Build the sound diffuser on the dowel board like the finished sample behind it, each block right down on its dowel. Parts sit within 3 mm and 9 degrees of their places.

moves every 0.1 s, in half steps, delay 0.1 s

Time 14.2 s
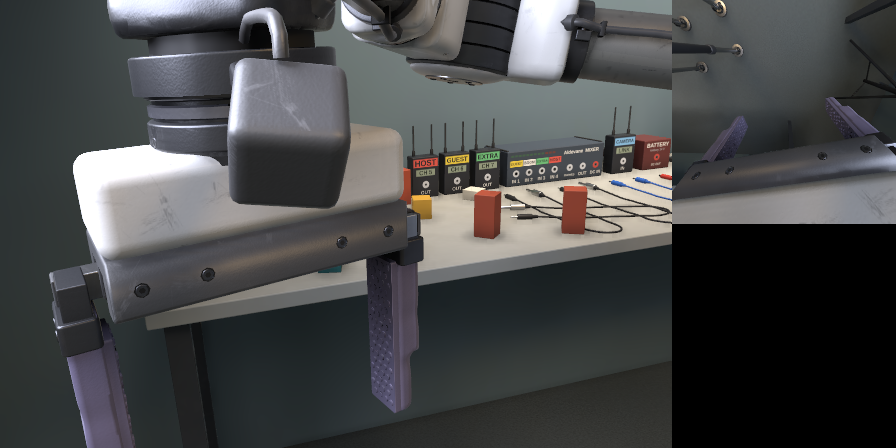C517 R494542299500600500414500449110e530498381

hold
B503500500
B512498500
B524497500
B536495500
B546494500
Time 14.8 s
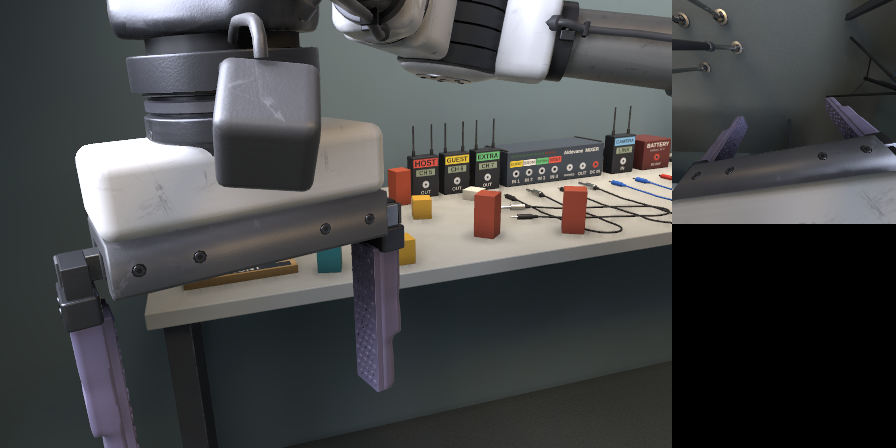C517 R491542308500600500414500449110e526498389

B554493499
B560492499
B564491500
B566491500
B566492500
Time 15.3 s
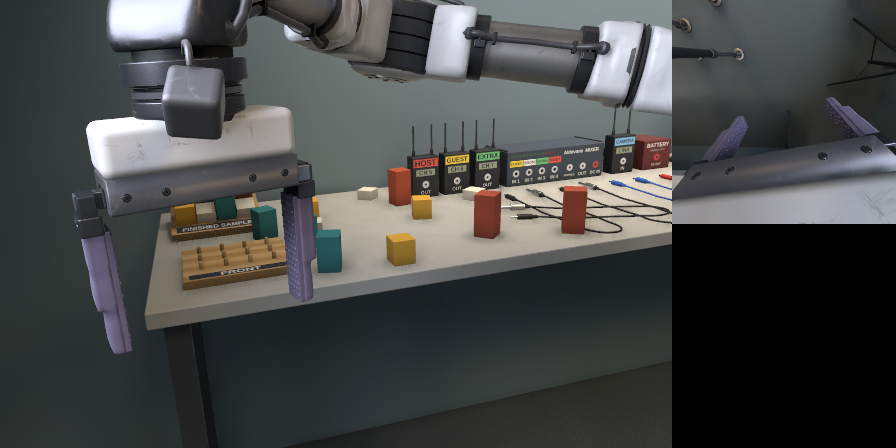C517 R478542338500600500414500450110e514498419

B563492499
B557492499
B549493500
B540495500
B530496500
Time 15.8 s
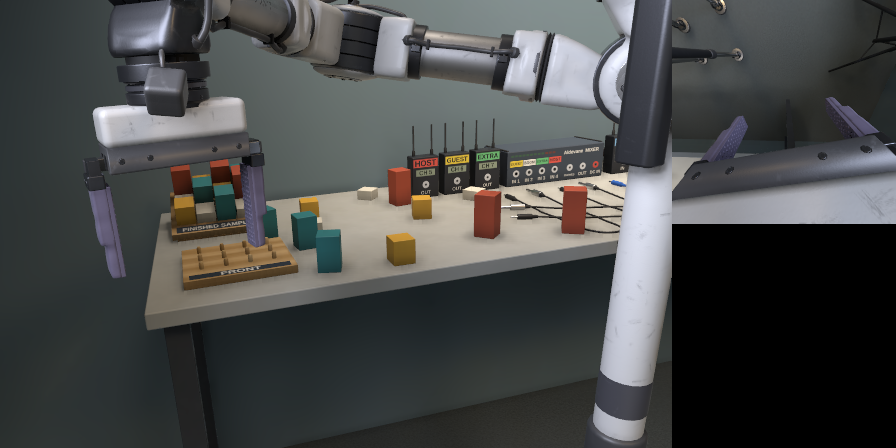C517 R468542363500600500414500450110e504498442

B519498500
hold
hold
hold
hold
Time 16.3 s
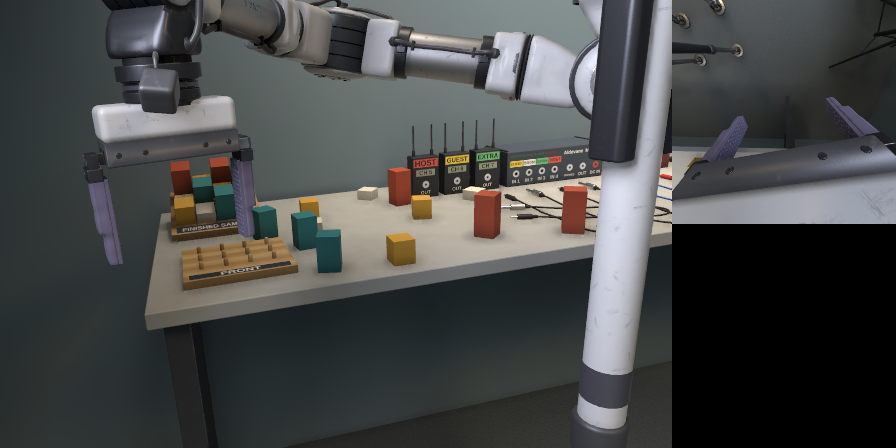C517 R465542369500600500414500450110e501498450

hold
hold
hold
R510500521500504500460
R520498543498510500460
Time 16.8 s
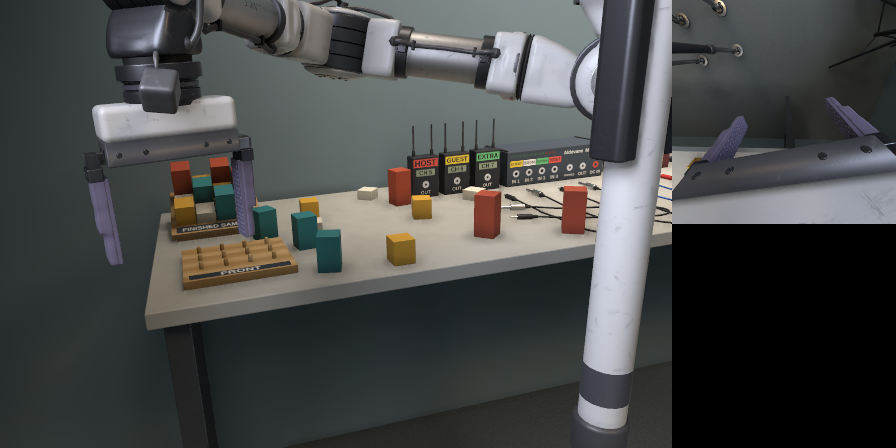C517 R465542369500600500413500450110e501498450

R528496566498516498460
R534496579498520498500
R540496590495524497500
R545496598495528497466
R546496600495532497500
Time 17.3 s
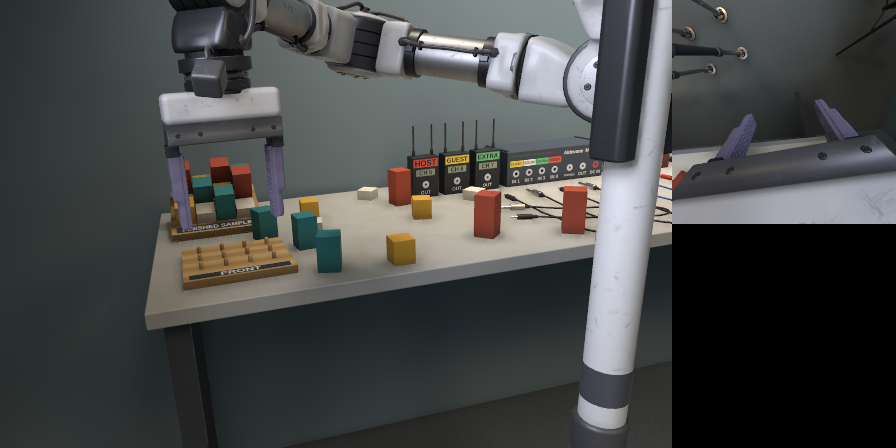C517 R474541389501600497406500466076e509498469

R546496600495534497500
R545496598494536499500
R545496596494536499500e583516583
R542496592494536499500e586518574
R540496588496536499500e589516568
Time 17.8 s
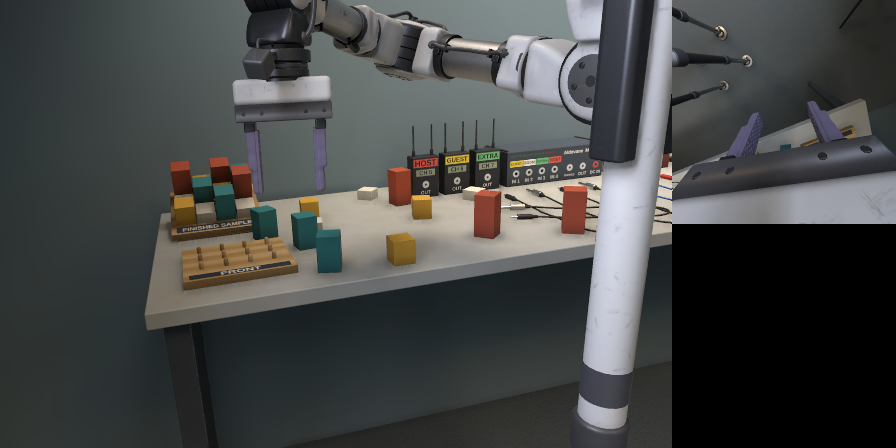C517 R488540417499600491400500501064e534502497

R541496584496536499500
R541496582494538499500
R538496581494538501500
R538496579496536501500
R538496577496536501500
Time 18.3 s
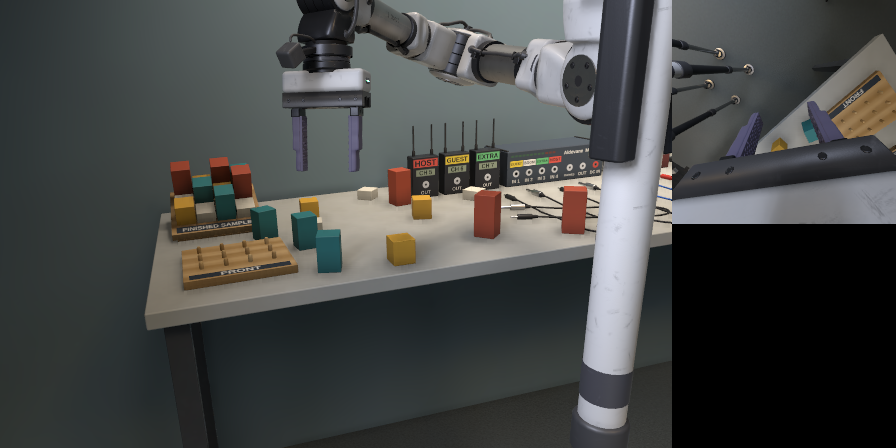C517 R498539436495599487405500531064e555505509

R537498575494536501500
R537498575494536501500
R537496575494536503500
R537496575496536503500
R537498575496536503500
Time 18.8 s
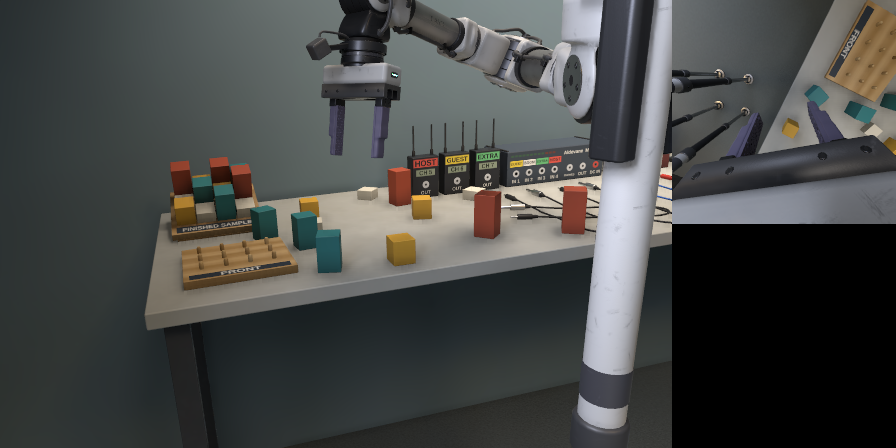C517 R509538458488598485423500563064e587511515

R537498573496538503500e589522497
R537496573497538505500e588526491
R537496573497536505500
R537498575497536505500
R539498574499536504500
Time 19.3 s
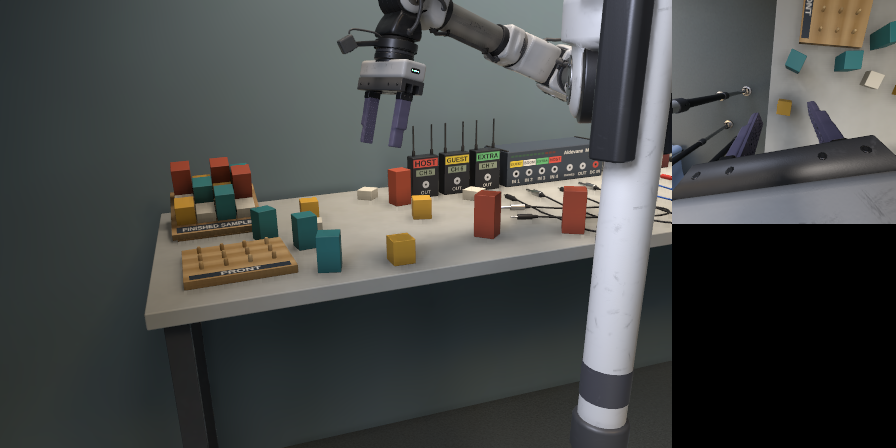C517 R519538477478597487448500586064e610517511

R539498574499536504500
R539496574499536504500
R541498574499536504500
R542498576499538504500
R542498576499538504500
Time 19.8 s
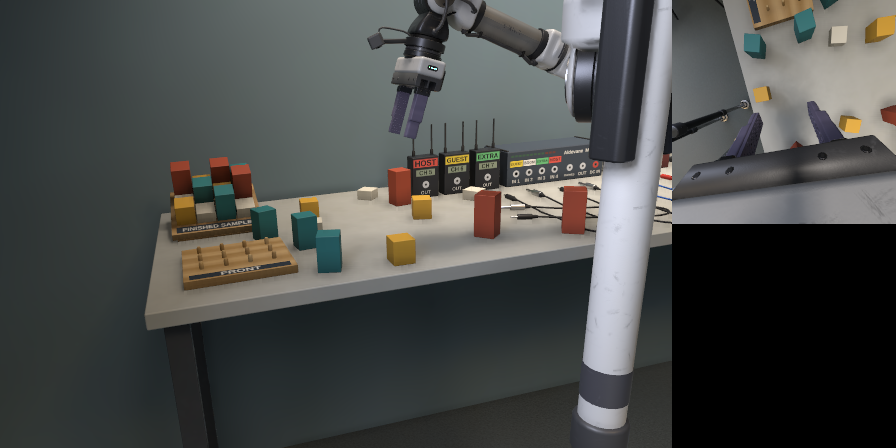C517 R530537496471595494480500598064e628520504

R544496578499536506500
R546496579499536506500
R547498581501536506500
R549498581501536504500e532512476
R551498583501538504500
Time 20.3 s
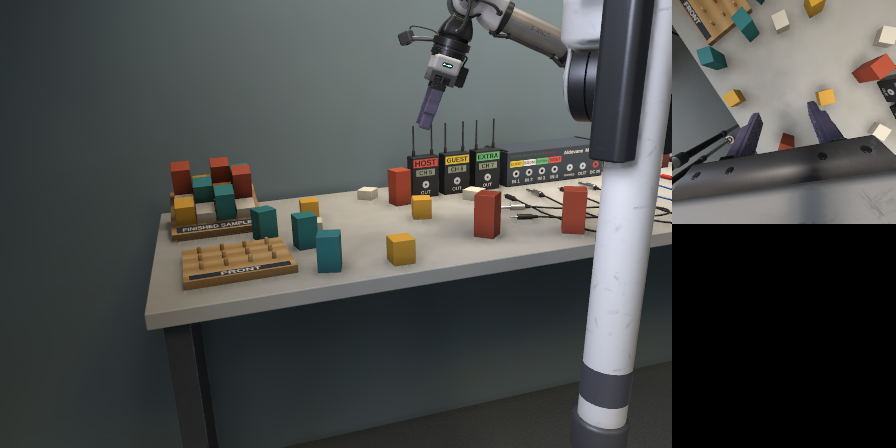C517 R542536517465594504513501599064e640523496

R554496586503538506500
R556496590503536506500
R557496592503536506500
R559498593503536504500
R563498595503534504500
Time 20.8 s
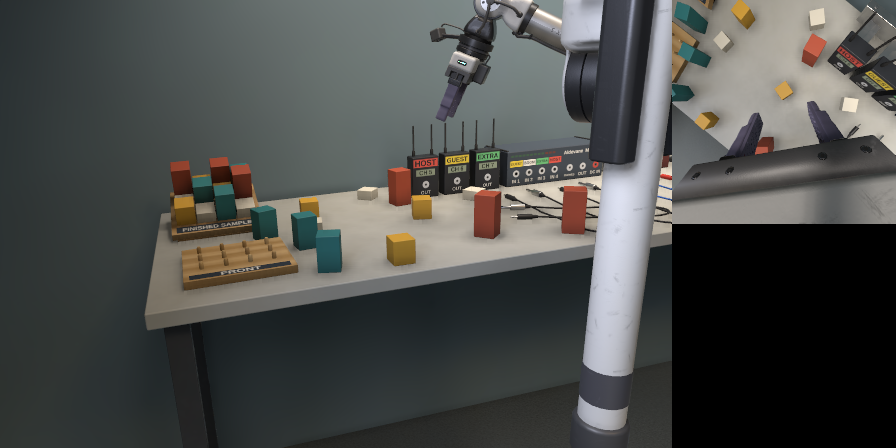C517 R557535541464592518546501589064e646524491

R563496595503532504500
R563496593505530503500
R557496585504526501500
R551498574502520502500
R539498558502514502500
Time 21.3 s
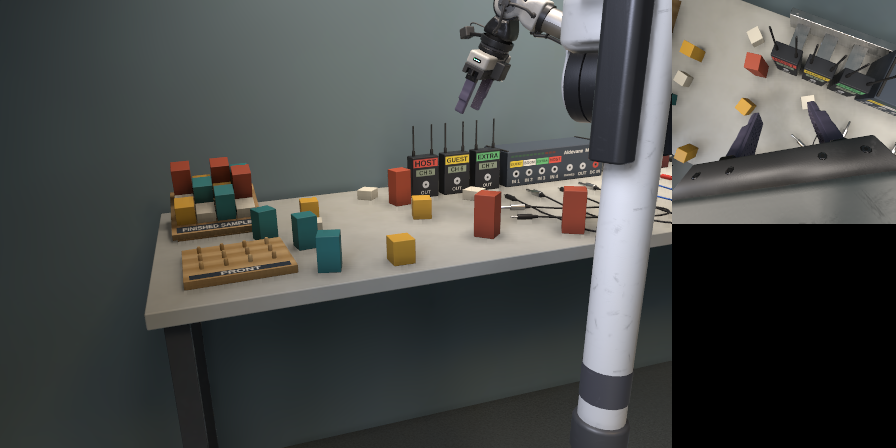C517 R572534562467590528565500576064e648522490

R527498540502510502500
R514498520
hold
R500500500
hold
R500504500e498508500
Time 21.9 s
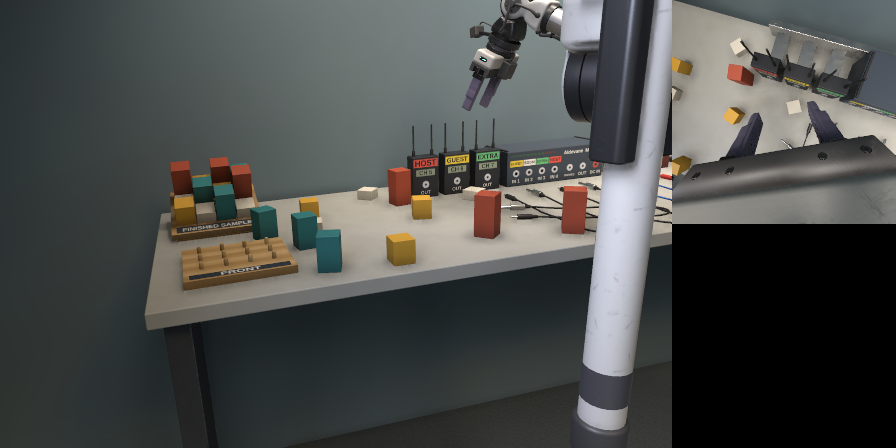C517 R577534569468590530569500572064e647521490

R500522502e498522498
R499546504
R499572508
R502588510
R502602512500498498500
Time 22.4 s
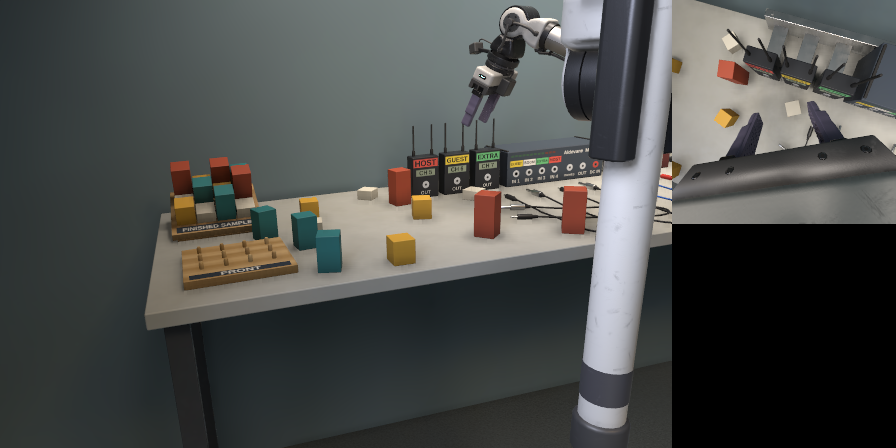C517 R577547571468590530570501572064e647530489

R502610512
R501612508
R501610504
R500602502502498500500
R500590500
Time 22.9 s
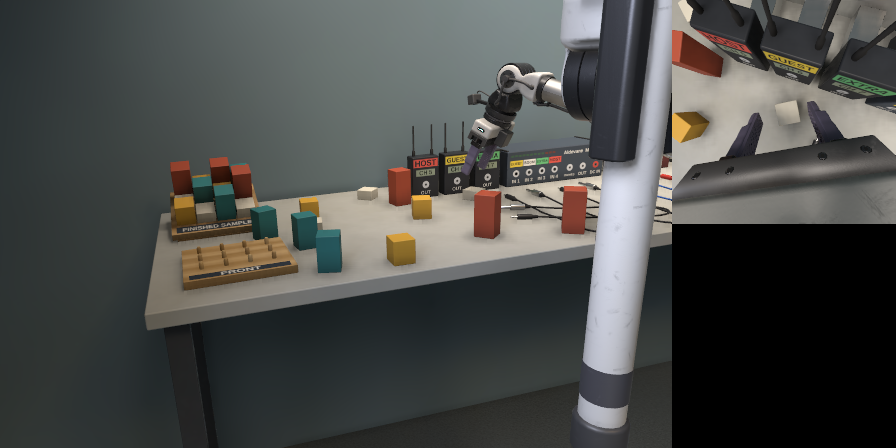C517 R577576573468590530568500573064e646544484

R502568500
R502546500
R500524500
hold
hold
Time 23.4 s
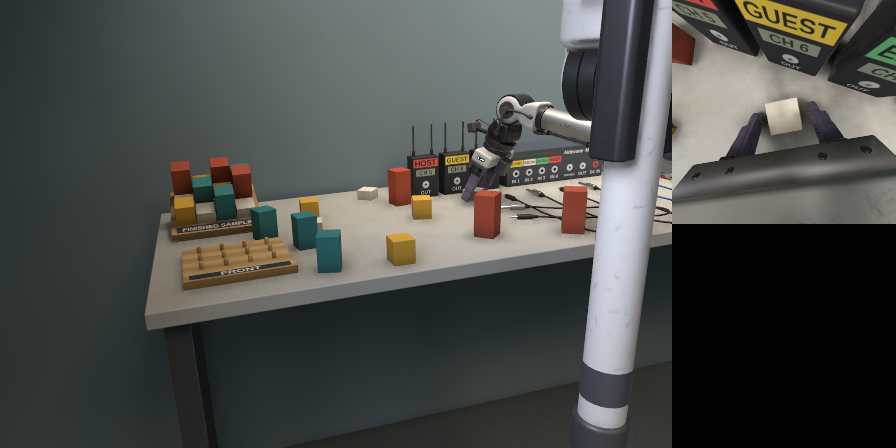C517 R577587573468590530568500573064e645549482

hold
R500500500500500500461
hold
hold
hold
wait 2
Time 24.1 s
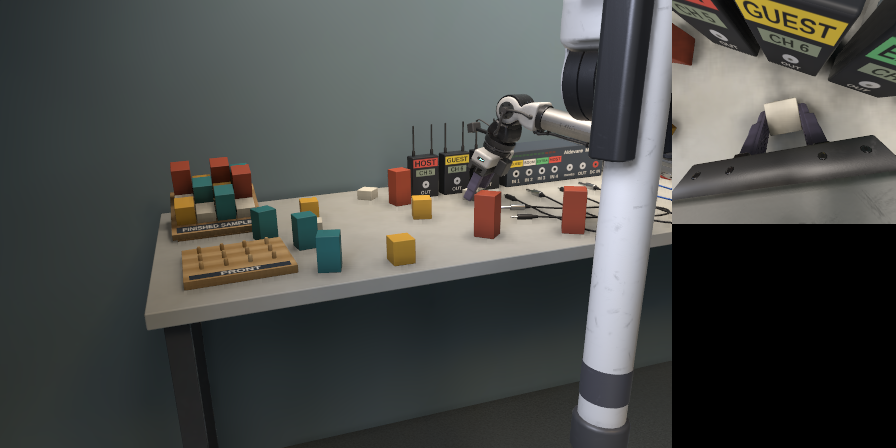C517 R577587573468590530568500573040e645549482

R500486500
R500464500
R500438500e502476512
R498418500
R482414491498498500500
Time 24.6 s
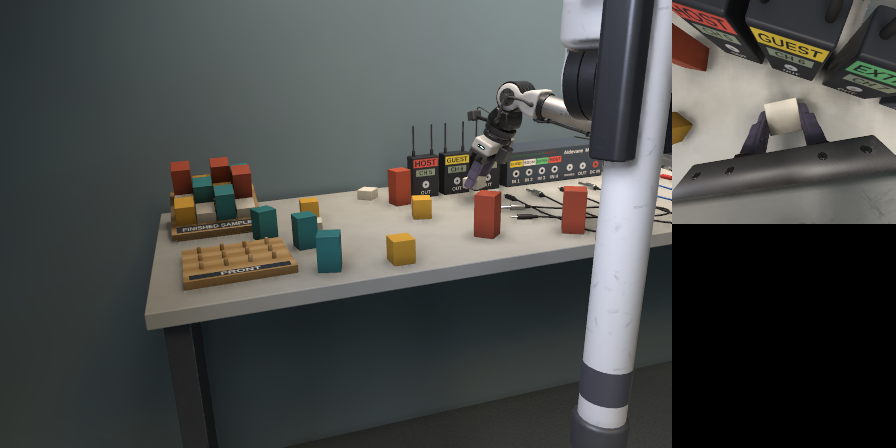C517 R577575573468590530568500573040e646545484

R459424473500494500500
R433450455500492500500
R415478442500488500500
R406494437500484500500
R406500435498482500500
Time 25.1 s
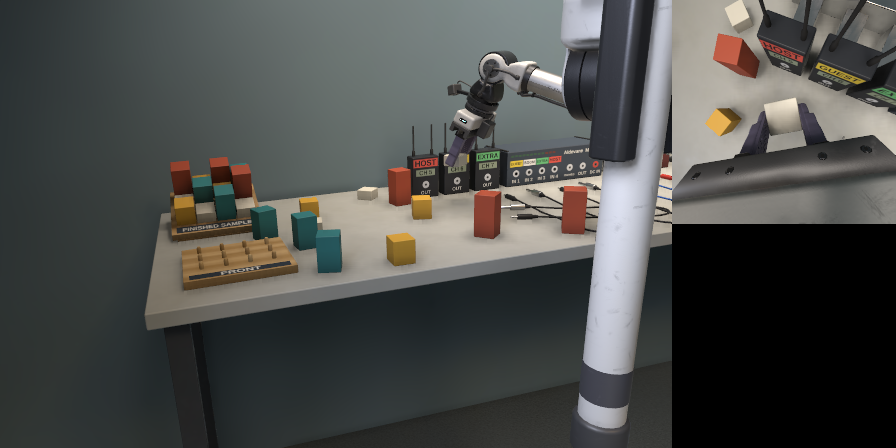C517 R559564561466590528561499579040e643540489

R406500435498482500500e466510524
R405500433500482500500
R403500434500480502500
R405500433500478502500
R405500433498476500500
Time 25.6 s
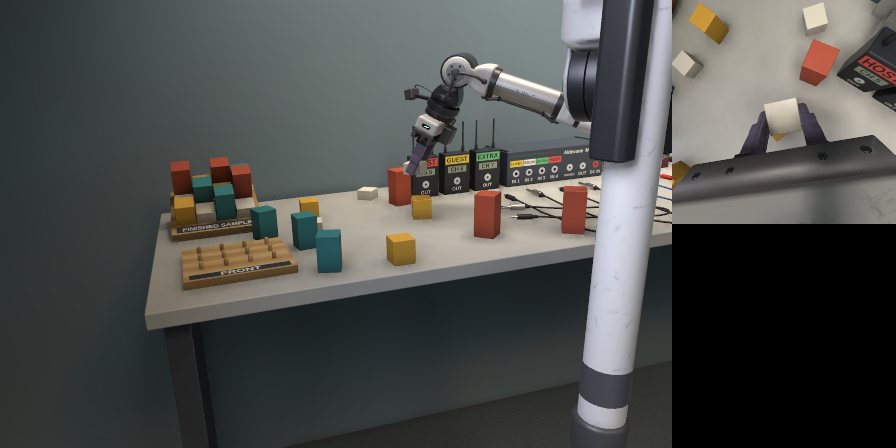C517 R534564544461590521546500589040e634541496

R405500433500476500500
R405500433500476500500
R405500433500476500500
R405500433500476500500
R405502433500476502500e428500527
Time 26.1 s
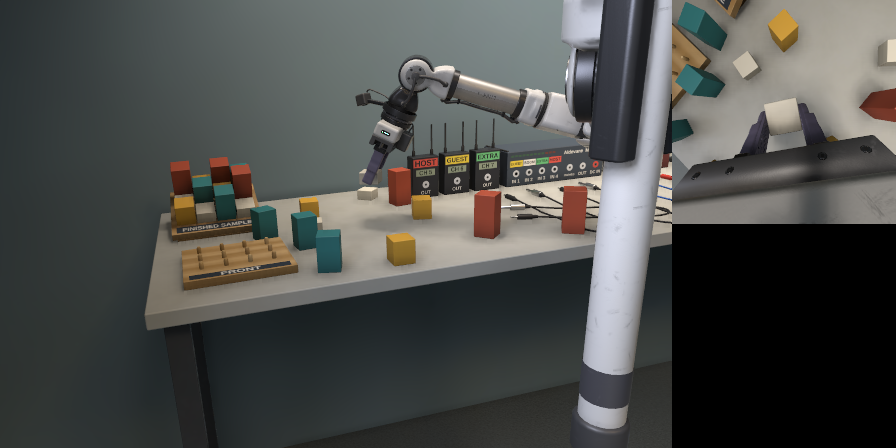C517 R509564527458590512526499597040e618539505

R405500433498474502500e421502524
R407500433498474500500e419496522
R407500433500476500500e414492519
R407500433500478500500e409494514
R407500433500478500500
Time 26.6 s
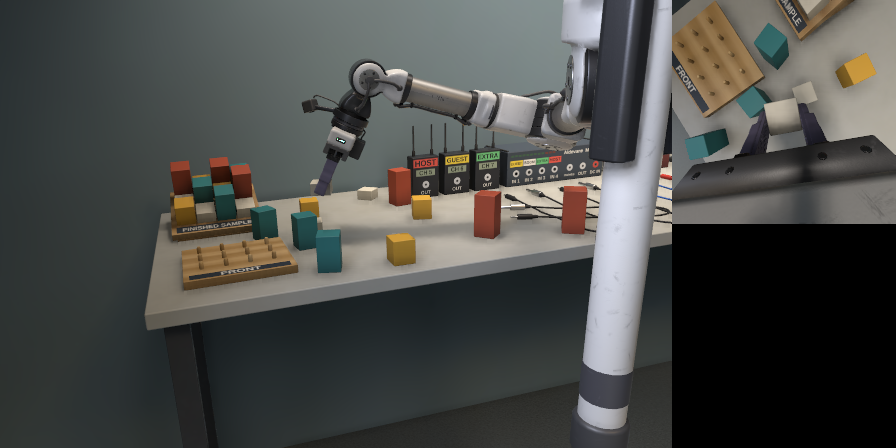C517 R484564509457590501503500600040e595538511

R407500435500478502500
R407500433500478502500
R407500433500478500500
R407500433500480500500
R407500435500482502500
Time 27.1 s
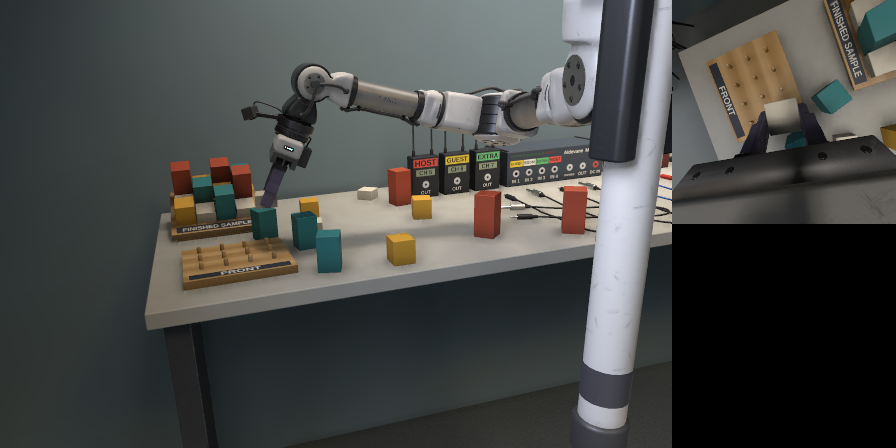C517 R459564492458590493483500599040e570534511

R407500433500484502500
R409502435500486500500
R419514441500488500500
R437536454500492502500
R461548472500494502500e463526476
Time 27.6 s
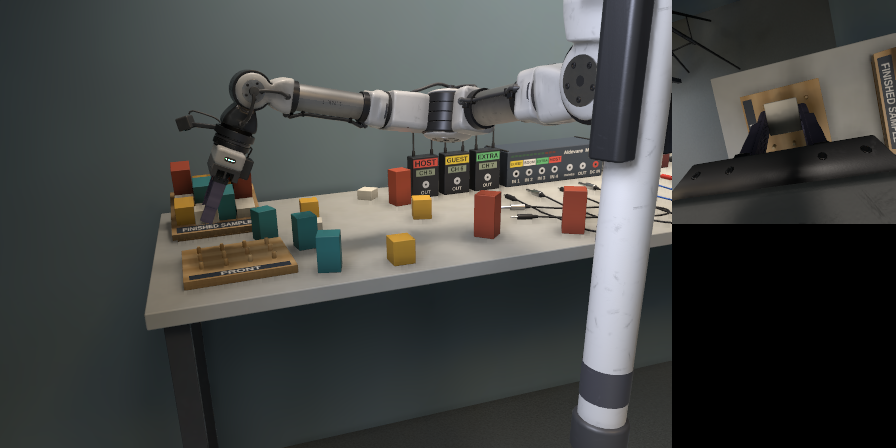C517 R436568476459590487472500596040e547532504

R482548489
R495532497
R500514500
hold
hold
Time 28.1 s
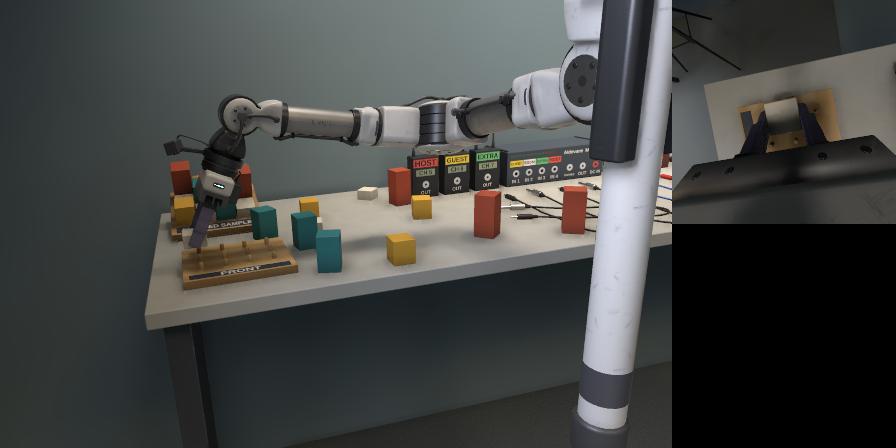C517 R434575475458590487470500596040e545536502

R503506508
R505512515
R504514511
R501514504
R500514500
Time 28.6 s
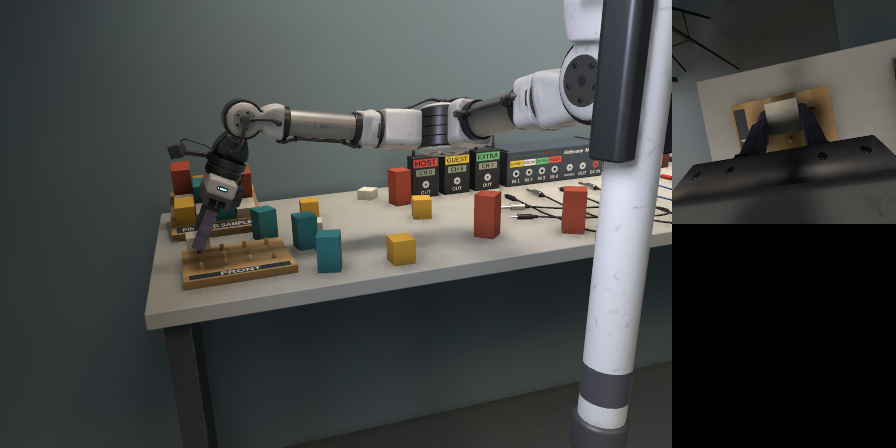C517 R435577477458590487470500596040e546537502

R500514500
R500514500
R500514500
R500514500
R500514500
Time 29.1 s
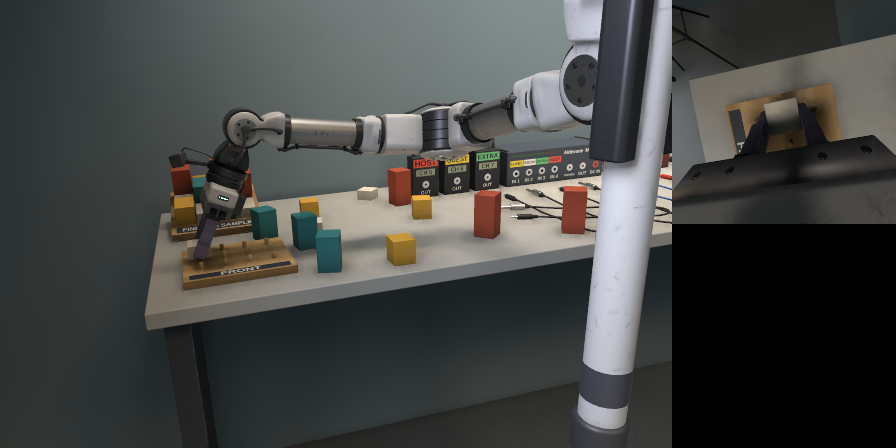C517 R434581477458590487470500596040e547539501

R500514500
R500512500
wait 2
R500504500500500498510
R500504500500500498508
hold
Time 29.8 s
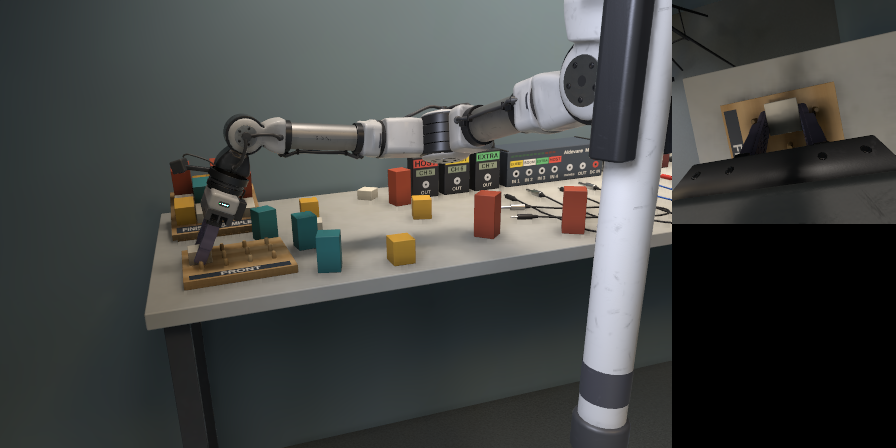C517 R434583477458590487470500596040e547540501

hold
hold
hold
R500490498
R500468498
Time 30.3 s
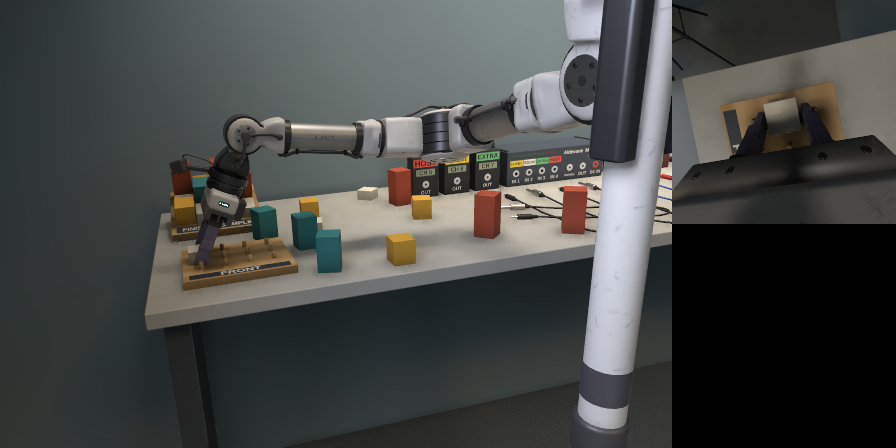C517 R435583477459590487470501596048e547539501

R502440502
R505418507500498500500
R520422519502490498500
R539448536503478493500
R551476546504468489500
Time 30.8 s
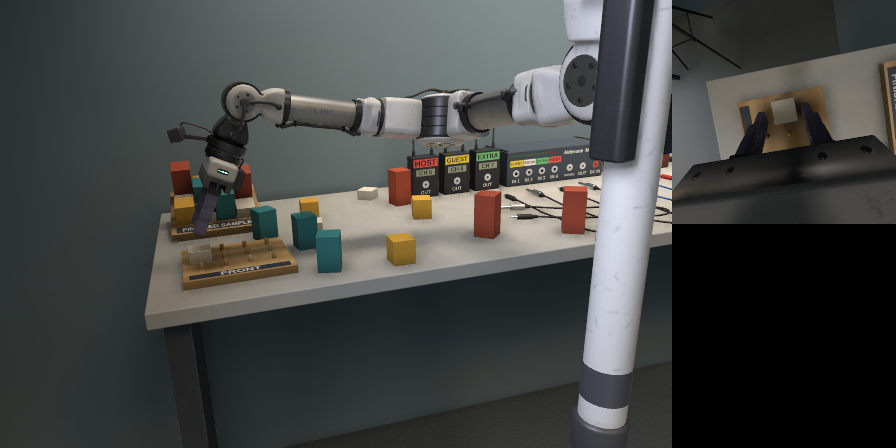C517 R438567479461591486465500594048e548530505

R551492546504464489500
R544498543506464489500
R541502539506464489500e513494506
R541502536506464489500
R539502536508464490500
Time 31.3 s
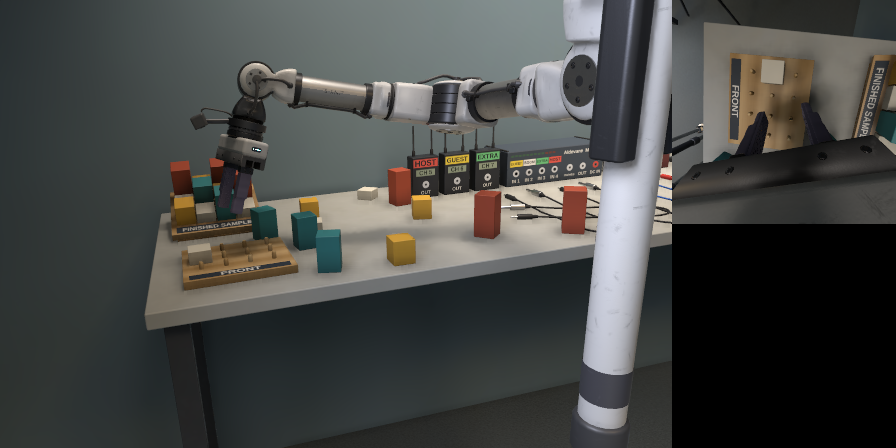C517 R450565490475595480437500578048e553527507

R537500536511464492500
R536500534509464492500
R536502534509464492500
R537502536511464492500
R537500536511464494500
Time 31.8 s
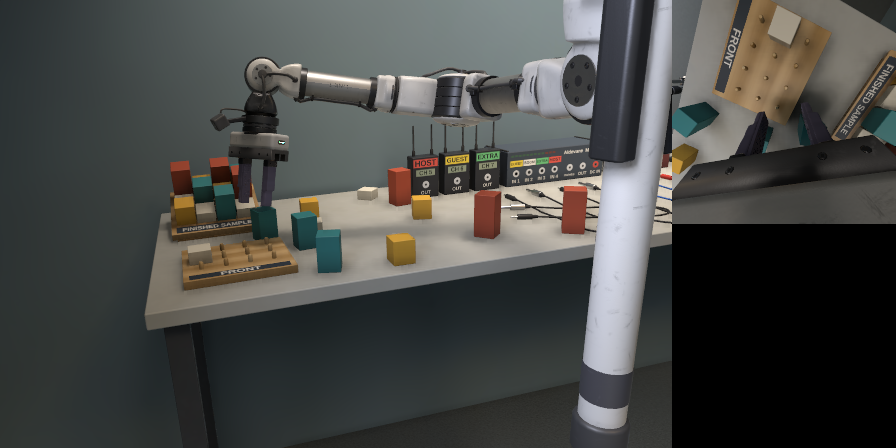C517 R460566500489598482415500553048e556523509

R537500536511464494500
R537502536511464494500
R537500538511464496500
R537500540512464498500
R540500544512464498500
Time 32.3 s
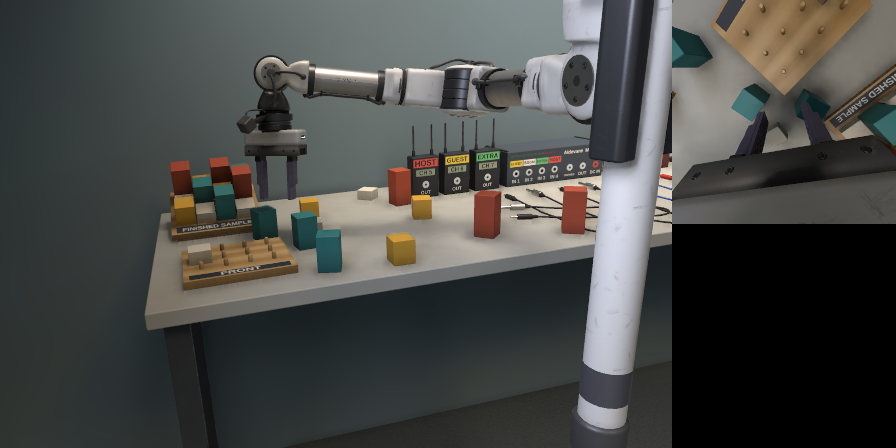C517 R470566510498599490402500522048e561520511

R542502545512466498500
R542500543510468498500e532500509
R537500540508474499500
R530500533506482501500
R520500523504490501500
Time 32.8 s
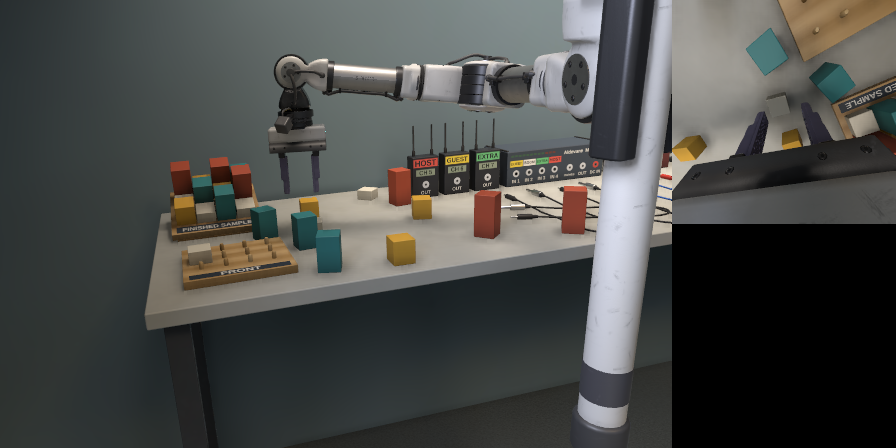C517 R481566521500600499400500494048e570519513

R508500511502496500500
hold
R500500500
hold
hold
R500520500500500500516
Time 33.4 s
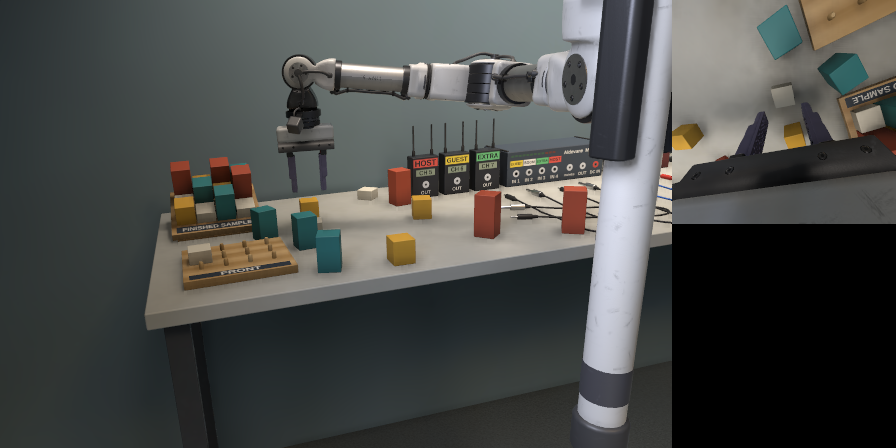C517 R482566523500600500400500491048e571519513

R502542502
R503564504
R503574506
R503568504
R502554502
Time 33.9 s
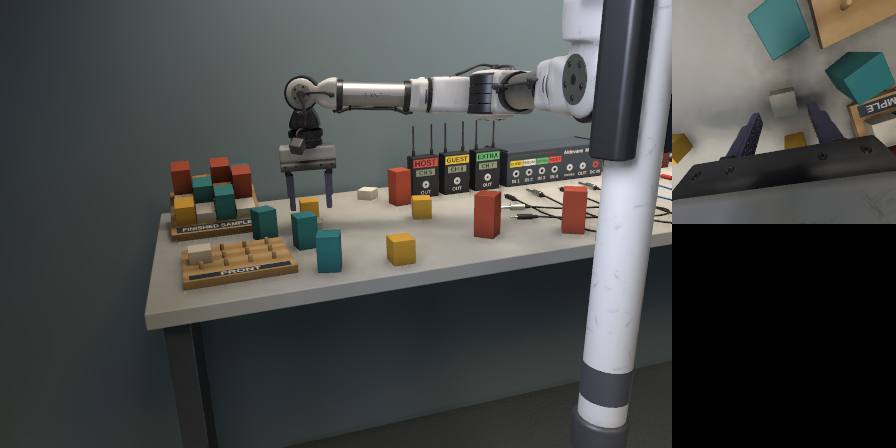C517 R483580523500600500400500491064e572526512

R502536500
R500524500
hold
hold
R500500498
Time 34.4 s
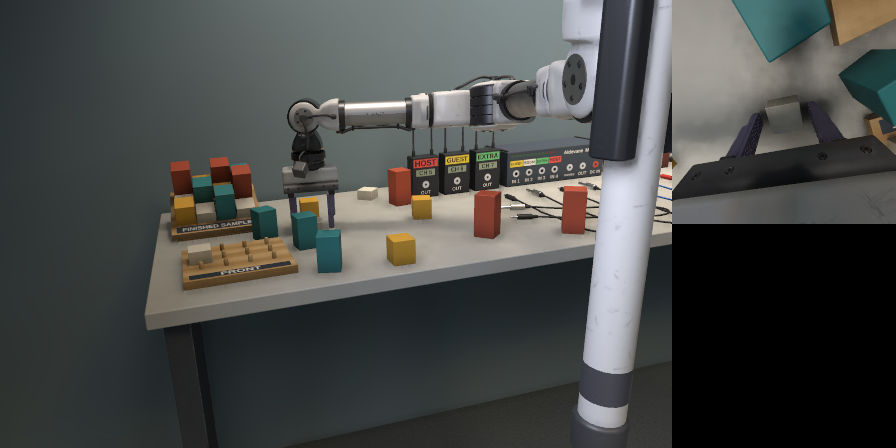C517 R483587524500600500400500491064e572528512

hold
hold
hold
R500500500500500500461
hold
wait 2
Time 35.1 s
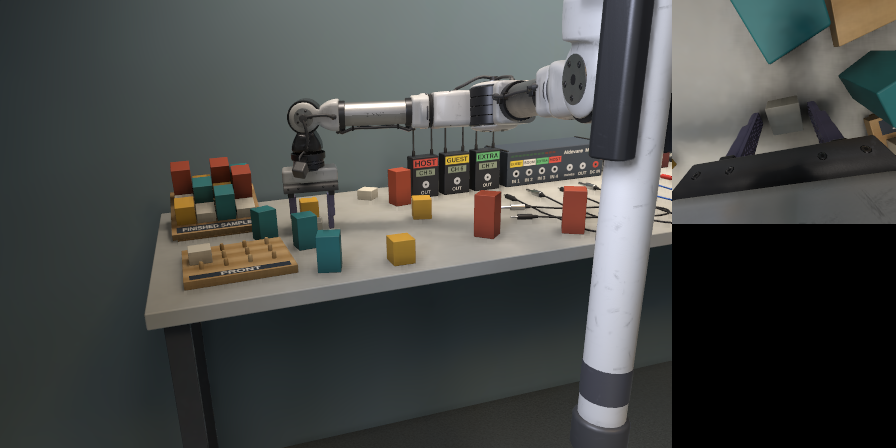C517 R483587523500600500400500491051e572529512

hold
hold
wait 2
R500488500
R500466500
R500438500
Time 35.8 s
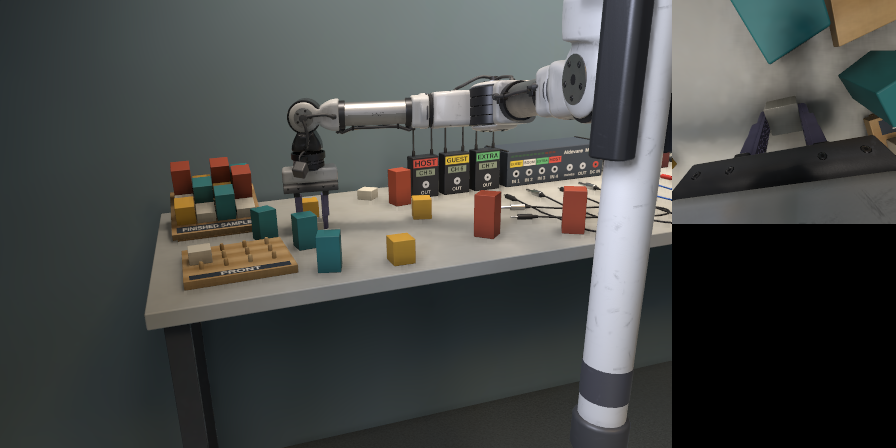C517 R483585523500600500400500491039e572527512

R498418500e499464504
R489414486e488462502
R475422462500498500500e475466498
R459444438500496500500
R447474418498492500500
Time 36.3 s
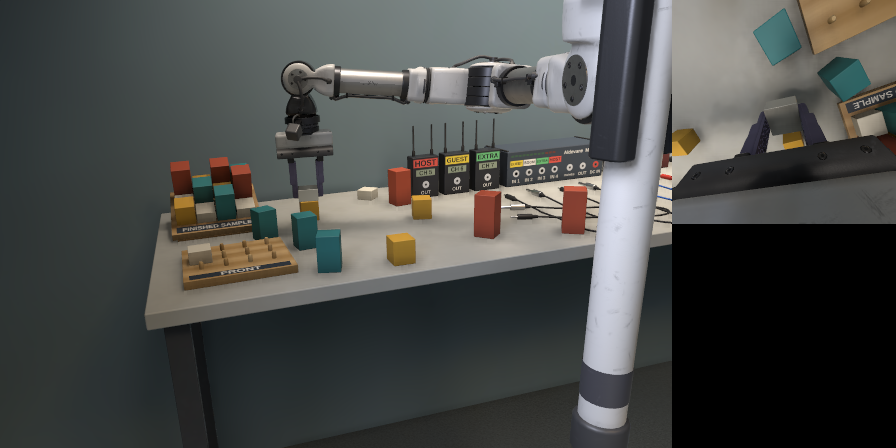C517 R480565518500600501401500490039e567518512

R439494407498488500500
R439502405500488500500
R439500405500488500500
R439500405500486500500
R439500405500486500500
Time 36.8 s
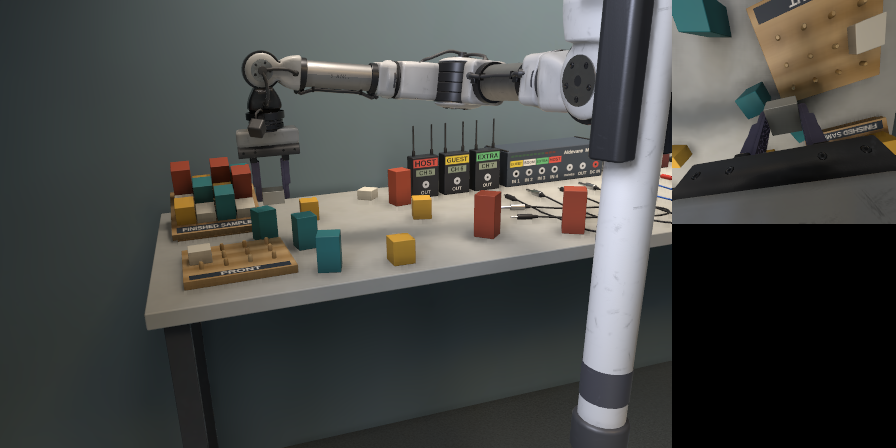C517 R465564497500600500402500481039e554517508

R439502405500488502500e431504463
R444510412500490502500e437510462
R453524427
R467534451500496500500
R483540474
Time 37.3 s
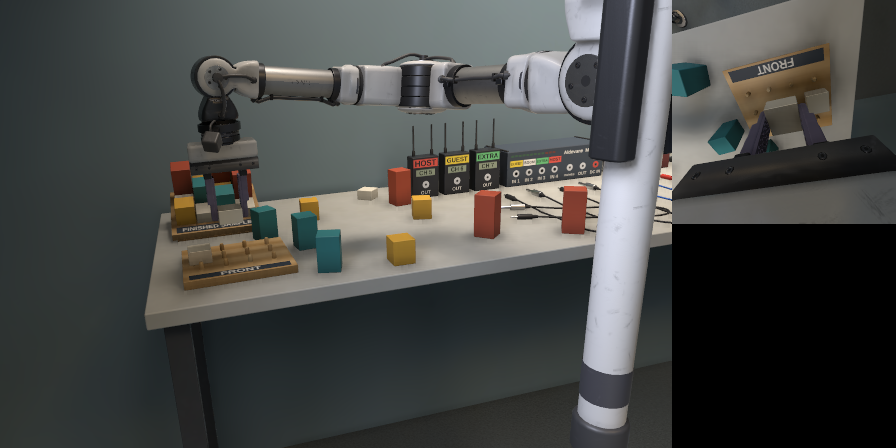C517 R449567472500600500404500471039e534518498

R494532491
R500514498
hold
hold
hold
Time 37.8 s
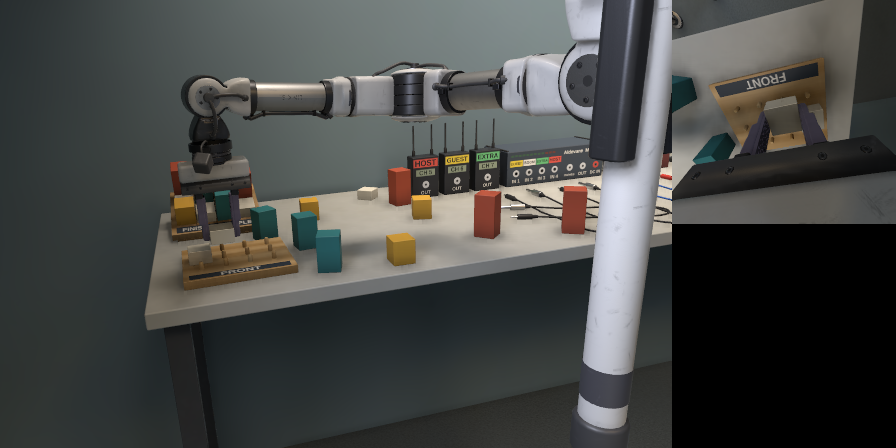C517 R448572470500600500404500470039e533520497

R502512500
R504524499500502500500
R502528500
R500524500
R500520500
R500518500
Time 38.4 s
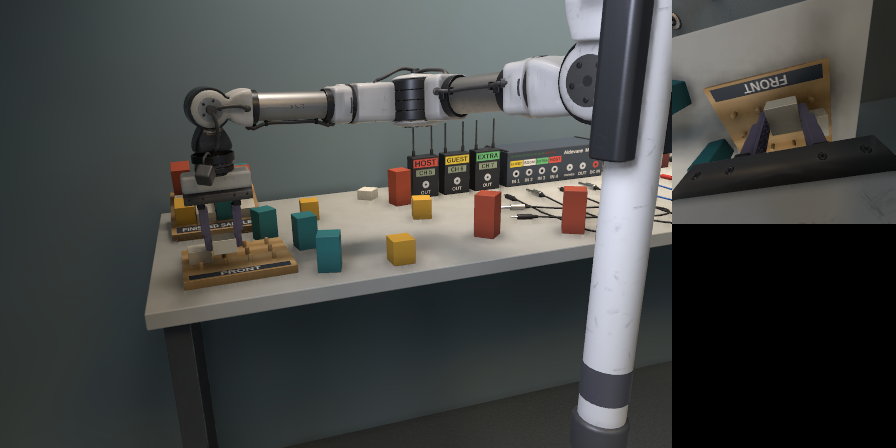C517 R448578470500600500404500471039e534523497

R500516500
R500516500
R500516500
R500516500
R500512500
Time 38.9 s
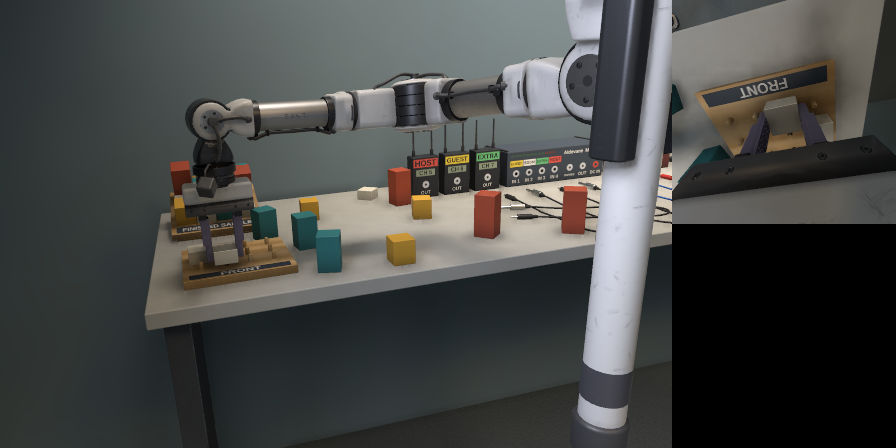C517 R448582470500600500404500471039e534525497

R500510500
hold
hold
R500500500
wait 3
R500500500500500500510
R500500500500500500509
hold
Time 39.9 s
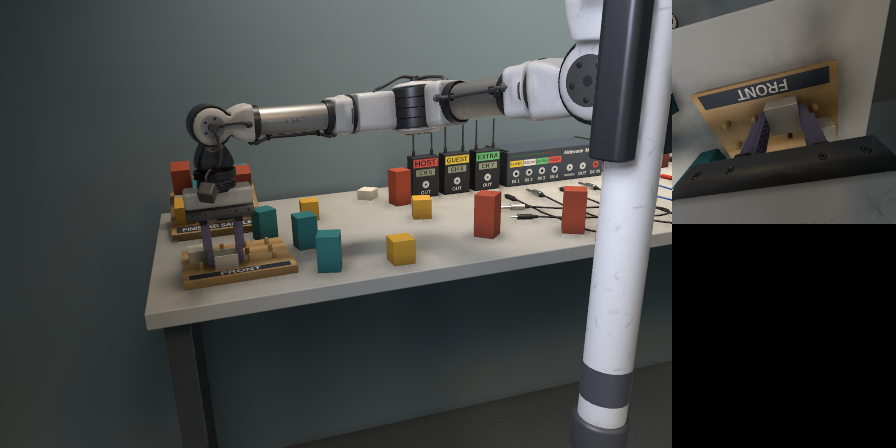C517 R448583470500600500404500471039e534526497

hold
hold
hold
R500492500
R500474500
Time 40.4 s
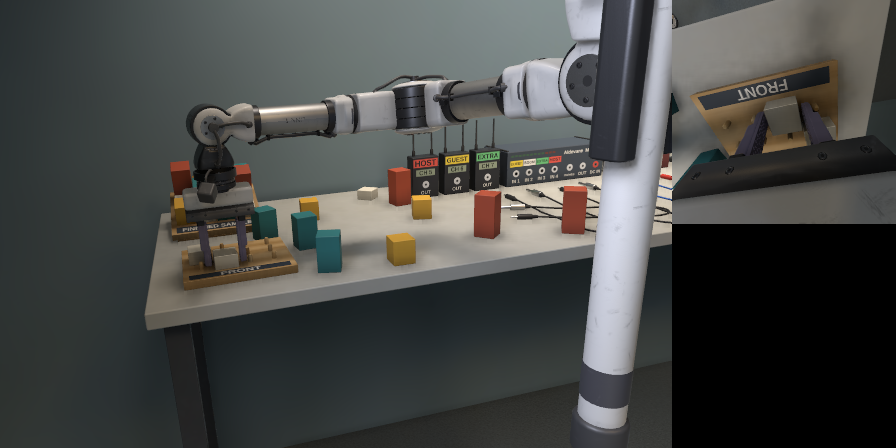C517 R448583470500600500404500471048e534526497

R502450502
R505426507
R515422526500504498500
R531444560500508498500
R545474586500512500500
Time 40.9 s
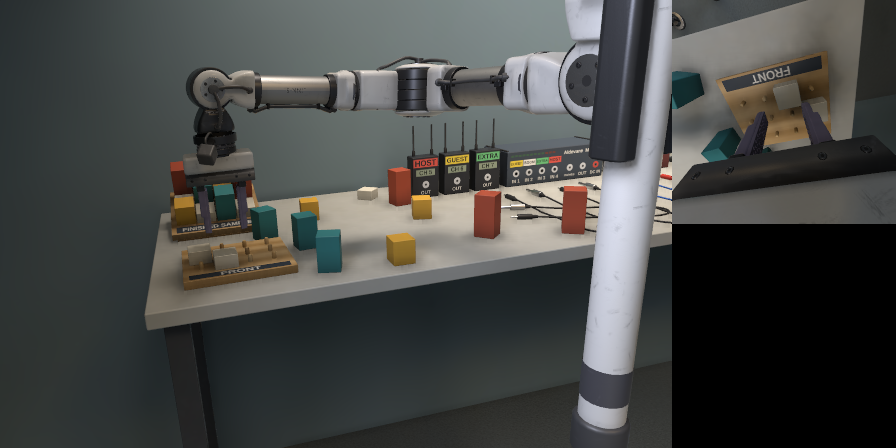C517 R452567476501600500404501474048e538517500

R552492599500514500500
R554498600500516500500e563504534
R554500600500518500500e564510529
R554502598500518500500
R554502600500520500500
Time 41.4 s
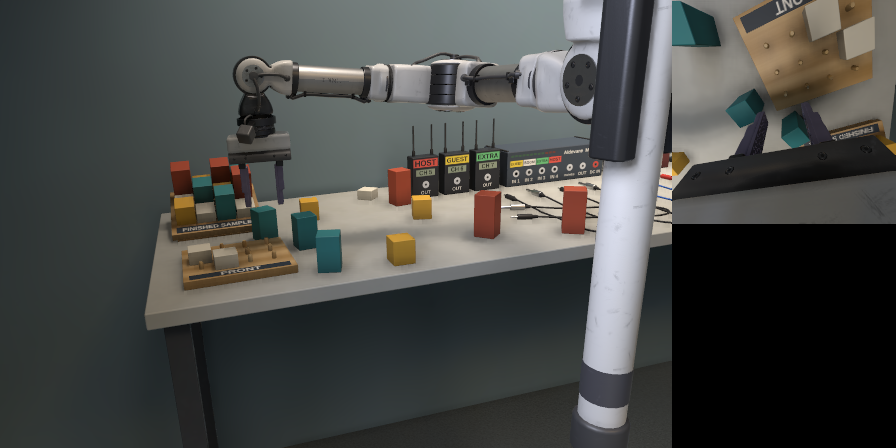C517 R466566502500600500401500488048e555518509

R554502600500522500500
R554500600500522500500
R556500598500522500500
R556500598500524500500
R554500598500524500500
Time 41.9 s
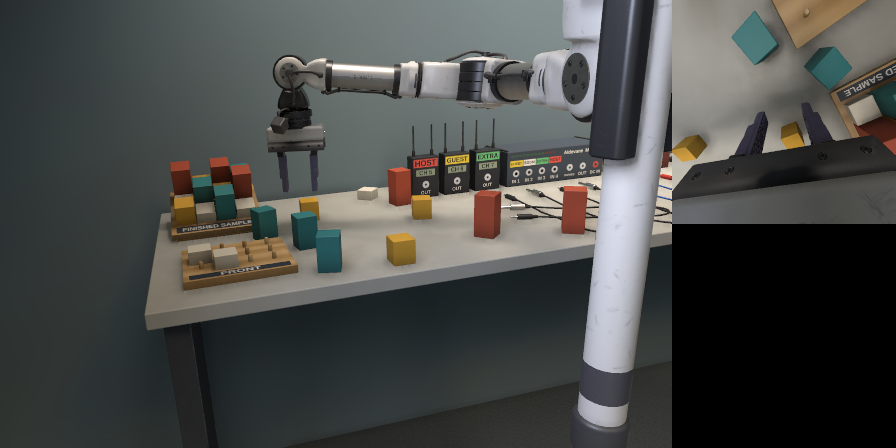C517 R481566528500600499400500509048e569517513

R554500600502522498500
R554500600502522498500
R554500598500522500500e519502503
R554500598500522502500
R556502598502520500500
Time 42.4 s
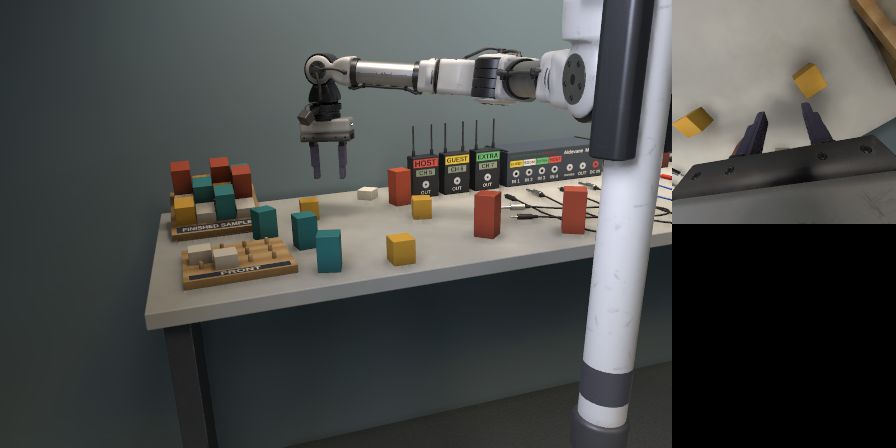C517 R494566552500600499404500527048e574516514

R554500598502520500500
R554500598502518500500
R551500595500516500500
R548500587500512500500
R539500572502510500500
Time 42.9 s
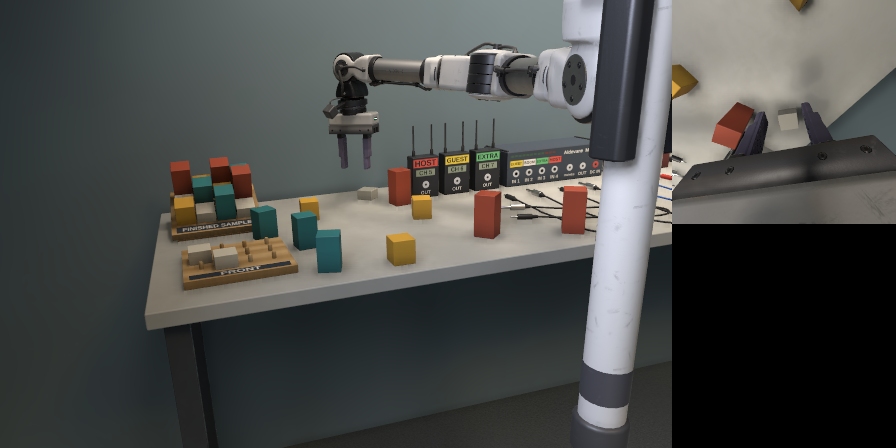C517 R509566580499600499410500544048e569514513

R530500554
R518500535502504498500
R509500517
hold
hold
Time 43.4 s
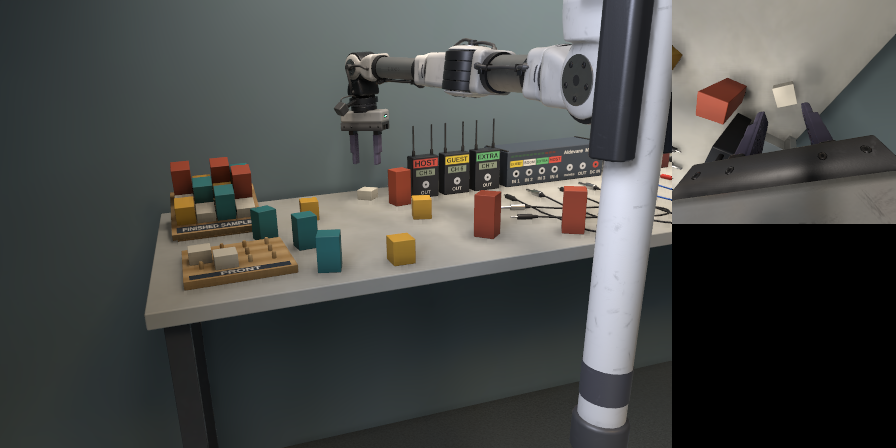C517 R514566588500600500412500547048e560512511

R500520500500500500516
R498544502
R498566502500498500500
R498572502
R500566502
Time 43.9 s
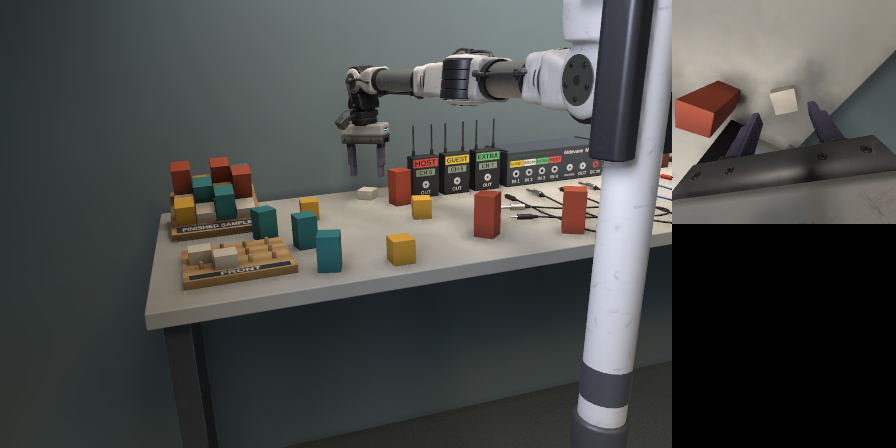C517 R514578588500600500411500546064e559518510

R498552500
R500536500
R500524500
R500512500
hold
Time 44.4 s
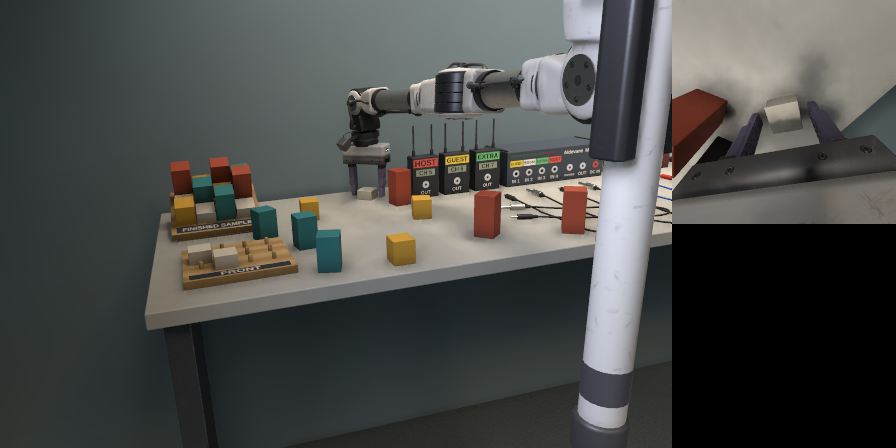C517 R514587588500600500411500546064e556522509

hold
hold
R500500500500500500461
hold
hold
hold
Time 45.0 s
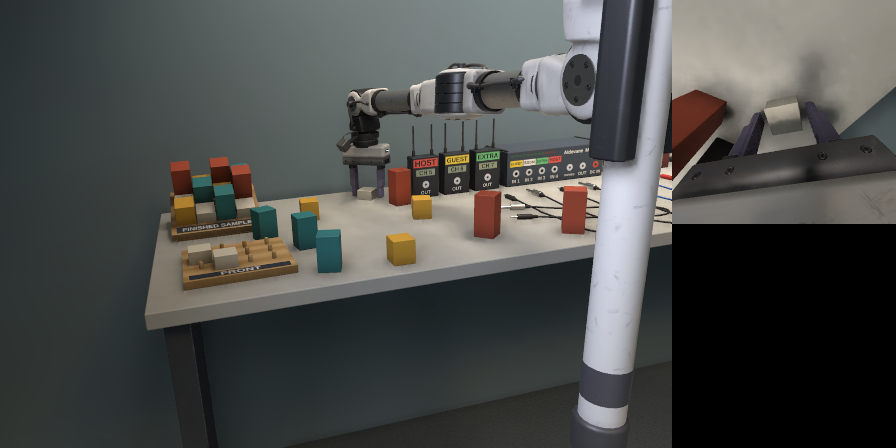C517 R514587588500600500411500546045e556522509

hold
hold
R500496500
R500478500
R500454502
R498428500
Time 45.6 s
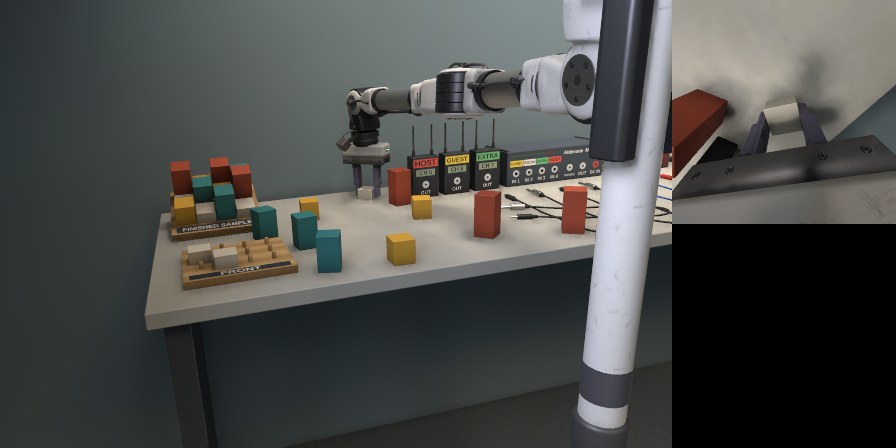C517 R514584588500600500411500546039e557520510

R497414494
R490418475500498500500
R479432451500494502500
R469458426500490502500
R464482407498486500500
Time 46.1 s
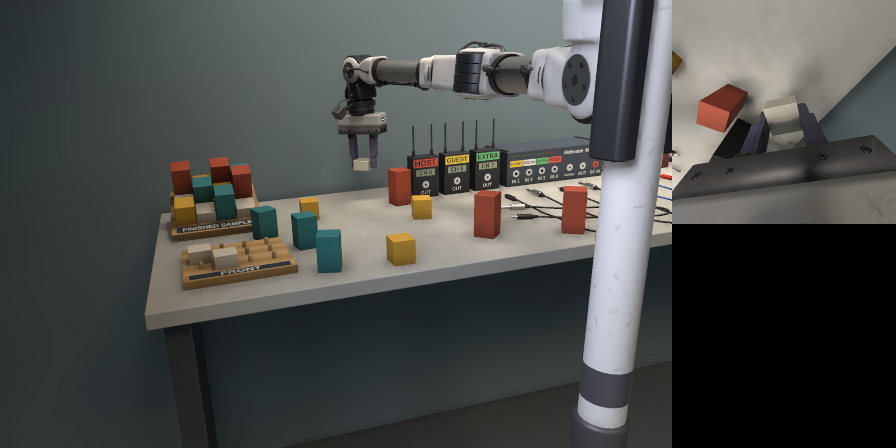C517 R511565581500600501410499544039e572512513

R458500398498482500500
R458504396498480500500
R458502396498478500500
R458500396498476500500e508518501
R458502396498476500500e500518500
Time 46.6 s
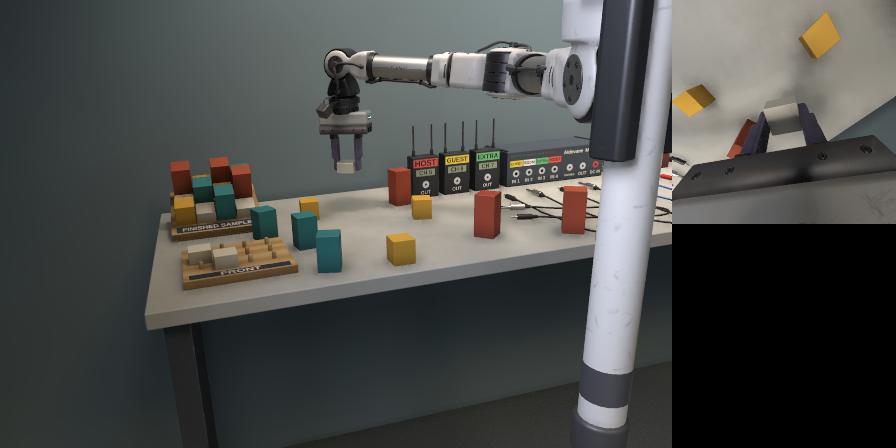C517 R501564557500600501404500529039e580514514

R458502396498476500500e492512499
R458500396500474500500e487510498
R458500396500474500500
R460502397498474500500
R460502397498474500500
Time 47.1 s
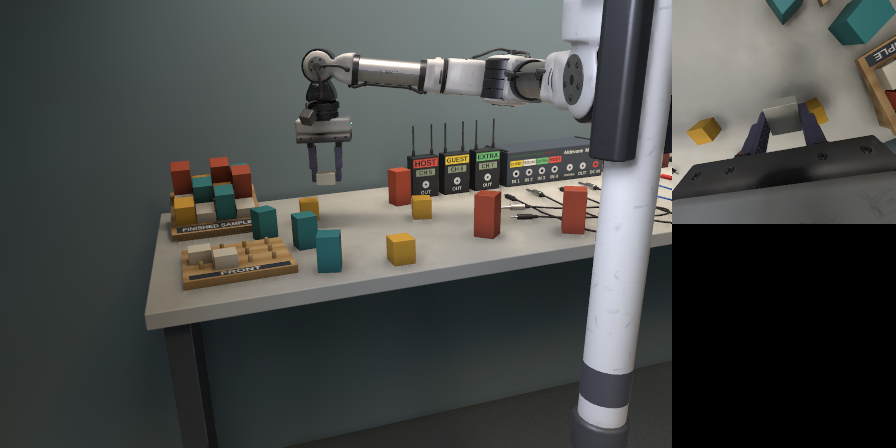C517 R489564527500600501400500505039e577518514

R460500397498476500500
R458500396500476500500
R458500396500478500500
R459500395500478500500
R460500397498480500500
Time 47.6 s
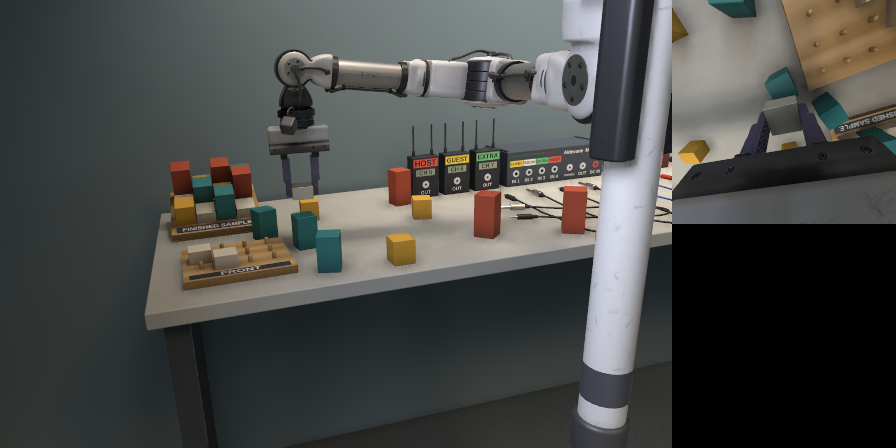C517 R479564503500600501401500485039e568517513

R460502399498484500500
R465516413500488500500e446516481
R474532429500490500500e454522482
R485542458
R493538483
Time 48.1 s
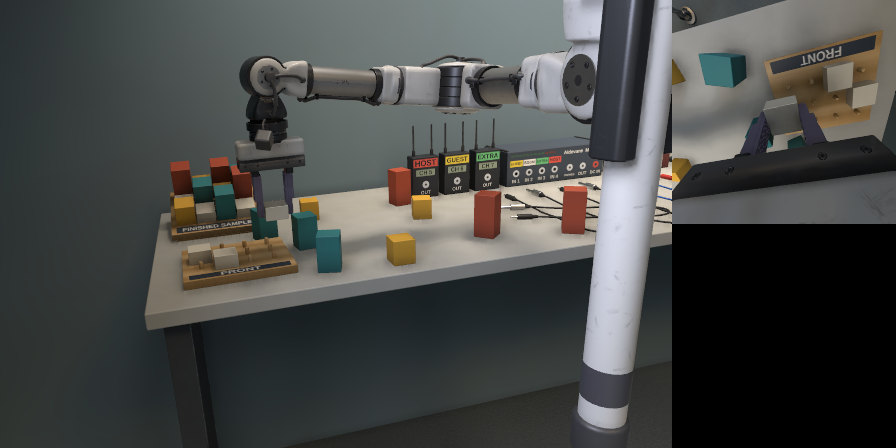C517 R469569477500600500405500470039e553520508

R497524496
R500510500
hold
hold
R500510500
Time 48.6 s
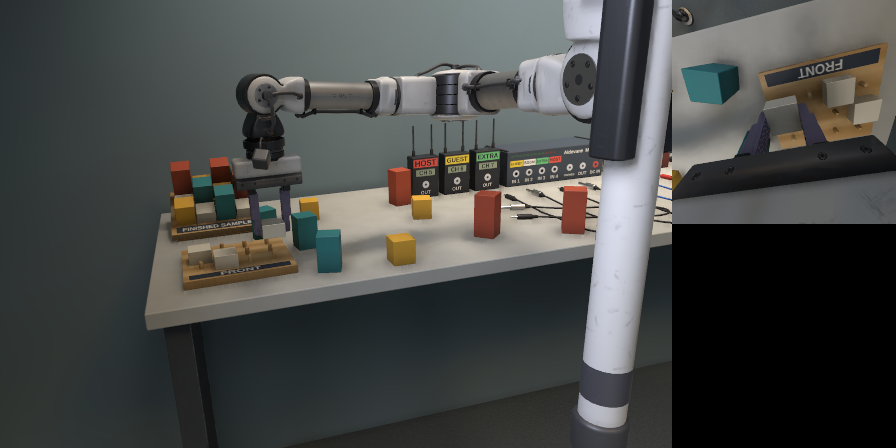C517 R469573476500600500404500470039e553522508

R498524498500502498500
R498532498
R500532500
R502526500
R500520500
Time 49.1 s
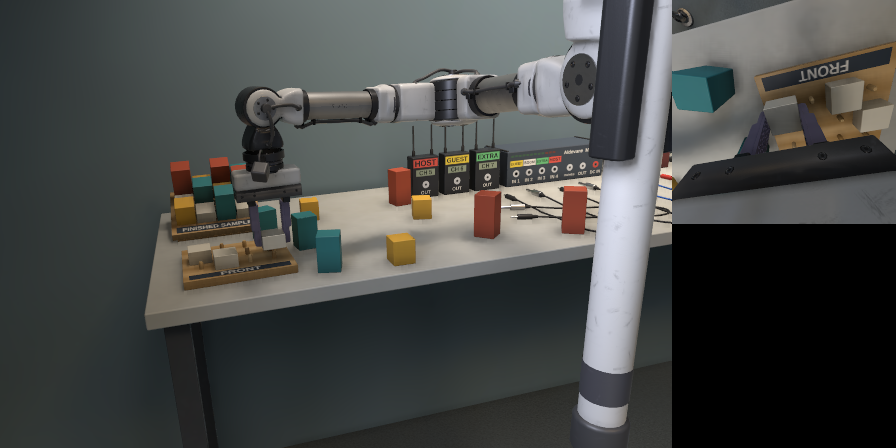C517 R469579476501600500404501471039e553525507

R500516500
R500514500
R500512500
R500510500
R500506500
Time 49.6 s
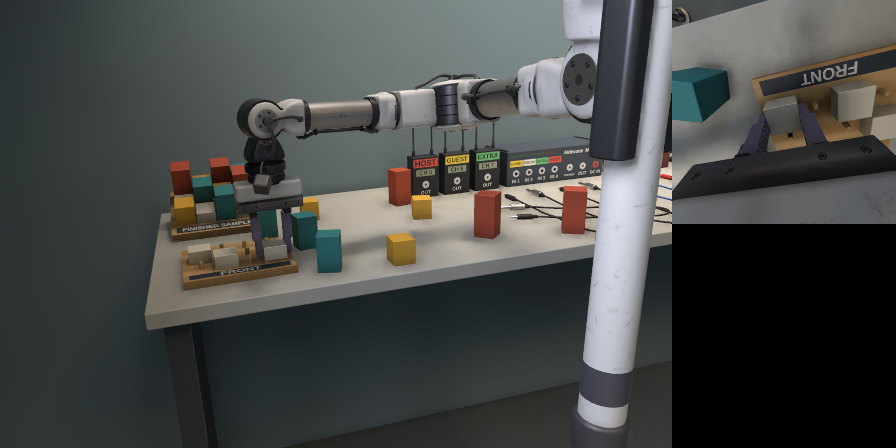C517 R469583476501600500404501471039e553527507

hold
hold
R500502500500500500510
R500502500500500500509
hold
R500502500
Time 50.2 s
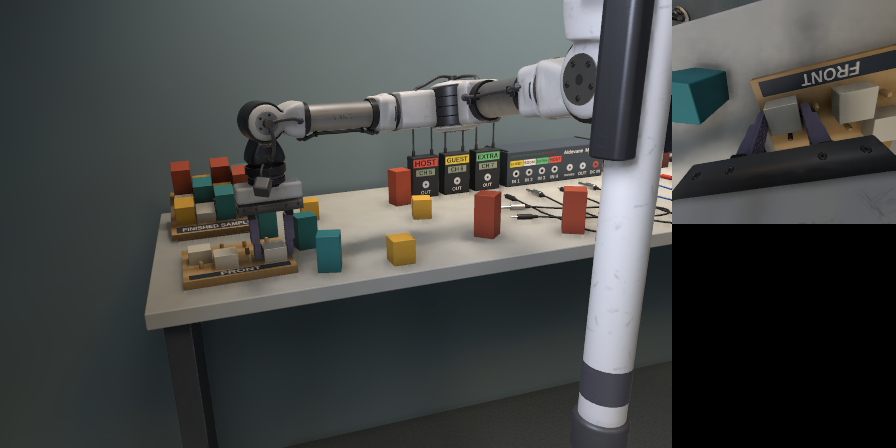C517 R469584476501600500404501471049e553527507

R500490500
R500470500
R502444500
R504426499
R524428500e516476509
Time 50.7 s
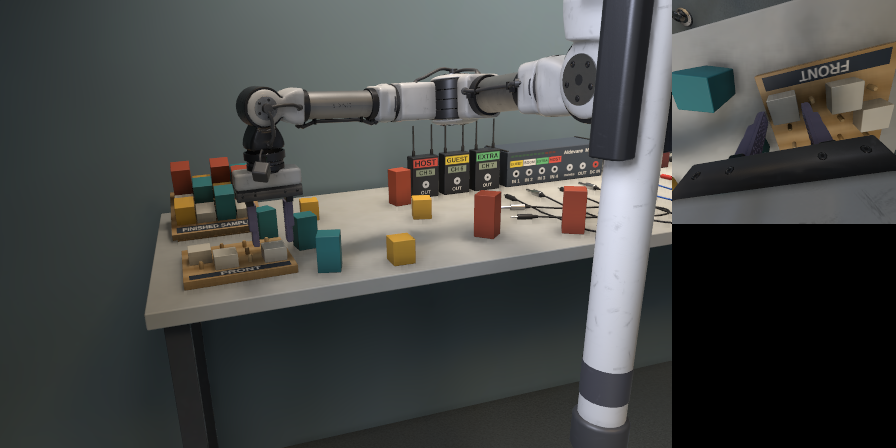C517 R469576476501600500404501471048e553524507

R557444498e548486520
R583468498498502500500
R597486497
R601496497500502500500e589486521
R601500497500504500500e594470518
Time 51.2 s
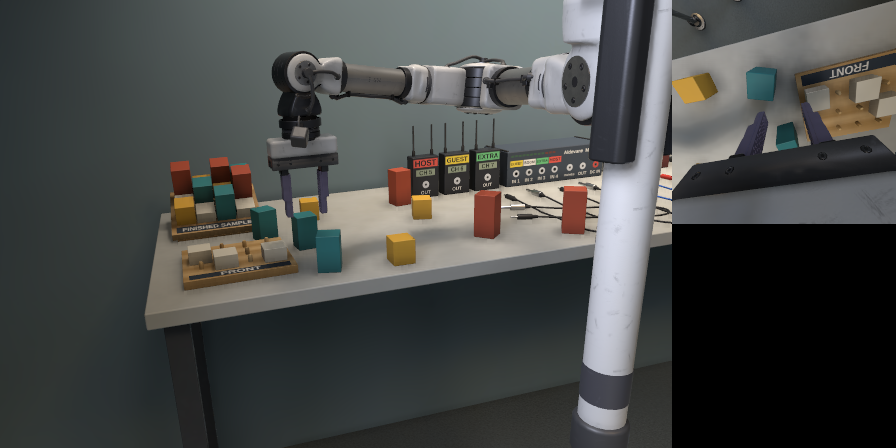C517 R490566475500600500404500472048e571519513

R601500497
R603502496
R597502497500502500500
R589502497500504500500
R573500498
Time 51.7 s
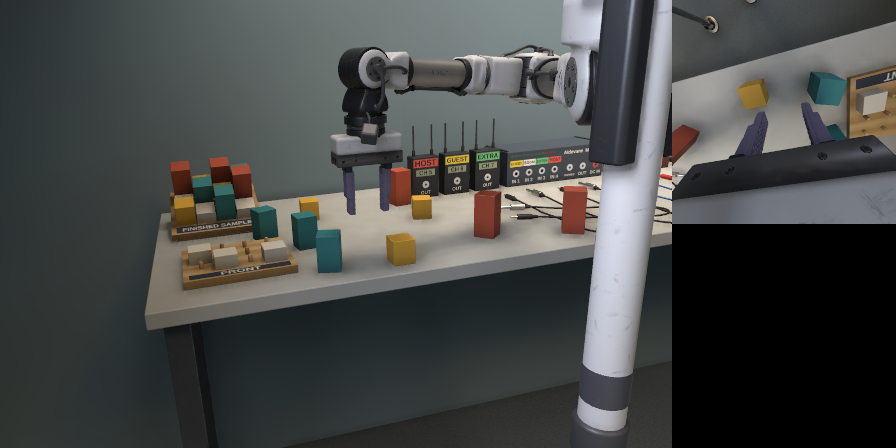C517 R516566474499600501403499475048e596517514

R555500499
R532500498
R514500500
hold
hold
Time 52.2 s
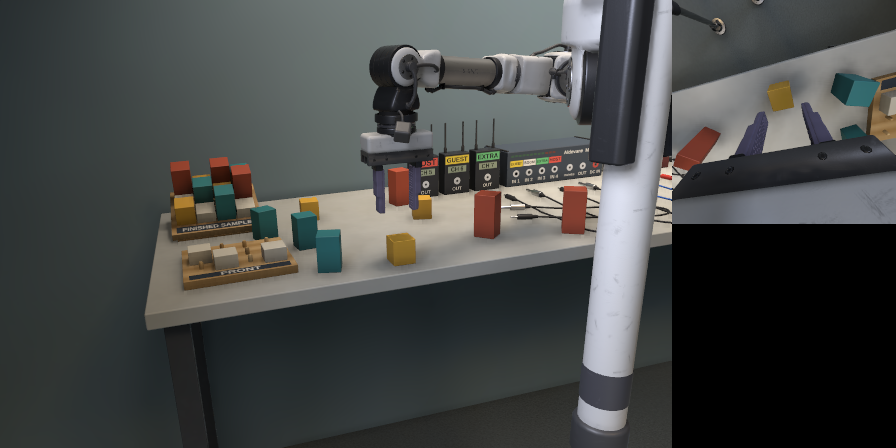C517 R524566474500600500403500475048e604517513

hold
R502516500500500500516
R504534501
R507550503500498498500
R507558503
R504554501500498500500e509532494
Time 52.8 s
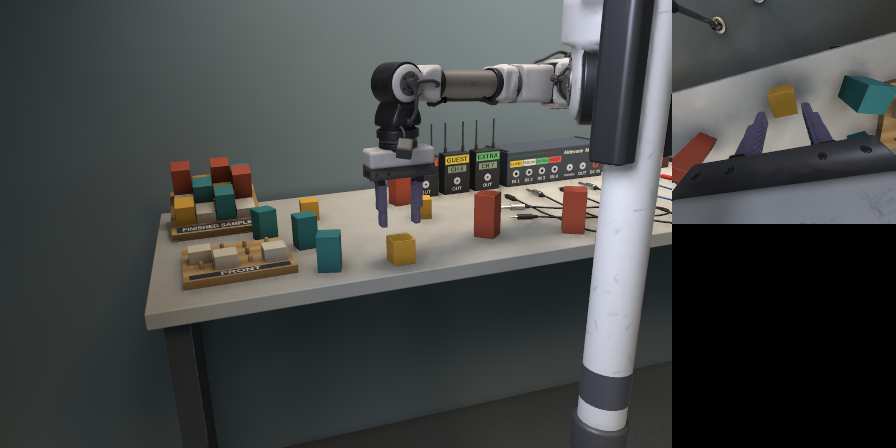C517 R524574474500600500403500475052e605520512

R502542502
R500530500
R500520500
hold
R500502500
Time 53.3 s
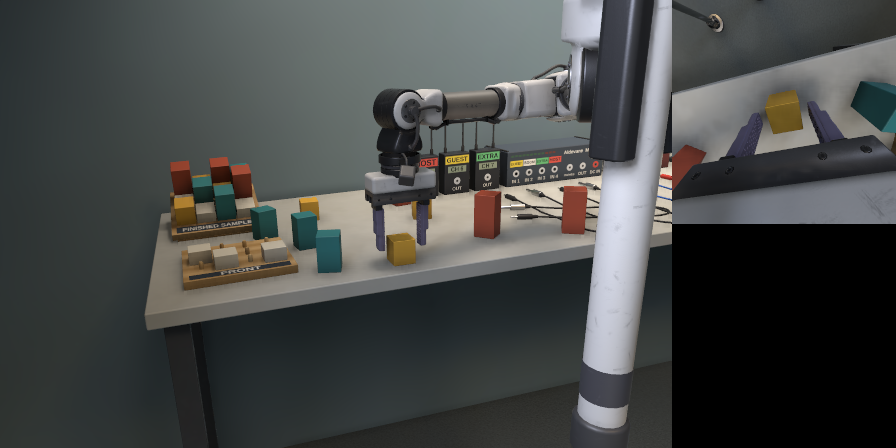C517 R525582474500600500403500474064e607526511

hold
hold
R500500500500500500461
hold
hold
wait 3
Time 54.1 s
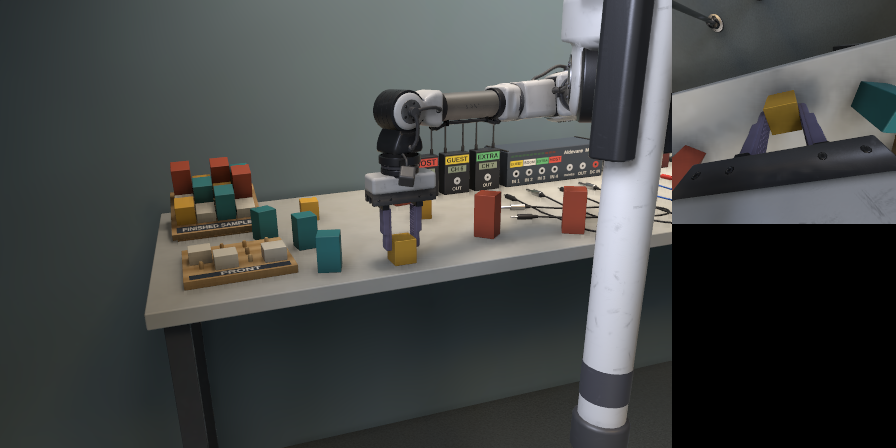C517 R525582474500600500403500474039e607526511

R500488500
R500466500
R498442498
R498420498
R486414502e481462507
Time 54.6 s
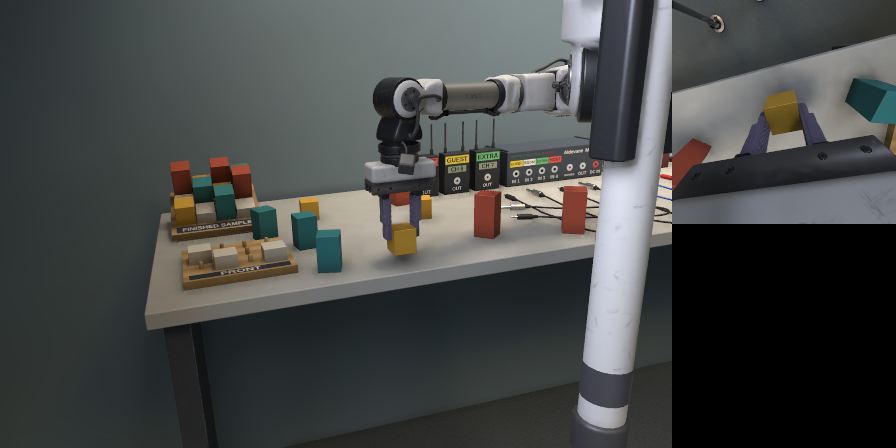C517 R525574474500600500403500474039e606520512

R463418507
R433442512
R409472516
R396494518500498500500
R392502521
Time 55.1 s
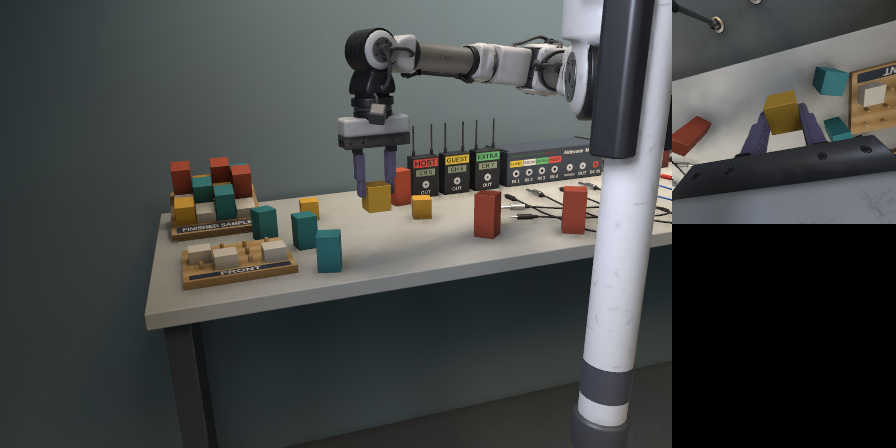C517 R509559477501600500403501474039e587512515

R392502521500498502500
R392502521500498502500
R394502520
R394502520502498502500
R392502521
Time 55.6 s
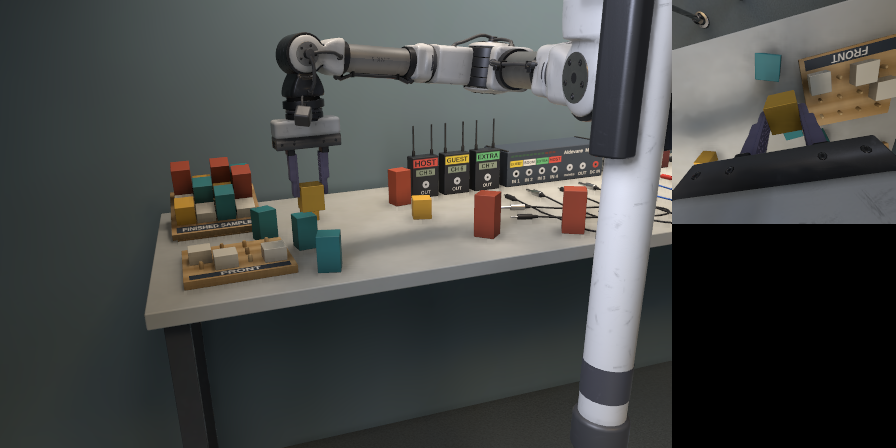C517 R484559482501600499404500472039e567511513

R392502521502498502500
R392502521e408504461
R392504521500498502500
R402514519
R420528516502498502500
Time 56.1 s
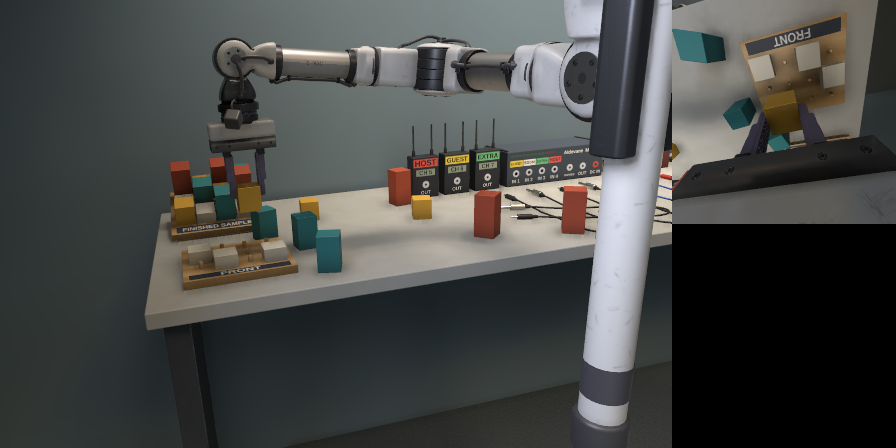C517 R452559488500600499404500471039e538510501

R445540512
R473544509
R491534506
hold
hold
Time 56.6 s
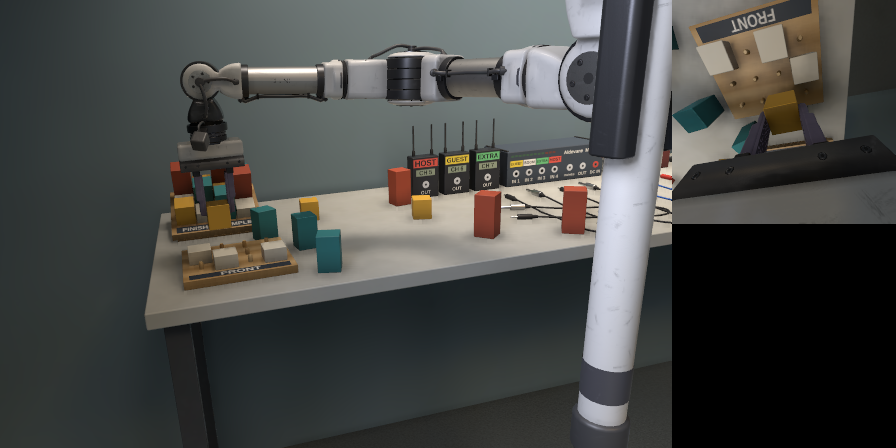C517 R442568490500600500405500470039e532514497

hold
R500512502500502498500
R500524502
R498534500500502500500
R498534500
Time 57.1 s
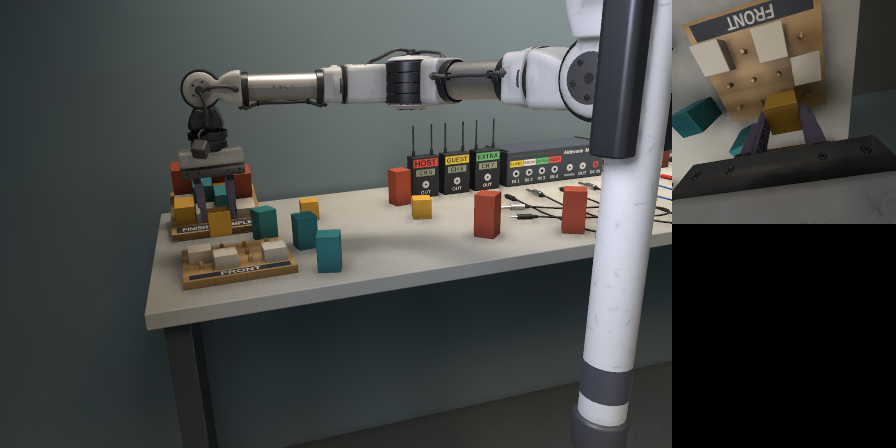C517 R442572490500600500404500471039e532515496

R500528500
R502520500
R502516500
R500514500
R500514500
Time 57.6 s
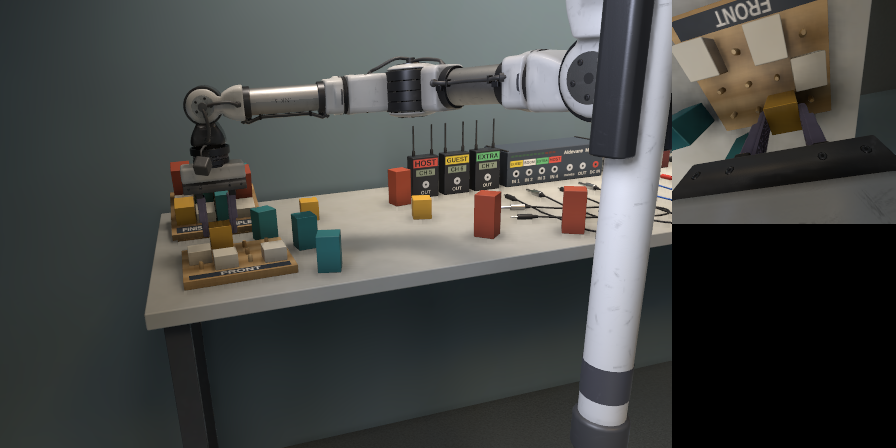C517 R442577490500600500404500471039e532518496

R500512500
hold
hold
R500500500
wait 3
R500500500500500500525
hold
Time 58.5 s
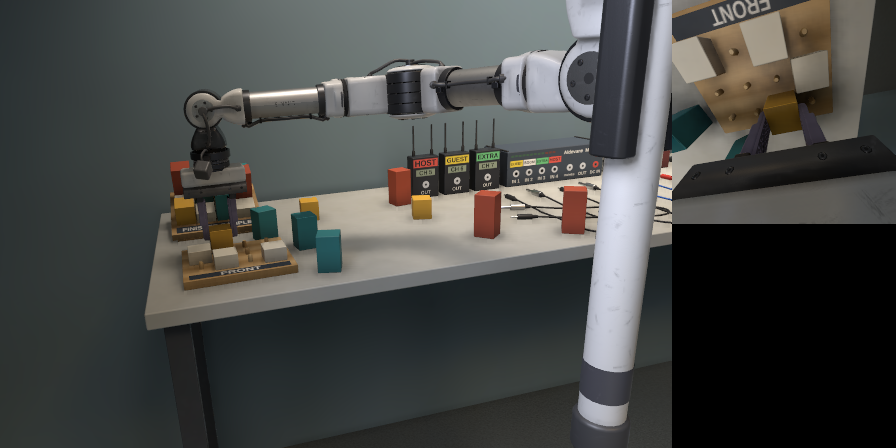C517 R442578490500600500404500471039e532519496

hold
hold
hold
hold
R500492500
R500472502
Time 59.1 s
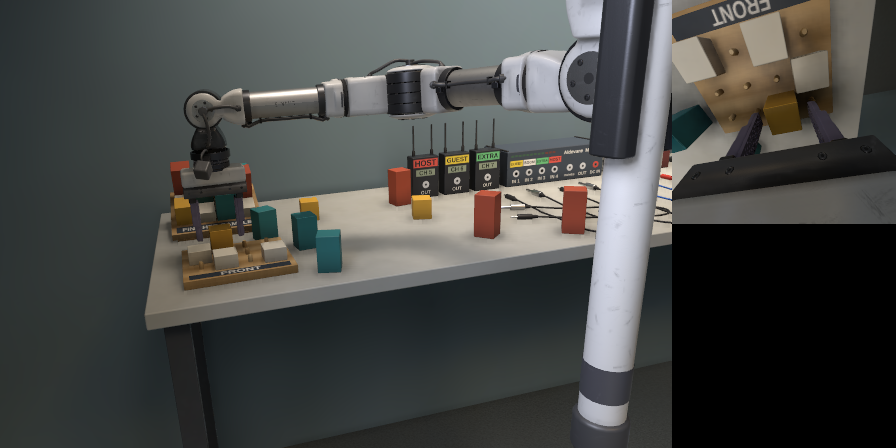C517 R442578490500600500404500471064e532518496

R506452509
R517440526
R529442548500502500500
R545462573500504500500
R557480592500504500500
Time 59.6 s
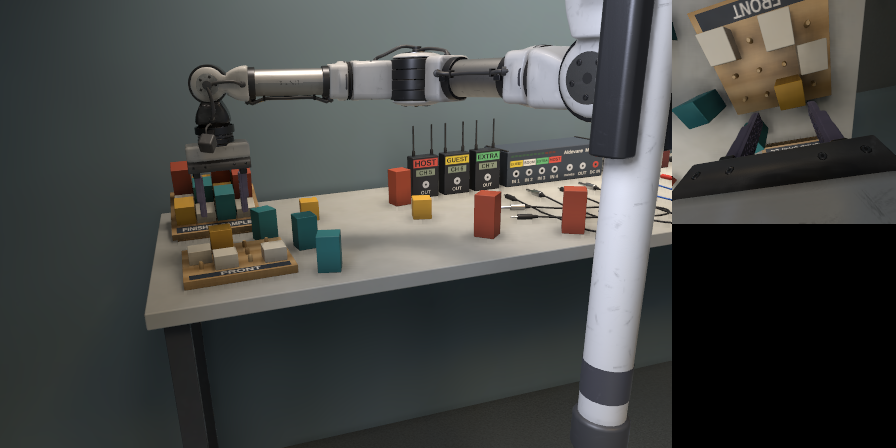C517 R446566498500600500404500472064e538512501

R562490597500506498500
R562492597500506498500
R562494597500506500500
R562496597500506500500
R562500597500506500500
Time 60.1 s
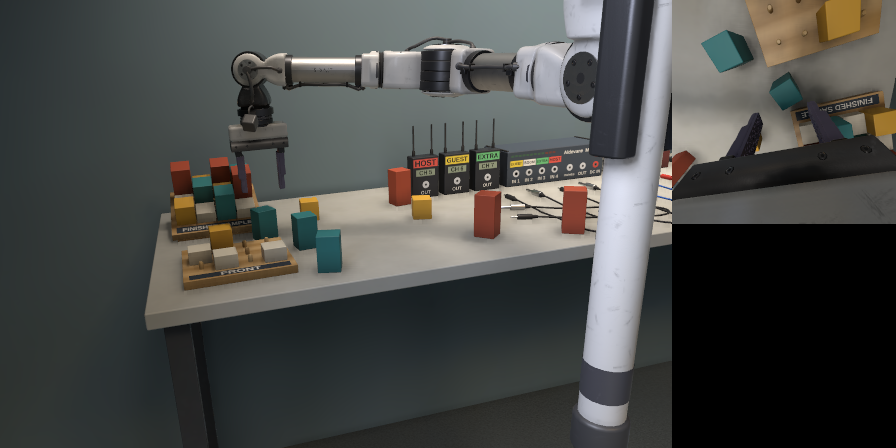C517 R463563523500600500403500477064e553511508

R559506593500506500500
R554512586
R545512571502504500500
R534510553
R522508533
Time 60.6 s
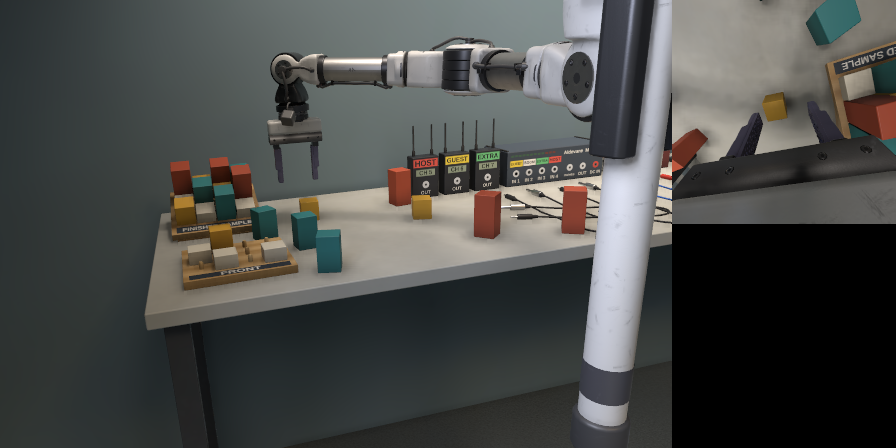C517 R477565545500600500402500481064e561511511

R511504516
hold
hold
hold
hold
R500516500
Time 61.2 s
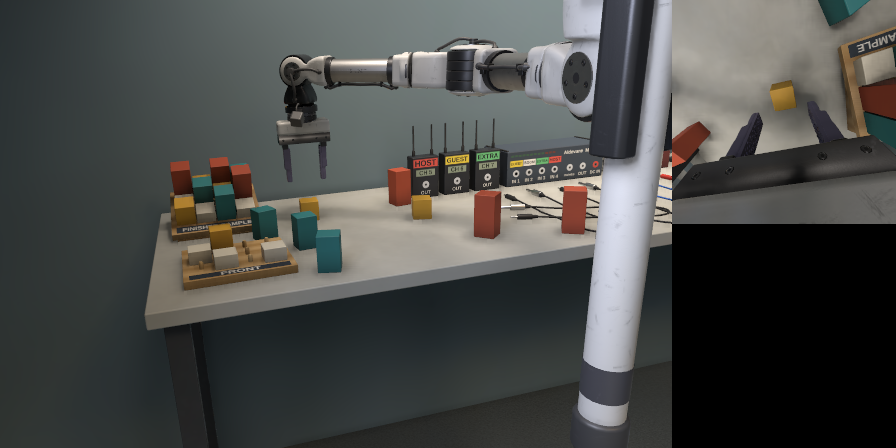C517 R479566548500600500402500482064e561511511

R500534500
R500550500
R502556500
R502552500e498530500
R502542500e498530498
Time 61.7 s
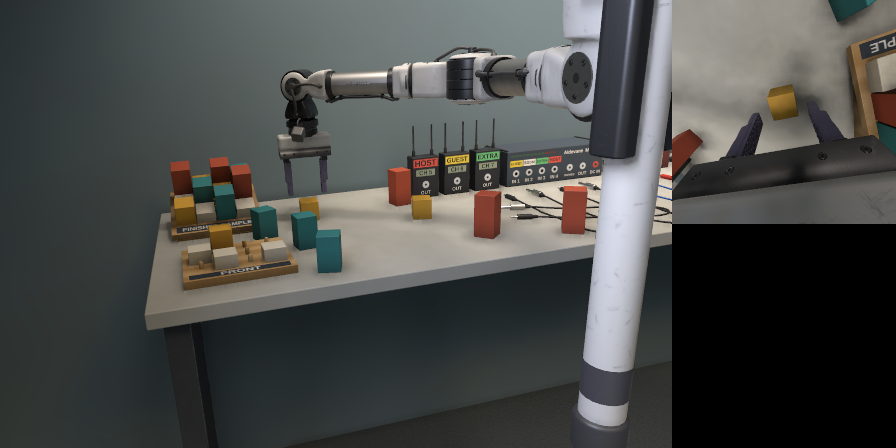C517 R479577548500600500402500482064e562518511

R500528500500500500500e496520499
R500518500
R500510500
hold
hold
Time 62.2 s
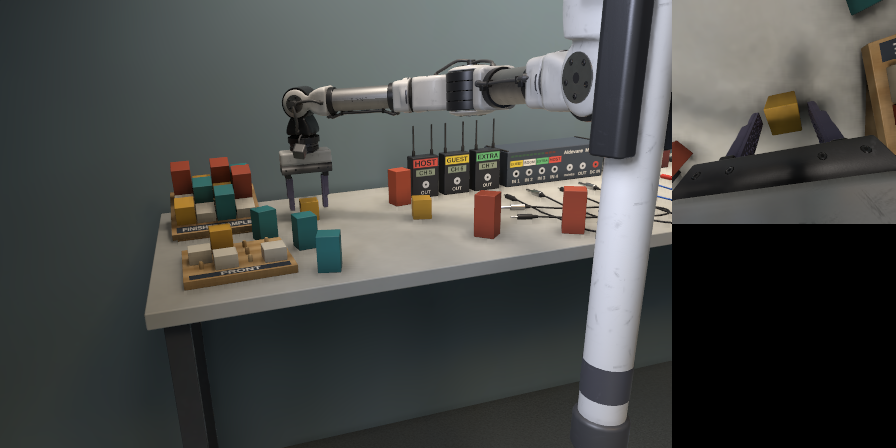C517 R479582548500600500402500482064e561520511

R500500500500500500461
hold
hold
hold
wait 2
R500496500
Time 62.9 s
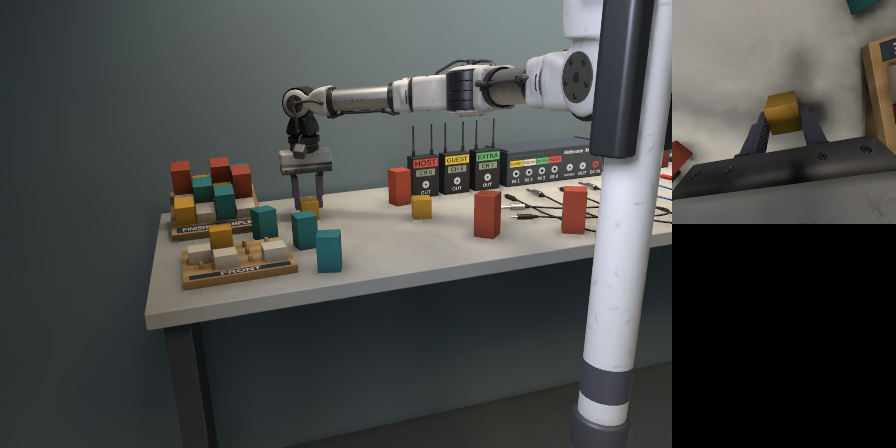C517 R479582548500600500402500482039e561520511

R500476500
R500452500
R500426500
R497412494
R487416470
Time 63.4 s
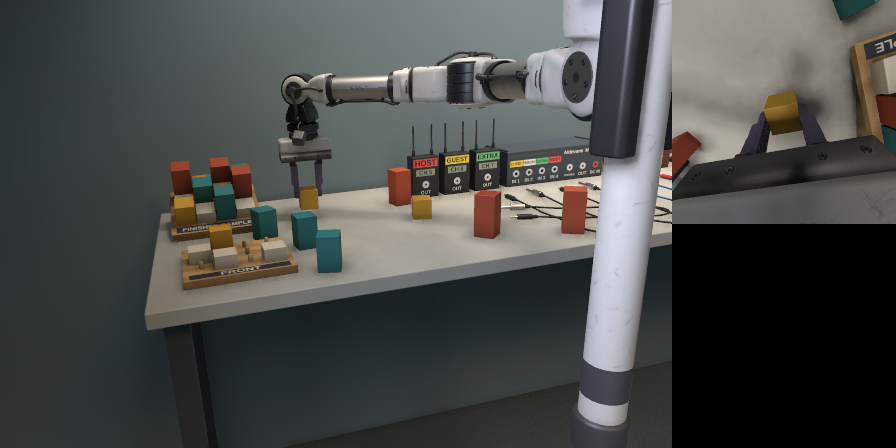C517 R479571548500600500402500482039e562513511

R478432441498498500500
R469460416498496500500
R462484401500494500500
R461500393500494498500
R461502393498494500500
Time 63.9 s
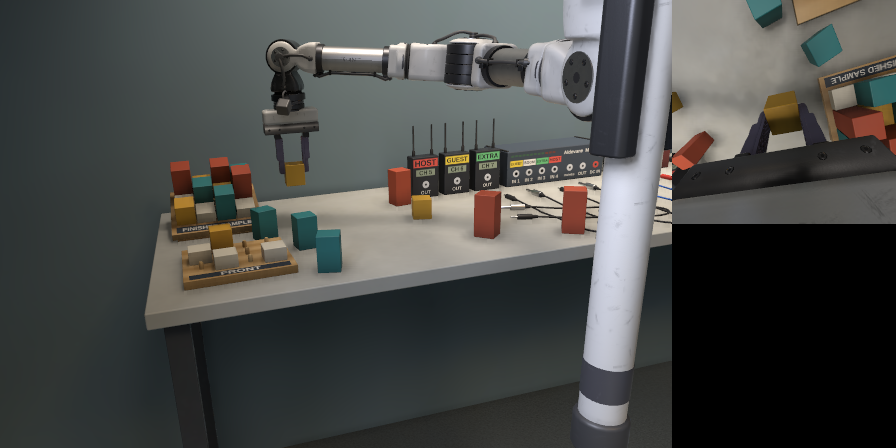C517 R472558528500600501402500478039e559509510

R461500393498492500500
R461500393500492500500
R461500393500494500500
R463500395498494500500
R467504402498494500500
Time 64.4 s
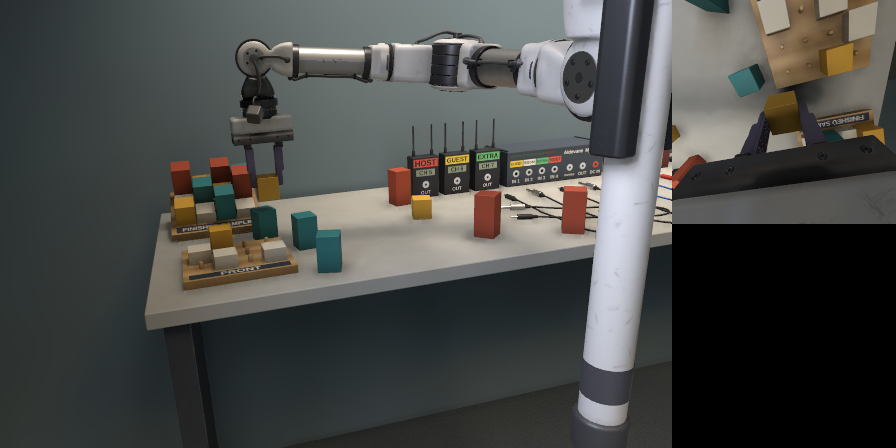C517 R462559500500600500404500473039e550509507

R469508416
R477516439500498500500e467516487
R485522462
R493516483
hold
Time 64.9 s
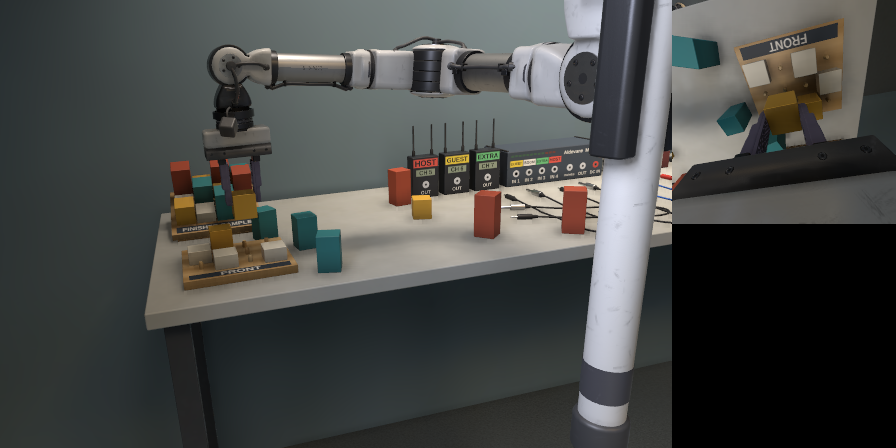C517 R455562483500600500405500470039e542511503

hold
hold
R502512500
R502522500502500500500
R500526500
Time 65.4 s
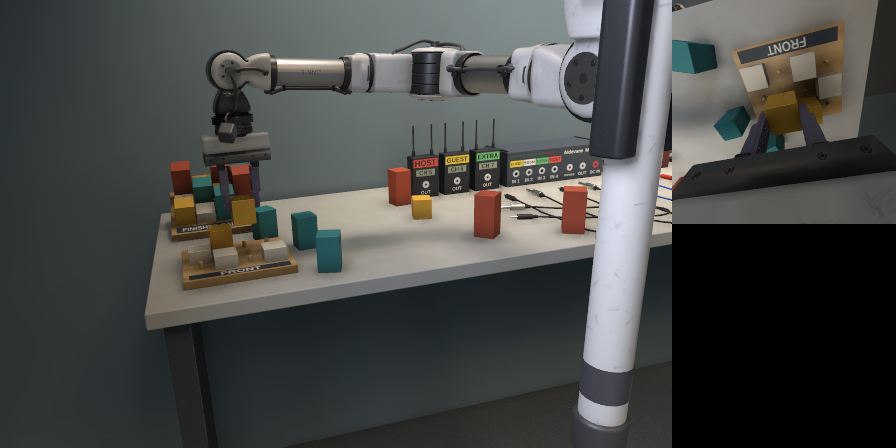C517 R456565483500600500405500470039e543512503

R500526500
R500532500
R500536502
R500532500
R500524500
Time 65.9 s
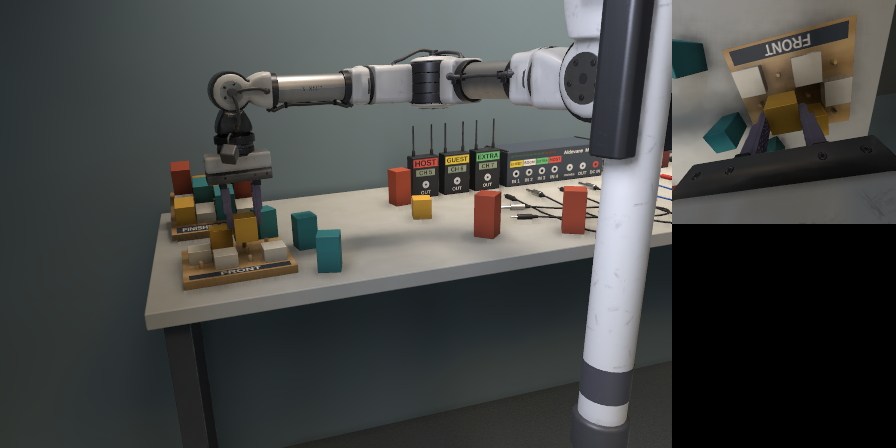C517 R455572483500600501405501470039e543515503

R500518500
R500516500
R500514500
R500514500
R500512500
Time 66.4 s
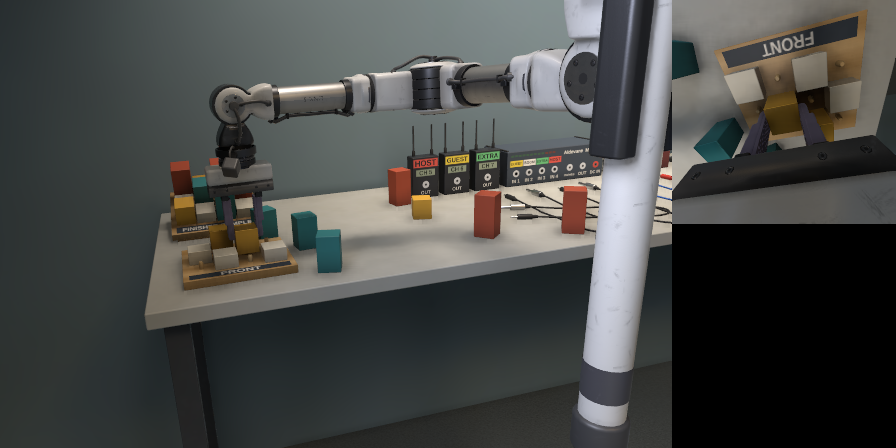C517 R455577483500600501405501470039e543518503

R500512500
hold
hold
R500504500500500500525
hold
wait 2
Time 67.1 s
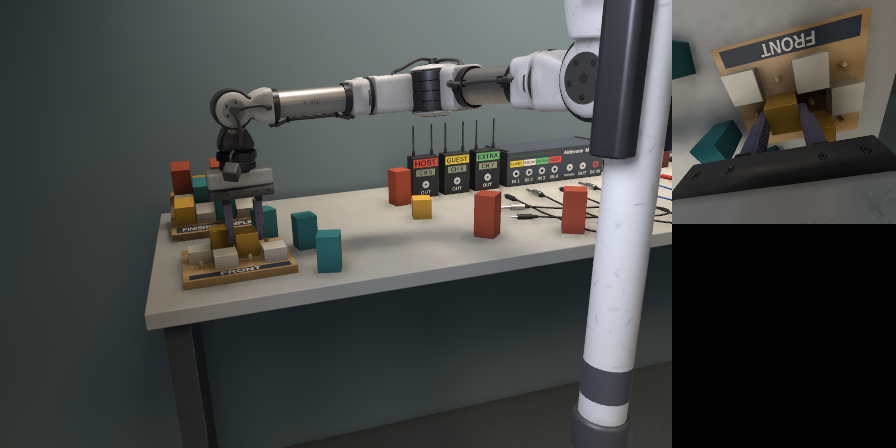C517 R455578483500600501405500470040e543519503

hold
hold
R502494500
R502476502
R505456503
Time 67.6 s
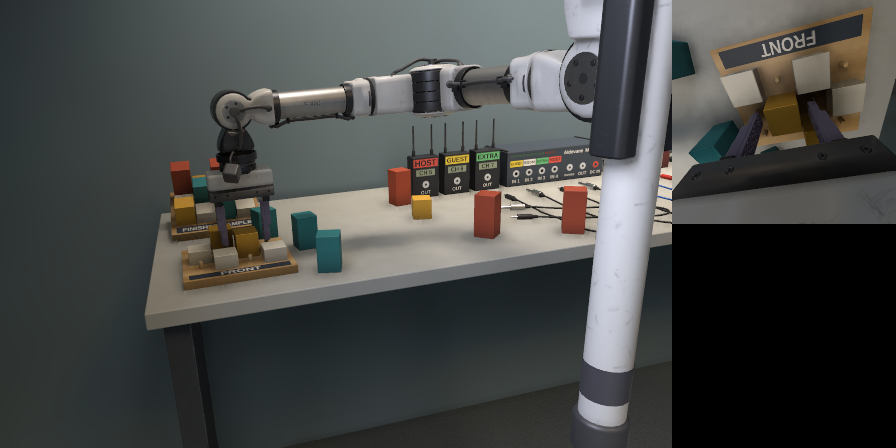C517 R456578483500600500405500470064e543518503

R519440513500502500500
R537440528
R565460546500506500500
R583484557500508500500
R592498563500508500500
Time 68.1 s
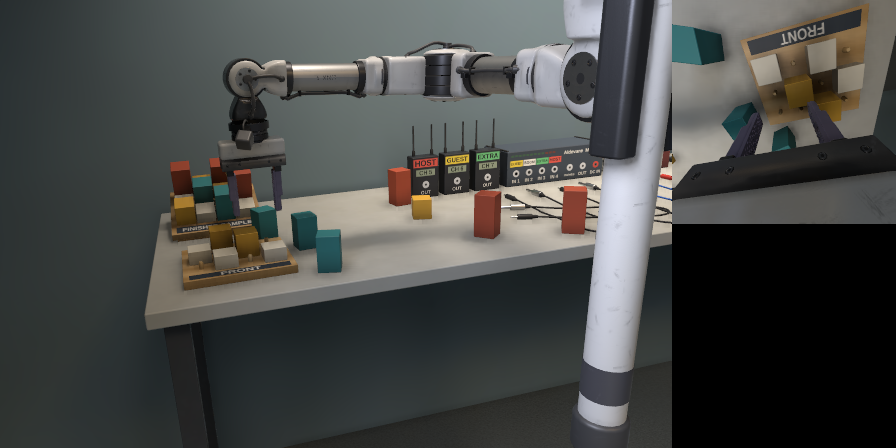C517 R464566489500600501404500472064e551512508

R593500565498510500500e598508528
R593500565498512498500e599510521
R594500563500512498500e598506515
R594500563500512500500e599504509
R592500563500512500500e596506504
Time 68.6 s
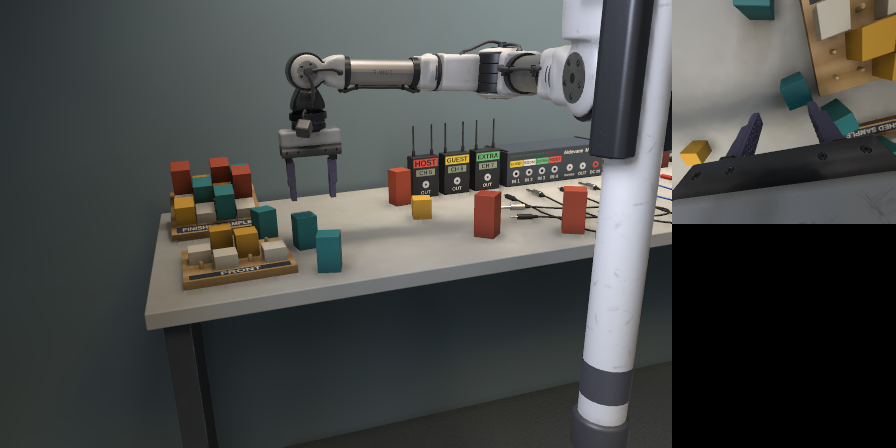C517 R491566507500600500402500483064e583514514

R593500565500512498500
R592502563500512498500
R592500563500512500500
R593500565500510500500
R594500565500510498500
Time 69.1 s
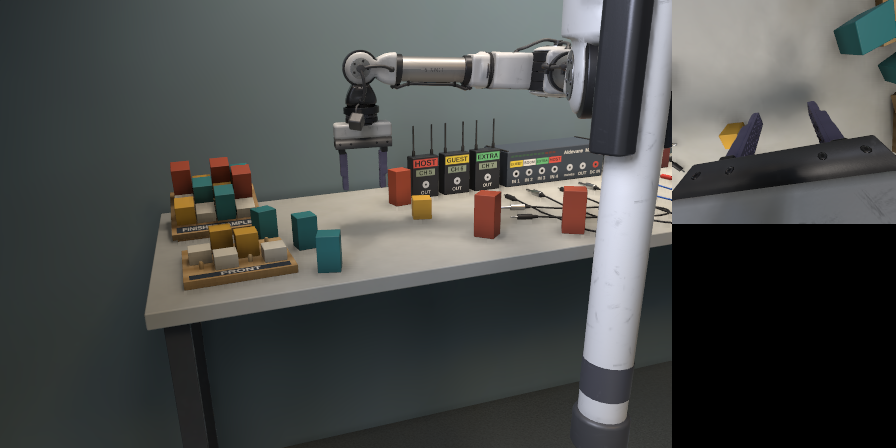C517 R516566523500600500400500494064e607514512

R592500563500510498500e575508479
R585500556500508500500e565510478
R574500550500506500500e553500481
R557500539500504498500e536498486
R539500528e525500490
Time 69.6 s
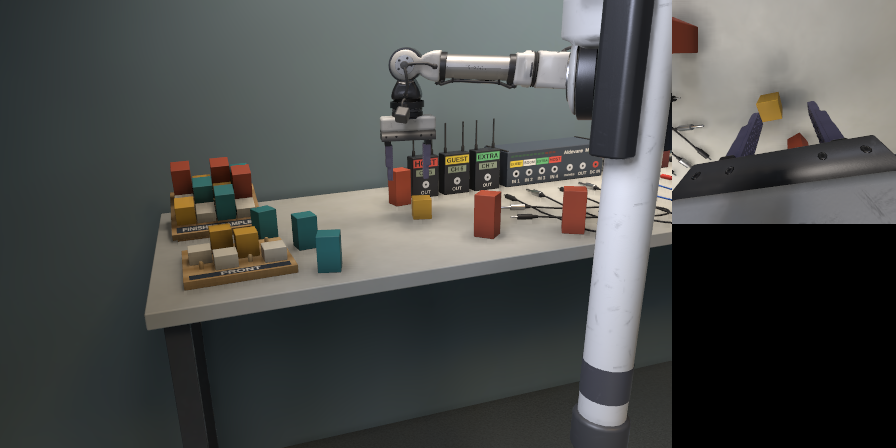C517 R538566538500600500400500501064e623515507

R521500515500502500500
hold
hold
hold
hold
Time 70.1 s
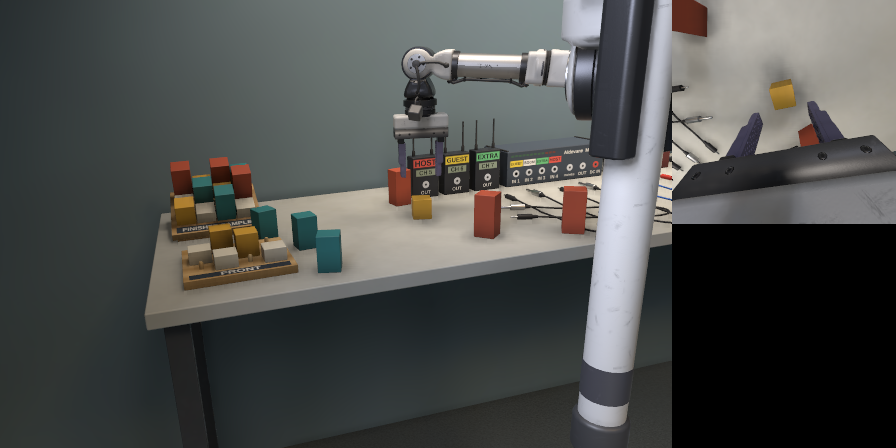C517 R542566540500600500400500502064e624515506

R500516498
R500534498
R502550498
R502558498500498500500
R502554498
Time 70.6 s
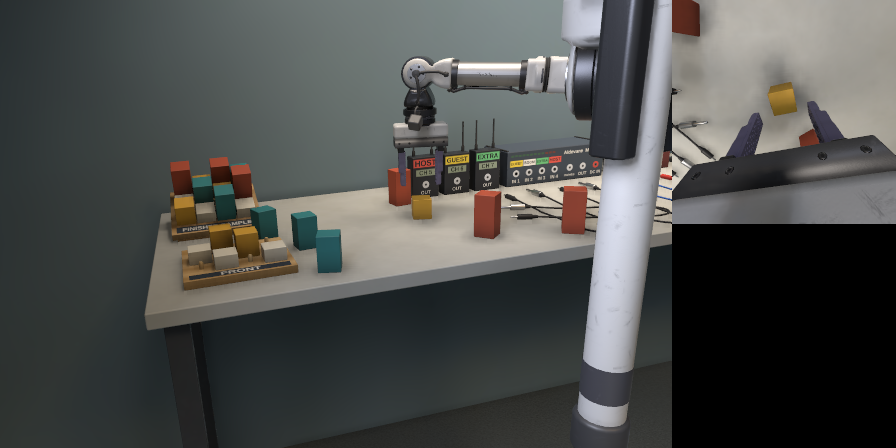C517 R542574540500600500400500502064e625520506

R500542498
R500528500
R500518500
R500508500
hold
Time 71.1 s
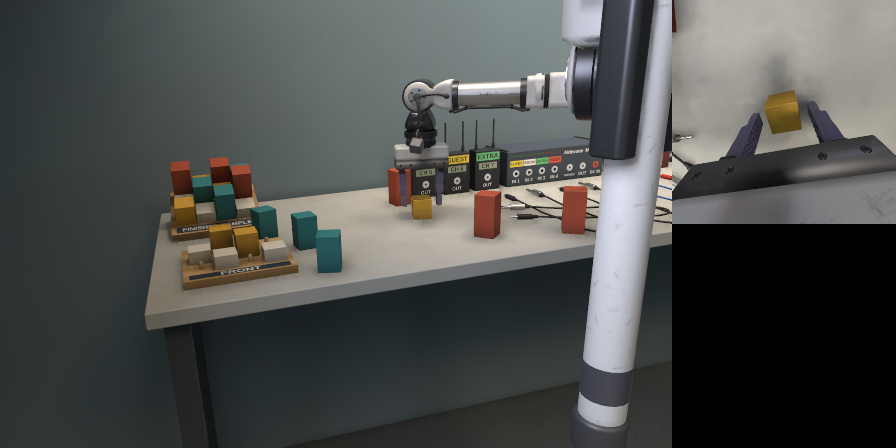C517 R542582540500600500400500501064e625523505

hold
R500500500500500500461
hold
hold
hold
hold
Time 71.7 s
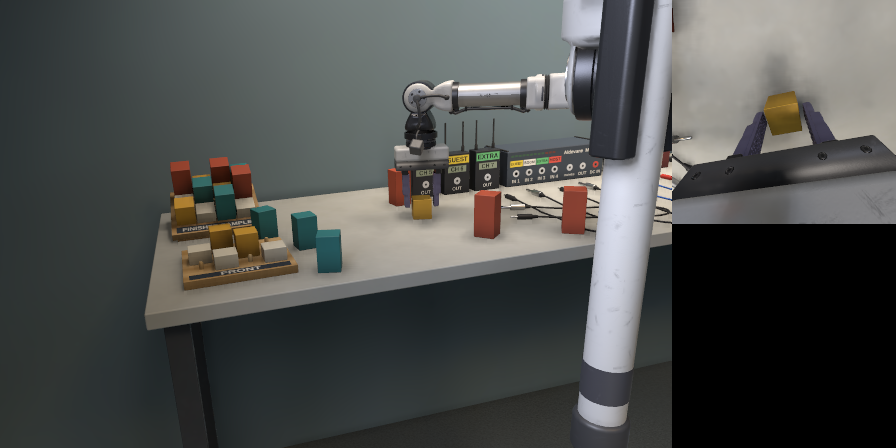C517 R542582540500600500400500501040e625523505

hold
R500496500
R500478500
R500454500
R500428500
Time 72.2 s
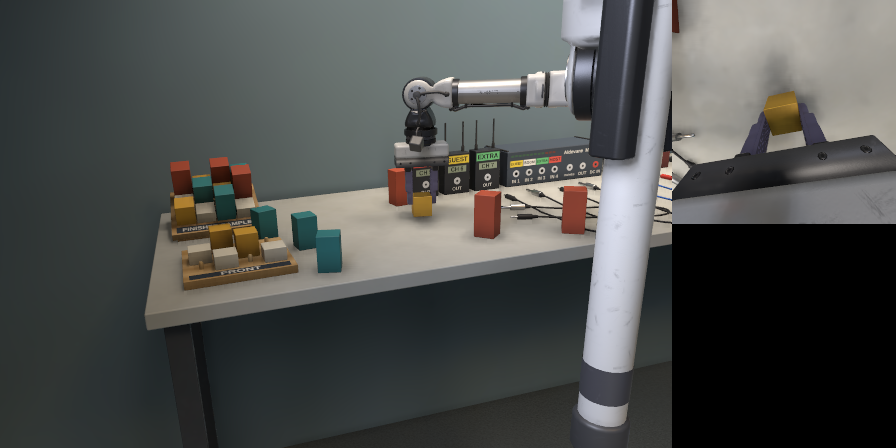C517 R542579540500600500400500501039e625522505

R495414497
R475414484
R451428466500498500500e464472516
R428458450500496500500e449486519
R416486439500494500500
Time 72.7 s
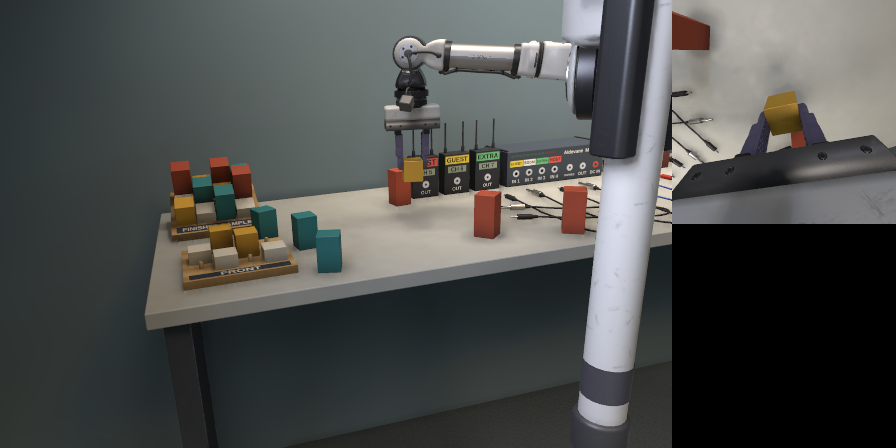C517 R533559533500600500400500499039e618512509

R409500435500492500500
R409502435500492500500
R409502433500492500500
R409500433500492500500
R409500435498490502500
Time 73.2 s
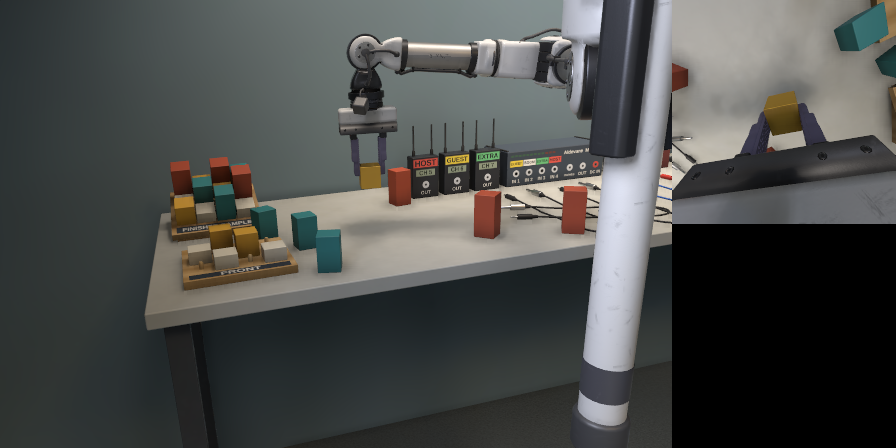C517 R509559516501600500400501492039e598510514

R409500435498490502500
R409500435500490500500
R409498435500490500500
R409500435500490502500e407504490
R411500434500490502500
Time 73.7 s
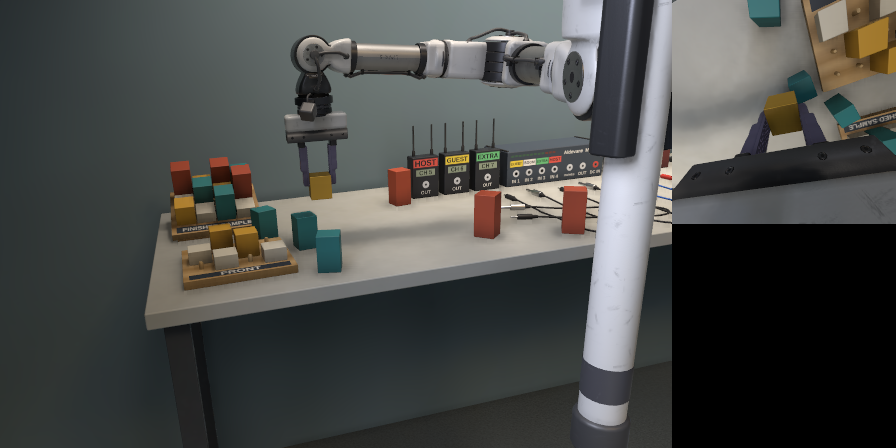C517 R485559499500600500401500483039e573509514

R411500434500490500500
R409500435500492500500
R409500435500492500500
R411500434500492502500
R411500434500492502500
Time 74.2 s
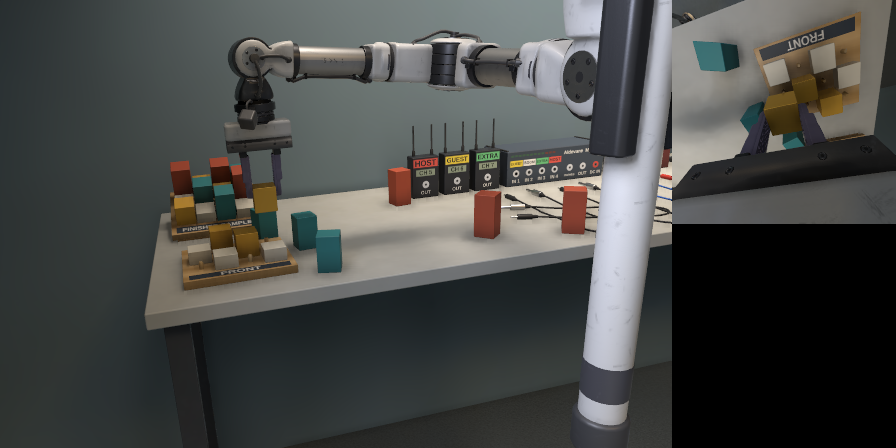C517 R463559484501600500403501476039e552508508

R412502436500492502500
R419504441500494502500
R430508447500496502500
R449516462500496500500
R470522477
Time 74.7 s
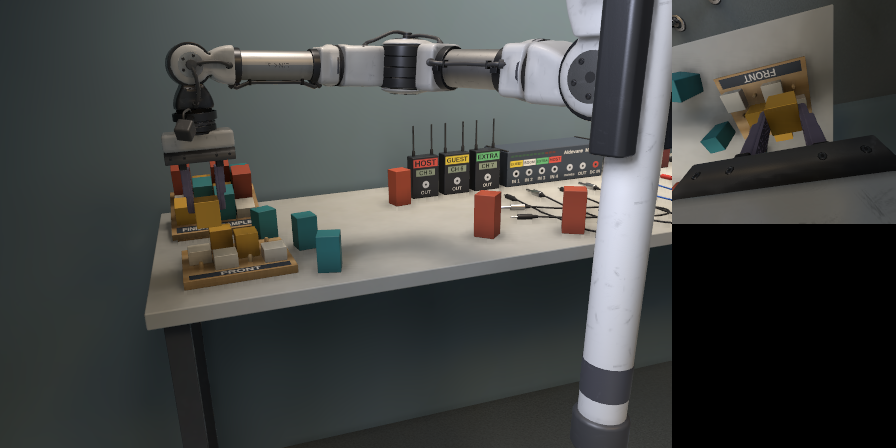C517 R442560469500600500404500471039e529508494

R486516490
hold
hold
hold
R498512500502502502500
R496524503
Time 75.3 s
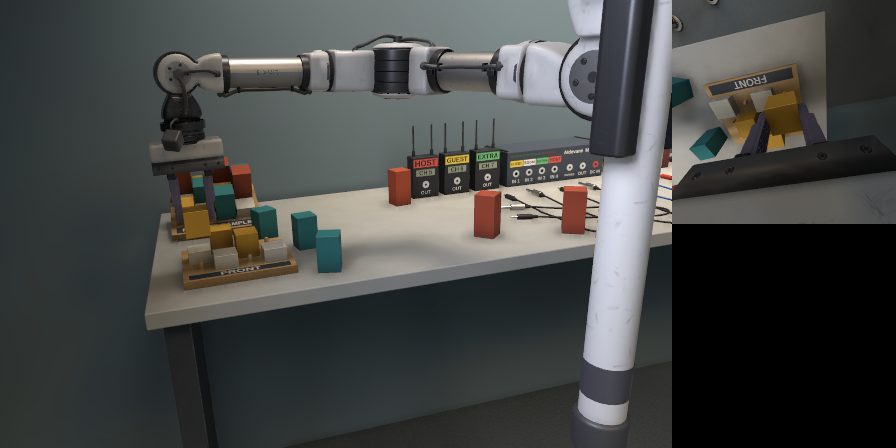C517 R439563467500600500405500470039e525509491

R498536500
R500540500
R500540500
R500536502
R500526500
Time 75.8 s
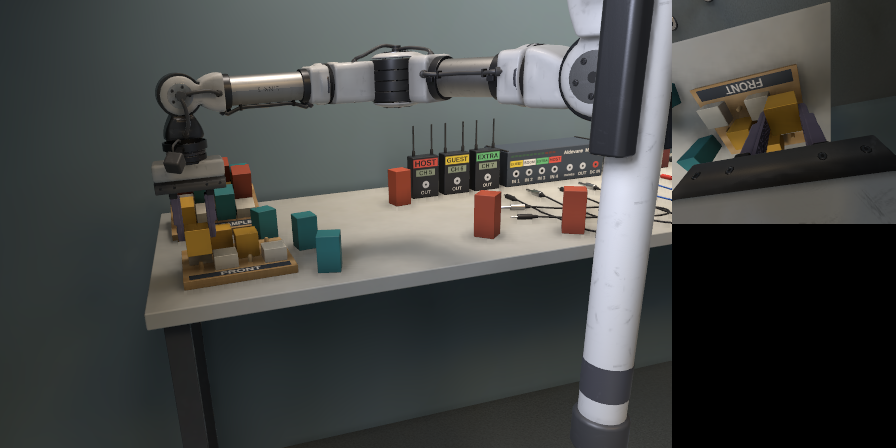C517 R438572467500600501404500471039e525513491

R500518500
R500516500
R500516500e498516498
R500512500
R500510500
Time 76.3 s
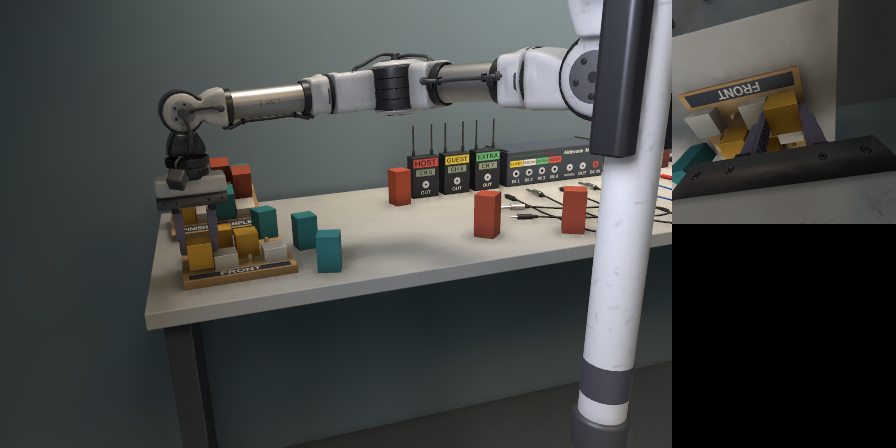C517 R438578467500600501404500471039e525517491

hold
hold
R500502500500500500525
hold
hold
hold
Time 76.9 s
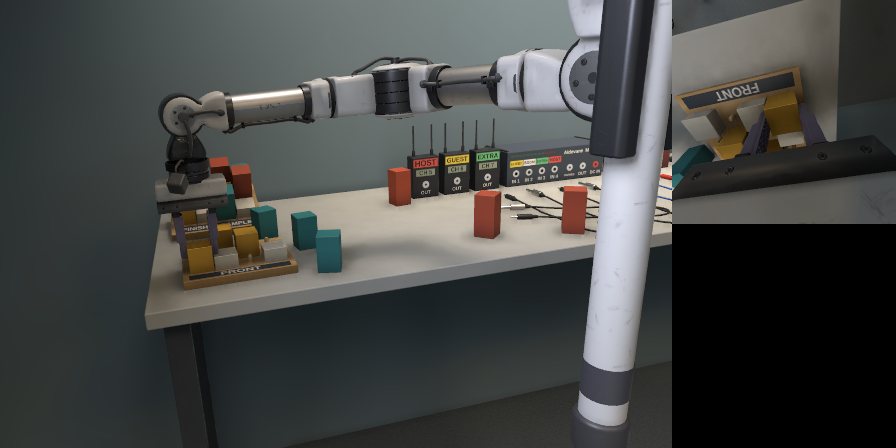C517 R438578467500600501404500471049e525517491

hold
hold
R500498500
R500480500
R503458504
R517440513
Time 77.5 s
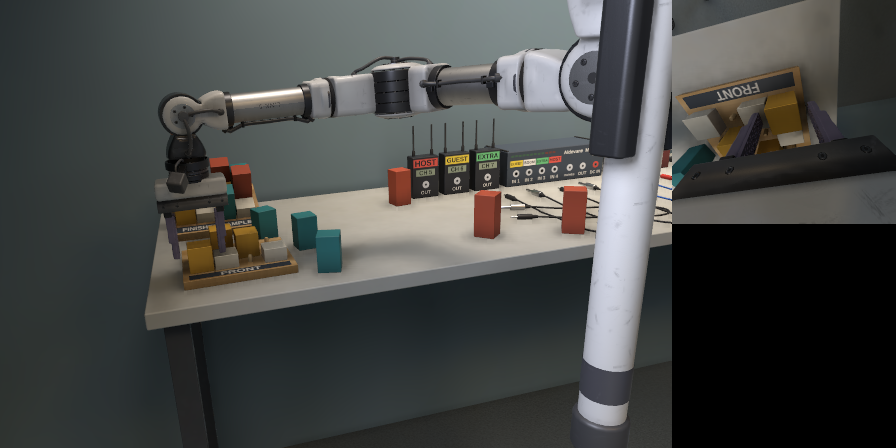C517 R438576467500600501404500471064e525515491

R535438528
R557456547500498500500
R574480562500494500500
R583494569500492498500
R585496568500494498500
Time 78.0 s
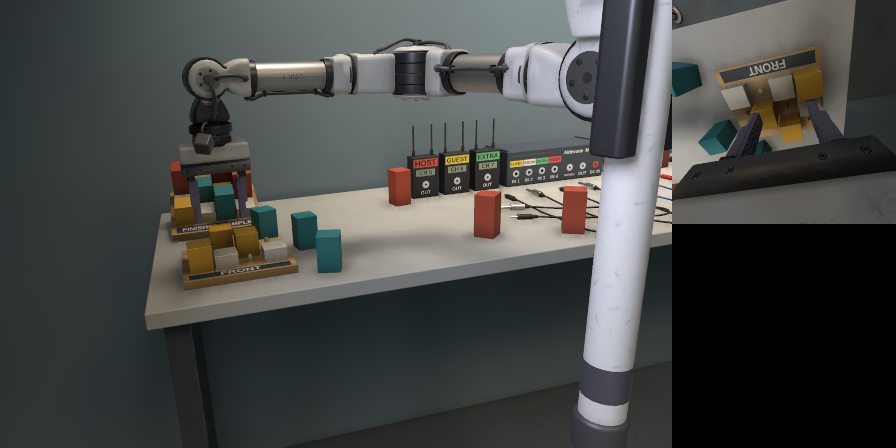C517 R452565478499600501405500468064e541510503

R583496567498494498500
R583498567498492500500
R576498562500494500500e582506530
R566498555500496498500e571510522
R552498542e555506515
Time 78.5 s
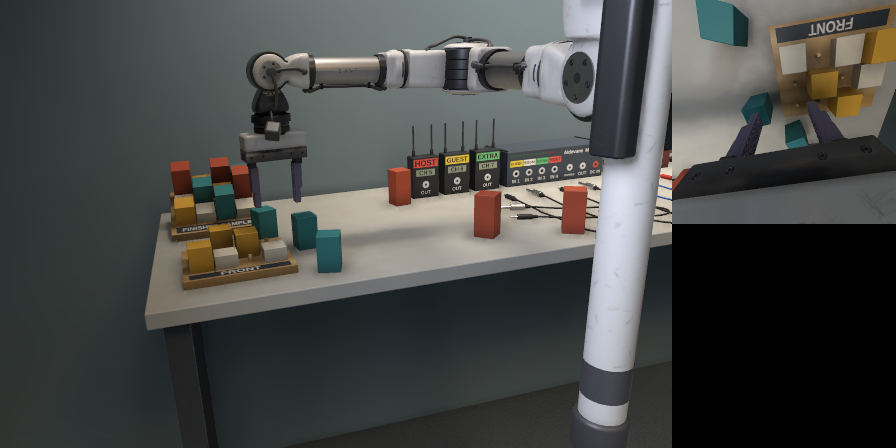C517 R474564495499600500407499463064e564512512

R536498530500498498500
R519502515
hold
hold
hold
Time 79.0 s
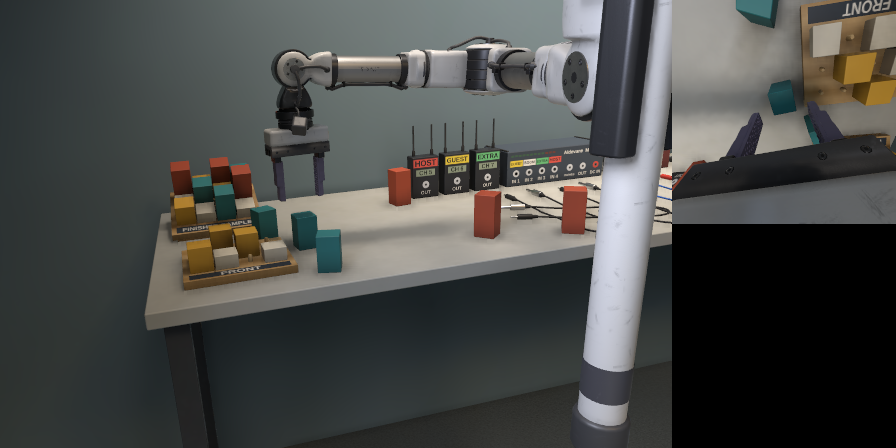C517 R480564500500600500408500461064e569512513

R502520502
R504542501500498500500
R504552501
R500548502
R500538500
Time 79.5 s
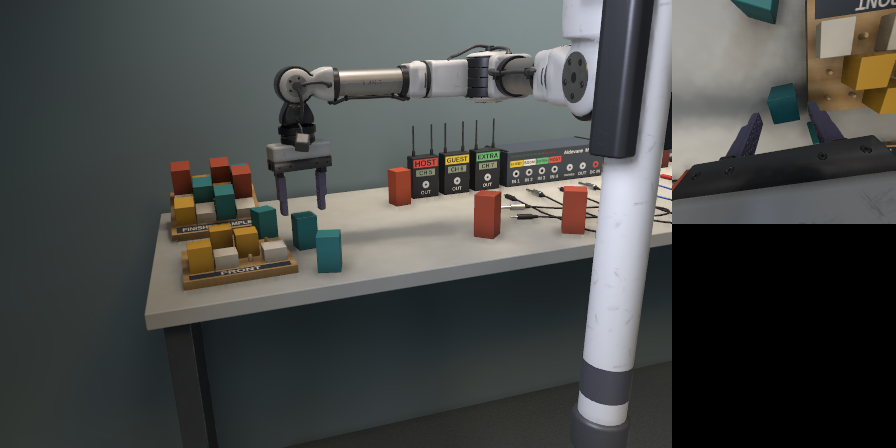C517 R481574500500600500408500461064e570516513

R500524500
R500512500
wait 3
R500500500500500500461
hold
hold
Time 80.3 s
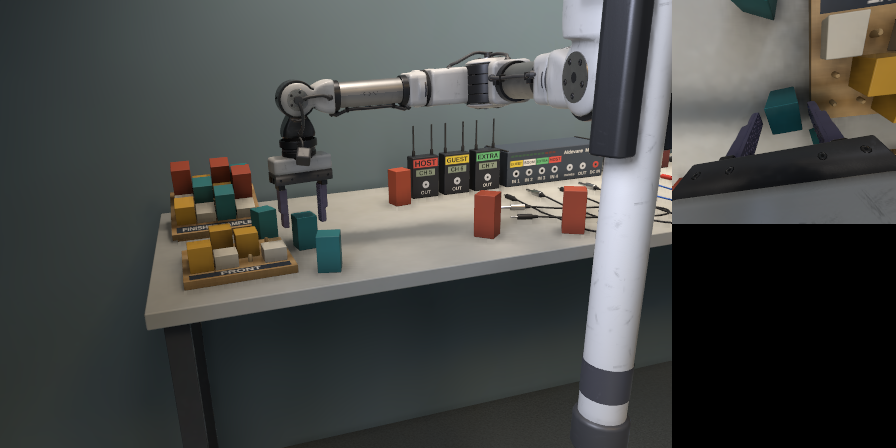C517 R481577500500600500408500461064e570518513

hold
hold
hold
hold
hold
R500488500
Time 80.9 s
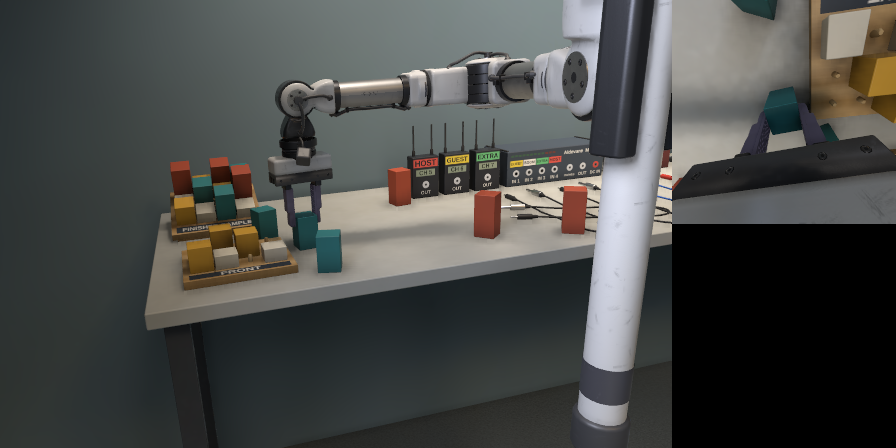C517 R481577500500600500408500461039e570518513

R500466500
R500440500
R500420500
R485414496500502500500
R460420491500506500500
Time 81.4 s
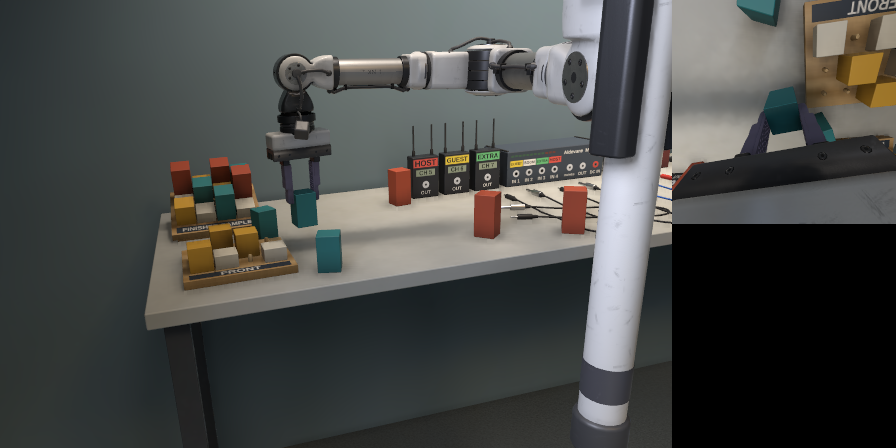C517 R480561500500600500408500461039e569509513

R439444486500510500500
R424478485500512500500
R431506486500512500500
R452520490
R475520494500504502500
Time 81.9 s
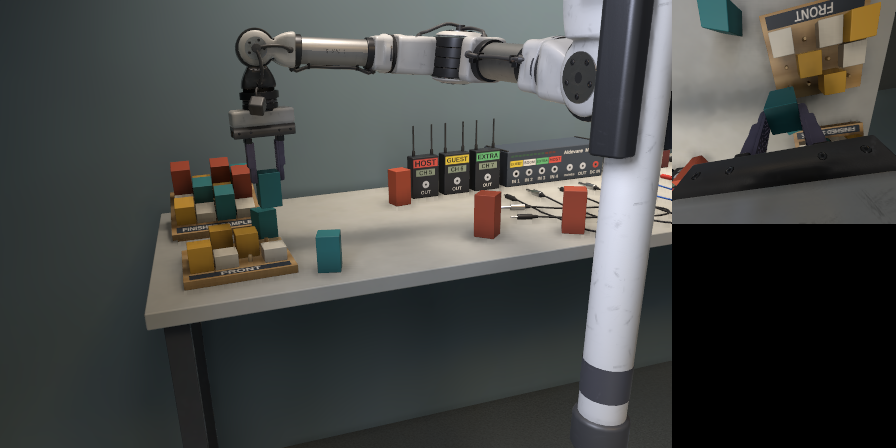C517 R464556497501600500405501469039e552506508

R489510498
hold
R500500500
hold
R500506500
R502518498502502500500
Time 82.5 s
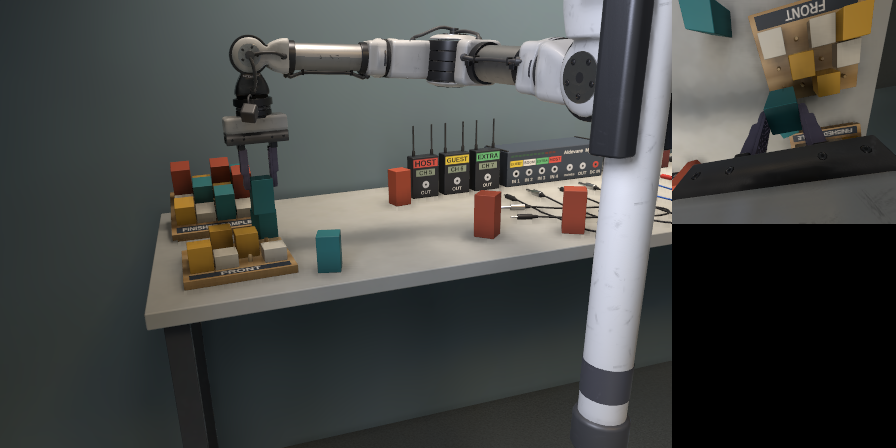C517 R462558497500600500405500470039e551507507

R501524496
R502526498
R502528500
R500536502
R500536500
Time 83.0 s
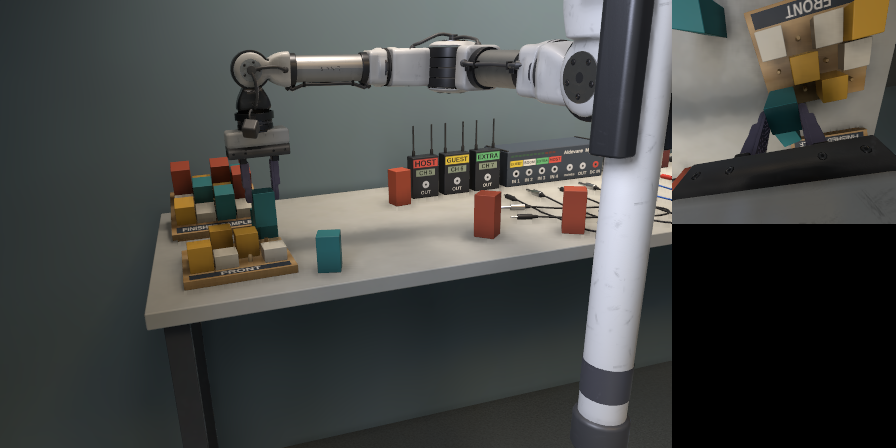C517 R463564496500600501404500471039e552509508

R500528500
R500520500
R500516500e502518500
R500514500e500514500
R500514500
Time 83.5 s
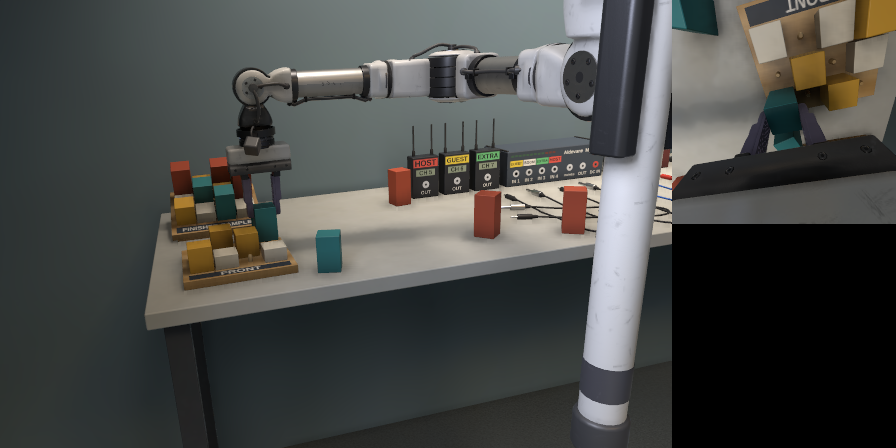C517 R462571496500600501404500471039e552514508

R500514500
R500512500
R500508500
hold
hold
R500500500
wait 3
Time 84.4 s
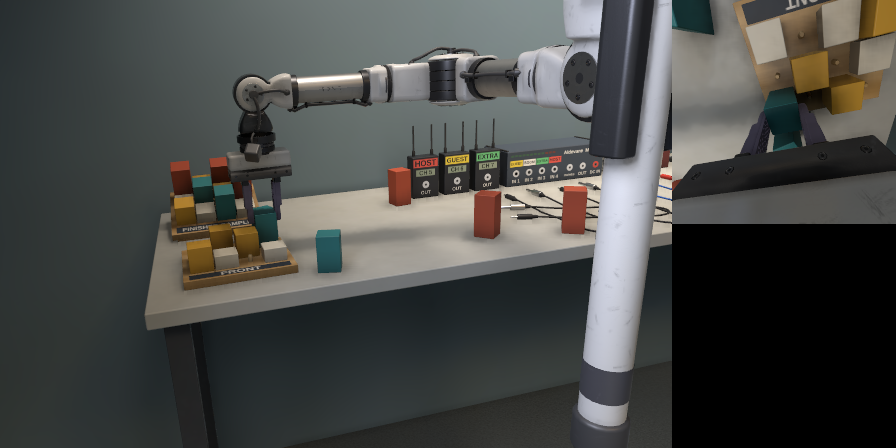C517 R462573496500600501404500471039e552515508

R500500500500500500525
hold
hold
hold
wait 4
R500494500
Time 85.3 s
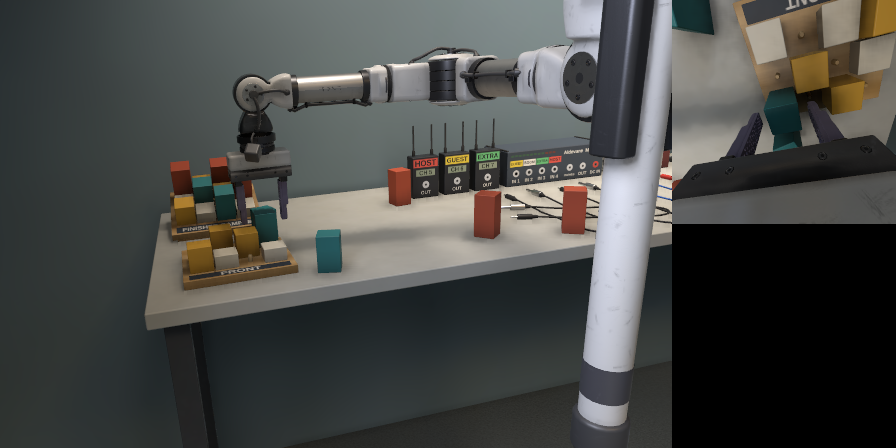C517 R462573496500600501404500471064e552515508

R500478502
R499462508500498500500
R494452523500492500500
R490456538500484500500
R490474546500476500500
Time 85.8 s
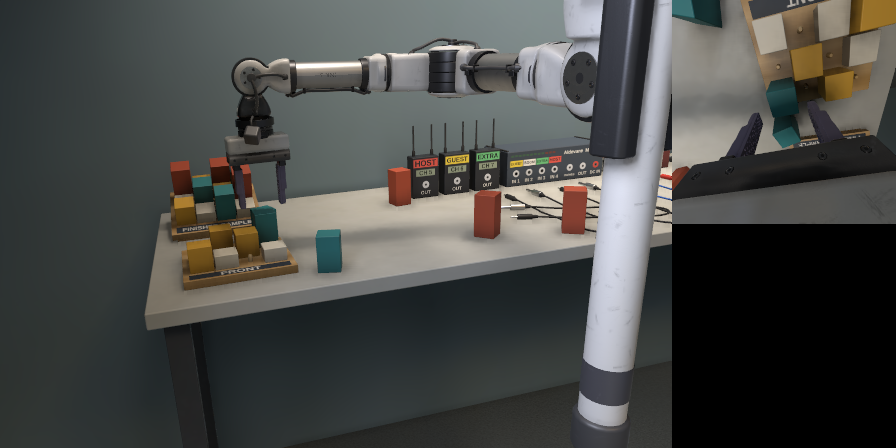C517 R461564501500600501406500465064e551510507

R490492550500472500500
R490504548500472500500
R489506544500476500500
R490506536500482500500
R495504527500488500500
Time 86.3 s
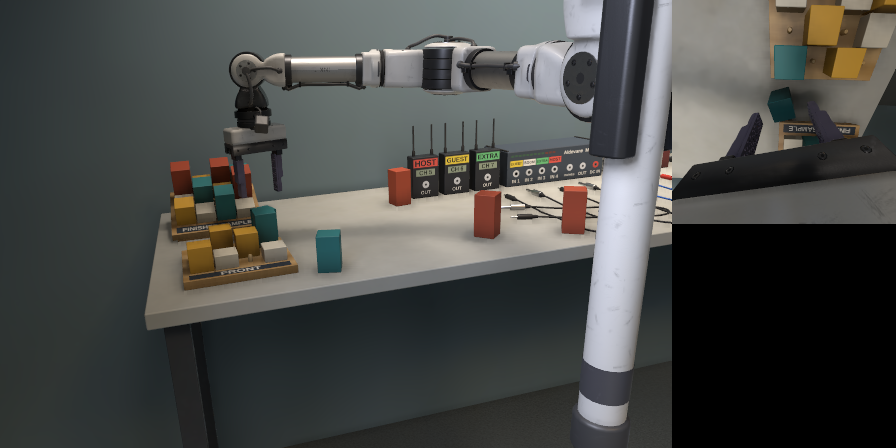C517 R459564513500600500416500445064e549510506

R498502514
R499500504
hold
hold
R500522502
R503542504
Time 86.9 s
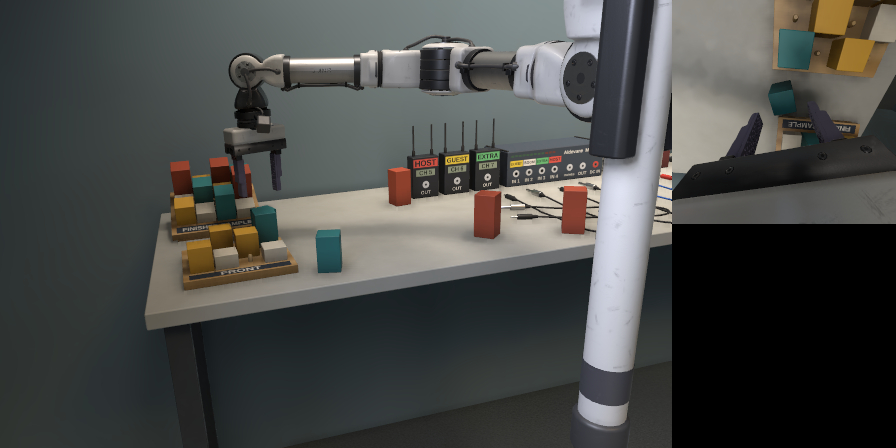C517 R458566515499600500418500443064e548511506

R502552502
R500548500
R500538500
R500526500
hold
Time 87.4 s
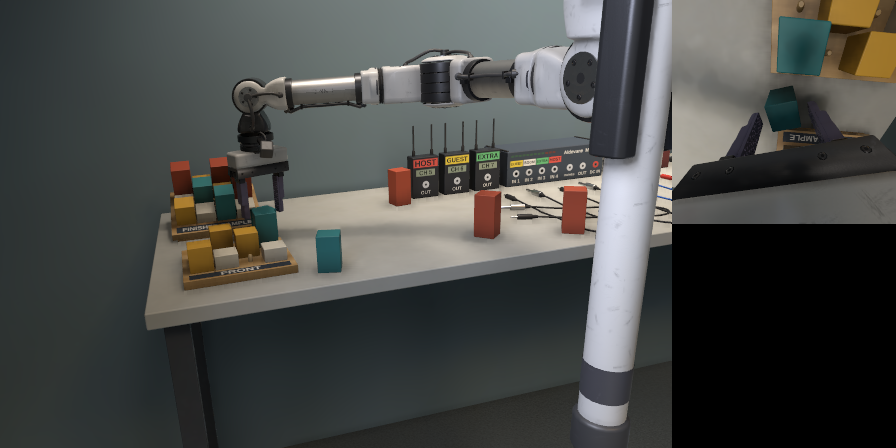C517 R459577515500600500417500443064e548516506

R500504500
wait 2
R500498500500500500461
hold
R500500500
hold
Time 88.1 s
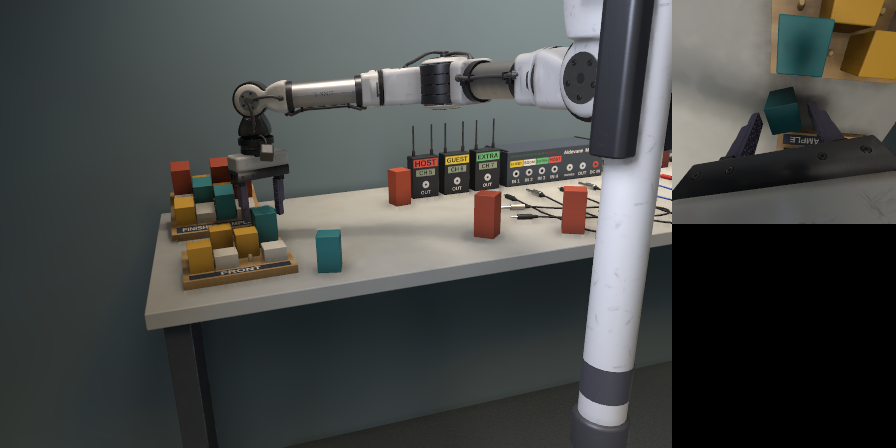C517 R459577515500600500417500444064e548516506

hold
hold
hold
hold
R500488500
R500468500
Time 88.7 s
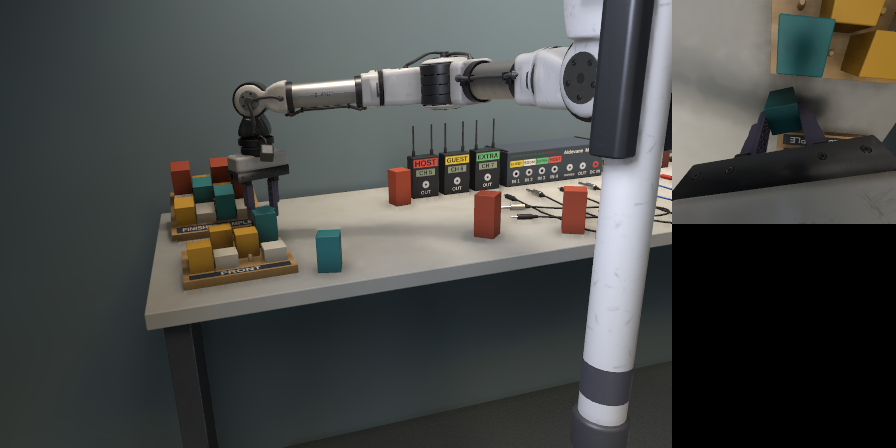C517 R459577515500600500417500444039e548516506

R500444500
R500424500
R497412494
R493406483500502500500
R485424458500508500500
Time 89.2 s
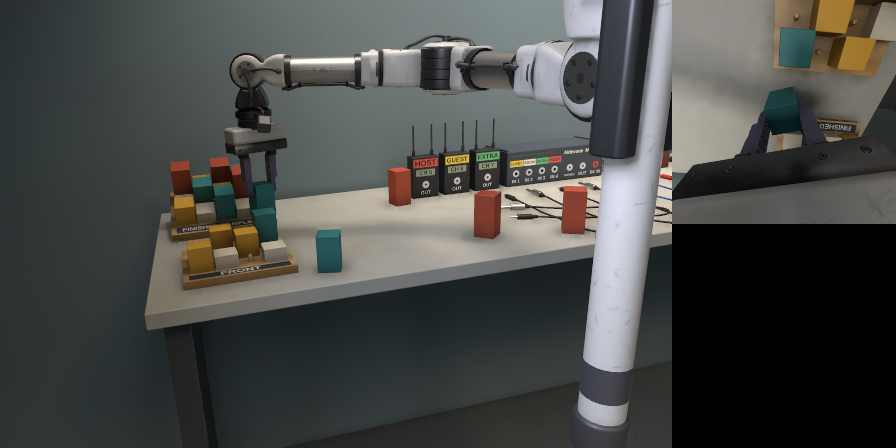C517 R458559514499600500417500444039e548506506

R474456429500516498500
R466486410500524498500
R463498403500528500500e462506478
R465500407500526502500e462508478
R469502414498522500500e463500476
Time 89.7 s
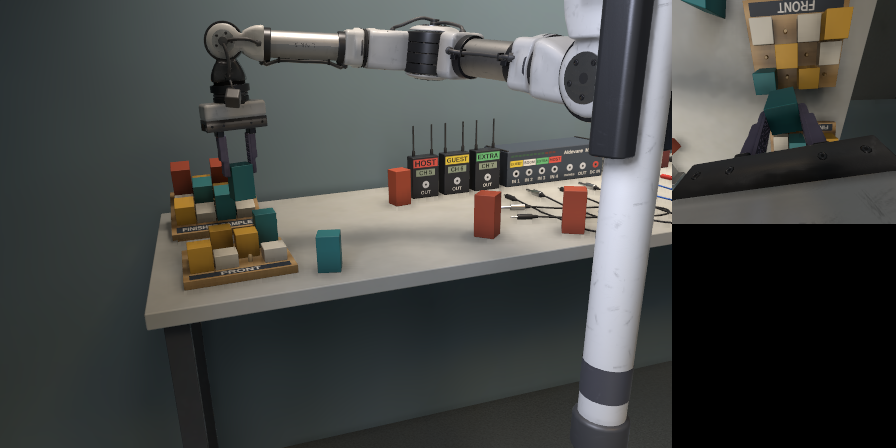C517 R451551494500600500408500460039e539503501

R476506431498516500500e468500479
R483508450500510500500
R489508470
R496504487500502500500
hold
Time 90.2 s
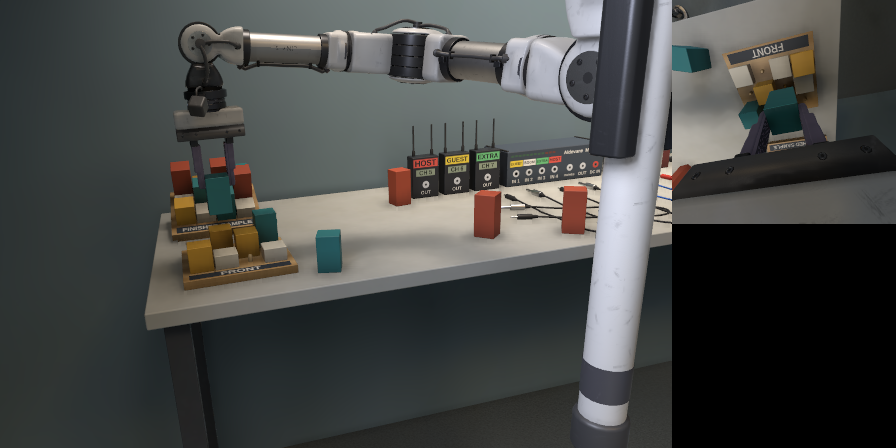C517 R445553480500600500405500470039e533504497

hold
hold
R498512502
R498524502
R498532502
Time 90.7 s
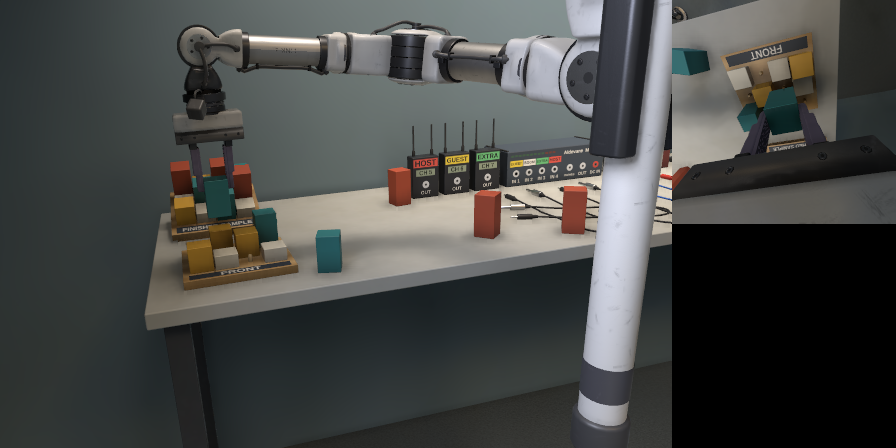C517 R445555480500600500405500470039e533505497

R500536502
R500548502
R500558500
R500550500
R500536500
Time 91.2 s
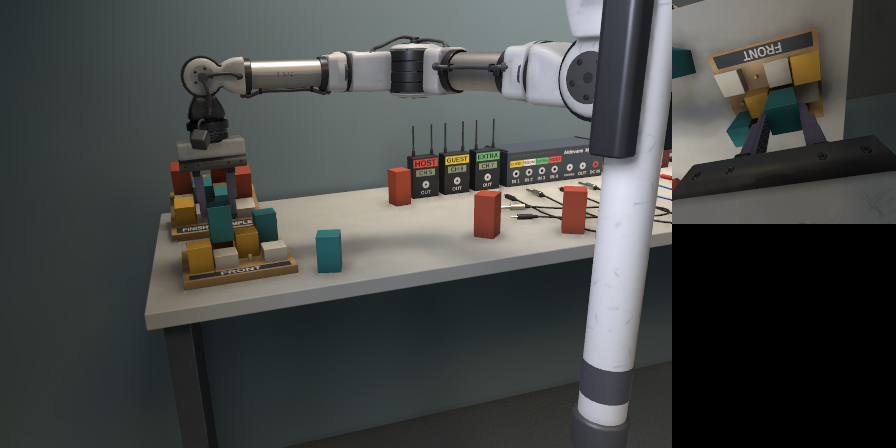C517 R445566480500600500405500470039e533510497

R500522500
R500516500
R500516500
R500516500
R500514500
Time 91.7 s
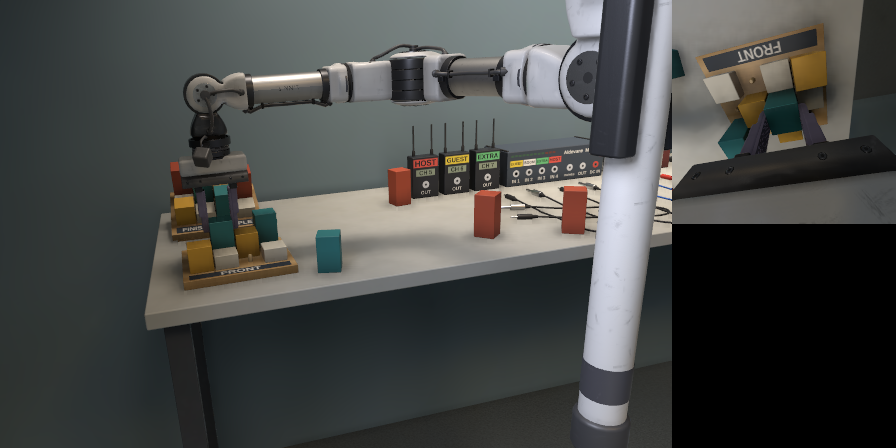C517 R445573480500600500405500470039e533513498

R500510500
hold
hold
R500500500
hold
hold
hold
R500500500500500500525
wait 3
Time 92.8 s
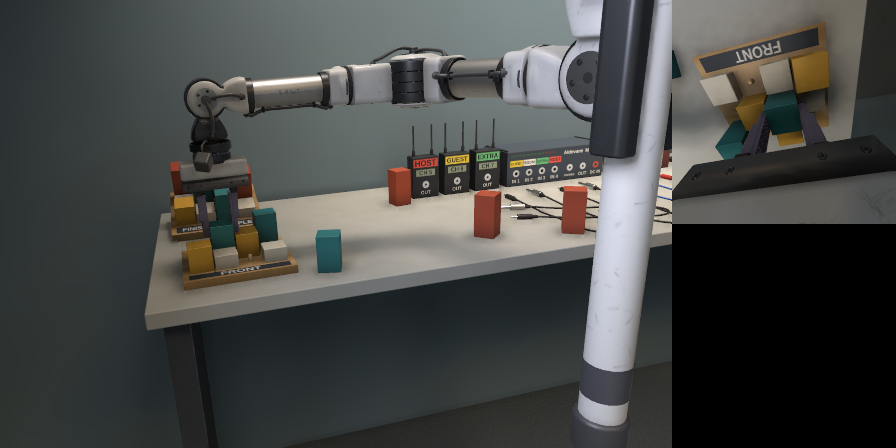C517 R445573480500600500405500470040e533514498

hold
hold
R500494500
R500476500
R510460498500502500500
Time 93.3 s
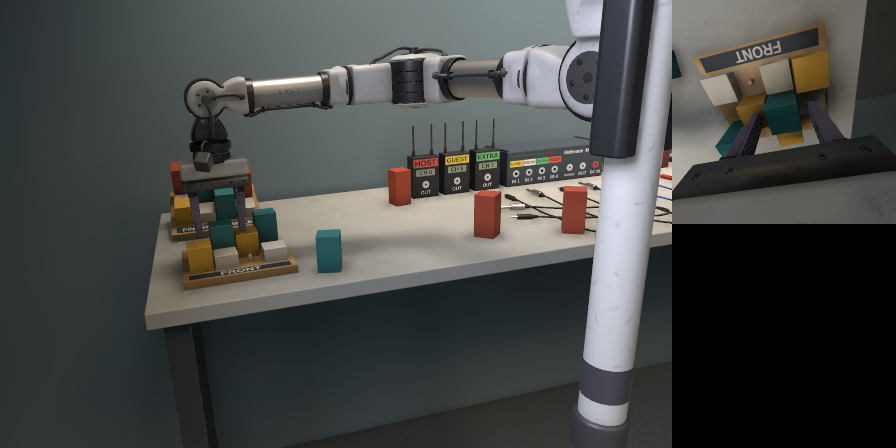C517 R445573480500600500405500470064e533513498

R530450495500504500500
R551454489500508500500
R572472483500514500500
R588494481500520500500
R596502479498522500500
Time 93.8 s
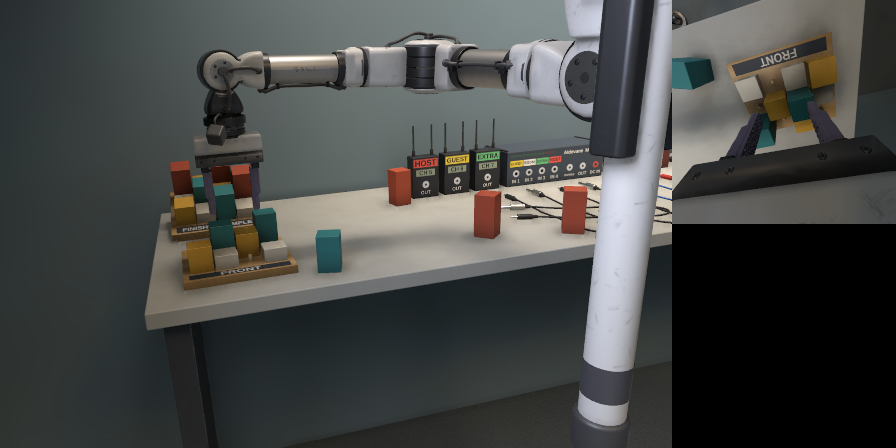C517 R458563477500600501402500478064e546508505

R596504477498524500500
R596504477498524498500
R592504478498522498500
R584504481498518498500
R572504483500514500500
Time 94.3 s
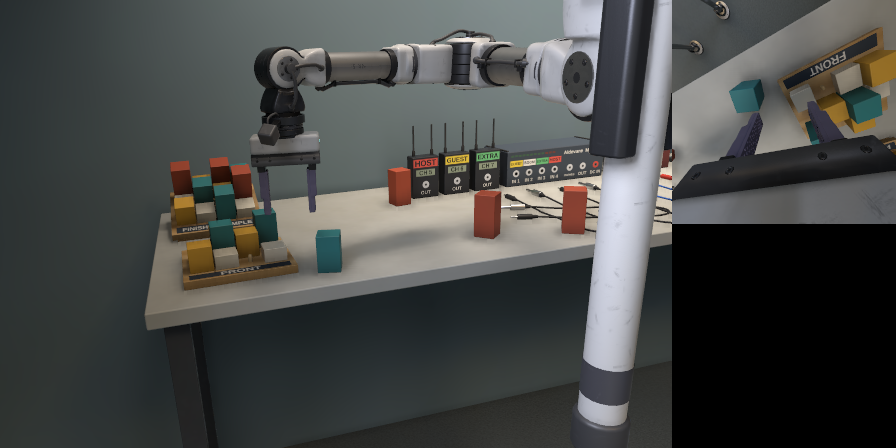C517 R480564472500600500400500496064e562508511

R553502489500510500500
R535500492
hold
R504502499
hold
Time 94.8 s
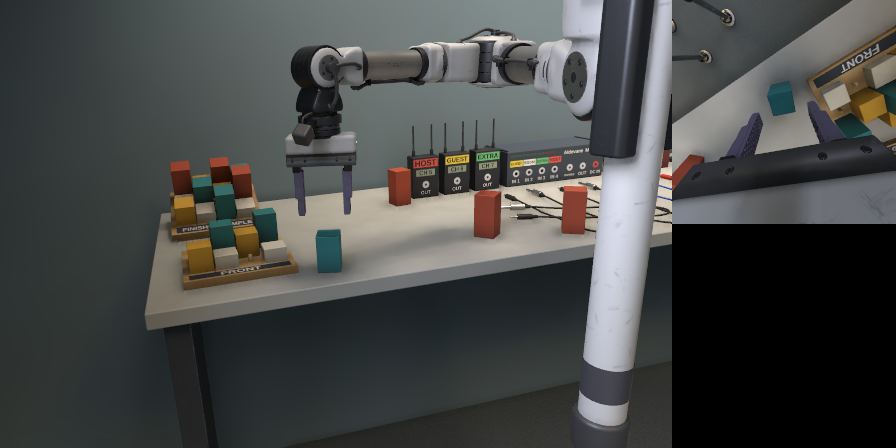C517 R493564469499600500400499504064e571508513

hold
R502520502
R507542503e504530501
R507554503500498500500
R504552501
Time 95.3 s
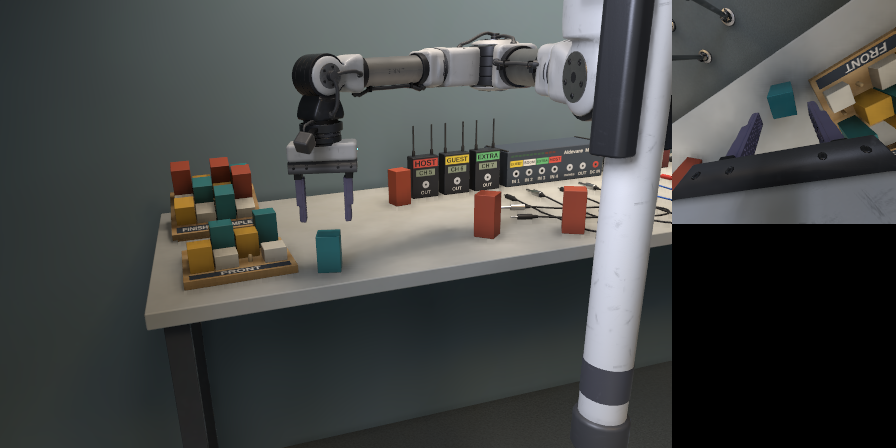C517 R494570469500600500400500504064e572513514

R500538500
R500524500
R500512500
hold
hold
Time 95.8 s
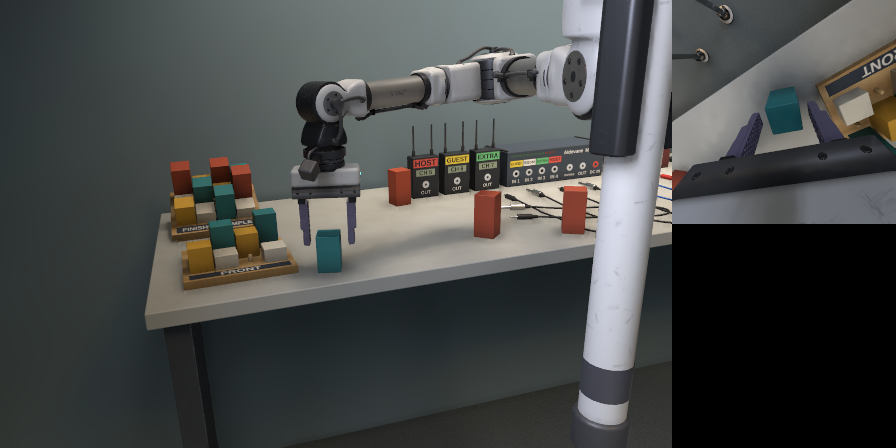C517 R494577470500600500400500503064e573516513

R500500500500500498461
hold
R500500500500500500500
hold
hold
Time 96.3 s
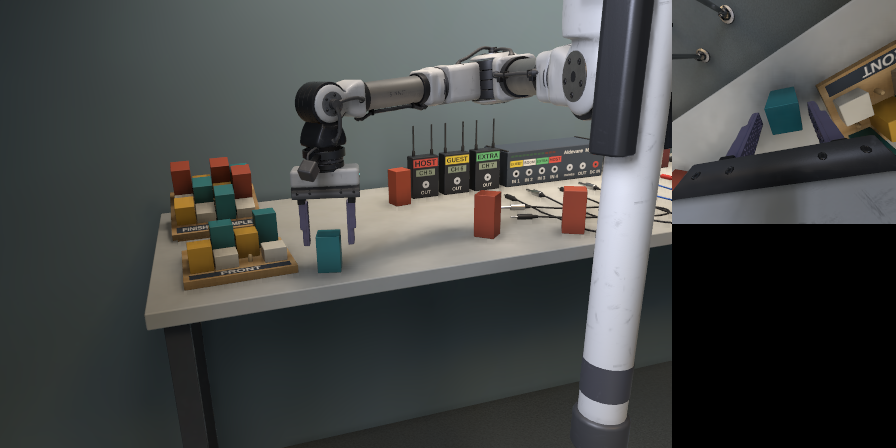C517 R494577470500600500400500503052e572516513

hold
hold
hold
R500496500
R500480500
R500458500
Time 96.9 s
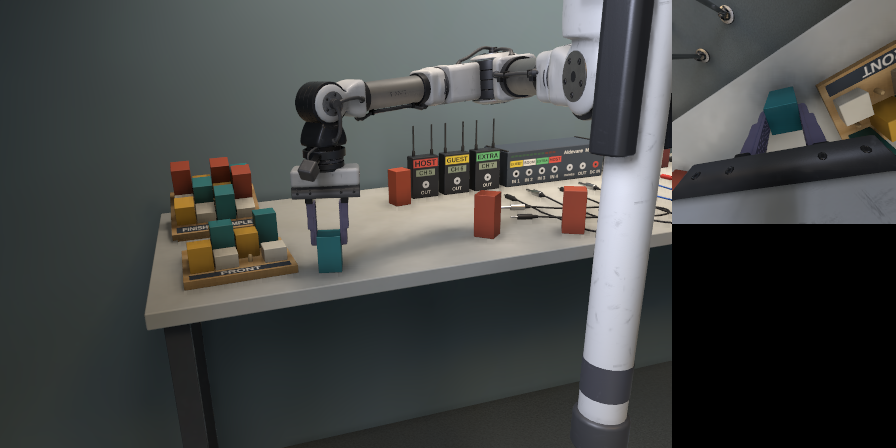C517 R494577470500600500400500503039e572515513

R500436500
R498420500
R488412502
R474412502500496500500
R446438505500486500500
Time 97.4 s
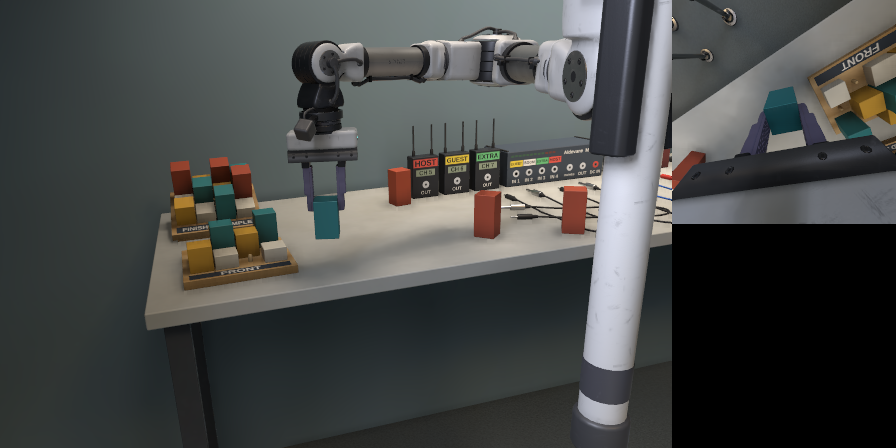C517 R493560470500600500400500503039e572506513

R420468508500478500500
R404490509500472500500
R402498509500468500500
R410502510500472500500
R422506509502478502500
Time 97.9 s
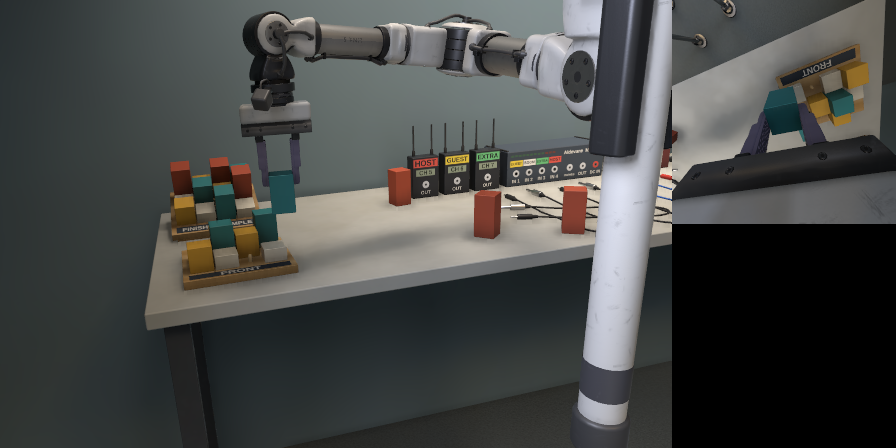C517 R470551472501600499402501480039e550502507

R441510508502484502500
R458510505500490502500
R478506504
hold
hold
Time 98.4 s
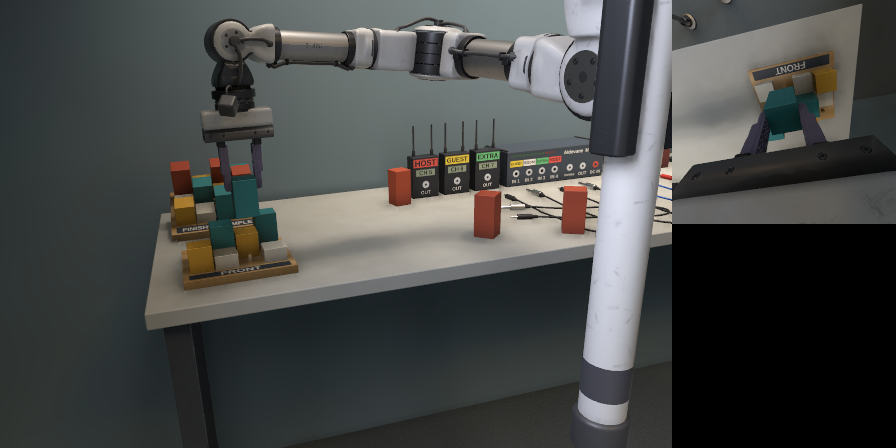C517 R459553474500600500405500470039e543503503

hold
R500512498
R501524496500502500500e500518502
R502534498e496526501
R500536500e500524502
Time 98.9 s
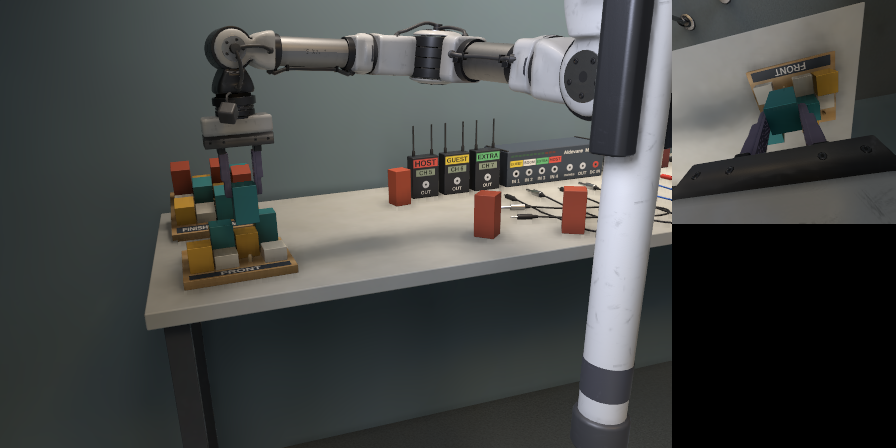C517 R459557473500600500404500471039e543506504

R500548500e498520500
R500556500e498522500
R500552500e498524500
R500536500e498520500
R500524500
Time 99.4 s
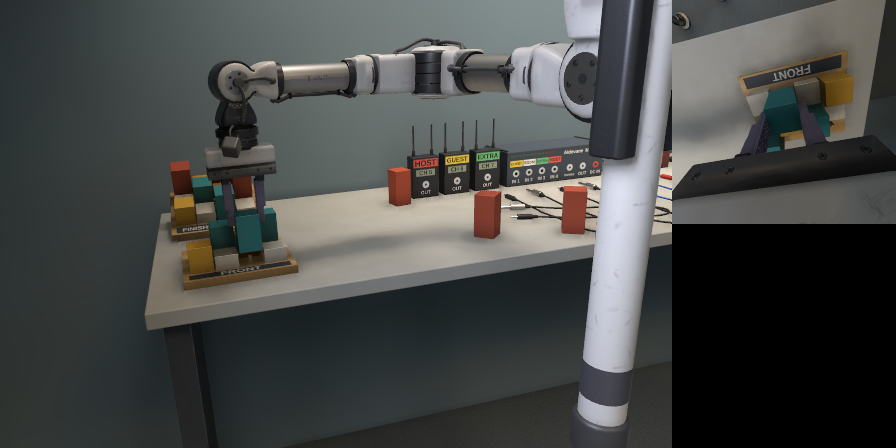C517 R459569473500600500404500471039e543512504

R500518500
R500514500
R502514500
R502512500
R500510500
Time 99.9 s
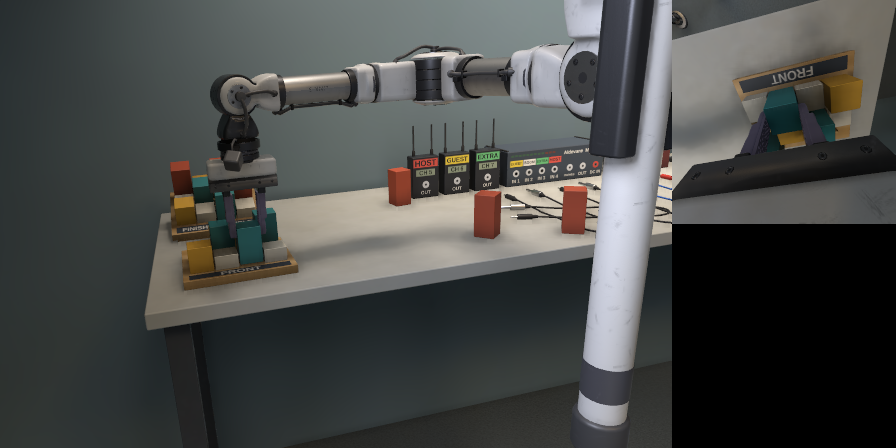C517 R459573473499600500404499471039e544514504

R500506500
hold
hold
R500500500
hold
hold
hold
R500500500500500500525
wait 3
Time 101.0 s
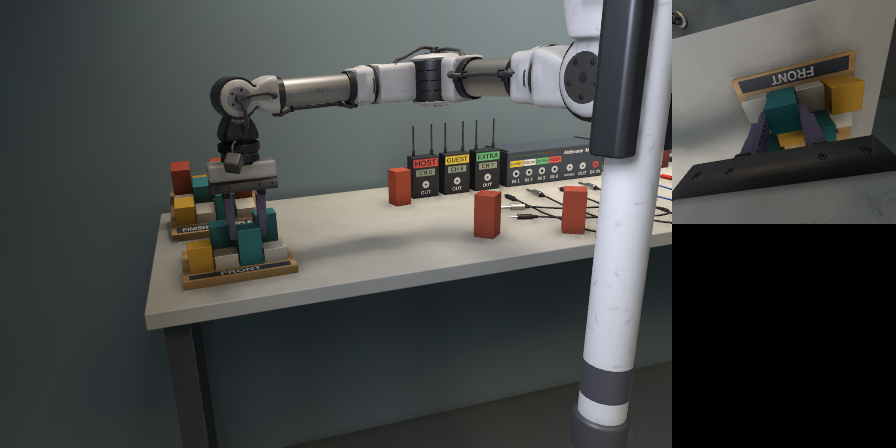C517 R459574473500600500404500471046e543514504

hold
hold
R500494500
R502474502
R513456504502502500500
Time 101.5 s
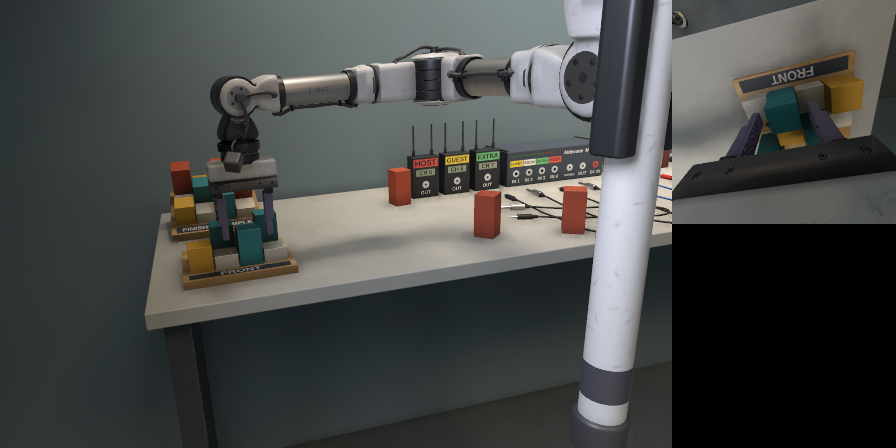C517 R459571473500600500404500471064e544513504

R534446510502506500500
R560452518500510500500
R586472526498514500500
R600490529498518498500
R605496531500522498500
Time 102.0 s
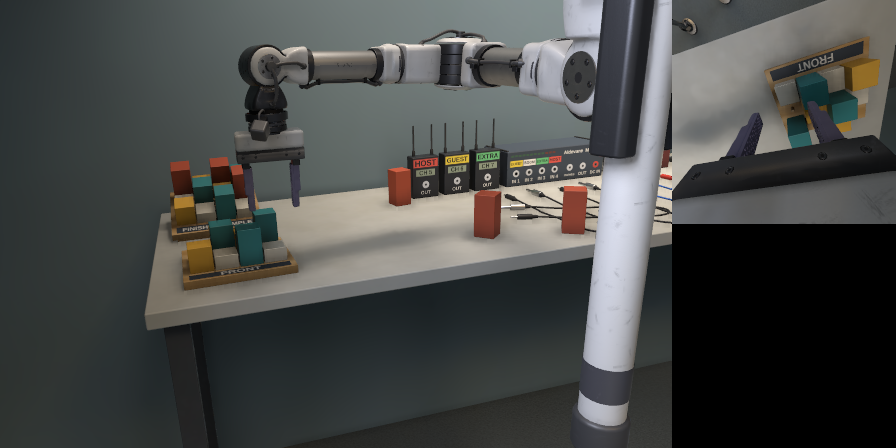C517 R476562478500600500402500481064e560508511

R605496531500524500500
R607496530500526500500e609502518
R607496532500526498500e610508511
R605496532500528498500e610502503
R605496531498530500500e615498494
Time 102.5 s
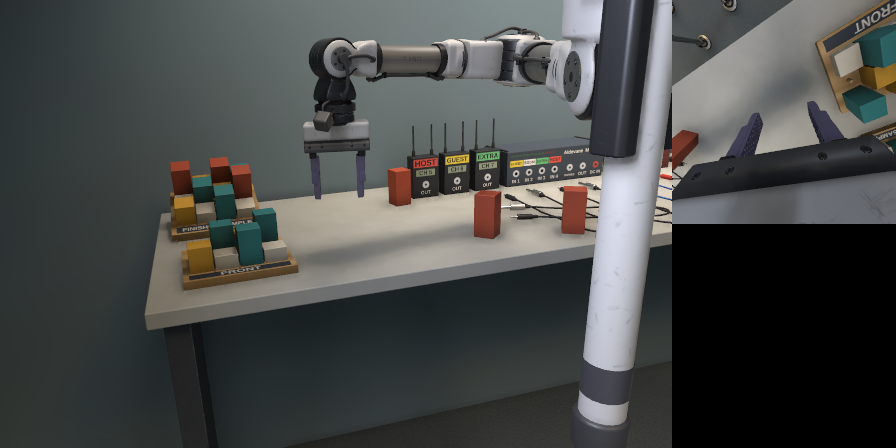C517 R504561486500600501400500505064e590508514

R607496530498530498500e618504488
R607496532500530498500
R605498532500530500500
R605498532500528500500
R607496532500526498500
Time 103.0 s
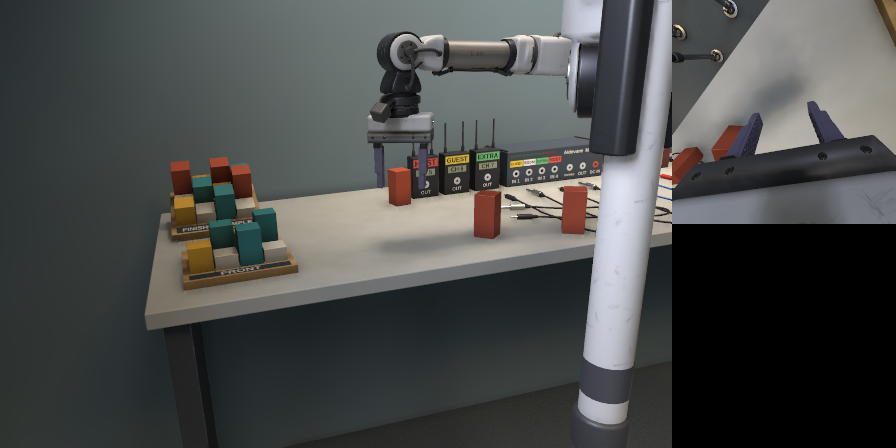C517 R533560494499600500405499532064e622509507

R607496530500526498500
R607496530500524498500
R603496531500520498500
R594496528500516500500e581514431
R579498523500514500500e568512437
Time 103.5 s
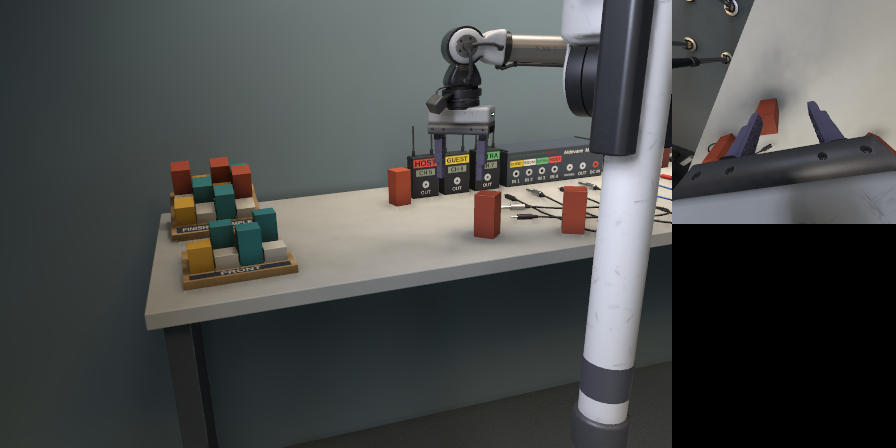C517 R558559500500600500413500549064e644509493

R560500516500510498500e545508456
R539498512e527498471
R517500507e512502488
Re503500495
hold
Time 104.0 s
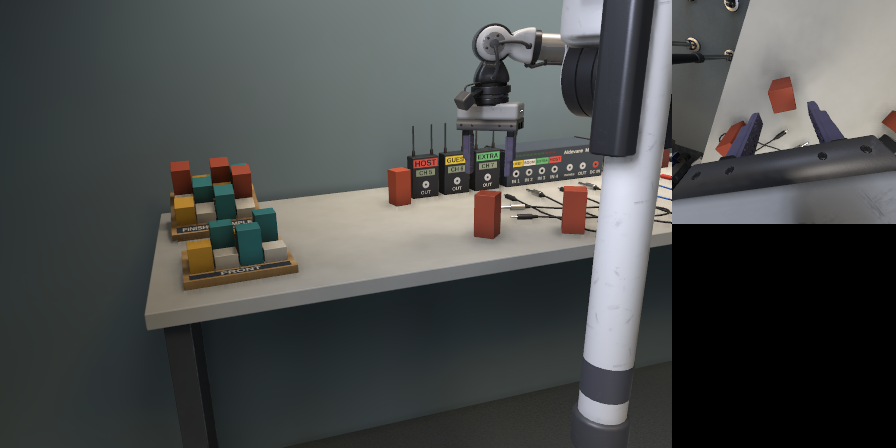C517 R569559504500600500416500554064e655512482

hold
R499522496
R501544494
R501554496500498500500
R502550498
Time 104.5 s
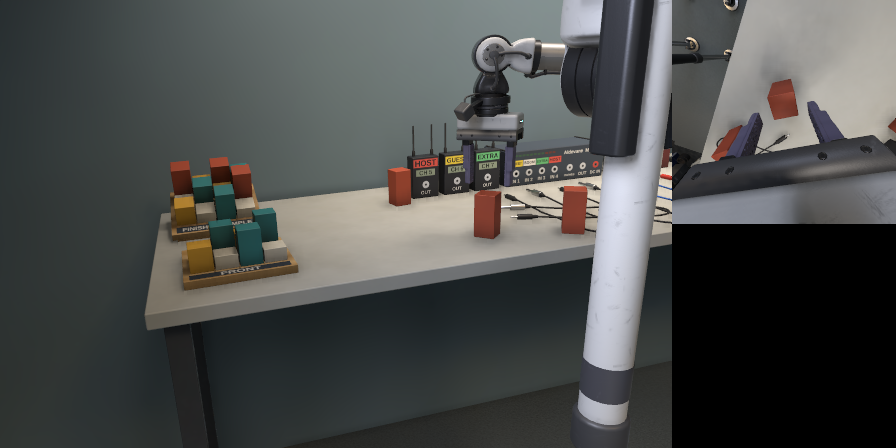C517 R569566503500600500415501553064e656515482

R500540498
R500526500
R500512500
hold
hold
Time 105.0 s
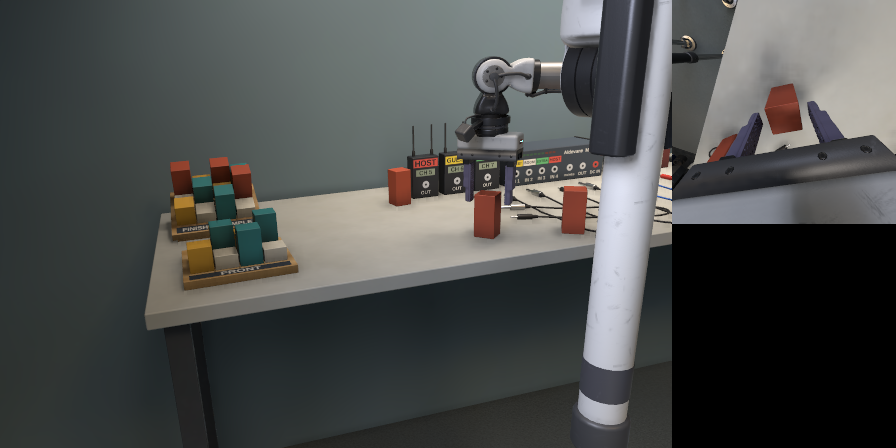C517 R569572503500600500415500553064e656518481

R500500500500500500461
hold
hold
hold
hold
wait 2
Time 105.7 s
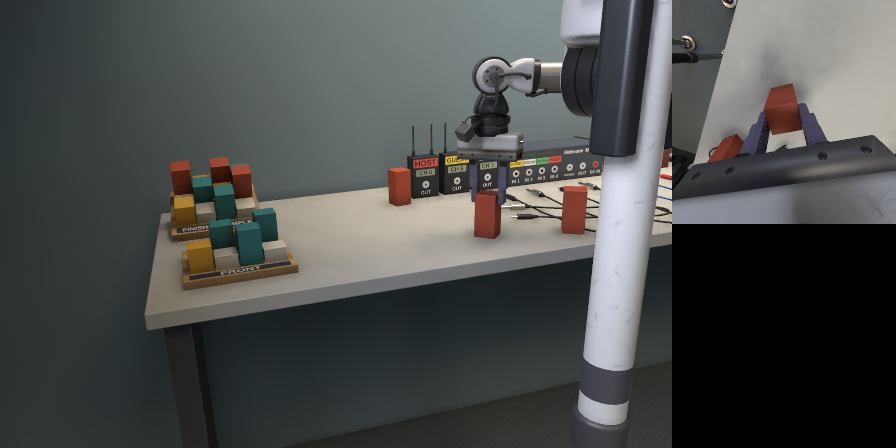C517 R569572503500600500415500553039e656518481

hold
R500496500
R500478500
R500454500
R500428500
R494412499
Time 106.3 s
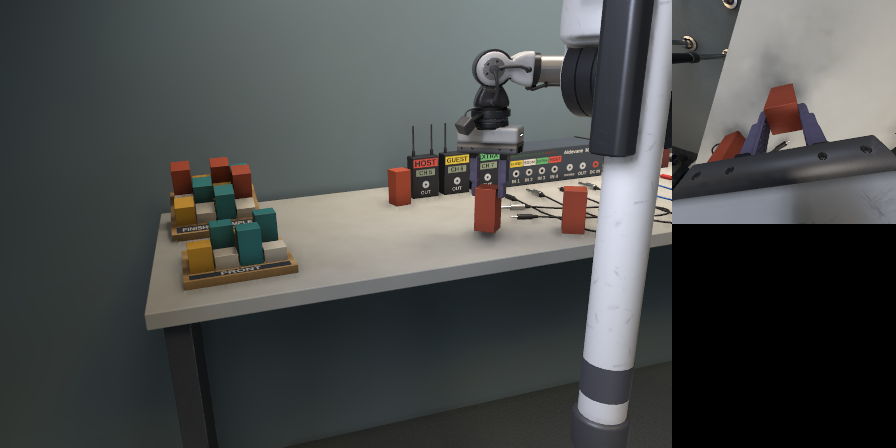C517 R569568503500600500415500553039e656515481

R473414497500498502500
R446426493500494502500
R419454490500490500500
R398480487500486500500
R390494485500484500500
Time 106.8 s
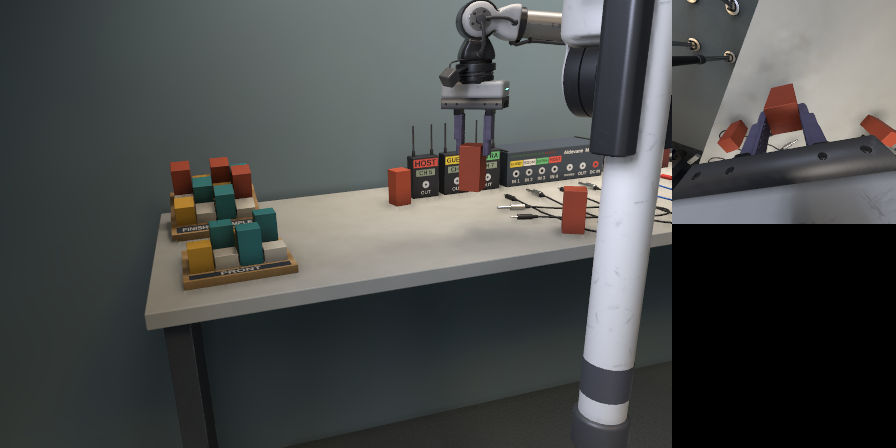C517 R556548501500600500413500548039e642502495

R390498485500482500500
R390498485500480500500
R390496485500478502500
R390496485500478502500
R390498487500478502500
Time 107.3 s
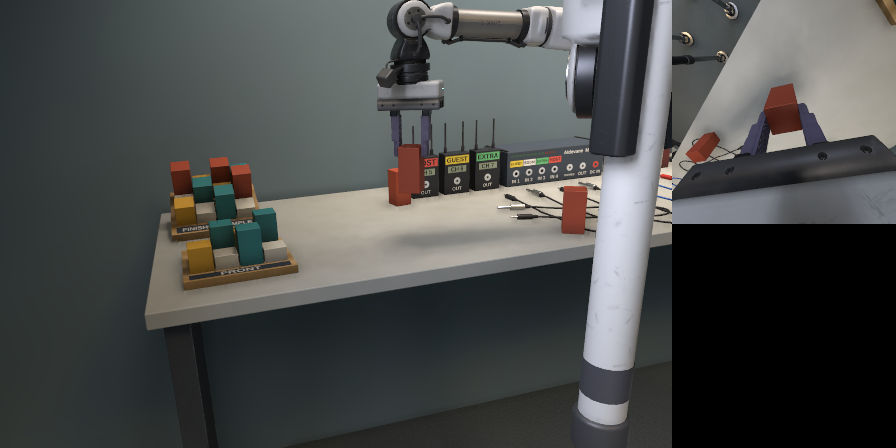C517 R527547498500600500405500532039e612498510

R390496487500476500500
R392496486500476500500
R392496486500476502500e388504507
R392498486502476502500
R392498486502474500500
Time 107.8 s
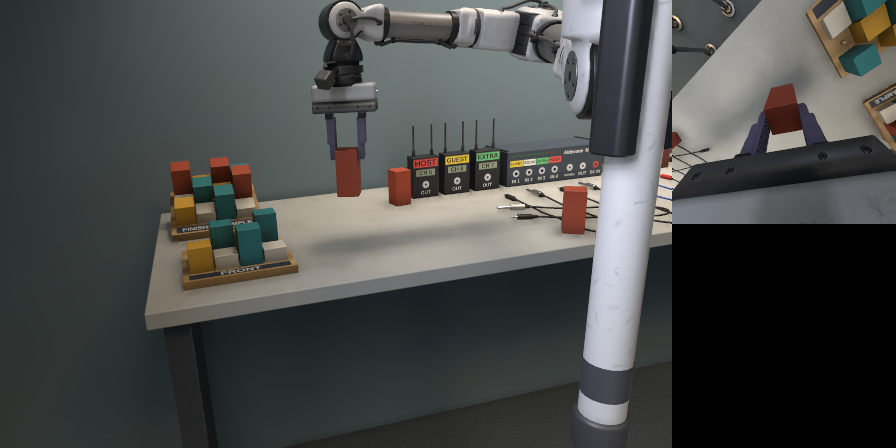C517 R498546495500600500401500511039e582498513

R392498486500476500500
R392500486500476502500
R392500486500476502500
R390500487500478502500
R390500487502480502500
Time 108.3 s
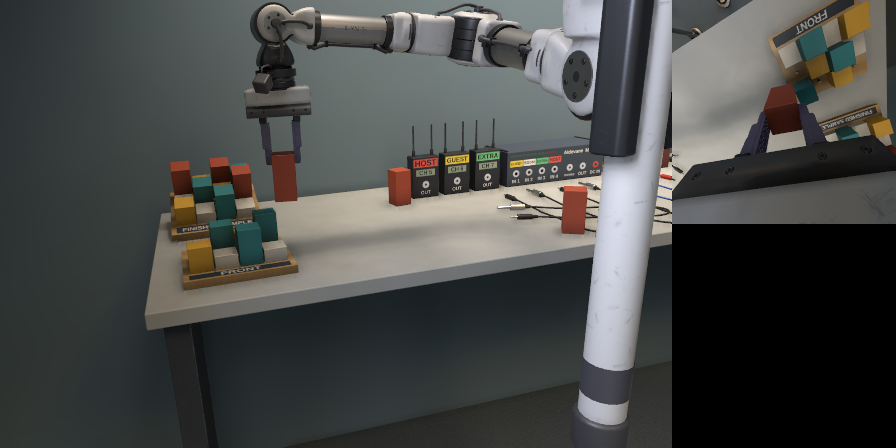C517 R469546491501600500401501488039e553498507

R392502488502482502500
R394502488500482500500
R403502489500486500500
R415504490502488502500
R436506495502492502500
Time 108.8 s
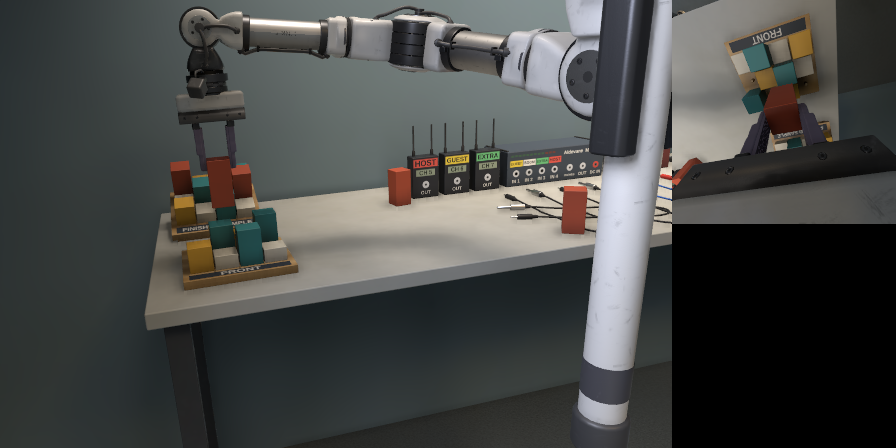C517 R441546488501600500404501473039e528499492

R455508498500496502500
R478506500
R492502501
hold
hold
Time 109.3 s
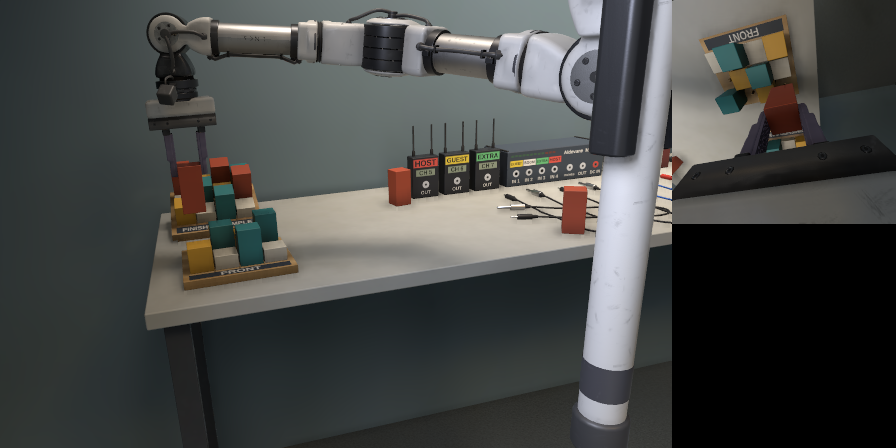C517 R433548487500600500404500470039e522499487

R498512502
R497524505500500498500
R498532502
R500536500
R500546500
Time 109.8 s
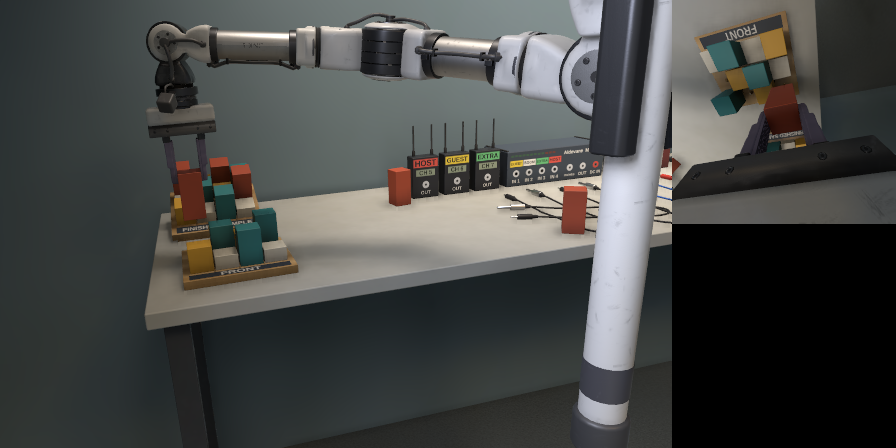C517 R432553487501600500404501470039e522502487

R500556500
R500550500
R500536500
R500522500
R500516500
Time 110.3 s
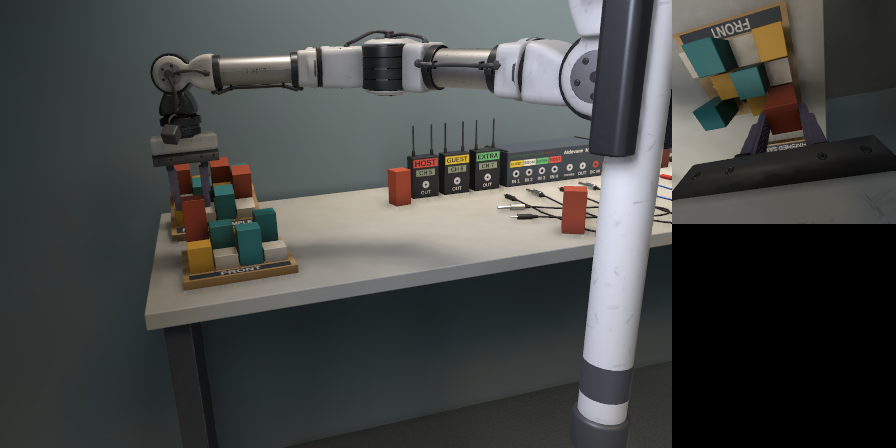C517 R432564487501600500404501470039e522508488

R500514500
R500514502
R500514502
R502512500
hold
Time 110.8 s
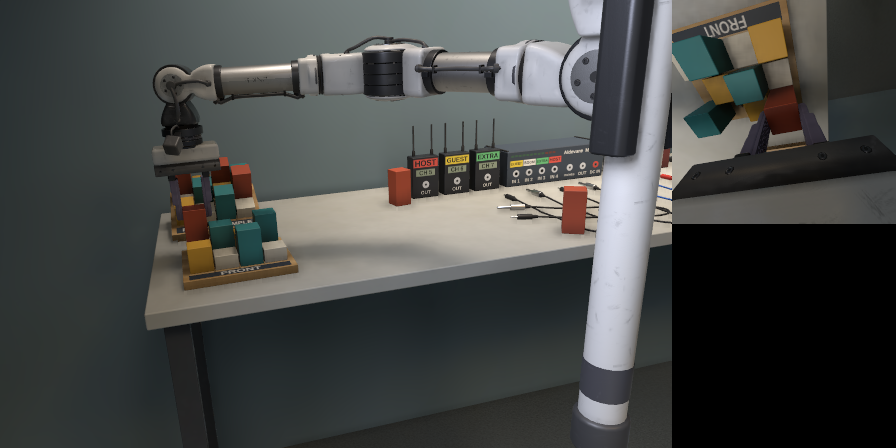C517 R432568487500600499404500470039e522510488

hold
R500504502500500500525
hold
hold
hold
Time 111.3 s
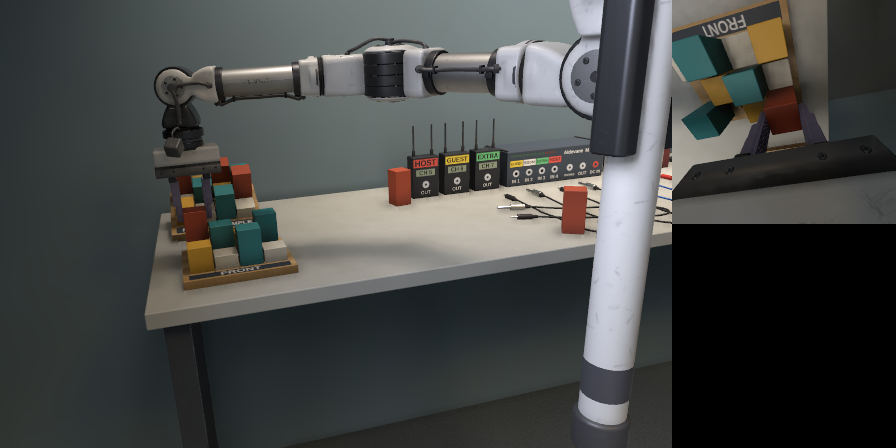C517 R432568487500600499404500470039e522510488

hold
hold
R500494498
R502476500
R505456503500502500500
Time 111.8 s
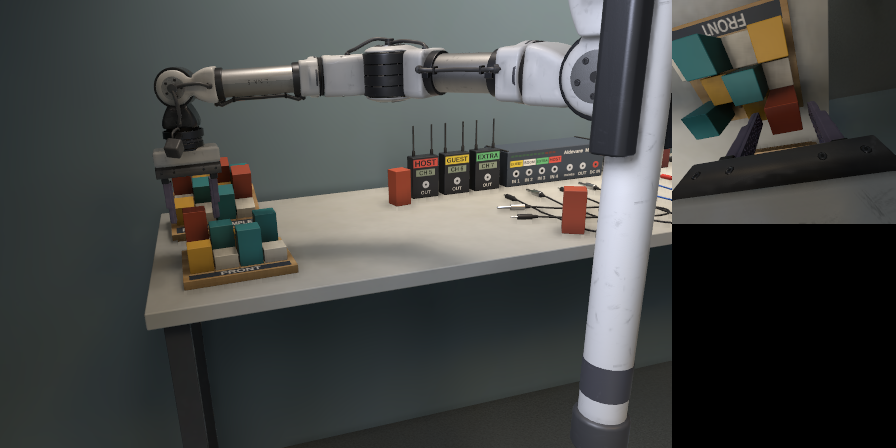C517 R432567487500600500404500470064e522509488

R522446519500506500500
R543450537500512500500
R565470556500518500500
R577488568500524500500
R583500571500530500500
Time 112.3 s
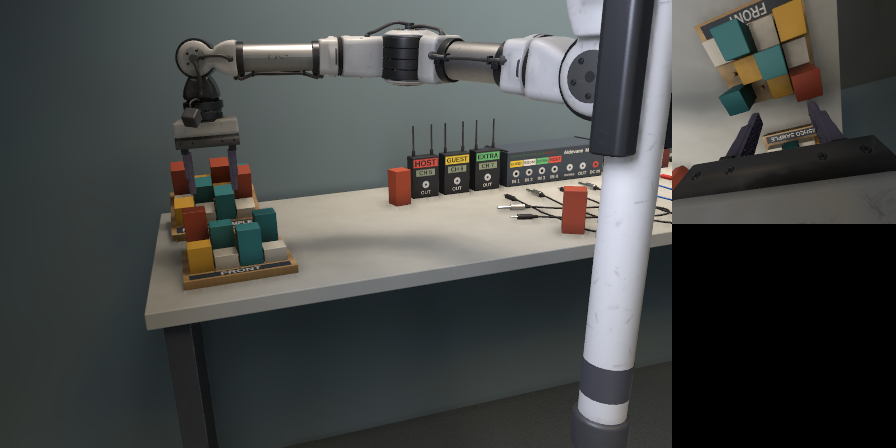C517 R445557498500600500401500483064e535504498

R584502573500532500500
R583502571498534500500e581508545
R581500569498536498500
R579502568500538498500
R576500564500538500500
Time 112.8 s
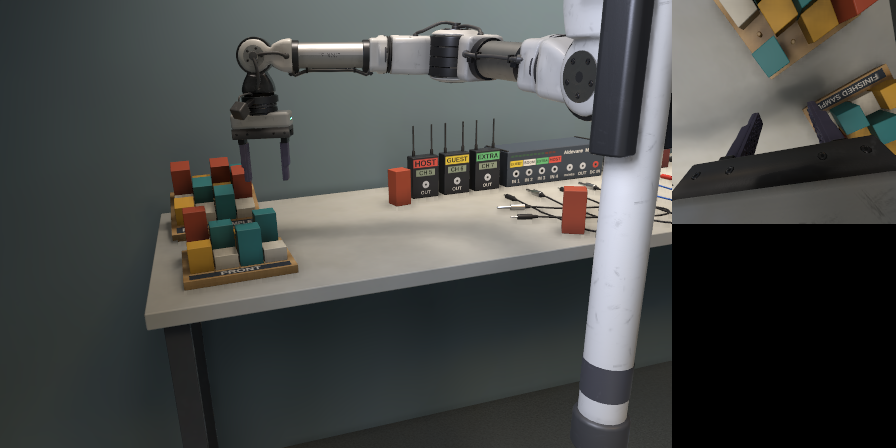C517 R467558516500600500401500515064e556504509

R574502562500536500500
R572502563500536500500
R572502563500538500500
R571500561500538500500
R573500560500536500500
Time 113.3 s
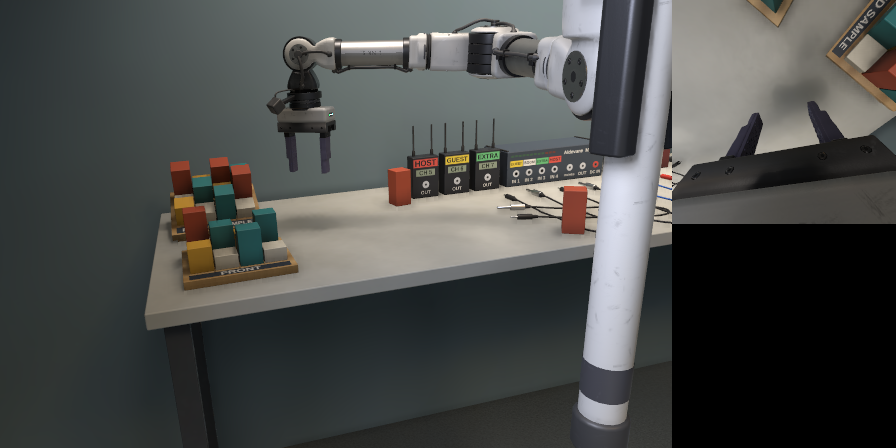C517 R487558533499600500412500548064e575504513

R574502562500536498500
R576502564500536498500
R576502566500538500500
R581500569500538500500
R583500571500536500500
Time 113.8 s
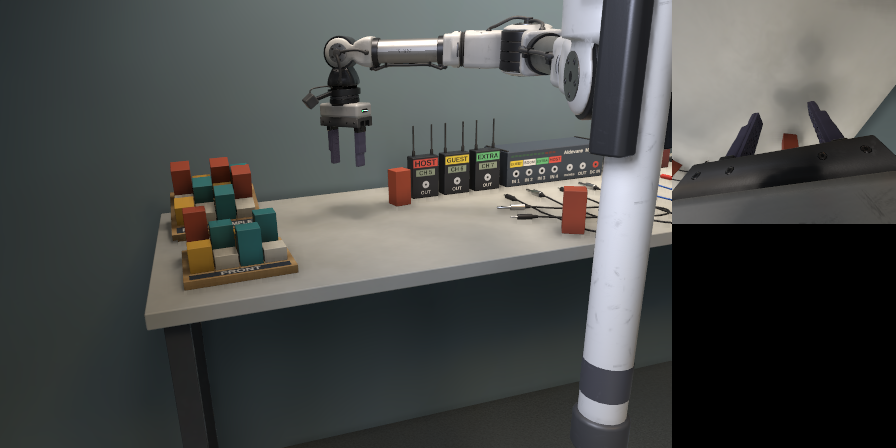C517 R507558549500600500433500575064e590504514

R585502570502532500500
R583502569502530500500
R576502566500526500500
R567500557500520500500
R552502544500514500500
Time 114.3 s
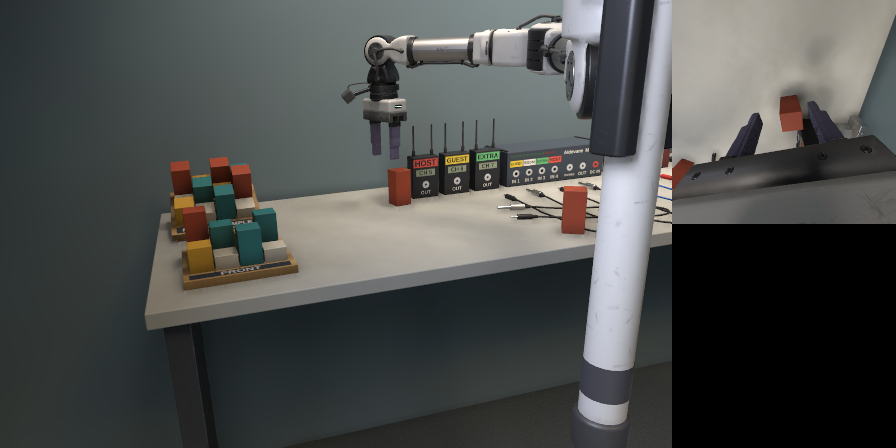C517 R528559567499600500455500589064e600504513

R538500530500510498500
R519500515
hold
hold
hold
R500522498
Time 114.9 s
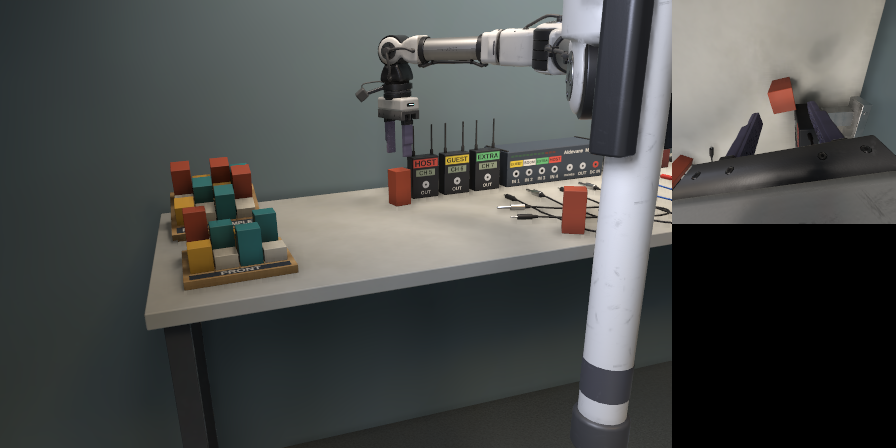C517 R533559571500600500459500591064e601504513

R499544496502498500500
R499556496
R500550498
R500538498
R500526500
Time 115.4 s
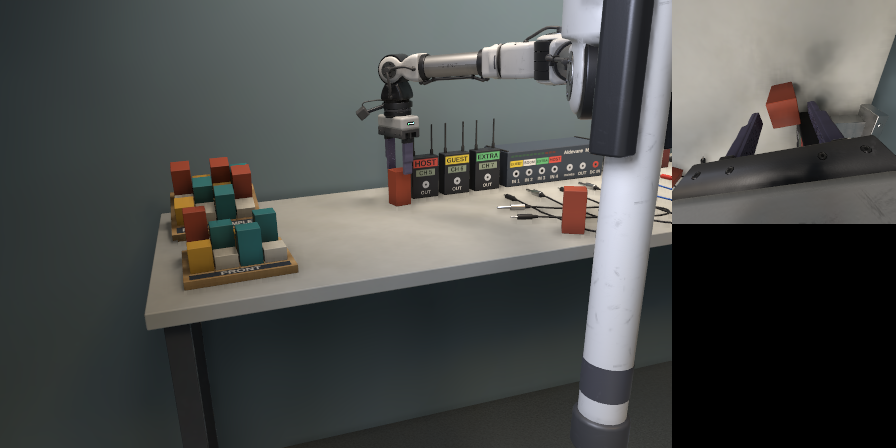C517 R533570570500600501458500591064e602509513

hold
R500504500
hold
hold
R500500500500500500461
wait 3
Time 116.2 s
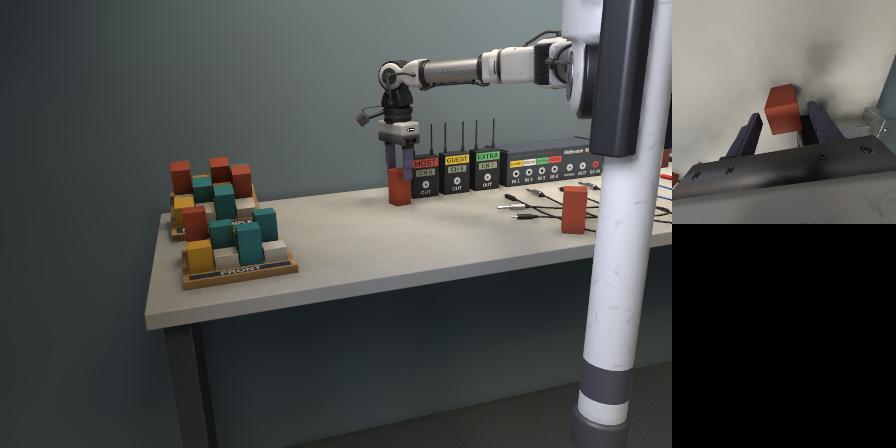C517 R533572570500600501458500591055e602510513

hold
hold
R500488500
R500466500
R500438500e502476498
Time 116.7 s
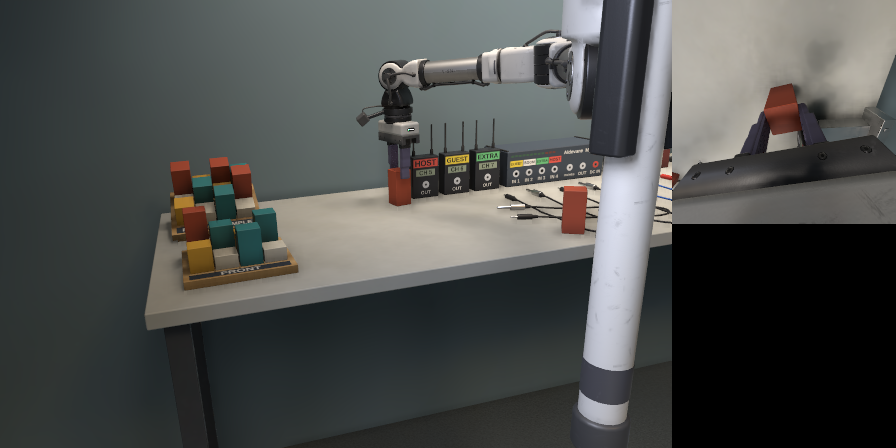C517 R533570570500600501458500591039e602509513

R500416500
R488410488500496500500
R466416467498490500500
R444436447500482500500
R429464431500472500500
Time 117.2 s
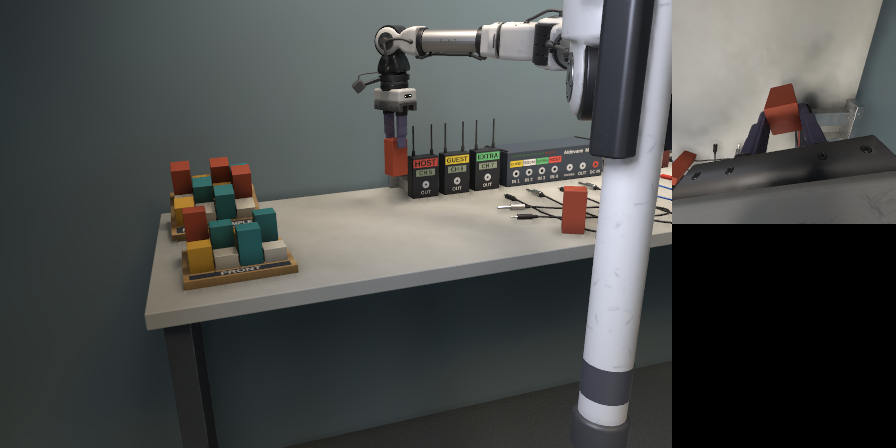C517 R528550566500600500453500588039e600499512

R422482426500466500500
R424490426498464500500
R427490429498462500500
R432492435500462500500
R436492438500462500500
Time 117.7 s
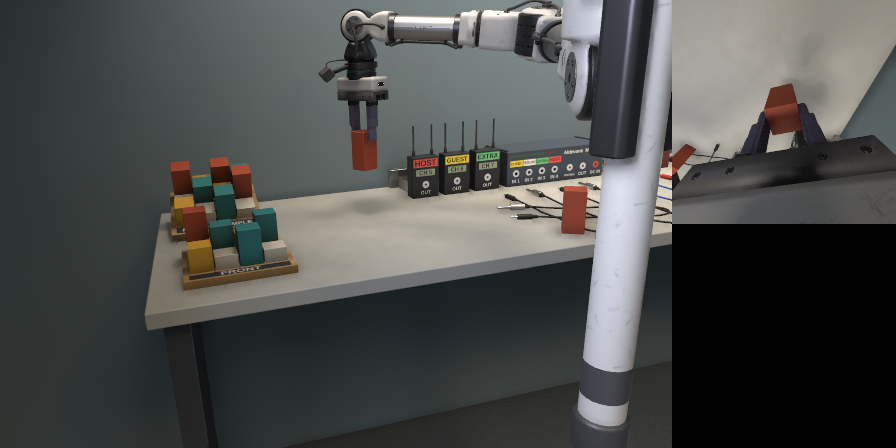C517 R509545547500600500428500569039e590497513

R439490440500462500500
R439490442500462500500
R439492442500462500500
R441492441498462500500
R441492441498462500500
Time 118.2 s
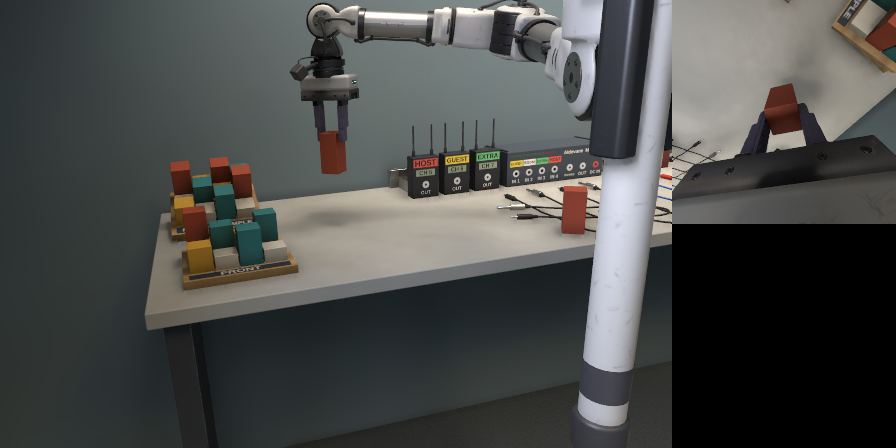C517 R492543531500600501408500540039e578496513

R441492441500462502500
R439492442500462502500
R437492440500462500500
R434496436500462500500
R431498431500462500500
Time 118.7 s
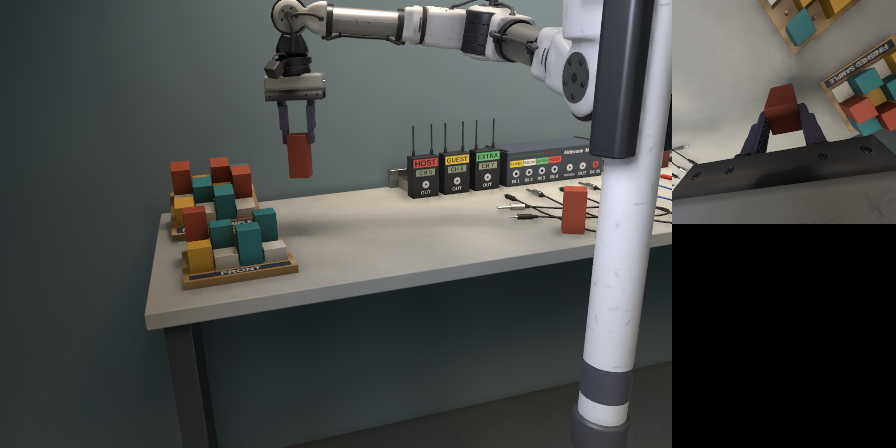C517 R476541516500600500400500505039e563495510

R426500428500462500500
R426502428500466500500
R431504431500472500500
R443504443500478500500
R458506459500486500500
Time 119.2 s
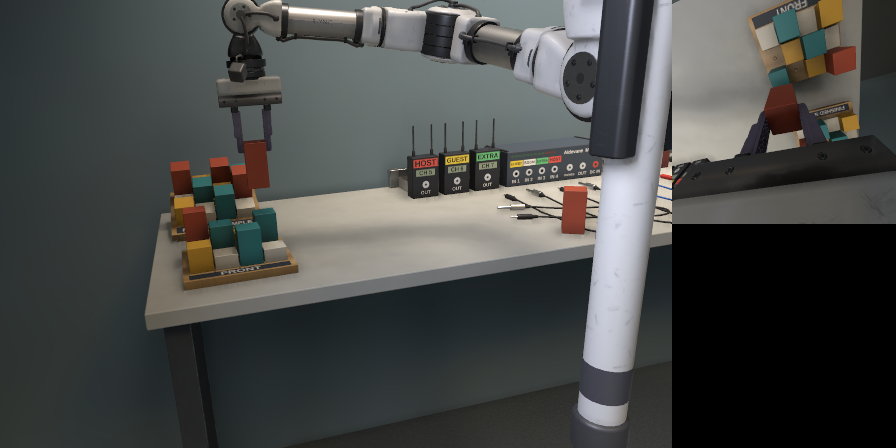C517 R457542497500600500403500475039e545496503

R475508476500492502500
hold
R498500498
hold
hold
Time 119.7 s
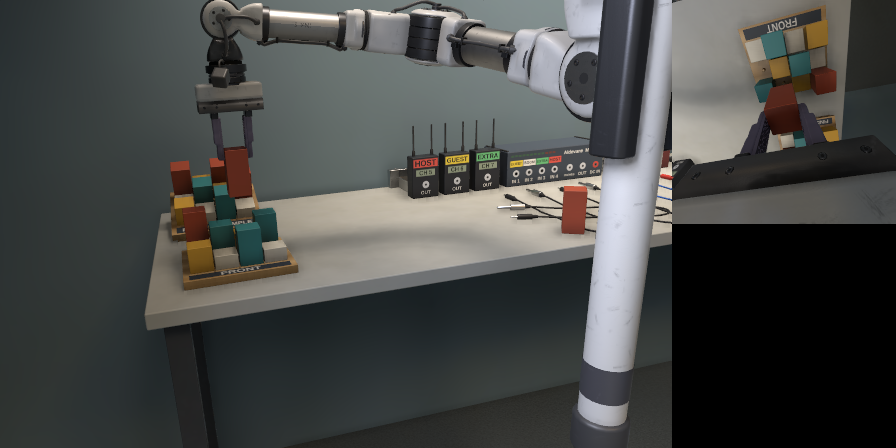C517 R452543493499600500405499470039e542496501

hold
R500510502
R500522502502502500500
R500532500
R500534500
R502544500
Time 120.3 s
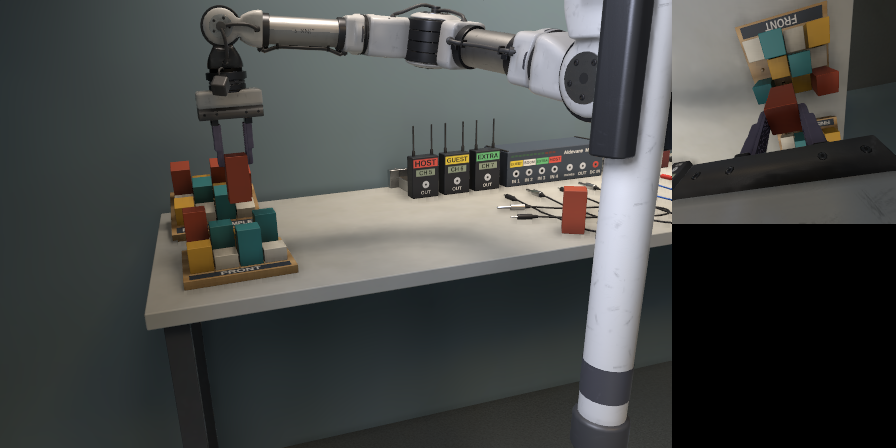C517 R452548493499600501404500471039e542499502

R500554500
R500558500
R500556500
R500544500
R500532500
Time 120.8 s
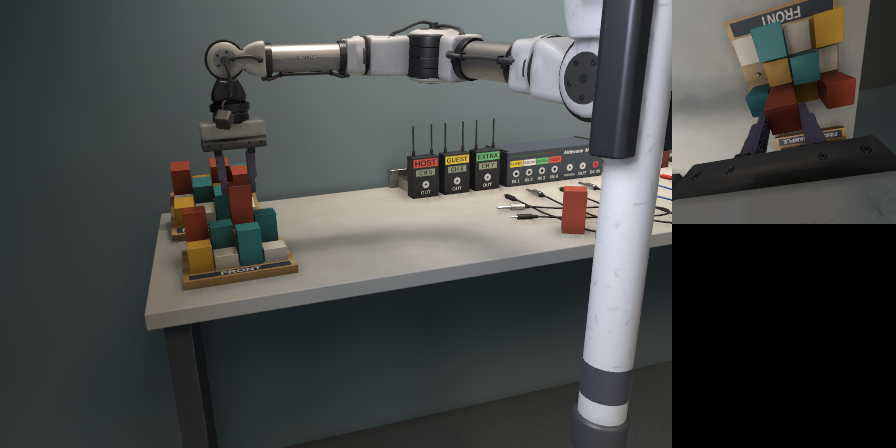C517 R452560493500600501404500471039e542504503

R500522500e500522502
R500518500e502516502
R500516500
R500514502
R502512502
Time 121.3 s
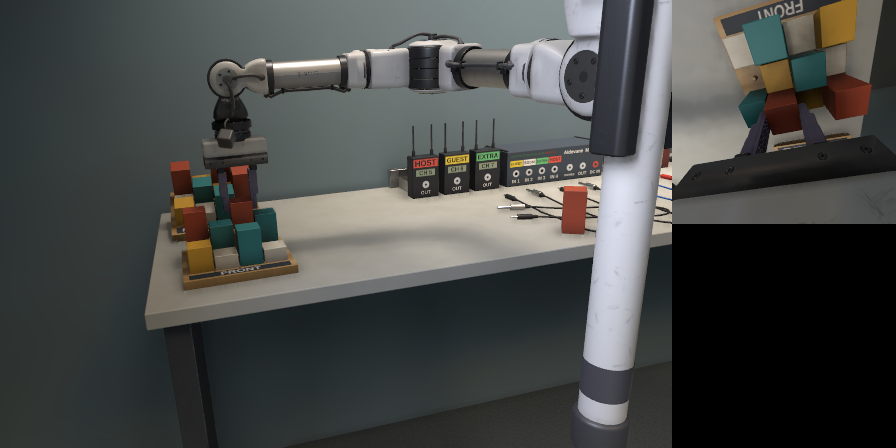C517 R452567493499600501404500471039e542509503

R502510500
R500506500
hold
hold
R500500500
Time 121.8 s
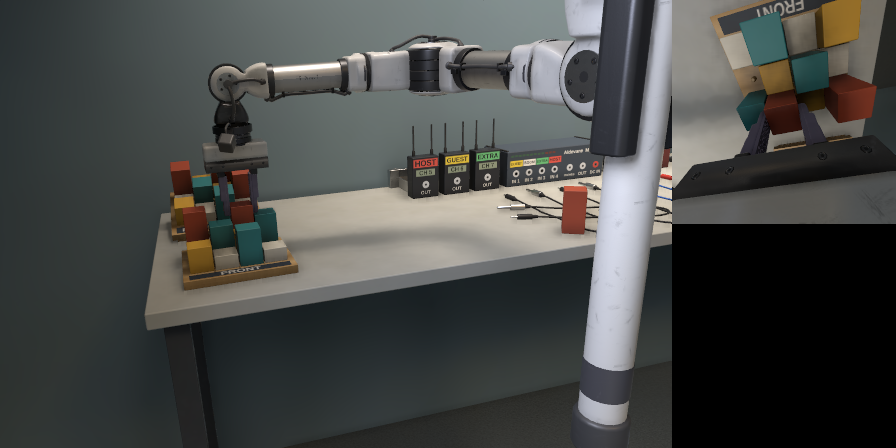C517 R452568493499600501404500471039e542509503

hold
hold
hold
R500500500500500500525
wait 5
R500492500
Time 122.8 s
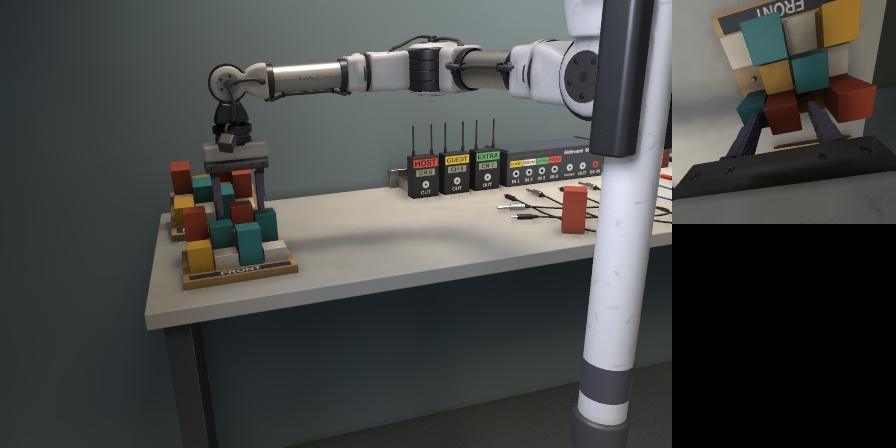C517 R452568493499600501404500471064e542509503

R502474502
R513458504
R536450508500502500500
R561454514500504500500
R585474522500508500500
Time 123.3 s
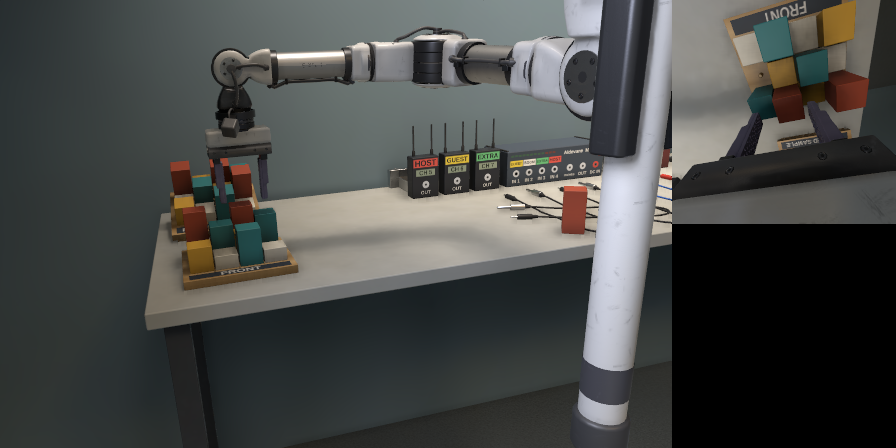C517 R457560494499600501404499472064e549504506

R599492523500510500500
R605500522498510498500
R605500522498510498500
R607502520500512500500
R607502518500512500500
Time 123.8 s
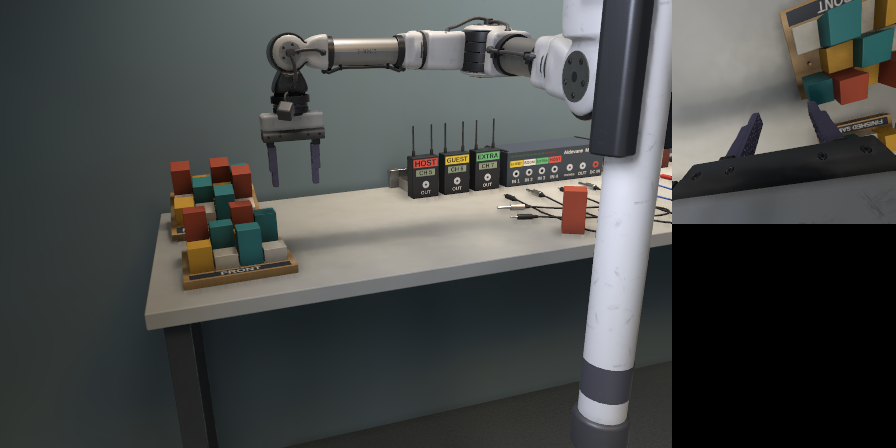C517 R484558500499600501402499480064e576503514

R609502518498514498500
R608502516498514498500
R608502514500514498500e604510492
R608500514500514498500e609510485
R608500512500516498500
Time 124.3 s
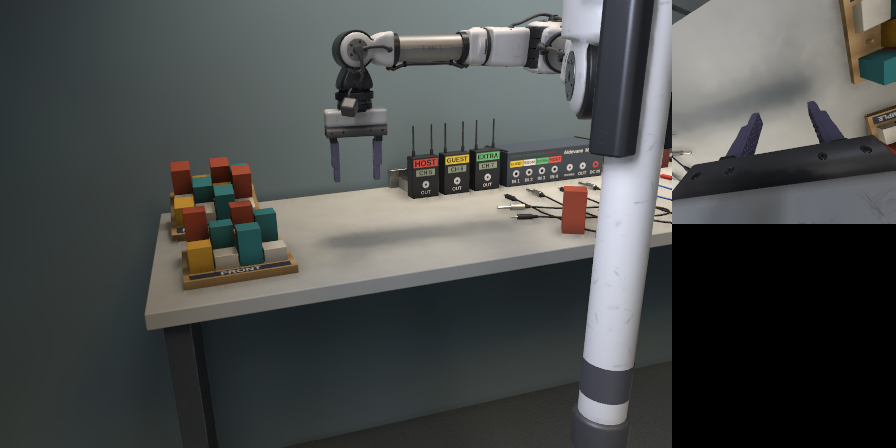C517 R513558503499600501400499493064e606504512

R607500510500516500500
R607502510498516500500
R609502509498516498500
R609500507500514498500
R609500505500514498500
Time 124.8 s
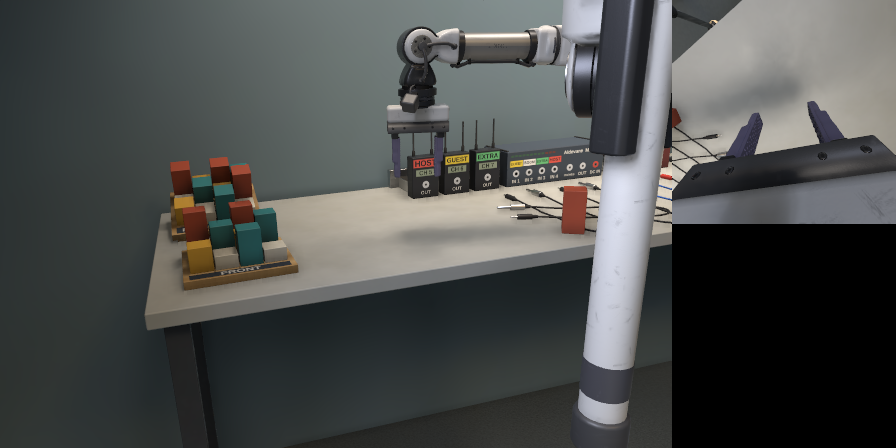C517 R542558505500600500400500507064e635505500

R608502504500516500500
R608502502500514500500
R610500501500514498500
R610500501500514498500
R609502499500512498500e571516404
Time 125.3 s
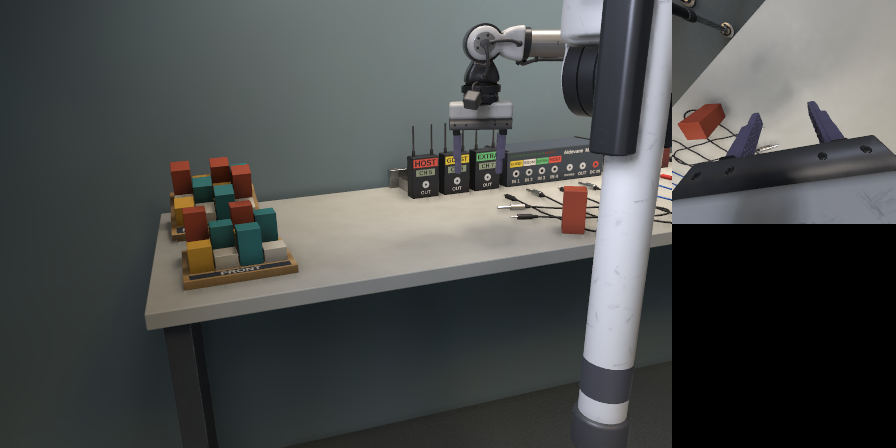C517 R570558506500600501402500520064e659507478

R609502497500512498500
R609500497498512500500
R607500496500510500500
R597502495500508498500
R583502496500506498500
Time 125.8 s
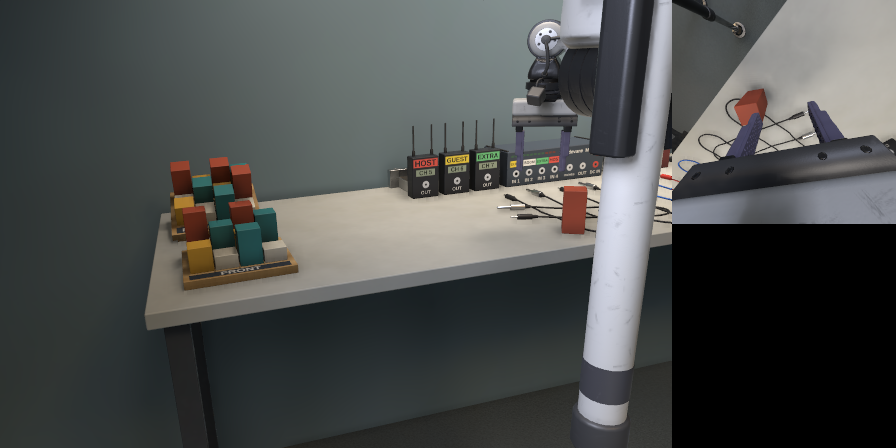C517 R596559505499600500404499530064e671511455

R560502498
R540500497500502500500
R518500499
hold
hold
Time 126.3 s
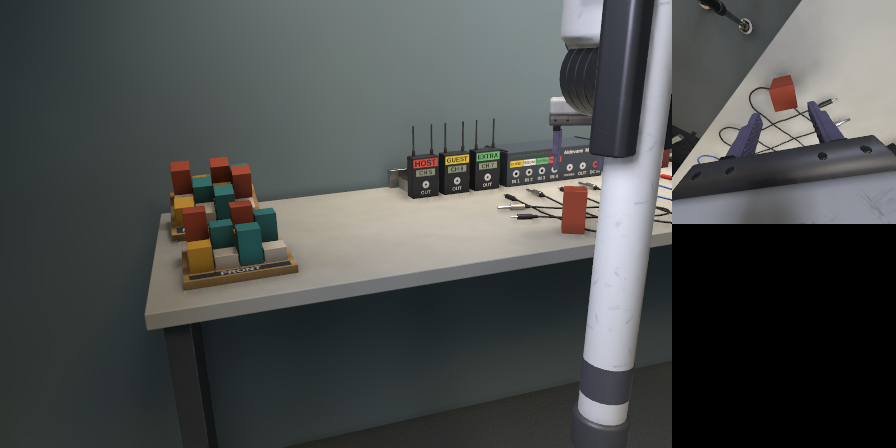C517 R610559504499600500405499533064e675512442

R500500500
R500502500
R497518496
R495538493
R497550494500500498500
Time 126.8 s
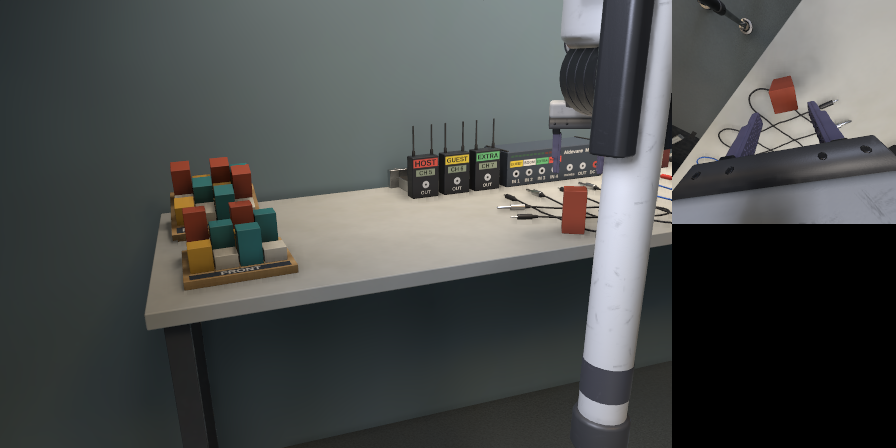C517 R610563503500600500405500533064e675514441

R499552496
R500542498
R500530500
R500516500
hold
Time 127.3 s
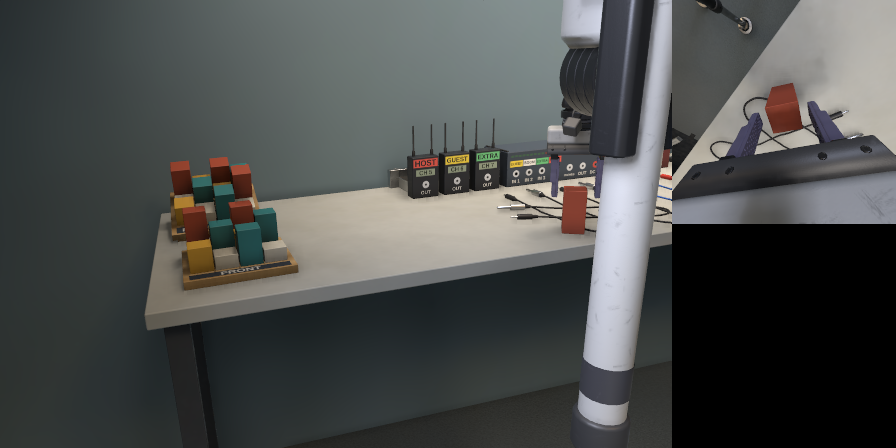C517 R609572503500600500405500533064e675518441

hold
R500498500500498500461
hold
R500500500500500500500
hold
hold
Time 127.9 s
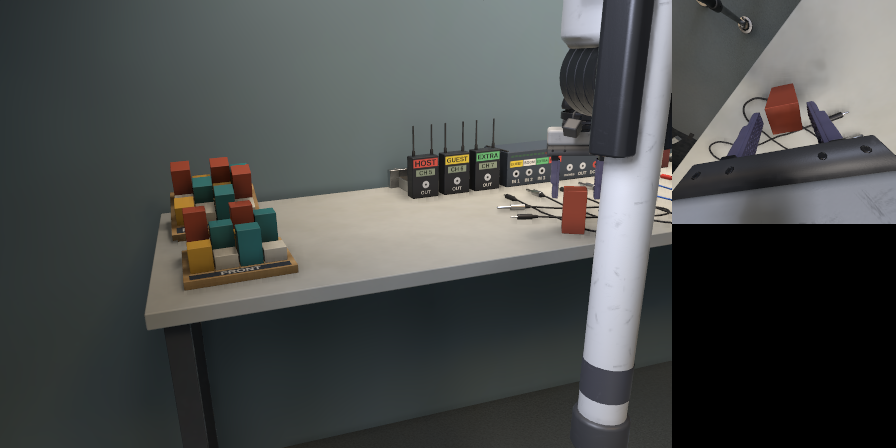C517 R609572502500600500405500532047e675518441

hold
R500498500
R500482500e500502500
R500460500e499488504
R500436500
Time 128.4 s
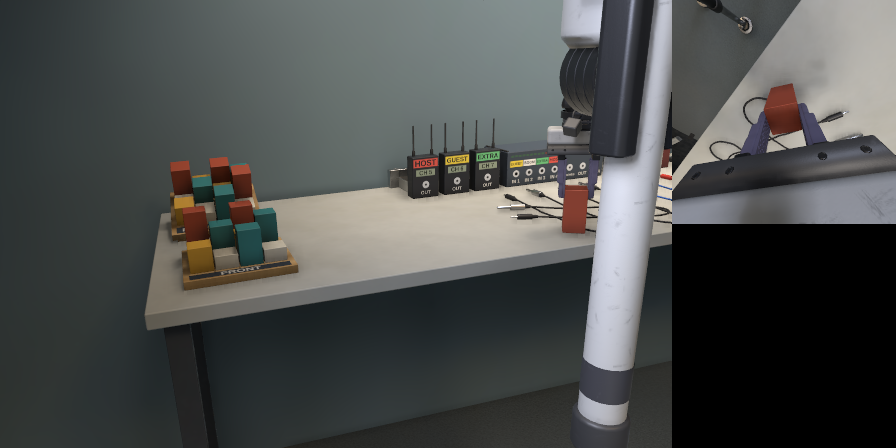C517 R609571503500600500405500532039e675518441

R496416501
R480412501
R456418504500498502500e485440543
R426444507500494502500e474420561
R404472509500490500500e462434586
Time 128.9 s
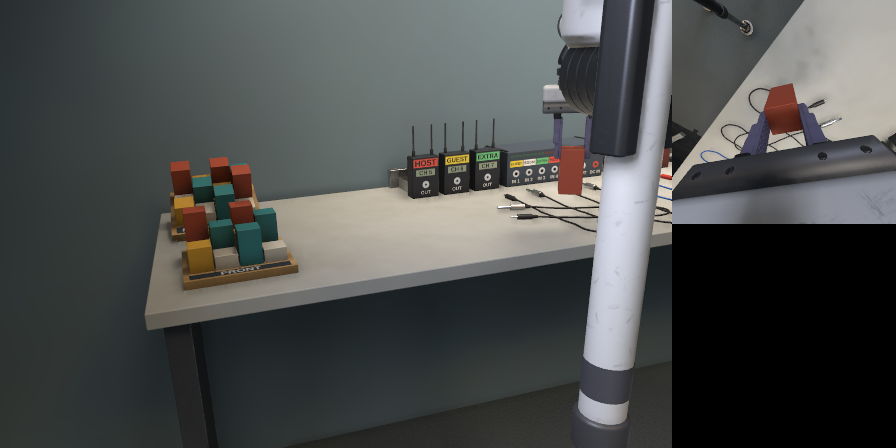C517 R603549503500600500405500531039e672501450

R392490507500488500500e454460599
R389494505500488502500
R391494503500488502500
R390494499500486502500
R390494497500486500500
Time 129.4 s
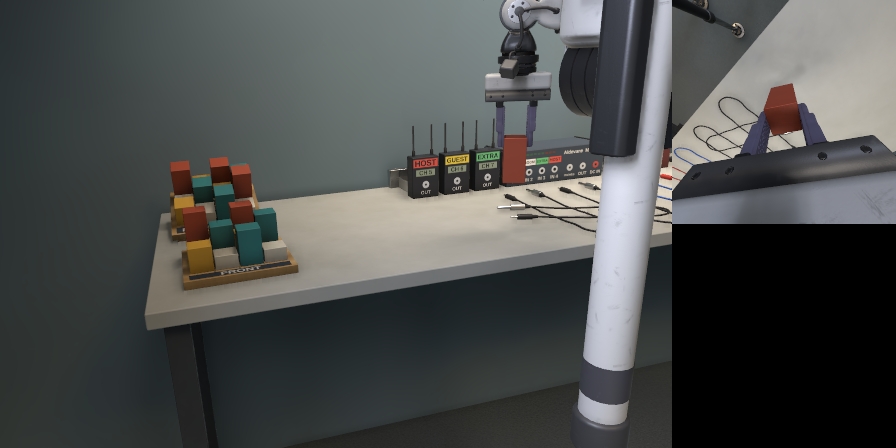C517 R575547505501600500402500521039e657493476

R390494497500486500500
R391494495500484502500
R391494493500484502500
R391494491500484502500e400496568
R390492489500482500500e398504565
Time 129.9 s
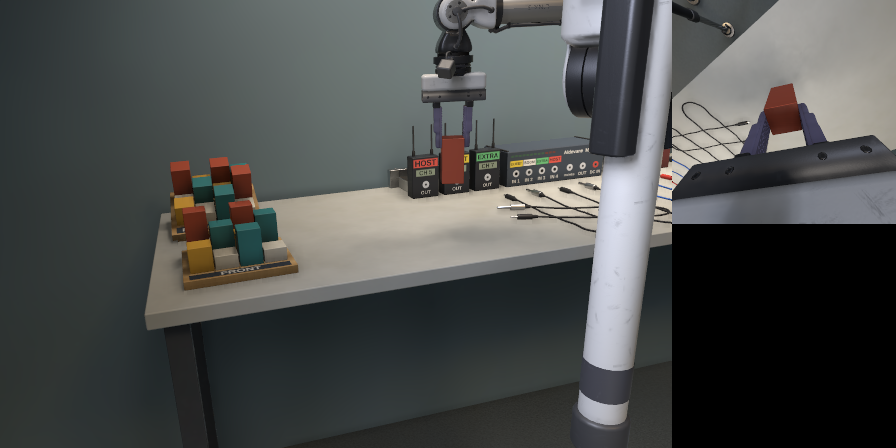C517 R546545504500600500400500507039e633489498

R392492486500482500500
R394494484500484500500
R393494482500484502500
R393494482500484502500
R395494478500484502500
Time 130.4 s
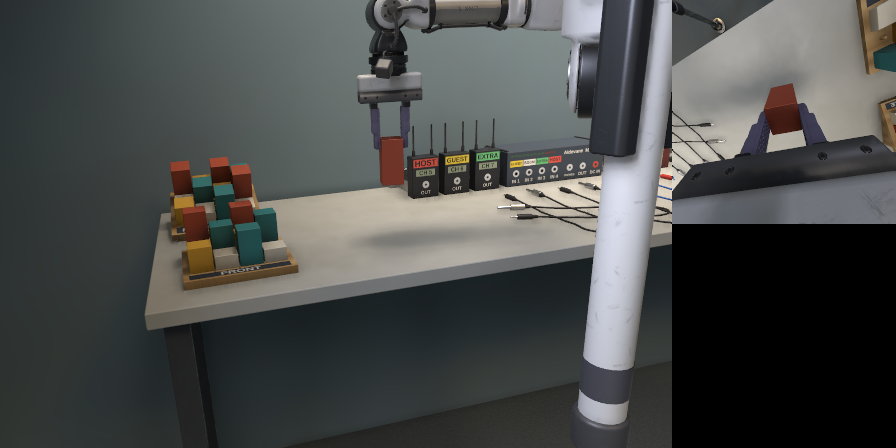C517 R518543500500600500400500491039e604488510

R394494476500484500500
R396494473500486500500
R396494471500486502500
R397494469500486502500
R397496469500488500500
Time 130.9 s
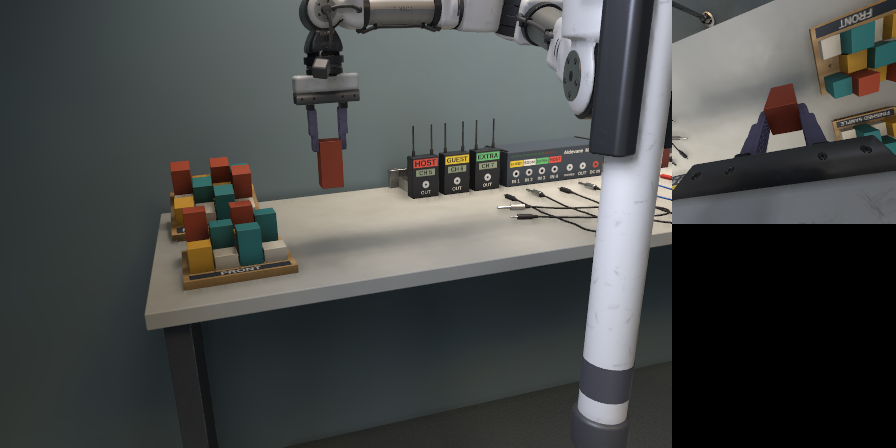C517 R490542494500600500403500477039e575488511

R405500470500490500500
R418504470500492502500
R437504476
R455508484502496502500
R474506490500498500500
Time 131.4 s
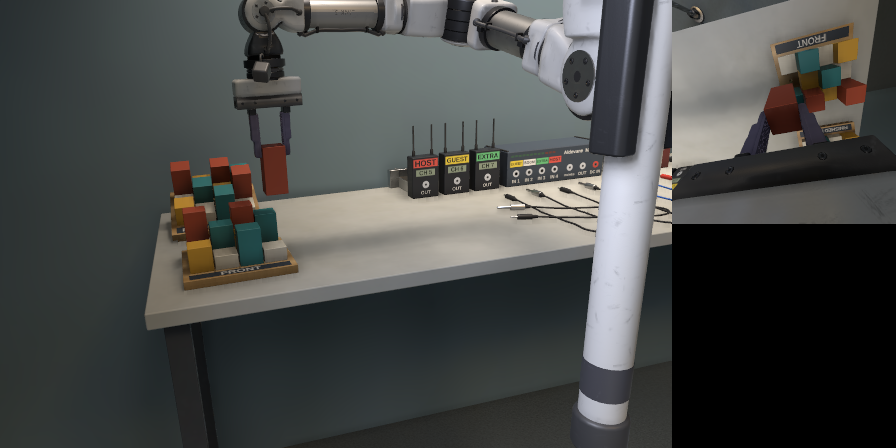C517 R469542487500600500404500471039e557489507

hold
hold
hold
R502512500502502500500
R502524500
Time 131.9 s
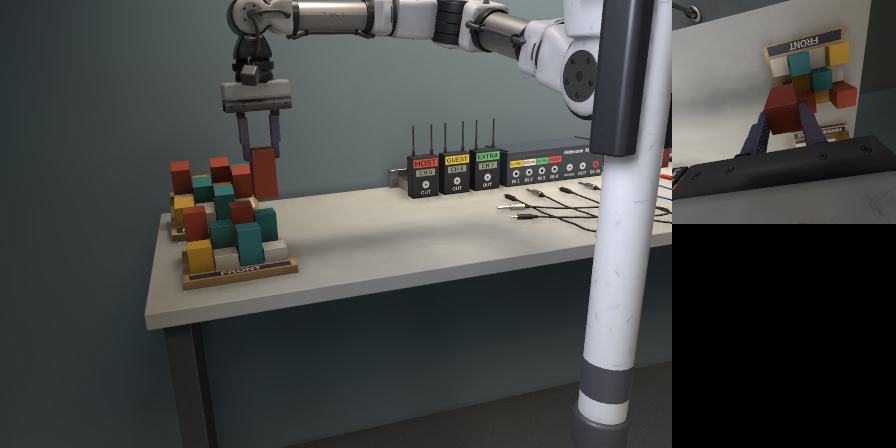C517 R466543486500600500405500470039e553490505

R500530502
R500534502
R500544500
R500554500
R500558500
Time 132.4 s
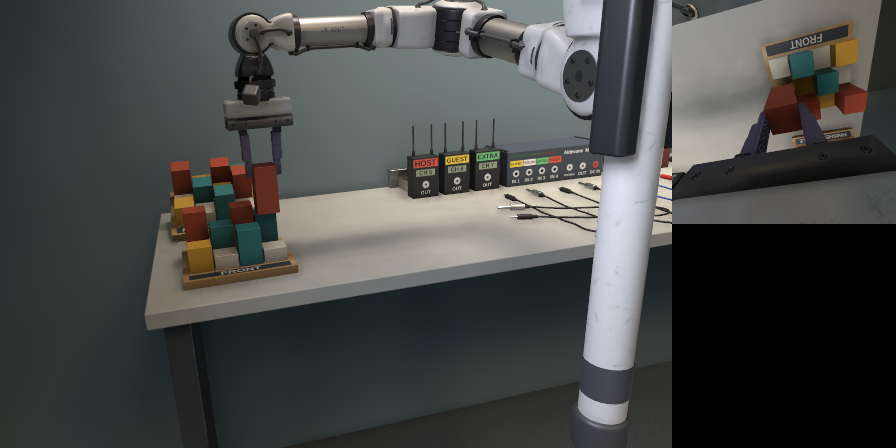C517 R466553486500600501404500471039e553495507

R500556500
R500546500
R500532500
R500522500
R500516500
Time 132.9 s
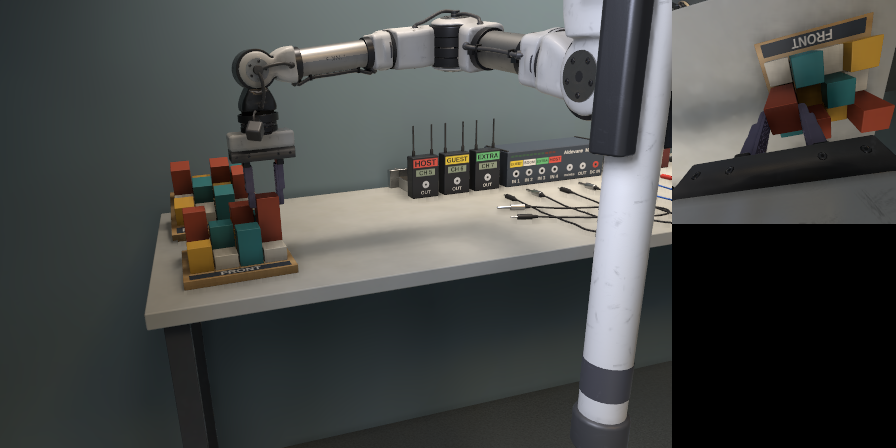C517 R466565486500600500404500471039e553500507

R500514500
R502514500
R500514500
R500512500
hold
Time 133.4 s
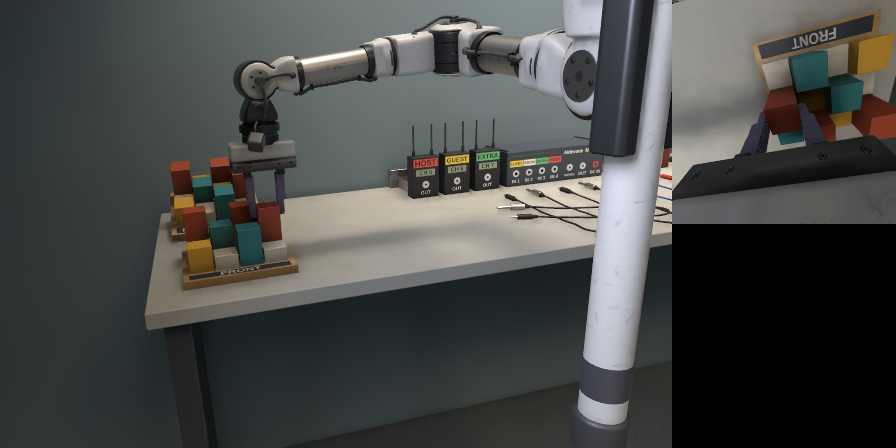C517 R466569486500600500404500471039e553502508

hold
R500500500
hold
hold
hold
R500500500500500500525
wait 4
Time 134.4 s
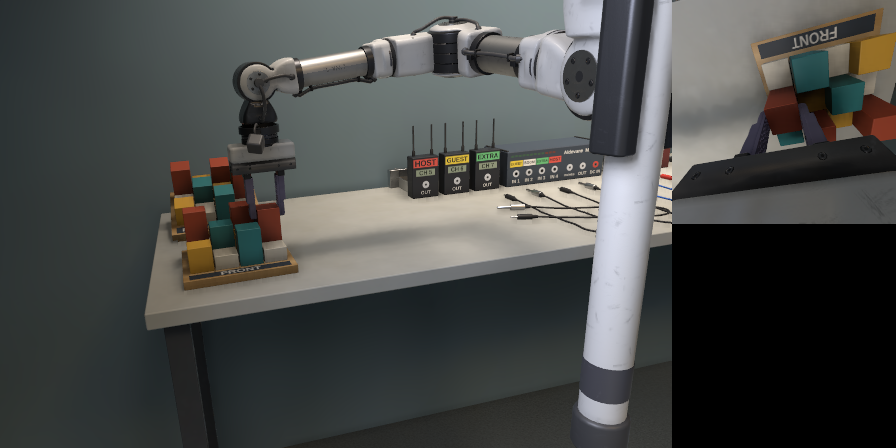C517 R466569486500600500404500471054e552502507

hold
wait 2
R500494500
R500476500
R502454500
R502430500
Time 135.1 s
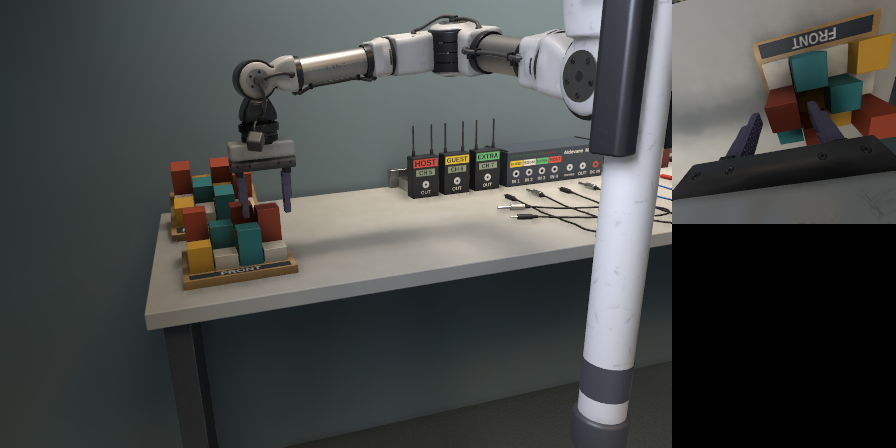C517 R466565486500600500404500471064e553499507

R500416500
R500414500
R500424500
R500442500
R500464500
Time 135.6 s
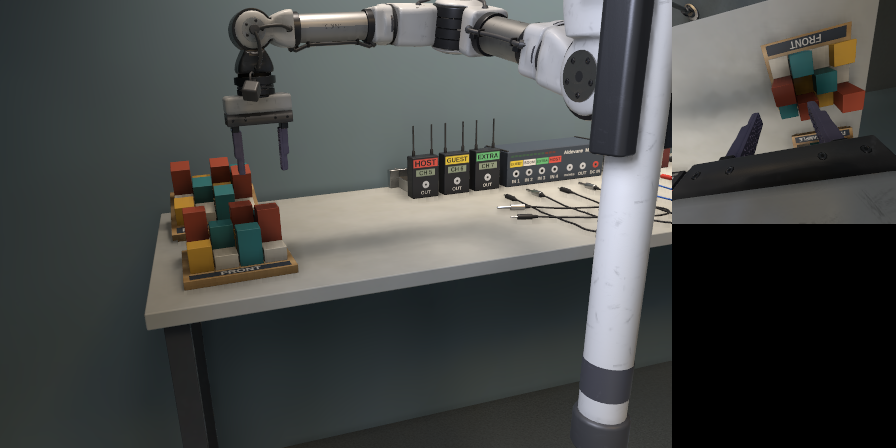C517 R466545486500600501404500471064e554490506

R498484500
hold
R500500500
hold
hold
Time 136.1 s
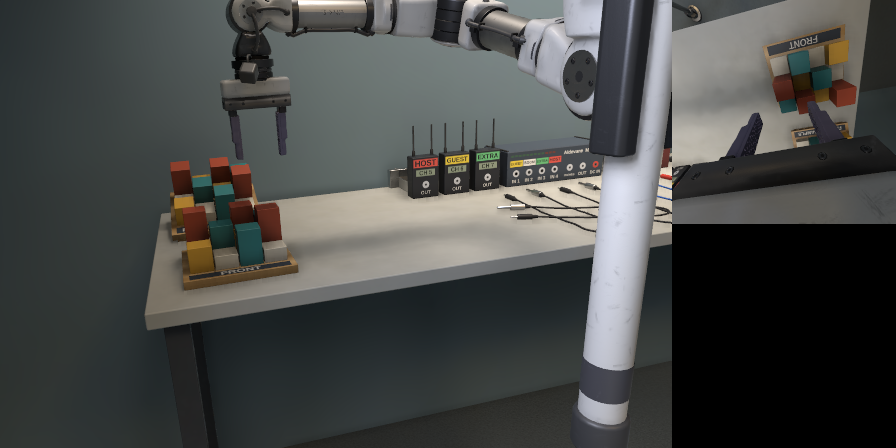C517 R466542486500600501404501471064e553489505

hold
hold
hold
hold
hold
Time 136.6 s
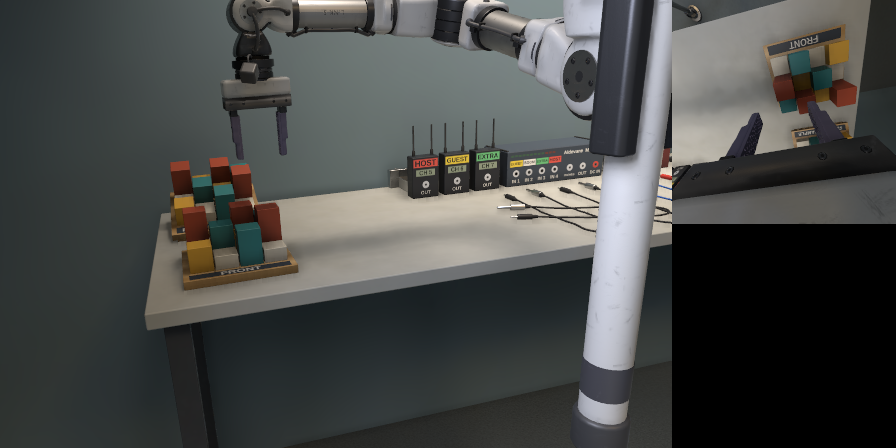C517 R466542486500600501404500471064e553489505

hold
hold
hold
hold
hold
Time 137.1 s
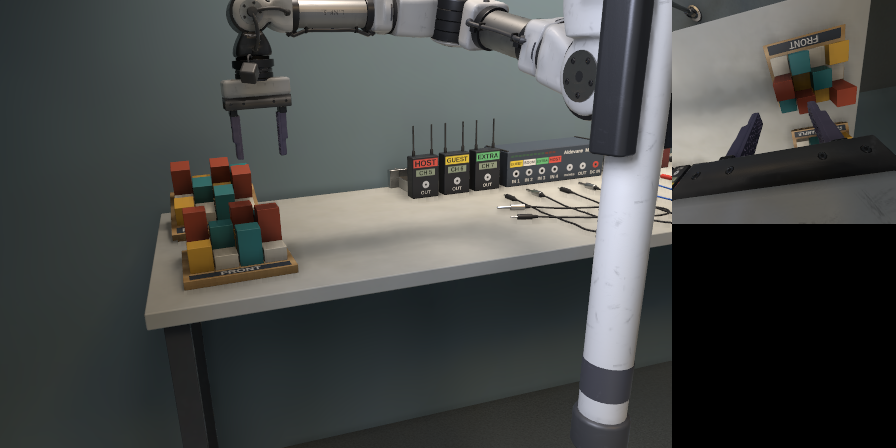C517 R466542486500600501404500471064e553489505

done
